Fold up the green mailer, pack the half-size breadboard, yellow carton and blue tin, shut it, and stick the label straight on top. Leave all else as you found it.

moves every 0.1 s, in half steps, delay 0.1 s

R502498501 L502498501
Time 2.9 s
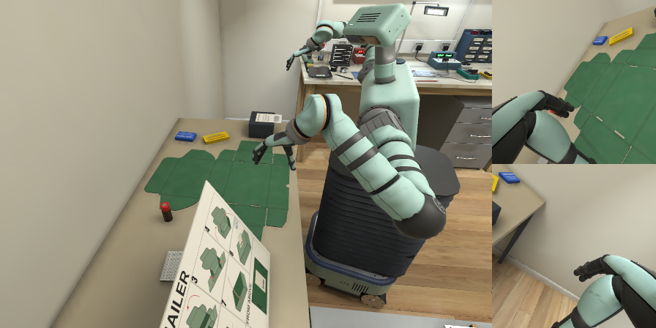C538 R565613572500600500407500537081t513490603i518589604m503590605e657575589 L520613387500600500593500463081t513510603i518411604m503411605e588607334

hold
hold
R503500499e498496506 L503498499e503492499
Re498492508 Le507486498
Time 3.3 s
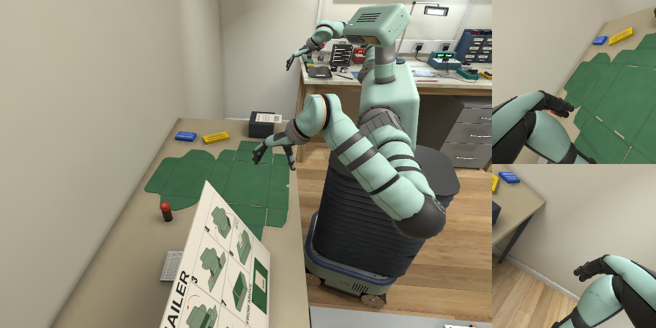C538 R565613572500600500407500537081t513490603i518589604m503590605e657574589 L520614387500600500593500463081t513510603i518411604m503411605e588606334

Re497492510 Le508482496
R504502501e495494509 Le507482498
Re495492509 Le508478496
Re495490509 L500500500e509478497
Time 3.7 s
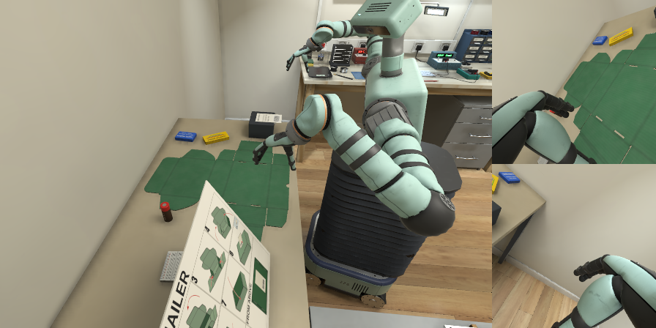C538 R565613572500600500407500537081t513490603i518589604m503590605e657572591 L520614387500600500593500463081t513510603i518411604m503411605e591602334

Re495488509 Le509476497
Re495488509 Le509474497
Re496488507 Le511472497
Re496490505 Le511476499
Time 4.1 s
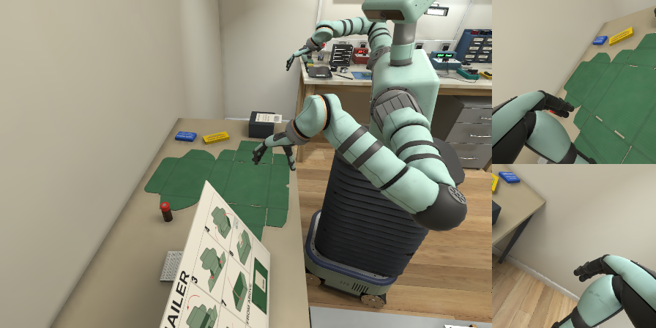C538 R565613572500600500407500537081t513490603i518589604m503590605e656568592 L520614387500600500593500463081t513510603i518411604m503411605e593596333

Re496490505 L502498501e509476499
Re497486503 Le509474499
Re497486501 Le509474499
R504498499e497488501 Le506478500
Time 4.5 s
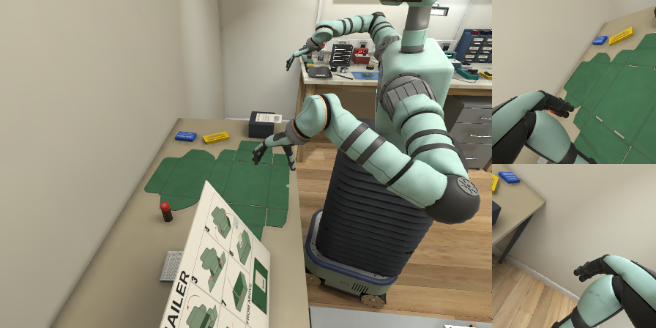C538 R565613572500600500407500537081t513490603i518589604m503590605e656565593 L520614387500600500593500463081t513510603i518411604m503411605e595591332

Re498488499 Le506480500
Re498488499 L502496501e506482500
R502496501e498490499 Le506484502
Re498488499 Le508484502
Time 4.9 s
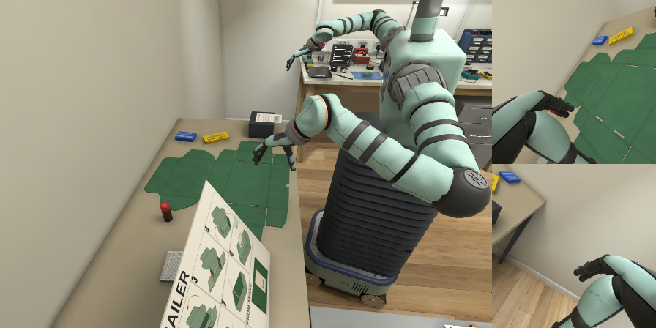C538 R565613572500600500407500537081t513490603i518589604m503590605e656562593 L520614387500600500593500463081t513510603i518411604m503411605e597587332

Re499488497 L503496499e506486502
Re498492499 L503496499e504490501
Re500496500 Le504494501
R500494500 L502494501
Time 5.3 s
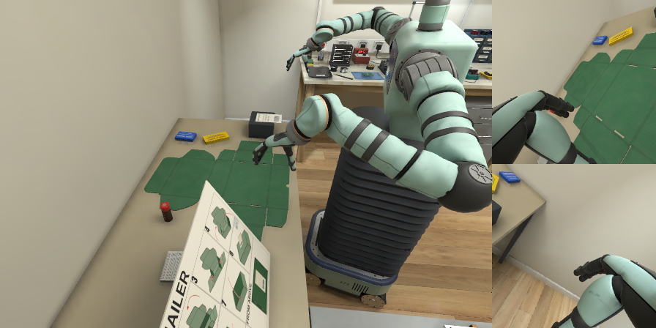C538 R565613572500600500407500537081t513490603i518589604m503590605e656560593 L520614387500600500593500463081t513510603i518411604m503411605e598584333

hold
hold
hold
hold
hold
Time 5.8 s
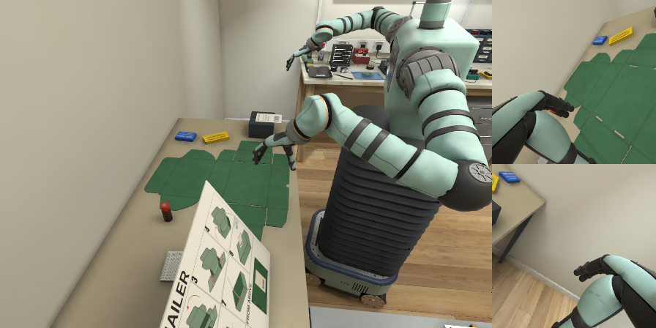C538 R565613572500600500407500537081t513490603i518589604m503590605e655560593 L520614387500600500593500463081t513510603i518411604m503411605e598584333

B500502501
B498510508
B495523519
R501492490 B492536529
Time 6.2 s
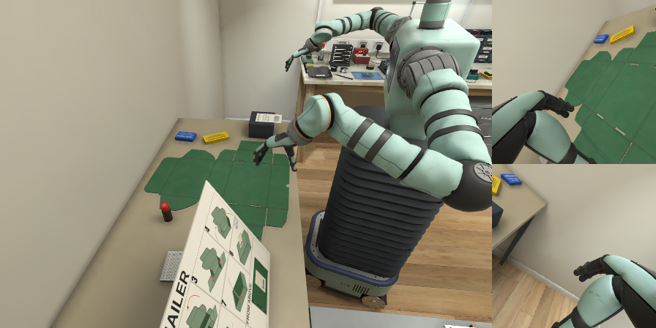C538 R562614568500600499406501534081t513490603i518589604m503590605e651560588 L522613381500600499594500466081t513510603i518411604m503411605e601584327

B489546537
B487553543
B487557546
B487556545
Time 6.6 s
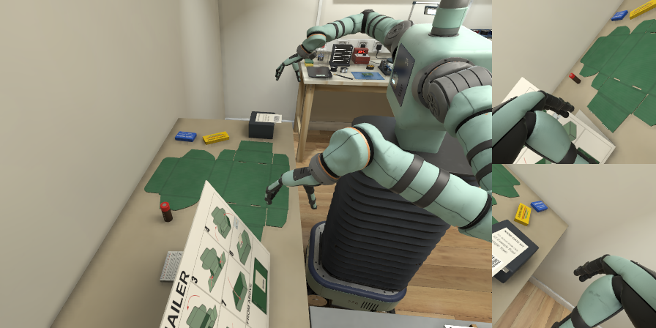C538 R545613530500600500402500522081t513490603i518589604m503590605e631560565 L529614340500600500598500478081t513510603i518411604m503411605e615584300

B488551541
B490542535
B493531526
B496518515
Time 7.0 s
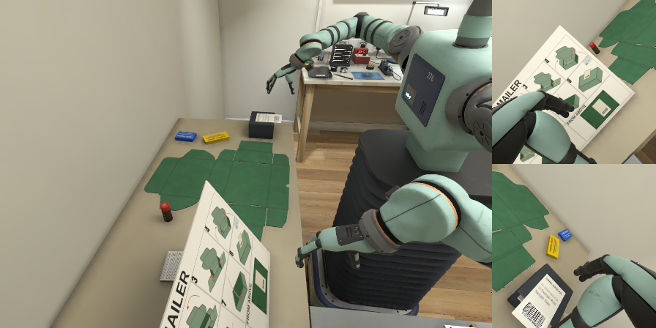C538 R536612500500600501401500511081t513490603i518589604m503590605e618560544 L540614309500600501599500489081t513510603i518411604m503411605e629584278

hold
R501502510
hold
hold
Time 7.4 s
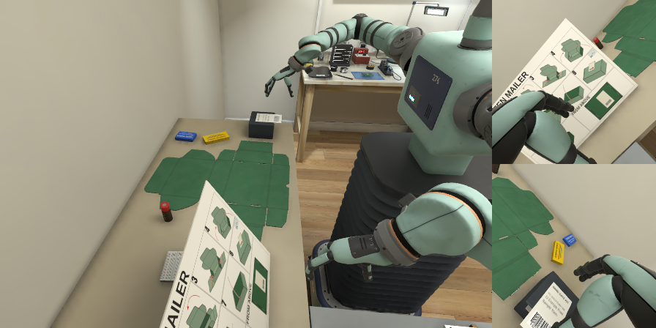C538 R535614500500600500401500511081t513490603i518589604m503590605e617560543 L541613309500600500599500490081t513510603i518411604m503411605e630584277

hold
hold
hold
hold
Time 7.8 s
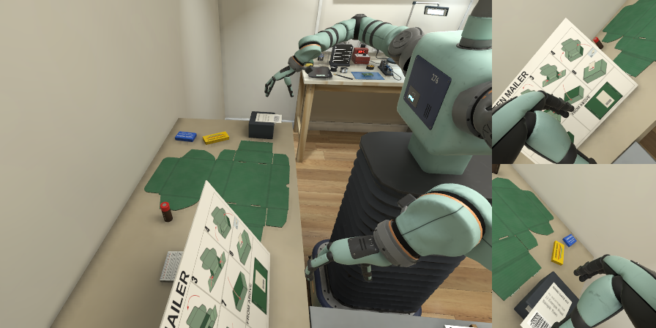C538 R535613498500600500401500511081t513490603i518589604m503590605e616560543 L541614307500600500599500490081t513510603i518411604m503411605e631584277

hold
hold
E493503
E471512
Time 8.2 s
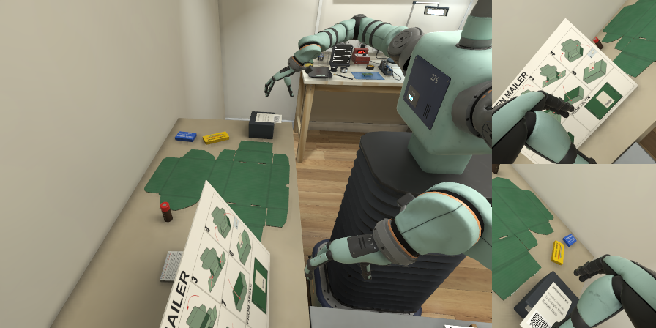C538 R535613499500600500401500511081t513490603i518589604m503590605e616560543 L541613308500600500599500490081t513510603i518411604m503411605e631584277

E439525
E407538
E388546
E386547
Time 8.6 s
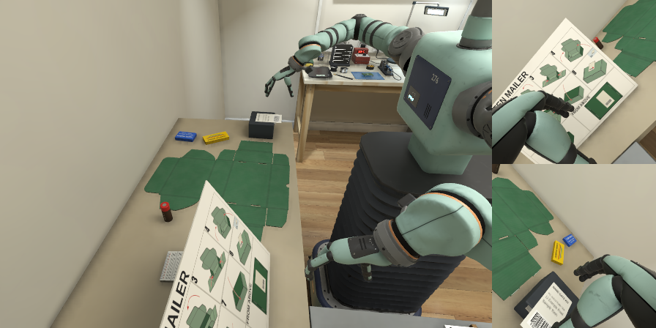C538 R535613499500600500401500511081t513490603i518589604m503590605e616560543 L541614308500600500599500490081t513510603i518411604m503411605e631584277

E404540
E437526
hold
hold
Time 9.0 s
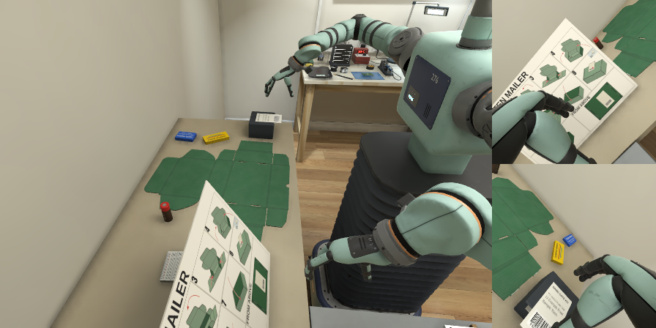C538 R535613499500600500401500511081t513490603i518589604m503590605e616560543 L541613308500600500599500490081t513510603i518411604m503411605e631584277

hold
hold
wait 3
R502498498498500500500
R503498492492504499500
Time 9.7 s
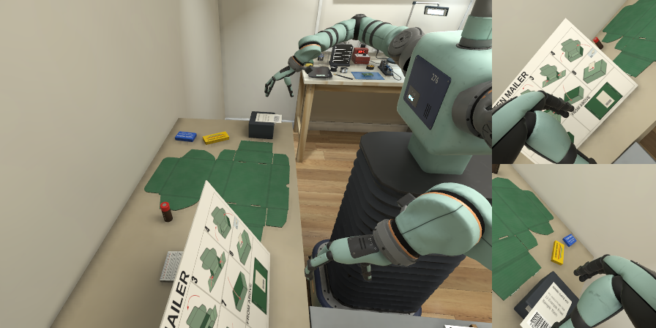C538 R535613499500600500401500511081t513490603i518589604m503590605e616560543 L541613308500600500599500490081t513510603i518411604m503411605e631584277

R502498480482508498500
R500496468471510497500e494500499
R501494458459516497500e496500498
R500488446449522494500e498508500
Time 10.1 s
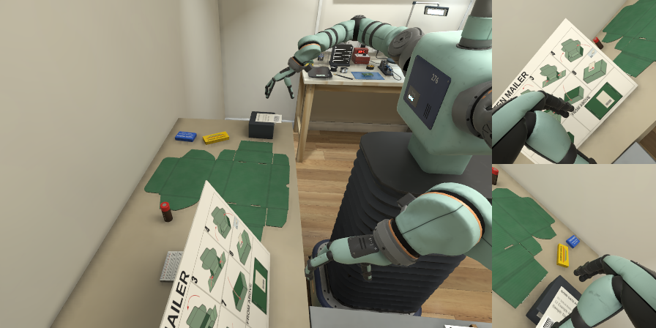C538 R535613493502599483402505517081t513490603i518589604m503590605e616561542 L541614308500600500599500490081t513510603i518411604m503411605e631584277

R499480436439526491500e494508499
R498474430428532486500e494510499
R493462426417538481500e494514499
R489448427406542475500e496516498
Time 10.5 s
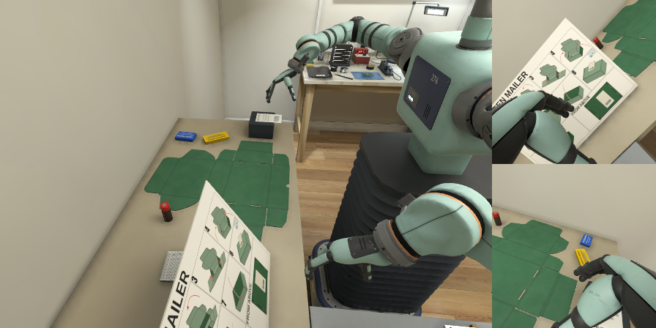C538 R534608476501578437409526531081t513490603i518589604m503590605e614563542 L541613308500600500599500490081t513510603i518411604m503411605e631584277

R484434431398546468500e492512497
R477420440390552458500e492514497
R471412455383554449500e492518497
R461406476376554440500e492518497
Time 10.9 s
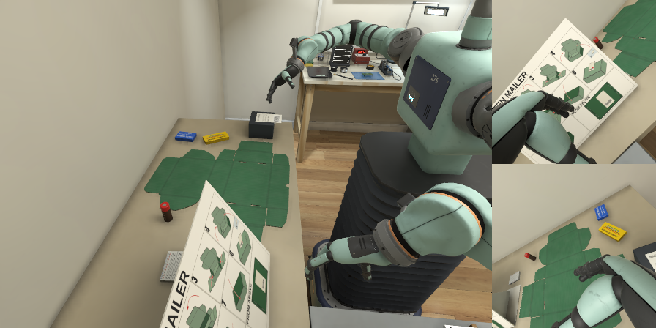C538 R529590461482513402435573521081t513490603i518589604m503590605e612566541 L541613308500600500599500490081t513510603i518411604m503411605e631584277

R453410497371552432500e489522495
R446416520364552425500e489520495
R442432541358548418500e491524495
R440452557353546414500
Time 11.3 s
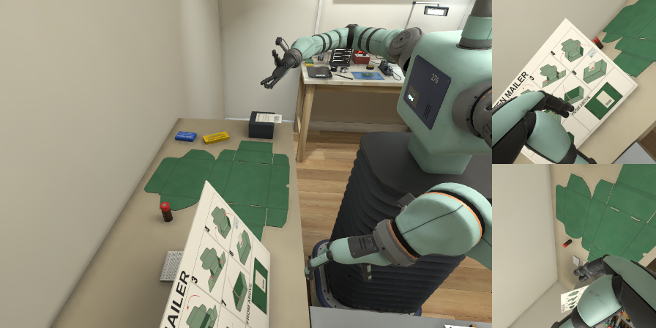C538 R516570463435452442480585452081t513490603i518589604m503590605e610570540 L541614308500600500599500490081t513510603i518411604m503411605e631584277

R443476567349544413500
R450502572347540415500e491528493
R456526572345540417500e489522493
R467546564348540421500e489522491
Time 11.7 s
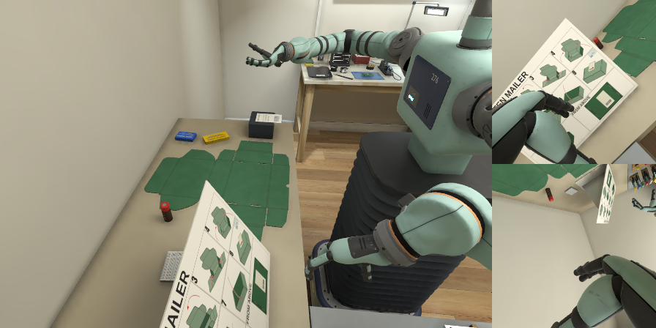C538 R502568480402488514486498401081t513490603i518589604m503590605e608575539 L541613308500600500599500490081t513510603i518411604m503411605e631584277

R478562555350542423500e489522491
R491572541355544426500e489522491
R501574526361548432500e489522491
R504566514368550437500e484522488
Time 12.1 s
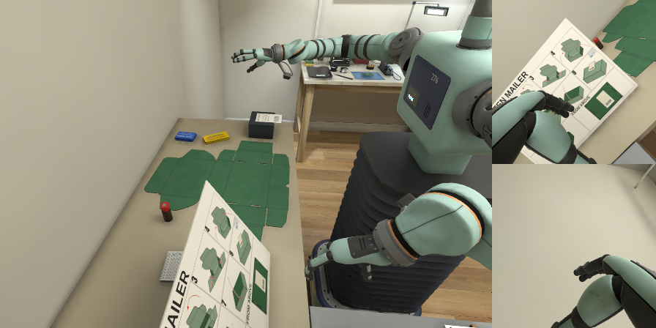C538 R498586491425565512436433461081t513490603i518589604m503590605e606579537 L541614308500600500599500490081t513510603i518411604m503411605e631584277

R502558502374552440500e478522484
R503550492383552443500e476522483
R508542483393550446500e476518483
R513536476405548449500e478516484
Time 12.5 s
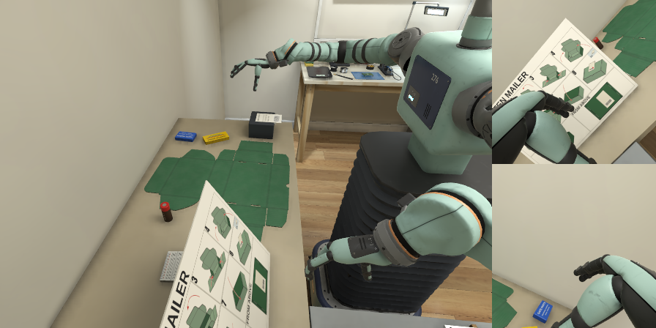C538 R499599489456581462413473542081t513490603i518589604m503590605e601584534 L541613308500600500599500490081t513510603i518411604m503411605e631584277

R517528474418544449500e480516484
R517522474430540452500e480514484
R517516472441536457500e482512486
R517514474449530460500e484510488
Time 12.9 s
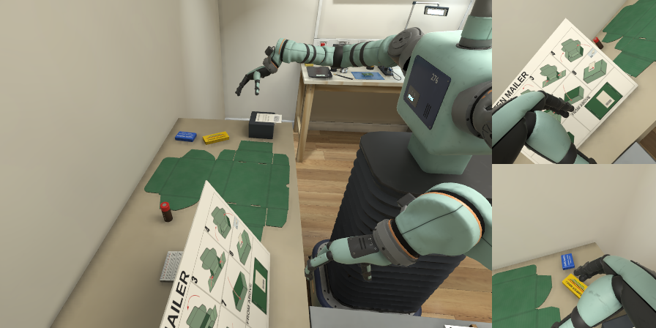C538 R503605482466563430435538566081t513490603i518589604m503590605e597587530 L541613308500600500599500490081t513510603i518411604m503411605e631584277

R518510478460524464500e489508489
R516506482469518471500e491506491
R513502486477514478500e491504493
R509500491484510486500e493504495
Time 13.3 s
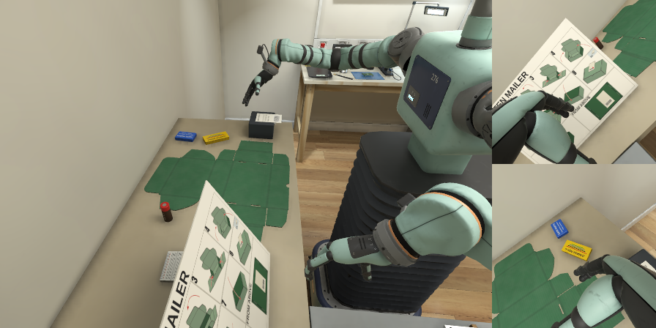C538 R506607477467549419460570559081t513490603i518589604m503590605e595589529 L541614308500600500599500490081t513510603i518411604m503411605e631584277

R505498495493506493500e496502496
R504498500498502496500
hold
hold
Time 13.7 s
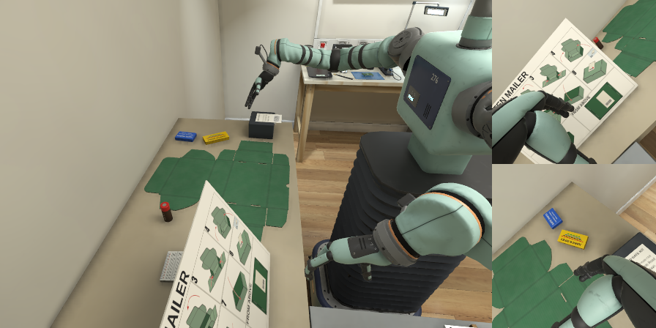C538 R507608476467547418466575557081t513490603i518589604m503590605e595589528 L541614308500600500599500490081t513510603i518411604m503411605e631584277

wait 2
R502494500
hold
R504496502
hold
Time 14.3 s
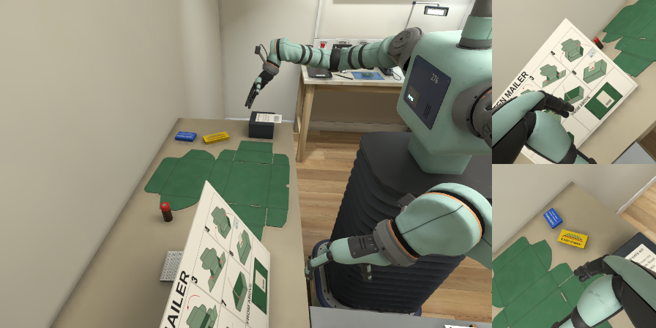C538 R507607476467547418466575557081t513490603i518589604m503590605e595589528 L541614308500600500599500490081t513510603i518411604m503411605e631584277

hold
L500500504
R500502500 L491520525500504498500
R496508498 L480538551500506498500
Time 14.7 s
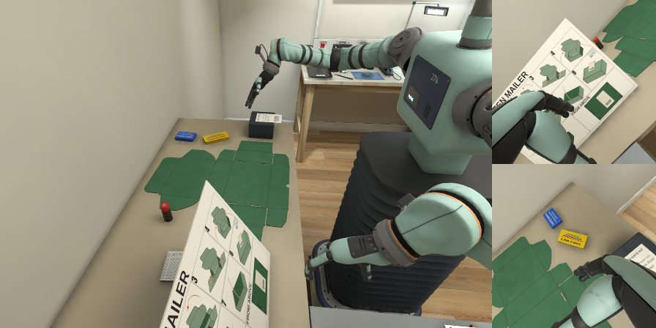C538 R507607476467547418466575557081t513490603i518589604m503590605e595589528 L541614309500600500599500489081t513510603i518411604m503411605e629584277

R490518497 L472540568500506498500e438518507
R488528497 L469534578500506496500e429522510
R485536496 L469526584500504496500e419522515
R481542494 L470520588500502498500e416530524
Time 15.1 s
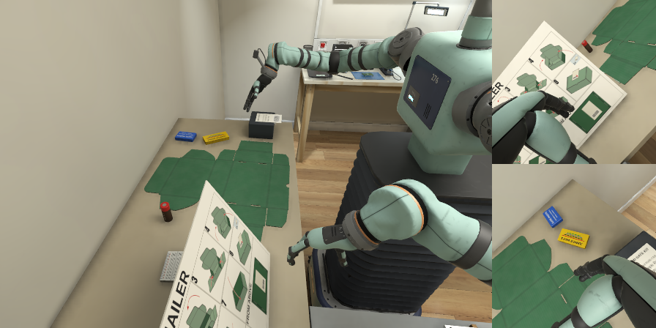C538 R504613475467547418466575557081t513490603i518589604m503590605e594592526 L534623324504600499599496485081t513510603i518411604m503411605e613588279

R479548492 L468516590500502498500e413538534
R477550493 L464514591502502498500e413542546
R477552493 L462516585502502498500e418544554
R477552493 L459518577500502496500e424542559
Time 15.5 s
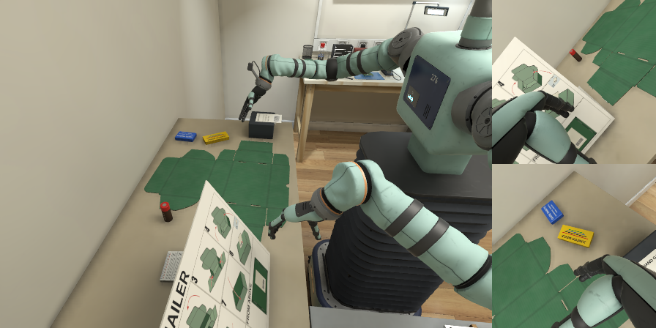C538 R499624473467547418466575557081t513490603i518589604m503590605e591599520 L526628344506600499598494484081t513510603i518411604m503411605e594597288

R477550493 L452520570
R479546492 L443526563500500498500
R483538494 L434532558502498496500
R487530495 L428534555502496496500
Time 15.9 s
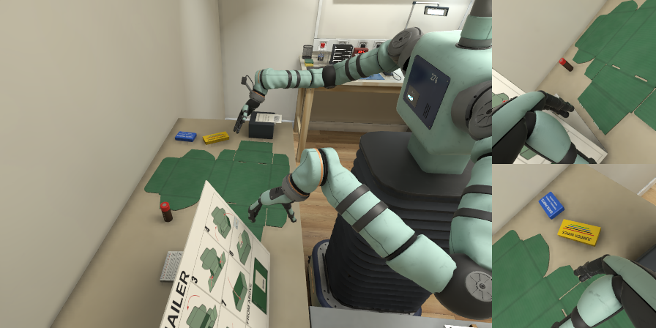C538 R494635471467547418466575556081t513490603i518589604m503590605e588603514 L514634359509600498598490483081t513510603i518411604m503411605e579604303

R492522497 L423536551500494498500
R494516499 L423538547500494500500
R498508498 L424538543500494500500
L428536539500494498500
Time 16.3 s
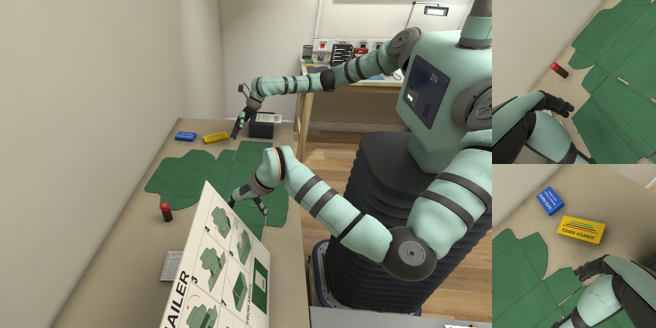C538 R491641471467547418466575557081t513490603i518589604m503590605e587604511 L496643370513599498598487487081t513510603i518411604m503410605e567606320

R502496500 L445526529
L464516518500498502500
L483508506500498502500
hold
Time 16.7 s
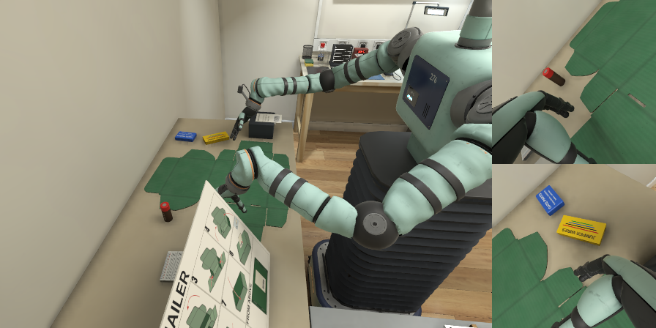C538 R491641471467547418466575557081t513490603i518589604m503590605e587604511 L485649376514599498598486489081t513510603i518411604m503410605e562604329

hold
hold
hold
L502496500
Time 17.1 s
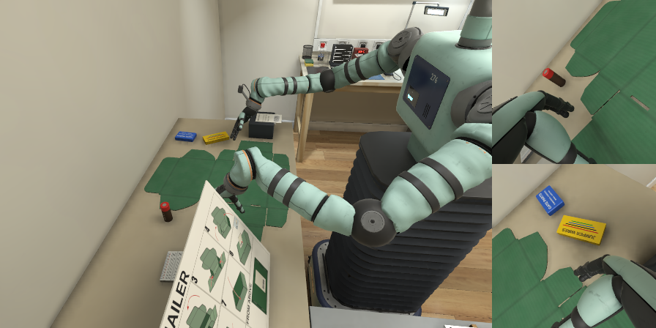C538 R491641471467547418466575557081t513490603i518589604m503590605e587604511 L485649376514599498599486490081t513510603i518411604m503411605e562605329

R502496498
hold
R502496498
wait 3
Le506518519
L502496500e516536536
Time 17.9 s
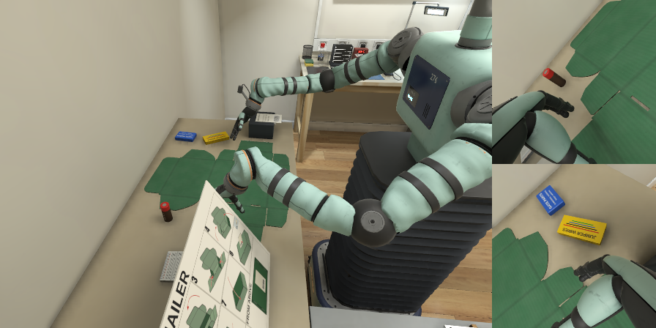C538 R491641471467547418466575557081t513490603i518589604m503590605e587604511 L485649376513599498599486490081t513510603i518411604m503410605e563606330

Le517538544
Le518534548
Le515528547
L502498500
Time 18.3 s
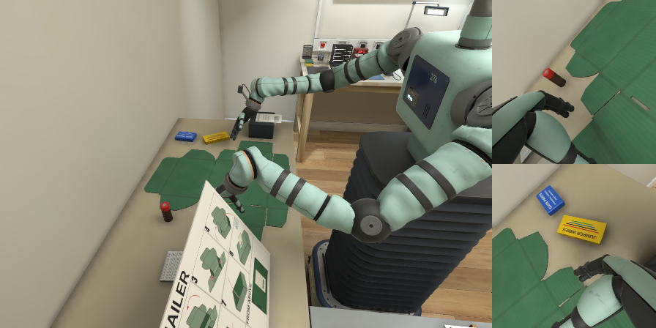C538 R491641471467547418466575557081t513490603i518589604m503590605e587604511 L485649376514599499598486490081t513510603i518411604m503411605e567614340

hold
hold
R504532498 L502528498
R504562500 L502558500
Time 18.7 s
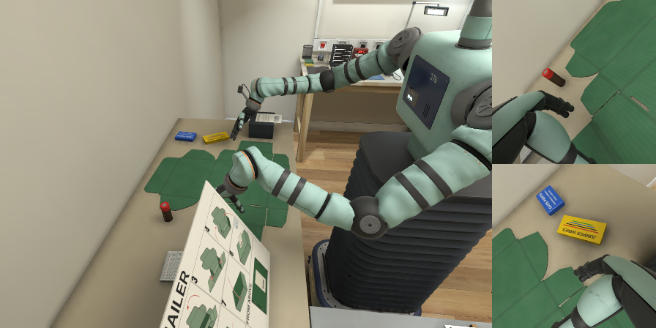C538 R491642471467547418466575557081t513490603i518589604m503590605e587605510 L485650376514599498599486490081t513510603i518411604m503410605e567615341

R504552500 L502552500
R504528498 L504530500
R511510493 L514514500
R523502489 L527502503
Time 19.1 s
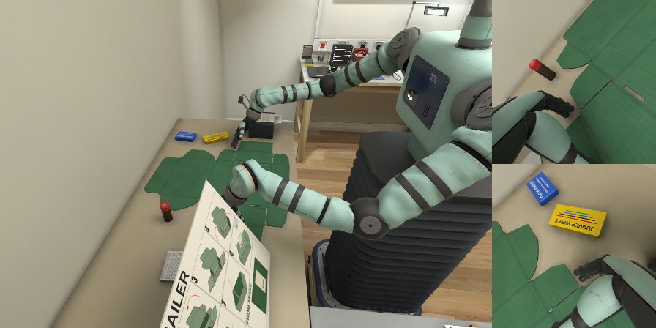C538 R491652470467547418466575557081t513490603i518589604m504589605e588608508 L485660376514599498599486490081t513510603i518411604m503410605e569617341

R539500487 L546500499
R553498488 L561500491
R559498489m498503500 L569500488m500502501
R561498489 L569500488
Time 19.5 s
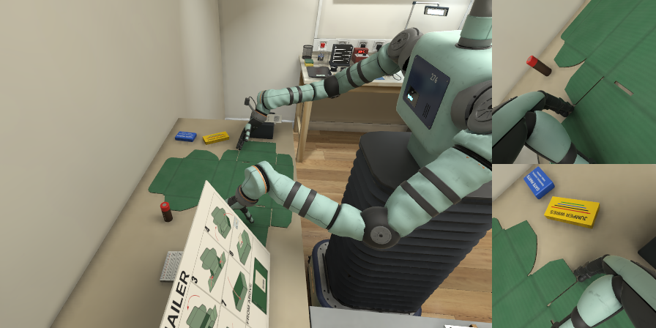C538 R500652468466547418466575557081t513490603i518589604m505588605e596611513 L496660375513599498599487490081t513510603i518411604m503409605e579624337

R559498489m497503499 L569500486m500503501
R559500489m497503499 L569500486
R561500489 L569500486
R561498487m497504499 L569500486
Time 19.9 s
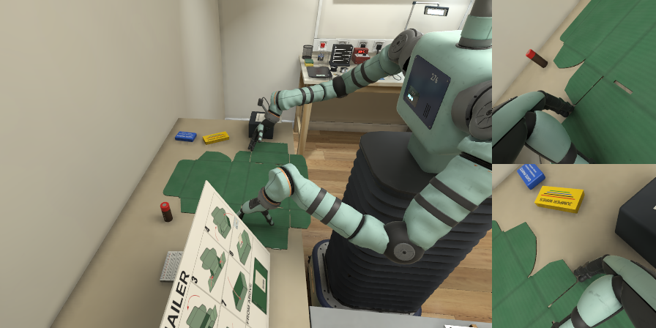C538 R513652466466547419466574557081t513490603i518589604m504588605e606613518 L510660373512599498599488490081t513510603i518411604m503409605e591630332

R559498487m497505499 L569500488m500503500
R553498490 L563500489
R534500494 L537500492
R514500496
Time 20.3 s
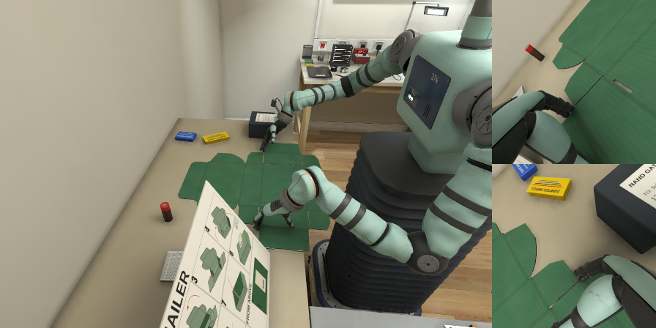C538 R524652464466547418466574557081t513490603i518589604m504589605e613614521 L524660371512599498599488490081t513510603i518411604m503411605e601633329

L502500500
Rm497504500
R502498500 L502496500
R496486502 L500486502
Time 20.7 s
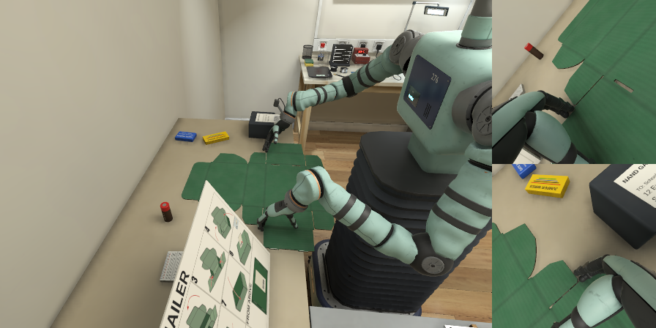C538 R525652464466547418466575557081t513490603i518589604m503589605e614614521 L524660371513599498599487490081t513510603i518411604m503411605e601633329

R489472507496500496500m498505499 L499476508502500500500m500501501
R480468518483502492500m500501500 L510480531508502501500m500499500
R473474525472504487500m502498500 L525490558512506503500m500498500
R471484524470504487500m502497500 L535496580517508506500
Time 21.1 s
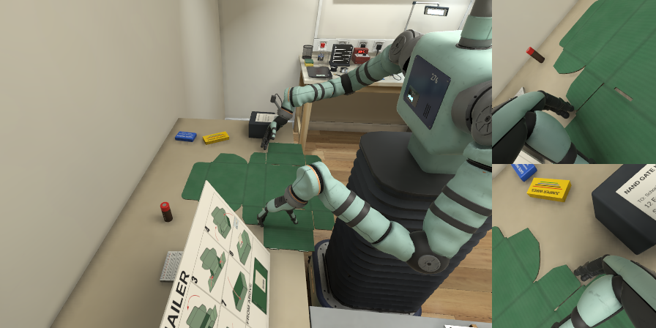C538 R521647467468541415470581551081t513490603i518589604m501593605e610610523 L525657376513599502599488488081t513510603i518411604m503412605e602634333

R468494518470504487500m502497500 L539498594521508506500
R467498514473504489500 L542498598523508505500
R469498510477504491500 L539500596523510507500e515508522
R476498505483502492500 L540500598521510508500e498500504
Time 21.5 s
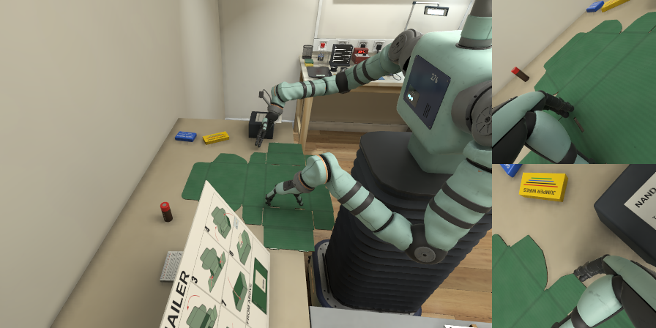C538 R514646470468525408479592532081t513490603i518589604m503590605e604610520 L533657397508598516598495481081t513510603i518411604m503410605e606636340

R486498504489502495500 L539500594521508506500e493498505
R494496501 L538500588521508506500e486498502
L535504576519508506500e489500505
R502496498500500500500 L521514546512506503500
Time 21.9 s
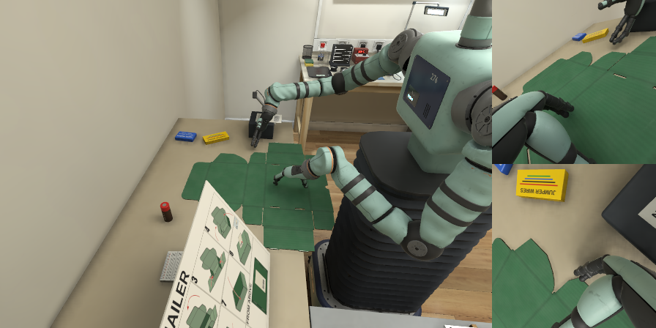C538 R511646471468519407483595526081t513490603i518589604m504590605e602610519 L541658418505595530597503474081t513510603i518411604m503410605e604636341

L508520515506502501500
L502516500503500506500
L504506498502500514500
L508502497503500524500
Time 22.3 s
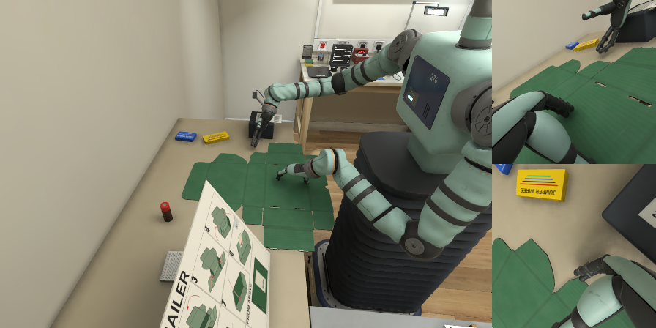C538 R510646471468519407483595526081t513490603i518589604m504590605e602610519 L543661423501594534596508473081t513511603i518411604m504410605e606637340

L510500497504500532500
L510500497503500530500
R502498496496500500500 L508502497503500524500
R500500480484498504500 L504502498502500514500m500501500
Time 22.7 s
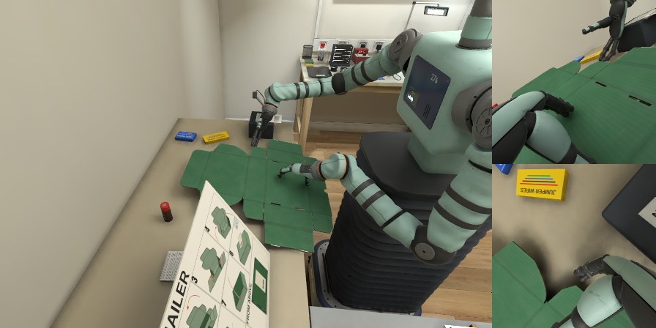C538 R511646471468519407483595525081t513490603i518589604m504590605e602610519 L544660423482592536592528473081t513510603i518411604m504410605e612637337

R497502458473496509500
R492502434467496510500 Lt499500500
R491502425469496510500 L500504498500500498500
R495502440479498508500 L498508498499500488500t499500500
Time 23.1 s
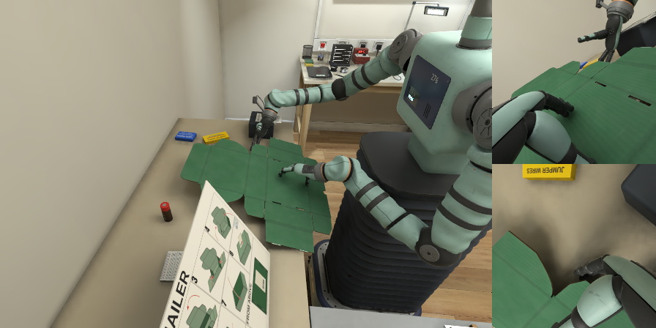C538 R509646460470498405477597505081t513490603i518589604m504590605e602618510 L544660423479591536591531473081t513510603i518411604m504410605e612637337

R496500466489502505500 L494512499497500478500m500502501
R496500484494504501500 L494514499497500470500
R497500490496502500500 L494518499496500468500e467494514
R501494492499500506500 L496518498497500476500
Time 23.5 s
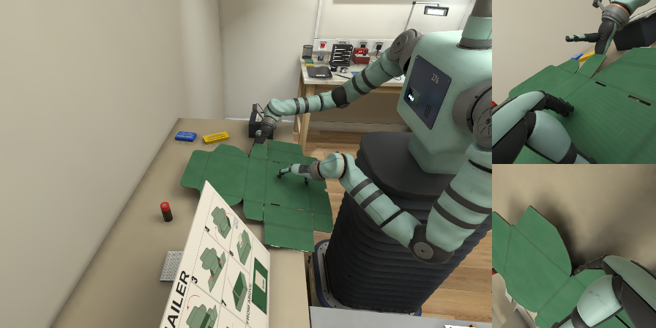C538 R509647454470489405474597497081t513490603i518591604m504592605e602620506 L543660423496594535595515473081t513510603i518411604m504409605e607636340

R505486491502496514500 L498518498498500484500t498500500m499503501
R513478492505490524500i500496502m500494502 Lm499503502
R521474493506486532500i500495502m500493502
R525474493506484534500i500494502m500491502 Lt497500500
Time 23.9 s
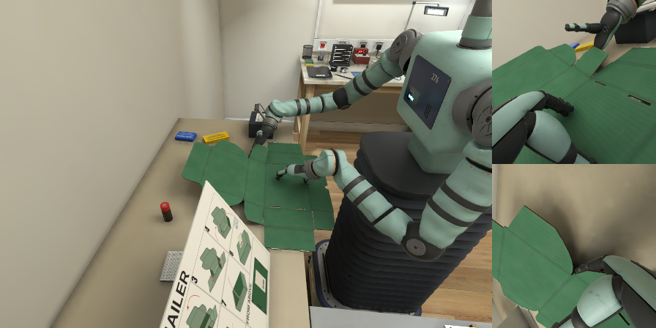C538 R511645453476488404462593498081t513490603i518593603m504595604e605622506 L543661423502594535596507473081t514511603i518411604m504409604e605636341

R525476493506482534500i500494502m499490502 Lm498504503
R527480493508482533500i500494502m499489502 Lt496500500
R529482493508484533500i500494502m499489502
R530484495508484533500m500489502
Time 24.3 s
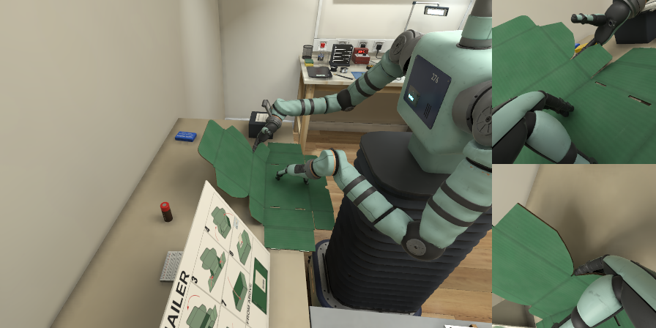C538 R517641453490490401441580497081t513489603i518589604m503593604e610624506 L543661423502594535596507473081t514511603i518411604m504410605e605636341

R532486494510486533500m500488502e525516489
R534488494510488533500m501488502 Lm498504502
R538490494512490535500i500499500 Lt495500500
R541494489514496535500m501489502
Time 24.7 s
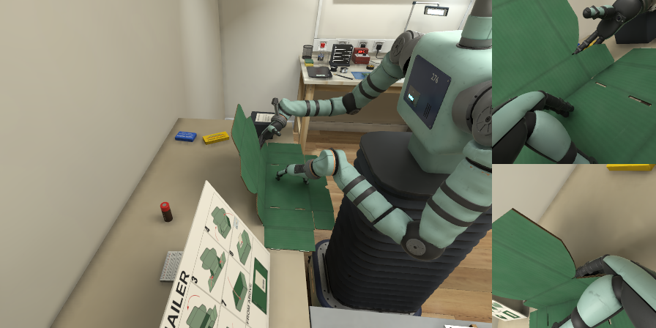C538 R524640452501497400423563497081t513490603i517586605m503591605e617628504 L543661423503594535596507473081t514511603i518411604m504410605e605636341

R545498489514500535500i500501500m501489502
R547506489510500535500i500503499
R549514490504500536500i500503499
R548522494498496534500 L502516498m498503501
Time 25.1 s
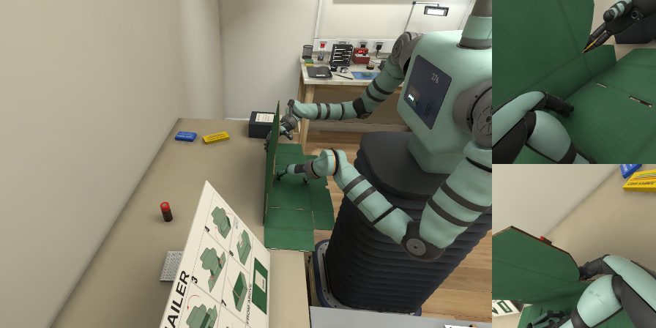C538 R533642451500506400409541502081t513489603i518587605m504589606e630632499 L543661423503594535596507473081t512512603i518411604m504411606e605636341

R542524495494492531500m499491501 Lt496498500
R520512498498494514500 Lm497502501
R496496500507500495500
R474486503514508482500m498494500 Lt495497500
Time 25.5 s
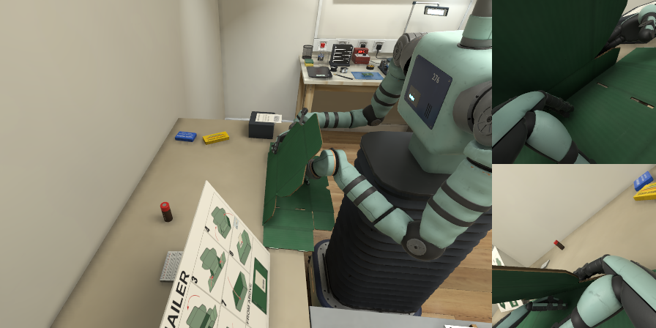C538 R539645451502505400403525499081t513489603i517586605m505586606e634634495 L543661423503594535596507473081t512512602i518411604m504411605e605636341

R462484506519514476500m498496500e475486531 Lt496496501
R457492513522520477500m498499500e471486528 Lm497501501
R454504523522522481500m498501500e472488521
R458530537518522486500m499503500 Lt495495501
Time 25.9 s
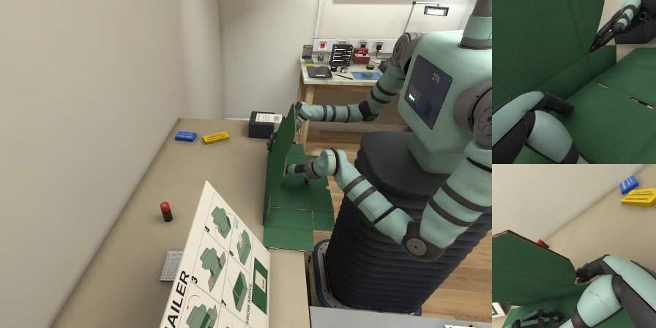C538 R531644453492519402409538515081t513489603i517586605m503583606e628631501 L543661423503594535596507473081t512512602i518411604m504411605e605636341

R465548542513522490500m499503499 Lt496495501m496501501
R479534527507514495500m500504499 Lt497495501
R493512509m501504499
Ri500504499 Lt498494502
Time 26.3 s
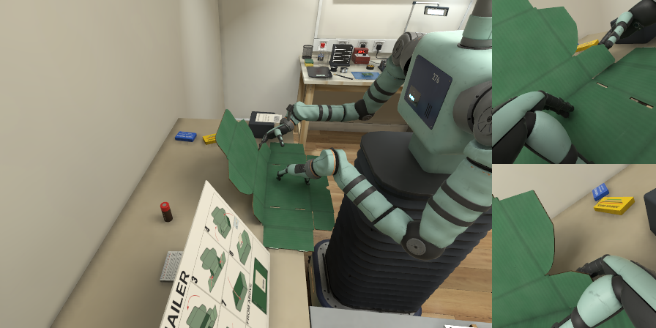C538 R525651460482527406414542529081t513489603i517586605m502587605e626631500 L543661423503594534596507473081t511512602i518411604m503411605e605636341

Rm501502500 Lm497500501
Lt499494502
Lt499494502
R496500498i500499500
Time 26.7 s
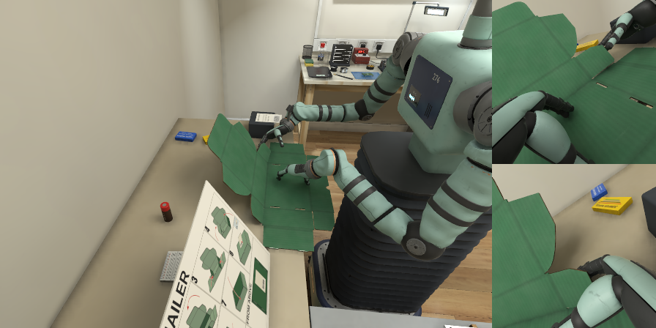C538 R525651460482528406414542529081t513489603i518590604m503589605e626631500 L543661423503594534596507472081t511511603i518411604m504411605e605636341

R494500499i500499500 Lt499494502
Lm496500501
Lt500494502
R498500500
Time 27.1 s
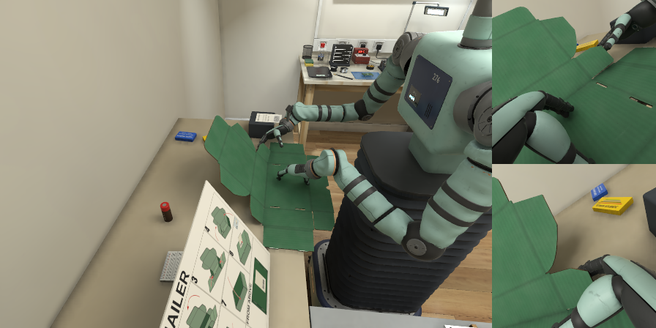C538 R524651460482528406414542529081t513489603i518589604m503589605e626631500 L543661423503594535596507472081t512511603i518411604m504411605e605636341

hold
R508494503498498496500
R525482509495496493500
R539474506493490491500
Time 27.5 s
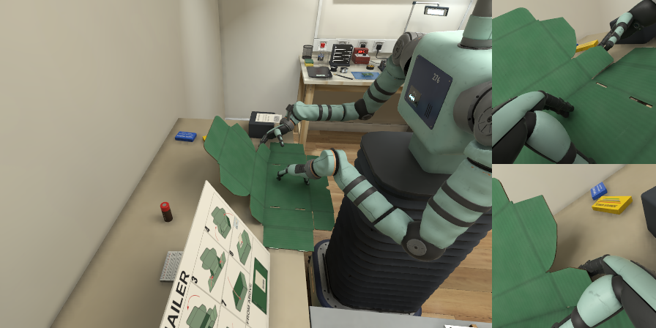C538 R527650461484526405415545527081t513489603i518589604m503589605e628631502 L543661423503594535596507472081t512511603i518411604m504410605e605636341

R547470492489484493500 Lt500494501
R545472475487482495500
R533480456490482497500 Lt501494501
R520490443494488499500 Lt501494502
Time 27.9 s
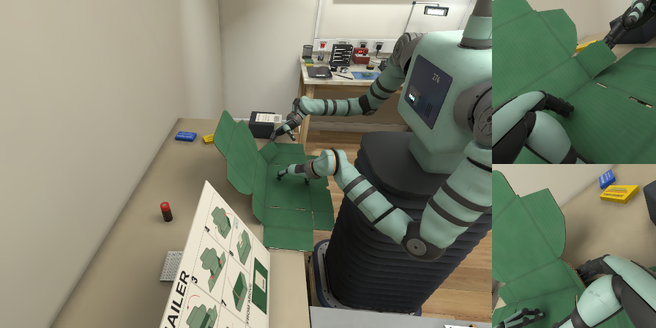C538 R537644456496519402414549513081t513489603i518590603m503590605e632629506 L543661423503594534596507472081t512511603i518411604m504410605e605636341

R503496435i500498501e493516471
R486506435e481518462 Lm496500500
R471516441e467516460
R462522454e463512462 Lt501494502
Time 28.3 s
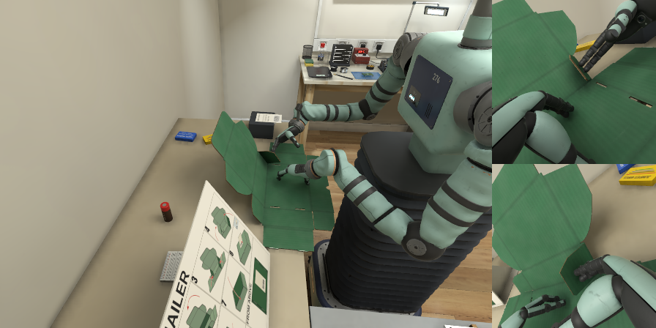C538 R535646442498518402414550511081t513489603i518589604m503590605e628632499 L543661423504594534596507472081t512511603i518411604m504410605e605636341

R464528468
R481518488i500501500 L498506498t502494502
R507498511m500501500 L498490498m496500501
R528482529 L497476492502496496500
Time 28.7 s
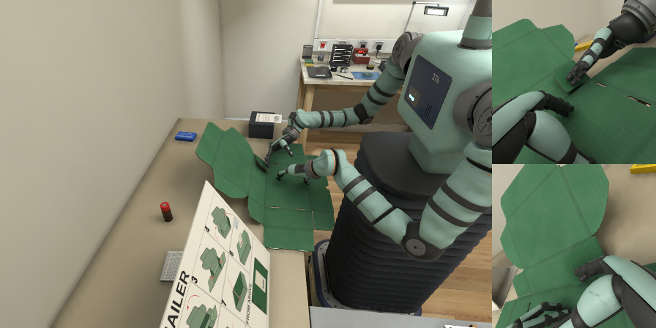C538 R532649439498518402414550511081t513489603i518590604m504589605e625633496 L543660422504594534596506472081t514507604i518411604m501409605e605636341

R543472537 L498466482507494493500t500499500m500501500
R539474528502498502500 L498466464513492490500t499504499m503500500
R521486508504494504500 L496468444520488486500t499505498
R504496496507492505500 L492474432526484481500
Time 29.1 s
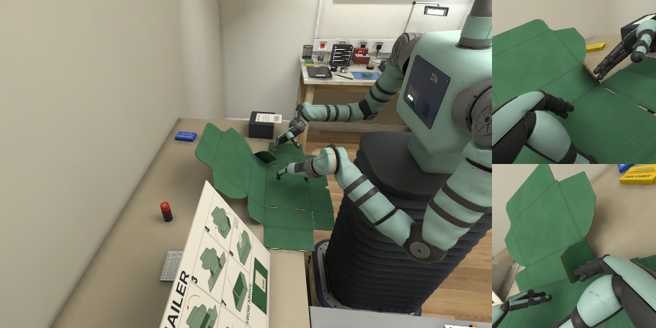C538 R538645445500520402413548510081t513489603i518590604m504590605e631631502 L542653415509590544598501479081t513508604i518411604m502410605e607636336

R497498488511488509500 L490480429528484481500t499503499m501500500
R496498486515486510500 L490484429528484481500
R496496484520484514500 L490486429528484481500t500501500
R496496484522480516500 L492488432526486481500
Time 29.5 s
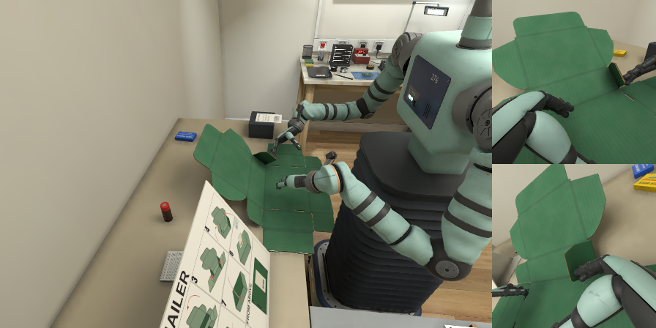C538 R537645443507531405409540506081t513489603i518590604m503590605e627630503 L540649400515576563599489490081t513511603i518411604m503410606e612634325

R498496482524478517500 L493492440522488483500
R496496482524478519500 L492494445520490486500
R496496482524478519500e473496497 L488494449518490486500
R498496482524480517500 L489496453517490488500
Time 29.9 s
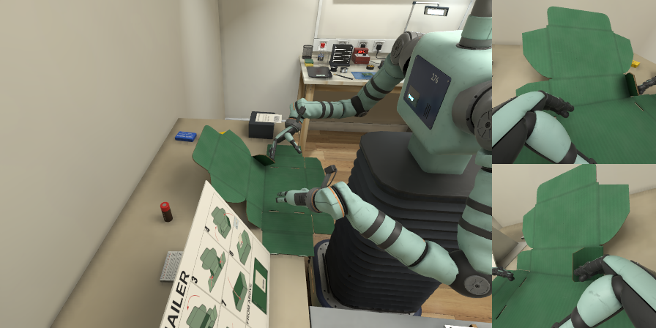C538 R537646439517550415404526496081t513489603i518590604m504590605e620629503 L538648388517563576598478496081t513511603i518411604m503410606e615630316

R498498480524480517500i500499500 L489498457517490488500
R498498480526478519500 L487498459517490488500
R498496482526478519500 L485498461515490488500
R498496482524478517500i500502499 L483500460515490490500
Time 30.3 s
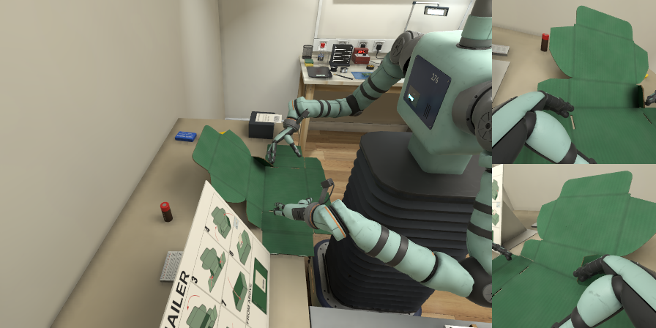C538 R536646435521568430402514485081t513489603i517586605m503590605e614627503 L534647379516551585595470500081t513511603i518411604m503410606e616628311

R498498482524478517500 L481502460515492490500
R498500482524478519500 L476502463515492488500
R500500482524478519500 L470502465517490488500
R500500480524478517500 L465504478517490488500
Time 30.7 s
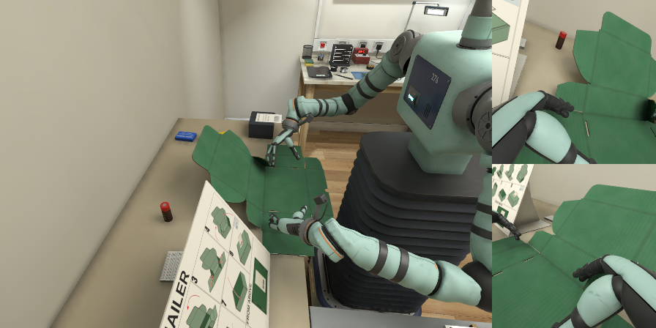C538 R535647432521583448405505470081t513489603i517585605m504590605e608625503 L529648371514538591592462502081t513511603i518411604m503410606e615626308

R500500482524478517500 L459506495519488488500
R500500482524478517500 L460504505517490488500
R500502482524478519500 L471504507511492491500
R500504482524478519500 L485502508506496495500
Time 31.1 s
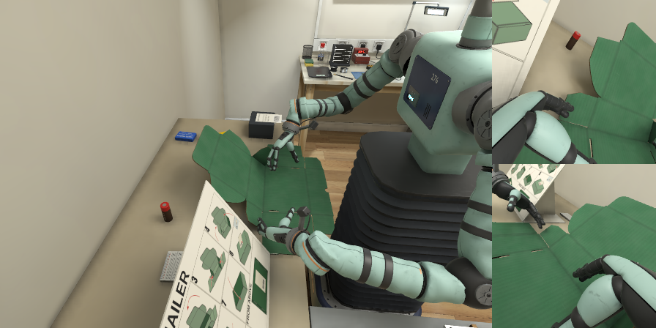C538 R535648428515593467411499454081t513489603i517585605m504590605e603624501 L520649370510526596588453503081t513511603i518411604m503410606e609627311

R500506480524480517500 L494498505
R500506482522482516500
R502508484520484514500
R501512488515486510500
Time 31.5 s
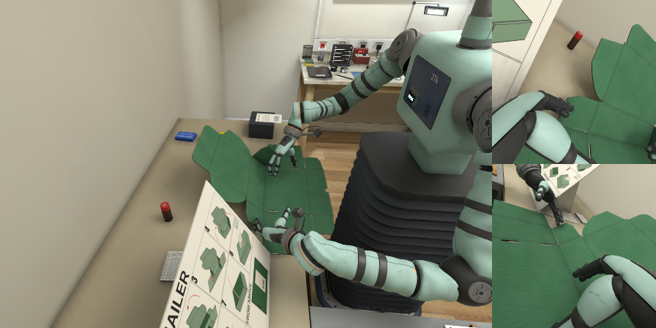C538 R534651424507599486419497442081t513489603i517585605m504590605e599623498 L519649371510525596588453503081t513511603i518411604m503410606e608627312

R501520494509492507500e503508488
R502532498
R502550500500498502500
R502550502
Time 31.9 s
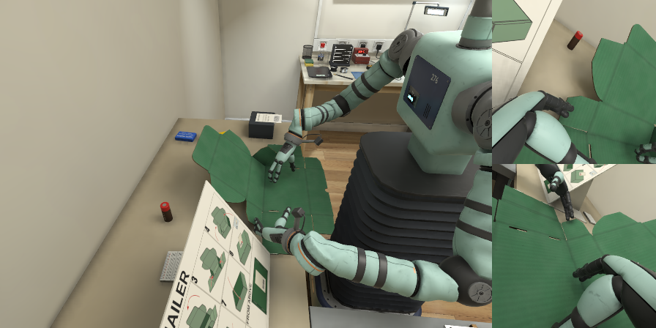C538 R534659423504599490422497438081t513489603i517585605m504590605e600625495 L519649371510525596588453503081t513511603i518411604m503410606e608627312

R502532502
R504520502
hold
hold
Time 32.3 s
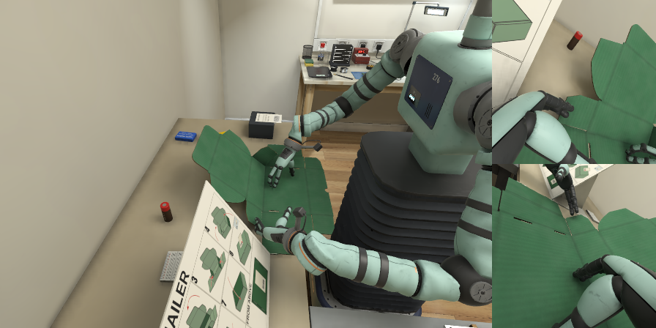C538 R534661423502599490422496438081t512489603i517585605m503590604e601626495 L520649371510525596588453503081t513511603i518411604m503410606e607627312

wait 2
Rt501502501
Rm500500502
L500494500
hold
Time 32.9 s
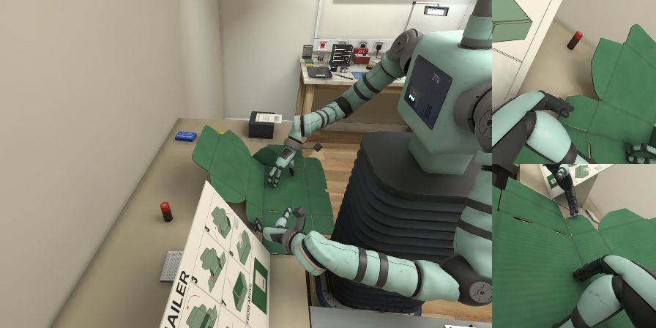C538 R534661423502599490422495438081t512488603i517585605m503590605e601626495 L520649371510525596588453503081t513511603i518411604m503410606e608627312

Rt501502501
hold
Rt501503501
R502518504
R505518507
R508518513 L498498502
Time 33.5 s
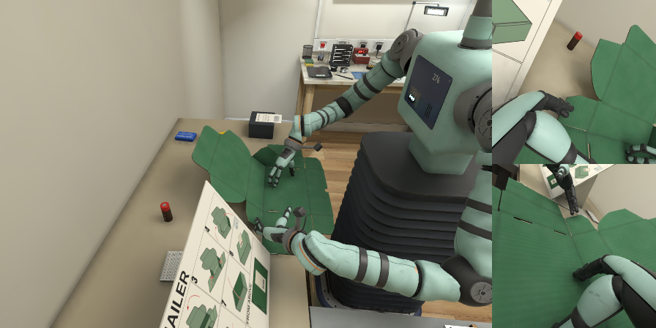C538 R534661424502599490422495438081t513490603i517585605m504591605e601626495 L520649371510525596588453503081t513511603i518411604m503410606e608627312

R511518523 L498498502
R514518531m500497501
R516518530m499495502
R513518525t497497499
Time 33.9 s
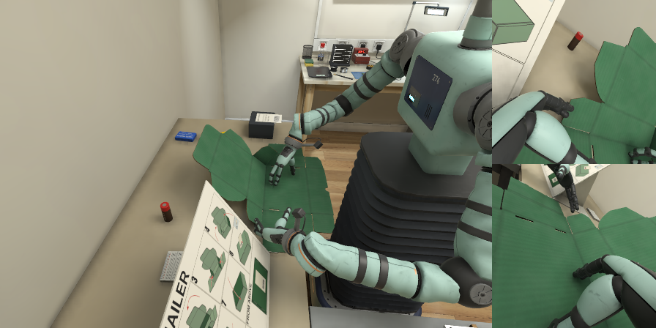C538 R536661427504599491422497438081t516493605i517585605m505594605e603625499 L519649370510525596588453503081t513511603i518411604m503410606e607627312

R508518517t496496499m498493502
Rt495495498m498492501
R505518509t495494498m497491501
Rt494494498
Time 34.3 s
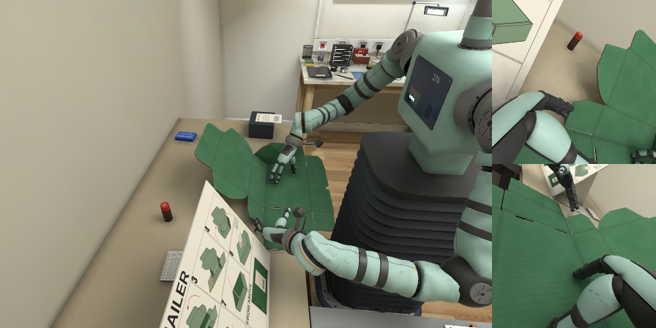C538 R536661428504599490422496438081t515492604i517585605m505593605e604625500 L519649371510525596588453503081t513511603i518411604m503410606e607627312

Rm497490501
Rt495496498
Rt495496498m498491501
Rm498491502 L493500505504492496500
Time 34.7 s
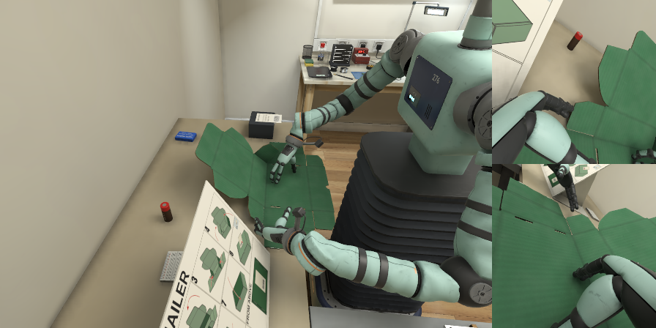C538 R536661428503599490422496438081t514489603i517586605m503591604e604625500 L519649371510525596588453503081t513511603i518411604m503410606e607627312

Rm498490502 L483504508509484487500
Rt495497499 L478506515510480483500e492510521
Rt494498499 L474508519510478483500
L479510531507490491500
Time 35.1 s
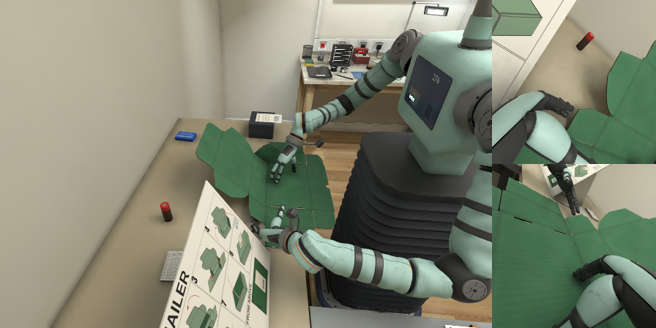C538 R536661429502599489422495438081t511487602i517586605m503590604e605625500 L514650373499517599581443511081t513511603i518411604m503410606e606629316

Rt497500499 L491510545502506504500
Rm500491503 L504502538495518513500
Rt498501500 L516488516490524517500
Rt496502500 L531474504491522513500
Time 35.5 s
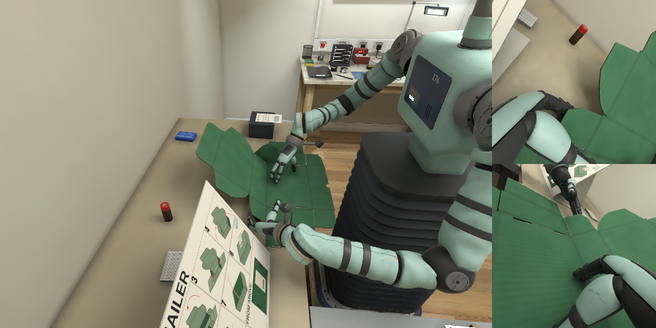C538 R536661429502599489422495438081t511487602i517586605m503589605e605625500 L515651380508519598586449503081t513511603i518410604m503410606e603629318

Rt497502501 L545464503497518506500
Rt496503501 L552462512502516500500
L552466528506512497500
Rt499503501m501493503 L540478546506508497500e515508508
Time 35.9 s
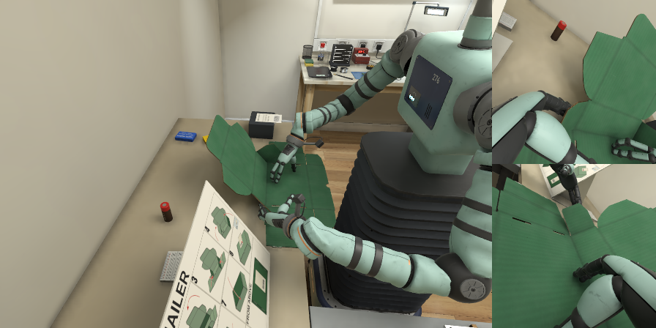C538 R536661429502599489422494438081t510487602i517586605m502589605e605625500 L526644382519519596587451493081t513511603i518410604m503410606e607628313

Rt500504501 L527488559i500502501e507514523
Rm501493502 L512502567e496516533
Rt500504501 L496512567e485516542
L483524558e479514547
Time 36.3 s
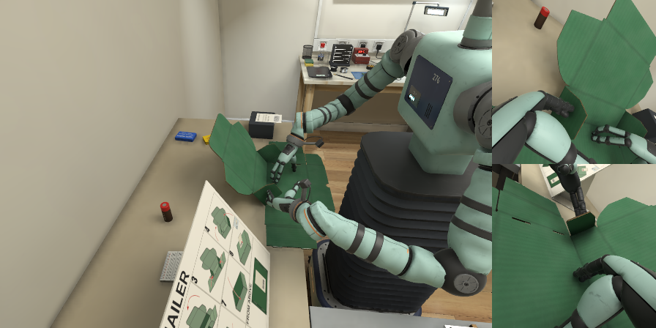C538 R536661429501599489421494438081t511488602i517586605m503589606e605625500 L529644396520518596586450491081t513511603i518411604m503410605e607631320

Rt501505501 L475534549
Rm500493502 L482526532i500499500
Rt501506502 L493510511
L514490480
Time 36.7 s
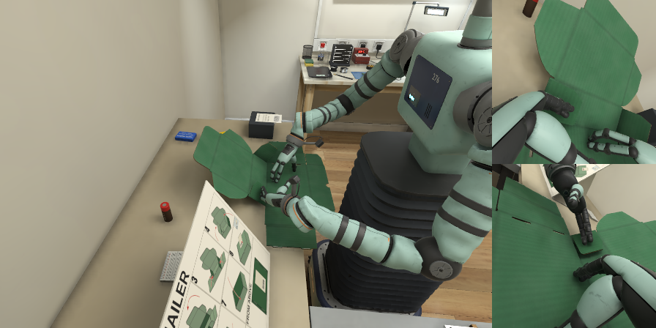C538 R536661429502599489422495438081t512488602i517587605m504590606e605625500 L525649403521518596586450491081t513511603i518412604m503411606e603633327

Rt501507501m500493501 L537472451
L547462432501496494500m500499499
Rt501509502 L541460423503492488500
Rt502509502 L537468421506488479500e549476440
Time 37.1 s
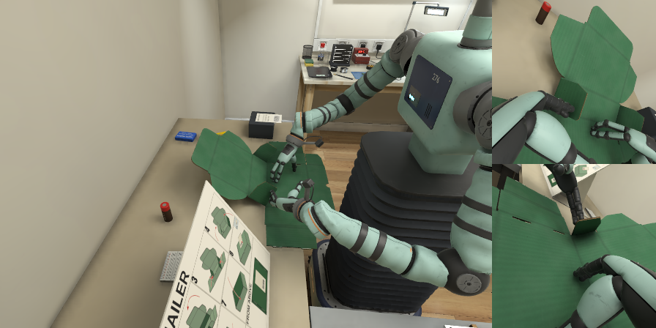C538 R536661429502599490422496438081t512489602i517587605m504590605e604625500 L534642390518517597584447494081t513511603i518412605m503410605e613629314

Rt502510503 L537480423509484473500e554476445
Rt503511503 L544492424509482471500m500500501e562472448
L554504423509484471500e573470455
Rt502510502 L565510432509484471500e582468464
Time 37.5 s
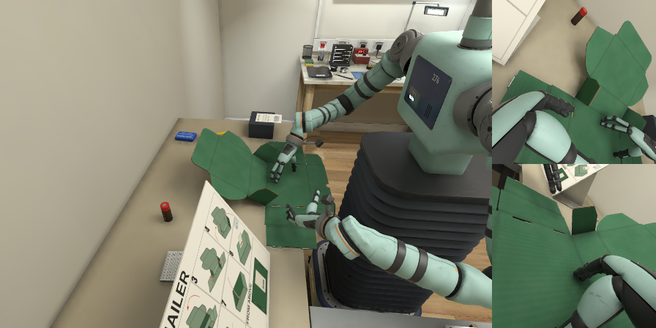C538 R536661429503599490422496438081t512488602i517587605m504590605e604625500 L544640373507508599572430500081t513511603i518412605m503410605e627623303

Rm500492502 L570516444507482471500e585466472
Rt502509501 L578520463507482471500e589468486
Rt502507501 L587522484509484471500e593472499
Rt502506501 L589526500509484471500
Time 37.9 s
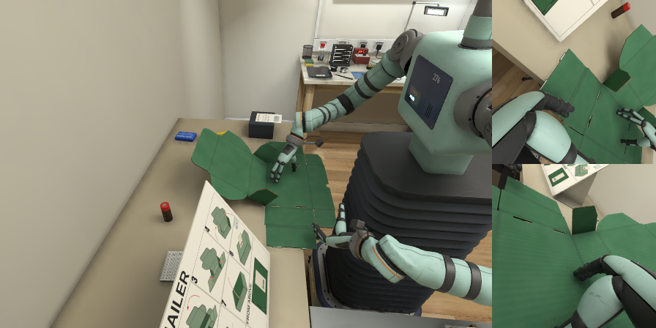C538 R536661429503599490422496438081t512490603i517587605m504591605e604625500 L561644364494502600554416504081t513511603i518412605m503410606e647617300

Rt502505500 L584530508507482471500
Rt502504500 L566532527507482471500
Rm499490502 L540532548507484473500e537510538
L524528572507484473500e522528552
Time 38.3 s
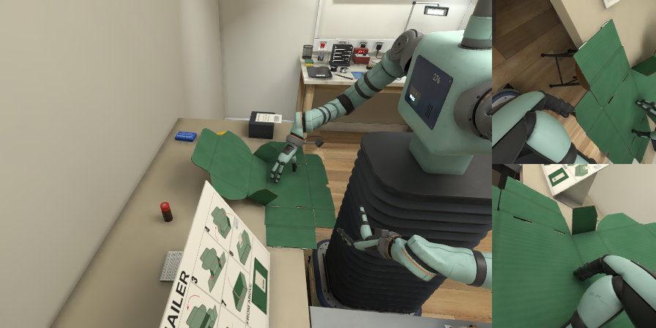C538 R536661429503599490422496438081t512490602i517587605m504591605e604625500 L576652370480498598534406505081t513511603i518412605m503410606e661614306

Rt503504501m500490503 L519524590507482471500e516538569
Rm500490503 L502514602506482469500e503548580
L482502603506482469500e486554588
Rm500489502 L468496592507484473500e474552588
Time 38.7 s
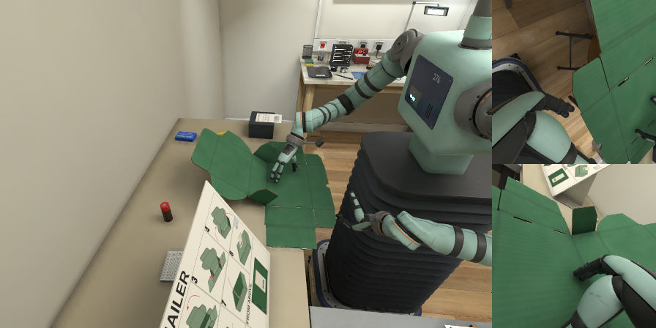C538 R536661429502599490422495438081t512490602i517587605m504591606e604625500 L576655391466499594512401503081t513511603i518412605m503410606e662624324

L463496577505486477500e462544569
Rt503504501 L472496550502490484500e466526538
L486496520501496494500
L494496505
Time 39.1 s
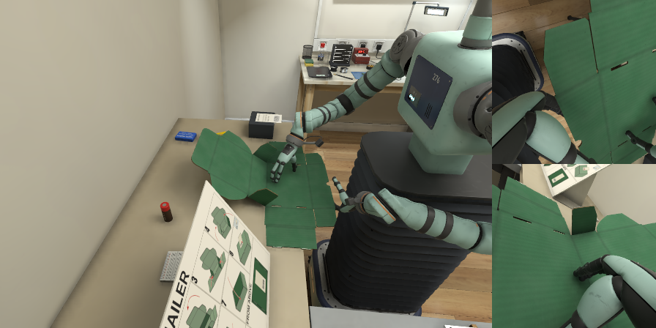C538 R536661429502599490422495438081t513489602i517587605m504590606e604625500 L571655402459500591500400500081t513511603i517411604m503410606e656630334

hold
Rm499489501
hold
Li501500500
Rt504504501
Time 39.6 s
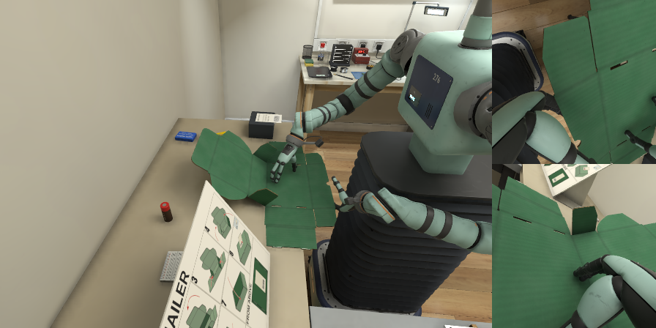C538 R536661429503599490422496438081t512489602i517587605m503590605e604625500 L571655402459500591500400500081t513511603i518411604m503410606e656630334

hold
Rm500488502
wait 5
L495476511500500500500i501499500
L492454517500498500500
L485444514500502500500
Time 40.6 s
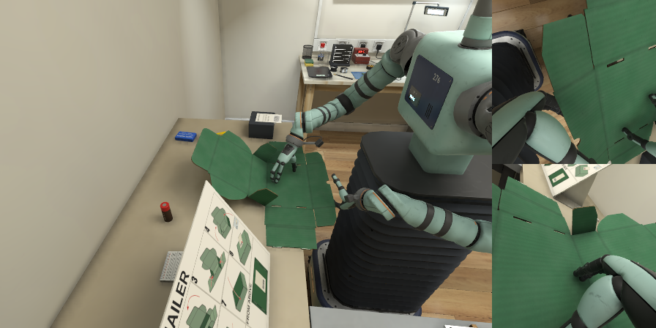C538 R536661429503599490422496438081t512489602i517587605m503590605e604625500 L570650404458500591499400500081t513511603i518409603m503410606e656631336

L479442508500508502500
L468446506500510502500i500503501
Rt504504500m499487502 L458454505500512500500
L448466504500512500500i500506502
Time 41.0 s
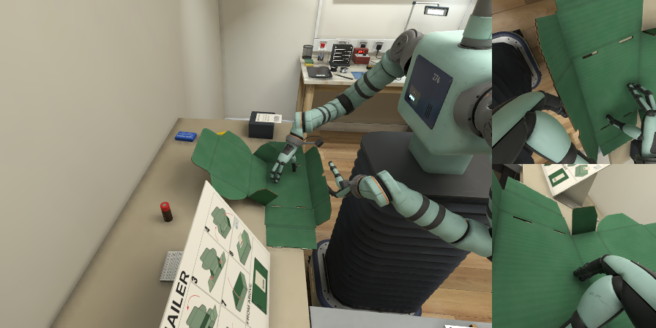C538 R536661429503599490422496438081t513489602i517587605m504590605e604625500 L564640405464501593499400500081t513511603i517405602m503410606e643635334

L442476505500512502500i501509504
Rt504504501 L438488505500514502500i502511505
L438498505500512502500i503512505
Rt504505501 L446510502500508502500i503510504e448504504
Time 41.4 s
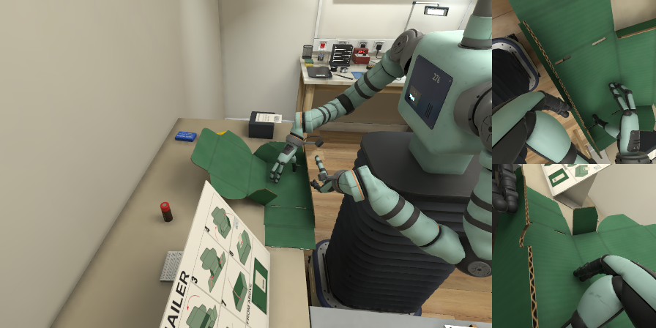C538 R536661429502599490422496438081t513489602i517587605m503590605e604625500 L552637406473501596499400500081t513511603i515412605m503410606e625636330

L460516501e473504509
Rt504505501m500487502 L483508490i504503501
Rt504505502 L507498475i504501501
Rm500486503 L537492451i504497500
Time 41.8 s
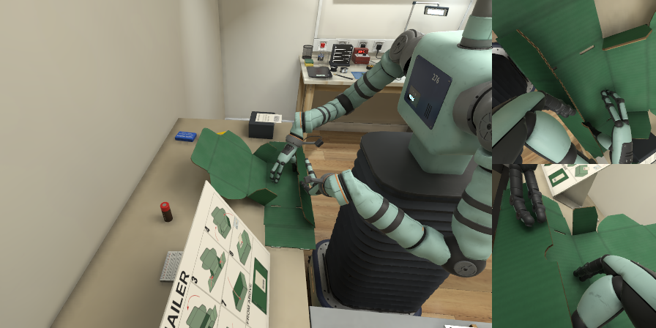C538 R536661429503599490422496438081t513489602i517587605m503590605e604625500 L548639404475500597499400500081t513511603i517419607m503410606e622636330

Rt504506502 L554492431i503495499
L551508422i503493498
R506518501502502496500t503506501m500487502 L541526421i502493498e578472459
L532536426i501495498e569476472
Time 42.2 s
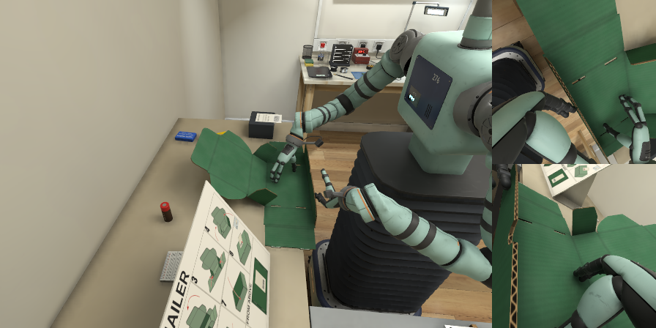C538 R536661429502599490422496438081t513490602i517587605m503590606e604625500 L559641388474500597500400500081t513511603i520413605m503410606e638631319

R504518502 L521536441i500496499
Rt503504501 L510522469i498499500
L503506490i497499500
hold
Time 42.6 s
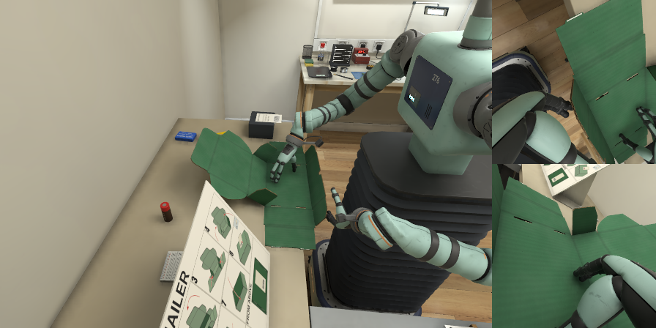C538 R536661429502600490422496438081t513490602i517587605m503590606e604625500 L563646380474500597500400500081t513511603i519410604m503410606e644629316

hold
Rm500487501
hold
hold
Rt502504501
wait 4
Rm501487502
hold
hold
R506500503
R506482501500502496500
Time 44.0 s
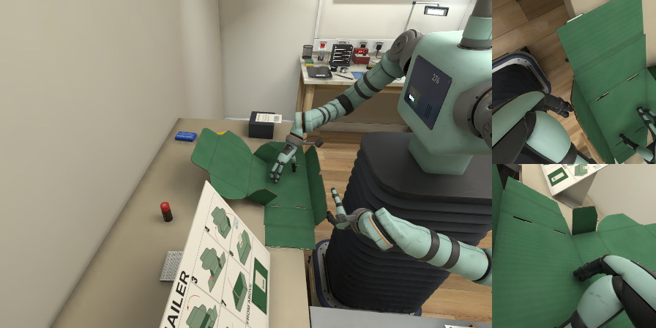C538 R536661429503600491422496438081t514490603i517587605m504589605e604625500 L562646380474500597500400500081t513511603i518411604m503410606e644629316

R508468499501508492500t500500501m500491502
R512460497503514490500t498497500m499504500
R517462492506520483500m499511499
R521466490508526479500
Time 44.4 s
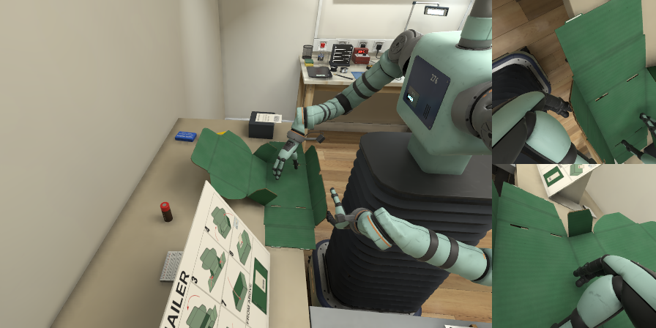C538 R538655429509599492417502444080t514491604i517587605m504580607e601624499 L562646380474500597500400500081t513511603i518411604m503410606e644628316

R523472489507528477500m500507499
R523480489507528477500m500503499
R523486489507528477500
R527492491509530477500
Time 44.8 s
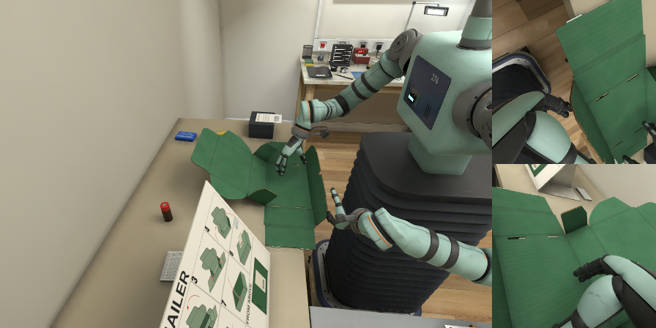C538 R543650427524597494409520464081t513490603i517587605m503589606e597624493 L562646380474500597500400500081t513511603i518411604m503410606e644628316

R529496491509530477500
R531498488507528477500
R533500490507528477500e495504470
R531500490507528477500
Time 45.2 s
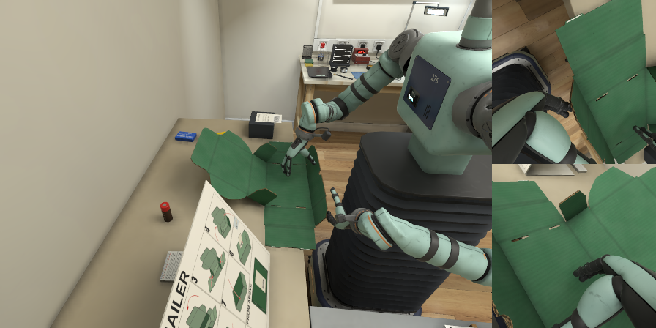C538 R550649424539592493409538486081t513490603i517587605m503589605e595625487 L562646380474500597500400500081t513511603i518411604m503410606e644628316

R527498491508526481500
R523502493506520483500
R514516498503512490500
R504530502
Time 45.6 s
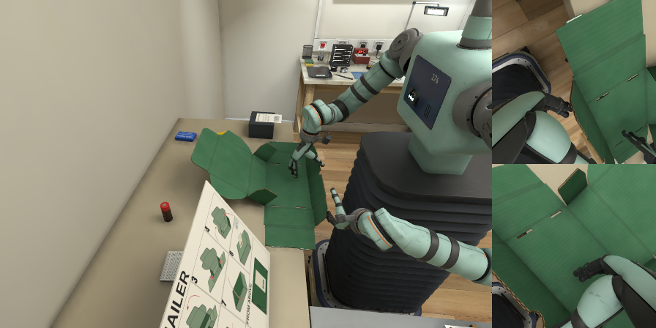C538 R556650422550586490414551504081t513490603i517587605m503589605e594625485 L562646380474500597500400500081t513511603i518411604m503410606e644628316

R498532500
R494526503500498500500
R499518506500488500500
R503514510500476498500m501505500
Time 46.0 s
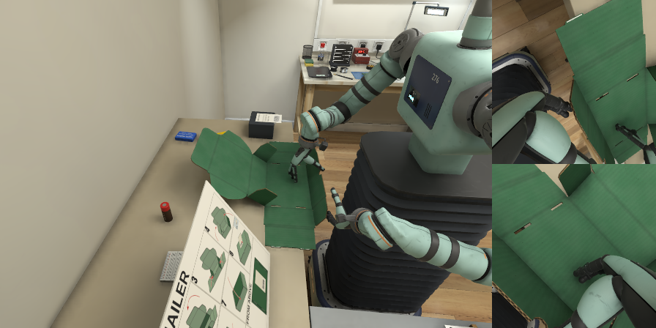C538 R555655422550586490414551503081t514484601i517587605m503585605e595626484 L562646380474500597500400500081t513511603i518411604m503410606e644628316

R503512512500468496500t498507502m501507500
R504512514500464496500t496508502i501502499m501508500e503502508
R504512516500462496500t495509503m501510500e505502507
R504512516500460496500t494509503m500511500 L494496499
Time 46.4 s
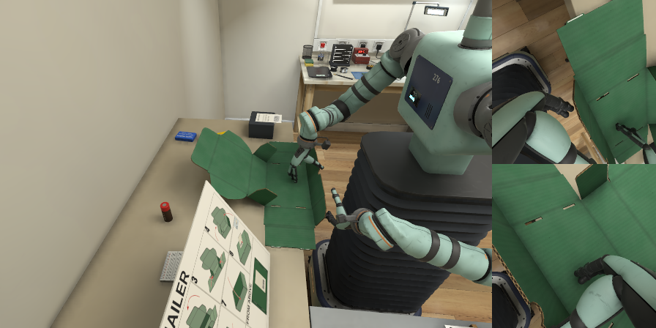C538 R555655425550586503415550483081t516487602i517589604m504584605e595625486 L563646380474500597500400500081t513511603i518411604m503410606e644628316

R502512516500460496500t494509502i502502499m500513500 L472490485500502500500
R500512518500460496500t493510503m500514500 L451486474500504500500
R498512518500462496500t492508502i500503499m500515499 L439488481500508500500
R496512519499462494500t491507501m500517498 L436494499500514500500e418504489
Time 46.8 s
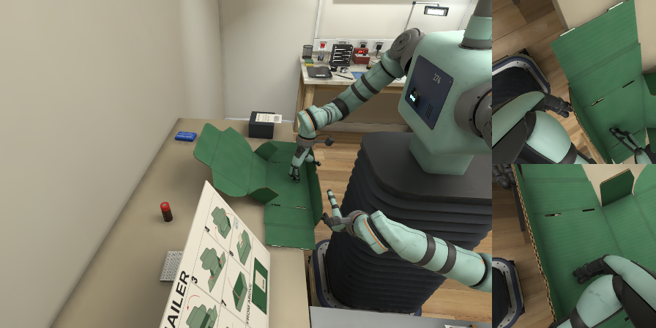C538 R555655427547587517423550459081t516490603i519587605m504583606e593623488 L556645376477500597500400500081t513511603i517411604m503410606e634628311

R496514519499460494500m500518497 L440496517498518500500
R496514519500462496500m499519497 L447498530498522500500i501500500
R498512514502470496500t498501500m499521496 L454496542500528502500
R499512510501480494500t498499499m500521496 L464496551501534506500i502502501
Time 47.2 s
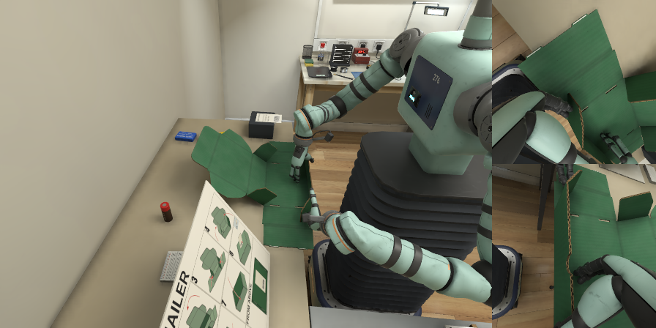C538 R553655430540587529437549440078t510495604i518589604m502584606e591622489 L544644379492500600500400500081t513511603i516409603m503410606e614628311

R501514508501490494500t498498499m502522496 L478496555499536510500
Rt497498498m502523495 L492496555500534514500i503505502e447504532
R503514508m503524495 L502496554502534516500e460506535
Rt496498499m503525494 L510496553500534516500m500501500e463502530
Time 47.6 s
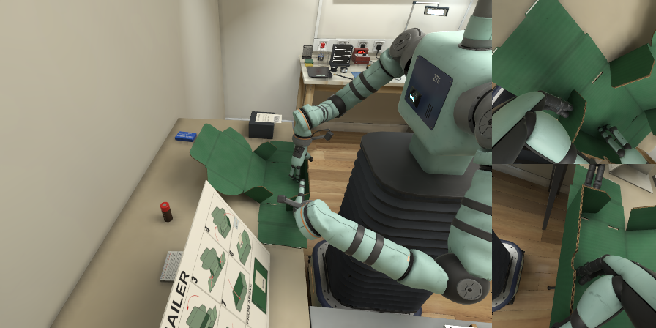C538 R553655430538587532440549437081t512493603i518589604m502584606e591622489 L541644389519502598508400500081t513511603i519411604m504409605e600627316

Rt496499499m504526494 L522496550498534516500i499499500
Rt498501500m504526493 L532498547498532514500
Rt499503500m504527492 L541498540497528512500
R504514504t500503500 L544498529497524510500m500501500
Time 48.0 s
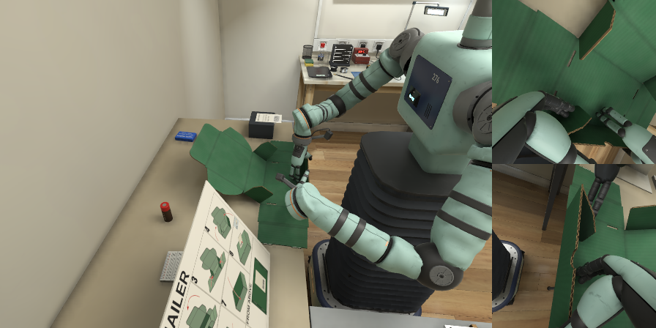C538 R553655431538587531440549436081t511492603i518589604m503585606e591622490 L547644400542507590519402498081t513511603i518412604m504410605e595627320

Rm503528492
Rt499501500m502529491 L501496494502498498500m498503500
L476492465503484492500m497505501e510498485
Rm501530491 L460488436505472487500m497504501e519494470
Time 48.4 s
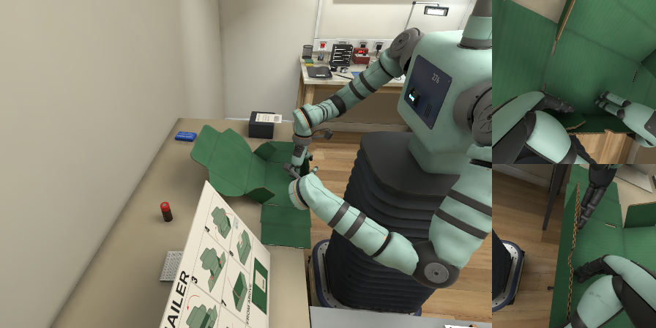C538 R553655431538587531440549436081t513494603i518589604m505585606e592622490 L550643400547509588522403498081t513511603i518412605m505409605e596627319

Rt499501500m501530490 L476492414507470493500m498503501e549496456
L505498401508472503500m499501500e583500452
L527504400509472507500m500499500e608502457
Rm500531489 L541510405509472509500m501498500e619500470
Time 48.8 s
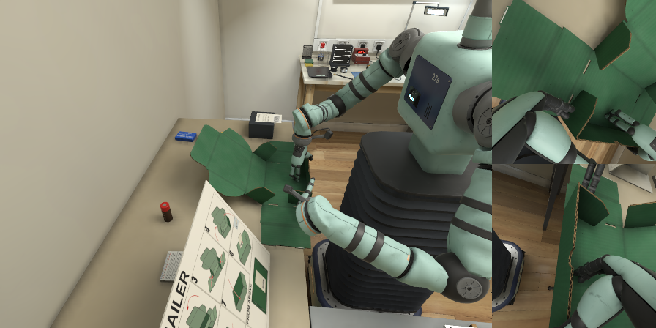C538 R553655431538587532441549436081t513494603i518589604m504585606e591622490 L547642381526503596521402497081t513511603i518412605m503413605e613627310

L548518412509472509500e625500487
Rm501532489 L549530420509472507500e622500506
Rm501532489 L534550428509472507500e598504525
Rm501532488 L509560441509474507500e563512539
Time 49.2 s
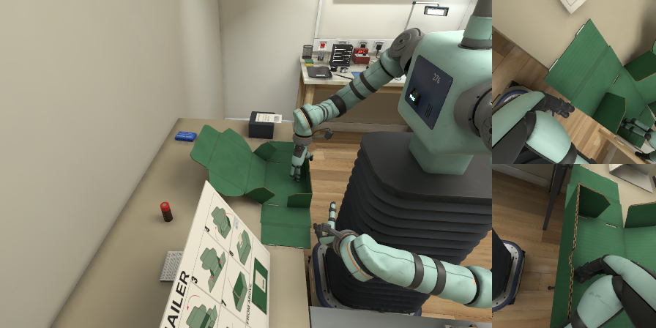C538 R554655431538587532441549436081t513494603i518589604m504586605e591622490 L557648362504498600528404497081t513511603i518412605m504411605e638627311

Rt500500501 L470544471509474507500
L440522501507476505500
Rm501532488 L451508510504484504500
Rt500501500
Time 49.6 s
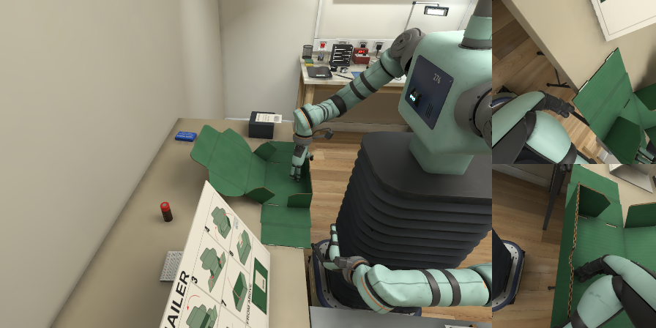C538 R554655431538587532441549436081t513493603i518589604m503587605e591622490 L550655357486491599534406496081t513511603i518412605m504411605e638631318

Rm501532488
hold
Rt499501500
hold
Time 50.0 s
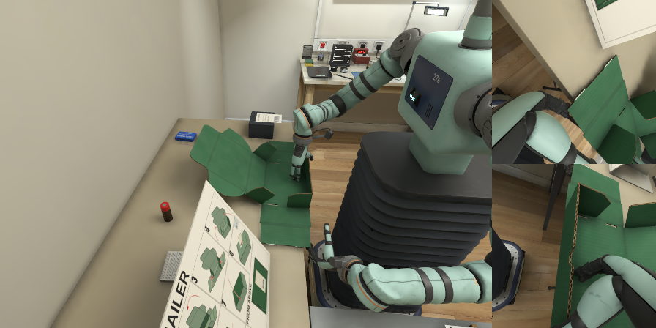C538 R554655431538587532441549436081t514494603i518589604m503587605e591622490 L549656357485491598535406497081t513511603i518412605m504411605e638631319

L494500501
hold
Rt498501500 L494500501
Rm501532487
hold
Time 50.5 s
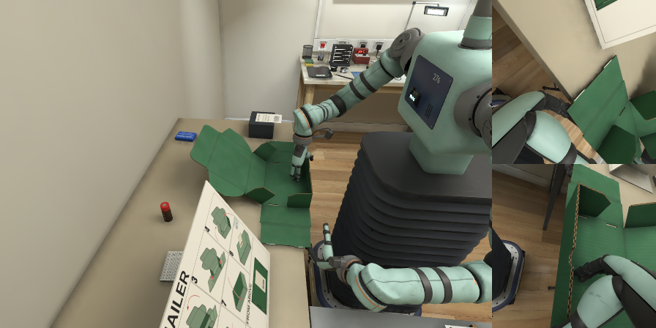C538 R554655431538587532441549436081t514494603i518589604m503587605e591622490 L549656357485491598535406497081t513511603i518412605m504411605e637631319

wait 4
Rm501531488
hold
Rm501531489
hold
hold
Rm501530489
hold
hold
Rm501530490 L493474505502506500500
L485442512504512504500e477494478
L480428520509514507500e470494481
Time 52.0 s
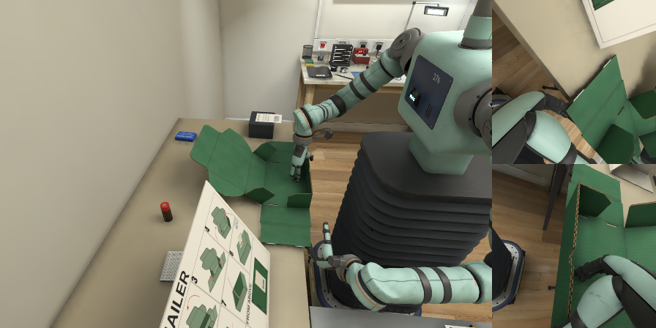C538 R554655431538587532441549436081t513494603i518589604m503588604e591622490 L548652358488490599535406495081t513511603i518412605m504411605e635630316

Rm501529490 L479428529513516511500i500498499e464496486
L481438541516518514500e462502498
L482450552516520514500e457510513
L477466565514522517500
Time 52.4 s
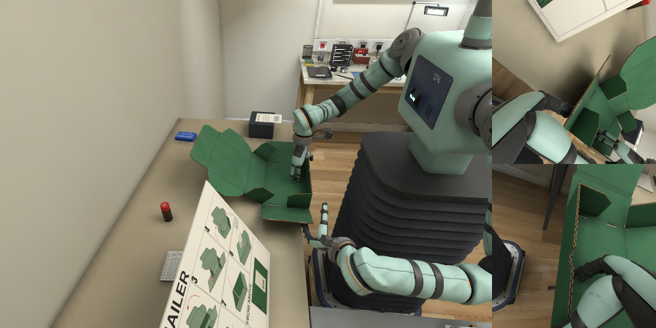C538 R554655431538587532441549436081t513494603i518589604m503588604e591622490 L545637365502480598542411481081t513511603i517412605m504411605e627631315

Rm502529491 L470482572512522521500
Rm502528491 L459506567507518525500i501496499
L450528558501514530500i501497499
L445540547496512531500m500499500e442512559
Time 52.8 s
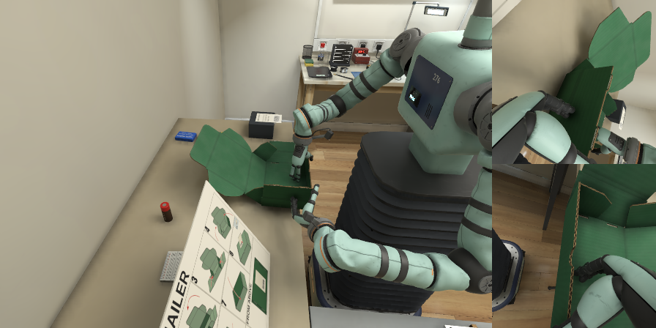C538 R553655431538587532441549436081t513494603i518589604m503587604e591622490 L538635380521476595553421468081t513511603i518412605m504411605e613634325

Rt498500500 L444544535490508531500
L444542525488500532500
L450536518485492530500
L455530513485484528500
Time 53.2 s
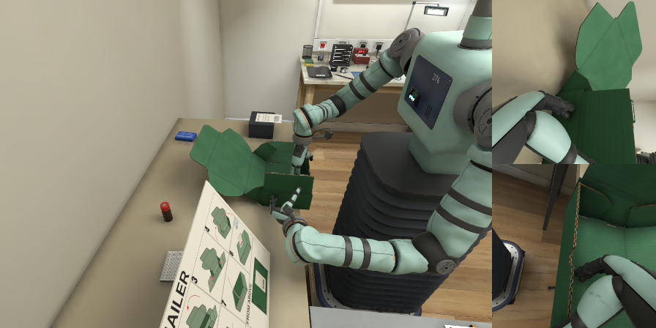C538 R553655431538587532441549436081t513493603i518589604m504587604e591622490 L527645386529489595569434471081t513511603i518410604m504411605e604635335

Rt498501500 L457524511487480526500m500498499e502504520
Rm501528491 L451520514492478517500e493498505
L439520515499478508500e476492499
L451516516506488499500e467488496
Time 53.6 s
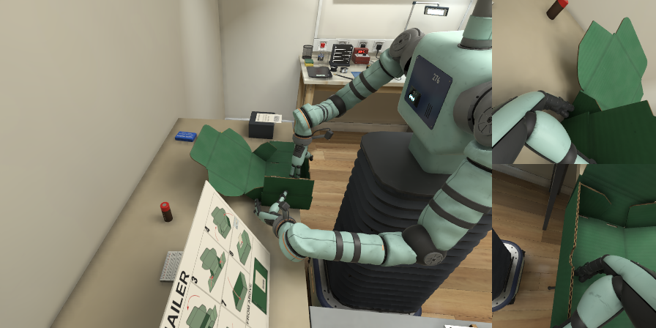C538 R553655431538587532441549436081t513494603i518589604m504587604e591622490 L516650390517500599582444486081t513512603i518410604m503410605e600634337

L474510517511500493500m500501500e468488500
Rm501528492 L488504519515510490500t500498501m500501501
L496502519515518490500t500497501
L503492512510516499500
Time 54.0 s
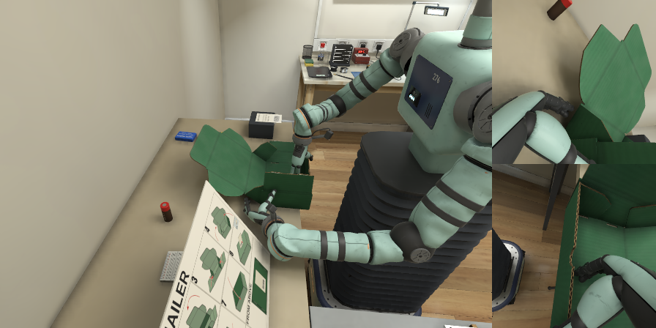C538 R553655431538587532441549436081t513494603i518589604m504587605e591622490 L511652394520490597578442478081t512513602i518410604m503410605e592631338

L511480505503508510500t501496501
Rm501528491 L516474500499504510500
L518470500494506503500i500501501
L516468500489506495500t502500500
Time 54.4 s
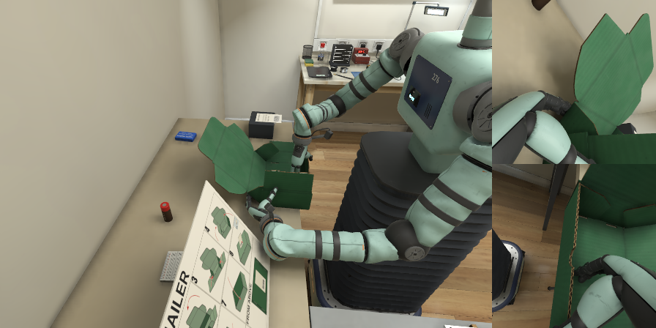C538 R553655431538587531441549436081t513494603i518589604m504586605e592622490 L514648395527489596579446471081t512508604i518409604m503410605e593632336

Rt499500500m500529490 L514468502487504489500t502501500i500503501
L511472505486498484500m500501500
Rm500530490 L509476505485492478500t501502500
L509484507484486482500m500502500
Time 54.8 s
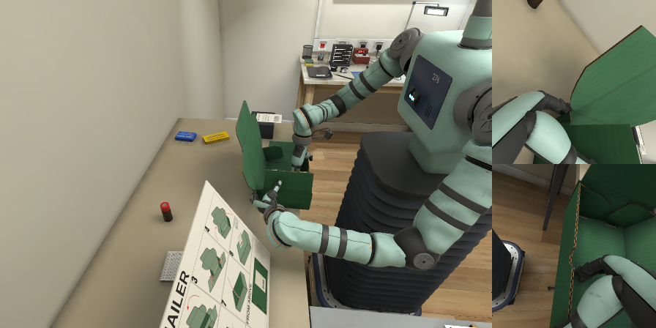C538 R553655431538587531441549436081t513494603i518589604m504587605e592622490 L517642395527496596573435477081t513509603i518413605m503409605e595630330

L509492511481482488500i500498499
L508496513477478497500i500497499m500504500
Rm500530489 L506500515476476505500i500496499e527514509
Rt500501500 L506506517475476509500t501500500
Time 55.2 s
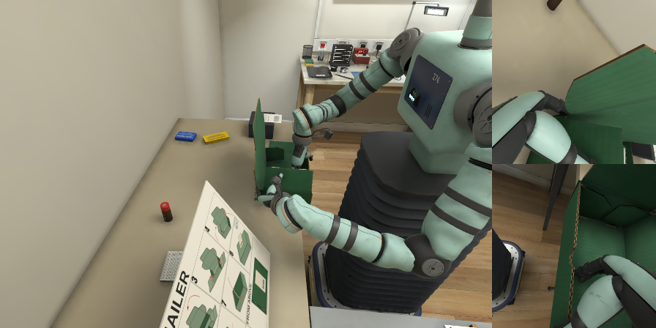C538 R553655431538587531441549436081t513493603i518589604m504587605e591622490 L518641397512510599570429498081t513511603i518413605m504409605e599632328

Rm500531489 L504510518473476509500m499503501
L506514517473478511500
L506516517472482515500t500499500m498503501
L506518515472488521500i500501500
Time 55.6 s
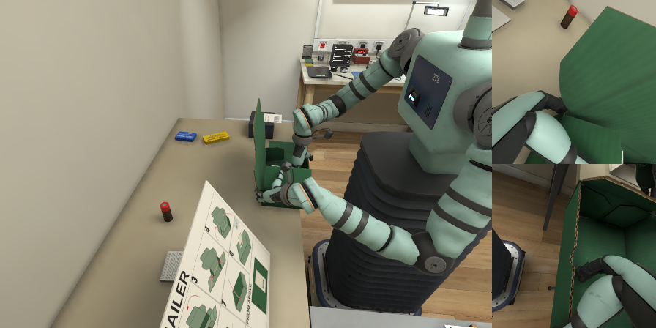C538 R553655431538587532441549436081t513494603i518589604m503587605e591622490 L519644400494529596574437523081t514512603i518410604m505411605e605635333

L505520511475494525500
L507520507477500527500t498499499m498501500
L507520505475508527500t497499500
L504520502476512523500t496499500m499500500
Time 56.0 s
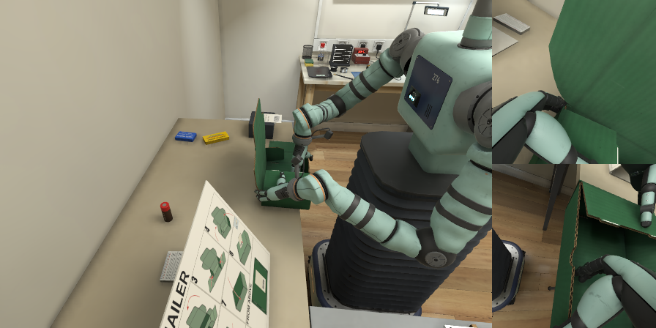C538 R553655431538587531441549436081t513494603i518589604m503587605e591622490 L520648402484544588584459535081t516510603i518410603m503412606e609636336

L500518500480512518500t497497501m500499500
L500514500487508512500t496496501i499503501m501498500
Lt495497500
L498504500498502500500i499504501
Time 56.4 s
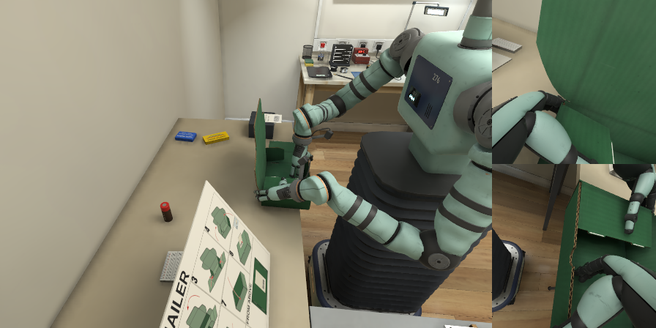C538 R553655431538587531441549436081t514494603i518589604m503587605e591622490 L521650402484552584590473534081t515508604i518409603m503411606e610636334

Lt495498500
Lt496498499i499505501
Li499507502
Li499508503
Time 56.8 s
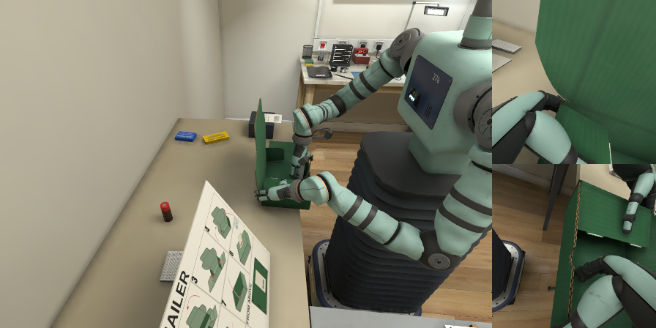C538 R553655431538587531441549436081t514494603i518589604m503587605e591622490 L520650402484553584590473534081t513507603i518412604m503411606e609636334

Lt497499500i499509503
Li499510503
Rt499500500 Li500509502
Rm501530490
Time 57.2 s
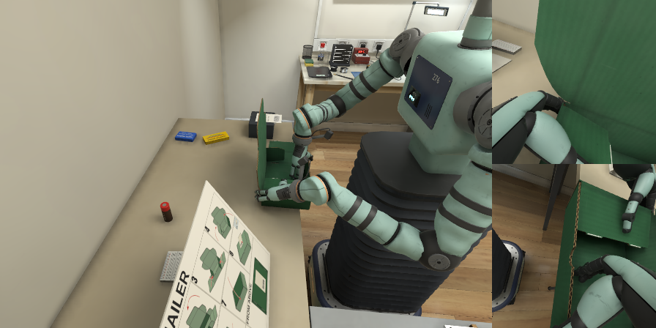C538 R553655431538587532441549436081t514494603i518589604m503587605e591622490 L520650402484553584590473534081t513507603i517415605m503411606e609636334

Li500508501
Li500507502
Li499508502
Lt498499500i499509502
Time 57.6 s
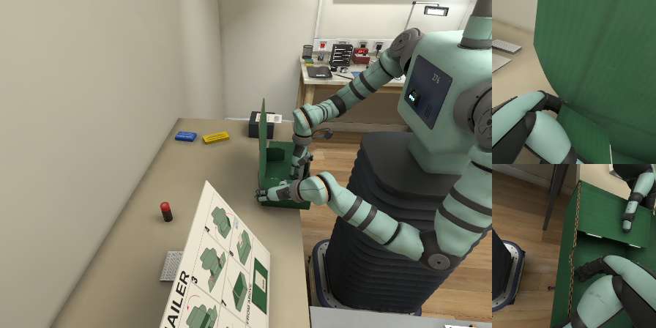C538 R553655431538587532441549436081t514494603i518589604m504587605e591622490 L520650402485552584590473534081t512507603i517416606m503411606e609636334

Li499508501
L494502501494490499500
Rt498501500 L486502500488478497500i500507501e500506536
L487500495483472494500i500504501e494504531
L491500491481468492500t499499500e489502525
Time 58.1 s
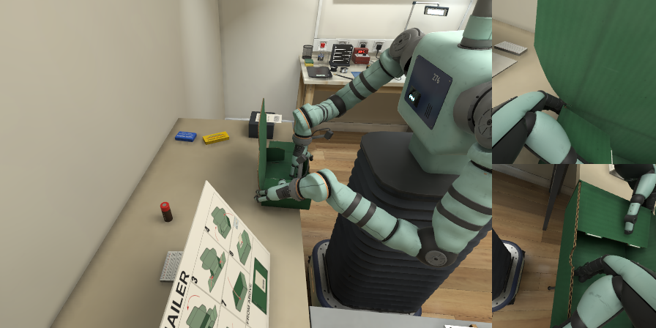C538 R553655431538587531441549436081t513494603i518589604m504588605e591622490 L518650402477557579586474544078t512507603i517423607m503410605e609637339

Rm500529490 L497500490481470490500e489500525
L505498491482474488500t500499500i500494499e491500525
L519500492493488493500i501488498e501500494
R500512502 L532502494502502502500i501488497e518500466
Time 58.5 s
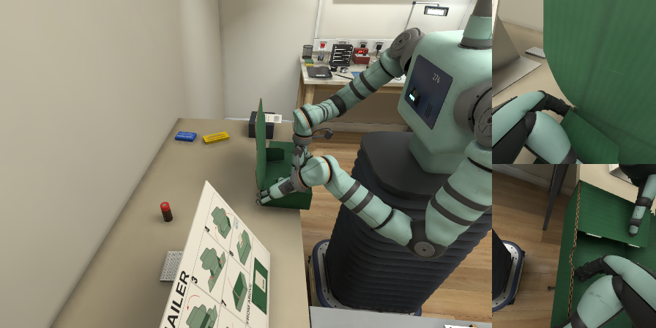C538 R553655431538587531441549436081t513494603i518589604m504588605e592622490 L519650399467568565573474564079t513507603i517421607m503410605e607637342

R502502500e499502494 L530502497504508504500
R502488500t499500500 L518502498502508504500i500497499
R502470500 L506502499502504502500
R502452500502500496500m500511494
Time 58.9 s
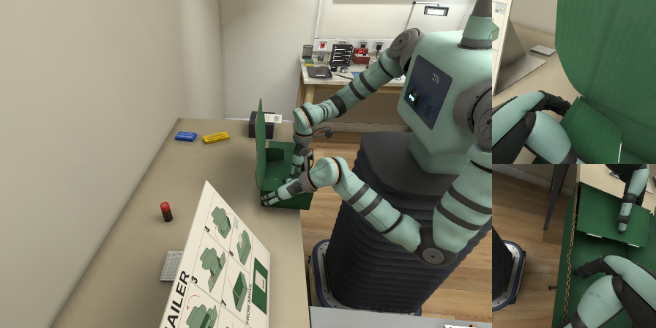C538 R554653431539586532441550436081t513494603i518589604m503611598e590621490 L524651399468566568576475560081t515506603i518410604m503410605e611637337

R502452502500506500500t500498501m500483507 Lt497499500
R500466502499512506500t500496501m500478509 Lt497499500
R494476501499522510500t500496500m500478508
R490478499497528512500e502500502 Lt497499500
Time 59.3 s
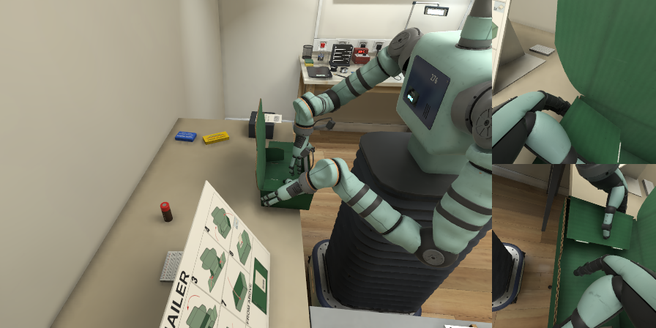C538 R553644431539587529436548441081t512491604i518589604m504598603e586616493 L524651399468566568576474560081t514506603i518410604m503410605e611637337

R488482499498532514500e508506501 L502498500
R488484499496534515500
R488486499496534517500m500499500
R488488499496534517500
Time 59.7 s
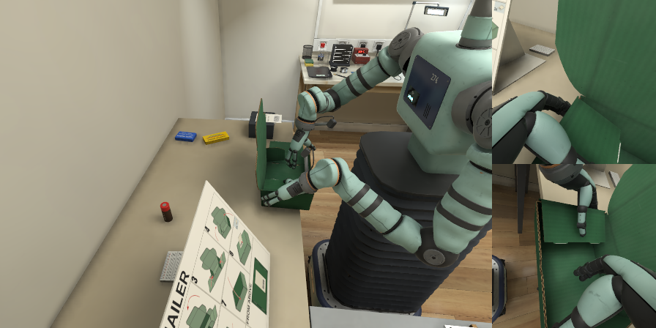C538 R550641431535592517418539458081t512490603i518589604m504590605e588617493 L524651399468566568576474560081t513506603i518410604m503410605e611637337

R488490499496534517500
R488490499496532519500
R488490497494532519500e515516490
R485492496492532519500
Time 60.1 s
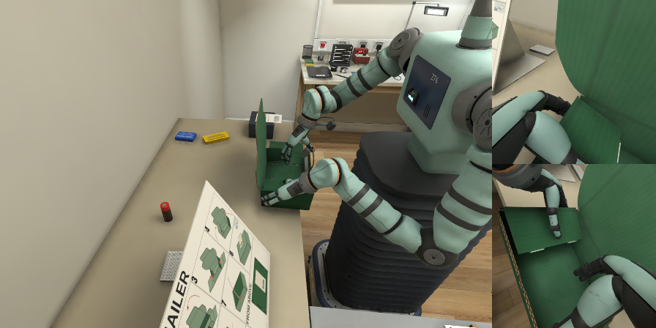C538 R546639430525597506406526480081t512490603i518589604m504590605e590620493 L524651399468566568576474560081t513506603i518410604m503410605e611637337

R485494496492532519500 Li500501500
R485492494492532519500
R483494492490528519500 Li500502500
R482496488488524521500 Lt497499500
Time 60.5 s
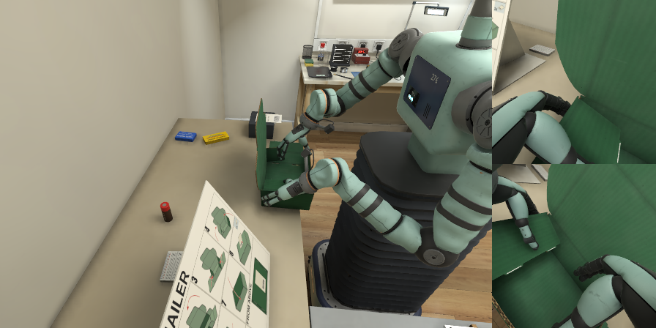C538 R542638428511599494401512502081t512490603i518589604m504590605e593623490 L524651399468566568576474560081t513506603i518411604m503410605e611637337

R482496480486518520500
R480500468482510516500
R475508442473504511500 Li500503501
R474516418466500506500e485498476 Li500504501
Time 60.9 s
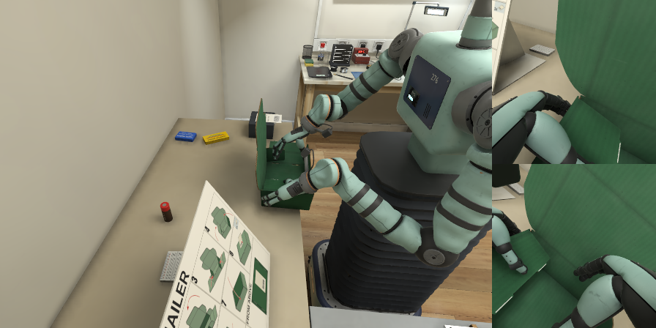C538 R537638422497598481401500514081t512490603i518589604m504590605e593624488 L524651399468566568576474560081t513506603i518411604m503410605e611637337

R482528434472498503500e492500485 Li500506502
R492538463482498502500e504504498 Li500507502
R496540482490500501500e508504501 L502498498504504500500i500508502
R497534490e504502500 L504496496510508499500i500508502
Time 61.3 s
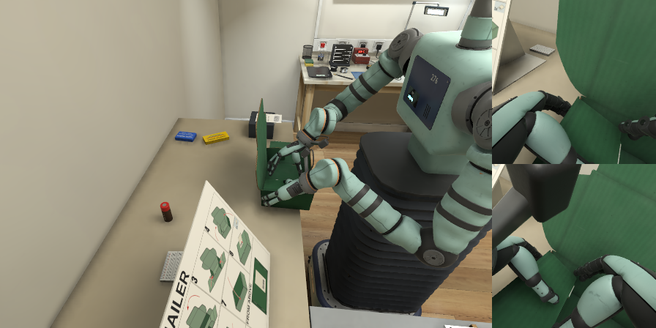C538 R533646409496593464401501513081t512490603i518589604m504590605e593624485 L524651399469565569576474560081t513507603i518414605m503410605e611637336

R497522492498500500500 L505494489518514498500i500508502
R497512494 L506494485528522495500t501503501i500507502
L508494483531524492500t502505501i500507502
R500502498 L508494483532522494500i500507501
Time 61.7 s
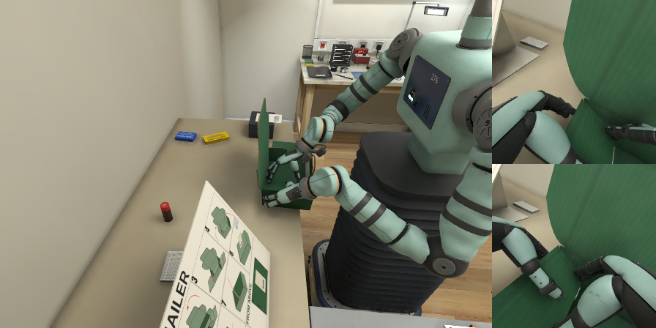C538 R532650408495593463401500513081t512490603i518589604m503589605e593624485 L525650396480554582582463545081t511508603i518418606m503410605e610633324

R500504498 L510494485532522494500
R500506498 L515494486532522494500i500504500
R499512492496500500500 L521496488532520494500i500503501
R500520486492500501500 L527498487532520494500i500504501
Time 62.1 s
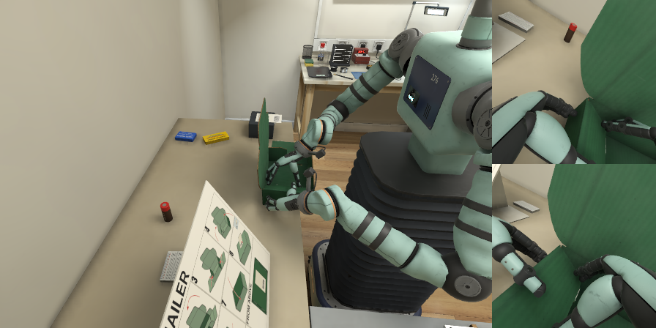C538 R531651407495593463401500514081t512490603i518588604m503589605e593625484 L528649393496533594585452521081t513510603i518421606m503410605e609626310

R499526478492498501500 L521498492524514497500i499504501
R499528470494498501500 L512498499512506499500i499502500
R496520466 L507498507506506499500i499500499
R496512464 L506498513506510499500i500499499
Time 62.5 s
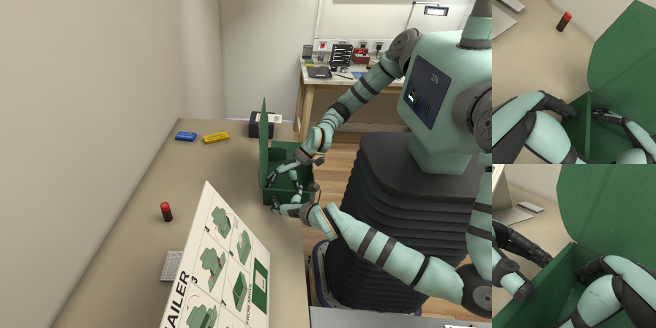C538 R531657401494591459401500513081t512489603i516590604m503590605e594626481 L532648392504519598585448506081t513510603i517420607m503410605e607622304

R498506466 L504498520506510499500i500502500
R500504468t506501501i507498501 L503500524506512499500i500506502e474494501
R499504472t509501501i510497502 L503502526i500508502e474496503
R499502478t511500501i511496502 L503502526504510498500i500509502e481500508
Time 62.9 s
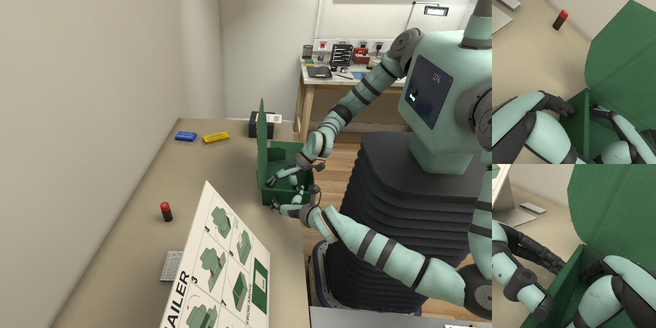C538 R530657397493591459401499515081t507490603i510592602m502590605e593626476 L532648391508517598586449502081t513510603i517415605m503409605e605620302

Rt510500500i511496502 Li500508501m500501500
Ri511495502 L507496523i499507501
Rt509501500
Rt509501501i511494503 Li499508502
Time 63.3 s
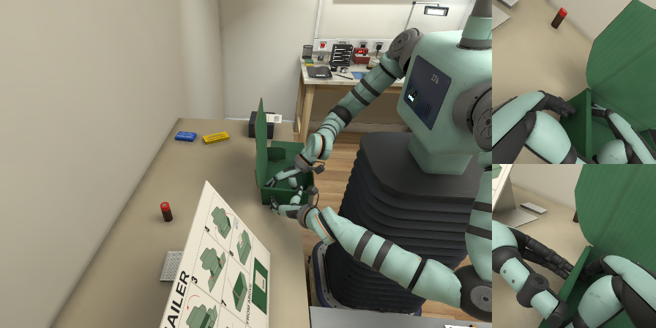C538 R529658397493591459401499515081t511489603i513591603m503590605e593626476 L532648392508516598586449501081t513510603i518416605m503410605e604620303

Rt509501501i512494503 Li499509502
Rt510501501i512493503 Li499510502
Ri513492503 Li499511502
Rt510501500
Rt510501500i513491503 L509500523
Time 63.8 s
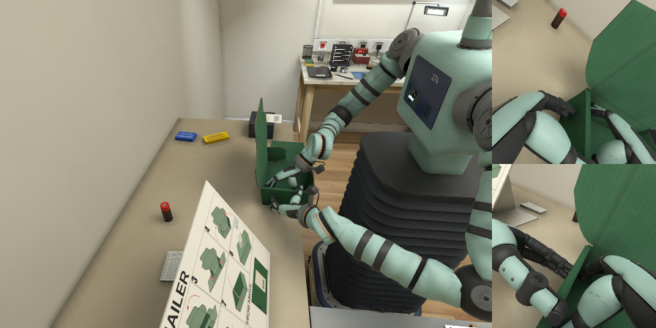C538 R530658397493591459401499515081t512490603i514592603m503590605e593626476 L532648392508516598586449501081t513510603i517416605m503410605e604620303

Ri512490503 L509510523
Rt510501500 L509524523
Ri512489504 L509528525503510506500
R502498486i512488504 L511522525504510514500
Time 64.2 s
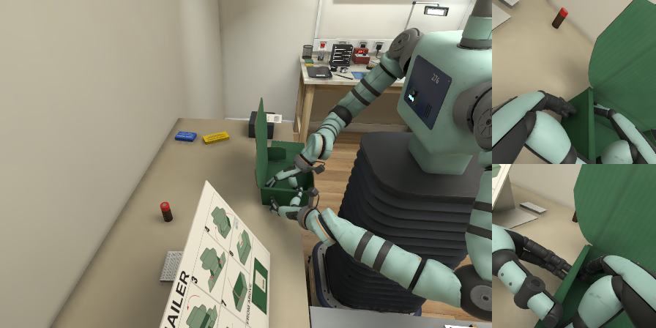C538 R530658397493591459401499515081t512489603i515592603m503590605e593626476 L531651392508516598587451501081t515512603i520417606m503410605e605621304

R504500485t510502500i513487504 L515518524505510522500t496498501
R504502485t511503500i513487504 L519516524503510530500i496509501
R505504487i513486504 L517514522501506526500t489496502
R505502491t510504501i513485504 L516512520498504518500t479495502
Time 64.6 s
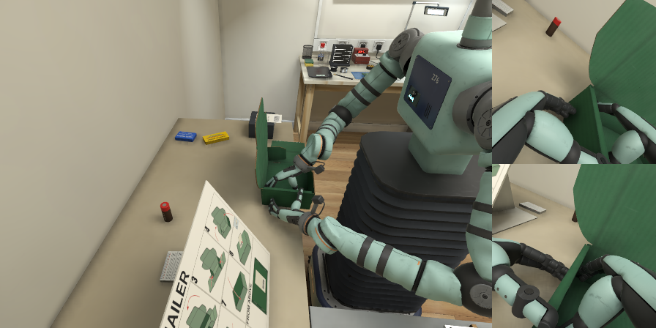C538 R530658397493591459401499516081t514489603i517592603m503590605e593626476 L532653392505515599594467500081t531513601i518416605m503410605e611625307

R506502497e493494509 L514512518497502512500t474495502
R506500501t508506501i509485504 L512510519497502508500t470495502
Rt506506501i507485504 L512510517t467494502
R504498496t503505500i504486503 Lt466493502
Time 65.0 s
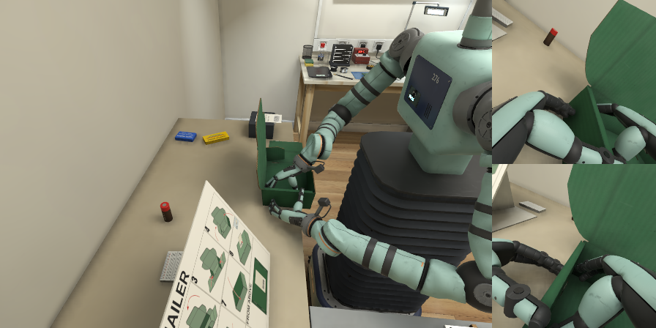C538 R530659399493591459401499515081t518490603i524590604m504589605e593626479 L533654391501515599596473503081t535514600i516418606m503410605e613626308

Rt500503500i502486504 Lt463491502i500508501
Rt497502500 Lt461490501
Rt498501500i501487504 Lt460489501
Rt497500501i500487504m500502500 Lt459489501i500508502
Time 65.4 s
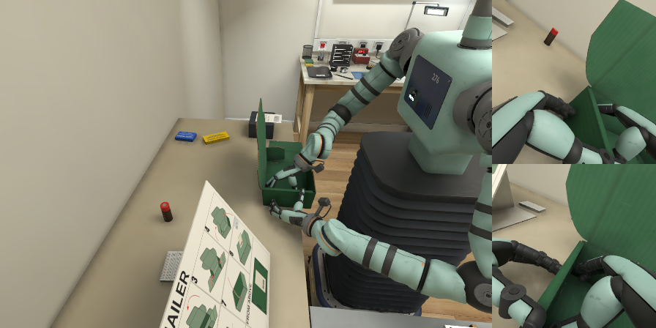C538 R530659399493591459401499515081t517493603i524589604m503588605e593626479 L533654391501515599596472503081t534514601i516418606m503410605e613626308

Rt495497501 Lt460488501i501508502
Rt497496500i500487503m500503499 Lt459487501
Ri499487503
Lt458486500
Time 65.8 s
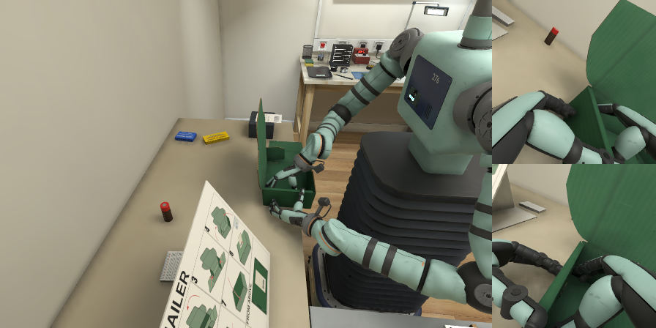C538 R530659399493591458401499515081t513491603i522589604m503589605e593626478 L533654391502515599596471503081t534514601i517418606m503410605e613625308

R504500500 L510504515496504498500i501507501
R504500504i500487503 L509496509494502485500t457486500
R505500507i499487503 L508486503493500477500t460485500
R505498511m500503499 L505476495493496473500t464485499
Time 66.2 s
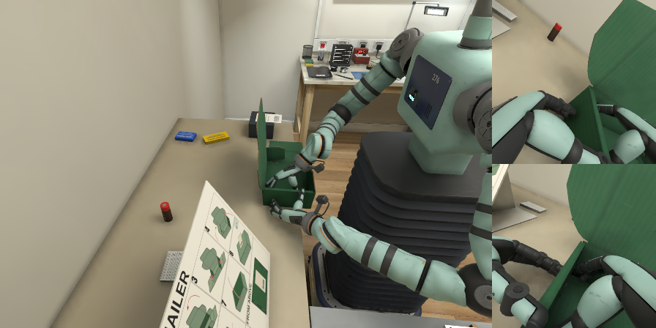C538 R530659399494591458401499514081t513489603i522589604m504588605e593626479 L533652391503517599592460504081t523513602i518420606m503410605e610623305

R507494523 L501466476493496479500t471486498i500503500
R507488540i497502500m500503500 L499458454t478488497i500496500
R508488549504494500500i497510498m499504500 L497456454496500500500t487493497i500490498
R511494557508486501500i498511497m499502500e499482561 L492456469496496500500t506504501i500489497
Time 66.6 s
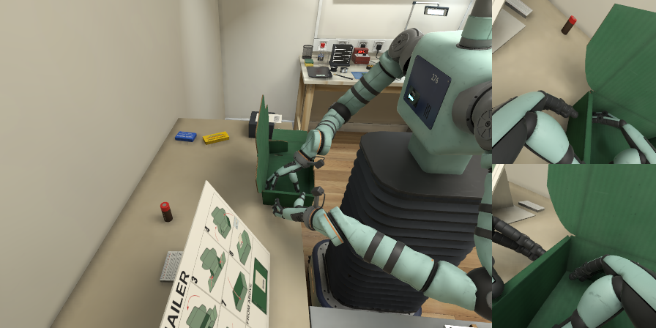C538 R531658405495591459401500512081t513489603i519580607m504591605e595625486 L532645384502520598585448508071t492500601i518421607m503410605e610617298

R513496559514478502500i499507498m500499500e493472565 L490460487492490501500t519511503i500492498
R515498557519472504500m500498500e491466561 L486466498484482502500t520511502
R514498551519468504500m500498500 L480470500482476502500t514507500
R513498547519468504500 L476474501480472500500
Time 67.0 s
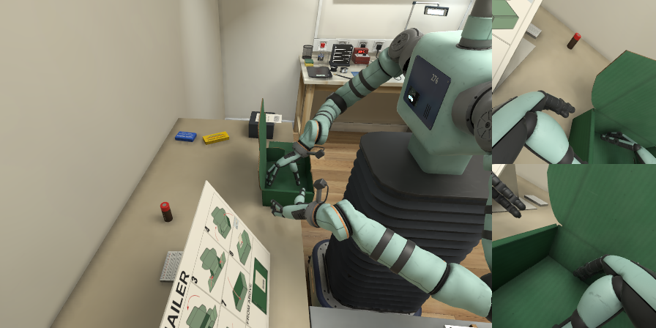C538 R534657418499595469400497494081t513489603i518588605m503591605e593618500 L529638381492528596583449521081t508509603i518412605m503410605e611619300

R513498543521468504500 L472478503480470500500t503501500
R513500541521468504500 L470482505482470500500
R510500535519470504500 L470486505488472501500
R511502529514476502500 L469490510492474501500
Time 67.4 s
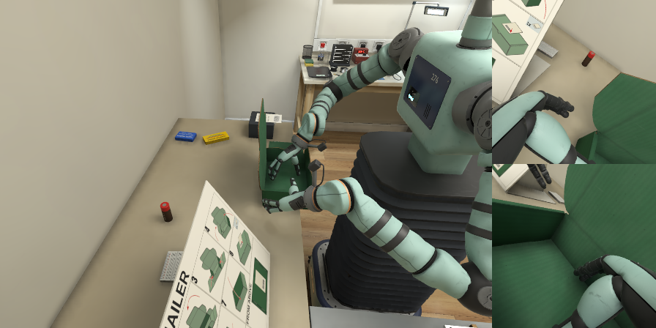C538 R536658427501599484405496469081t513489603i518589604m503590605e591610509 L522634381472541587576454546081t513511603i518411604m503410605e608626310

R508512519510484501500 L469496514496478500500
R505526507 L470500520500480500500
R502526502 L472500523500480500500
R502518500 L477500529500480500500
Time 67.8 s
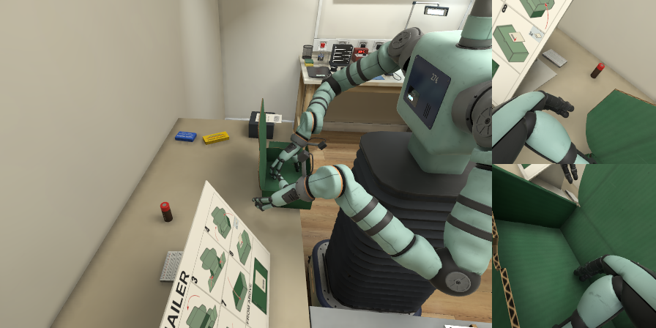C538 R537661431501599490408497460081t513489603i518589604m503590604e592609511 L514634384458542580567455559081t513510603i518411604m503410605e603631322

Rm500499501 L484500538500482500500
L494500549500484500500
Rt500501501m500499502 L506498548500488500500e498514553
L519496540
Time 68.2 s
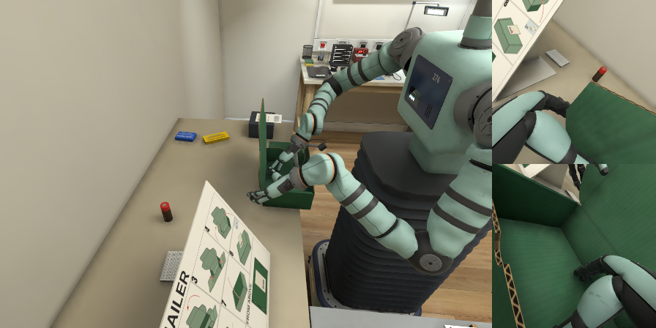C538 R537661431500599490408496460081t513488603i518589604m503590604e592610511 L511634393448542574559455567081t513510603i518411604m503410605e602634336

Rt500502501 L533498528
Rm501500502 L551498522
L556492518500508502500i500505502
Rt500503501 L556486512500520500500i500506503e525500469
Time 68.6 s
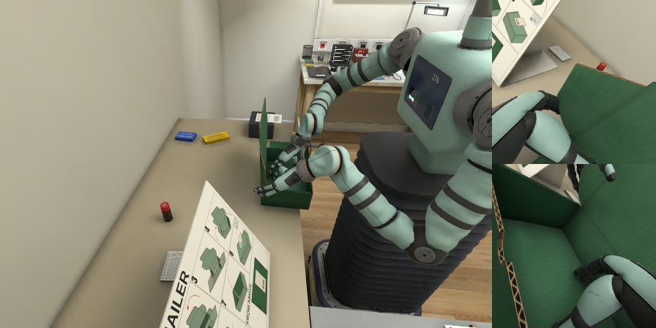C538 R537661431499599490408495460081t513489603i518589604m501590604e592610511 L520634397447542574558454567081t513510603i518407602m503410605e609637338

Rm503500502 L547482505500530500500i500506502e508492449
Rm503499502 L538480502500536500500e495486442
R504518498t499502500m503499502 L530478502500538500500e483480444
L523478505500538500500i501502501m500504501e473474445
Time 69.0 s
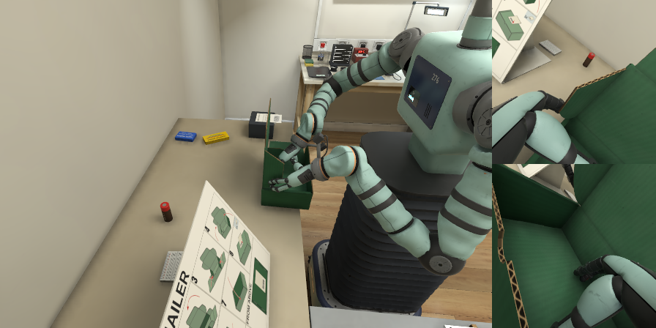C538 R537661431499599490408495461081t513489603i518589604m502590605e592610511 L530630399465542584572455553081t513510603i517412604m503408605e608634326

L517482510500538500500i501502501m500502501
Rm504499502 L512484513500538500500
Rt499503501 L504486514500538498500m500499500
L498490516500538500500i501503501
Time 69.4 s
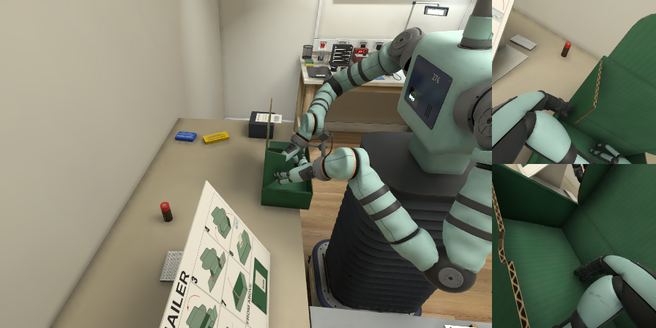C538 R537661431499599490408495461081t513489603i518589604m502591605e592610511 L534627401490542590584455531081t513510603i517411604m503411606e600627316

L490494519500538500500
Rt498503500m504498501 L478496521500538500500
L468498518500538500500
Rt499504500m505498501 L461500511500534500500i501498500
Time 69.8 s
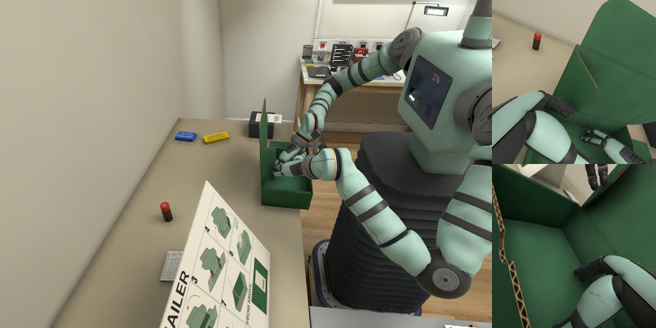C538 R537661431499599490408495461081t513489603i518589604m503591606e592610511 L532626406516543589589455506081t513510603i517415606m503410606e588620313

Rm505497501 L483498490500520500500i501496499
Rt498505501 L524498467502504500500i501495498
Rt498507501 L555500457500494500500i501494498
L570500460500492500500
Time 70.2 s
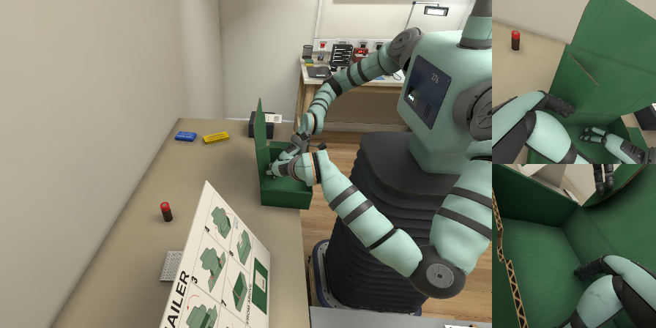C538 R537661432500599490408496461081t514489602i518589604m504591605e592610511 L533626402526542587589455496081t513510603i518413605m503410606e591617306

Rt497507501 L555500473500494498500i500496499
Rt498506501m503496502 L525500491i500499500
Rt499505501m502495502 Li499500500
Rm501494502
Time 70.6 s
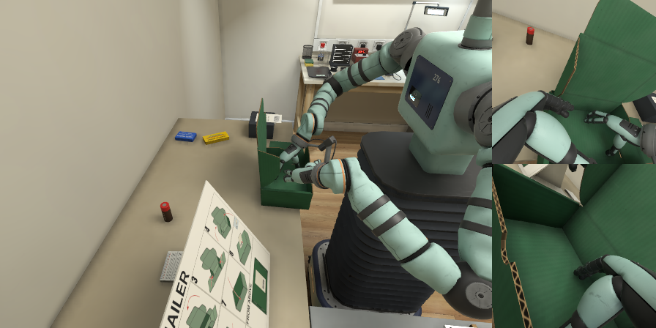C538 R537661431500600490408496461081t512490602i518589604m506592605e592610511 L542626397523543588589455499081t513510603i519410604m503410606e598617303

L498498500i499501500
Rt499505501m500494502
Rm500493502
Rt500505501m499493502
hold
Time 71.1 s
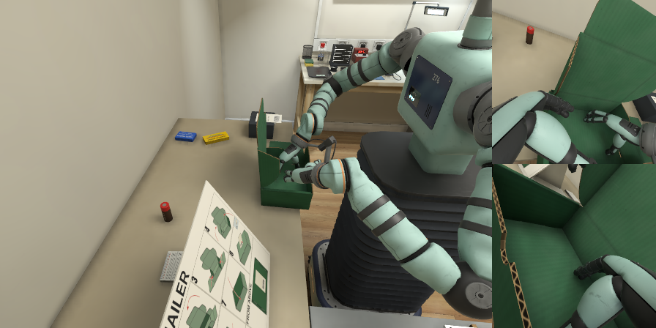C538 R537661431500599490408496460081t512489602i518589604m505591605e592610511 L542626397523543588589455499081t513510603i517411604m503410606e598617302

hold
Rm498492502
hold
Rt501505501m498492502
Rm497491502
hold
hold
Rt502505501m497490502
hold
hold
Rt503505501m497490502
Rm497490502
hold
Rm497489502
Rt504504501
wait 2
Rm497489502
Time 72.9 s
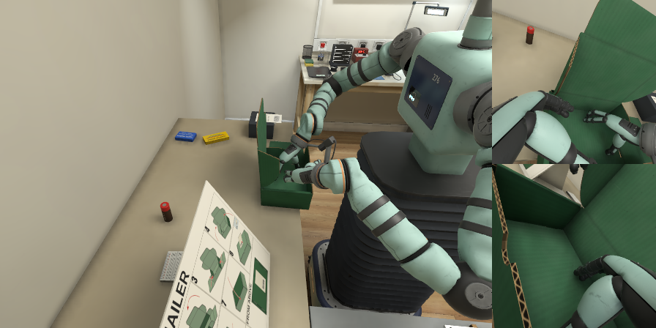C538 R537661430500599490409496459081t512489602i518589604m504590605e592609511 L542626397523543588589455499081t513510603i517411604m503410606e598617302

Rt504505501
Rm497488502
Rt505505501
Rm496488502
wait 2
Rt505504501
Rm497487502
hold
Rt505504501
hold
R502518504e513516492
Rm497487503e538546480
Re562572465
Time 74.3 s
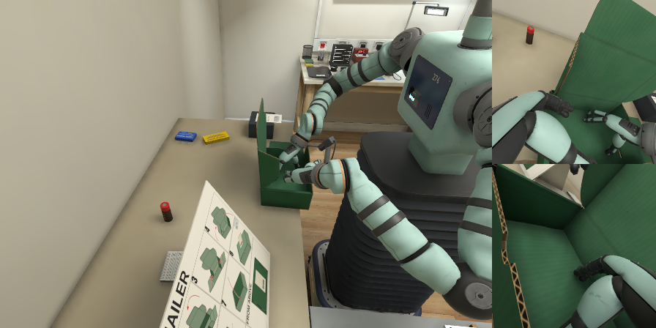C538 R537661430500599490409496459081t513490602i518589604m503588605e595613509 L542626397523543588589454499081t513510603i517411604m503410606e598617302

R504518504e571580450
Rm498490502e571576437
Rm498492502e570570425
Rm499493502e569560414
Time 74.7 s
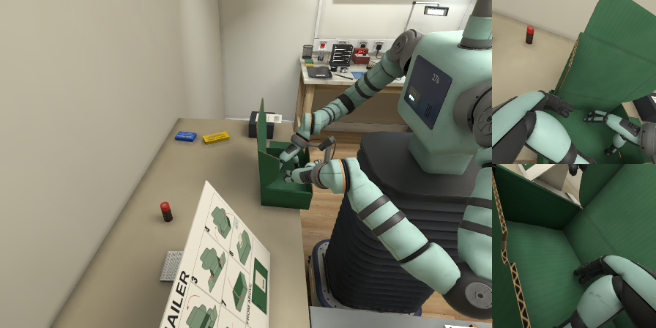C538 R537661431499599489409495459081t514491603i518589604m502586606e609628498 L542626397523543588589454499081t513510603i517411604m503410606e598617302

Rm499494502e557546419
Rt502503501m500495502
Rm500495501
Rm500496501
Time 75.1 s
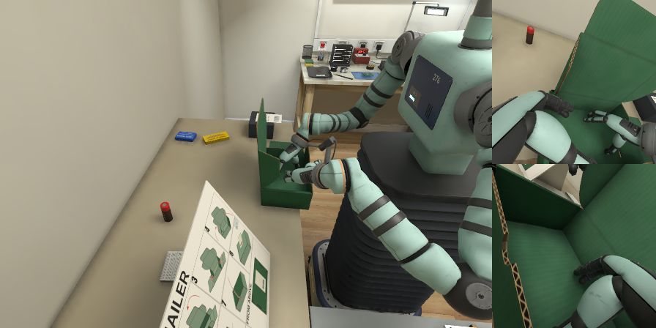C538 R537661430499599489409495459081t514491603i518589604m502586606e616634488 L542626397523543588589455499081t513510603i517411604m503410606e598617302

Rt502503500m501497501
R502520504m501498501
Rt501503500m501498501
Rm501499501
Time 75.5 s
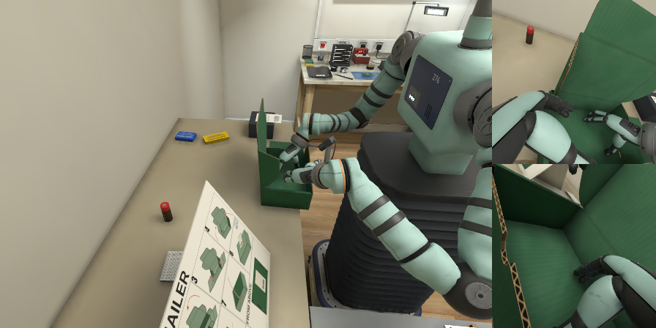C538 R537661431500599490409496460081t515492602i518589604m503587605e616634488 L542626397523543588589455499081t513510603i517411604m503410606e598617302

R502510502 L501500506496504504500
R502494502t500502501m501499502 L506500513491510511500
R502480502497504494500m501499501 L510500519486514516500
R502466502493508493500t498498501m500501500 L517500522480520518500
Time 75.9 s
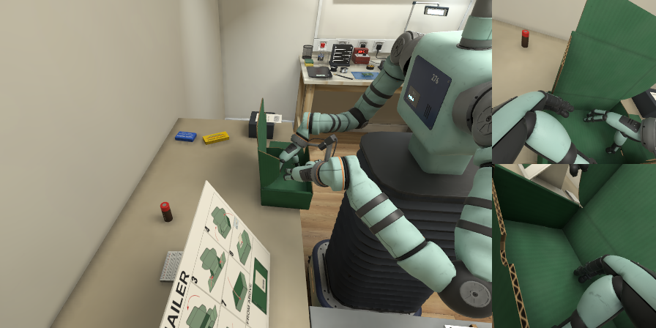C538 R537659431502599489408498461081t515493603i518589604m504587607e615634487 L543627400525550583592461496081t513510603i517411604m503410606e595617304

R506458503489512491500t498496500m500503499e498502484 L517500526478522521500
R511456507486518485500 L513502525480522520500
R511456509484522482500m500502499 L505504524480520520500
R511460509482524482500e495500489 L499506522482518518500
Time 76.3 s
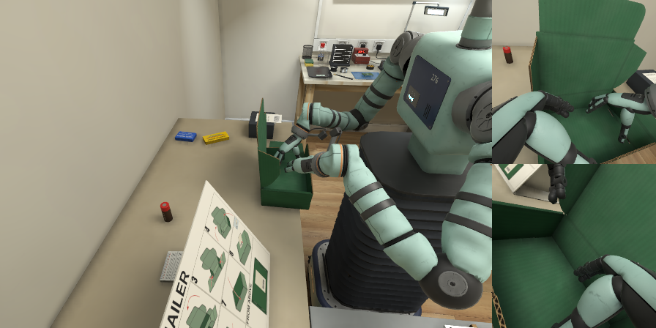C538 R539650432510597478404504473081t513490603i518589604m503589606e615635484 L545629404528566569596474486081t513510603i517411604m503410606e588616307

R511464511482526480500e489494509 L495508523484518516500
R511464511480526480500e487494512 L492510519484518518500
R511468511480524480500 L490510519484518518500
R514472513482524480500 L490510517482516516500
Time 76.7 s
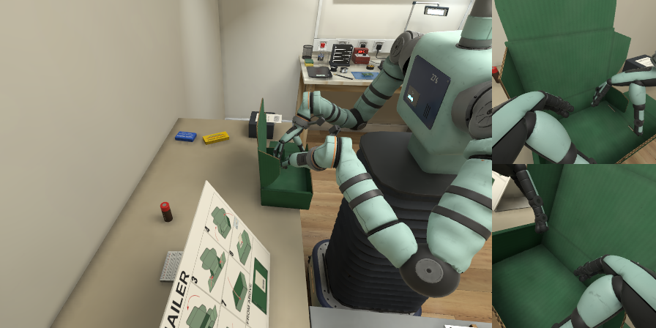C538 R541643433519590461402516490081t513490603i518589604m503590605e614634485 L543632409528578556595484475081t513510603i517411604m503410606e582615312

R514474513482524482500 L490512515480518518500
R512480513482522482500 L489512513480520520500
R512484515484520484500 L487510514480522522500
R512486519484518486500 L485510514478522523500
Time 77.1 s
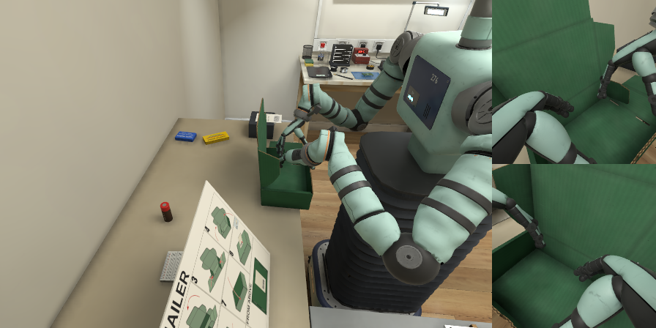C538 R544638436522581446404529505081t513490603i518589604m503590605e615635484 L540635411522589539592494462081t513510603i517411604m503410606e575613316

R512488521484518484500 L487512514478522521500
R513486523486520484500 L487514512478522521500
R515486526486522484500 L487516512480520522500
R518488532484522482500 L487520512480520520500
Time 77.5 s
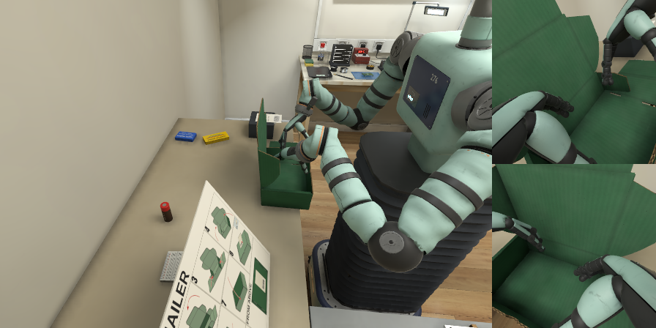C538 R546635441522571434410542515081t513490603i518589604m503590605e617635487 L536639413512597521585501448081t513510603i517411604m503410606e570611321

R518490534482524482500e520500516 L491524509482518516500
R516490536482524480500e522500516 L493530507487512514500
R516492536480524480500e523498522 L496548502495506509500
R516494536480524482500e525498523 L500574500
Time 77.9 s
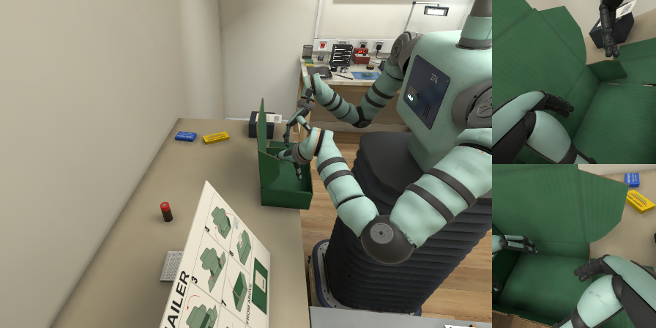C538 R550633449518557420422558523081t513490603i518589604m503590605e622634491 L534647414504599510579503439081t513510603i517411604m503410606e570612324

R516496534482524482500e525498521 L502578500
R516498534482522480500e526496519 L502564498500500500500
R514504537480522480500 L502544498
R515506541480522482500 L502524500
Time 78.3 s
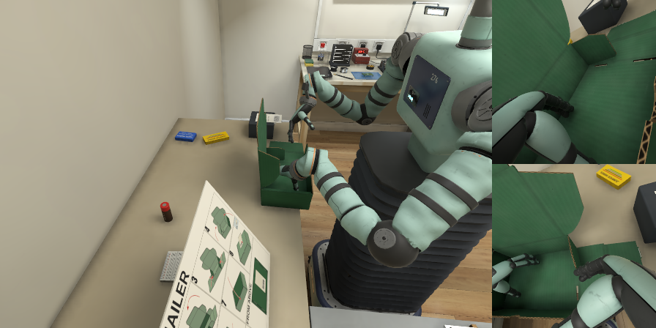C538 R552633456510542410436572527081t513490603i518589604m503590605e628634496 L534661415503599510579504439081t513511603i517411604m503410605e574616325

R515508543480524482500 L504518500
R511512543480524480500e529500511 L502518500
R509512541480524480500e527500507
R510512537482524480500e529498509
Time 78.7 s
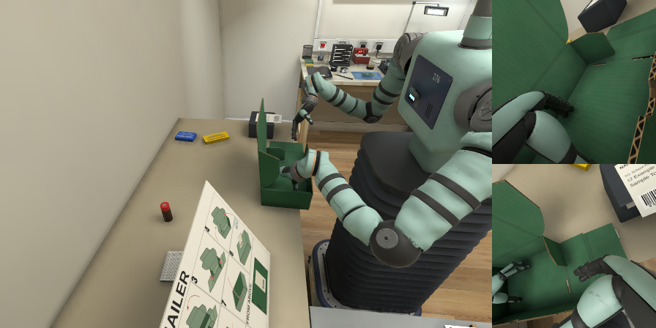C538 R555635466498527404452584524081t513490603i518589604m503590605e636633498 L534661415502599510579504439081t512511603i517411604m503410604e574617325

R512514531484524480500e529498505 Lm501500501
R511514525484526480500
R512514517481526478500
R513514507482524480500 Lm502500502
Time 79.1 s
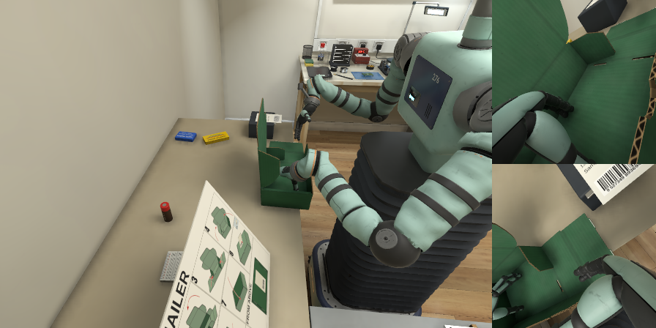C538 R557638471482515403471594520081t513490603i518589604m503590605e642633499 L534661415502599510579504439081t512511603i517411604m503410604e574617326

R518514500484524480500
R524516497482524480500e538504478 Lt501498501
R526516497482526480500e541504471
R528516497482526480500e543500471
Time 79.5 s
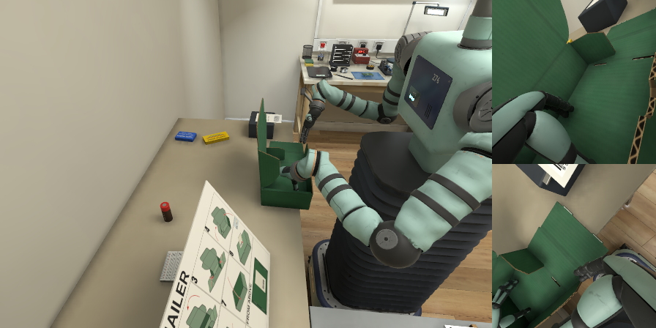C538 R562641471465506406489599510081t513490603i518589604m503590605e651633494 L534661415502599510579505439081t513511603i517411604m503410605e575617325

R528516497482520482500e539500473
R522512497486516487500e530500478
R512506499491510493500 Lm502500502
hold
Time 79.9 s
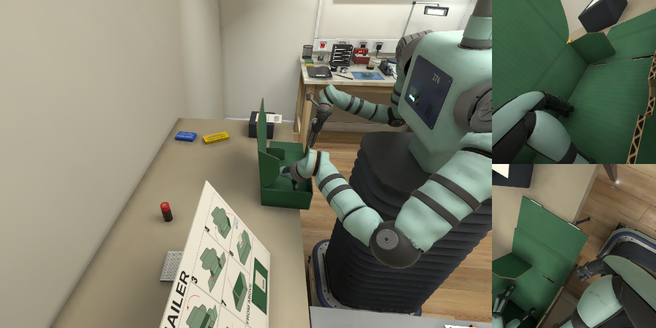C538 R567644471454500411499600500081t513490603i518589604m503590605e658633489 L534661415502599510579505439081t513511603i517411604m503410605e575617325

R498500500500500498500
hold
hold
R495500478 Lt501498501
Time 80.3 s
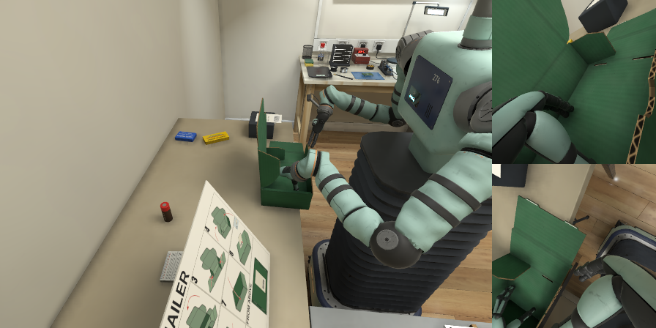C538 R567644471454500411500600500081t513490603i518589604m503590605e658633490 L534661415502599511579505439081t513511603i517411604m503410606e575617325

R494500444
R480500448e491504489 Lm502500501
R461498480500496500500e467502524
R445498498500488500500e438502539
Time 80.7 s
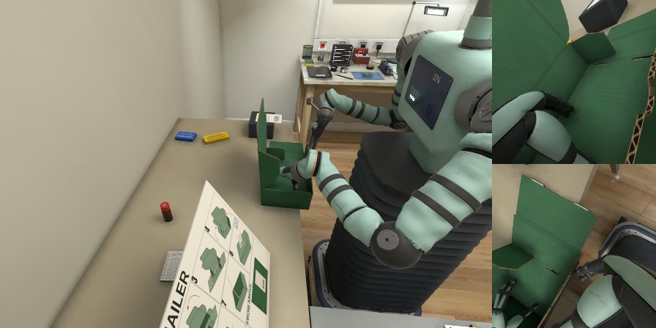C538 R563644462455500411500600500081t513490603i518589604m503590605e654634488 L534661414502599511579505439081t513510603i517411604m504410606e575617325

R434498500500480500500e414502542
R430498488500472500500e403498535
R434498471500466502500
R451498461503466506500 Lm502501500
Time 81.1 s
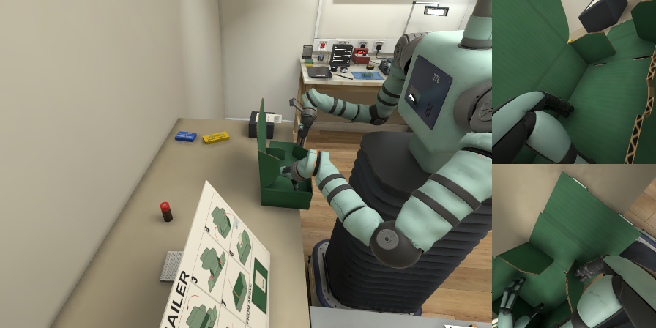C538 R549644459474500403499600500081t513490603i517589604m503590605e634634496 L534661415502599510579505439081t513511603i517411604m503410606e575617325

R471498457503466510500
R485496455504466514500i501500500
R491496455506466515500e456498487 Lt501497501
R500496452506466515500e464500484
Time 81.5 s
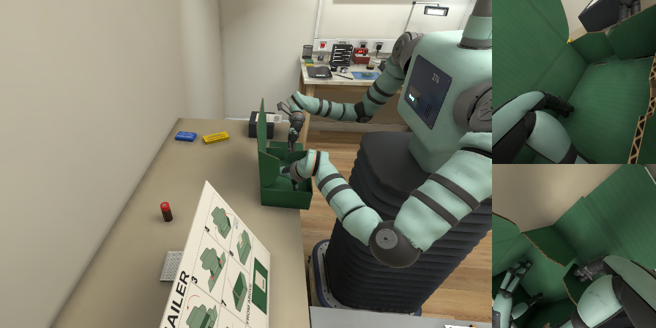C538 R546644449501502400490599502081t513490603i518589604m503590605e622633496 L534661415502599510579504439081t513512603i517411604m504411604e575617325

R510496450506468515500e474500487
R525496451508468513500m500499500e486502487 Lt501496501m501500502
R537498451508470513500
R530498466505480507500
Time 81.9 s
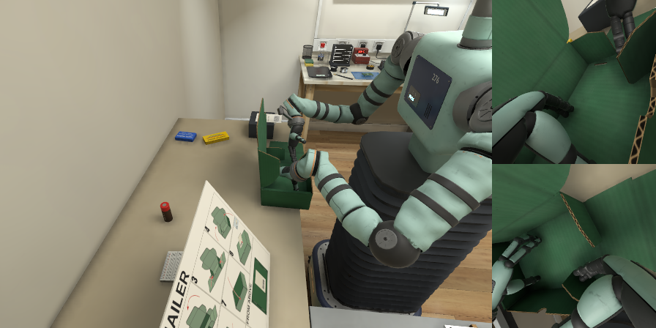C538 R552644438525509403478598503081t513490603i518589604m503590605e618633493 L534661415502599510579504439081t513512603i517411604m504411605e575617325

R513496490502494502500
R491494525498510496500 Lt501496502m501500502
R473490562493522491500
R484490584491528493500e526494529
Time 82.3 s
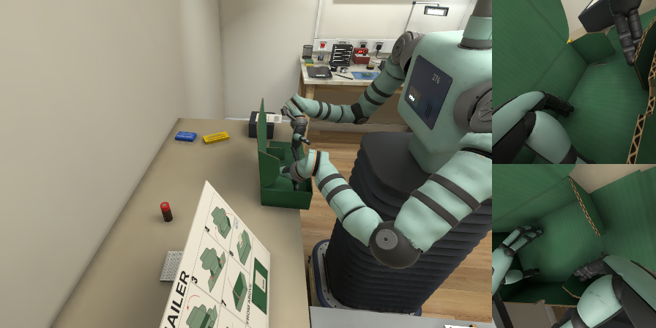C538 R551643442520507402481598503081t513490603i518589604m504590605e619632496 L534661414502599510579505439081t513511603i517411604m504410605e575617325

R513496593492530501500e563502521 L502518500t501496501
R543502592493530507500e594506511
R558504588493528511500e606506498 Lt500495501
R568512579493528511500e611506481 Lm501500501
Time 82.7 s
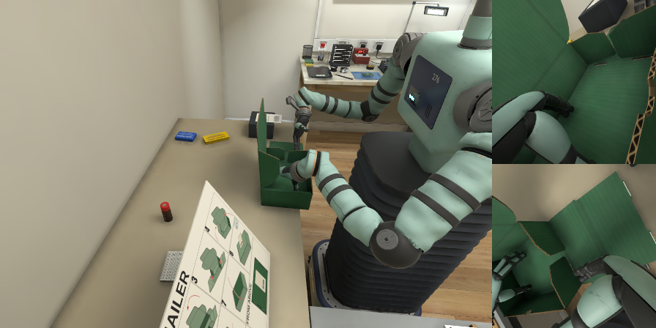C538 R557643463497502400477597502081t513490603i518589604m503589605e637633499 L534661414502599510579505439081t513511603i517411604m503410606e575617325

R573526570493528509500e609502465
R562542565493528509500e589502451
R541558562495528511500e556506445
R501554544495526509500e515512454
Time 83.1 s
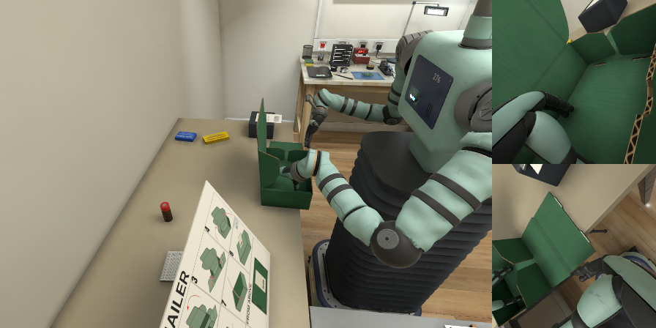C538 R570651478475496403470595504081t513490603i518589604m503589605e656634490 L534661414502599510579505439081t512511603i517411604m503409606e575617325

R452532520493526509500e481512476 Lt501495501
R442514507495520507500
R470504501 Lt502494501m502502500
hold
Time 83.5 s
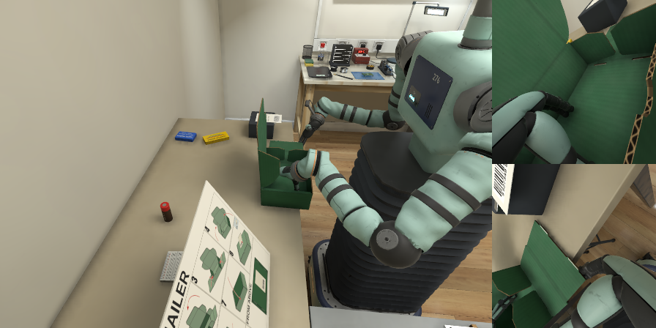C538 R562656481463491408466594504081t513490603i518589604m503589605e653635486 L534661414502599510579504439081t513510603i517411604m503409605e575617325

hold
Lt501493501m501503501
Lt501494501
Lt501496500m501504502
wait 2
Lm501505502
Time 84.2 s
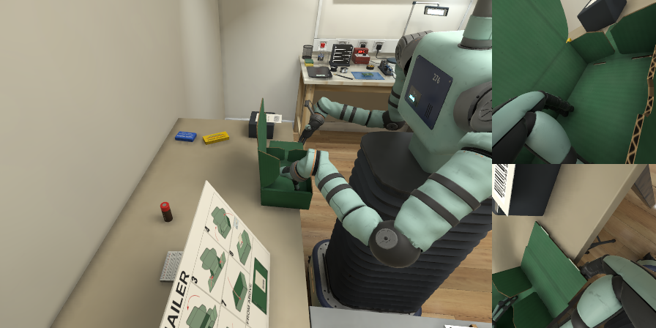C538 R562656481463491408466594505081t513490603i518589604m503589605e653635486 L534661414503599510579504439081t513511602i517411604m504409605e574617325

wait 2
Lm501505502
hold
Lm501506503
R498496500
R498472496498498502500
R499440490496496504500
R496426484493490509500e501494522 Lm501506502
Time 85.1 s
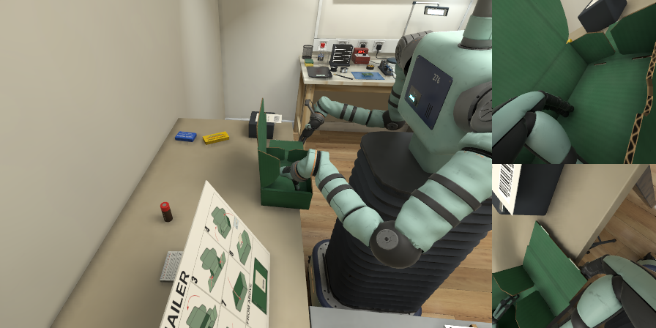C538 R562651480464490407465593504081t513490603i518589604m503589605e654635488 L534661414502599510579504439081t513511602i517411604m503409605e575617325

R489426475488484516500e486498520 Lm501507502
R478438462488480519500e471502513
R466452452488478519500e458506501 Lt501495501
R455468445490478521500e444510488
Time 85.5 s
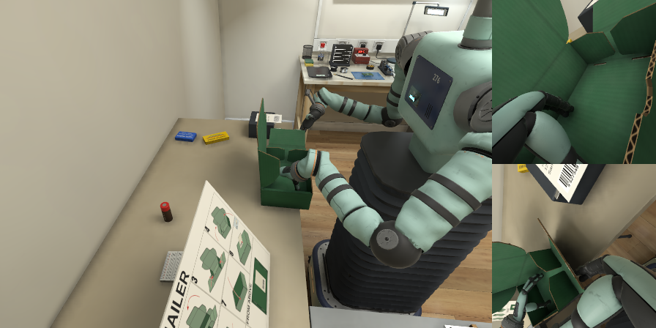C538 R560636473477480405454589492081t513490603i518589604m503589605e648635491 L534661414502599510579505439081t513511602i517411604m503409605e575617325

R449486439495478525500e437512477
R442510448503482526500e435512475
R437530459509486527500m500501500e436506485 Lm501508501
R434542473513490529500e440498501
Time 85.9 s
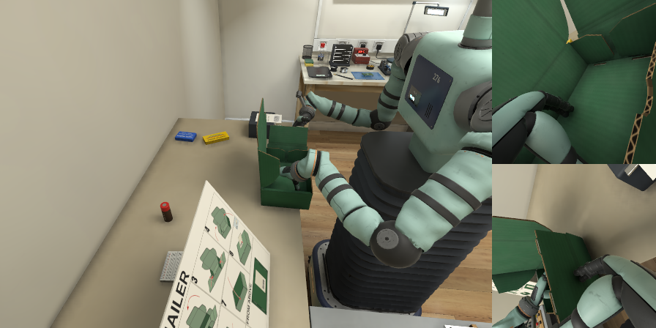C538 R549636462496476403441579483081t513490603i518589604m503589605e634637487 L534661414502599510579505439081t513511602i517411604m503409605e575617325

R434546488520494530500m501501500e444494502
R447538492523504526500e465498496
R465526490527512521500m501502500e497502490
R479514490528518517500e519504494
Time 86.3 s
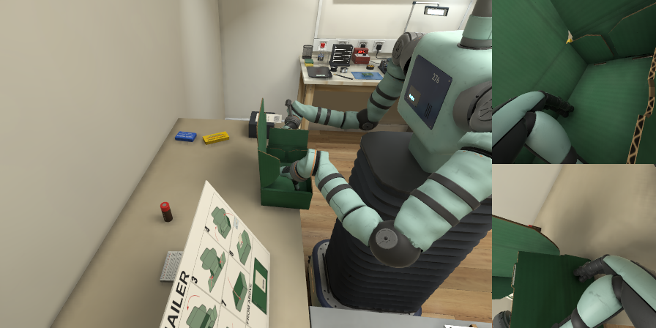C538 R537645458502491400426567492081t513490603i518589604m504589605e626636487 L534661415502599510579504439081t513512602i517411604m503410605e574617325

R487508491528522513500e532502502
R491498493521522506500e532500512
R493488493512518497500e519498512 Lm501507503
R493480495506514485500m499499500e505498509 Lt500495501
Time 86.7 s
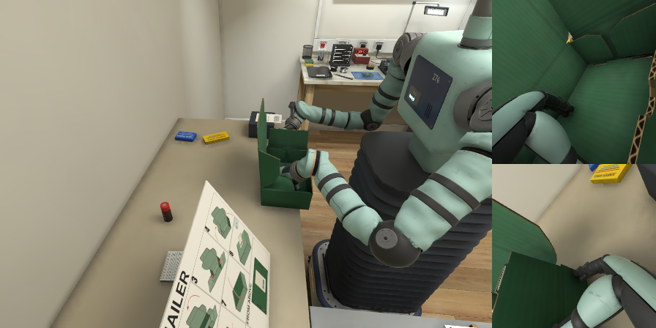C538 R534647456488508401422560515081t512488603i518589604m504591605e631636488 L534661415503599510579504439081t513511602i517411604m503410605e574617326

R493472495504514479500e493496513
R493474495506512479500
R491478495510512479500 Lm501508502
R493484491514514482500t501501500
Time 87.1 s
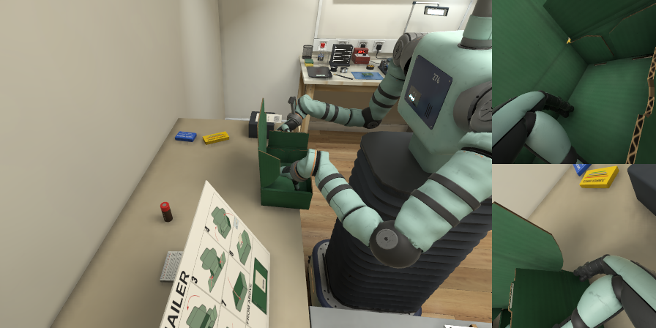C538 R532642455480515403433570525081t512489603i518589604m503590605e629635492 L534661415502599510579505439081t513511602i517411604m503410605e575617325

R494490487518518486500
R494496483523522487500t502501500 Lt500495501
R492500483527522489500
R492504483529522487500
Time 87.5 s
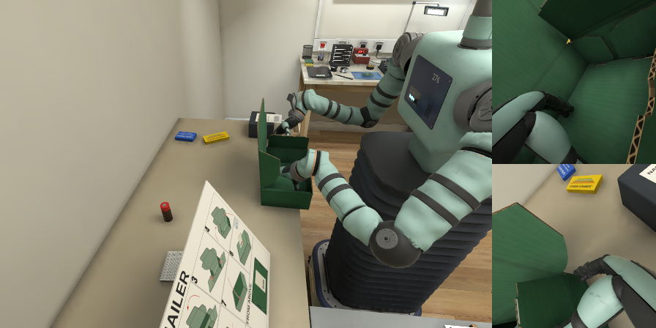C538 R531641453469532411446571545081t512489603i518589604m503590605e627636489 L534661415502599510579504439081t513511602i517411604m503410605e575617325

R490508483528522485500
R490512483531518488500e472500481
R492514483534516494500e475498491
R496518484534512500500t501502500e487500491
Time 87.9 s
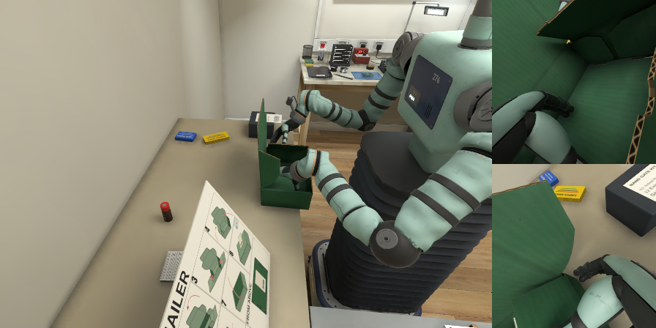C538 R529643450460554426459562567081t513489603i518589604m503590605e621636485 L534661415502599510579504439081t513511602i517411604m503410605e575617325

R500522486533506506500
R505522489532498514500t500503500e516504496
R507520495528490519500t500504501e526502513
R508516497524486519500t499504501
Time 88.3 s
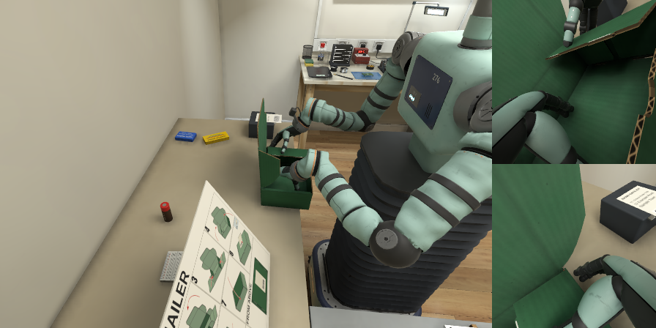C538 R529648448453566441457541580081t516491603i518589604m503590605e623636485 L534661415502599510579504439081t513511602i517411604m504410605e574617325

R508514499520484518500t497504501
R506510501513488511500t495503500
Rt494502500
Rt494501500
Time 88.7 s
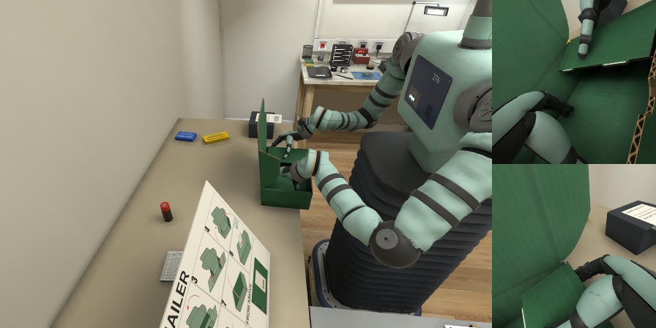C538 R531650448451568446446526580081t517495604i518589604m503590605e626635490 L534661415502599510579504439081t513511602i517411604m504410605e575617325

Rt494500500
hold
Lt499495501
hold
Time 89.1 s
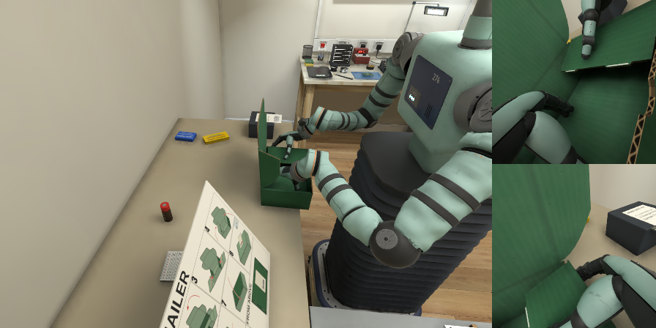C538 R531651448451568445446526580081t514495604i518589604m503590605e626635490 L534661415502599510579504439081t513511602i517411604m504410605e574617325

hold
hold
Rt496500500 Lm501508501
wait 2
Rt496500499
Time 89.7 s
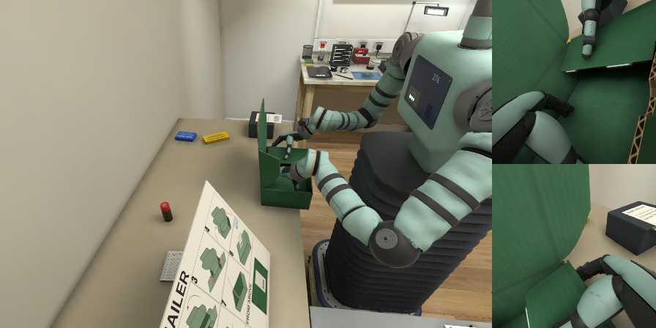C538 R531651448451568445446526580081t513495604i518589604m503590605e626635490 L534661415503599510579504439081t513511602i517411604m504410605e574617326

hold
Rt496500499 Lm501508502
hold
Re507504489
Re517510470 Lm500508503
Re518512464
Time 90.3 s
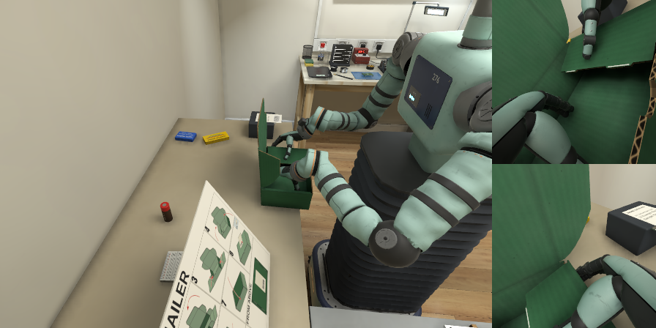C538 R531651448451568445446526580081t513495603i518589604m503590605e627636487 L534661415503599510579504439081t513511602i517411604m504410605e574617326

Rt497501500 Lt499495501
hold
hold
Rt498500500
hold
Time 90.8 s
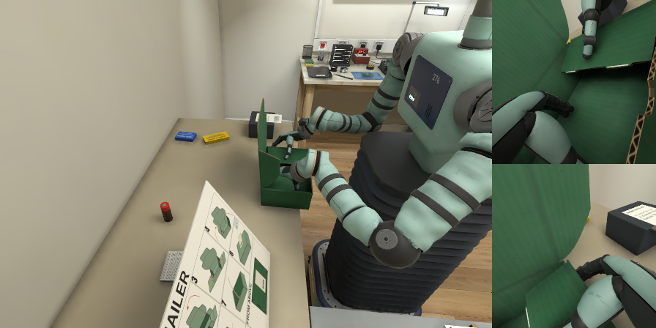C538 R531651448451568445446526580081t513494603i518589604m503590605e629637484 L534661415502599510579504439081t513511602i517411604m503410605e574617325

L502514498
L502492498
Rt498501500 L502470500500496496500m501509502
L500456504502484498500t500500501m501505500
L503454506502474498500t500503500m500496498
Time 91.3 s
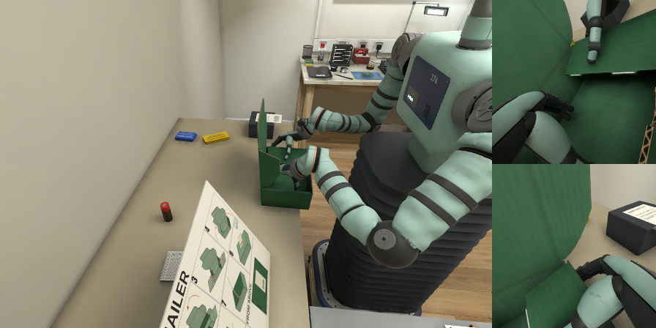C538 R530651448451568445446526580081t512494603i518589604m503590605e629637484 L534656415503599511582503443080t512507603i517411604m504418607e574617326

L503462506502468496500m499493498
R502498500t499501500 L503470508502464496500t501502500
Rt499501500 L501474510502462498500m500496499
L501474512502464498500m500498500
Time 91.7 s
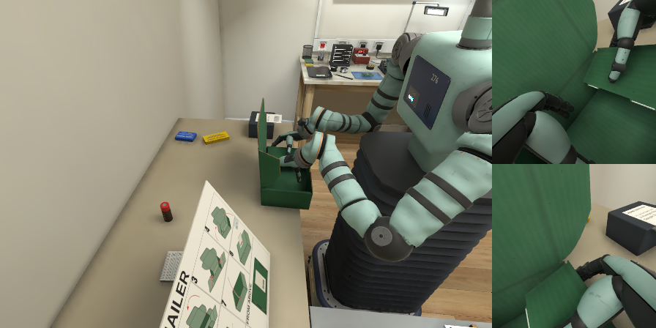C538 R531651448451568445446526580081t512494603i518589604m503590605e629637484 L534649416503599513595501467081t513510603i517411604m503411605e576621333

Rt500501501 L504474518504468498500
L505472526508474497500
L507472543518484496500
L511476557526494495500
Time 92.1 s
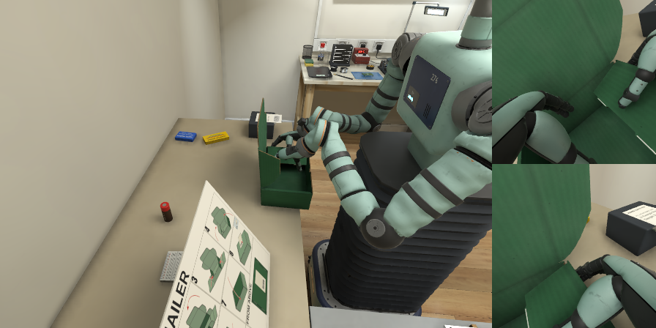C538 R531651448451568445446526580081t513494604i518589604m503590605e629637484 L534644423503598521599500486081t513510603i517411604m503410605e578625343

L511490559526500497500
L508506553522500497500e500500516
Rt500501500 L506524538514500498500
R502498500498498502500t500501499 L503536522
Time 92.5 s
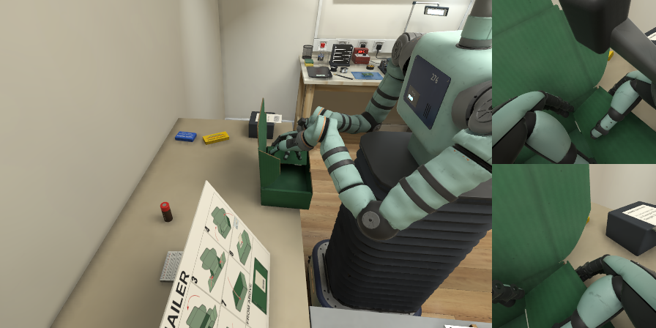C538 R531651448451568445446526580081t513494604i518589604m503590605e629637484 L536645435505593536599500487081t513510603i517411604m503410605e579625347

R505498506486490504500 L499530510
R509496511476482505500t499499500 L498518504502500500500
R512492515472478505500t499496501 L500510504
R512492515470476505500 L500506504
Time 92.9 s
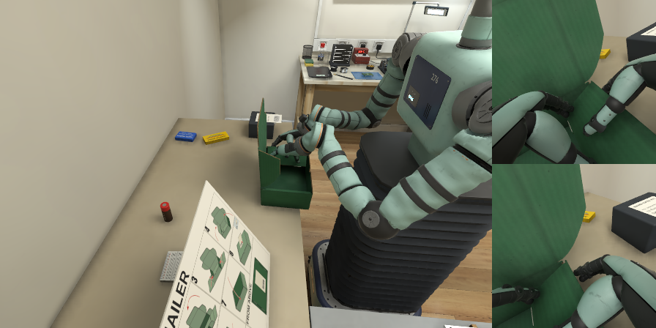C538 R532650449457558430437535569081t513493604i518589604m503590605e632634495 L535650437505593537599500487081t513510603i517411604m504411605e580626348

R512494515470478505500t500497500 L500504502
R512496513470478503500 L500502502
R515496510468476504500 L500504502
R521496510470478505500 L500508504
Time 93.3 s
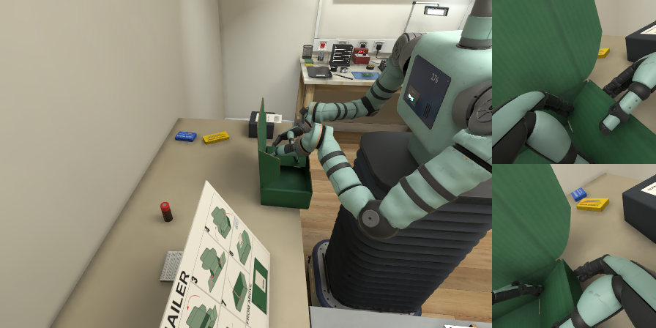C538 R535649451469538413425547547081t513490603i518589604m503590605e634627509 L535651438505593537599500487081t513510603i517411604m504411605e580626348

R527496507472480503500 L503518512506500499500
R527498505476482503500 L504528520510500499500
R516498502486488502500 L505528528
R506498495494494501500 L508524531i501500500
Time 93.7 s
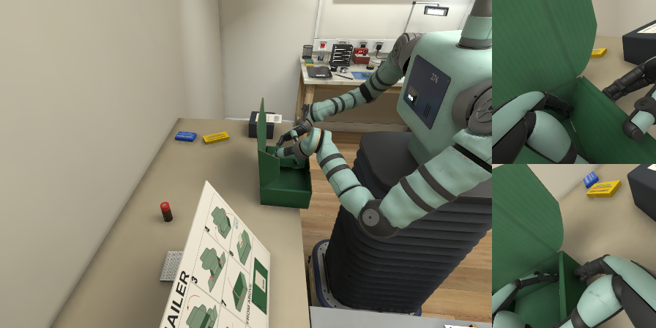C538 R540648453480522405419552529081t513490603i518590604m503590605e634619520 L536656442505591541599500487081t513510603i517410604m503410605e581626351

R501498488494492501500 L508514533502502498500
R500498484494490501500 L505504530e493494525
R499498478494490501500m501498501 L507500527i503503501e492494521
R497498476494490501500i499497501m501497502 L507500525i506503502e496496521
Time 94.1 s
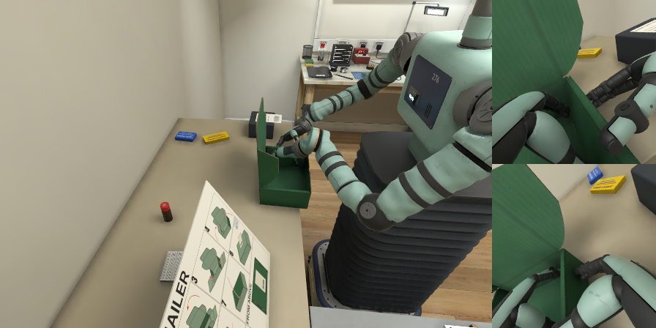C538 R540648453483520403418551525081t513490603i518592603m503593603e632617522 L536657447505591541599500488081t506510603i510409602m502410605e580626355

R497500474m501496503 L507500523t509501501i508504502e498498514
R497500474494492501500i500495502m501495503 L506500515502504500500t510501500i509505502e497498508
Rm501495503 Lt510502500i510506502
R503500477 Lt509501500i509507503
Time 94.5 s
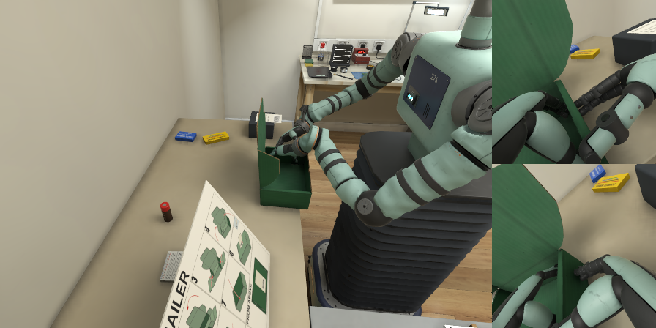C538 R540648452484518403417551523081t513490603i518589604m503591604e631617522 L536658449505591541599500488081t510511603i512409602m502410605e580626357

R504512479 L507496507i510510504
R504522479496494500500m500495503 Lt508500500i510513505
R505522477499492510500 Li510515505
R507520477502490518500i499499500 L507498509t508500500i510516504
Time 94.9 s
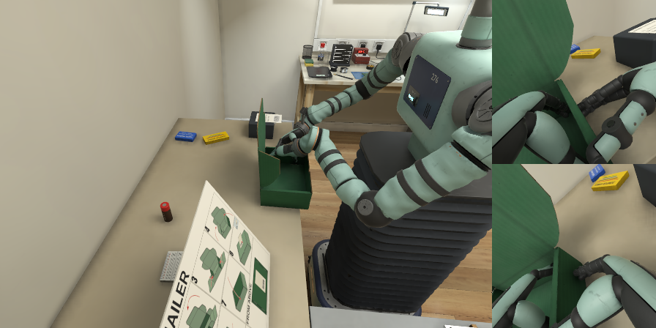C538 R540652452484518403415547523081t518487603i518588605m506590605e631618521 L536658448504591541599501488081t512511603i513409603m503410605e580626356

R511516475503490526500 L507500509i510516504
R511514475505492530500t491503501m497496502 L509502509t509499501i510517504
R511512477505496524500t483504501i499501499m497496502 L509502505i511516504
R510510479504500514500t476504502i499502499m497496502 L508502501
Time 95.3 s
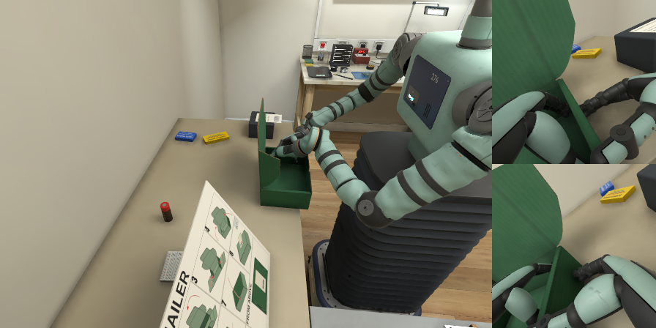C538 R541654453480519404408530525081t533487601i517586605m504589606e636621518 L536658448504591541599501489081t514512603i516411604m503410605e581626356

R508508481505500509500t471505502m498497502 L506502497i510516504
R508508481505498507500i500503499 L504500496t505498501i508515503
R506508481t467507502i501504498
Rt464507502i501505498m499499500 Lt501497501
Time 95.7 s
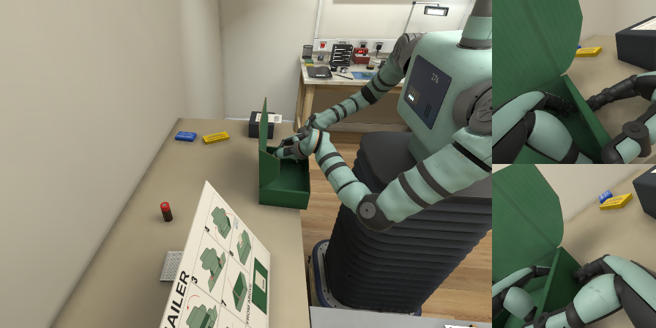C538 R541654453477519405408528528081t535486600i517587605m503588607e637622517 L536659446505591541599500488081t519511603i522417606m503410605e581626354

Rt462508502 L504496504t500498501
Rt461509502i501505498m500499500 Lt498498501i503509501
Rt459511501m500499500 L504498504t497499500i502508501
Rt458512501i500505498m501499500 Lt496500500
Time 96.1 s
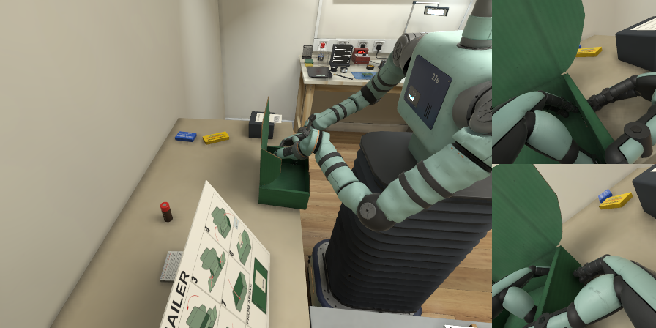C538 R541654453477519405408528528081t534485600i518588605m502589606e637621517 L536659446505591542599500488081t517509604i523420606m503410605e581626354

Rt458513501i500505498 Lt496501499i501507501
Rt458514501m501500501 Li500507501
Ri500504498m501500501 Lt498501500i500506501m500501500
Rt459516500m501500500 Li499505501
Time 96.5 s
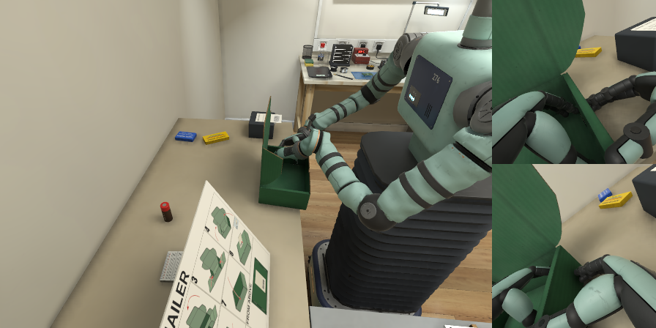C538 R541654453477519404408529528081t532485600i518590604m503589606e637621518 L536659446504591542599501488081t513510603i521421607m503409605e581626354

Rt459516501i500501500m501500500
Rt459517501i500499500 Li499504501
Li499502500
Rt459518501 Li499501500
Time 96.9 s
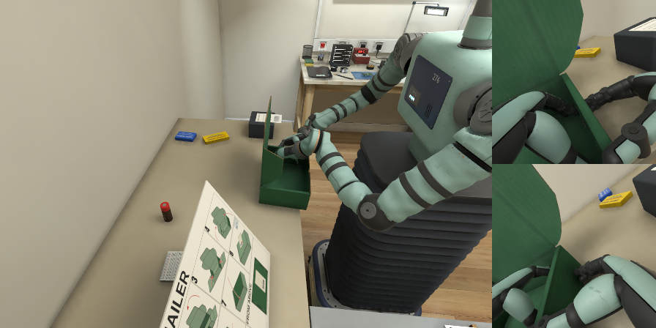C538 R541654452478519404408529527081t532485601i518589604m503589605e637621518 L537659446505591542599501487081t513511603i519422607m503409605e581626354

Rt461518501 Li499499499m500502500
R502506486504496502500t473513504i500490501m500494500 L498500498i499499500
R501496490505498489500t479516504m500489500 L497500492i499499500m500503501
R498484498505502477500t481516503i500491501m500487500 L496498486i499500500
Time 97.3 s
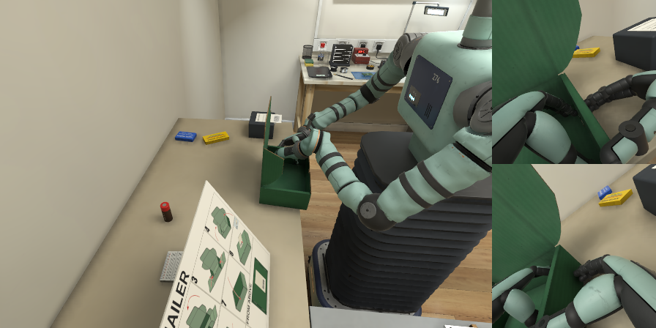C538 R541653452479520404410535527081t528487602i517583604m503584605e636621518 L537659446505591542599500487081t513511603i518421607m504410605e581626354

R495474509505504471500t484514503i500492501m500495500 L498496482i499497499
R496468521507504473500m500496500 L499496472i500492498m500499500
R502458536510500481500t494508501e492470531 L501496458i500490498
R508452547511496489500t499511501i500494500m500496500 L500498448496504502500
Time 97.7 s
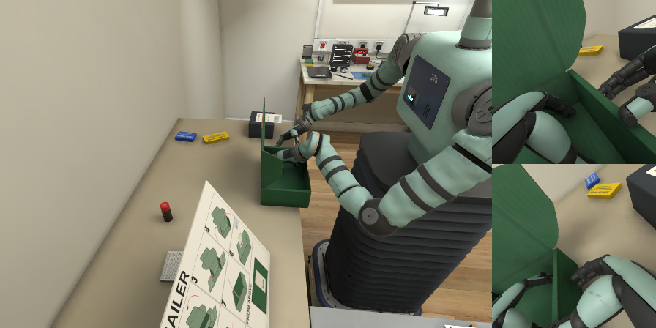C538 R541647458482529406420551531064t513500605i517576605m503577605e635618522 L536659440506591542599500486081t513511603i517414605m503411606e581627348

R510452551511492495500t501523500i500486500m500492500 L496498446489514505500e482484450
R507456543510492497500t500499500i501500500m500499500 L492500451483522506500e471474455
R501462528505494495500t500495499i500505500m500502500 L491500459479526508500e468472465
R494468519499498492500 L492500465477528511500e469472473
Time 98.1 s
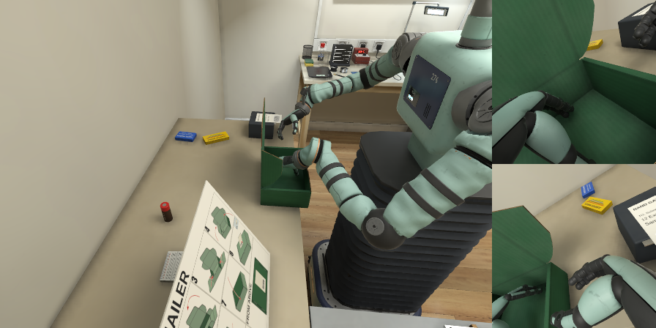C538 R542638467488536407421553530053t513508605i518572606m503574605e633606531 L534659429506595530596503472081t513511603i517411604m503411605e577623338

R488468516494500487500 L492502469477528511500e469472479
R480466516490502483500t500498500 L491500473479524508500
R470464518483506478500t500499500 L490500479483520508500
R462462517479510474500 L486498487487516506500
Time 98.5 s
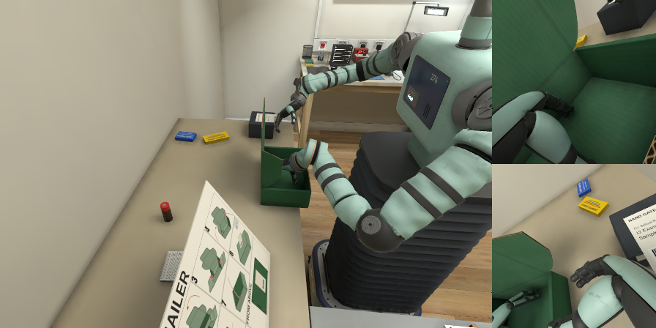C538 R537631471491529405429565527060t513503605i517575606m503576605e627600535 L532660423503599513589504454081t513511603i517411604m503411605e571617334

R458464517479510472500 L481498496
R457468515477510472500 L472498499498500500500
R457470513477512474500 L460496503500496500500
R459470511477512474500 L452498504502494500500
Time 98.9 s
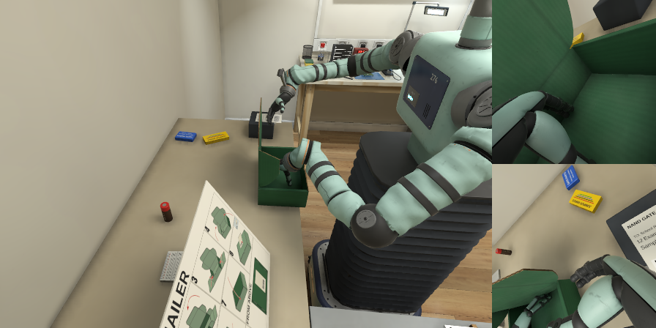C538 R527623475487514402447582519060t513503605i517575606m503576605e617596535 L525660423502600510588503452081t513511603i517411604m504411605e568614336

R459472511477512474500 L448498504502494500500
R457474511477512474500 L448496504500494500500
R459476509477512474500 L446496502500494502500
R461476509479512474500 L457500495500496502500
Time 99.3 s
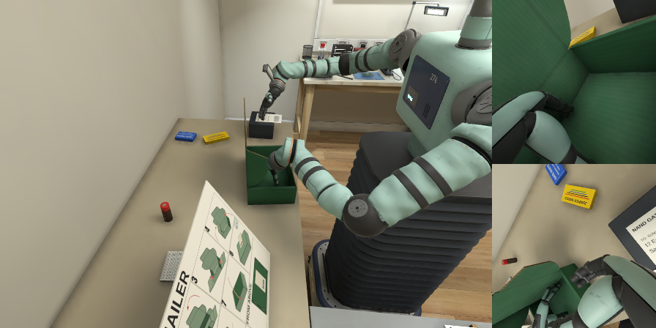C538 R517618478480500402466594506060t513503605i517575606m503576605e608594533 L513660424502599510590503456081t513511603i517411604m504411605e564611341

R461476509479512476500 L484502480e493490491
R468480506484510482500 L501508472
R480486500488508487500 L504514481
R488490499493506493500 L505518491
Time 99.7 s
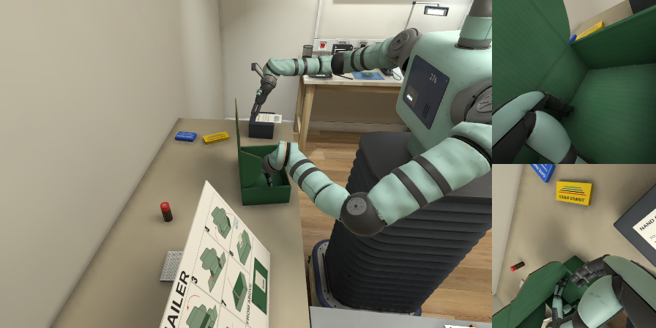C538 R510613479472490404481598496060t513503605i517575606m503576605e601593530 L511661421501599511590504456081t513510603i517411604m505409605e563610339

hold
Lm498502501
hold
Lm498503501
Lt499501500
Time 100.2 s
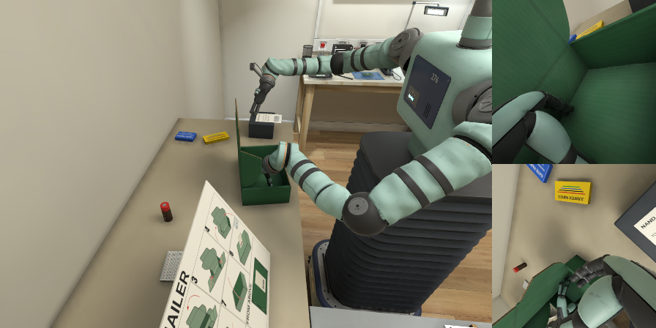C538 R509613480471490405481598495060t513503605i517575606m503576605e600593530 L511661421501599510590504456081t513510603i517411604m504409604e563610339

Lm497504501
R502496496
L503516494m497504502
hold
Lm497505502
hold
L503518494500500498500
L503516492500510498500
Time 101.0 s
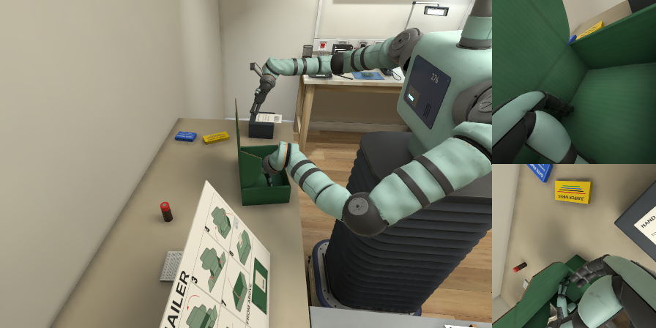C538 R509613479471490405481598495060t513503605i517575606m503576605e601593530 L511661421501599511590504456081t513511603i517411604m504409605e563610339

L505516487500520498500m497505502
L505516487500526498500m499506502
L507518487500528498500t495501499
L507516489498518498500t493500499m501507502
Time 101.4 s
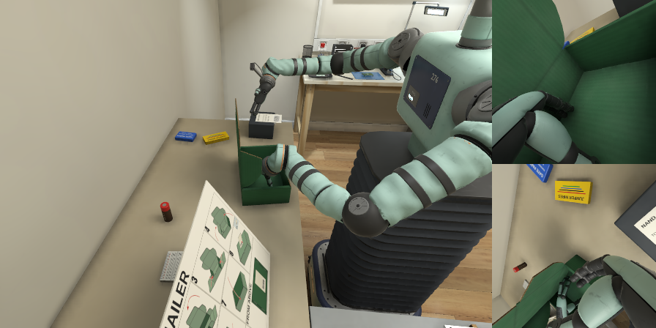C538 R509613479471490405481598495060t513503605i517575606m503576605e601593530 L511661420502599511582505443081t518511603i517411604m500409605e561607335

Lt491500499
Lt491499500
L504516496500502496500t492498500m502508502
Lt493496500
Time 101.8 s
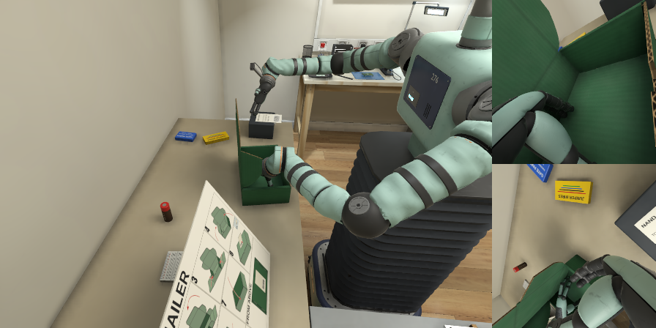C538 R509613479471490405481598495060t513503605i517575606m503576605e601593530 L511661419502599510579505439081t514513602i517411604m500409605e561606335

Lm503509502
Lt494495501m503509502
Lt493494501m503509502
Lt493493501m504510502
Lt493492501
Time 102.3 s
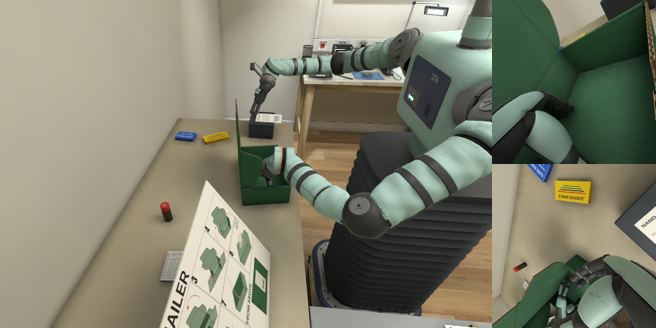C538 R509613479471490405481598495060t513503605i517575606m503576605e601593530 L511661419502599511579505439081t512512602i517411604m501409605e561606335

Lt494491502m504510502
Lt494491502
Lt496491502m503509502
Lt497491501m502508502
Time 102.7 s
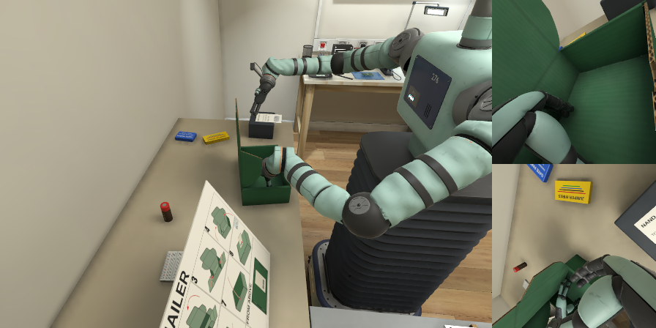C538 R509613479471490405481598495060t513503605i517575606m503576605e601593530 L511661419502599510579504439081t510510603i517411604m505412605e561606335

Lt498492501
Lt499493501
Lt499495500m500506502
L504516498t499496500m499505502
L510502499
L514490500t499497500
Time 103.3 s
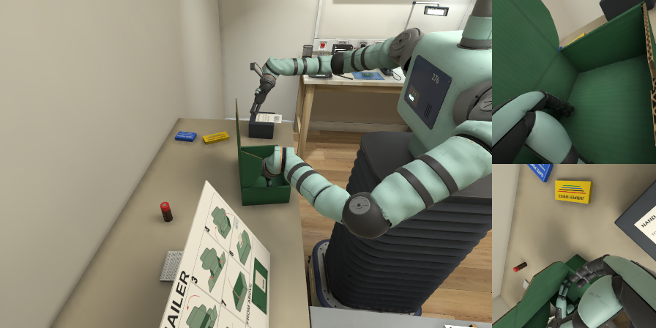C538 R509613479471490405481598495060t513503605i517575606m503576605e600593530 L512661419503599510579504439081t510508603i517411604m506412606e561606334

L511488507500494498500t501499500m498505501
L508488513502486498500t503503501m498500500
L505490524502476498500t503504501m498495499
L504494532502468498500m499494498
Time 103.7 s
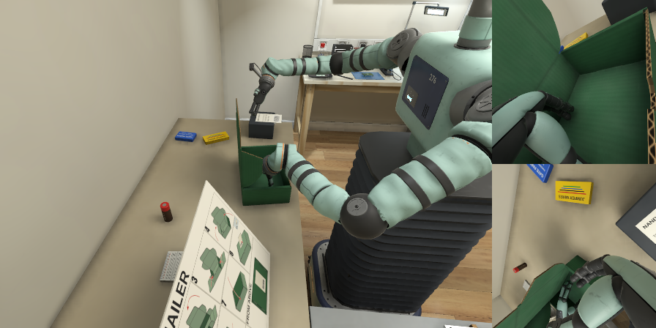C538 R509613479471490405482598495060t513503605i517575606m503576605e601593530 L513659422504599511583503445081t511508603i517411604m504416607e562608337

L502498536504466498500t501502500
L500498538504464498500m500498499
L500498538502464498500
L500496538502464500500
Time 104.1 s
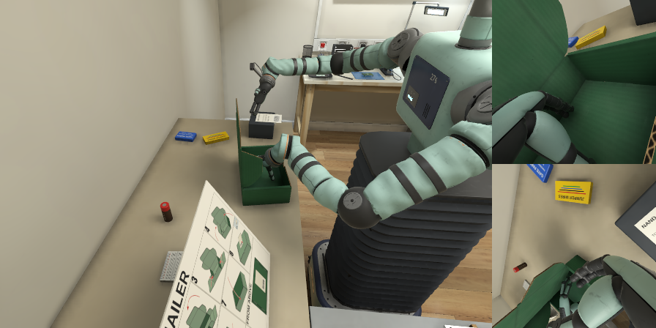C538 R509613479471490405482598495060t513503605i517575606m503576605e601593530 L513659430503599514595502469081t512511603i517411604m503411605e564613350

L503496542504464500500e510506567
R504496500 L501496544504464500500
R505496511 L500496548502466500500
R507498527 L500496552502472498500
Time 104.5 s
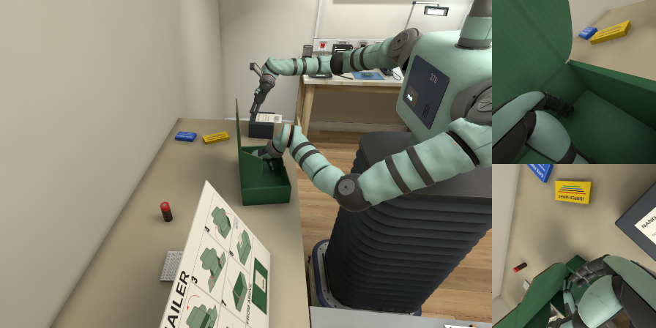C538 R509613480471490405481598495060t513503605i517575606m503576605e601592530 L512659440500599516600501496081t513510603i517411604m503411605e567613365

R511498543500502500500 L502498548502482500500e497472565
R514498555 L501498544e488462550
R517496560500502500500 L507496545500504500500e485460544
R517496562500504500500 L518496552500510500500e487458544
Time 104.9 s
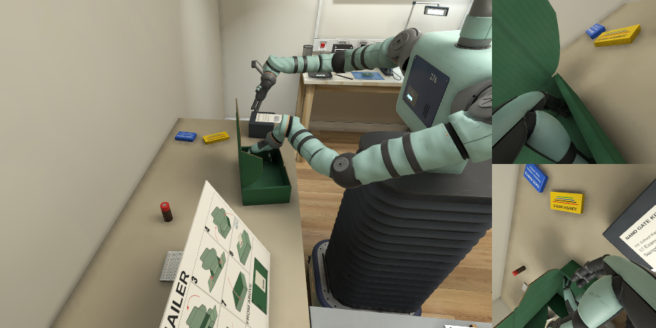C538 R511613491470490405482598495060t513503605i517575606m503576605e605591533 L512659451499599517600500507081t513510603i517411604m503411605e565606377

R515496557 L523496556500514500500e491456547
R513496547 L525494558500516500500e500456550
R509498529 L525494560502516500500e508456555
R506496513 L525496556502516500500e517460558
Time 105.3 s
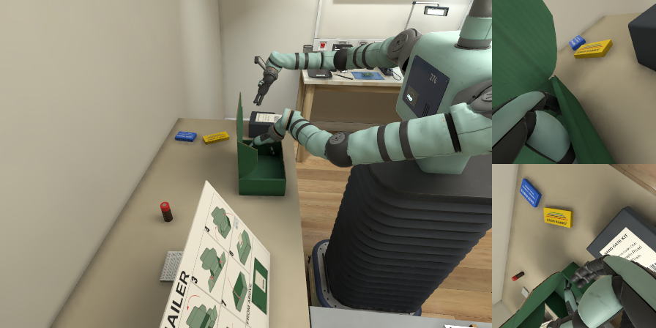C538 R514613503468490406482598495060t513503605i517575606m503576605e607589534 L517659464501599517600500496081t513510603i517411604m503411605e565597388

L521496542500514500500e517472546
L515492522500510500500e509482527
L505492491500508500500e484492488
L495494458500508500500e464500450
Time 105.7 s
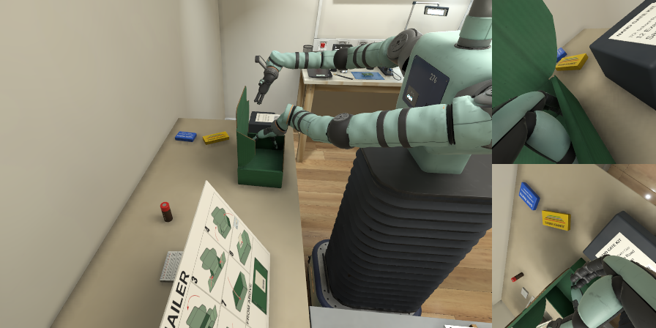C538 R514613504469489406481598495060t513503605i517575606m503576605e607589534 L520659473502599517599500487081t513510603i517411604m503411605e565593393

R502498496 L488498431498518502500e450504417
L482500414496530504500e448500401
L480502412495534505500e456494402
L480502418492534503500
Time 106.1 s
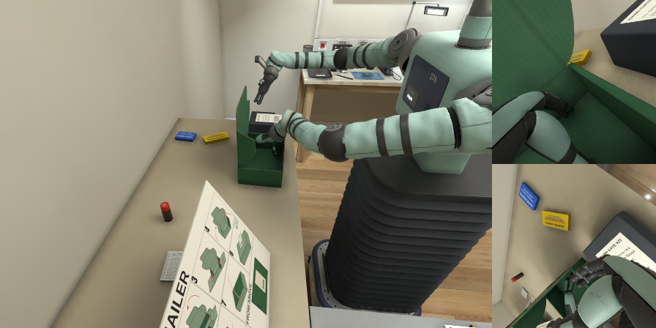C538 R514613504469490406481598495060t513503605i517575606m503576605e607589534 L516659457502599514596502471081t512510603i517411604m503411605e554592372

L487506437494528503500
L491510459496520502500
L495516478
L499518492500502500500
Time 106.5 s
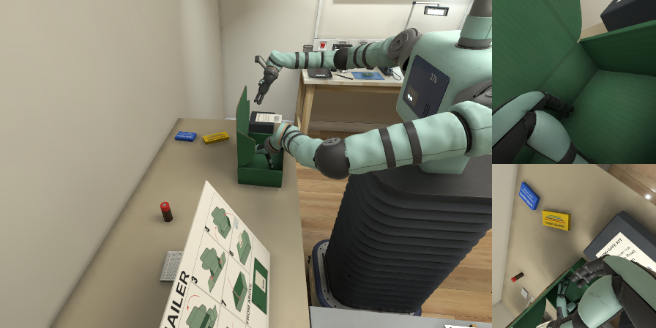C538 R514613504468490406481598495060t513503605i517575606m503576605e607589534 L514661446502599510589503454081t513510603i517411604m504410605e552592362

L501518494
hold
hold
hold
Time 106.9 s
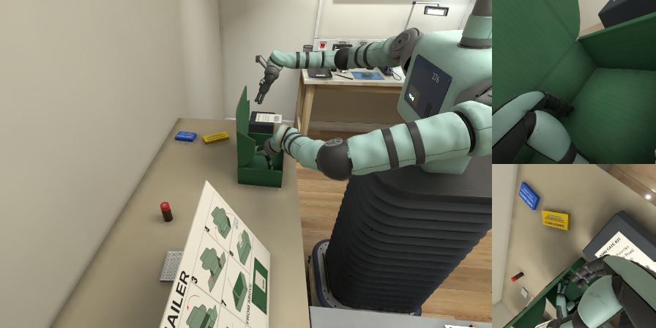C538 R514613504469490406481598495060t513503605i517575606m503576605e606589534 L514661445501599510588504453081t513511603i517411604m504410604e552592362

Lm499501502
hold
R498494496500502496500 Lt498500500m498501502
R493488491496500486500e487500493
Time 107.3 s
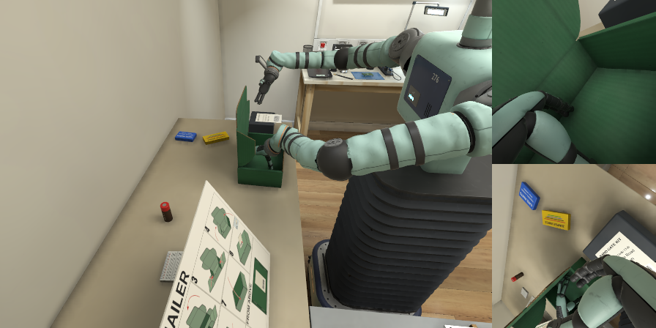C538 R514613504468490406483598495060t513503605i517575606m503576605e606589534 L514661445501599511588504453081t514511603i517411604m504410605e552592362

R490484485491498477500e472502487
R486480480489498471500e464496486
R485476476488498467500e460492483
R485476472488498465500e456490481
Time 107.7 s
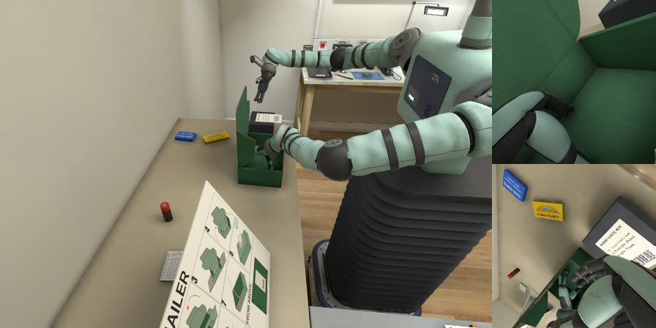C538 R512609500467489406504599487060t513503605i517575606m503576605e599588531 L514661446501599511588505453081t513511603i517411604m504410605e552592362

R482476470488498465500 Lt498499500m498501502
R480480464488498465500
R479482456488498469500 Lt497499500
R478490448492498479500
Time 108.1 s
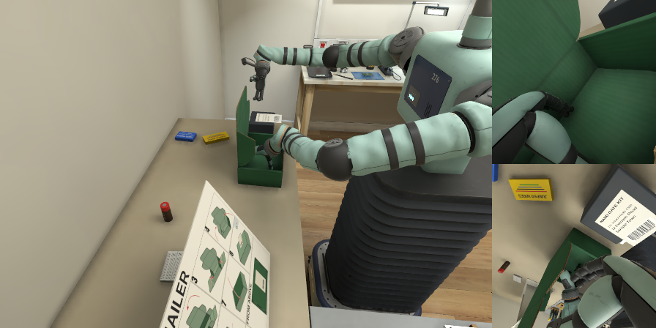C538 R508605492466489407529593479060t513503605i517575606m503576605e589585526 L514661446500599511588505453081t513511603i517411604m504410606e552592362

R477496438496498486500 Lm498501501
R475498424497498490500
R475498424497500492500
R480500436 L499518494
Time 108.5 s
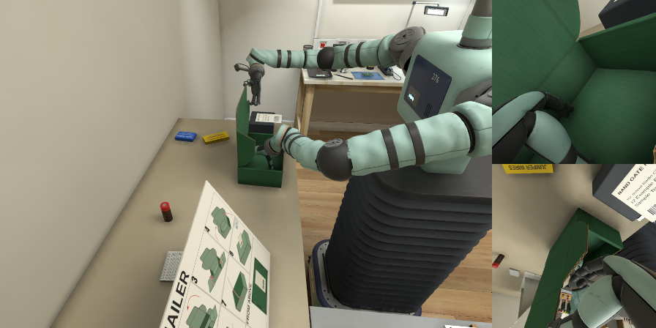C538 R503605477466489407537590476060t513503605i517575606m503576605e583586520 L514661446500599511588505453081t513511603i517411604m504410605e552592362

R491500455502502504500
R501500474506502513500
R507502487509502523500 Lt497498500m497501501
R507504493512502531500
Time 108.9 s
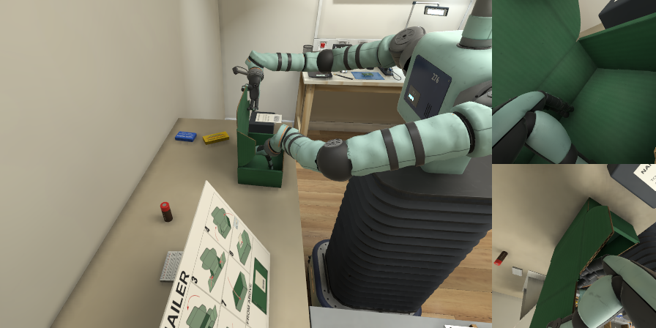C538 R502605470466490407528594479060t513503605i517575606m503576605e585588521 L514661446500599511588505453081t513511603i517411604m504410605e552592362

R506502497514504535500
R504502500514504535500
R502502500512504535500 Lt498497501
R502502500512504537500t497501500i502501500 Lt498496501
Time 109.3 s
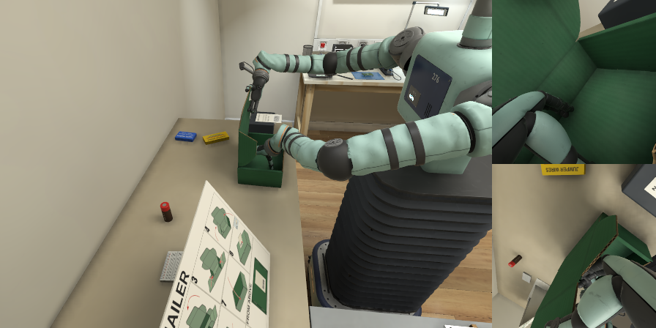C538 R504606470466490407502599488061t516502605i515575605m503576605e591592524 L514661446501599511588505453081t513511603i517411604m503410605e552592362

R504504502514506537500 Lm498502501
R504506502514506537500t494502500i505502500 Lt498496501
R506508501514506537500t493502500e534534502 Lt498495501
R508512501517506538500t492501499i506503499
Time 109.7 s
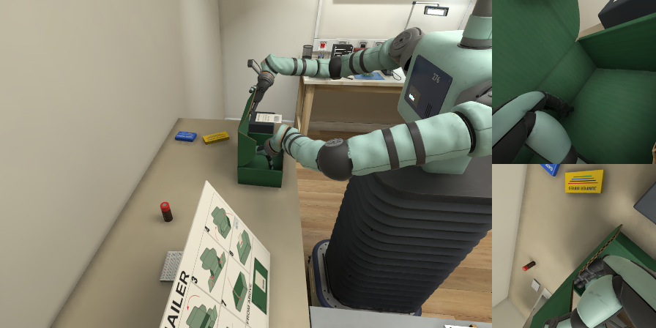C538 R506607470466489407476597497059t517503605i514573605m503576605e599598526 L514661446501599511588504453081t513511603i517411604m503409605e552592362

R508516501516506536500t491501499 Lt498495501
R508522501514506535500t491501499i506506499 Lt498494501m498503501
R506530501511504529500t491500500i506508500
R506538499506502517500i505510500 Lt498494501m498504501
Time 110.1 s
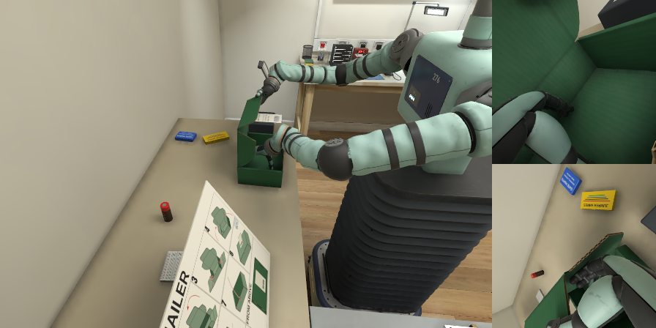C538 R508612470466490407453588508058t513503604i518571605m503576605e606605525 L514661445501599510588504453081t513510603i517411604m503409605e552592363

R502542498500500502500i504510500
R498546498496500486500i503509499 Lt498495500m499505501
R496546496491498477500i502508499 Lt498496500
R494542497488496469500t497504500 Lm499506502
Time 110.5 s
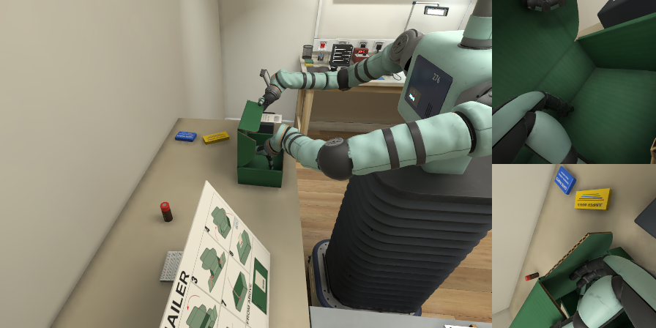C538 R509620470466490407459591505064t509500604i521578605m503576605e606608523 L514661445502599510588503453081t513510603i517411604m503408604e552592363

R490536497488496465500t498505500 Lm499507502
R486530498488496465500t500506500 Lt498495501
R486524498488498469500t502507500i497497500
R488516497492498479500t503508500i496495500 Lm498507502
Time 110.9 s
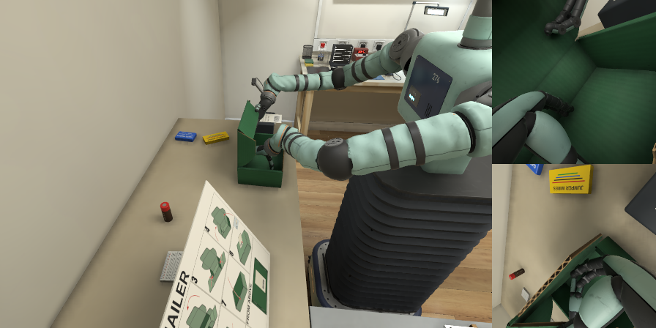C538 R507627470465489407482598495066t508500604i521581605m503576605e600605521 L514661445501599510588504453081t513511602i517411604m504409605e552592363

R502502498497498492500t504508500
R526488495505500505500i498497500 Lm498507502
R539478504508502519500t504506501
R539476524511504527500
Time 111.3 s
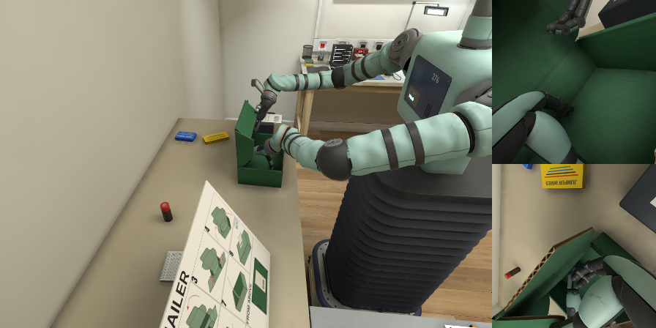C538 R511625470466490407478598497059t511505604i518576605m503576605e605605524 L514661446501599510588504453081t513511602i517411604m504410605e552592362

R534478546511504529500
R529482563509502529500e558510513 Lm498508503
R520488554507502523500t500497500
R509494525t500496500
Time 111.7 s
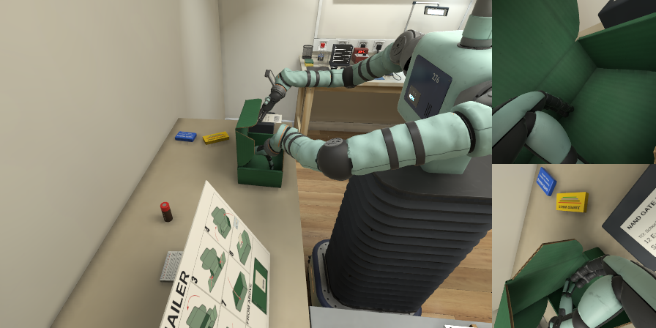C538 R517621482465490407458591506055t513508605i517576605m503576605e617607528 L514661446501599510588504453081t513511602i517411604m503410605e552592362

Rt500495500
Rt500497500
hold
R498500498
hold
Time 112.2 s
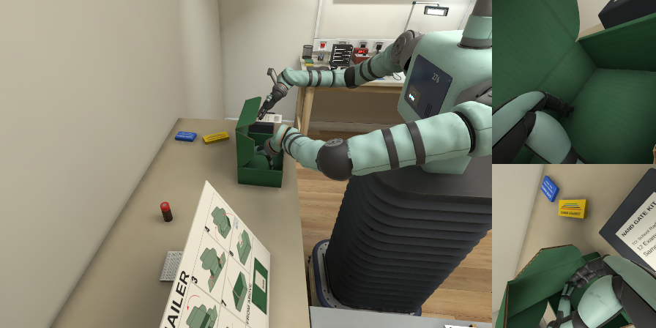C538 R518621483465489407457590506060t513503605i517576605m503576605e617607528 L514661446501599511588504453081t513511602i517411604m503410606e552592362

R496502498 Lt497494501m498508501
hold
hold
hold
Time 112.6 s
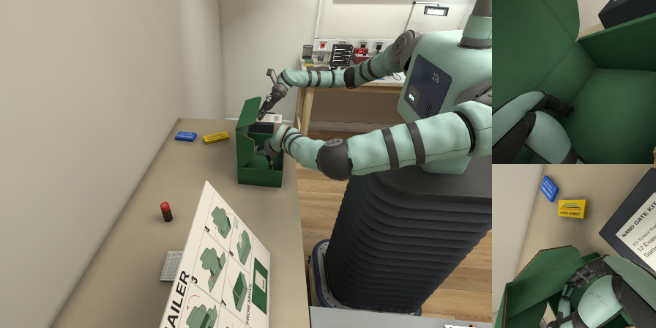C538 R517621483465489407458590505060t513503605i517576605m503576605e617607528 L514661446501599510588504453081t513511602i517411604m504410605e552592362

hold
Lm499509502
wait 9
R498502502506500501500 Lm498510502
R499506506513500505500
R497510512521502510500
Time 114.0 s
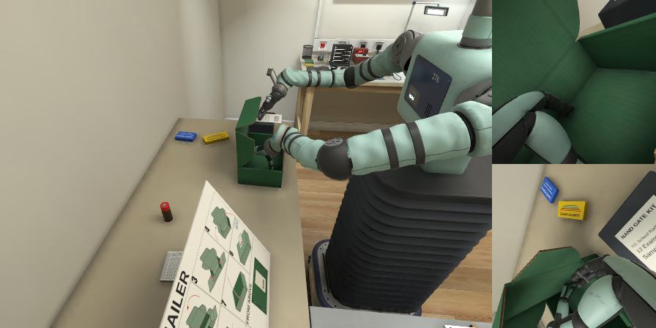C538 R517622484466493406456589510060t513503605i517576605m503576605e617607528 L514661446501599510588504453081t513511602i517411604m503410605e552592362

R496514517529504511500
R496518517534504512500
R496518517534504514500
R496518517534506514500 Lm498510503
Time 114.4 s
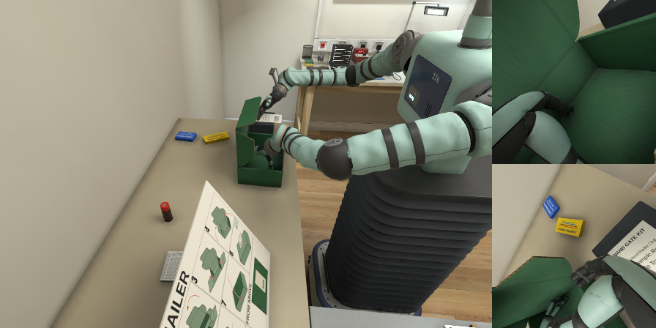C538 R517627488463512408448579531060t513503605i517576605m503576605e619605530 L514661446501599510588504453081t513511602i517411604m503410605e552592362

R496518517536506514500
R494518517536506514500
R492516515534508514500 Lt498494501
R489516513534510512500 Lm499510502
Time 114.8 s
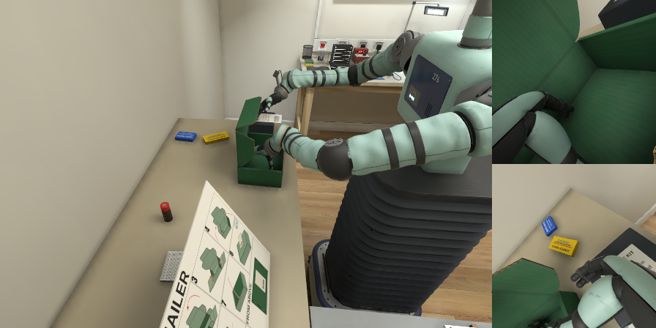C538 R515632492456531416442562553060t513503605i517576605m503576605e621606530 L514661446500599511588505453081t513511602i517411604m503410606e552592362

R487514512532512512500e504526483
R478512505525516509500
R466506498519522508500
R452502487508528503500
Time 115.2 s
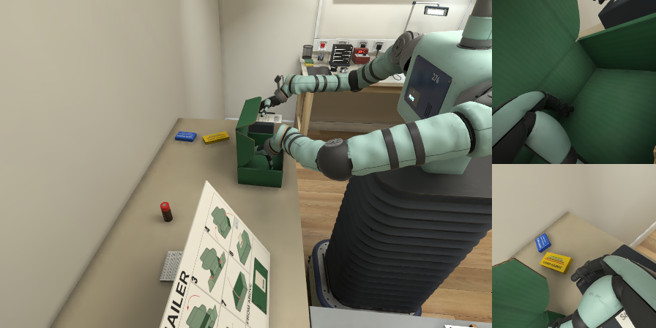C538 R510635494444542429445545570060t513503605i517576605m503576605e620612524 L514661446501599511588504453081t513510602i517411604m504410606e552592362

R447502476500532500500 Lm498510501
R457502463500528500500
R474500451500522500500
R494498450
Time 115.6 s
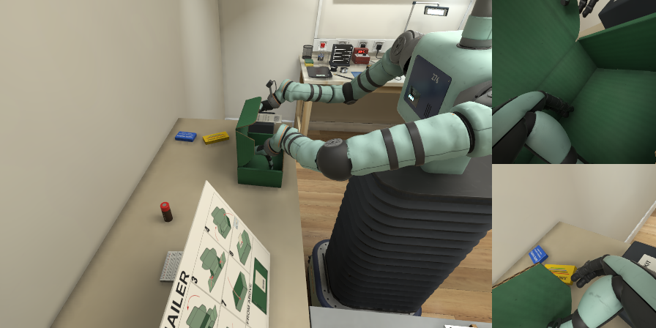C538 R501635487430542442461545580060t513503605i517576605m503576605e611621511 L514661446501599511588504453081t513511602i517411604m504410605e552592362

R509498457
R528498463
R542496467
R545492475500490498500e534500514
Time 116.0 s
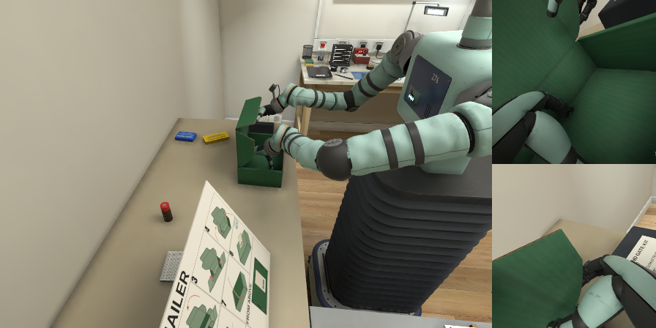C538 R507635479429542443462545581061t513503605i517576605m503578605e615626507 L514661446501599510588504453081t513511602i517411604m503410605e552592362

R542488479500476498500e531482539
R534480480500468500500i501498501m500495500e522472550
R528476481500464500500i501497501m501492500
R520474482500460500500i500495501m502490500
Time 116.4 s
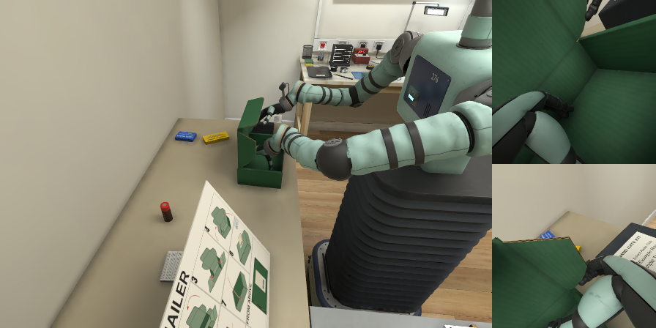C538 R515633476443543430446545571066t513503605i518580605m501582605e620620516 L513661445501599510588504453081t510510602i517411604m502412605e552592362

R512474481500460502500i500493501m503489500 Lt502495501m500508503
R508480481500462502500i500493501m503490500 Lm501507503
R504486481500462500500m501493500 Lt503495501
R498488480498462498500i500495501 Lm501507502
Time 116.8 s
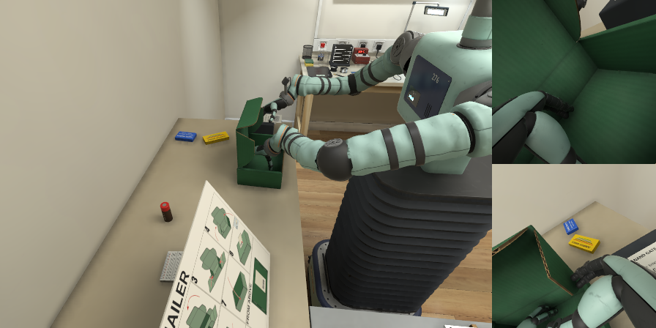C538 R518628471466543416428545552059t513503605i518577605m504572605e617611525 L513661445500599510588505453081t510509602i517411604m502412606e552592362

R492492479498462498500i500494500m500502500 Lt503496501
R482496480500462500500m499505500 Lt504496501m501506502
R472498481500462500500
R465498490500464500500 Lt504496501
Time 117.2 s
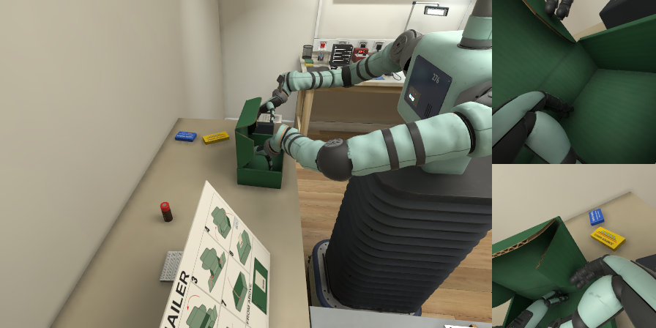C538 R516627467491542410416546530057t513503605i517571605m503574605e608605526 L513661445500599510588505453081t511509602i517411604m503412606e552592362

R468498500500468500500i501501500 Lt505496501
R508498513500484500500i501503500 Lm501505501
R551500522500502500500i501504500
R573502524500508500500i500505500 Lt505496501m500504501
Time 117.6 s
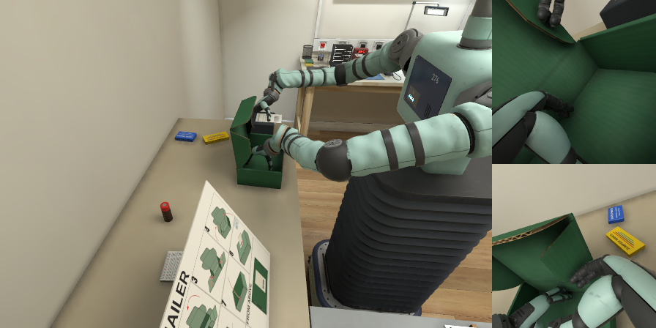C538 R517627469502542409413546519058t513503605i518572605m503575605e608603527 L513661445500599510588504453081t512510602i517411604m504412605e552592362

R576502515500508500500
R549500506i500503500 Lm500503502
Ri500501500 Lt506496501
R500500498500500500500
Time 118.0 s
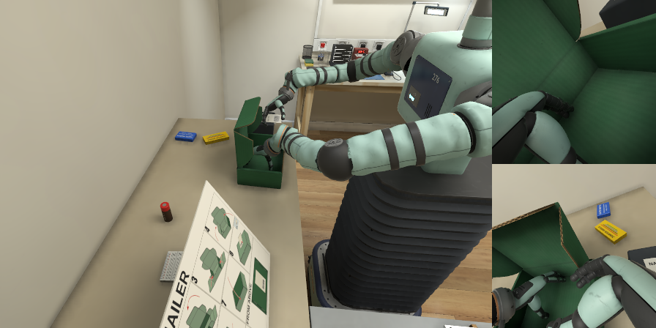C538 R528628472499542409414545522060t513503605i518576606m503575605e618601532 L513661445501600510588504453081t512509603i517411604m504411605e552592362

Ri500499500 Lm500503501
hold
hold
Lt506497500
R500498502 Lt507497500m500502501
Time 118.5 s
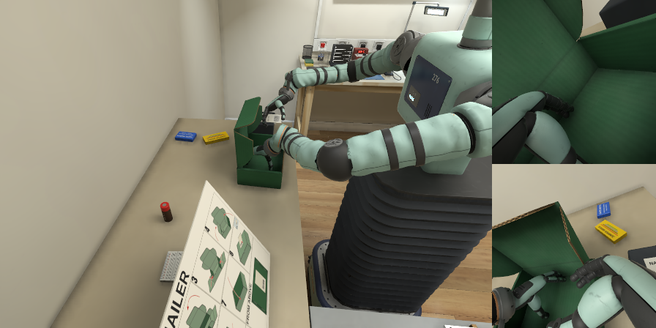C538 R528628472498542409414545523060t513503605i518576606m503575605e618602532 L513661445501600510588504453081t512509602i517411604m504411605e552592362

hold
R500498500 Lt507497501
R500498500 Lm499502502
Lt507497501
hold
Lt507497501
Lm500501501
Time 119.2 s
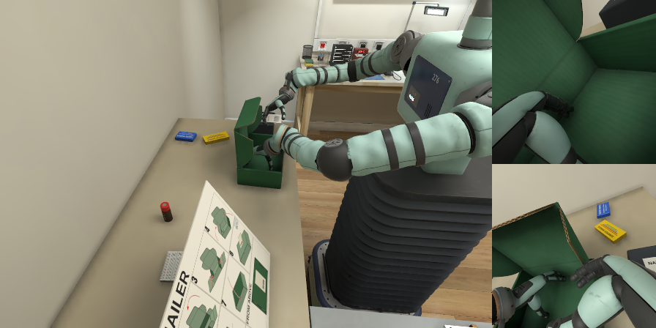C538 R528628472498542409414545523060t513503605i518575606m503575605e619601532 L513661445501599510588504453081t514509603i517411604m503411606e552592362

hold
Lm500500501
hold
hold
hold
Lm500499501
hold
Lt504497501
hold
hold
Lm500498500
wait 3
Lt503497500m500498501
hold
Lm500497501
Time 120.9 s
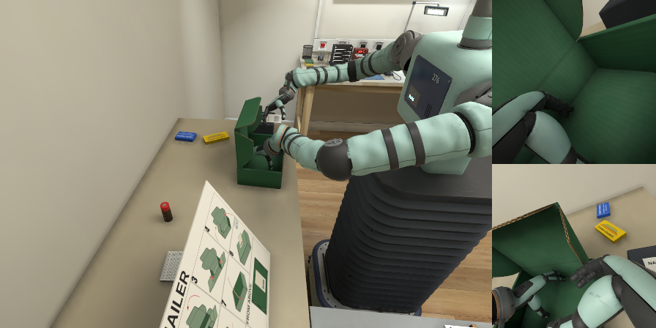C538 R528628472498542409414545523060t513503605i518575606m503575605e619601532 L513661445501600510588503453081t514508603i517411604m503411605e551592362

hold
Lt503498501
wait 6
Lm501497500
hold
R502498502t500497500i500503500m500503500 L502518500
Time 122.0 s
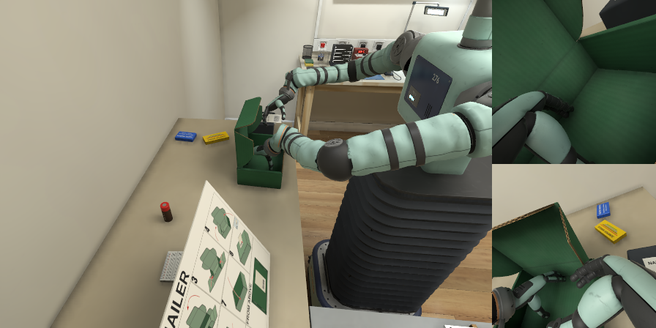C538 R528628472498542409414545523060t513503605i518575606m503575605e619601532 L513661445501599510588504453081t514508603i517411604m503411605e552592362

R521498512t500492500i500508500m500509500 L502508500
R543498523t500487499i500512499m500514500e546492513 L502496502m501496500
R542498519502500500500 L505488507499492506500t502498500
R533498508504500502500i500506499 L509486511498482514500t500499501m500499500
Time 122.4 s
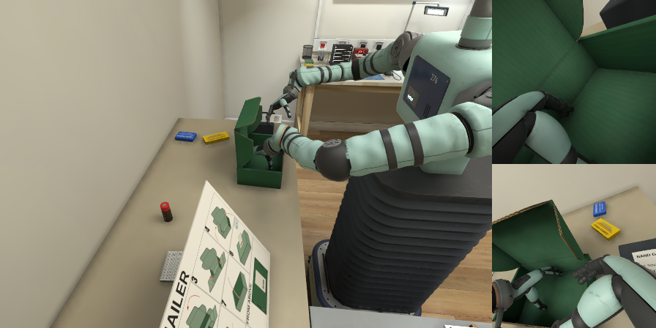C538 R535628476498543410414545523081t513492604i518587605m503588605e626600535 L513660446499600509589505455081t516506603i517411604m504408605e552592363

R526500499510498503500 L509488509498480516500t498503500m499502500
R521502492521496504500 L503492508499484512500t497503500m499503500
R517504490529496507500 L485496506499490508500t498503500e505496526
R515506492533494508500 L468496506t498502500
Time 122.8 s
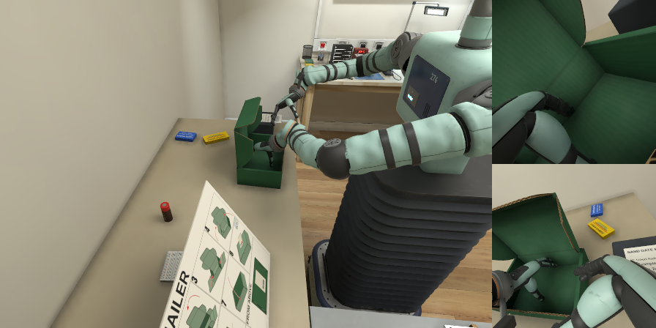C538 R539629476498555417412538527081t513490603i518589604m503590605e629597537 L512659448489599507593513466081t514509604i517411604m503410605e553594367

R513508492535494508500 L458496503500498500500
R511506491535494508500 L454496503
R511506491535494508500 L456496503500498500500
R511508491535496508500 L458498503500498502500
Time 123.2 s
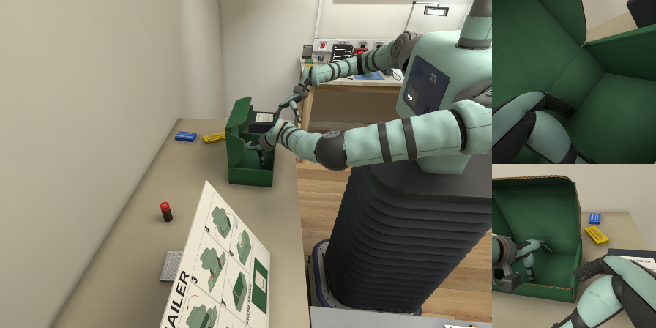C538 R542632475497575434408524532081t513490603i518588604m503590605e627595537 L502659449490599507594512467081t513510603i517411604m503411606e554592373

R509508491535496508500 L456498503502498502500
R509506491535494508500 L454496503502496500500
R509508491535494508500 L468496500
R507508491535494508500 L488494499
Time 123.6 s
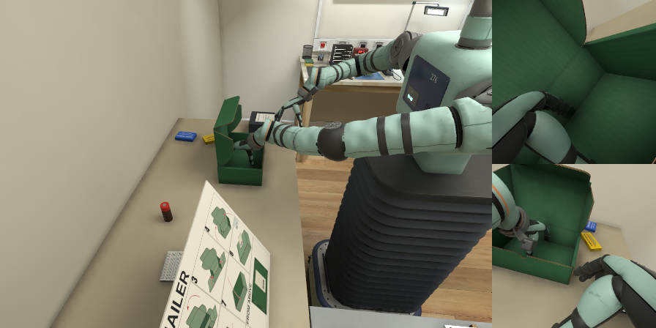C538 R543635474494590457406509533081t513490603i518588604m503590605e624598535 L493659450490599507594512470081t513510603i517411604m503411606e557591380

R507508489531494506500 L508484497500500502500
R507506489527496505500 L521472493
R505502493519498504500 L525452489498496496500e476474471
R504500496 L522432485493490493500
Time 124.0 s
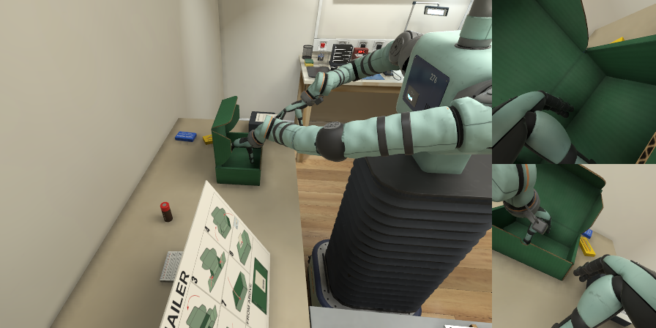C538 R544637473490596475405499531081t513490603i518588604m503590605e621601533 L496653449490599506595511471081t513510603i517411604m503411605e553588375

R502500500502500500500 L525428473493490491500
R502498500 L531432458493490493500
L545446438495492494500
L556458425e480480412
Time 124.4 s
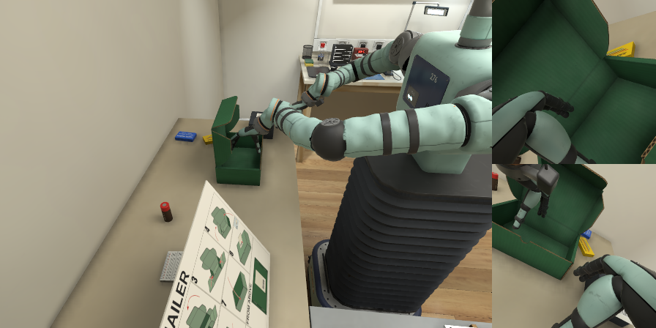C538 R544637474491597476405498531081t513490603i518588604m503590605e620601533 L503639441494600501597506477081t513510603i517411604m503411605e548581363

L556470425e486482417
L549480436
L530488462
L511496487
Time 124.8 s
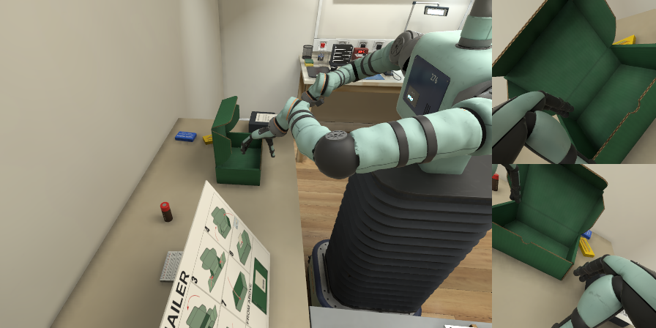C538 R544637473491597476405498531081t513490603i518588604m503590605e621601533 L512635428494600501597506477081t513510603i517411604m503411605e546579348

hold
L502498500500498500500
hold
L504496496500500500500
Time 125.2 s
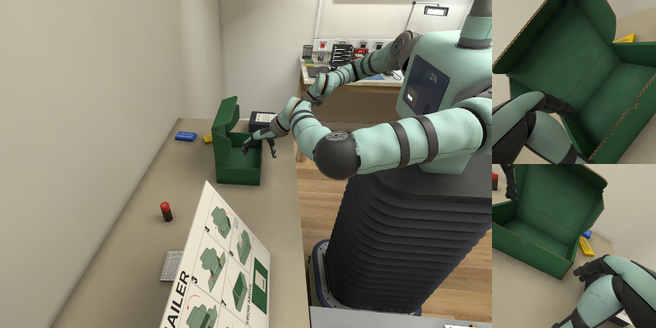C538 R544637474491597476405499531081t513490603i518588604m503590605e621601533 L513635428495600501597506478081t513510603i517411604m503411605e546579348

L502498496
L502498498
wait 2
L504496498
R504496496 L506496495
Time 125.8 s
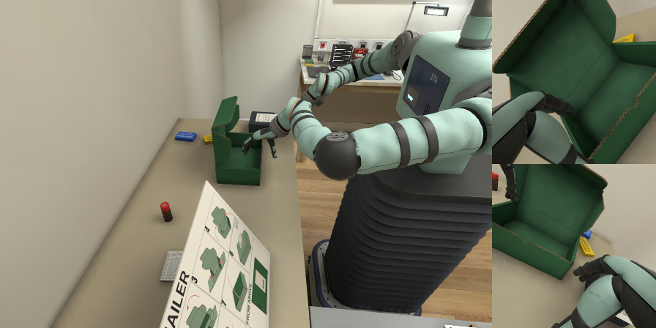C538 R544637474491597476405498531081t513490603i518588604m503590605e621601533 L513635428495600501597505478081t513510603i517411604m503411605e546579348

L506496495
L504496498
hold
hold
hold
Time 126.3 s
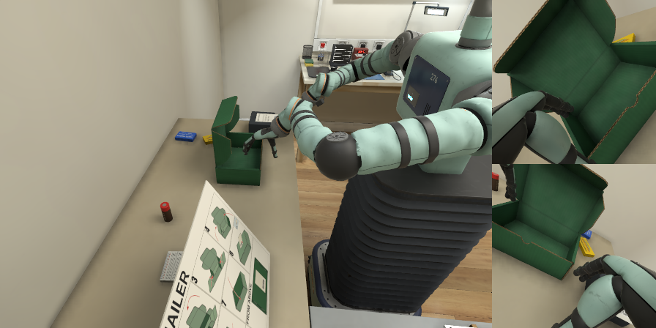C538 R544637473491597476405498531081t513490603i518588604m503590605e620601533 L513634428495600501597505478081t513510603i517411604m503411605e546579348

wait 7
L509498495502502498500
L523500489503504494500e508528481
L538500480505506491500e520556465
L546496464507506491500e532576450
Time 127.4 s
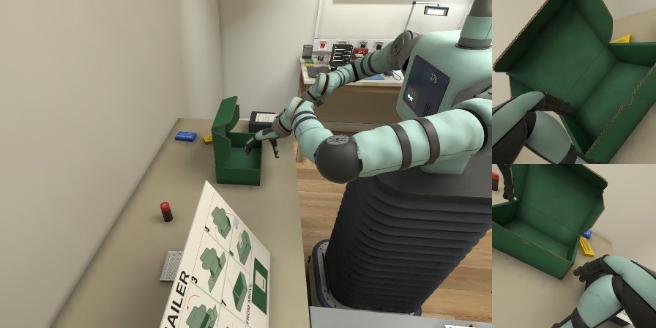C538 R544637473491597476405499531081t513490603i518588604m503590605e620601533 L517635427498600503597502476081t513510603i517411604m503411605e548585343

L546488444507506491500e549588436
L537482421507504495500e564594426
L528478398504498502500e580590422
L522478379498494504500e588580425
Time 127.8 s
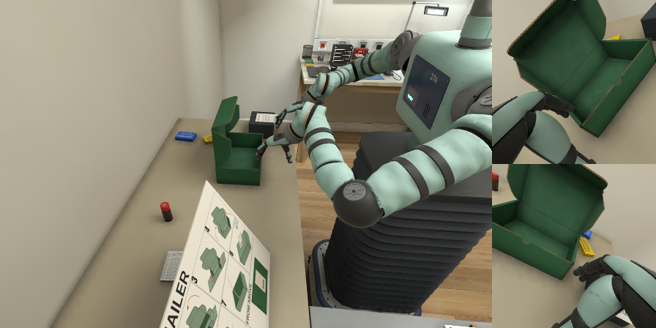C538 R544637473491597476405499531081t513490603i518588604m503590605e621601533 L526632413503600508596500473081t513510603i517411604m503411605e562604328

L519480371493492507500e591564431
L518484381491490509500e582548442
L517486403489490509500e566532458
L513492436491492507500e541518475
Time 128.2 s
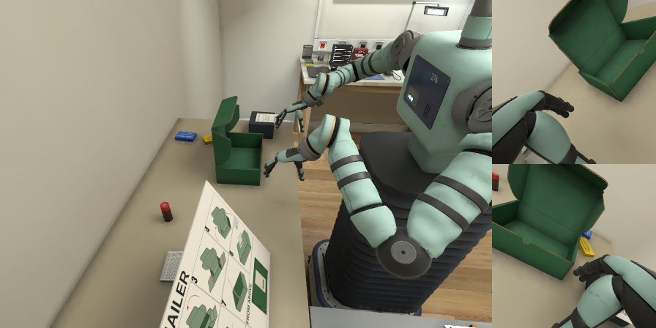C538 R544637473491597476405498531081t513490603i518588604m503590605e620601533 L530628387497600505598504479081t513510603i517411604m503411605e580615315

L507496471e517506490
Le504502500
hold
hold
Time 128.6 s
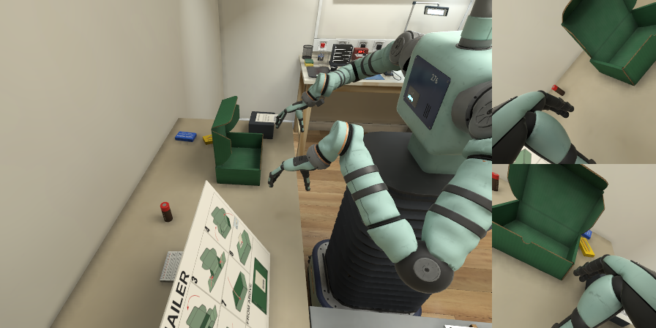C538 R544637473491597476405498531081t513490603i518588604m503590605e620601533 L531628381495600501598506481081t513510603i517411604m503411605e583616313

hold
hold
L502496500
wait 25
B501501504
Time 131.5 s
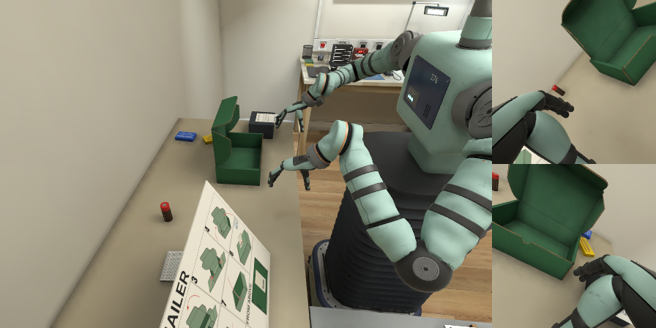C538 R544637473491597476405498531081t513490603i518588604m503590605e620601533 L531628381495600501598505481081t513510603i517411604m503411605e582616313

B504505514
B509509528
B513513541
B515516552
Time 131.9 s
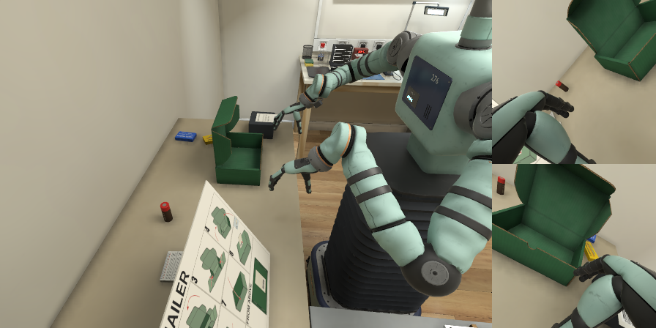C538 R538637465492596475403498525081t513490603i518588604m503590605e606602527 L530627372494600501599506487081t513510603i517411604m503411605e586616306

B518520561
B520522567
L504496498500500500500 B521523571
B521523572
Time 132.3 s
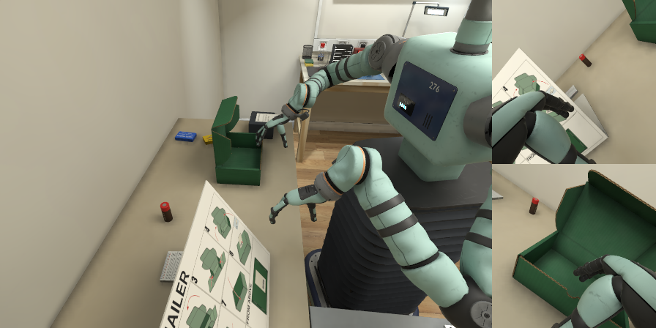C538 R520637436497597474400499506081t513490603i518588604m503590605e574602510 L530628343495600500600505506081t513510603i517411604m503411605e599616288

B520523571
B519521566
B517519559
B514516549
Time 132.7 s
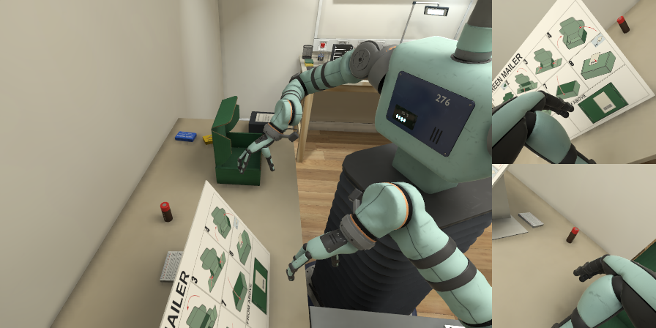C538 R507637401503597474401499485081t513490603i518588604m503590605e546601486 L537628312495600499596505527081t513510603i517411604m503411605e615616274

B511512537
B507507524
L502496505 B503503510
hold
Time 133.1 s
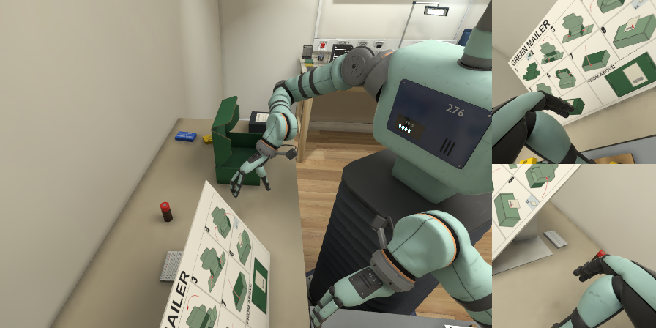C538 R504637383505597475403499475081t513490603i518588604m503590605e536601475 L542628298495600499593505537081t513510603i517411604m503411605e622616269

hold
hold
hold
hold
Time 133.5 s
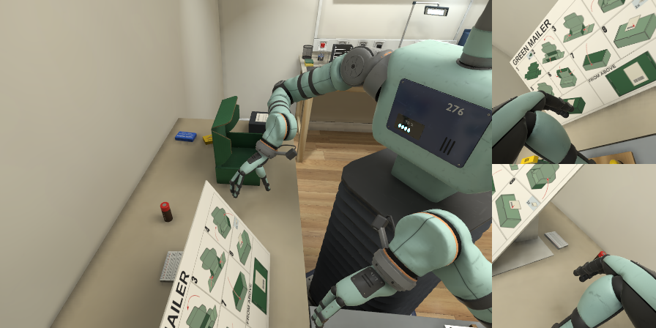C538 R504637384505597474403498475081t513490603i518588604m503590605e537601475 L542627299495600498593505536081t513510603i517411604m503411605e622616269

hold
hold
hold
hold
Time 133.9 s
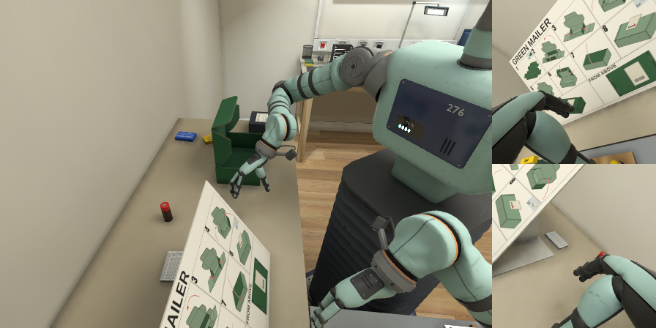C538 R504637384505597474403498475081t513490603i518588604m503590605e537601475 L542628299495600498593505536081t513510603i517411604m503411605e622616269

hold
hold
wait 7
R480502495496502500500
R454506489490506502500
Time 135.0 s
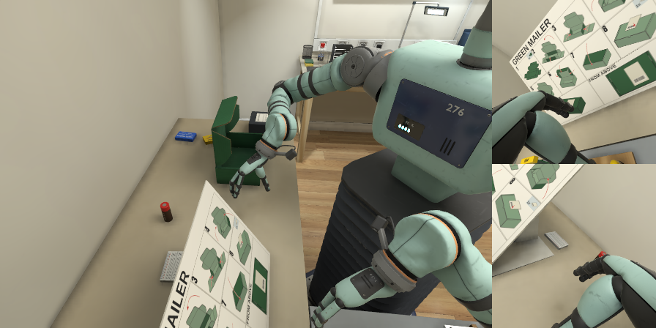C538 R504637384505596474403498475081t513490603i518588604m503590605e536602474 L542628299495600498593505536081t513510603i517411604m503411605e622616269

R427510480486508502500
R408514474481510502500
R399518469479510503500
R401520466480510504500
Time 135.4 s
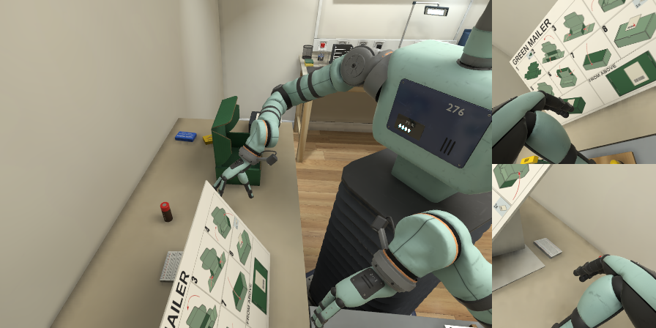C538 R486640378503593463402495482081t513490603i518588604m503590605e534605468 L542628299495600498593505536081t513510603i517411604m503411605e622616269

R411522459485510504500
R421524453488508503500
R427530445488506503500
R434534439490506502500e473512418
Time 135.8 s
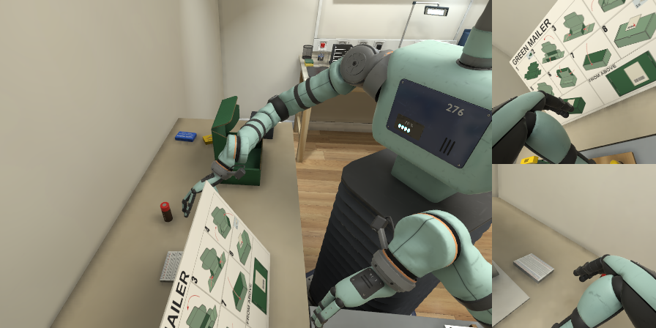C538 R466646368499588452401493488081t513490603i518588604m503590605e529610453 L542628299495600498593505536081t513510603i517411604m503411605e622616269

R449530435494504504500e476506417
R461524433496502503500
R475516428
R486508429
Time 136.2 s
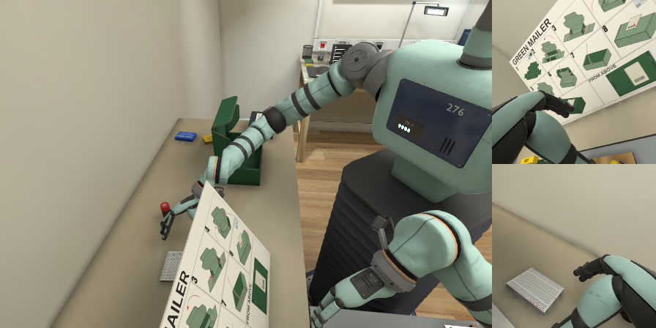C538 R455653353498586449401492491081t513490603i518588604m503590605e524610435 L542628299495600498593505536081t513510603i517411604m503411605e622616269

R492500438
R495498455
R498498477
hold
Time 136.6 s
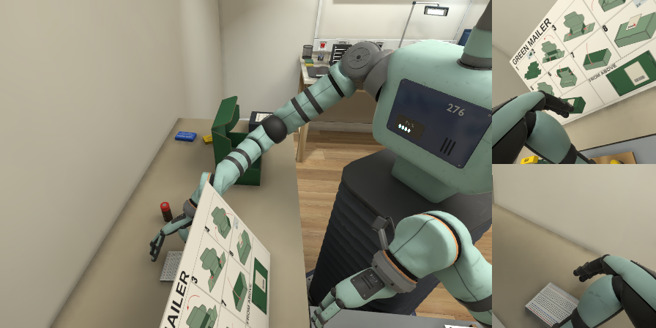C538 R453654341498586449401492491081t513490603i518588604m503590605e523610425 L542628298495600498593505536081t513510603i517411604m503411605e622616269

R502496501
hold
hold
hold
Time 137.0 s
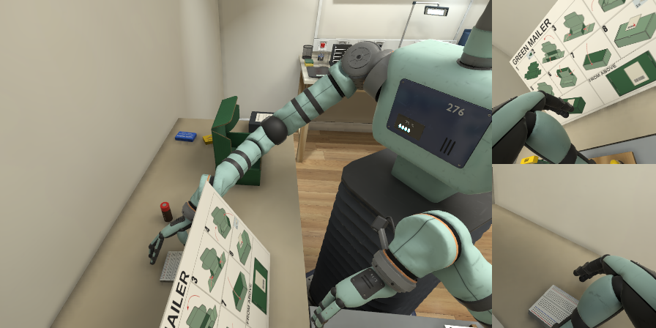C538 R453654341497586449401492491081t513490603i518588604m503590605e523610424 L542628299495600498593505536081t513510603i517411604m503411605e622616269

hold
R501496503
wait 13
R502500501t500506501i500498501m500498500
R502506501t500512501i500492501m500492500
R502514501t500515501i500488501m500488500
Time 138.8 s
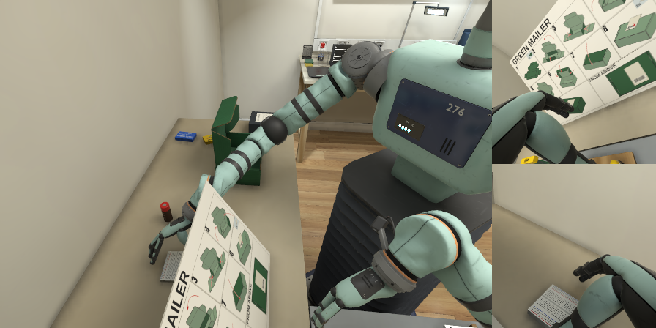C538 R453655341497586449401491491078t513495604i518585605m503587605e523610424 L542628299495600498593505536081t513510603i517411604m503411605e622616269

R502518501500502500500t500513500i500488500m500488500
R502518501t500510500i500490499m500488500
R504516502i500492500m500489500
R504510502m500495500
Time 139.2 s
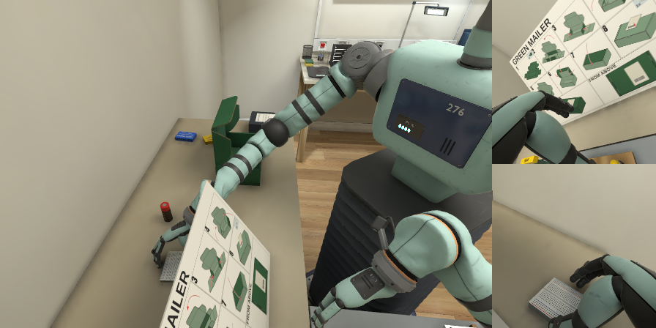C538 R453660341497586449401492492051t513508605i518571605m503572605e524611422 L542628299495600498593505536081t513510603i517411604m503411605e622616269

R502504501t500503500i500499500m501500500
Rt499508500i500498500m500499500
Rt499512499i500496500m500497500
Rt499513499i500494500m500495500
Rm500494499
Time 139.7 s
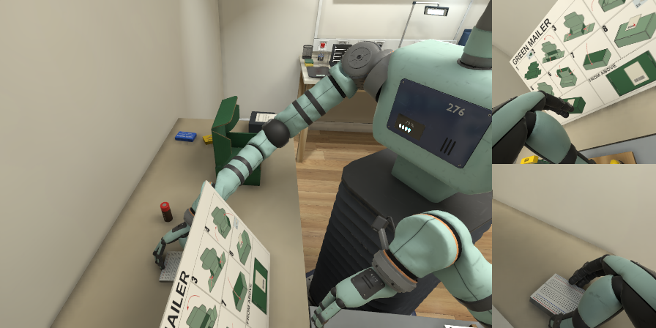C538 R453661341497586449401492492048t513511605i518569606m503574605e524611422 L542628299495600498593505536081t513510603i517411604m503411605e622616269

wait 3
R502494501
R503482504
R503468508
R504466515
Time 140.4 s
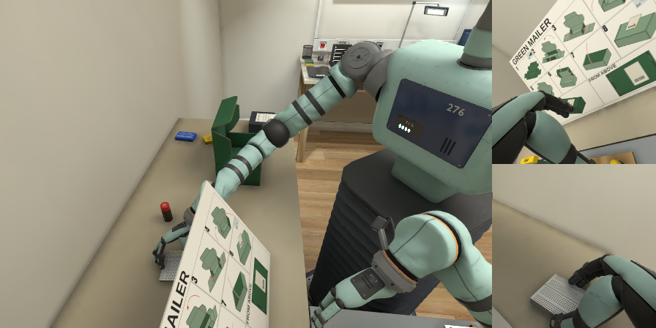C538 R453659341497586449401492492046t513511605i518567606m503574605e524611424 L542628299495600498593505536081t513510603i517411604m503411605e622616269

R507472528
R510476549t500507499i500501500m501494500
R514478567t500505499i500503500m501495500e503500572
R524478574t500503500i500504500e510498580
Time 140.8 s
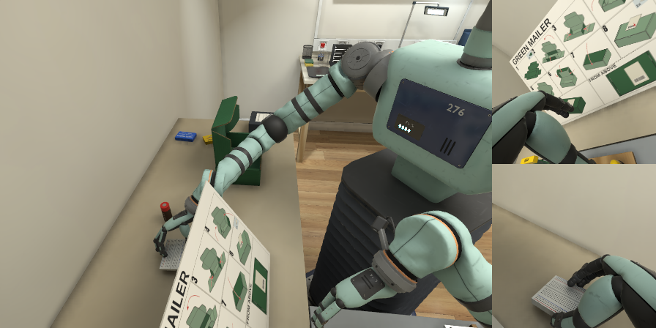C538 R454653350497586449401491492045t513512605i518564605m503575605e524611436 L542628299495600498593505536081t513510603i517411604m503411605e622616269

R535474575500502500500i500504500e520500583
R548468572500504500500i500502500e528500580
R560468564500504500500t500507499i500497499m500492499e534502576
R570466543498506499500t500511498i499495499m500492499e535506561
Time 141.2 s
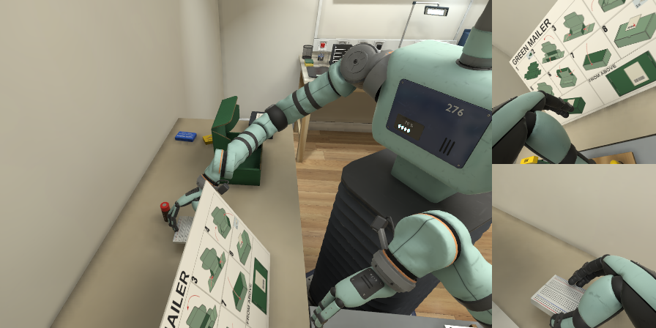C538 R463648366495586449401491494048t513511605i518568605m504574606e530611454 L542628299495600498593505536081t513510603i517411604m503411605e622616269

R577468524498506499500i499495499m500492499
R588468511500506500500t500510499i500497500
R597466502500506500500t500508499i500500501m500494499
R603468499500506500500t500506500i500502501
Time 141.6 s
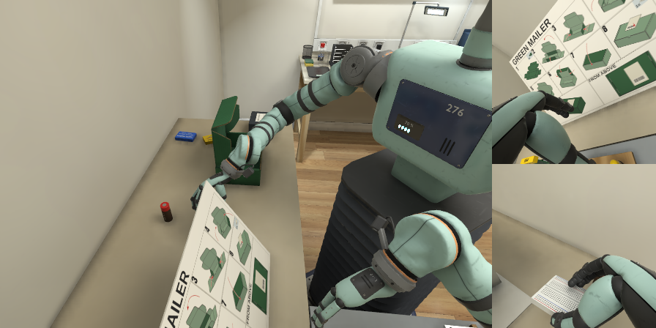C538 R480641371493586449400491499044t513512604i518563605m503575605e539616462 L542628299495600498593505536081t513510603i517411604m503411605e622616269

R601470498501508498500t500505500i500504501m501495500
R584476496501506498500t499503500i500504500m501495500e532526493
R560482496500504500500t499503500e523516493
R532490498e513510495
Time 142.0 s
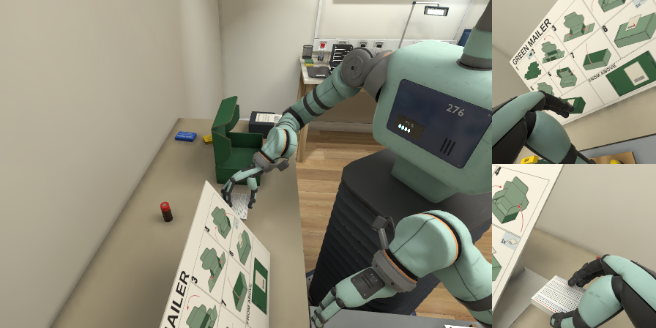C538 R500635371490586449400491504047t513512605i518567606m503575606e547621461 L542628299495600498593505536081t513510603i517411604m503411605e622616269

Rt500506499i500498499m500493499
R503498499t500510499i500495500m500492499
Rt500511499m500492499
Ri500497500
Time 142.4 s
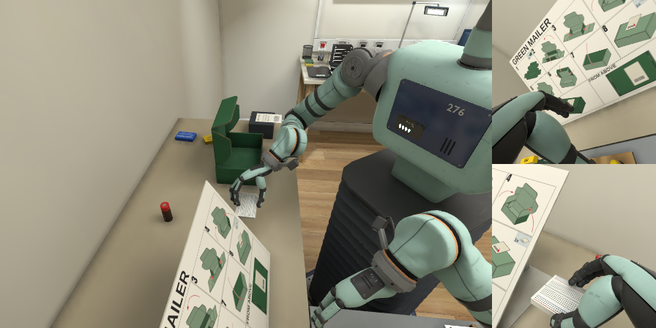C538 R502635371490586450401491505045t513512605i518565605m503574605e548622461 L542628299495600498593505536081t513510603i517411604m503411605e622616269

Rt500509499i500499500m500493499
Rt500506499i500502500m501494499
Rt500504499i500503500m501495499
Rt500503500i500504500m501495500 B499499501
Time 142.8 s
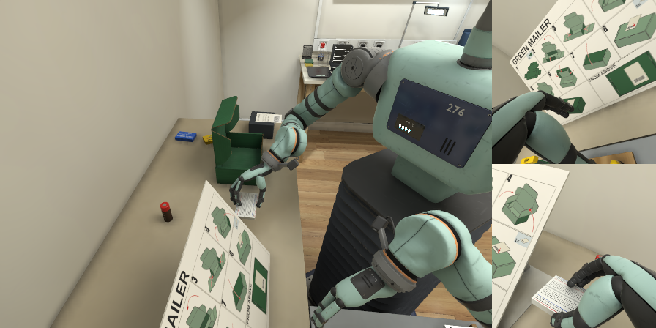C538 R502635371490586449401491504045t513512604i518564605m503575605e548622461 L542628299495600498593505536081t513510603i517411604m503411605e622616269

Rt500503500 B496495502
Rt500504500m500494500 B491488504
Rt500507499i500498500m500493499 B486481507
Rt500511499i500496500m500492499 B481475510
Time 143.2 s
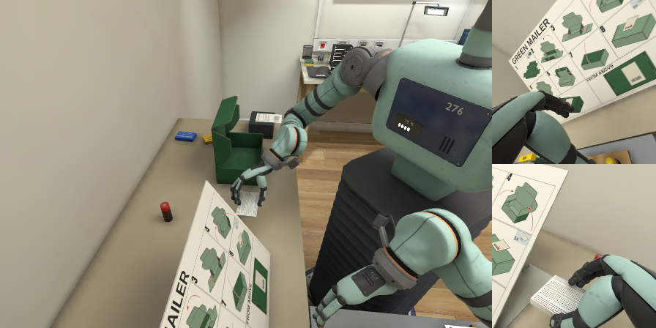C538 R503635374491586450400491503047t513511605i518567605m503574606e548622466 L544628302495600499592505538081t513510603i517411604m503411605e625616275

Rt500512499i500496500 B476469512
Rt500510499m500494499 B472464513
Rt500507499i500501500 B469459515
Rt500505500i500502500m501494500 B466455517
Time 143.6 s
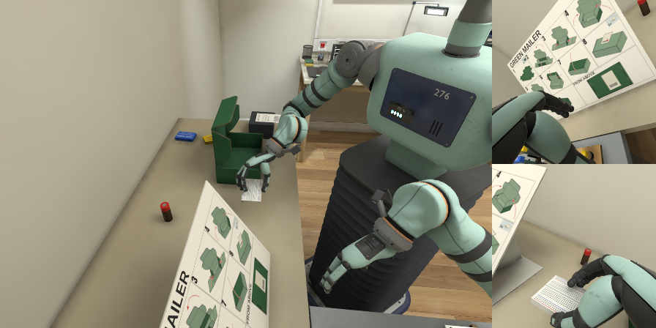C538 R507635390493586449400491499044t513513605i518563605m503575605e548622483 L551628320495600498591505541081t513510603i517411604m503411605e632616295

Rt499503500i500503500m501495500 B463451519
Rt499503500i500503500 B461449520
B460446520
Rt500505499i500501500m500493499 B459445520
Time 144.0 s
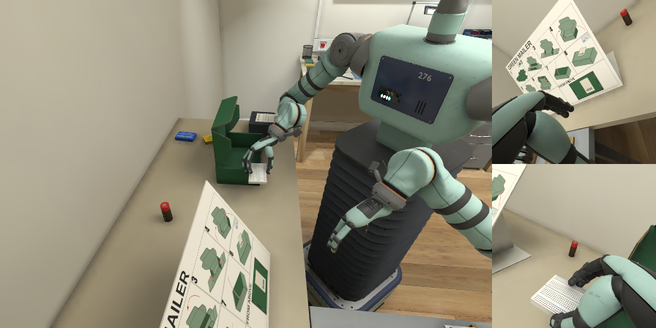C538 R512635411496586449401491493047t513511605i518567605m503575606e547622506 L560628344495600498588505547081t513510603i517411604m503411605e642616324

Rt500508499i500498500m500492499 B459445521
Rt500510499i500496500m500492499 B459445521
Rt500511499 B460447520
Rt500510499m500494499 B461449519
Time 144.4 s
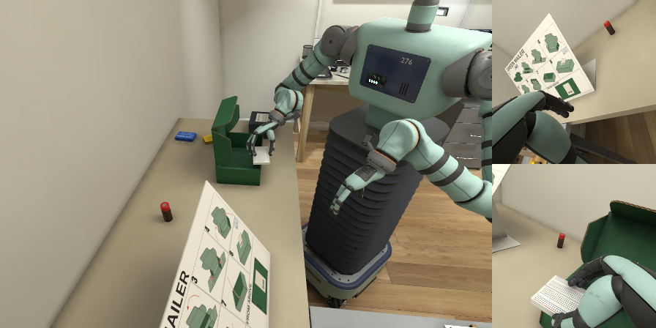C538 R515635434499586448401491487044t513512605i518564605m503574605e544622531 L567628370495600497585505552081t513510603i517411604m503411605e651616355

Rt500507499i500501500 B464452518
Rt500505500i500503500m501495500 B467455517
Rt500503500 B469459516
Rt499502500i500503500 B473465514
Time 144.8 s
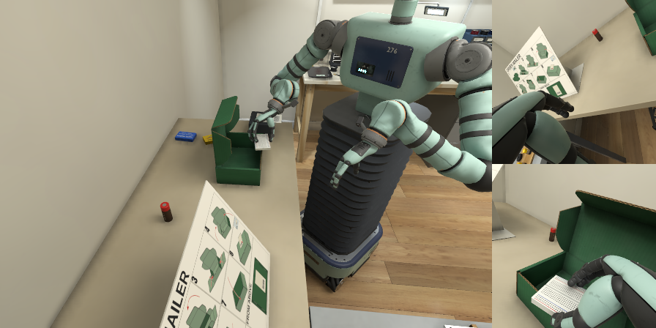C538 R517635454502586448402491481046t513512605i518566605m503575606e540622552 L572628393496600497582505557081t513510603i517411604m503411605e657616382

Rt500504499 B477470511
Rt500506499i500499500m500493499 B482476509
Rt500510499i500496500m500492499 B487483507
Rt500511499 B491489504
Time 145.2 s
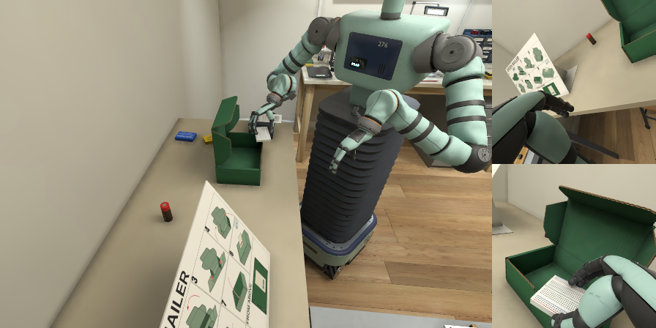C538 R517635464503586448403491479046t513511604i518566605m503574606e538622563 L575627405496600497580505559081t513510603i517411604m503411605e659616397

hold
Rt500508499i499500500m500494499
Rt500505500i500502500
Rt500504500i500503500m500495500
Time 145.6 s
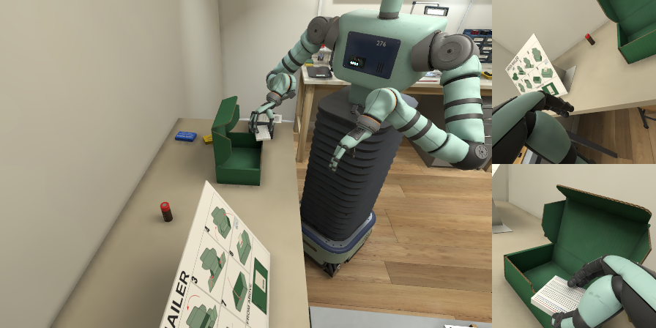C538 R517635465504586449403491478044t513512604i517564605m503575605e538622564 L575628406496600497580505559081t513510603i517411604m503411605e659616398

Rt500503500i500504500
hold
Rt499505499i500501500m501494499
Rt500508499i500497500m501493499
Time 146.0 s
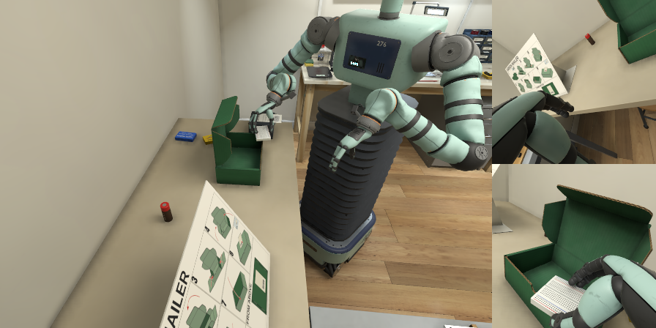C538 R517635465503586449403491478047t513511605i517567605m503574606e538622564 L575628406496600497580505559081t513510603i517411604m503411605e659616398

Rt500511499i500495500m501492499
hold
hold
Rt499507499i500501500m500494499
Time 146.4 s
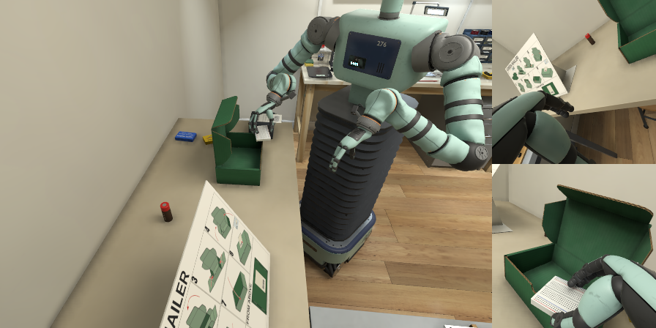C538 R517635465503586449403491478044t513512605i517563605m503574606e538622564 L575628406496600497580505559081t513510603i517411604m503411605e659616398

Rt499505499i500503500
Rt499504500i500504500m500495500
Rt500503500
hold
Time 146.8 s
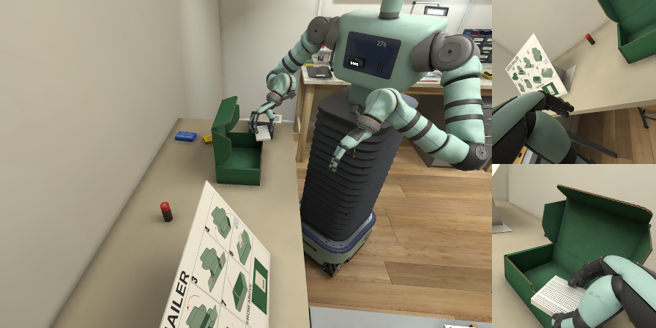C538 R517635465503586449403491478047t513511605i517566605m503575606e538622564 L575628406496600497580505559081t513510603i517411604m503411605e659616398

Rt500506499i500499500m500493499
Rt500509499i500497500
Rt500511499i500496500m501492499
Rt500510499m501493499
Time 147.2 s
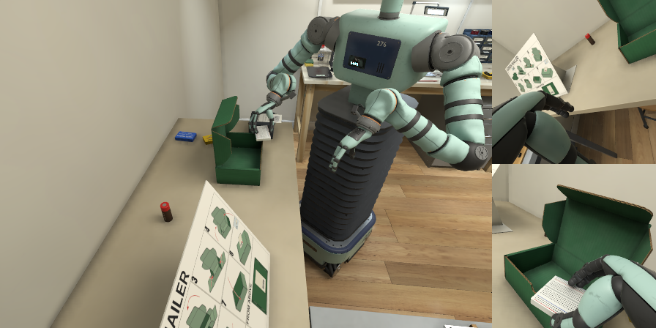C538 R517635465503586449403491478045t513512605i517564605m503574606e538622564 L575628406496600497580505559081t513510603i517411604m503411605e659616398

Rt500508499i500499500m501494499
R498498499t499505500i500502500m500495500
R479502482500508500500t499504500i500504500
R452508461500518500500t499503500
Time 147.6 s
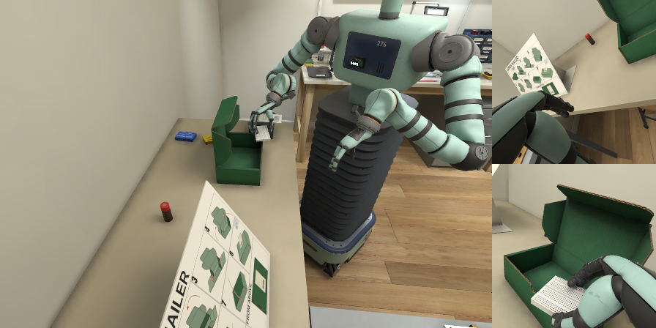C538 R515635463502586449402491481046t513512605i517565605m503575606e538623562 L575628406496600497580505559081t513510603i517411604m503411605e659616398

R432516447500524500500t500503500i500503500m500495499e489510427
R426524441500526500500t500505499i501500500m501494499e486504422
R443536456500520500500t500509499i500497500m501492499e490502444
R466548476t500512499i500495500e497500473
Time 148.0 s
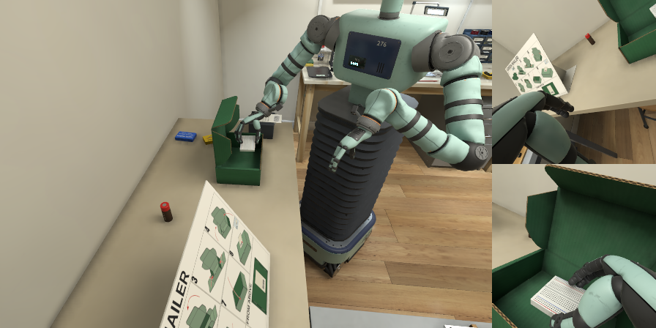C538 R501642451495586449400492497046t513511605i518566605m503574605e535624547 L575628406496600497580505559081t513510603i517411604m503411605e659616398

R482562490499504502500m500492499e504502493
R491574498t500509499i500499500m500494499e507504498
R494562500t500506499i500502500m500494499e506506500
R497542500t500504500i500503500e504504498
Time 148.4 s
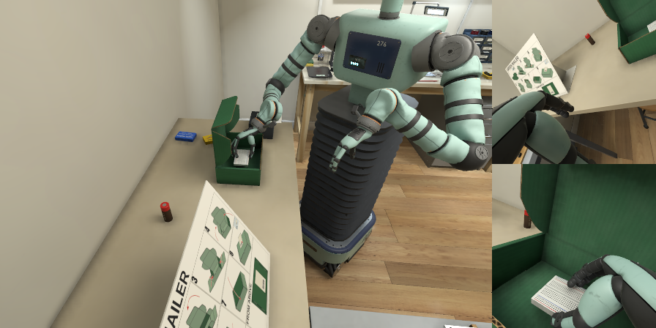C538 R497656450493586449400491499044t513513605i518564605m503575605e536625546 L575628406496600497580505559081t513510603i517411604m503411605e660616398

R502524501t500503500i500504500m500495500
R502510501t499502500
Ri500503500
Rt500505499i500501500m501493499
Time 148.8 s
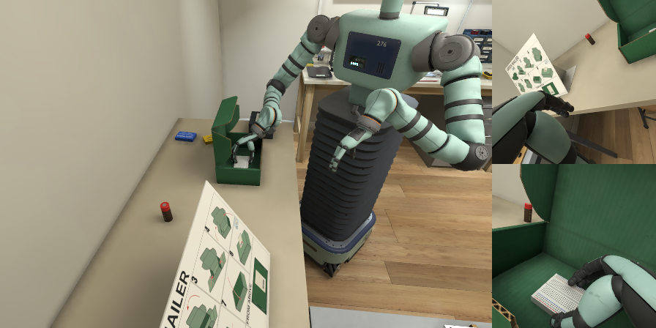C538 R497660449493585449400491499046t513512605i518566605m503575606e537625546 L575628406496600497580505559081t513510603i517411604m503411605e660616398

Rt500506499i499500500m501492499
Rt500507499i499499500
Rm500494499
hold
Rt500506499
Ri499500500
hold
Rt499505500
hold
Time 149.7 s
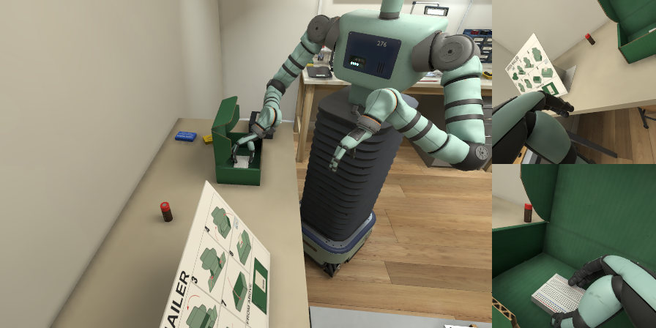C538 R497660449493585449400491499046t513512604i518566605m503575605e537625546 L575628406496600497580505559081t513510603i517411604m503411605e659616398

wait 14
R502498501500500500500
hold
hold
hold
hold
R502496501500500500500
hold
hold
hold
R502498501t500504499m501495499
R500500503t500501500m500499500
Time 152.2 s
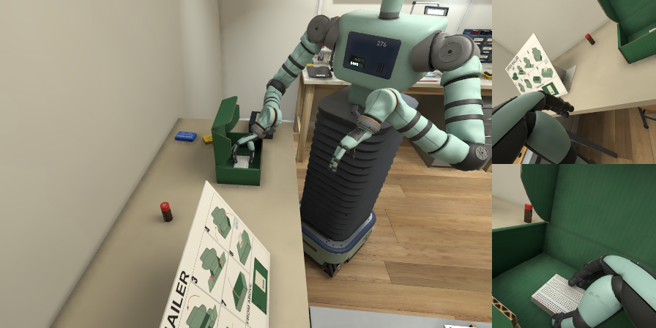C538 R497660449493585448400491499046t513512605i517565605m503575605e537625546 L575628406496600497580505559081t513510603i517411604m503411605e660616398

R500500503501500498500t500499500i500501500m500501500
Rt500499500i500502500m500502500
Rt500498500i500503500m500502500
Rt500497500i500504500m500503500
Rt500492500i499512500m500506500
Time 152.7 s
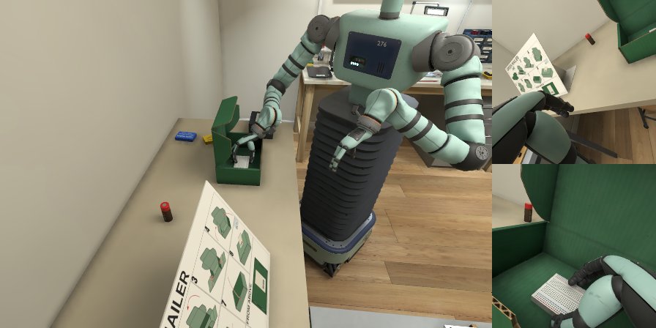C538 R497660450493586449400491499050t513509605i518567605m503577605e537625546 L575628406496600497580505559081t513510603i517411604m503411605e660616398

Rt500487500i499519500m500511500
Rt500486500i499524497m501510500
Rt499483498i500512499m501507500
Rt499485496i501505499
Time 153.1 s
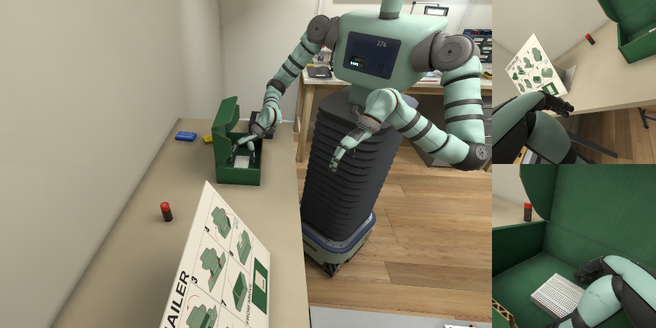C538 R497660450493586449400491499081t514494605i517590603m503588605e537625546 L575628406496600497580505559081t513510603i517411604m503411605e659616398

Rt499489496i501499501
Rt500498500
Rt500502501
Rt500504502
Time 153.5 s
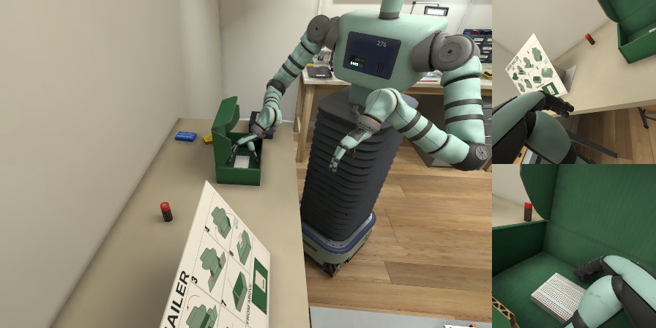C538 R497660450493586449400491499081t513487602i518589604m503589605e537625546 L575628406496600497580505559081t513510603i517411604m503411605e660616398

hold
hold
R502492501
R502482501
R500462503
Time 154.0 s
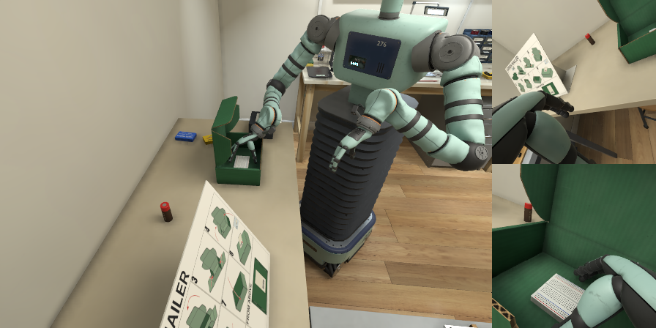C538 R497659450493586449400491499081t513490603i518589604m503589605e537625546 L575628406496600497580505559081t513510603i517411604m503411605e660616398

R502442504
R505422510e487490502
R505416515501496498500e481484507
R507430519504484495500e473476519
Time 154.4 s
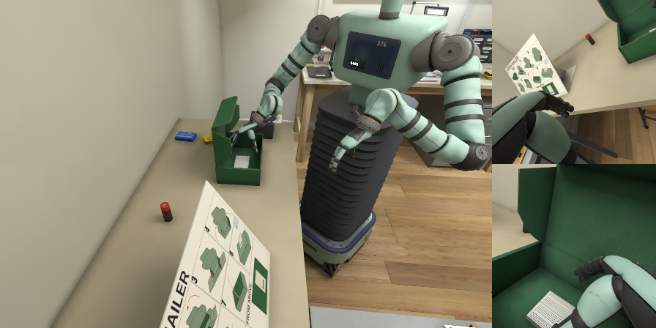C538 R498643451494586449400492497081t513489603i518589604m503589605e535623547 L575628406496600497580505559081t513510603i517411604m503411605e660616398

R510450522507472495500
R512468526508466497500
R514478530507464498500
R517484533507462498500
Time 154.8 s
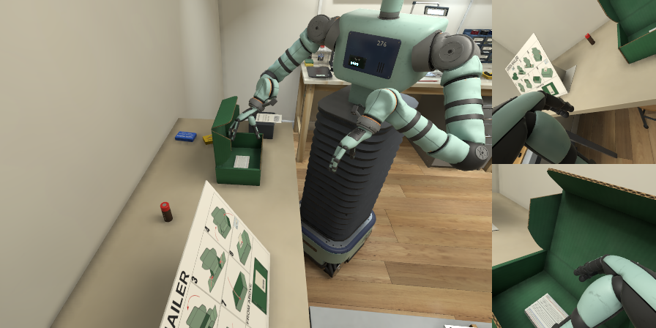C538 R501636457508589454404495473081t513489603i518589604m503589605e528616556 L575628406496600497580505559081t513510603i517411604m503411605e660616398

R518488534508462499500
R520490535507462501500
R522490535507462501500
R522490535506462502500
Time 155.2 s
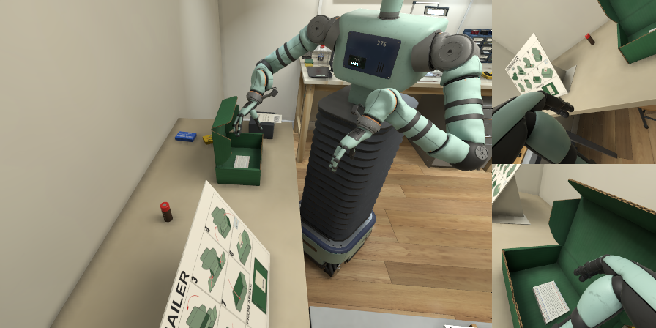C538 R505634465519591464416497447081t513489603i518589604m503589605e524606567 L575628406496600497580505559081t513510603i517411604m503411605e660616398

R520492535506462502500
R521492537506462502500
R521492537506464502500
R521492537506464502500
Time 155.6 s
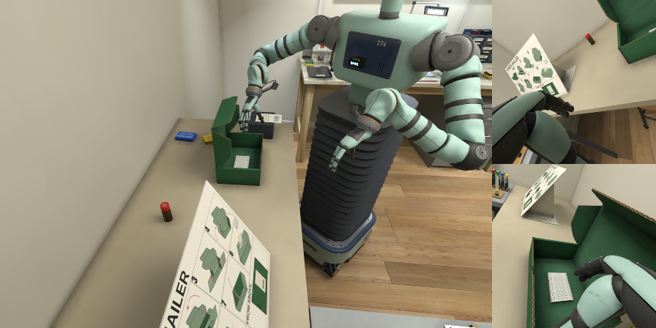C538 R510633473526593474434498425081t513489603i518589604m503589605e521596576 L575628406496600497580505559081t513510603i517411604m503411605e660616398

R521494537505462504500
R523494538505462504500
R523494538505462504500
R520494538502464504500
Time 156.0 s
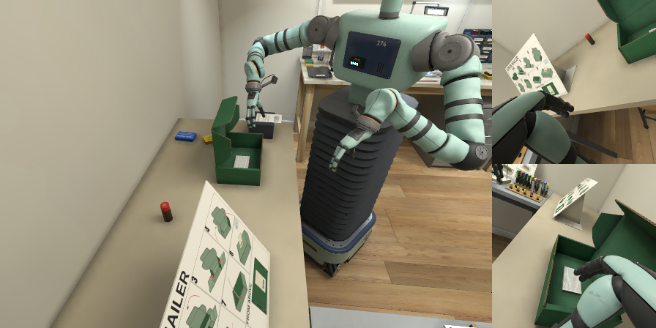C538 R514632482529595485458499409081t513489603i518589604m503589605e521587583 L575628406496600497580505559081t513510603i517411604m503411605e660616398

R517494536502466504500
R515496534502470504500
R509498532500472506500
R498498533499474507500
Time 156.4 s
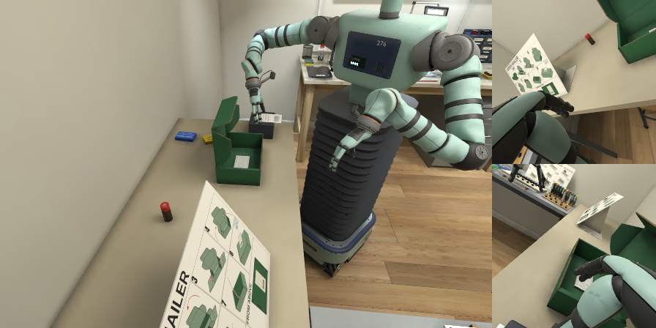C538 R517632490528596492481498402081t513489603i518589604m503589605e522581587 L575628406496600497580505559081t513510603i517411604m503411605e660616398

R481498534499478510500
R452502538501482511500
R425504538501484514500
R408506536500486516500
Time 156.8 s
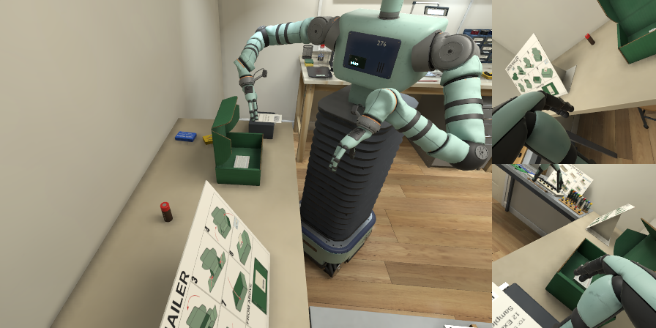C538 R506633498520598496496496400081t513489603i518589604m503589605e523579589 L575628406496600497580505559081t513510603i517411604m503411605e660616398

R402508534500488516500
R400510533501488517500
R401514528501486517500
R412516522501482517500
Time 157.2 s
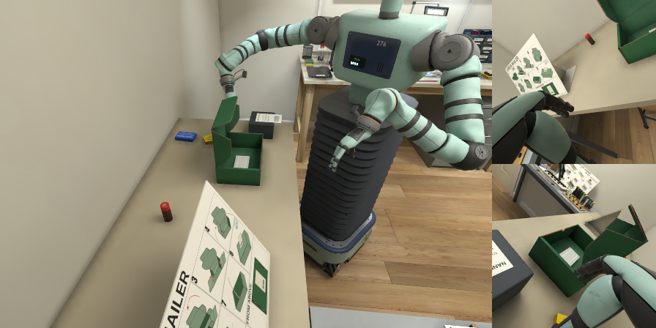C538 R483636505510599496506496400081t513489603i518589604m503589605e521584585 L575628406496600497580505559081t513510603i517411604m503411605e660616398

R427522511501478514500
R445536487501472511500
R462546462502468510500
R475550449503468508500
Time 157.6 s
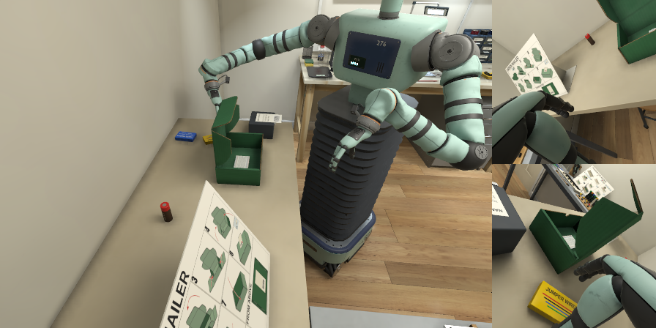C538 R470644503503600497527496404081t513489603i518589604m503589605e516592570 L575628406496600497580505559081t513510603i517411604m503411605e660616398

R484542452503474505500
R495520472502486504500
R502502491
hold
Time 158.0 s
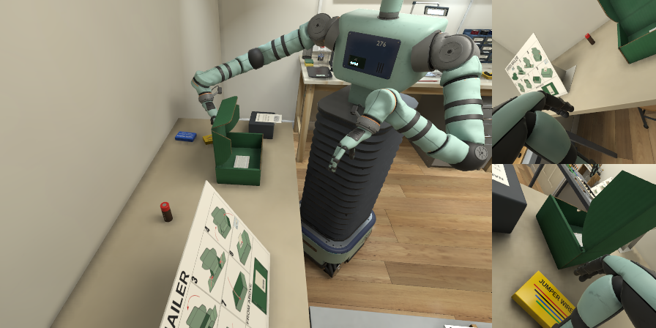C538 R467650496501600498539498408081t513489603i518589604m503589605e514595559 L575628406496600497580505559081t513510603i517411604m503411605e660616398

hold
hold
hold
hold
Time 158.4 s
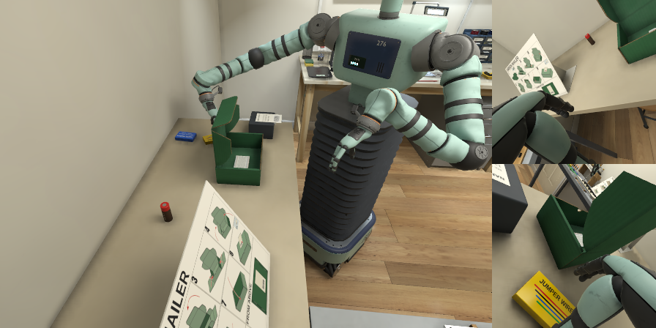C538 R467650496501600498539498408081t513489603i518589604m503589605e514595559 L575628406496600497580505559081t513510603i517411604m503411605e660616398

hold
R502496501
hold
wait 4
R503498500t500502501
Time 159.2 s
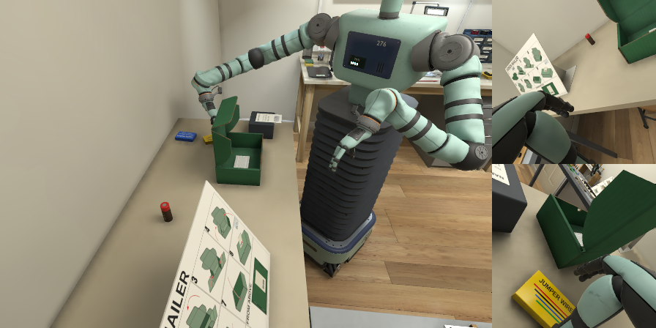C538 R467650496501600498539498408081t513489603i518589604m503589605e514595559 L575628406496600497580505559081t513510603i517411604m503411605e660616398

R503506500t500509501i500495501m500495500
R503514500
R503524500t500505501i500494501m500495500
R504534498i500495500m500495500
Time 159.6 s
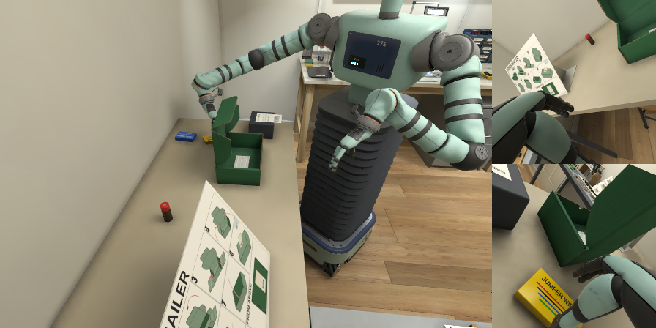C538 R467654496501600498539498408075t513497604i518584605m504585605e514597557 L575628406496600497580505559081t513510603i517411604m503411605e660616398

R503534500t500501500i500495500m500495500
R503530500i500496500m500495500
R503518500t500501499i500495500m500495500
R503506500t500503500i500495500m500495500
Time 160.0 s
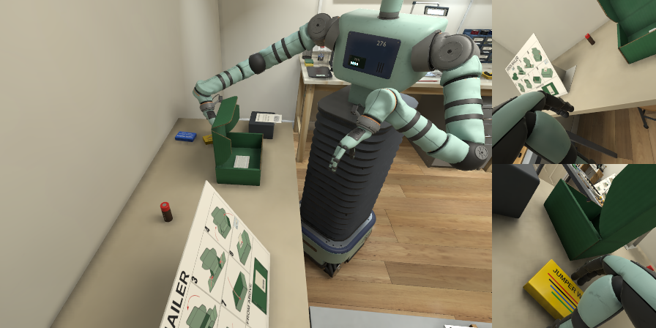C538 R467661496501600498539498408067t513498605i518578605m504579605e515600554 L575628406496600497580505559081t513510603i517411604m503411605e660616398

Rt500505500i500496500m500495500
Ri500496500m500495500
Rt500504500i500495500m500495500
Rt500504500m500495500
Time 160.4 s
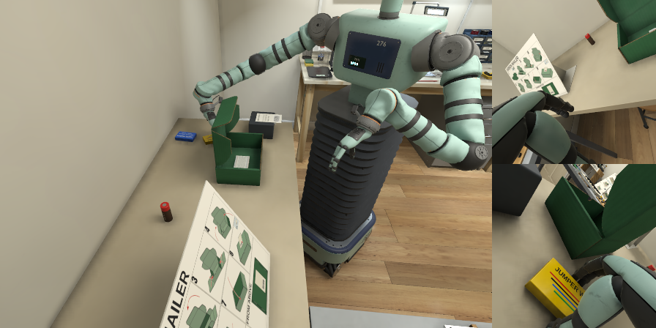C538 R467661496501600498539498408057t513503605i518572605m504573605e515600554 L575628406496600497580505559081t513510603i517411604m503411605e660616398

Rt500504500i500495500m500495500
Rt500504500i500495500m500495500
R503496500t500504500i500495500m500495500
Rt500504500i500495500m500495500
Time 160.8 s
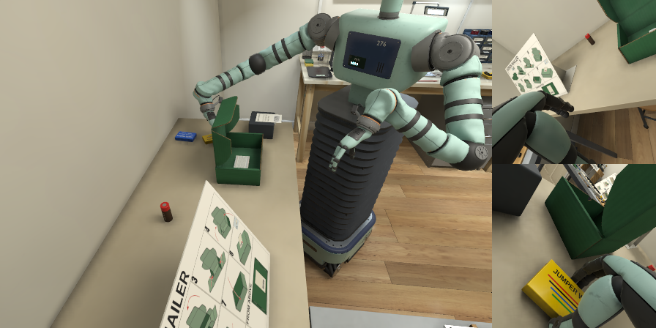C538 R467661496501600498539498408048t513507605i518567606m504567605e515600554 L575628406496600497580505559081t513510603i517411604m503411605e660616398

Rt500501500i500499500m500499500
Rt500505500i500497500
Rt500509499i500496499m500499499
R503492500m500498499
R503466500t500509499i500494499m500496499
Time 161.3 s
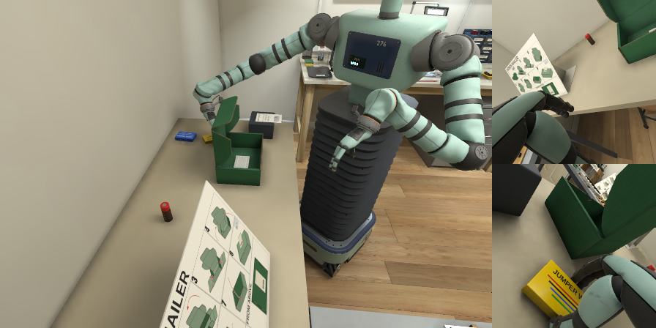C538 R467661496501600498539498408046t513508604i518566605m504567605e515600554 L575628406496600497580505559081t513510603i517411604m503411605e660616398

R504436501501500498500
R522422508504506493500
R541420514506516490500
R558432516508524488500
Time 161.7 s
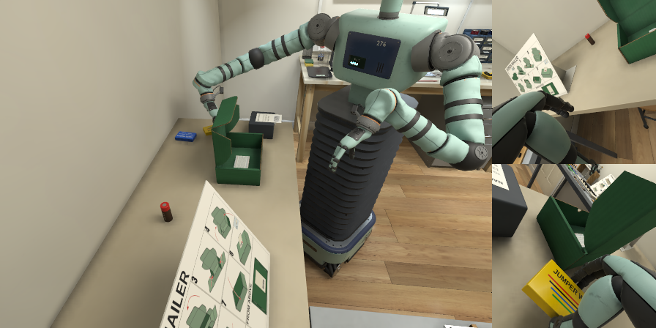C538 R472646498504600501533500406046t513508604i518566605m504566605e514593564 L575628406496600497580505559081t513510603i517411604m503411605e660616398

R569448515508528488500
R577460509508532491500
R580468503507534495500
R578474501507536498500
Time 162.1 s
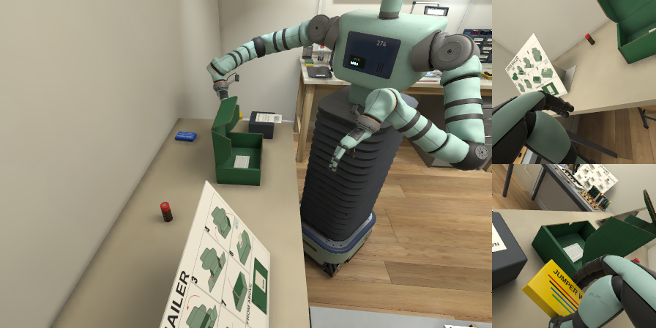C538 R488637500510599506510505401046t513508604i518566605m504566605e518585580 L575628406496600497580505559081t513510603i517411604m503411605e660616398

R575478499507538498500
R571482498504538498500
R562486498503536497500
R549490498501536498500
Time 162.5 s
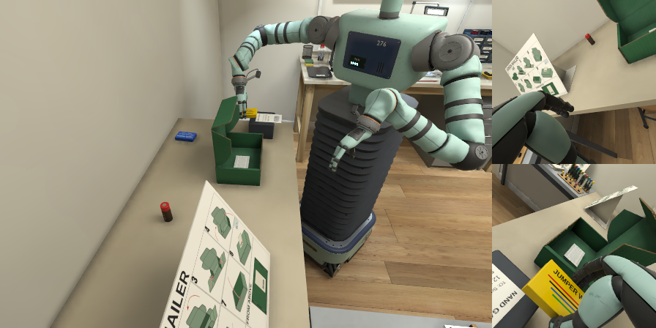C538 R502633500513599506482509402046t513508604i518566605m504566605e522575588 L575628406496600497580505559081t513510603i517411604m503411605e660616398

R538494493502536501500
R528496480499536502500
R523498467497536503500
R519500453495536506500
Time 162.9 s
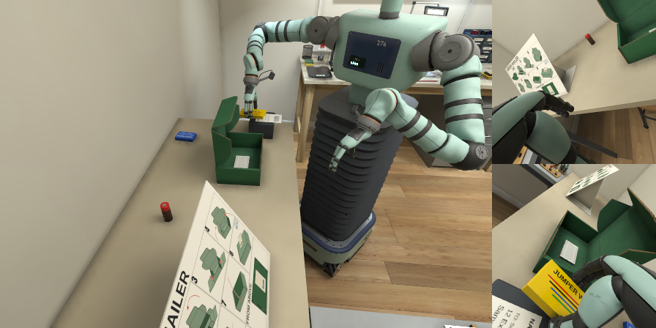C538 R509633496512599503455508411046t513508604i518566605m504566605e522577588 L575628406496600497580505559081t513510603i517411604m503411605e660616398

R514502444491536508500
R511502438491538508500
R508500436493538508500t501509500
R506502439496536507500
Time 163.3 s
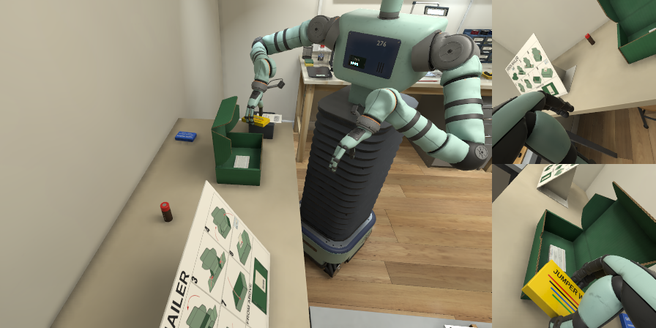C538 R511634482506600494432500427046t513508604i518566605m504566605e520593576 L575628406496600497580505559081t513510603i517411604m503411605e660616398

R502502443498536506500
R498502448499536504500
R494504452503538503500
R488504455503538503500
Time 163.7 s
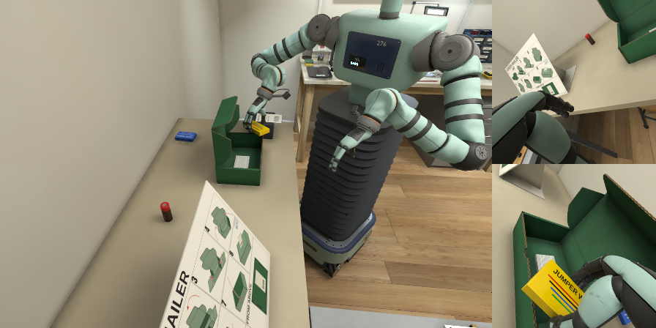C538 R510636470502600494414498449046t513508604i518566605m504566605e519604558 L575628406496600497580505559081t513510603i517411604m503411605e660616398

R484504457503536503500
R480506459504538501500
R479508460504538501500
R480508462503538500500
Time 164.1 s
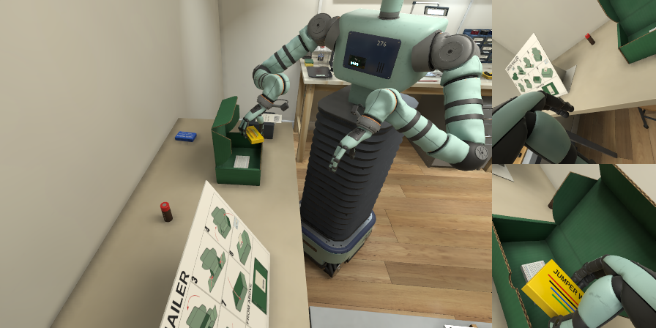C538 R505638460499600496403498475046t513508604i518566605m504566605e521611541 L575628406496600497580505559081t513510603i517411604m503411605e660616398

R480506462503538500500
R478506465504536501500
R479506469503532503500
R484504478502524501500
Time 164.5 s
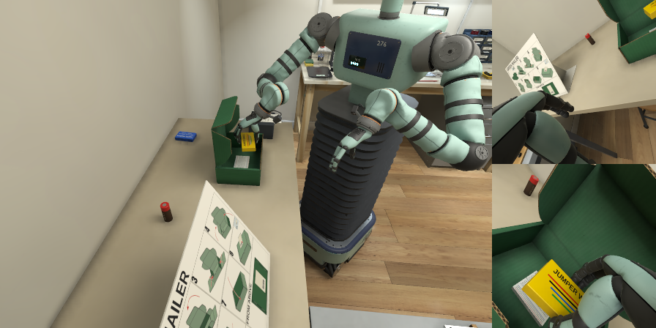C538 R501640452499600500400499502046t513508604i518566605m504566605e526613525 L575628406496600497580505559081t513510603i517411604m503411605e660616398

R489502488500514500500
R495498496500506500500
R500496500500502500500
hold
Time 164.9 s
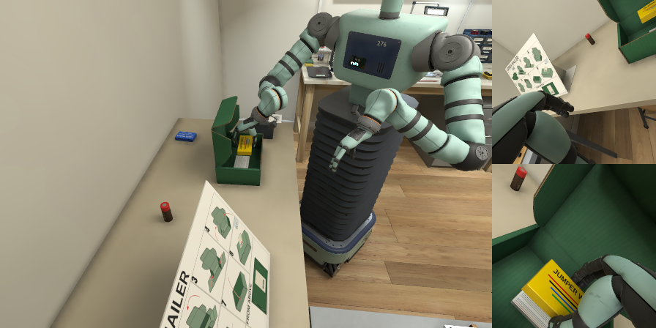C538 R499640450499600500400499509046t513508604i518566605m504566605e527613521 L575628406496600497580505559081t513510603i517411604m503411605e660616398

hold
hold
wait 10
R497520500
R494544498
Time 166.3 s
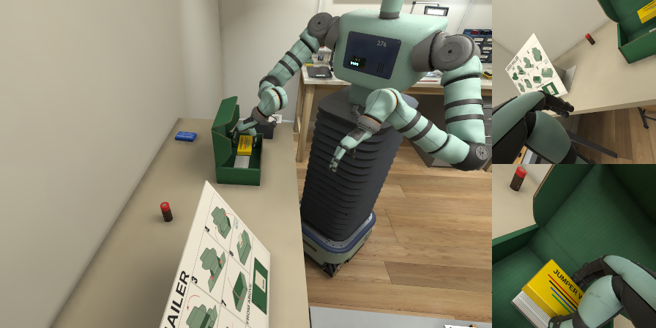C538 R499643450499600500400499509046t513508604i518566605m504566605e527613521 L575628406496600497580505559081t513510603i517411604m503411605e660616398

R491560498
R491564498e494496500
R496548499e496496499
R500524500e500500497
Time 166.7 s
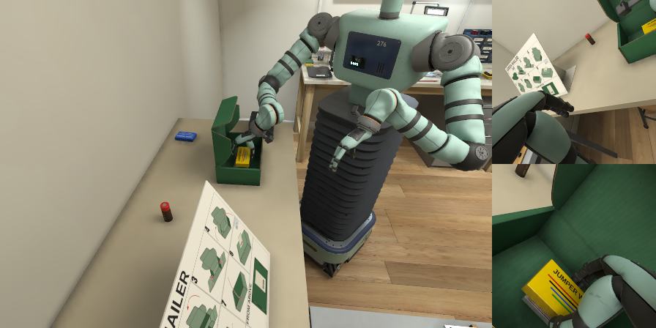C538 R497656449499600500400499509046t513508604i518566605m504566605e526613522 L575628406496600497580505559081t513510603i517411604m503411605e660616398

R502510501e500500497
R502504501
R502500501
hold
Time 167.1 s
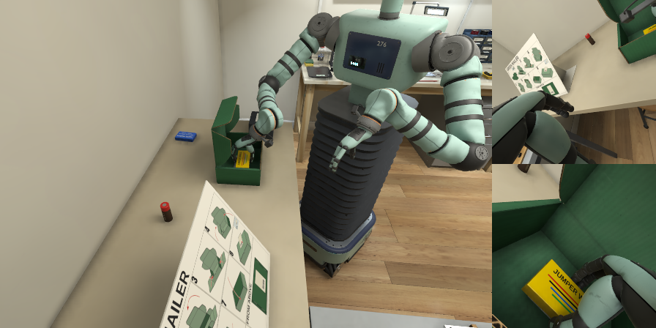C538 R497658449499600500400499509046t513508604i518566605m504566605e526613522 L575628406496600497580505559081t513510603i517411604m503411605e660616398

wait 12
Rt501508500i499495500
Rt500503500i500498500m500499500
Rt500499500i500501500m500501500
Rt500499500
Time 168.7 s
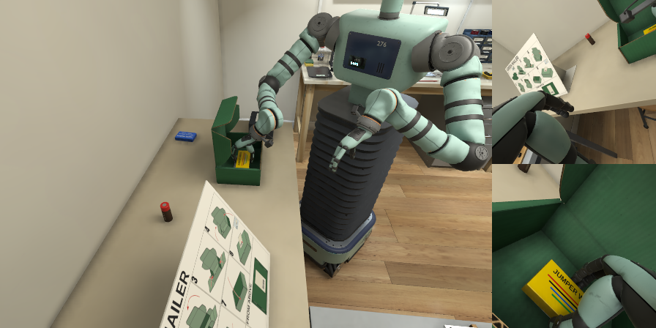C538 R497658449499600500400499509046t513507605i518566605m504566605e526613522 L575628406496600497580505559081t513510603i517411604m503411605e660616398

Rt500498500i500502500m500502500
Rt500498500i500502500m500503500
Rt500496500i500505500m500505500
Rt500491500i500512500m500511500
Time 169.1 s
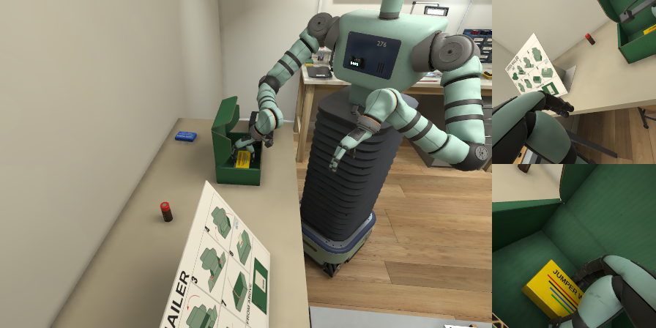C538 R497658449499600500400499509051t513505605i518568605m504569605e526613522 L575628406496600497580505559081t513510603i517411604m503411605e660616398

Rt500487499i500516500m500515500
Rt500487499i500516499m500517500
hold
hold
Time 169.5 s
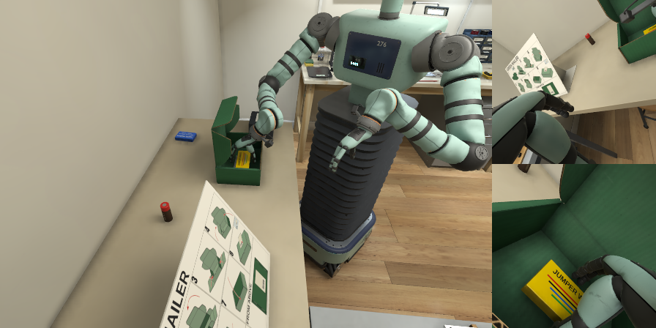C538 R497658449499600500400499509081t513492604i518587605m504586606e526613522 L575628406496600497580505559081t513510603i517411604m503411605e660616398

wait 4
R500496503
R500494503
R502488501
R502472501
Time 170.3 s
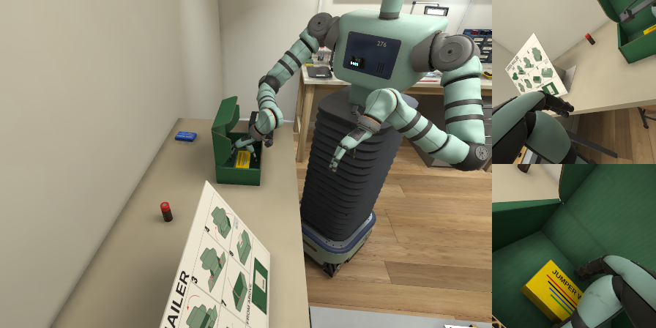C538 R497657449499600500400499509081t513489603i518589604m504590605e526613522 L575628406496600497580505559081t513510603i517411604m503411605e660616398

R502452504
R505434512
R510424519e496498507
R519434530500492497500
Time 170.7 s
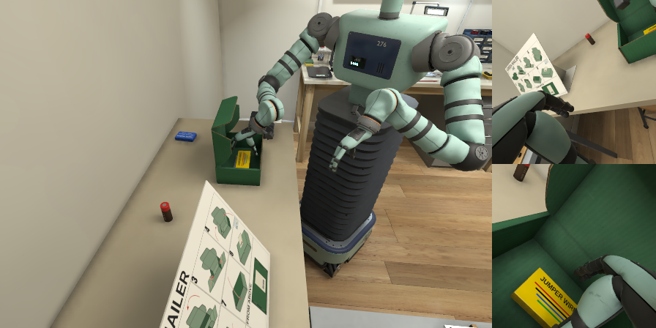C538 R498646450499600500400499509081t513489603i518589604m504590605e526613523 L575628406496600497580505559081t513510603i517411604m503411605e660616398

R531450540498482493500
R540464548496472489500
R544470554495468488500
R544476556496466486500
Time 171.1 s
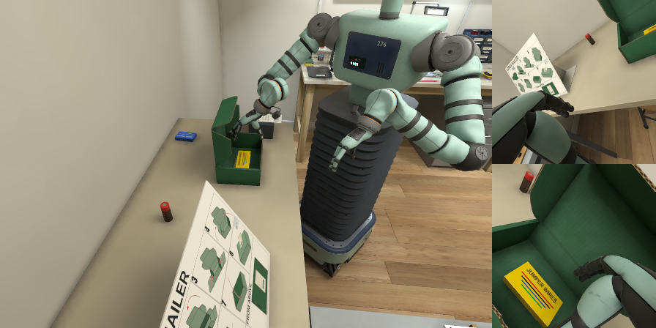C538 R505636459505600497400504493081t513489603i518589604m504590605e525615535 L575628406496600497580505559081t513510603i517411604m503411605e660616398

R542482558496464486500
R539486562496466486500
R533488568499466489500
R517496578502470491500
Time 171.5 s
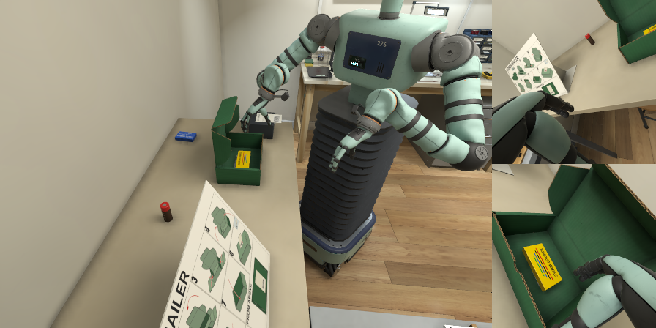C538 R513632472515599497406513467081t513489603i518589604m504590605e525614553 L575628406496600497580505559081t513510603i517411604m503411605e660616398

R499506589505474494500
R481514595508478499500
R464518593510480504500
R451520572510480506500
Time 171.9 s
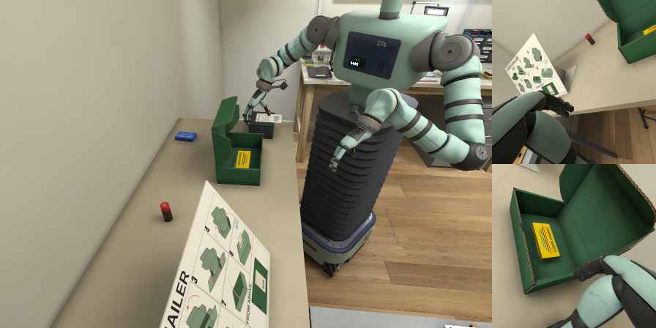C538 R511634492516599504415516451081t513489603i518589604m504590605e530609575 L575628406496600497580505559081t513510603i517411604m503411605e660616398

R443518541509480508500
R432514515505480510500
R419512499505480510500e492504485
R407512491505482512500
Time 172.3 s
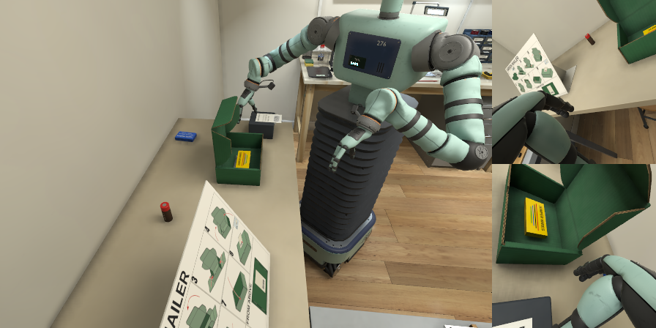C538 R497639500510599511422514439081t513489603i518589604m504590605e530607578 L575628406496600497580505559081t513510603i517411604m503411605e660616398

R403510487504482514500
R400508487502480513500
R398508486502480513500
R401508489504480514500
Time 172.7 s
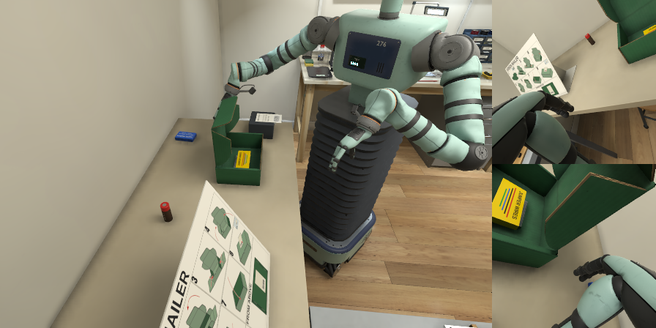C538 R474642497500599515431510428081t513489603i518589604m504590605e524606570 L575628406496600497580505559081t513510603i517411604m503411605e660616398

R406510493504478517500
R413510496504476520500
R425512501504476520500
R434514506501472520500
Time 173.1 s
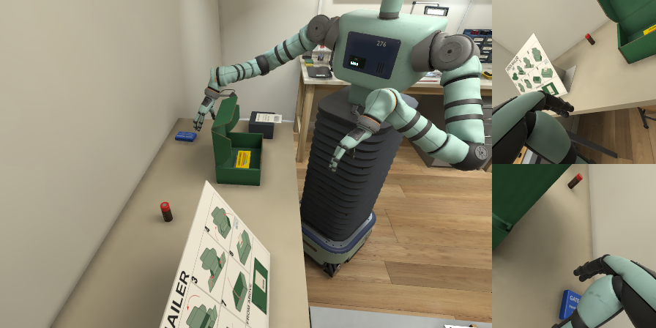C538 R453645496485598517443506418081t513489603i518589604m504590605e520604562 L575628406496600497580505559081t513510603i517411604m503411605e660616398

R440514509502470523500
R444514510500470524500
R450514509499470523500
R459512507499474520500
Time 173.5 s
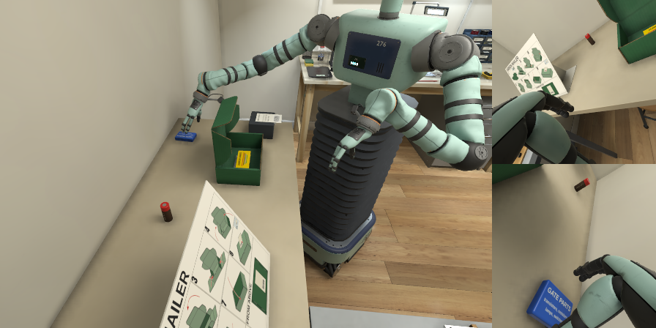C538 R438649498467594512463499407081t513489603i518589604m504590605e518603558 L575628406496600497580505559081t513510603i517411604m503411605e660616398

R471510506498480517500
R485502503501488511500
hold
R503496500
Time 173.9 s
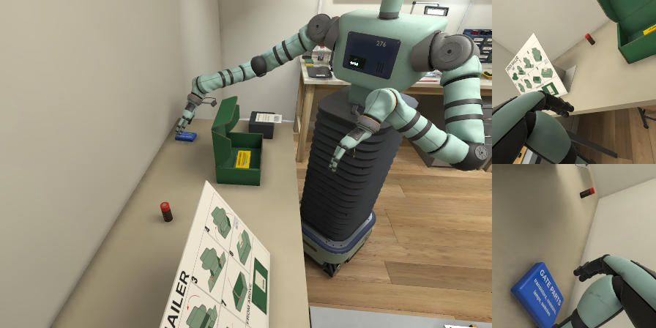C538 R432651499457590506475495403081t513489603i518589604m504590605e517603556 L575628406496600497580505559081t513510603i517411604m503411605e660616398

hold
hold
hold
hold
hold
hold
hold
R503496500
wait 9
R503504500t499510502i500495501m500495500
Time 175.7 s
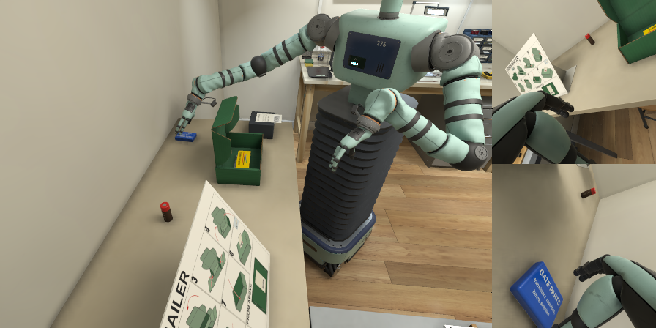C538 R432651499457590507475495403081t513489603i518589604m504590605e517603556 L575628406496600497580505559081t513510603i517411604m503411605e660616398

R503512500t499516502i500490501m500489500
R501520498t499516501i500487501m500488500
R501526498t500511500i500489500m500488500
R501528498t500508500i500490500m500488500
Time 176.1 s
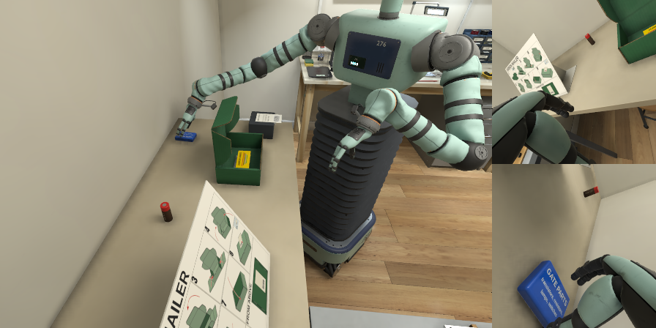C538 R432656499457590507475495403058t512505605i518575606m504577605e518604553 L575628406496600497580505559081t513510603i517411604m503411605e660616398

R501526498i500497500m500495500
R501516498i500496500m500495500
R503506500t501504500i500499500m500501500
R503502500t501509500i500497500m500498500
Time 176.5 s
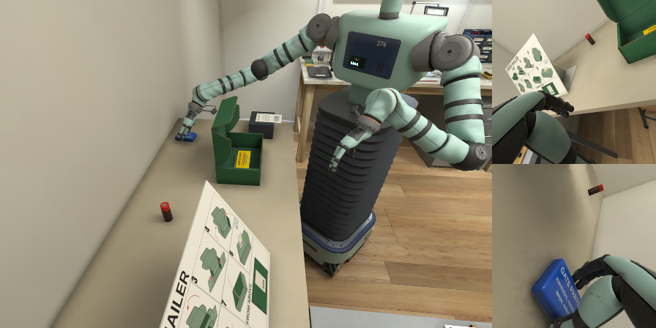C538 R432660498457590507475495403052t512507605i518571606m503572605e518605551 L575628406496600497580505559081t513510603i517411604m503411605e660616398

R502502501t502514499i500495500m500496500
Rt502513499
Ri500494500
Rt502511499m500495499
hold
R503498500
R503492500
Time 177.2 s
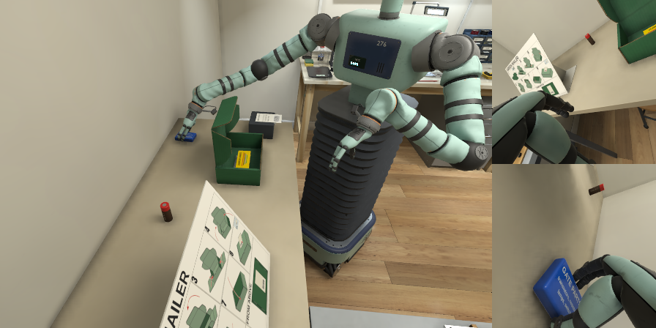C538 R432660498457590507475495403051t512508605i518571606m503572605e518605550 L575628406496600497580505559081t513510603i517411604m503411605e660616398

R504476501
R507456501
R517446502500502500500
R530446502500506500500
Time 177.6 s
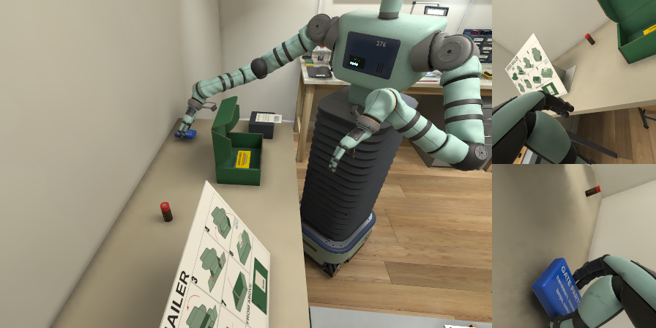C538 R433653498457590507474495403051t513508605i518571606m503572605e518604556 L575628406496600497580505559081t513510603i517411604m503411605e660616398

R554448505500512500500
R578452507498518499500e532512567
R590456509497520500500e540518561
R594460510500520500500
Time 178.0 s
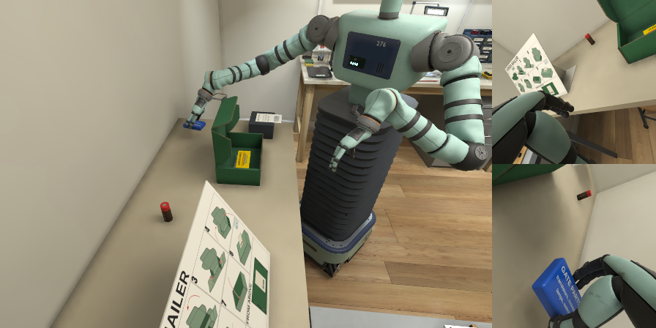C538 R448643500458590512463495407051t513508605i518571606m503572605e524606570 L575628406496600497580505559081t513510603i517411604m503411605e660616398

R600466513500522500500
R602472514500522500500
R602474517500522500500
R599478520501520498500
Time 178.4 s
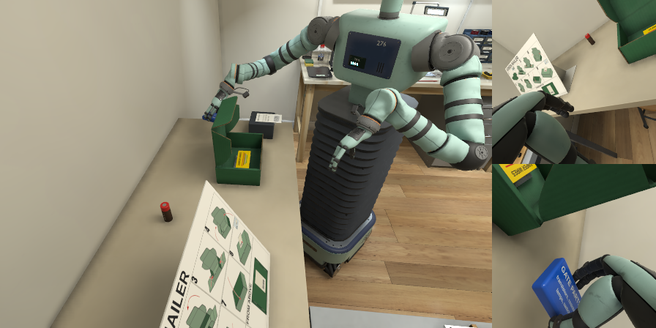C538 R470637504460590518448494415051t513508605i518571606m503572605e534610579 L575628406496600497580505559081t513510603i517411604m503411605e660616398

R583482517501516498500
R562486511501514498500t499511499
R534494506
hold
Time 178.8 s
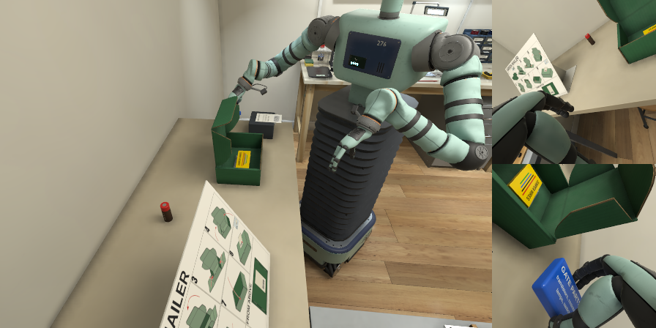C538 R484634507462590523440495420051t513508605i518571606m503572605e539613582 L575628406496600497580505559081t513510603i517411604m503411605e660616398

hold
hold
R502496501
hold
hold
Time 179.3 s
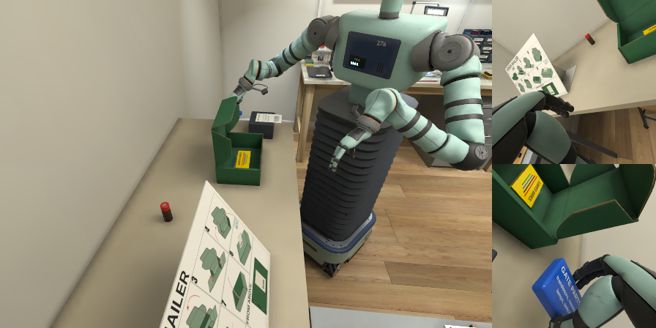C538 R484634507462590523440495420051t512508605i518571606m503572605e539613582 L575628406496600497580505559081t513510603i517411604m503411605e660616398

R502496501
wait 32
B501504494
B503510485
B505518474
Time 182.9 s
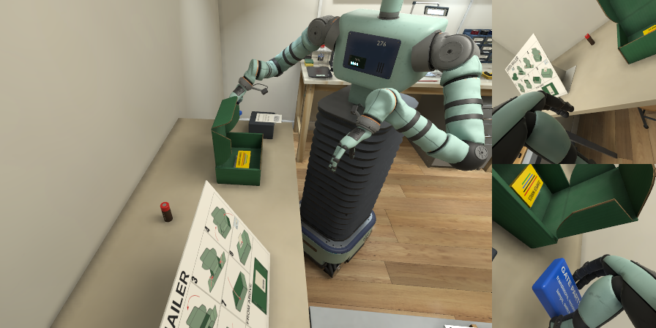C538 R484635508463590523439495421051t512508605i518571606m503572605e542613582 L574627406496600497581505558081t513510603i517411604m503411605e658616396

B506525463
B508531454
B511536446
B513541438
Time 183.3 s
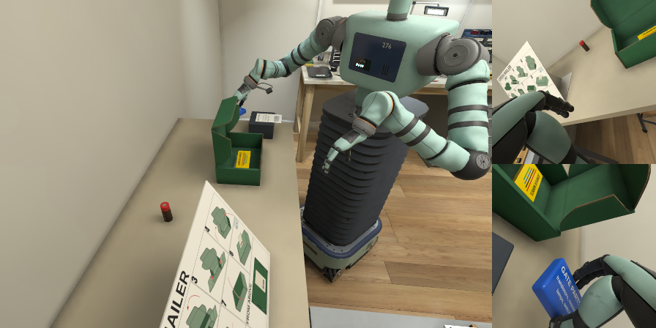C538 R491634514466590528430495429051t512508605i518571606m503572605e559613580 L568628402495600497588505548081t513510603i517411604m503411605e649616380

B514545432
B514548427
B515550424
B516551423
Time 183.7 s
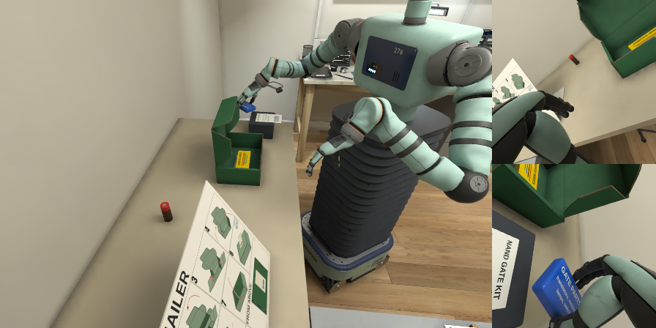C538 R504634523473590534416495445051t512508605i518571606m503572605e586613574 L555628397495600499596505528081t513510603i517411604m503411605e629616358

B516551423
B516550424
B515548427
B514545432
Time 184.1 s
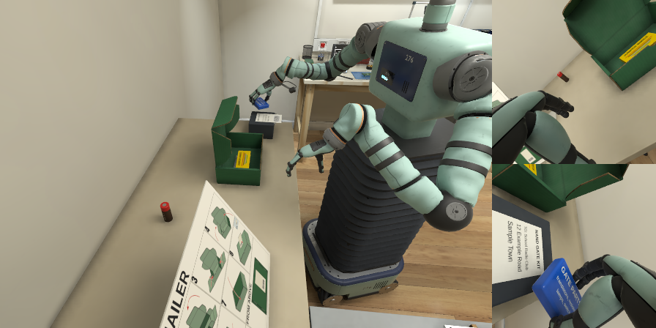C538 R521634530481590540406495467051t512508605i518571606m503572605e611613560 L541628395495600500600505505081t513510603i517411604m503411605e603616340

B513541439
B511536446
B508530454
B506524464
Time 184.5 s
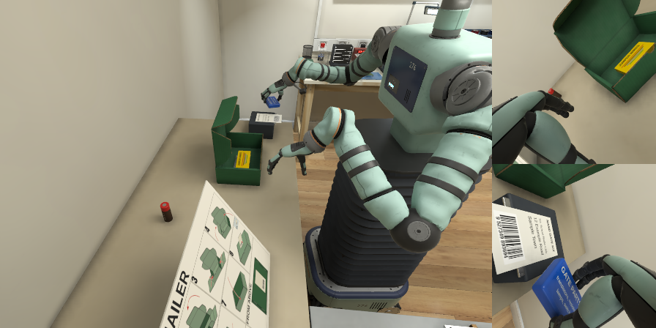C538 R534634532489590543401495484051t512508605i518571606m503572605e628613546 L529628396495600501599505487081t513510603i517411604m503411605e582616331

B505517474
B503510485
hold
hold
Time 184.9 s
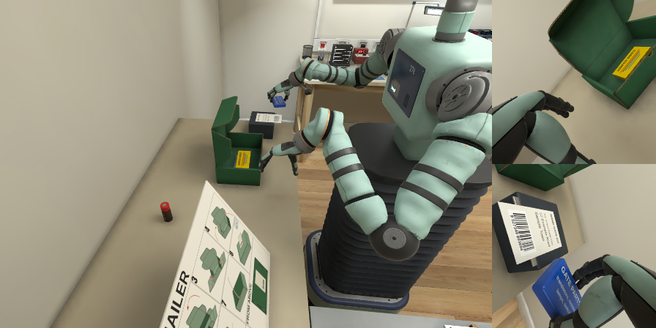C538 R539634532492590543400495491051t512508605i518571606m503572605e632613542 L525628397495600501598505480081t513510603i517411604m503411605e576616329

hold
hold
hold
hold
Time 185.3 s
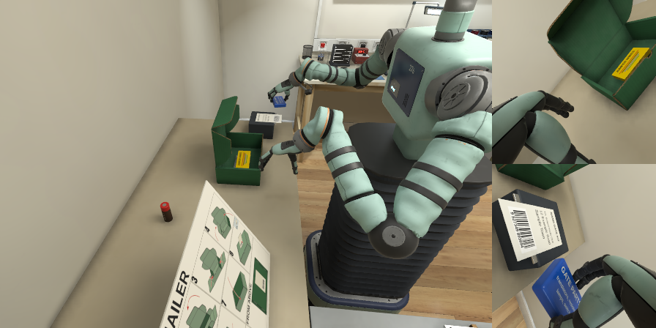C538 R539634533492590543401495491051t512508605i518571606m503572605e632613542 L525628398495600501598505480081t513510603i517411604m503411605e576616329

hold
hold
hold
hold
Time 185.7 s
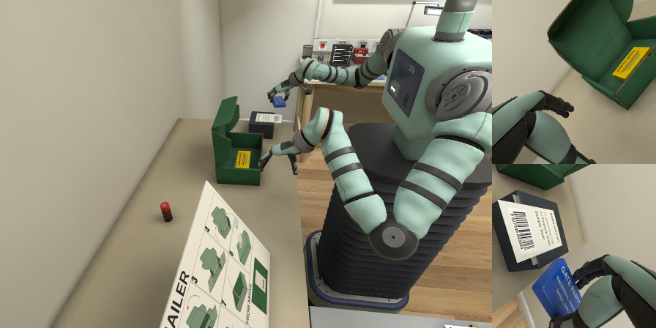C538 R539634533492590543401495491051t512508605i518571606m503572605e632613542 L525628397495600501598505480081t513510603i517411604m503411605e576616329

hold
hold
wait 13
Rt501511499i499494499m501496500
hold
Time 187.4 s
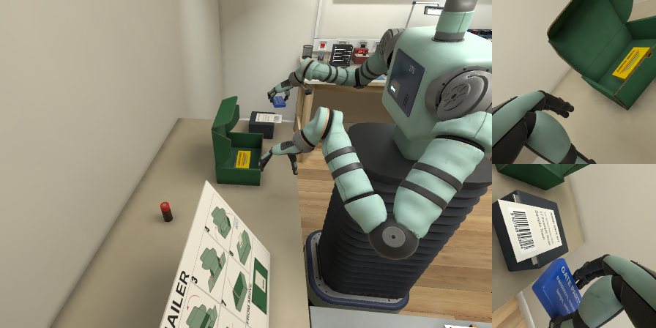C538 R539634533492590543401495491051t512508605i518571606m504572605e632613542 L525628397495600501598505480081t513510603i517411604m503411605e576616329

hold
hold
hold
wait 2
R494496481500502500500
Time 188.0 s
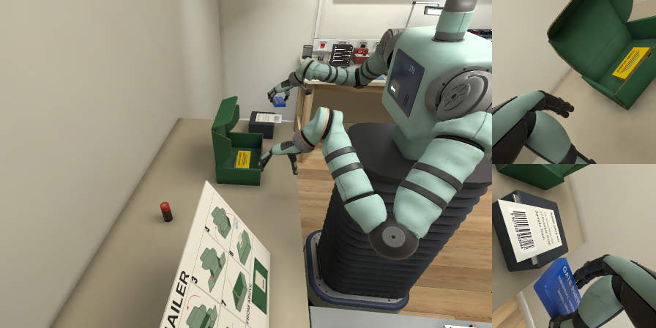C538 R539634533492590543401495491051t513509605i517572605m504573605e632613542 L525628397495600501598505480081t513510603i517411604m503411605e576616329

R485494460500504502500
R474494435500506502500
R463494416500508502500
R458494405500508502500
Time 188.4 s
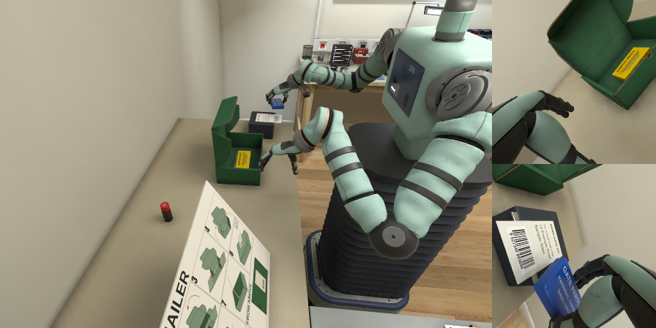C538 R534634522493590544400494495051t513509605i517572605m504573605e621620534 L525628398495600501598505480081t513510603i517411604m503411605e576616329

R458494403500508502500
R458494403500508502500
R458494405500508502500
R460498410500508502500
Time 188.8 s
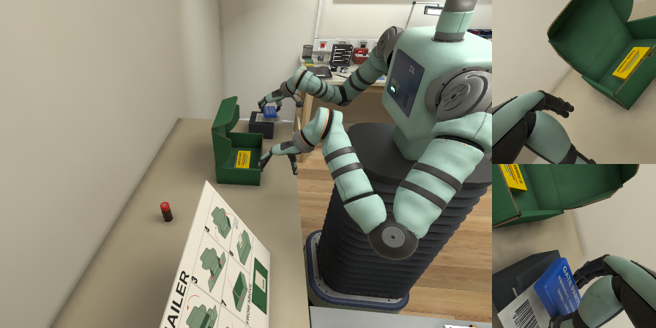C538 R524633501495589544400493501051t513509605i517572605m504573605e604627515 L525628397495600501598505480081t513510603i517411604m503411605e576616329

R461502414500506500500e441502429
R459504416500506498500e441494431
R457508417498506498500e443488433
R457510417498506498500e441478447
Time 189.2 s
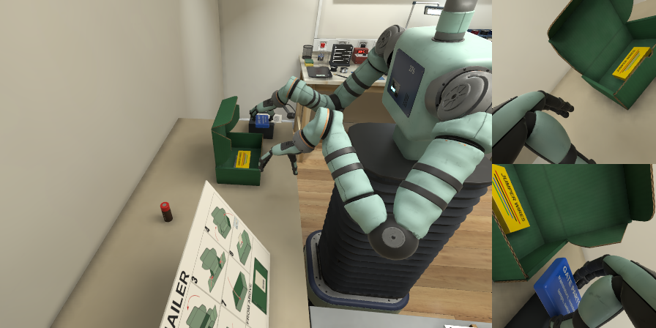C538 R515635481498589545400494507051t513509605i517572605m504573605e591627499 L525628397495600501598505480081t513510603i517411604m503411605e576616329

R459510416498506498500e443472449
R460510418498506498500t499511499i500494500e448470440
R460510418498506500500e454468437
R460510422498504502500e458466441
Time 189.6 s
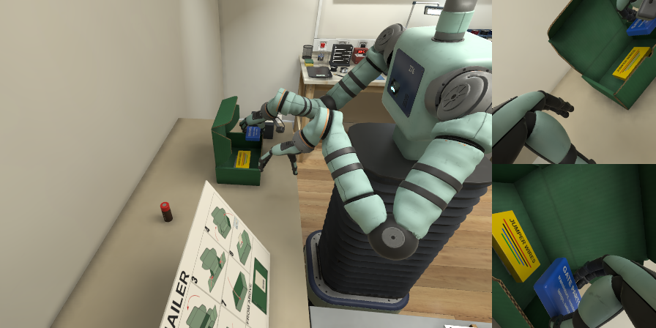C538 R506638463502590545401496513051t513509605i518572605m504573605e580620485 L525628397495600501598505480081t513510603i517411604m503411605e576616329

R463516434499504504500e464466450
R473540459e476476473
R484560484e489490491
R492556497e494496501
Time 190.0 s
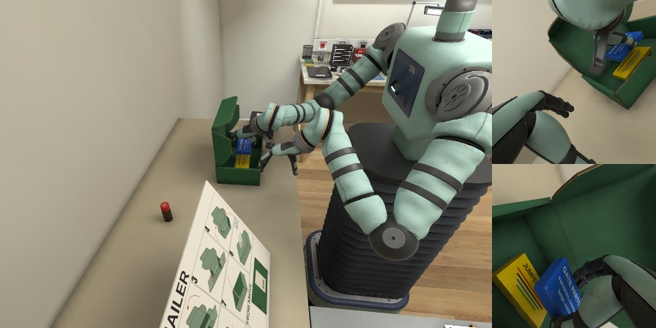C538 R498645450502589545401495515051t512509605i518572605m504573605e575615478 L525628397495600501598505480081t513510603i517411604m503411605e576616329

R498538502
R502520504
R502510502498500500500
hold
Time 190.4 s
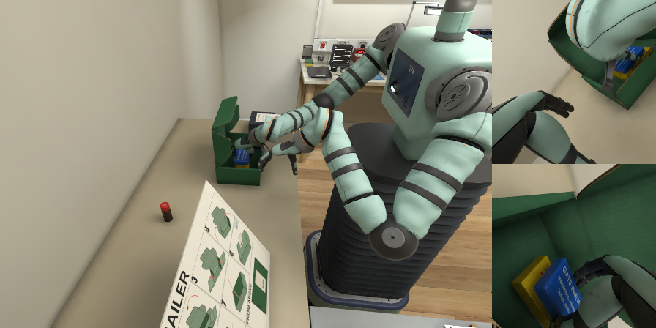C538 R497653450502590544401495515051t512509605i518572605m504573605e575615478 L525628397495600501598505480081t513510603i517411604m503411605e576616329

R502498502t501511499m499495499
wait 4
R502498504
hold
R502498504t502511499
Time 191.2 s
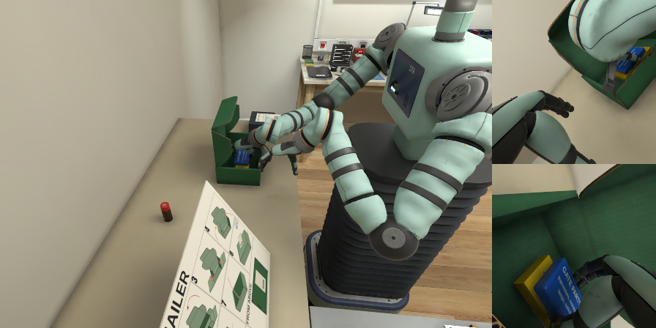C538 R497653450502590544401495515051t512509604i518572605m503573605e575615478 L525628397495600501598505480081t513510603i517411604m503411605e576616329

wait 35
Rt502509500i500495500m500496500
Rt501503500i500498500m500498500
Rt500499500i500501500m500501500
Rt500499500
Rt500498500i500502500m500502500
Rt500498500i500503500m500503500
Rt500494500i500505500m500505500
Rt500489500i500510500m500510500
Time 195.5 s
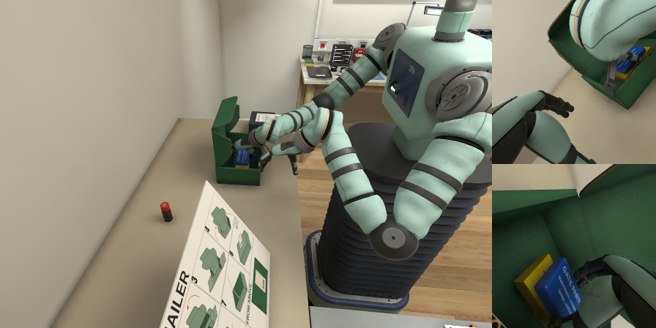C538 R497653450502590544401495515057t512506604i518575605m503576605e575615478 L525628397495600501598505480081t513510603i517411604m503411605e576616329

Rt501485499i500512499m500513500
Rt501488499i500508500
Ri500505499
Ri500503500
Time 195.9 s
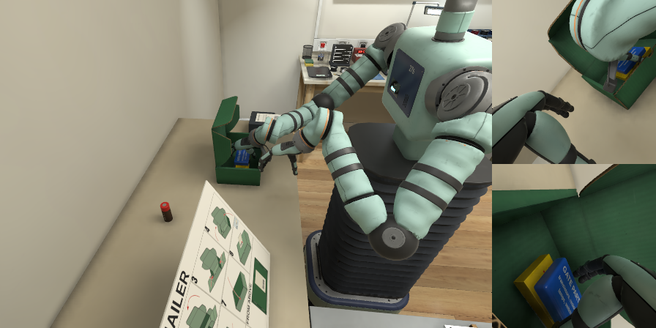C538 R497653450502590544401495515081t513491604i518587605m503588605e575615478 L525628397495600501598505480081t513510603i517411604m503411605e576616329

hold
hold
hold
hold
hold
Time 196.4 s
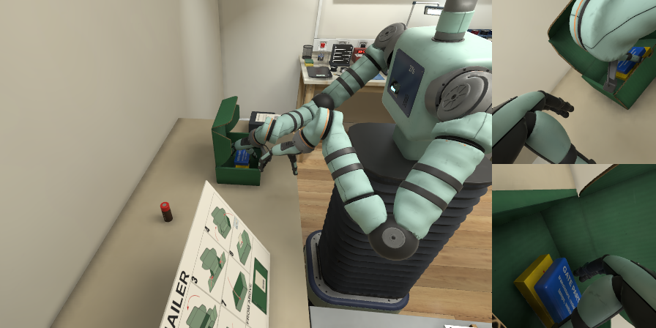C538 R497653450502590544401495515081t513490603i518588605m503589605e575615478 L525628397495600501598505480081t513510603i517411604m503411605e576616329

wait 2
R502494502
R502488502
R502468504
R505446505
R509436509498498500500
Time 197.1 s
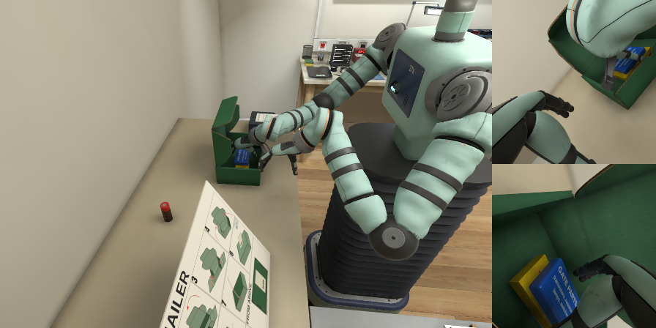C538 R497649450502590544401495515081t513490603i518588605m503589605e575615478 L525628397495600501598505480081t513510603i517411604m503411605e576616329

R512436517498494500500
R518442530494486501500e507510539
R521450540490478501500e512512563
R522456546486472504500e514508581
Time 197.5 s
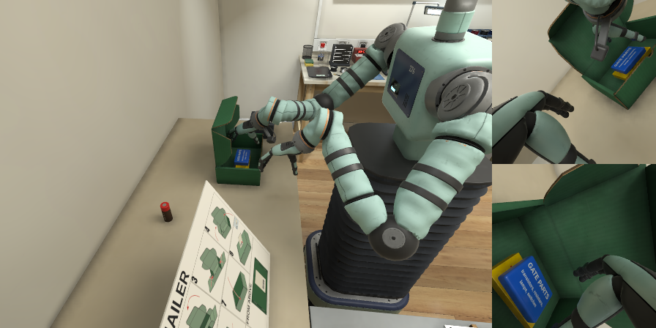C538 R500636455498592540400495507081t513490603i518587605m503589605e577618487 L525628397495600501598505480081t513510603i517411604m503411605e576616329

R522462548484468504500e519504588 L498494502500502500500
R522468548484466504500e525500588 L490486503504506501500
R520472546484466504500 L480478504508510501500
R520474546482468504500 L467468506512516500500
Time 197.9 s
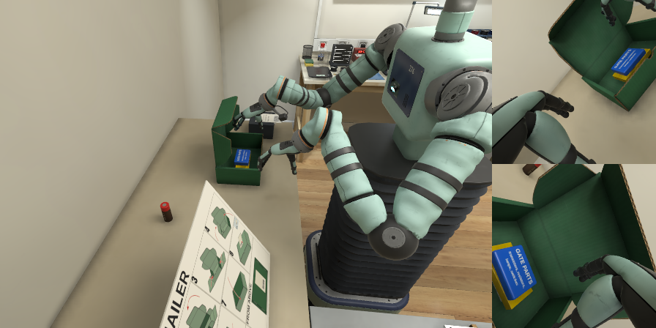C538 R504628464486595527402491483081t513490603i518587605m503589605e582618506 L523626398495600504597506477081t513510603i517411604m503411605e575614328

R520474546483468506500 L455458508516522502500
R515474542483470508500 L447452509521528503500
R513474539483474508500 L443450511523530503500
R510476535485478510500 L439450512523528505500
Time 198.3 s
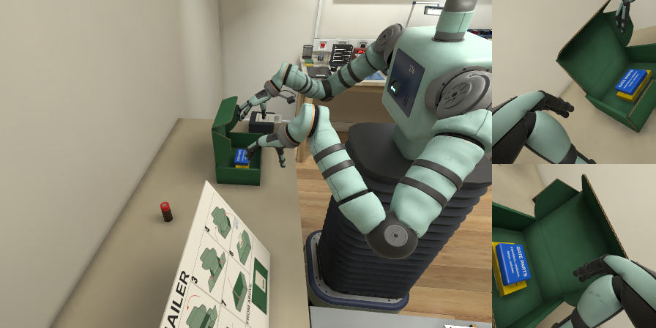C538 R507623473477597510409482462081t513490603i518587605m503589605e590616522 L512617400496598518591511461081t513510603i517411604m503411605e570608326

R508476531485482512500 L439450512523528505500
R504472532486482514500 L439454512525528507500e475494523
R500470532484480516500 L439458512525526509500e474500534
R494470535482478520500 L445470513523520509500
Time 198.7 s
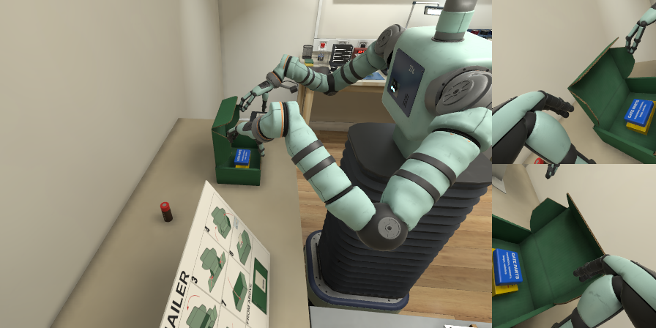C538 R508617480467594495418469452081t513490603i518587605m503589605e598614531 L498607403498593536580523445081t513510603i517411604m503411605e564606331

R490468535483478524500 L456484516519512510500
R486470534483480526500 L464496517516506516500
R482474531483480526500 L470504518513502525500
R479480527485484524500 L474512521512498531500
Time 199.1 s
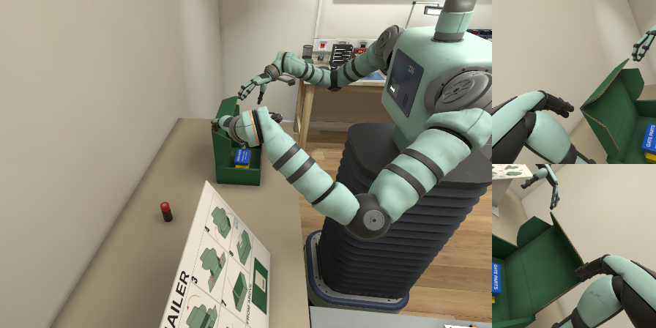C538 R504611487453585476434448445081t513490603i518587605m503589605e603612535 L488605407493587549572539442081t513510603i517411604m503410605e563609337

R476484521485488524500 L477514523508496535500
R473490513487494522500 L479516523507494537500
R470498506488498518500 L482518520506492535500
R454510490486506518500 L484518520504492536500
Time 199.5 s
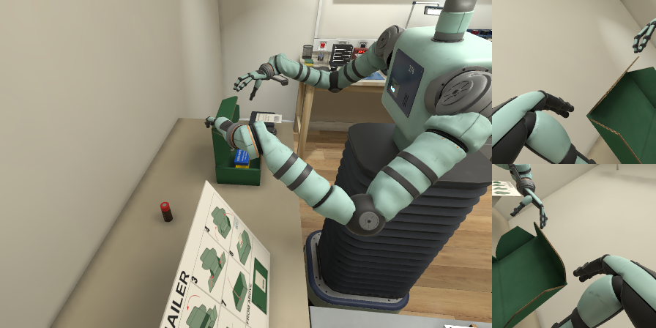C538 R498608491442573463448432448081t513490603i518587605m503589605e601615531 L481608412469578554561560448081t513510603i517411604m503410605e567618345

R436522476484512520500 L486518520505492538500
R436526472486516518500 L488518520504490536500
R446524472490516515500 L488516520502490534500
R471514481495510509500 L492512515502492528500
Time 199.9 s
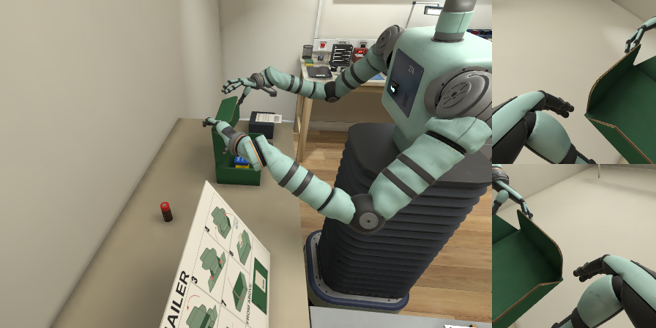C538 R484613487430560461454421460081t513490603i518587605m503589605e594622516 L477612417446565553545576453081t513510603i517411604m503410605e573624352

R493504493 L495508511503494522500e508508515
hold
hold
hold
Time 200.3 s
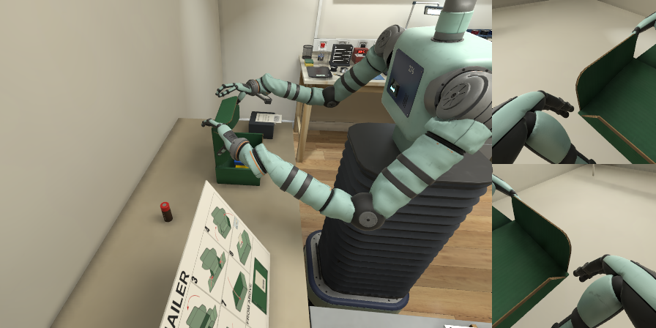C538 R482614485427558462455419463081t513490603i518587605m503589605e594623514 L475614419436557551537581455081t513510603i517411604m503410605e574625354

L502498500
hold
hold
R502496498
R501494496 L504494501
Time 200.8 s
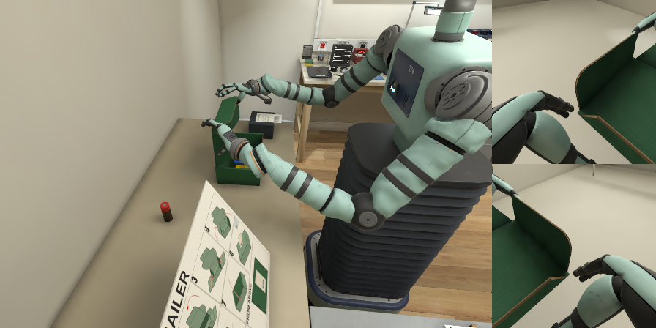C538 R482614485427558463455419463081t513490603i518587605m503589605e594623514 L475614419436557551537581455081t513510603i517411604m503410605e574625354

hold
hold
hold
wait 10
R501500480 L504502518
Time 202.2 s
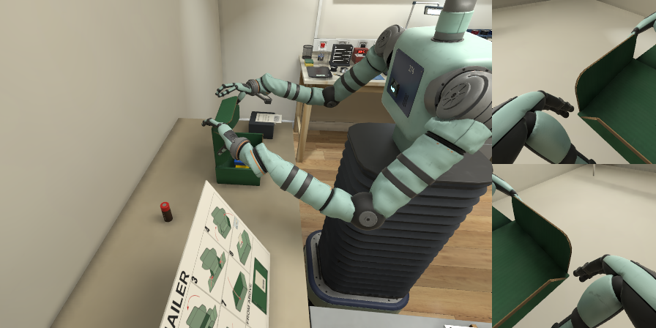C538 R481614485427558463455419463081t513490603i518587605m503589605e594623514 L475614419436557551537581455081t513510603i517411604m503410605e574625354

R499506462 L506506535
R499508464 L506508533
R501510474 L507510521
R506510483 L509510511
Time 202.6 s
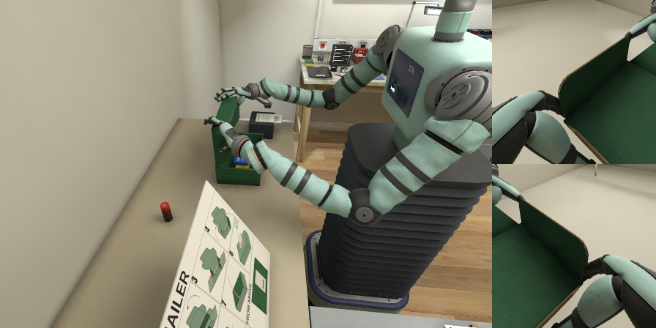C538 R481617478427558463455419463081t513490603i518588605m503589605e593624510 L476617426436557551537581455081t513510603i517411604m503410605e574626359

R511510491 L515508504
R523508489 L527506505
R534506486 L537504505e526514495
R538508483 L543506505t502501500e529516492
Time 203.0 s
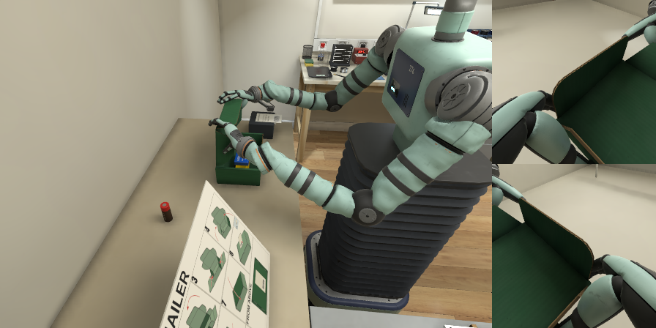C538 R486618476427557463455419463081t512490603i517590604m503589605e597627510 L481618427436557551537581455081t511510603i517410604m503410605e579629359

R540510483 L543506505i501501501e531516492
R543512487e537518491 L543508503e529514488
R543514491i502499500e537518491 L542512499i501502501e533512488
R541514493 L542516497
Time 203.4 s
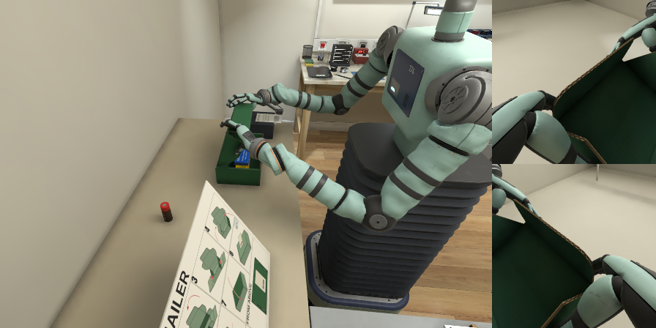C538 R494621473427557463455419463081t512489603i517589604m503589605e606630509 L491621427436557551537581455081t512512603i517411604m503410605e586632357

R542516495 L540518495498500500500t502499501
R542520497502498500500t502500500 L539520493496502500500
R542524501504496498500 L541522489494504499500t501499500i501501500
R545528506509494495500t501500500i500502499 L542528483490506497500t499499500
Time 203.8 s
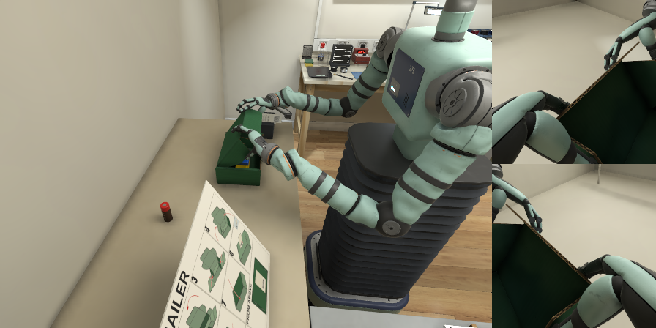C538 R503625473428559462455420462081t513489603i519587605m503589605e615633510 L499626426437559550537580453081t514511603i518411604m503410605e594635354

R545534508513492494500i500503499 L542534483485506496500t499500500
R541540507513492492500t499500500 L538538485485506496500i500499500
R537540505513494492500i500503499 L533538490487506496500i499499500
R527518503507496495500 L522524495
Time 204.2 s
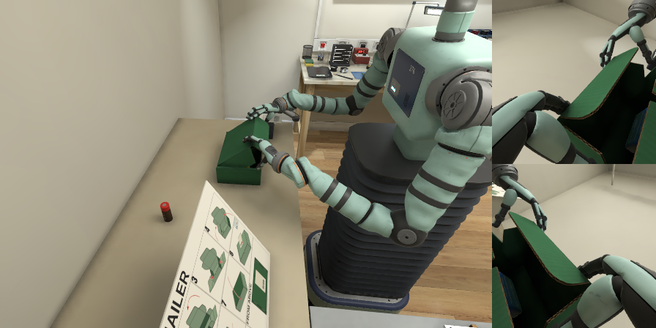C538 R512634475433566465453427451081t513489603i519591604m503589605e622632514 L508635423441566547537574443081t513511603i518410604m503410605e600635348

R516494498502498498500i499500500 L508508497498502498500
R508488497i499499500 L502500498
Li500503501
Ri500499500
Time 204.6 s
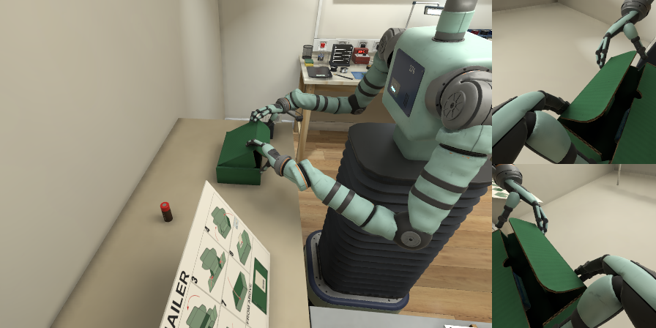C538 R514634475434567465452427450081t512489603i518590604m503589605e624632515 L509636422442567546537573442081t513511603i518409604m503410605e601635347

Li500503501
hold
Li500503501
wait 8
Li500503500
hold
Li500504501
Li500507502
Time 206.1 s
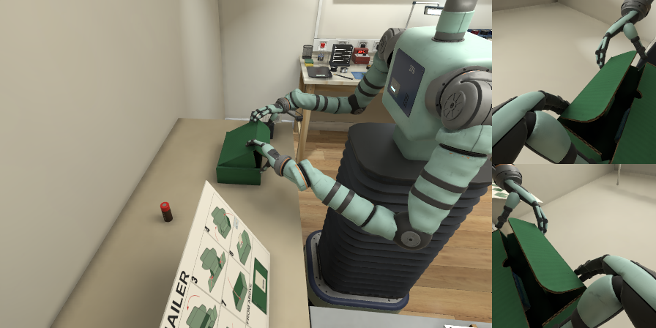C538 R514634475434567465453427450081t512489603i518589604m503589605e623632515 L509636422442567546537573442081t513511603i518412604m503410605e600635347

Li500508503
Li500509503
hold
Li500506501
Li500504500
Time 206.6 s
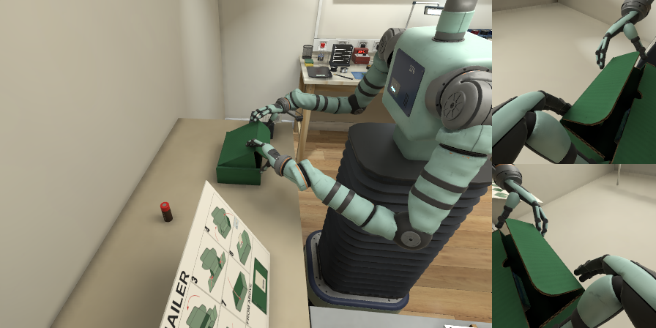C538 R514634475434567465453427450081t512489603i518589604m503589605e623632515 L509636422442567547537573442081t513511603i518417606m503410605e600635347

Li500502500
Li500502500
Li499504501
hold
Li499505501
Li500504501
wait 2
Li500502500
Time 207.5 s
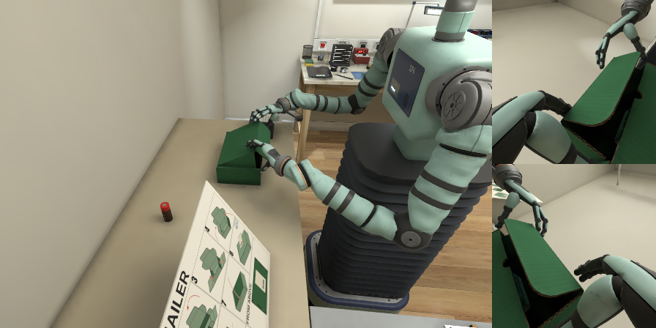C538 R514634475434567465453427450081t512489603i518589604m503589605e623632515 L509636422442567546537573442081t513511603i517418606m503410605e600635347

hold
Li500501500
Li500503501
Li500504501
Li500503501
Li500502500
Li500501500
hold
Li500502500
Li500501500
hold
Li500502500
hold
Li500503501
hold
Li500504501
hold
Li500505501
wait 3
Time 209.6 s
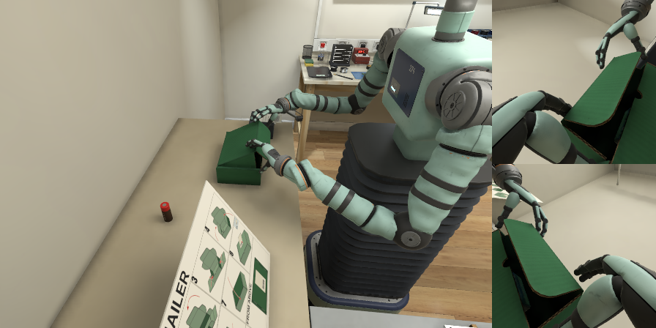C538 R514634475434567465453427450081t512489603i518589604m503589605e623632515 L509636422442567547537573442081t513511603i517420606m503410605e600635347

Li500503500
hold
Li500501500
hold
hold
hold
hold
Li500503501
hold
hold
hold
Li501502500
Li501501500
hold
Li500501500
Li500501500
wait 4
Li499501500
hold
Li499502500
hold
hold
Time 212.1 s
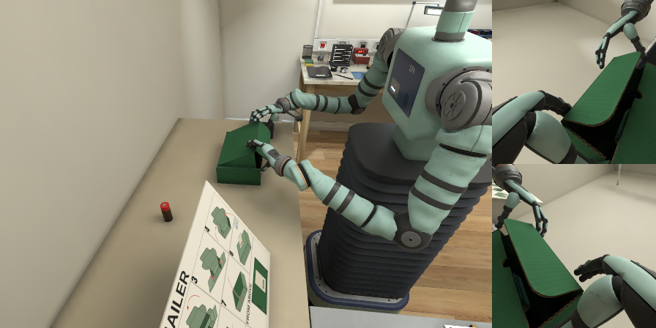C538 R514634475434567465453427450081t512489603i518589604m503589605e623632515 L509636422442567547537573442081t513511603i517420606m503410605e601635347

Li501503501
hold
hold
Li500504501
hold
hold
hold
hold
Li500502500
hold
hold
Li500501500
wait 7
Li500502501
hold
hold
hold
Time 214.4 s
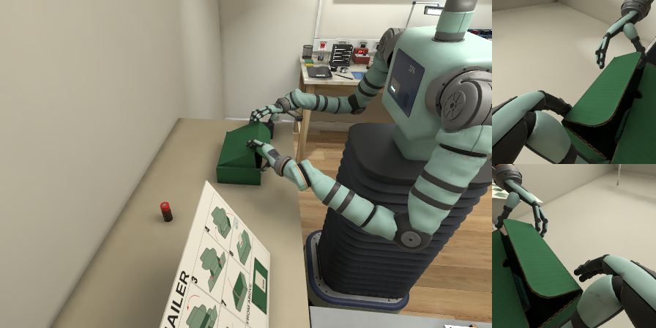C538 R514634475434567465453427450081t512489603i518589604m503589605e623632515 L509636422442567547537573442081t513511603i518419606m503410605e601635347

hold
Li501501500
Li501500500
Li501499499
Li500499499
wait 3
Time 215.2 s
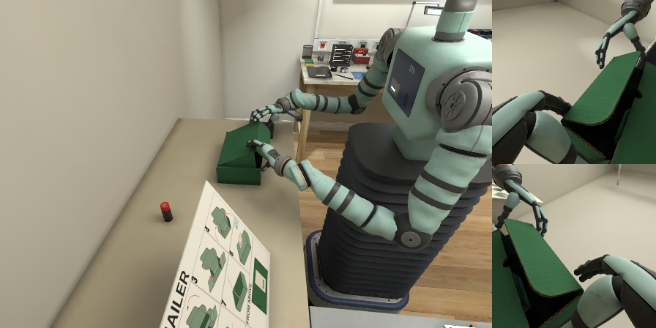C538 R514634475434567465453427450081t512489603i518589604m503589605e623632515 L509636422442567546537573442081t513511603i518417605m503410605e601635347

Li500502501
Li500503501
Li500504501
hold
hold
Li500504501
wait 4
Li500504501
hold
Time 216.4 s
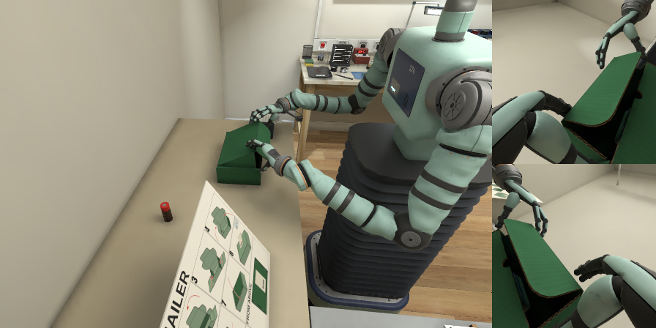C538 R514634475434567465453427450081t512489603i518589604m503589605e623632515 L509636422442567547537573442081t513511603i517420606m503410605e601635347

Li501503500
Li501501500
hold
Li500502501
hold
Li500501500
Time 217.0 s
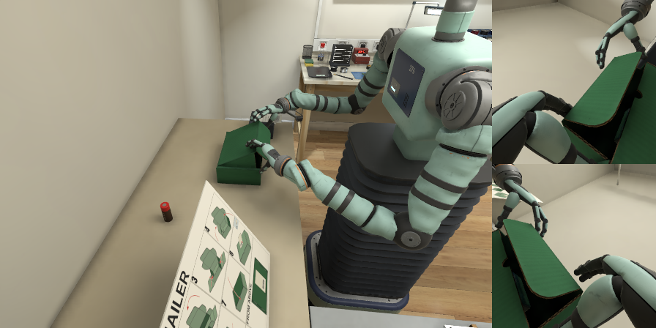C538 R514634475434567465453427450081t512489603i518589604m503589605e623632515 L509636422442567547537573442081t513511603i518420607m503410605e601635347

Rt500504501i500497501m500499500 Li500500499
R509488495503502492500t500509501i500491501m500495500e501502496 Li500498499
R518472486506508481500t500508501e501504492 Li500499500
R521464477507512475500i500495501m500495500e495508478 Li500499500
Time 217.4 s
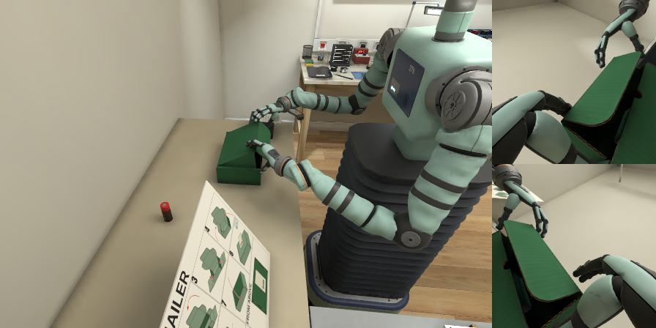C538 R516632473438572469446432450074t513496604i518582605m503586605e624632514 L509636422442567546537573442081t513511603i518418606m503410605e601635347

R521464473506516471500m500495500e483514462
R516470466506520467500e471516445 Li500501500
R508480455504524467500 Li500502500
R500486439504524471500e453508433
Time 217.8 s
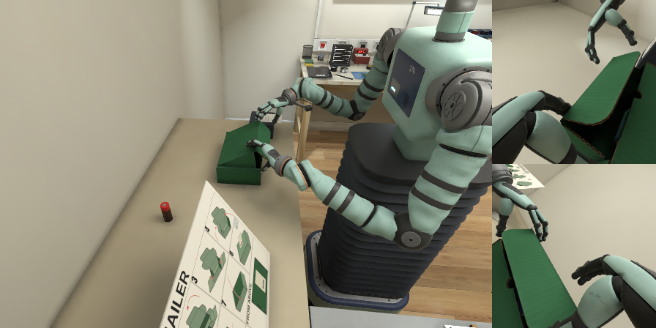C538 R520626466453586480425449457071t512498604i518581606m503581605e618636502 L509636422442567546537573442081t513511603i517417606m503410605e601635347

R497490426505524473500e445500444
R491496412503524475500e438492453
R484504403499522480500e434486460 L500498500i500503501
R479508416502514484500e436480472 L476502503493504493500
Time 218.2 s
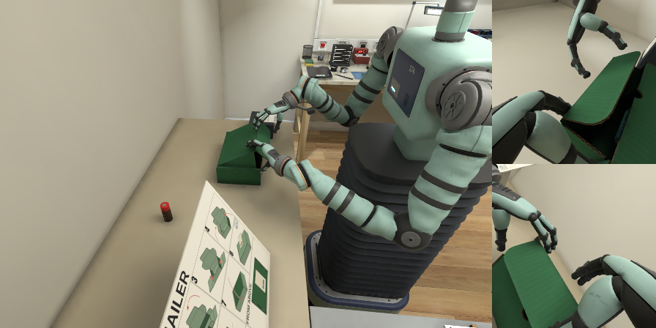C538 R518627448467594489411465471070t512498604i518581606m503581605e605634491 L508636422442567546537573442081t513511603i517418605m503410605e600635347

R479506442502506486500e442478485 L445508509484510482500i500504501
R479506462502502488500e449478496 L421516512479510474500
R478506472503500490500e452476504 L407522512476506473500
R484504484501498492500e463480509 L405528510479498474500
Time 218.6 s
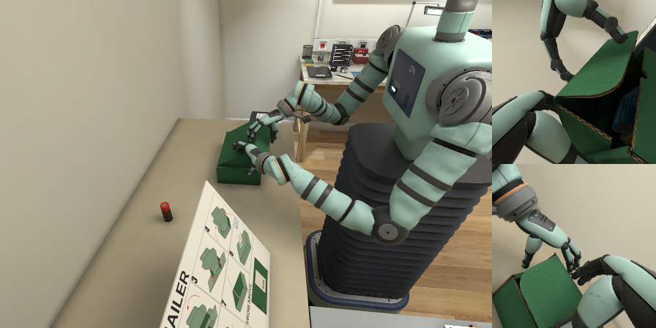C538 R513629437476597493407475473070t512498604i518581606m503581605e593629489 L492641424457581539544557430081t513511603i517421606m503410605e580627349

R493502493e477486513 L408534506481488478500i500494499
R500500496500500502500e488492516 L432540505486488488500i500491498
R500500496499500504500e492492519 L464546503i500491498
R496506499497500510500e494492533 L488536501498498500500
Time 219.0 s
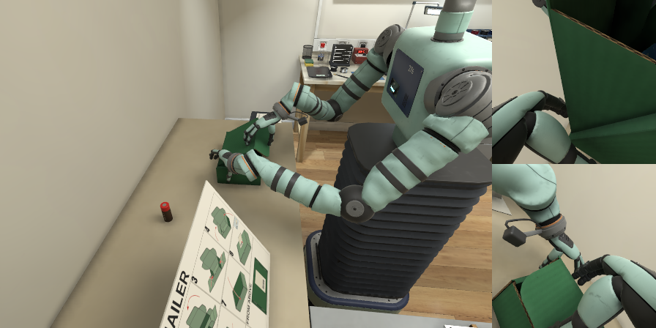C538 R511630436476597493407475473071t512498604i518581606m503581605e590627492 L477651424465589529554545429081t513511603i517413605m503410605e567620358

R488514501494500517500i500499499 L504516500
R474520505496500513500 L510506499
R462524505498500502500
R468524504
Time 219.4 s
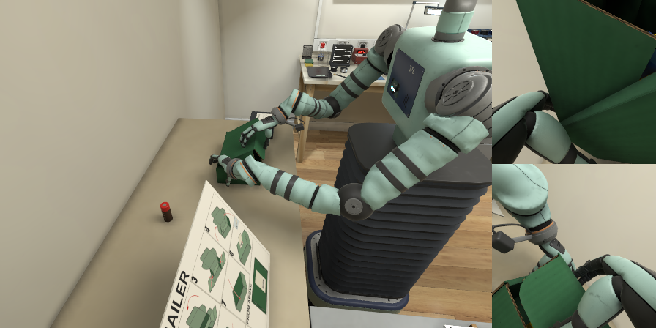C538 R506634436469595491409468474071t513496604i518580605m503581605e589626497 L478653424465589529554545429081t513511603i517411604m503410605e568621358

R488522501t500502501 Li501500500
R504522500502498500500t500503501i500500501 L502496502
R512518499503498496500
R514514498502500488500
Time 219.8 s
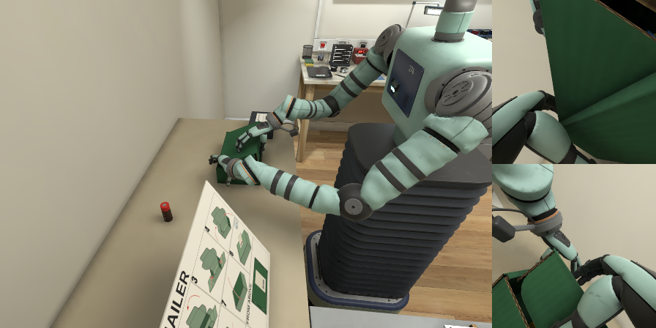C538 R505639436471595492409470472073t513496604i517582605m503581605e589626497 L478653424465589529554545429081t513511603i518411604m503410605e568621358

R514510496504500481500t499504501e487492492
R511506495507500477500e475484495
R512508497509500475500t500505501i500494501m501497500e468478498 L502496500
R510508497507500475500t500507500i500493501m501496500e469478496 L500482496
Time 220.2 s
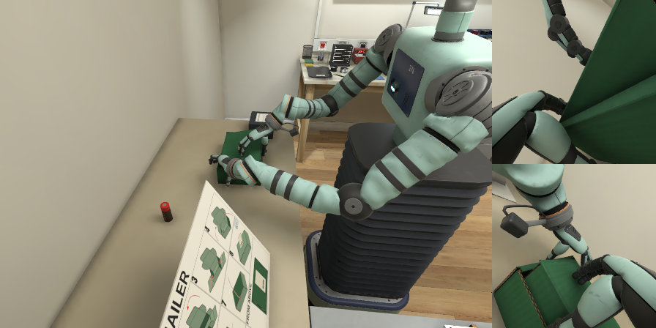C538 R508642436486599496405486472069t513500605i517581605m503582605e585623496 L478653425465589529554545429081t513511603i518412605m503410605e568621358

R506506499505500477500t500507500i500493501e469478496 L495462493
R506508499504500483500t500507500m500495500e474480501 L501450476
R504508500503500490500t500504500i500495500e483484506 L514450454
R502500500t500499500i500498500m500498501e488488503 L524458447
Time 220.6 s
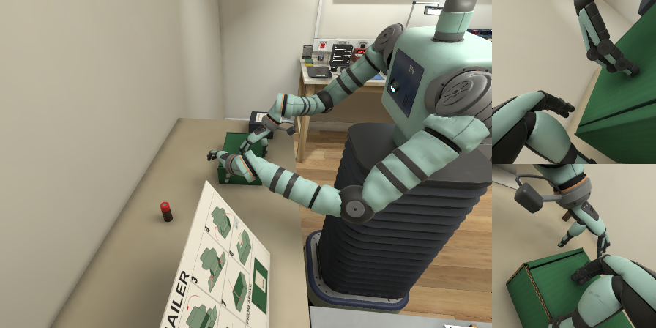C538 R509643436499600499404498472059t513507605i517577606m504579605e580619496 L478644419464589529554545429081t513511603i518412605m503410605e568620353

R502494502t500497500i501500500 L526470448
R502482502t500496500i500502500 L518482466
R502468500t500493499i500503500m500501500
R500472502t500494499i500504500m500502500
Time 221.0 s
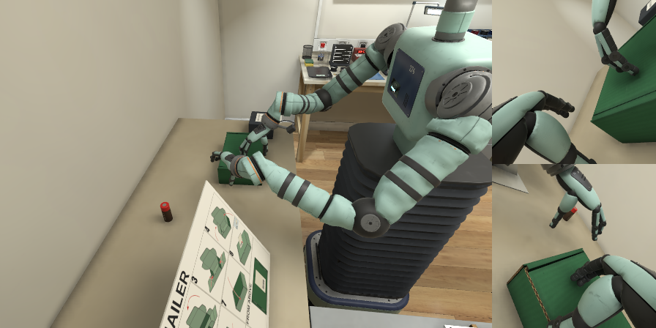C538 R509640435499600499404499472063t513503605i517578606m504579606e579618496 L482640411464589529554545429081t513511603i518412605m503410605e571621346

R500486502t500495499
hold
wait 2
R502496502 L502498500
hold
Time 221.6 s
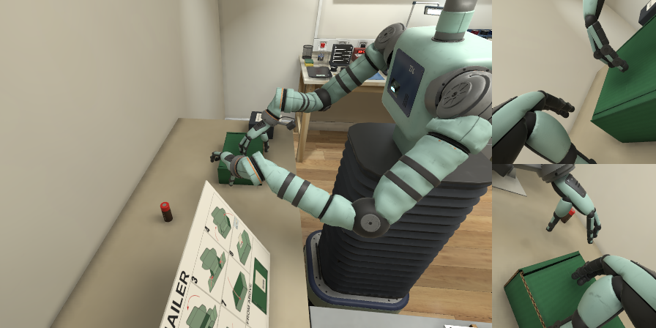C538 R509639436499600499404499472070t513498604i518581606m504581606e578618496 L481641411465589529554545429081t513511603i518412605m503410605e571621346

hold
L502496500
hold
hold
hold
R502498502
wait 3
R511496509501504508500t500506500i500496499m500495499 L502482502
R520494516502508516500t500511500i500491500m500489500 L504468501498502498500
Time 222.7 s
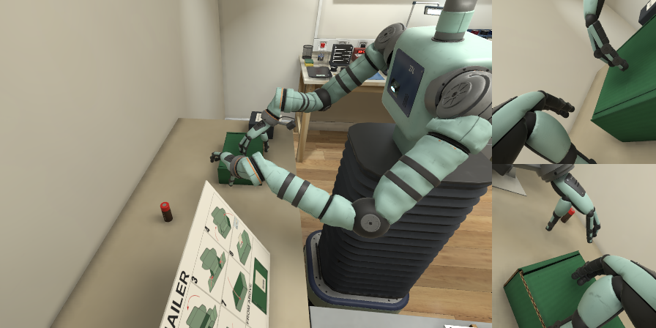C538 R509639436497600500404497473068t513499604i518580606m504580605e579618497 L481640411465589529554545429081t513511603i518412605m503410605e571620345

R529492525503512522500t500512500i500490500m500488500 L509468505489510491500
R538492531502516528500t500512500i500489500m500488500 L511478511482516486500
R543492535502518530500t500511500i500490500m500489500 L513486510480518484500
R545494537502518530500t500504500i500490500m500495500 L513488510478518485500
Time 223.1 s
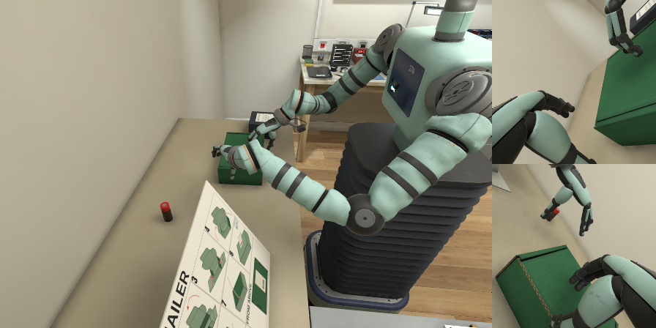C538 R516637443477597502404478484040t513513605i518567606m504565605e590625502 L484635412475594522550532419081t513511603i518412605m503410605e564614344

R546496543502516532500t500502500i500495500m500496500 L513488510478518485500
R544496547502514534500t500503500i500497500m500498500e563514549 L515488510480520484500
R543498553500514532500i500497499e564504557 L516488512480520482500
R542500561498512531500t500501500i500499500e568498560 L516490512478520483500
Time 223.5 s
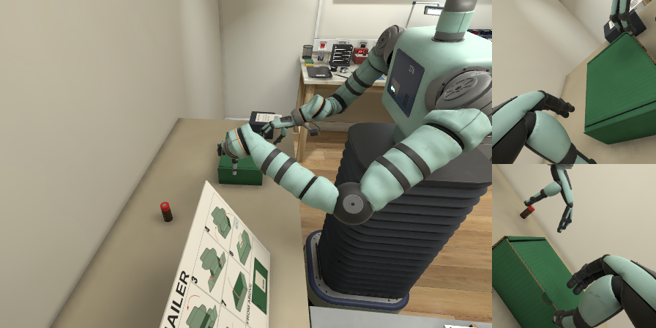C538 R525637453455589506411455494031t513517605i518561606m504561605e604628513 L487634414490599509540512409081t513511603i518412605m503410605e556606346

R541502567498510531500t500501500e570492564 L518492514476520483500
R539502572498510531500e570484564 L518494514478520483500
R539502582496512531500e576474563 L511494509487514490500
R542504592494512533500e584466562 L506494503493506495500
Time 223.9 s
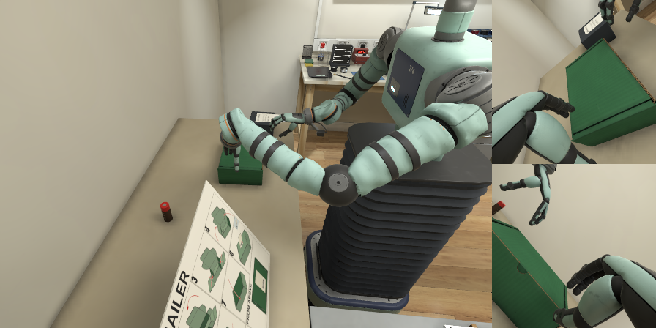C538 R533637470436576508424435503031t513518605i518561606m504561605e621625527 L490633416501600494527494404081t513511603i518412605m503410605e550599352

R544506593496510533500e584462556
R544508593498510531500e577460549
R546510591499508526500
R547512587503504522500
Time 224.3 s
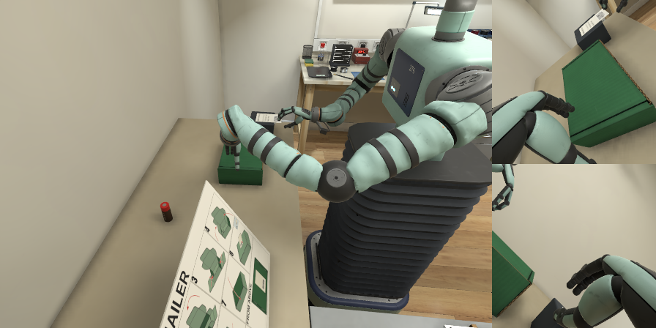C538 R542638490421561510440420509030t513518605i518561606m504561605e639615539 L490633416502600493526493404081t513511603i518412605m503410605e550598352

R549520585504502520500e552454530
R546524575504500518500e539462521
R526522545503500512500e519484508
R506516517
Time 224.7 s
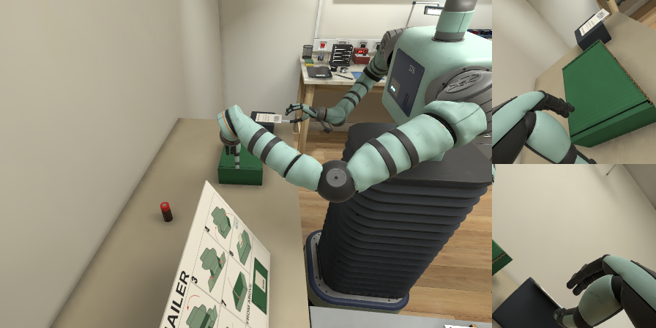C538 R550643506414550511450414507030t513518605i518561606m504561605e648607544 L490633417502600493526493404081t513511603i518412605m503410605e550598352

L502498498
R500500498
hold
hold
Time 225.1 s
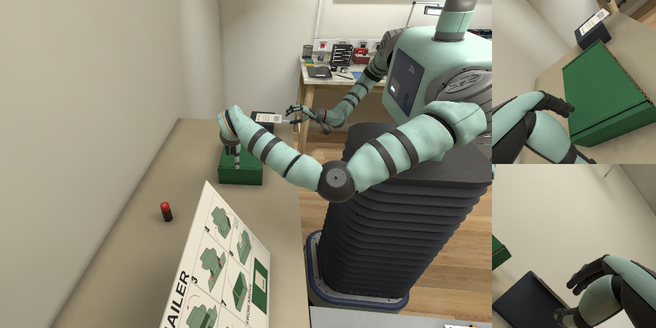C538 R550644507414550512451413507030t513518605i518561606m504561605e647608544 L490633417502600493526493404081t513511603i518412605m503410605e550598352

hold
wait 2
R501496496
hold
R502498498
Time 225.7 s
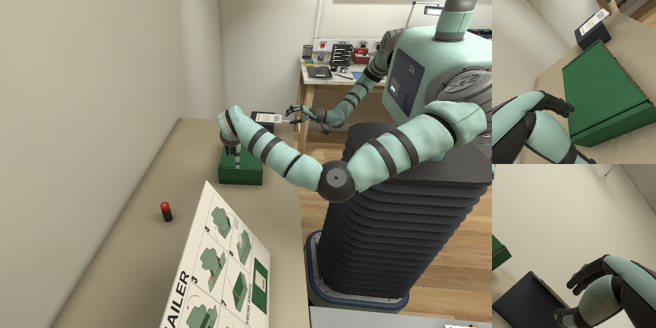C538 R550644506414550512450413507030t513518605i518561606m504561605e647608543 L490633417502600493526493404081t513511603i518412605m503410605e550598352

hold
hold
R486496500t500505500i500494500m500495500
R468498502
R456498505t500505500i500493500m500495500
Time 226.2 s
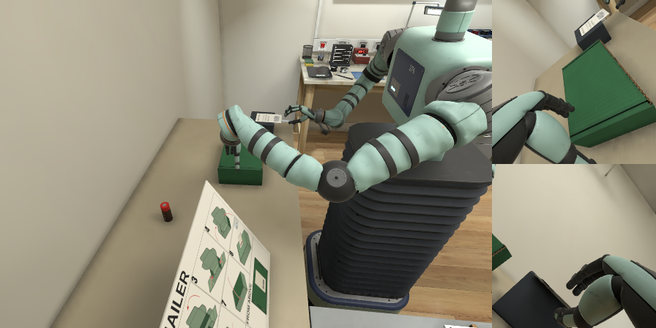C538 R546645506414550512451413507024t513521605i518557606m504557605e645609543 L491633417502600493526493404081t513511603i518412605m503410605e550598352

R452498506500498500500t500505500i500493500m500495500
R466496502t500504500i500493500m500495500
R482496502t500504500i500493500m500495500
R494496501t500505500i500493500m500494500
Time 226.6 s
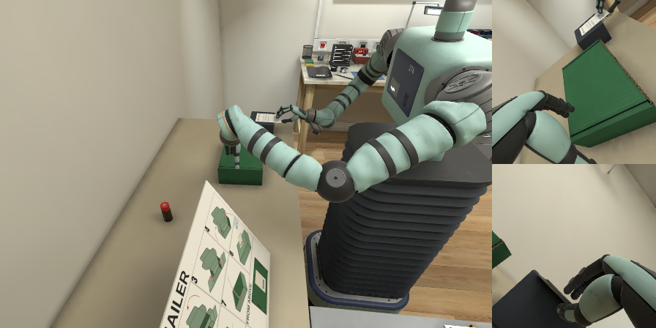C538 R538645508414550511450413507012t513526605i518549606m504552606e640611543 L490633417502600493526493404081t513511603i518412605m503410605e550598352

Rt500505500i500493500m500494500
Rt500505500i500494499m500494500
Rt500505500i500496499m500494500
Rt500506499
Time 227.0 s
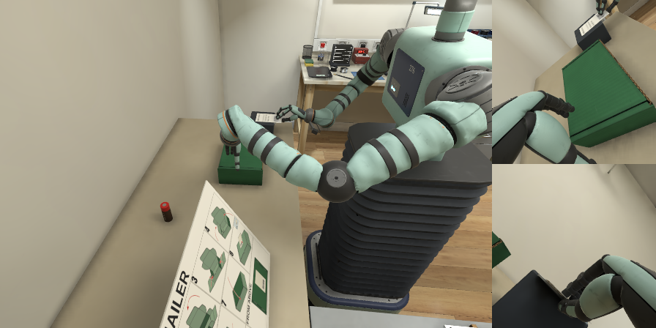C538 R538645508414550511451413507003t513529605i518544606m504545606e640611543 L491633417502600493526493404081t513511603i518412605m503410605e550598352

Rt500504499i500494498m500499499
Rt501508497i499491497m500498498
Rt501511496i499489496m500496497
Rt501511496i498489496
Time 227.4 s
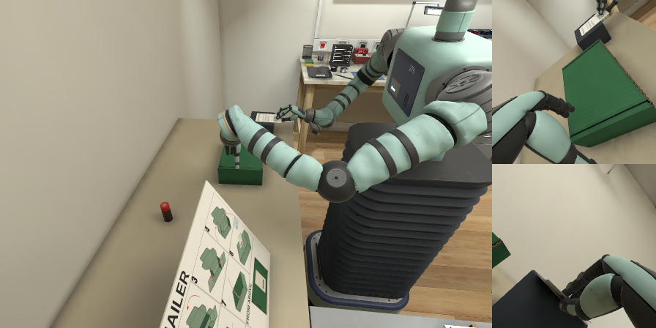C538 R538644508414550511451413507000t513532604i518543606m504545605e640611543 L490633417502600493526493404081t513511603i518412605m503410605e550598352

hold
Rt501509497
Ri500490496
R500492500
R496482500
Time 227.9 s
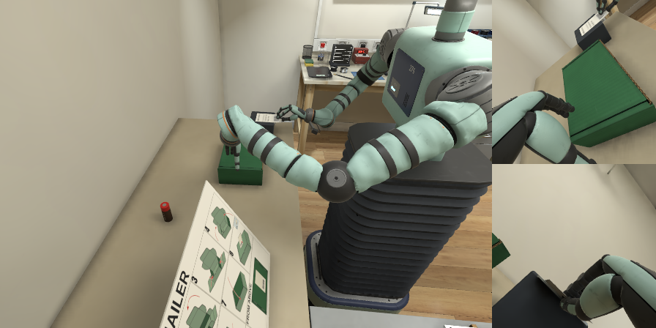C538 R538644507414550511451413507000t513532604i517543605m503544605e640611543 L490633416502600493526493404081t513511603i518412605m503410605e550598352

R494468501e491486511
R492454501e490480515
R496444499e496478517
R498438498e498476518
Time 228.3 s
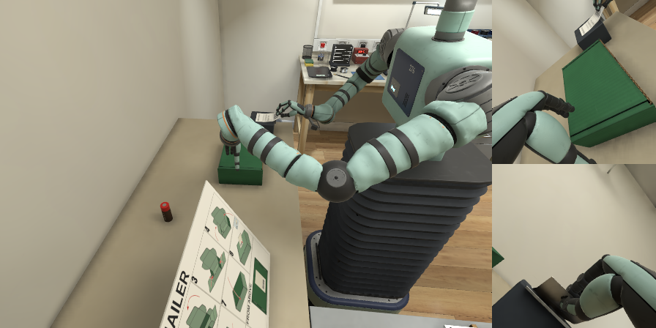C538 R536637508414550511450413507000t513532604i517539604m504542604e639607546 L490633417502600493526493404081t513511603i518412605m503410605e550598352

R502428498e499472520
R500422496500500502500t501510496i500495498e494470519
R484420486501500506500e479484511
R466424472501498508500e460504499
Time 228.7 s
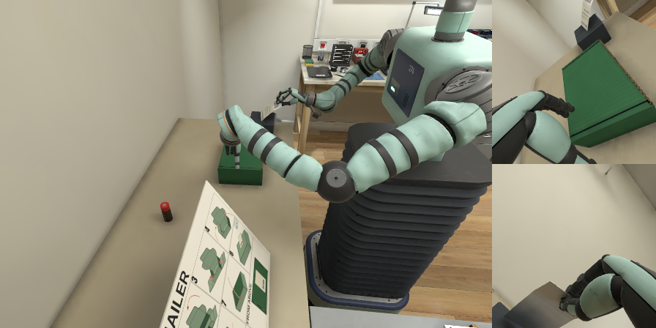C538 R535621507414550511451413507000t513532604i518539604m503543604e637601550 L491633417502600493526493404081t513511603i518412605m503410605e550598352

R456448453501498512500e445532483
R454476437501498512500
R456492423501496512500
R461500412501496512500e434562442
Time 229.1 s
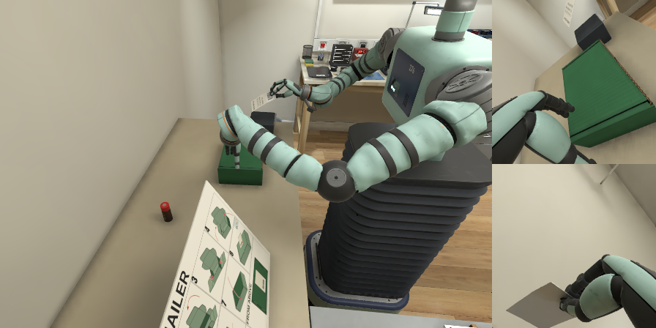C538 R525612496410543511458410505000t513532604i518539604m503543604e624611542 L490633417502600493526493404081t513511603i518412605m503410605e550598352

R462504406501496512500e433556434
R464510404501496512500e437550429
R462518406501496512500e438540427
R461528412501496512500e442534427
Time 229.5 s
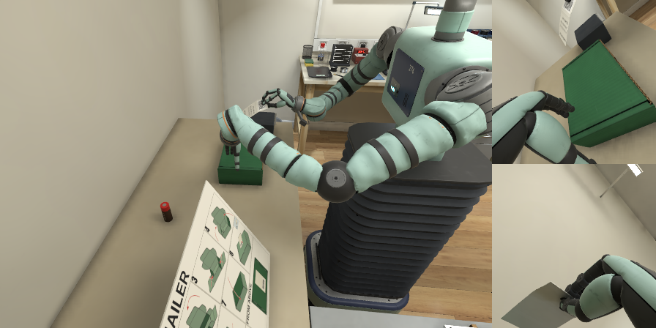C538 R516614475406534509466406504000t513532604i518539604m503543604e611623527 L490633416502600493526493404081t513511603i518412605m503410605e550598352

R464538420501496512500t502511496e453526427
R471544427501498510500e461522432
R485540441501498506500
R495534456
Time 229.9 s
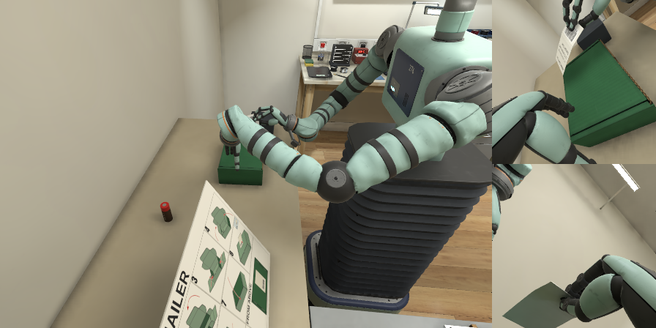C538 R509623458404526508474403502000t513532604i519539604m503543604e602628512 L490633416502600493526493404081t513511603i518412605m503410605e550599352

R501518478
hold
R502498502
hold
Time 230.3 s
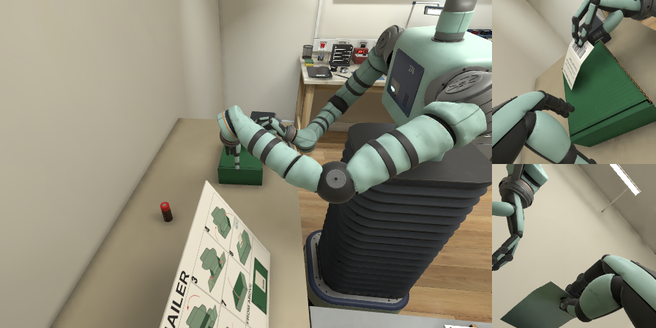C538 R508627454404525508475403502000t513532604i519539604m503543604e602629509 L490633416502600493526493404081t513511603i518412605m503410605e550598352

hold
R502498500
R500500500496502500500 L503498506
R496502500488508500500 L504498516
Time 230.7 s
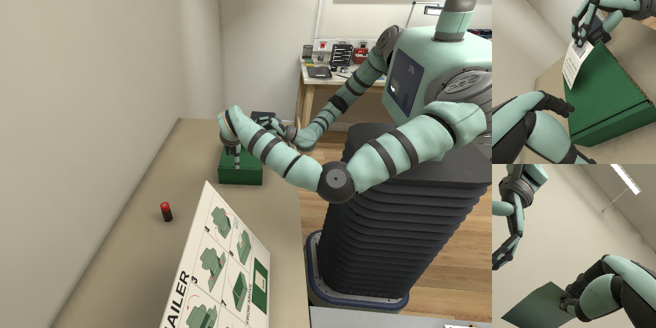C538 R508627454404526508474403502000t513532604i519539604m503543604e602629508 L490633417502600493526493404081t513511603i518412605m503410605e550599352

R492508501480514501500 L503500528
R490512501476516501500 L505504542
R494516501480514501500 L507508554
R498518500 L506510562
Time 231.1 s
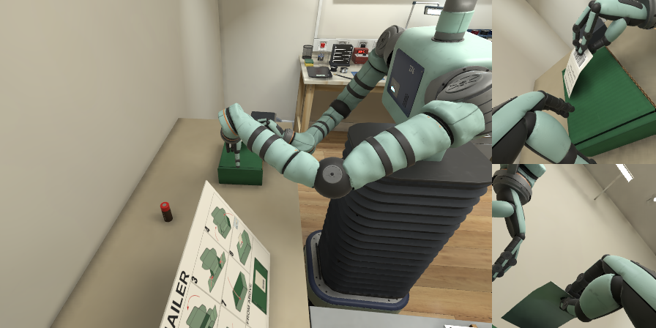C538 R506630454405527513476405519000t513532604i519539604m503543604e603632498 L491634424502600493526493404081t513511603i518412605m503410605e548598359

R502520502496502500500 L506510564
R504522501 L508512564
R508520501 L511516557
R512518499 L512518549
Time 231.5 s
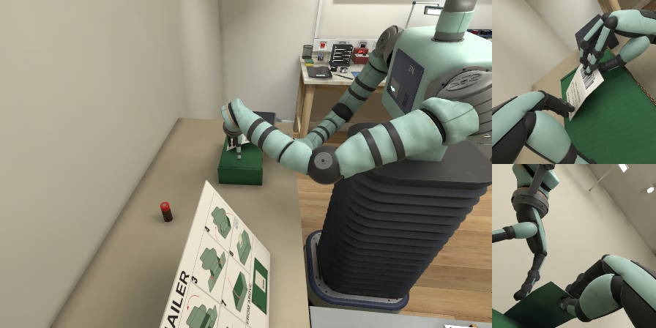C538 R506635454405527514476406523000t513532604i519539604m503543604e604633496 L492638438502600493526492404081t513511603i518412605m503410605e548598370

R510512497 L510520533
L506520513
R502498500 L504516501
R502498500 L502512498
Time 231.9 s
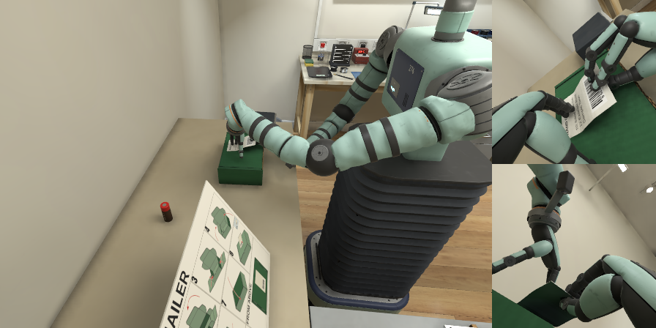C538 R507637454405527514476406523000t513532604i519539604m503543604e605633496 L493642444502600493526493404081t513511603i518412605m503411605e549599374

L502512498
hold
Rt503512496i498495498
Lm501500501
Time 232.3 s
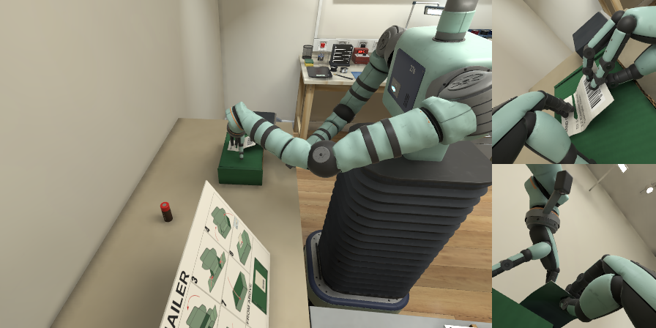C538 R507638454405527514476406523000t513532604i519539604m503543604e604633496 L493643444501600495526495404081t513511603i518412605m503411605e549600374

hold
Rt502505499i500497499m500499500 L502508498496500499500
R502494500t500499500i501499500
Rt500498500i501500500m500501500
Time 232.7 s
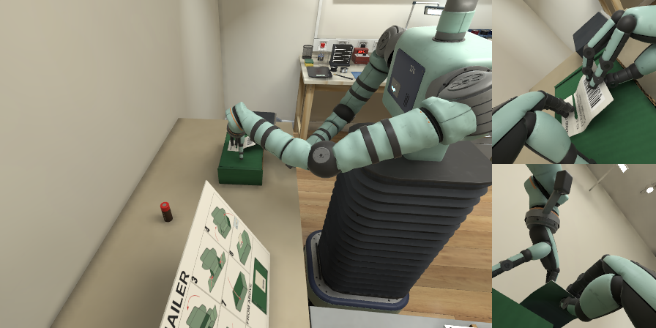C538 R507637454405527514476406523000t513532604i517540605m503544605e605633496 L493643444501600495527495404081t513511603i518412605m503411605e549600373

R500492502t500498500i500501501
R506490501t500498500i500503501m500503500 Lm500499502
R514490500t500498500m500504500
R526490499t500493499i500512501m500509500
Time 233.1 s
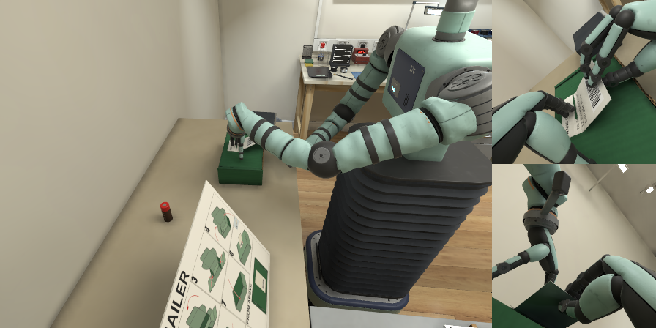C538 R508636454405527514476406523005t512526605i518542605m503545605e605633497 L493643444501600495527495404081t513511603i518412605m504411605e549600373

R542486497t501488499i500517501m500512500
R552482499t501489498i500517500m500512501e531506518 Lm498498501
R562480508t501493498i500511499e538504528 Lm498498501
R548484510m500504500 Lm497501501
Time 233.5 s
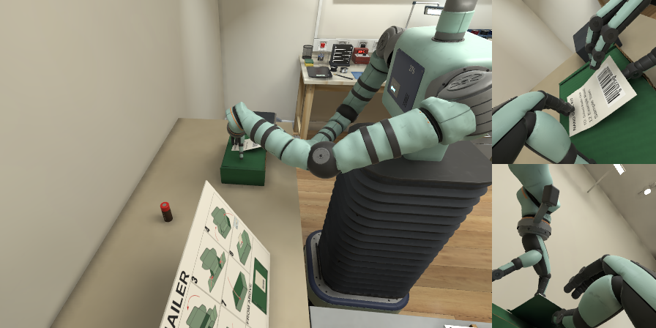C538 R517634454405527514476406523032t513513604i518558606m503558605e612635501 L493643444501600496526496404081t513511603i518412605m505408605e549600373

R519492508t500498499 Lm497502501
hold
R498498500t500501500 Lm498503501
Rt500502501 Lm498503501
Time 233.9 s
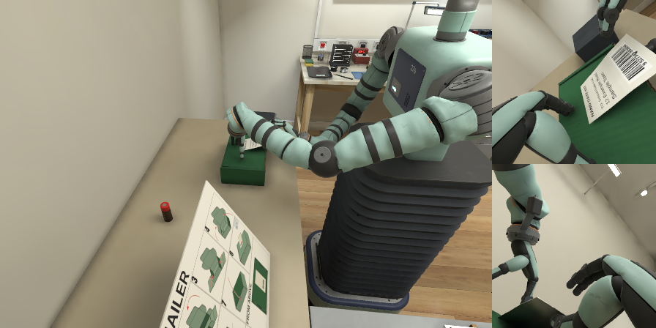C538 R521633456405527514476406523038t513510603i518560605m503560605e614635502 L493643445501600496526496404081t513511603i518412605m504408605e549600374

Rt500503501 Lm497504501
Rt500503501
Rt500503501 Lm497505501
Rt500503501
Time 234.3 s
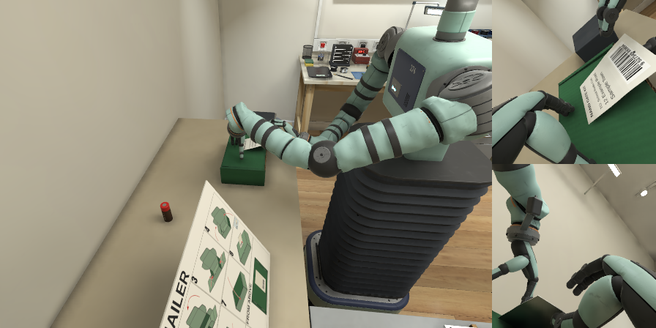C538 R521632456405527514476406523035t513513604i518560605m503560605e614635502 L493643445501600495526495403081t513511603i518412605m504408605e549600374

Lm497505501
Lm497506501
Rt499501500
Rt499502500 Lm498506502
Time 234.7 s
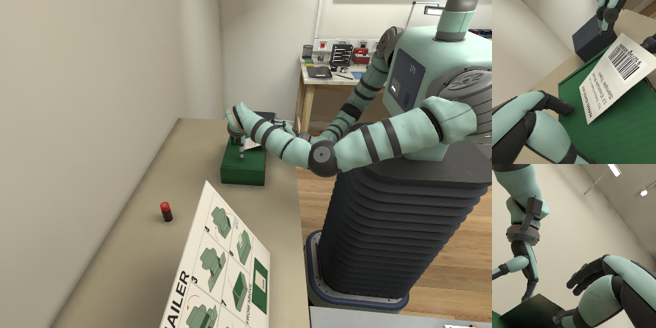C538 R521632456405527514476406523033t513515605i518560605m503560605e614635502 L493643445501600495526495403081t513511603i518412605m504408604e549600374

Rt500501500i500496500m500495500 Lm498507502
hold
Ri500495500
Ri500495500m500495500 Lm498508502
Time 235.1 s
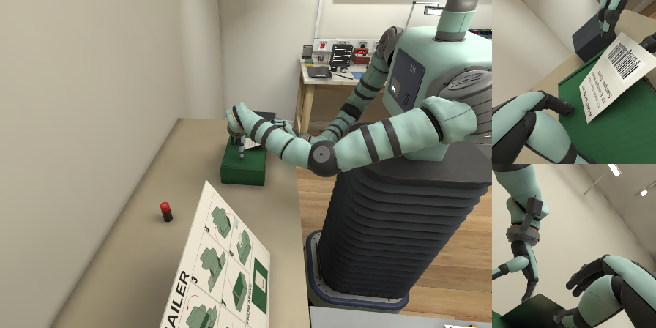C538 R521632456405527514476406523028t513516605i518557605m503556605e614635502 L493643445501600495526495403081t513511603i518412605m504409604e549600374

Ri500495500m500495500 Lm498508503
Ri500495500
Ri500495500m500495500 Lm498509503
Ri500495500m500495500
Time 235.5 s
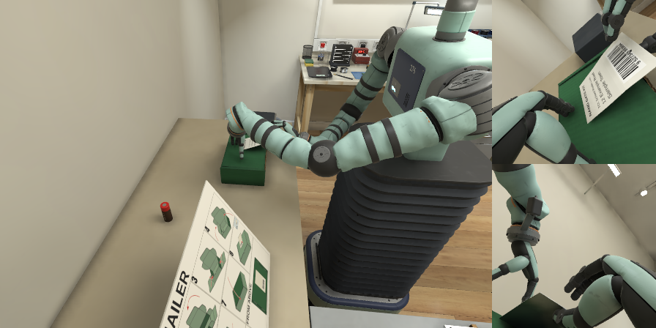C538 R521632456405527514476406523022t513516605i518551605m503551605e614635502 L493643445501600495526495403081t513511603i518412605m504409605e549600374

Ri500495500m500495500
Ri500495500m500495500
Ri500495500m500495500 Lm498509502
Rt500505500i500498500m500500499
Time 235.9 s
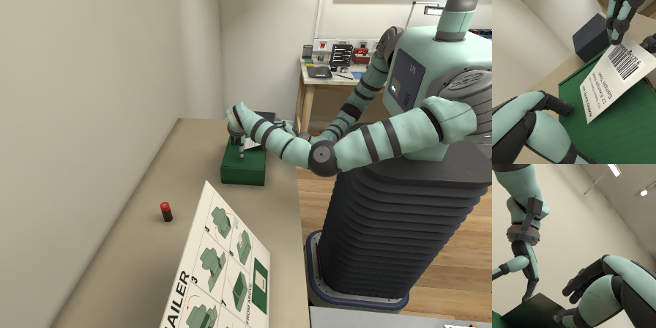C538 R521632456405527514476406523016t513516605i518546606m503545605e614635502 L493643445501600496526496403081t513511603i518412605m504409605e549600374

Rt500509498i499498498m500500499 Lm498510501
Rt501513498i499496498m500500499
Rt501511497i499496497m500498499
Rt500509498i500495498m500496499
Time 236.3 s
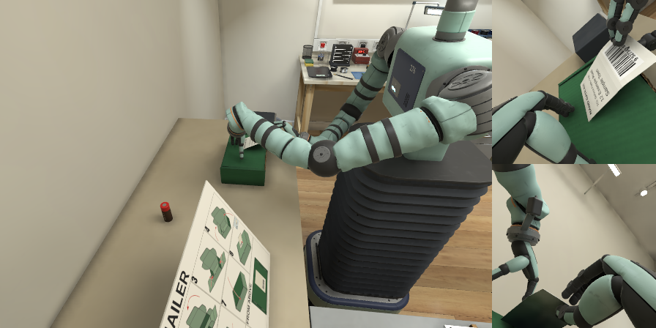C538 R521632456405527514476406523004t513526603i517542604m503544604e614635502 L493643445501600496526496403081t513511603i518412605m504409605e549600374

Ri500496499
hold
Rt500504499i500496499m500498500 Lm498510502
Rt500505499i500496499
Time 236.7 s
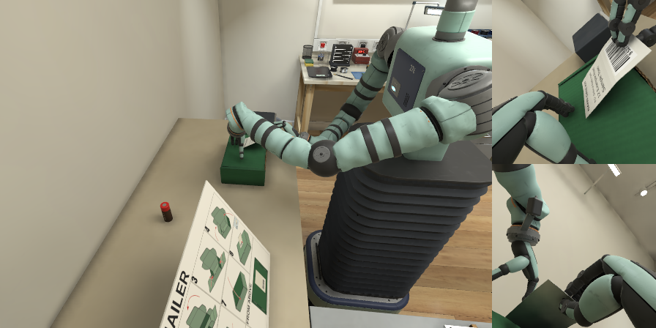C538 R521632456405527514476406523000t513529603i517539604m503541604e614635502 L493643445501600495526495403081t513511603i518412605m503409605e549600374

Ri500496499m500498500 Lm498511502
Rt501506499i499495499m501497500
Rt501507498m501497499
Ri499494498m500497499
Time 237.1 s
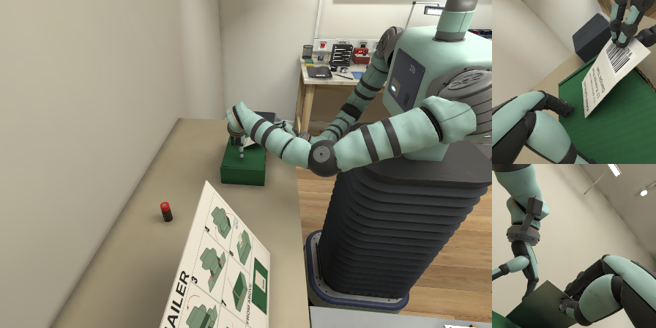C538 R521632456405527514476406523000t514529603i517539604m504540605e614635502 L493643445501600495526495403081t513511603i518412605m503411605e549600374

Rt501508498i499493497m500497499 Lm498509502
hold
Rt501509497 Lm499507502
hold
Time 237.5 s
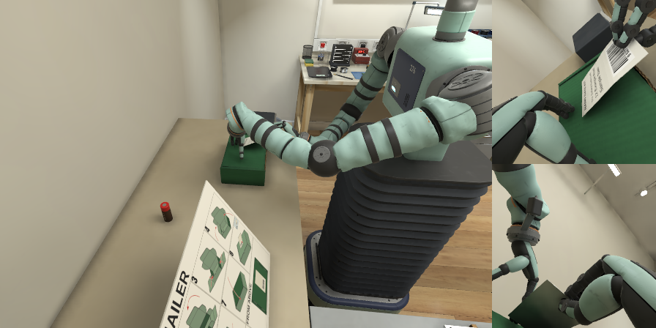C538 R521632456405527514476406523000t513529604i516538604m504539605e614635502 L493643445501600495526495403081t513511603i518412605m502413605e549600374

R498496498 Lm499506502
R498492498
R496488500 Lm499505502
R496482500
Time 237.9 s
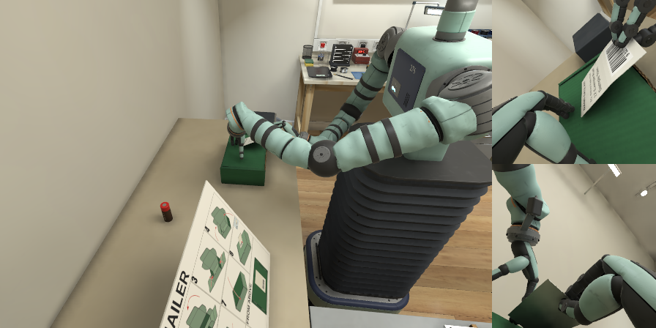C538 R521631456405527514476406523000t513529603i516538604m504539605e614635502 L493643445501600495526495404081t513511603i518412605m503412606e549600374

R496478499 Lm500505502
R498474496 Lm500504502
R498474496
R498480496
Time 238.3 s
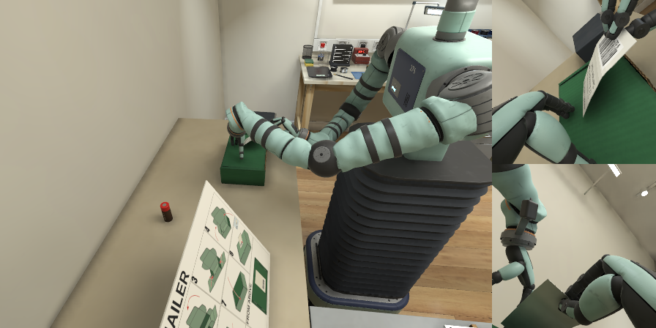C538 R520627455405527514476406523000t513529603i516538604m504539605e613634503 L493643445500600496526496404081t513511603i518412605m503412606e549600374

R500486498 Lm499503501
hold
hold
Lm499502501
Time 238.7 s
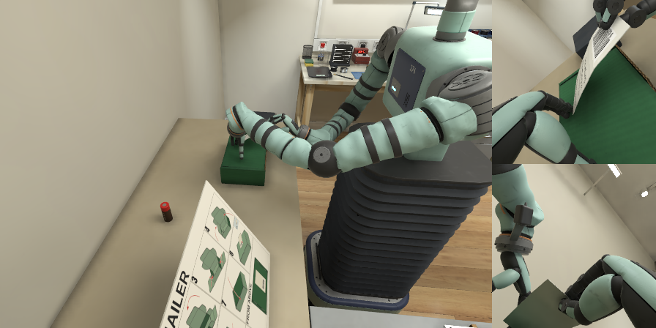C538 R520625455405527514476406523000t513529603i516538604m504539605e613634503 L493643445500600496526496404081t513511603i518412605m503412606e549600374

hold
hold
R498500500 Lm500501501
hold
hold
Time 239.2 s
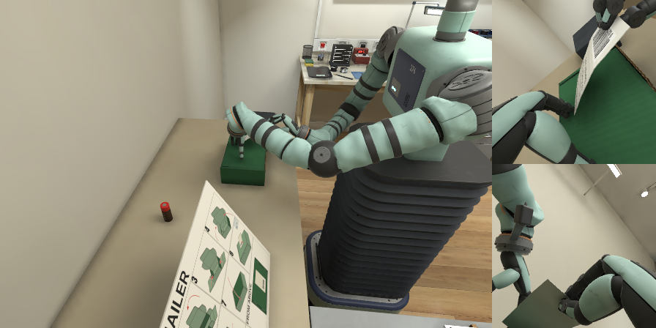C538 R520625455405527514476406523000t513529603i516538604m504539605e613634503 L493643445500600495526496404081t513511603i518412605m503412606e549600374

L501506496
L499492494m499501501
L497476490
L499460480m499500500
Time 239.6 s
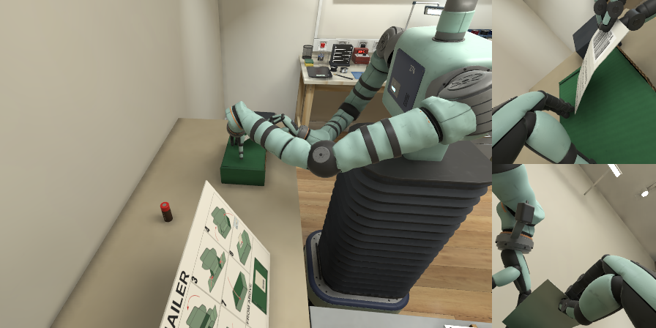C538 R519625455405527514476406523000t513529603i516538604m504539605e613634503 L493641444501600494526494404081t513511603i518412605m503412606e548599373

R500498498502498500500 L506456467498502500500m500498499
R487500496506494499500 L510462454500504500500m501498499
R473502495512490499500 L510468448500504498500
R466504498514488498500 L506482467
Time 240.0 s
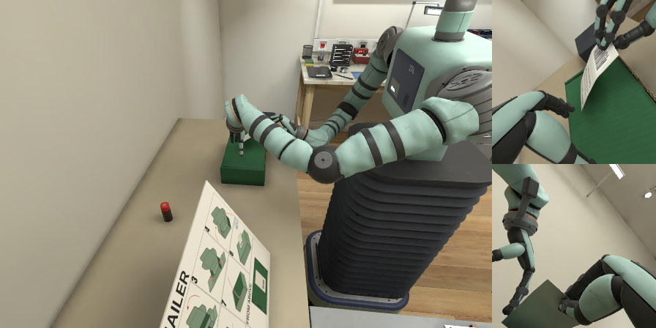C538 R516626454404527512475405517000t513529603i516538604m504539605e610633505 L494633434501600493524493403081t513511603i518412605m503410606e548598364

R464506499514486496500 L502494488
R470504500512488497500
R480502501508492499500e474484515 L504496501500502500500
R492498499504496500500
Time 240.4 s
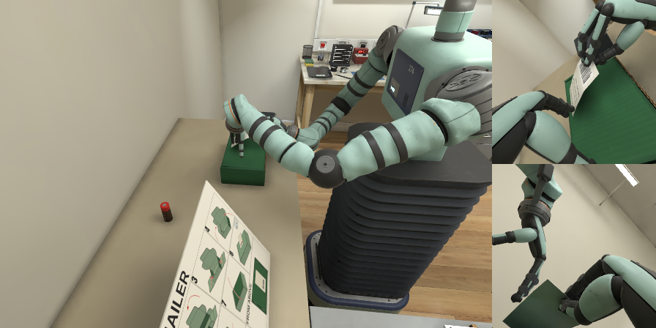C538 R509627454404528506472404507000t513529603i516538604m504539605e603629509 L494632433502600493524493403081t513511603i518412605m504410606e548598362

hold
hold
R502498500 L502498500
hold
L500498500
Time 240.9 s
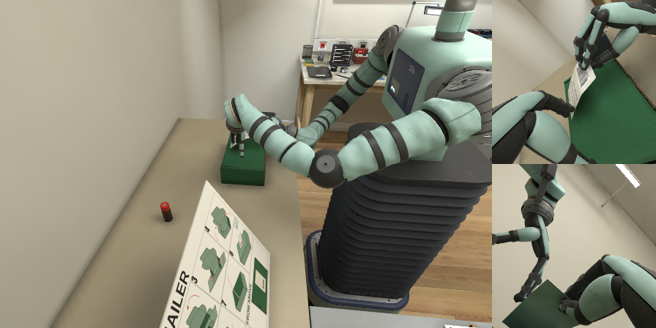C538 R509627454404528506472404506000t513529603i516538604m504539605e603629509 L494632433502600493523493403081t513511603i518412605m504410606e548598363

hold
L502498500
hold
hold
R501508496 L502502504
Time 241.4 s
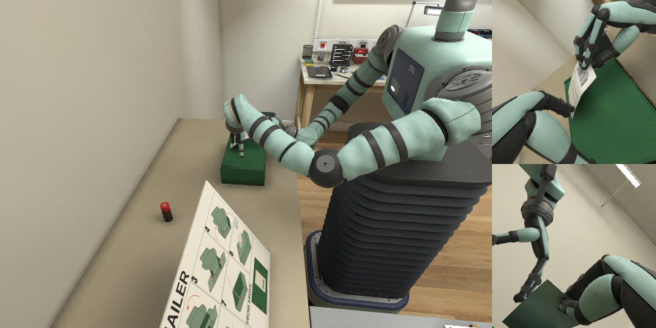C538 R509627454404528506472404506000t513529603i516538604m504539605e603629509 L494632433502600493523493403081t513511603i518412605m504410606e548598363

R503518496502498500500 L503508508
R506522497 L503514512
R508522499 L504518518
R510522499 L505520528
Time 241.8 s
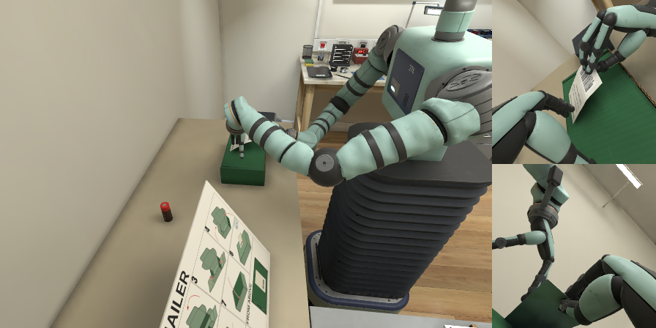C538 R509632453404528505472404505000t513529603i516538604m504539605e603630508 L494636436502600493523493403081t513511603i518412605m504410606e548599365

R512522499 L508520533
R512516499 L510520529
R508508499 L510520519
R504502498 L507520509
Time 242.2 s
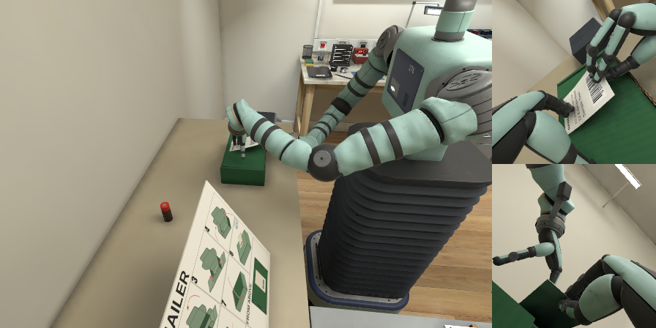C538 R511636453404528505472404505000t513529603i516538604m504539605e605631507 L496641442502600493523493403081t513511603i518412605m504410606e549600371

R502500498 L504516501
R502498498500500498500 L502512498
R502500500499500492500
R500502502498500484500 L500510498
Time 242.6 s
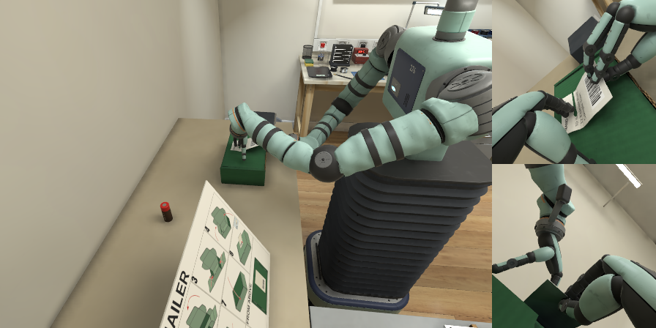C538 R512637453405531505469405505000t513529603i516538604m504539605e605631507 L496643443501600495523495403081t513511603i518412605m504410605e550601371

R498506500497500476500
R498506500497500474500 L502508498
R498506500497500478500 L502504498
R498502500498500486500e495498505 L505496495m500500501
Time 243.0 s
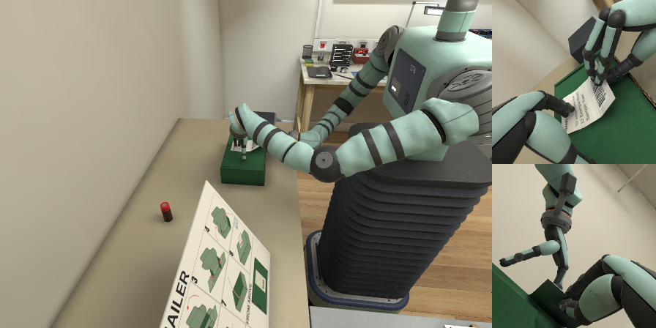C538 R511639453412547504453412507000t513529603i516538604m504539605e607631508 L496643443501600495523495403081t513511603i518412605m504410605e550601371

L513486490
L532486484m500501501
L548490478
L538498481
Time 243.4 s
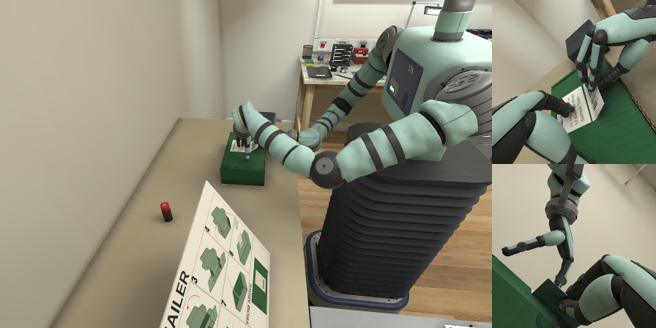C538 R511639453413549504451413508000t513529603i516538604m504539605e606631509 L502641440501600494523494403081t513511603i518412605m503410606e551604364

L519508490
L508514497m500500499
L504514500
L502512498
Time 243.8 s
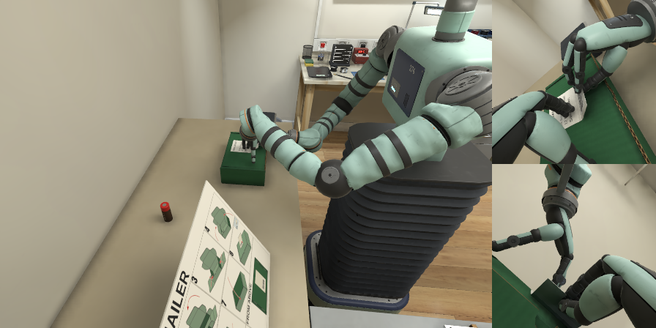C538 R511639453413549504451413507000t513529603i516538604m504539605e606631509 L504643438501600494523494403081t513511603i518412605m503410604e553606362

hold
R502498500
L502508500m500501502
Rt501507499i500495498
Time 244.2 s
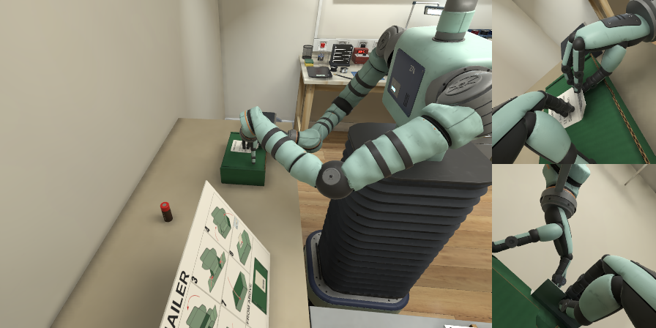C538 R511640453413549504451413507000t513529603i516538604m504539605e606631508 L504643438501600495523495403081t513511603i518412605m503410604e553606362

R500494500t500502500i500498500m500499500 Lm500501502
R500492500500502500500t500499500i500501500m500501500 Lm500501502
R498490500500504500500m500502500 L502510498
R498488500500504500500t500499499i500503501m500503500
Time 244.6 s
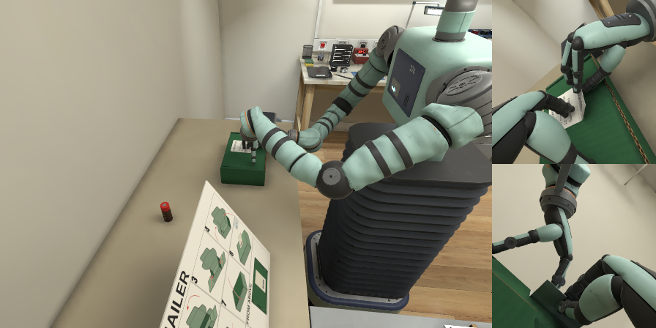C538 R511639453413549505451413508000t513526604i516537604m504539605e606631508 L504643438501600496523496403081t513511603i518412605m503410605e553606362

R498488500500504500500t500499499i499506502m500503500
R498488500500504500500t500497499i499510501m500508500 L502512500m500502502
R498490500500506498500t500490500i500518502m500516501
R498490502500506496500t500484500i501520501m500519501
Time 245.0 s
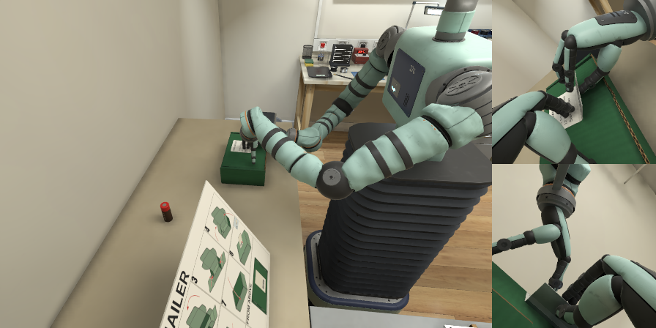C538 R510637453414550509451413510014t513520604i515546605m504548605e606631506 L504643438500600496523496403081t513511603i518412605m503410605e553606362

R498492502500506496500t500477499i502519501m500519501
R498494500500506496500t500475498i502522500m500519500 Lm501502501
R496494500497506494500t500471495i501522499m500517500
R494492503498506496500t501476493i501522499m500520500
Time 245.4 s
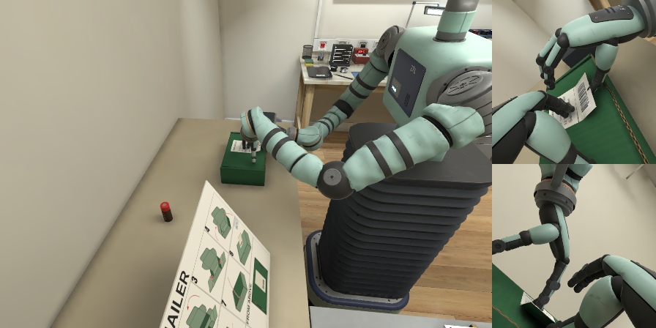C538 R509635453416553512449415513063t512497604i517572606m504571606e606632503 L504643438500600496523496403081t513511603i518412605m503410605e553606362

R496496500499504494500t501478492i500516498m500518499
R496498500499504494500t502481492i500509498m500513499
R496500500499506494500t502482492i500503499
R498500500499506492500t501485492m500502500
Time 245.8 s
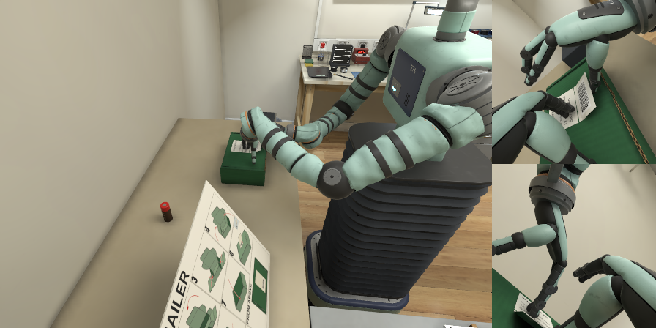C538 R508634454418556515446417516081t512488602i517586605m504589605e605632501 L504643438500600496523496403081t513511603i518412605m503411605e553606362

R496500500497506492500
R496500500497506492500t502488493
R496500500497504490500t502492496
R494498503497504490500t504494497
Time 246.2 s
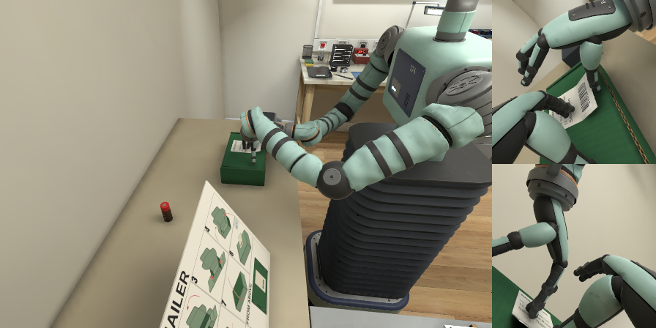C538 R507634454423562517441421519081t513480598i518589604m504590605e605633498 L504643438500600496523496403081t513511603i518412605m503410605e553606362

R495498505497506490500t503497499
R493496505497506488500t502500500
R492496503496506486500t500504502
R493496505496504486500t498510505 Lm501501502
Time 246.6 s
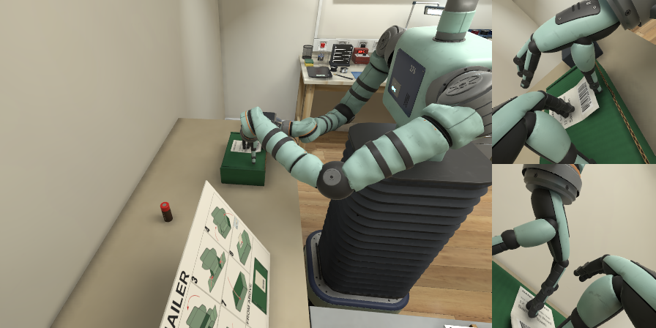C538 R506634455430569518435428524081t516479599i518589604m504590605e604633494 L504643438500600496523496403081t513511603i518412605m503410605e553606362

R493496505495504489500t499510505
R493498505495504489500t498508504e487496492
R493498505494502487500
R495498505494500487500
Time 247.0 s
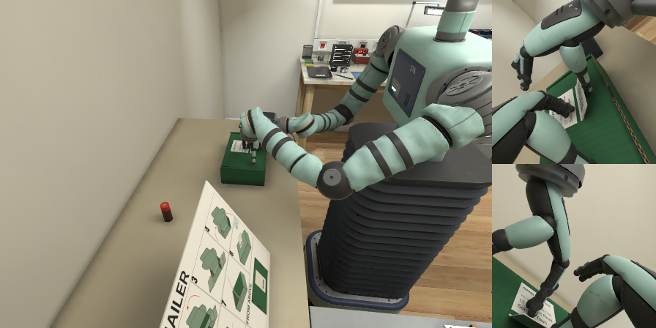C538 R505634456437576517429435528081t514489603i518589604m504590605e601633492 L504643438500600496524496403081t513511603i518412605m504410606e553606362

R499500504497500488500
R500502504497500490500
R502500504497500494500 Lm501501501
R504498503
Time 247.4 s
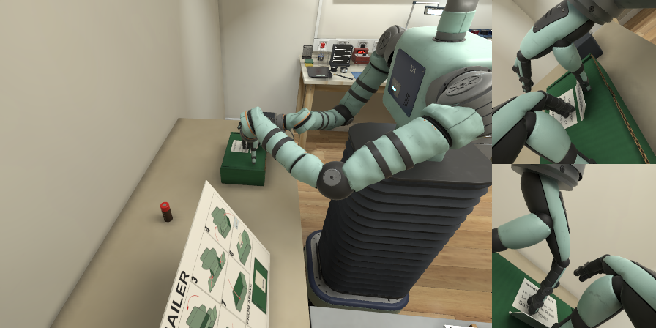C538 R505635456443581515425441530081t513490603i518589604m504590605e601633491 L504643438500600496524496403081t513511603i518412605m504410606e553606362

R508498503500502498500
R514498502
R514498502
R510498503 Lm500502500
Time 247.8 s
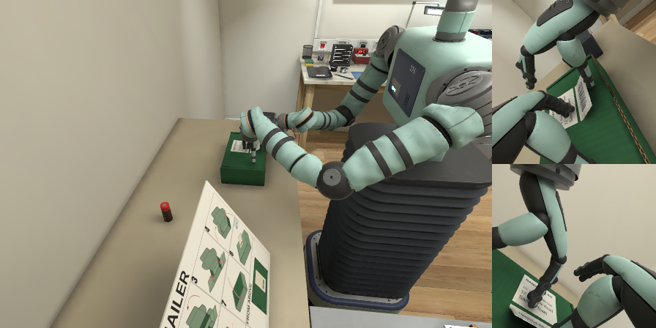C538 R507635457444581515424442530081t513490603i518589604m504590605e603633491 L504643438500600496524496403081t513511603i518412605m504410605e553606362

R506498501
hold
hold
R507490511e497496521
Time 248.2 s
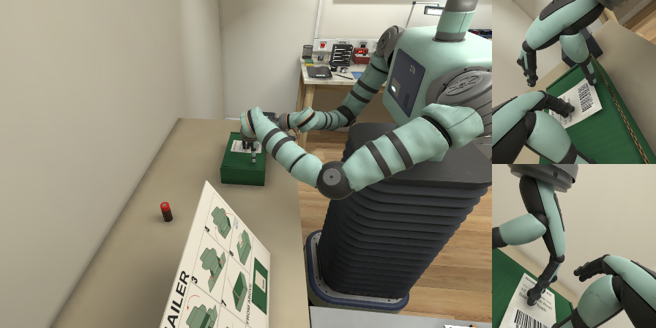C538 R508634457444581515424442530081t513490603i518589604m504590605e604634491 L504643438500600496523496403081t513511603i518412605m503410604e553606362

R517480522e499494536 L502508498m501502502
R526472533e511498537 L502496500
R534468544e530506527 L503486506
R542460559 L507484521m500502502
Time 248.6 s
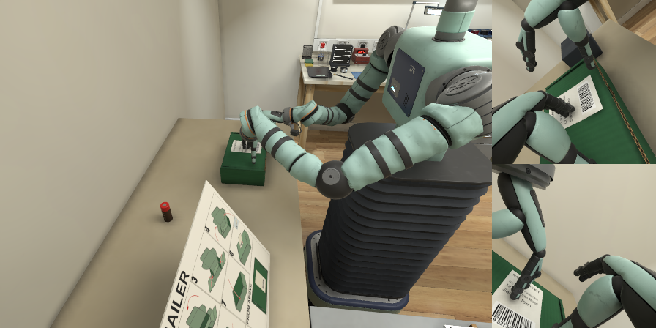C538 R513629464444582515424442530081t513490603i518589604m504590605e607634498 L504642439501600494523494403081t513511603i518412605m504411606e553606362

R547452571 L512488531m499500500
R547452573 L511502523m499499499
R542458565 L506514513
R528472543e520494532 L503514506m500499499
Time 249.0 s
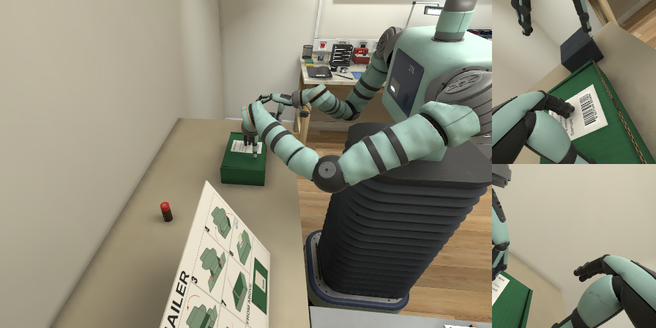C538 R523620479444581515424442530081t513490603i518589604m504590605e616634507 L506643444502600493523493403081t513511603i518412605m503412605e552605366

R513486521 L502512500
R503494508 L500512498m501497500
R500498502500500500500 L500508498
L504498498m501496501
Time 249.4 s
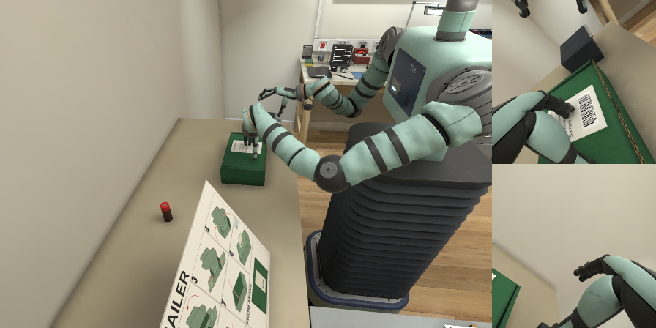C538 R524618482444581515424442530081t513490603i518589604m504590605e617633509 L506643444501600495523495403081t513511603i518412605m503412604e553606367

L512486497
L535484490
L556490483m500501500e516522470
L547504486
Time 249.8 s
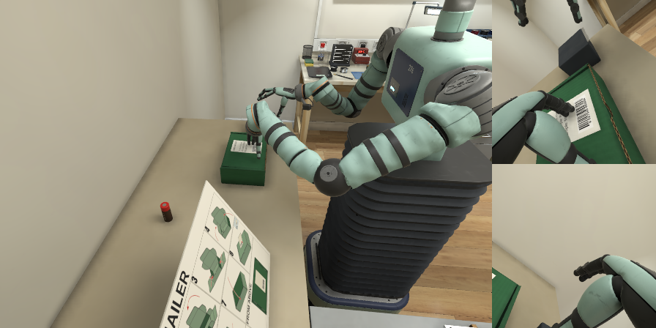C538 R524618482444581515424442530081t513490603i518589604m504590605e617633509 L512641442501600494523493403081t513511603i518412605m504409605e554608362

L523516491
L508516497
L502512500m500501500
L502510500
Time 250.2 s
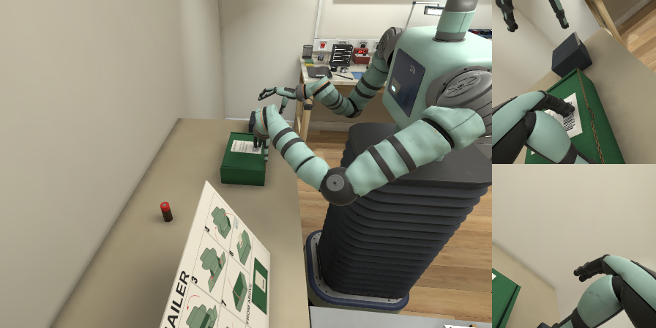C538 R524618482444581515424442530081t513490603i518589604m504590605e617633509 L515643441501600495523495403081t513511603i518412605m503410604e556610361

Lm500501501
hold
Lm501501502
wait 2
L502490500
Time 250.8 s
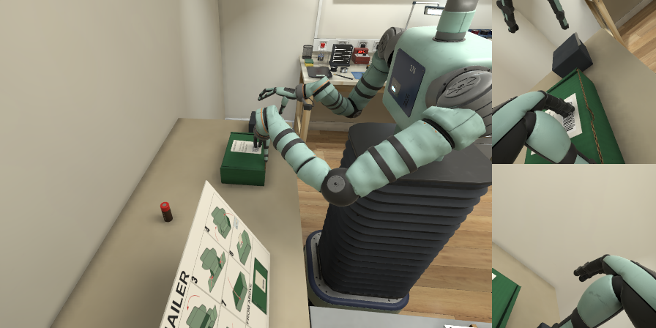C538 R524618482444581515424442530081t513490603i518589604m504590605e617633509 L515643441501600495523495403081t513511603i518412605m503410605e557610360

L501470496
L502458482
L505456461
L509462430m500500499
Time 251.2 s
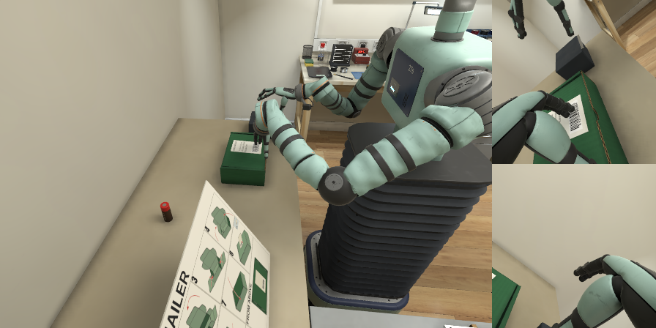C538 R524618482444581515424442530081t513490603i518589604m504590605e617633509 L515636437501600494523493403081t513511603i518412605m504411606e555607356

L512466404
L511472394e522492415
L509476394e528490418
L509480408e527486428
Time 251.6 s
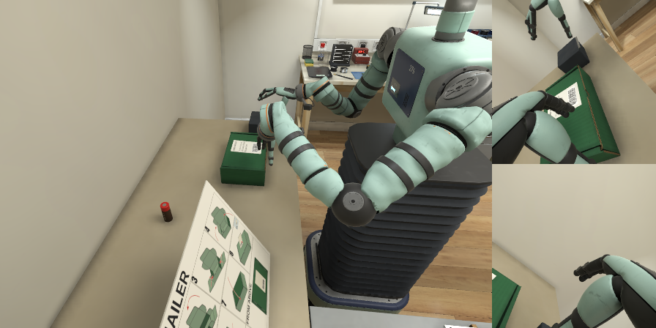C538 R524618482444581515424442530081t513490603i518589604m504590605e617633509 L518630415501600494523494403081t513511603i518412605m504411605e559605337

L507486431e521488445
L505492461
hold
hold
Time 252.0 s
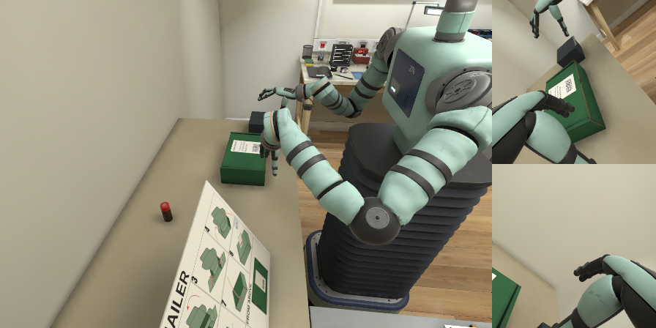C538 R524618482444581515424442530081t513490603i518589604m504590605e617633509 L519628406501600494523493403081t513511603i518412605m504411605e563603330

hold
hold
hold
hold
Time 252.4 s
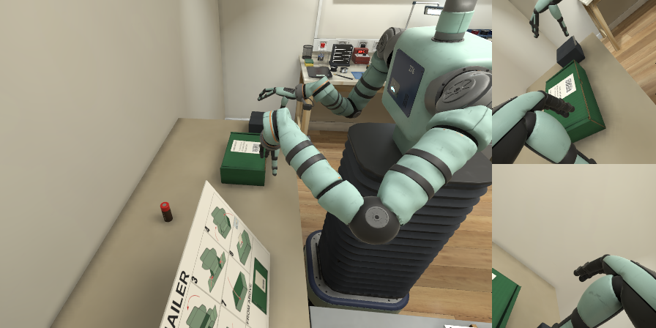C538 R524618482444581515424442530081t513490603i518589604m504590605e617633509 L518629406502600493523493403081t513511603i518412605m504411605e562603330

hold
hold
hold
hold
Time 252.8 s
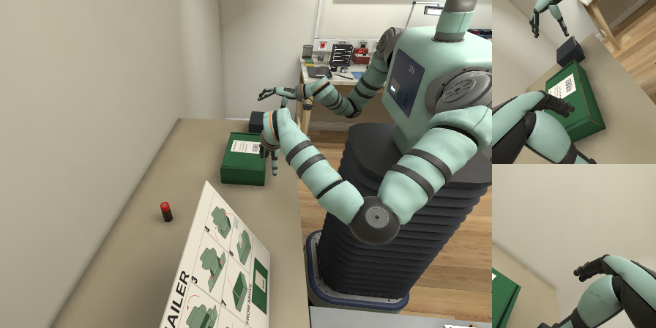C538 R524618482444581515424442530081t513490603i518589604m504590605e617633509 L518629406502600493523493403081t513511603i518412605m504411605e562603330

hold
hold
hold
hold
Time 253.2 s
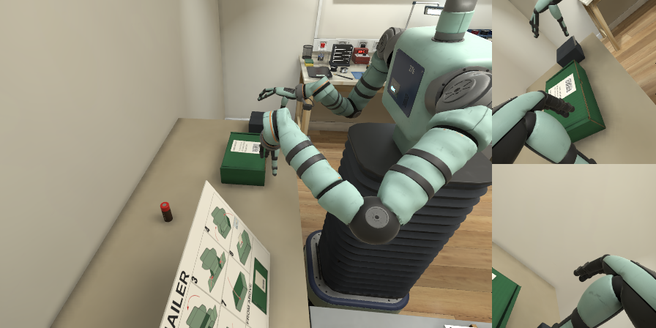C538 R524618482444581515424442530081t513490603i518589604m504590605e617633509 L518629406502600493523493403081t513511603i518412605m504411605e562603330

done
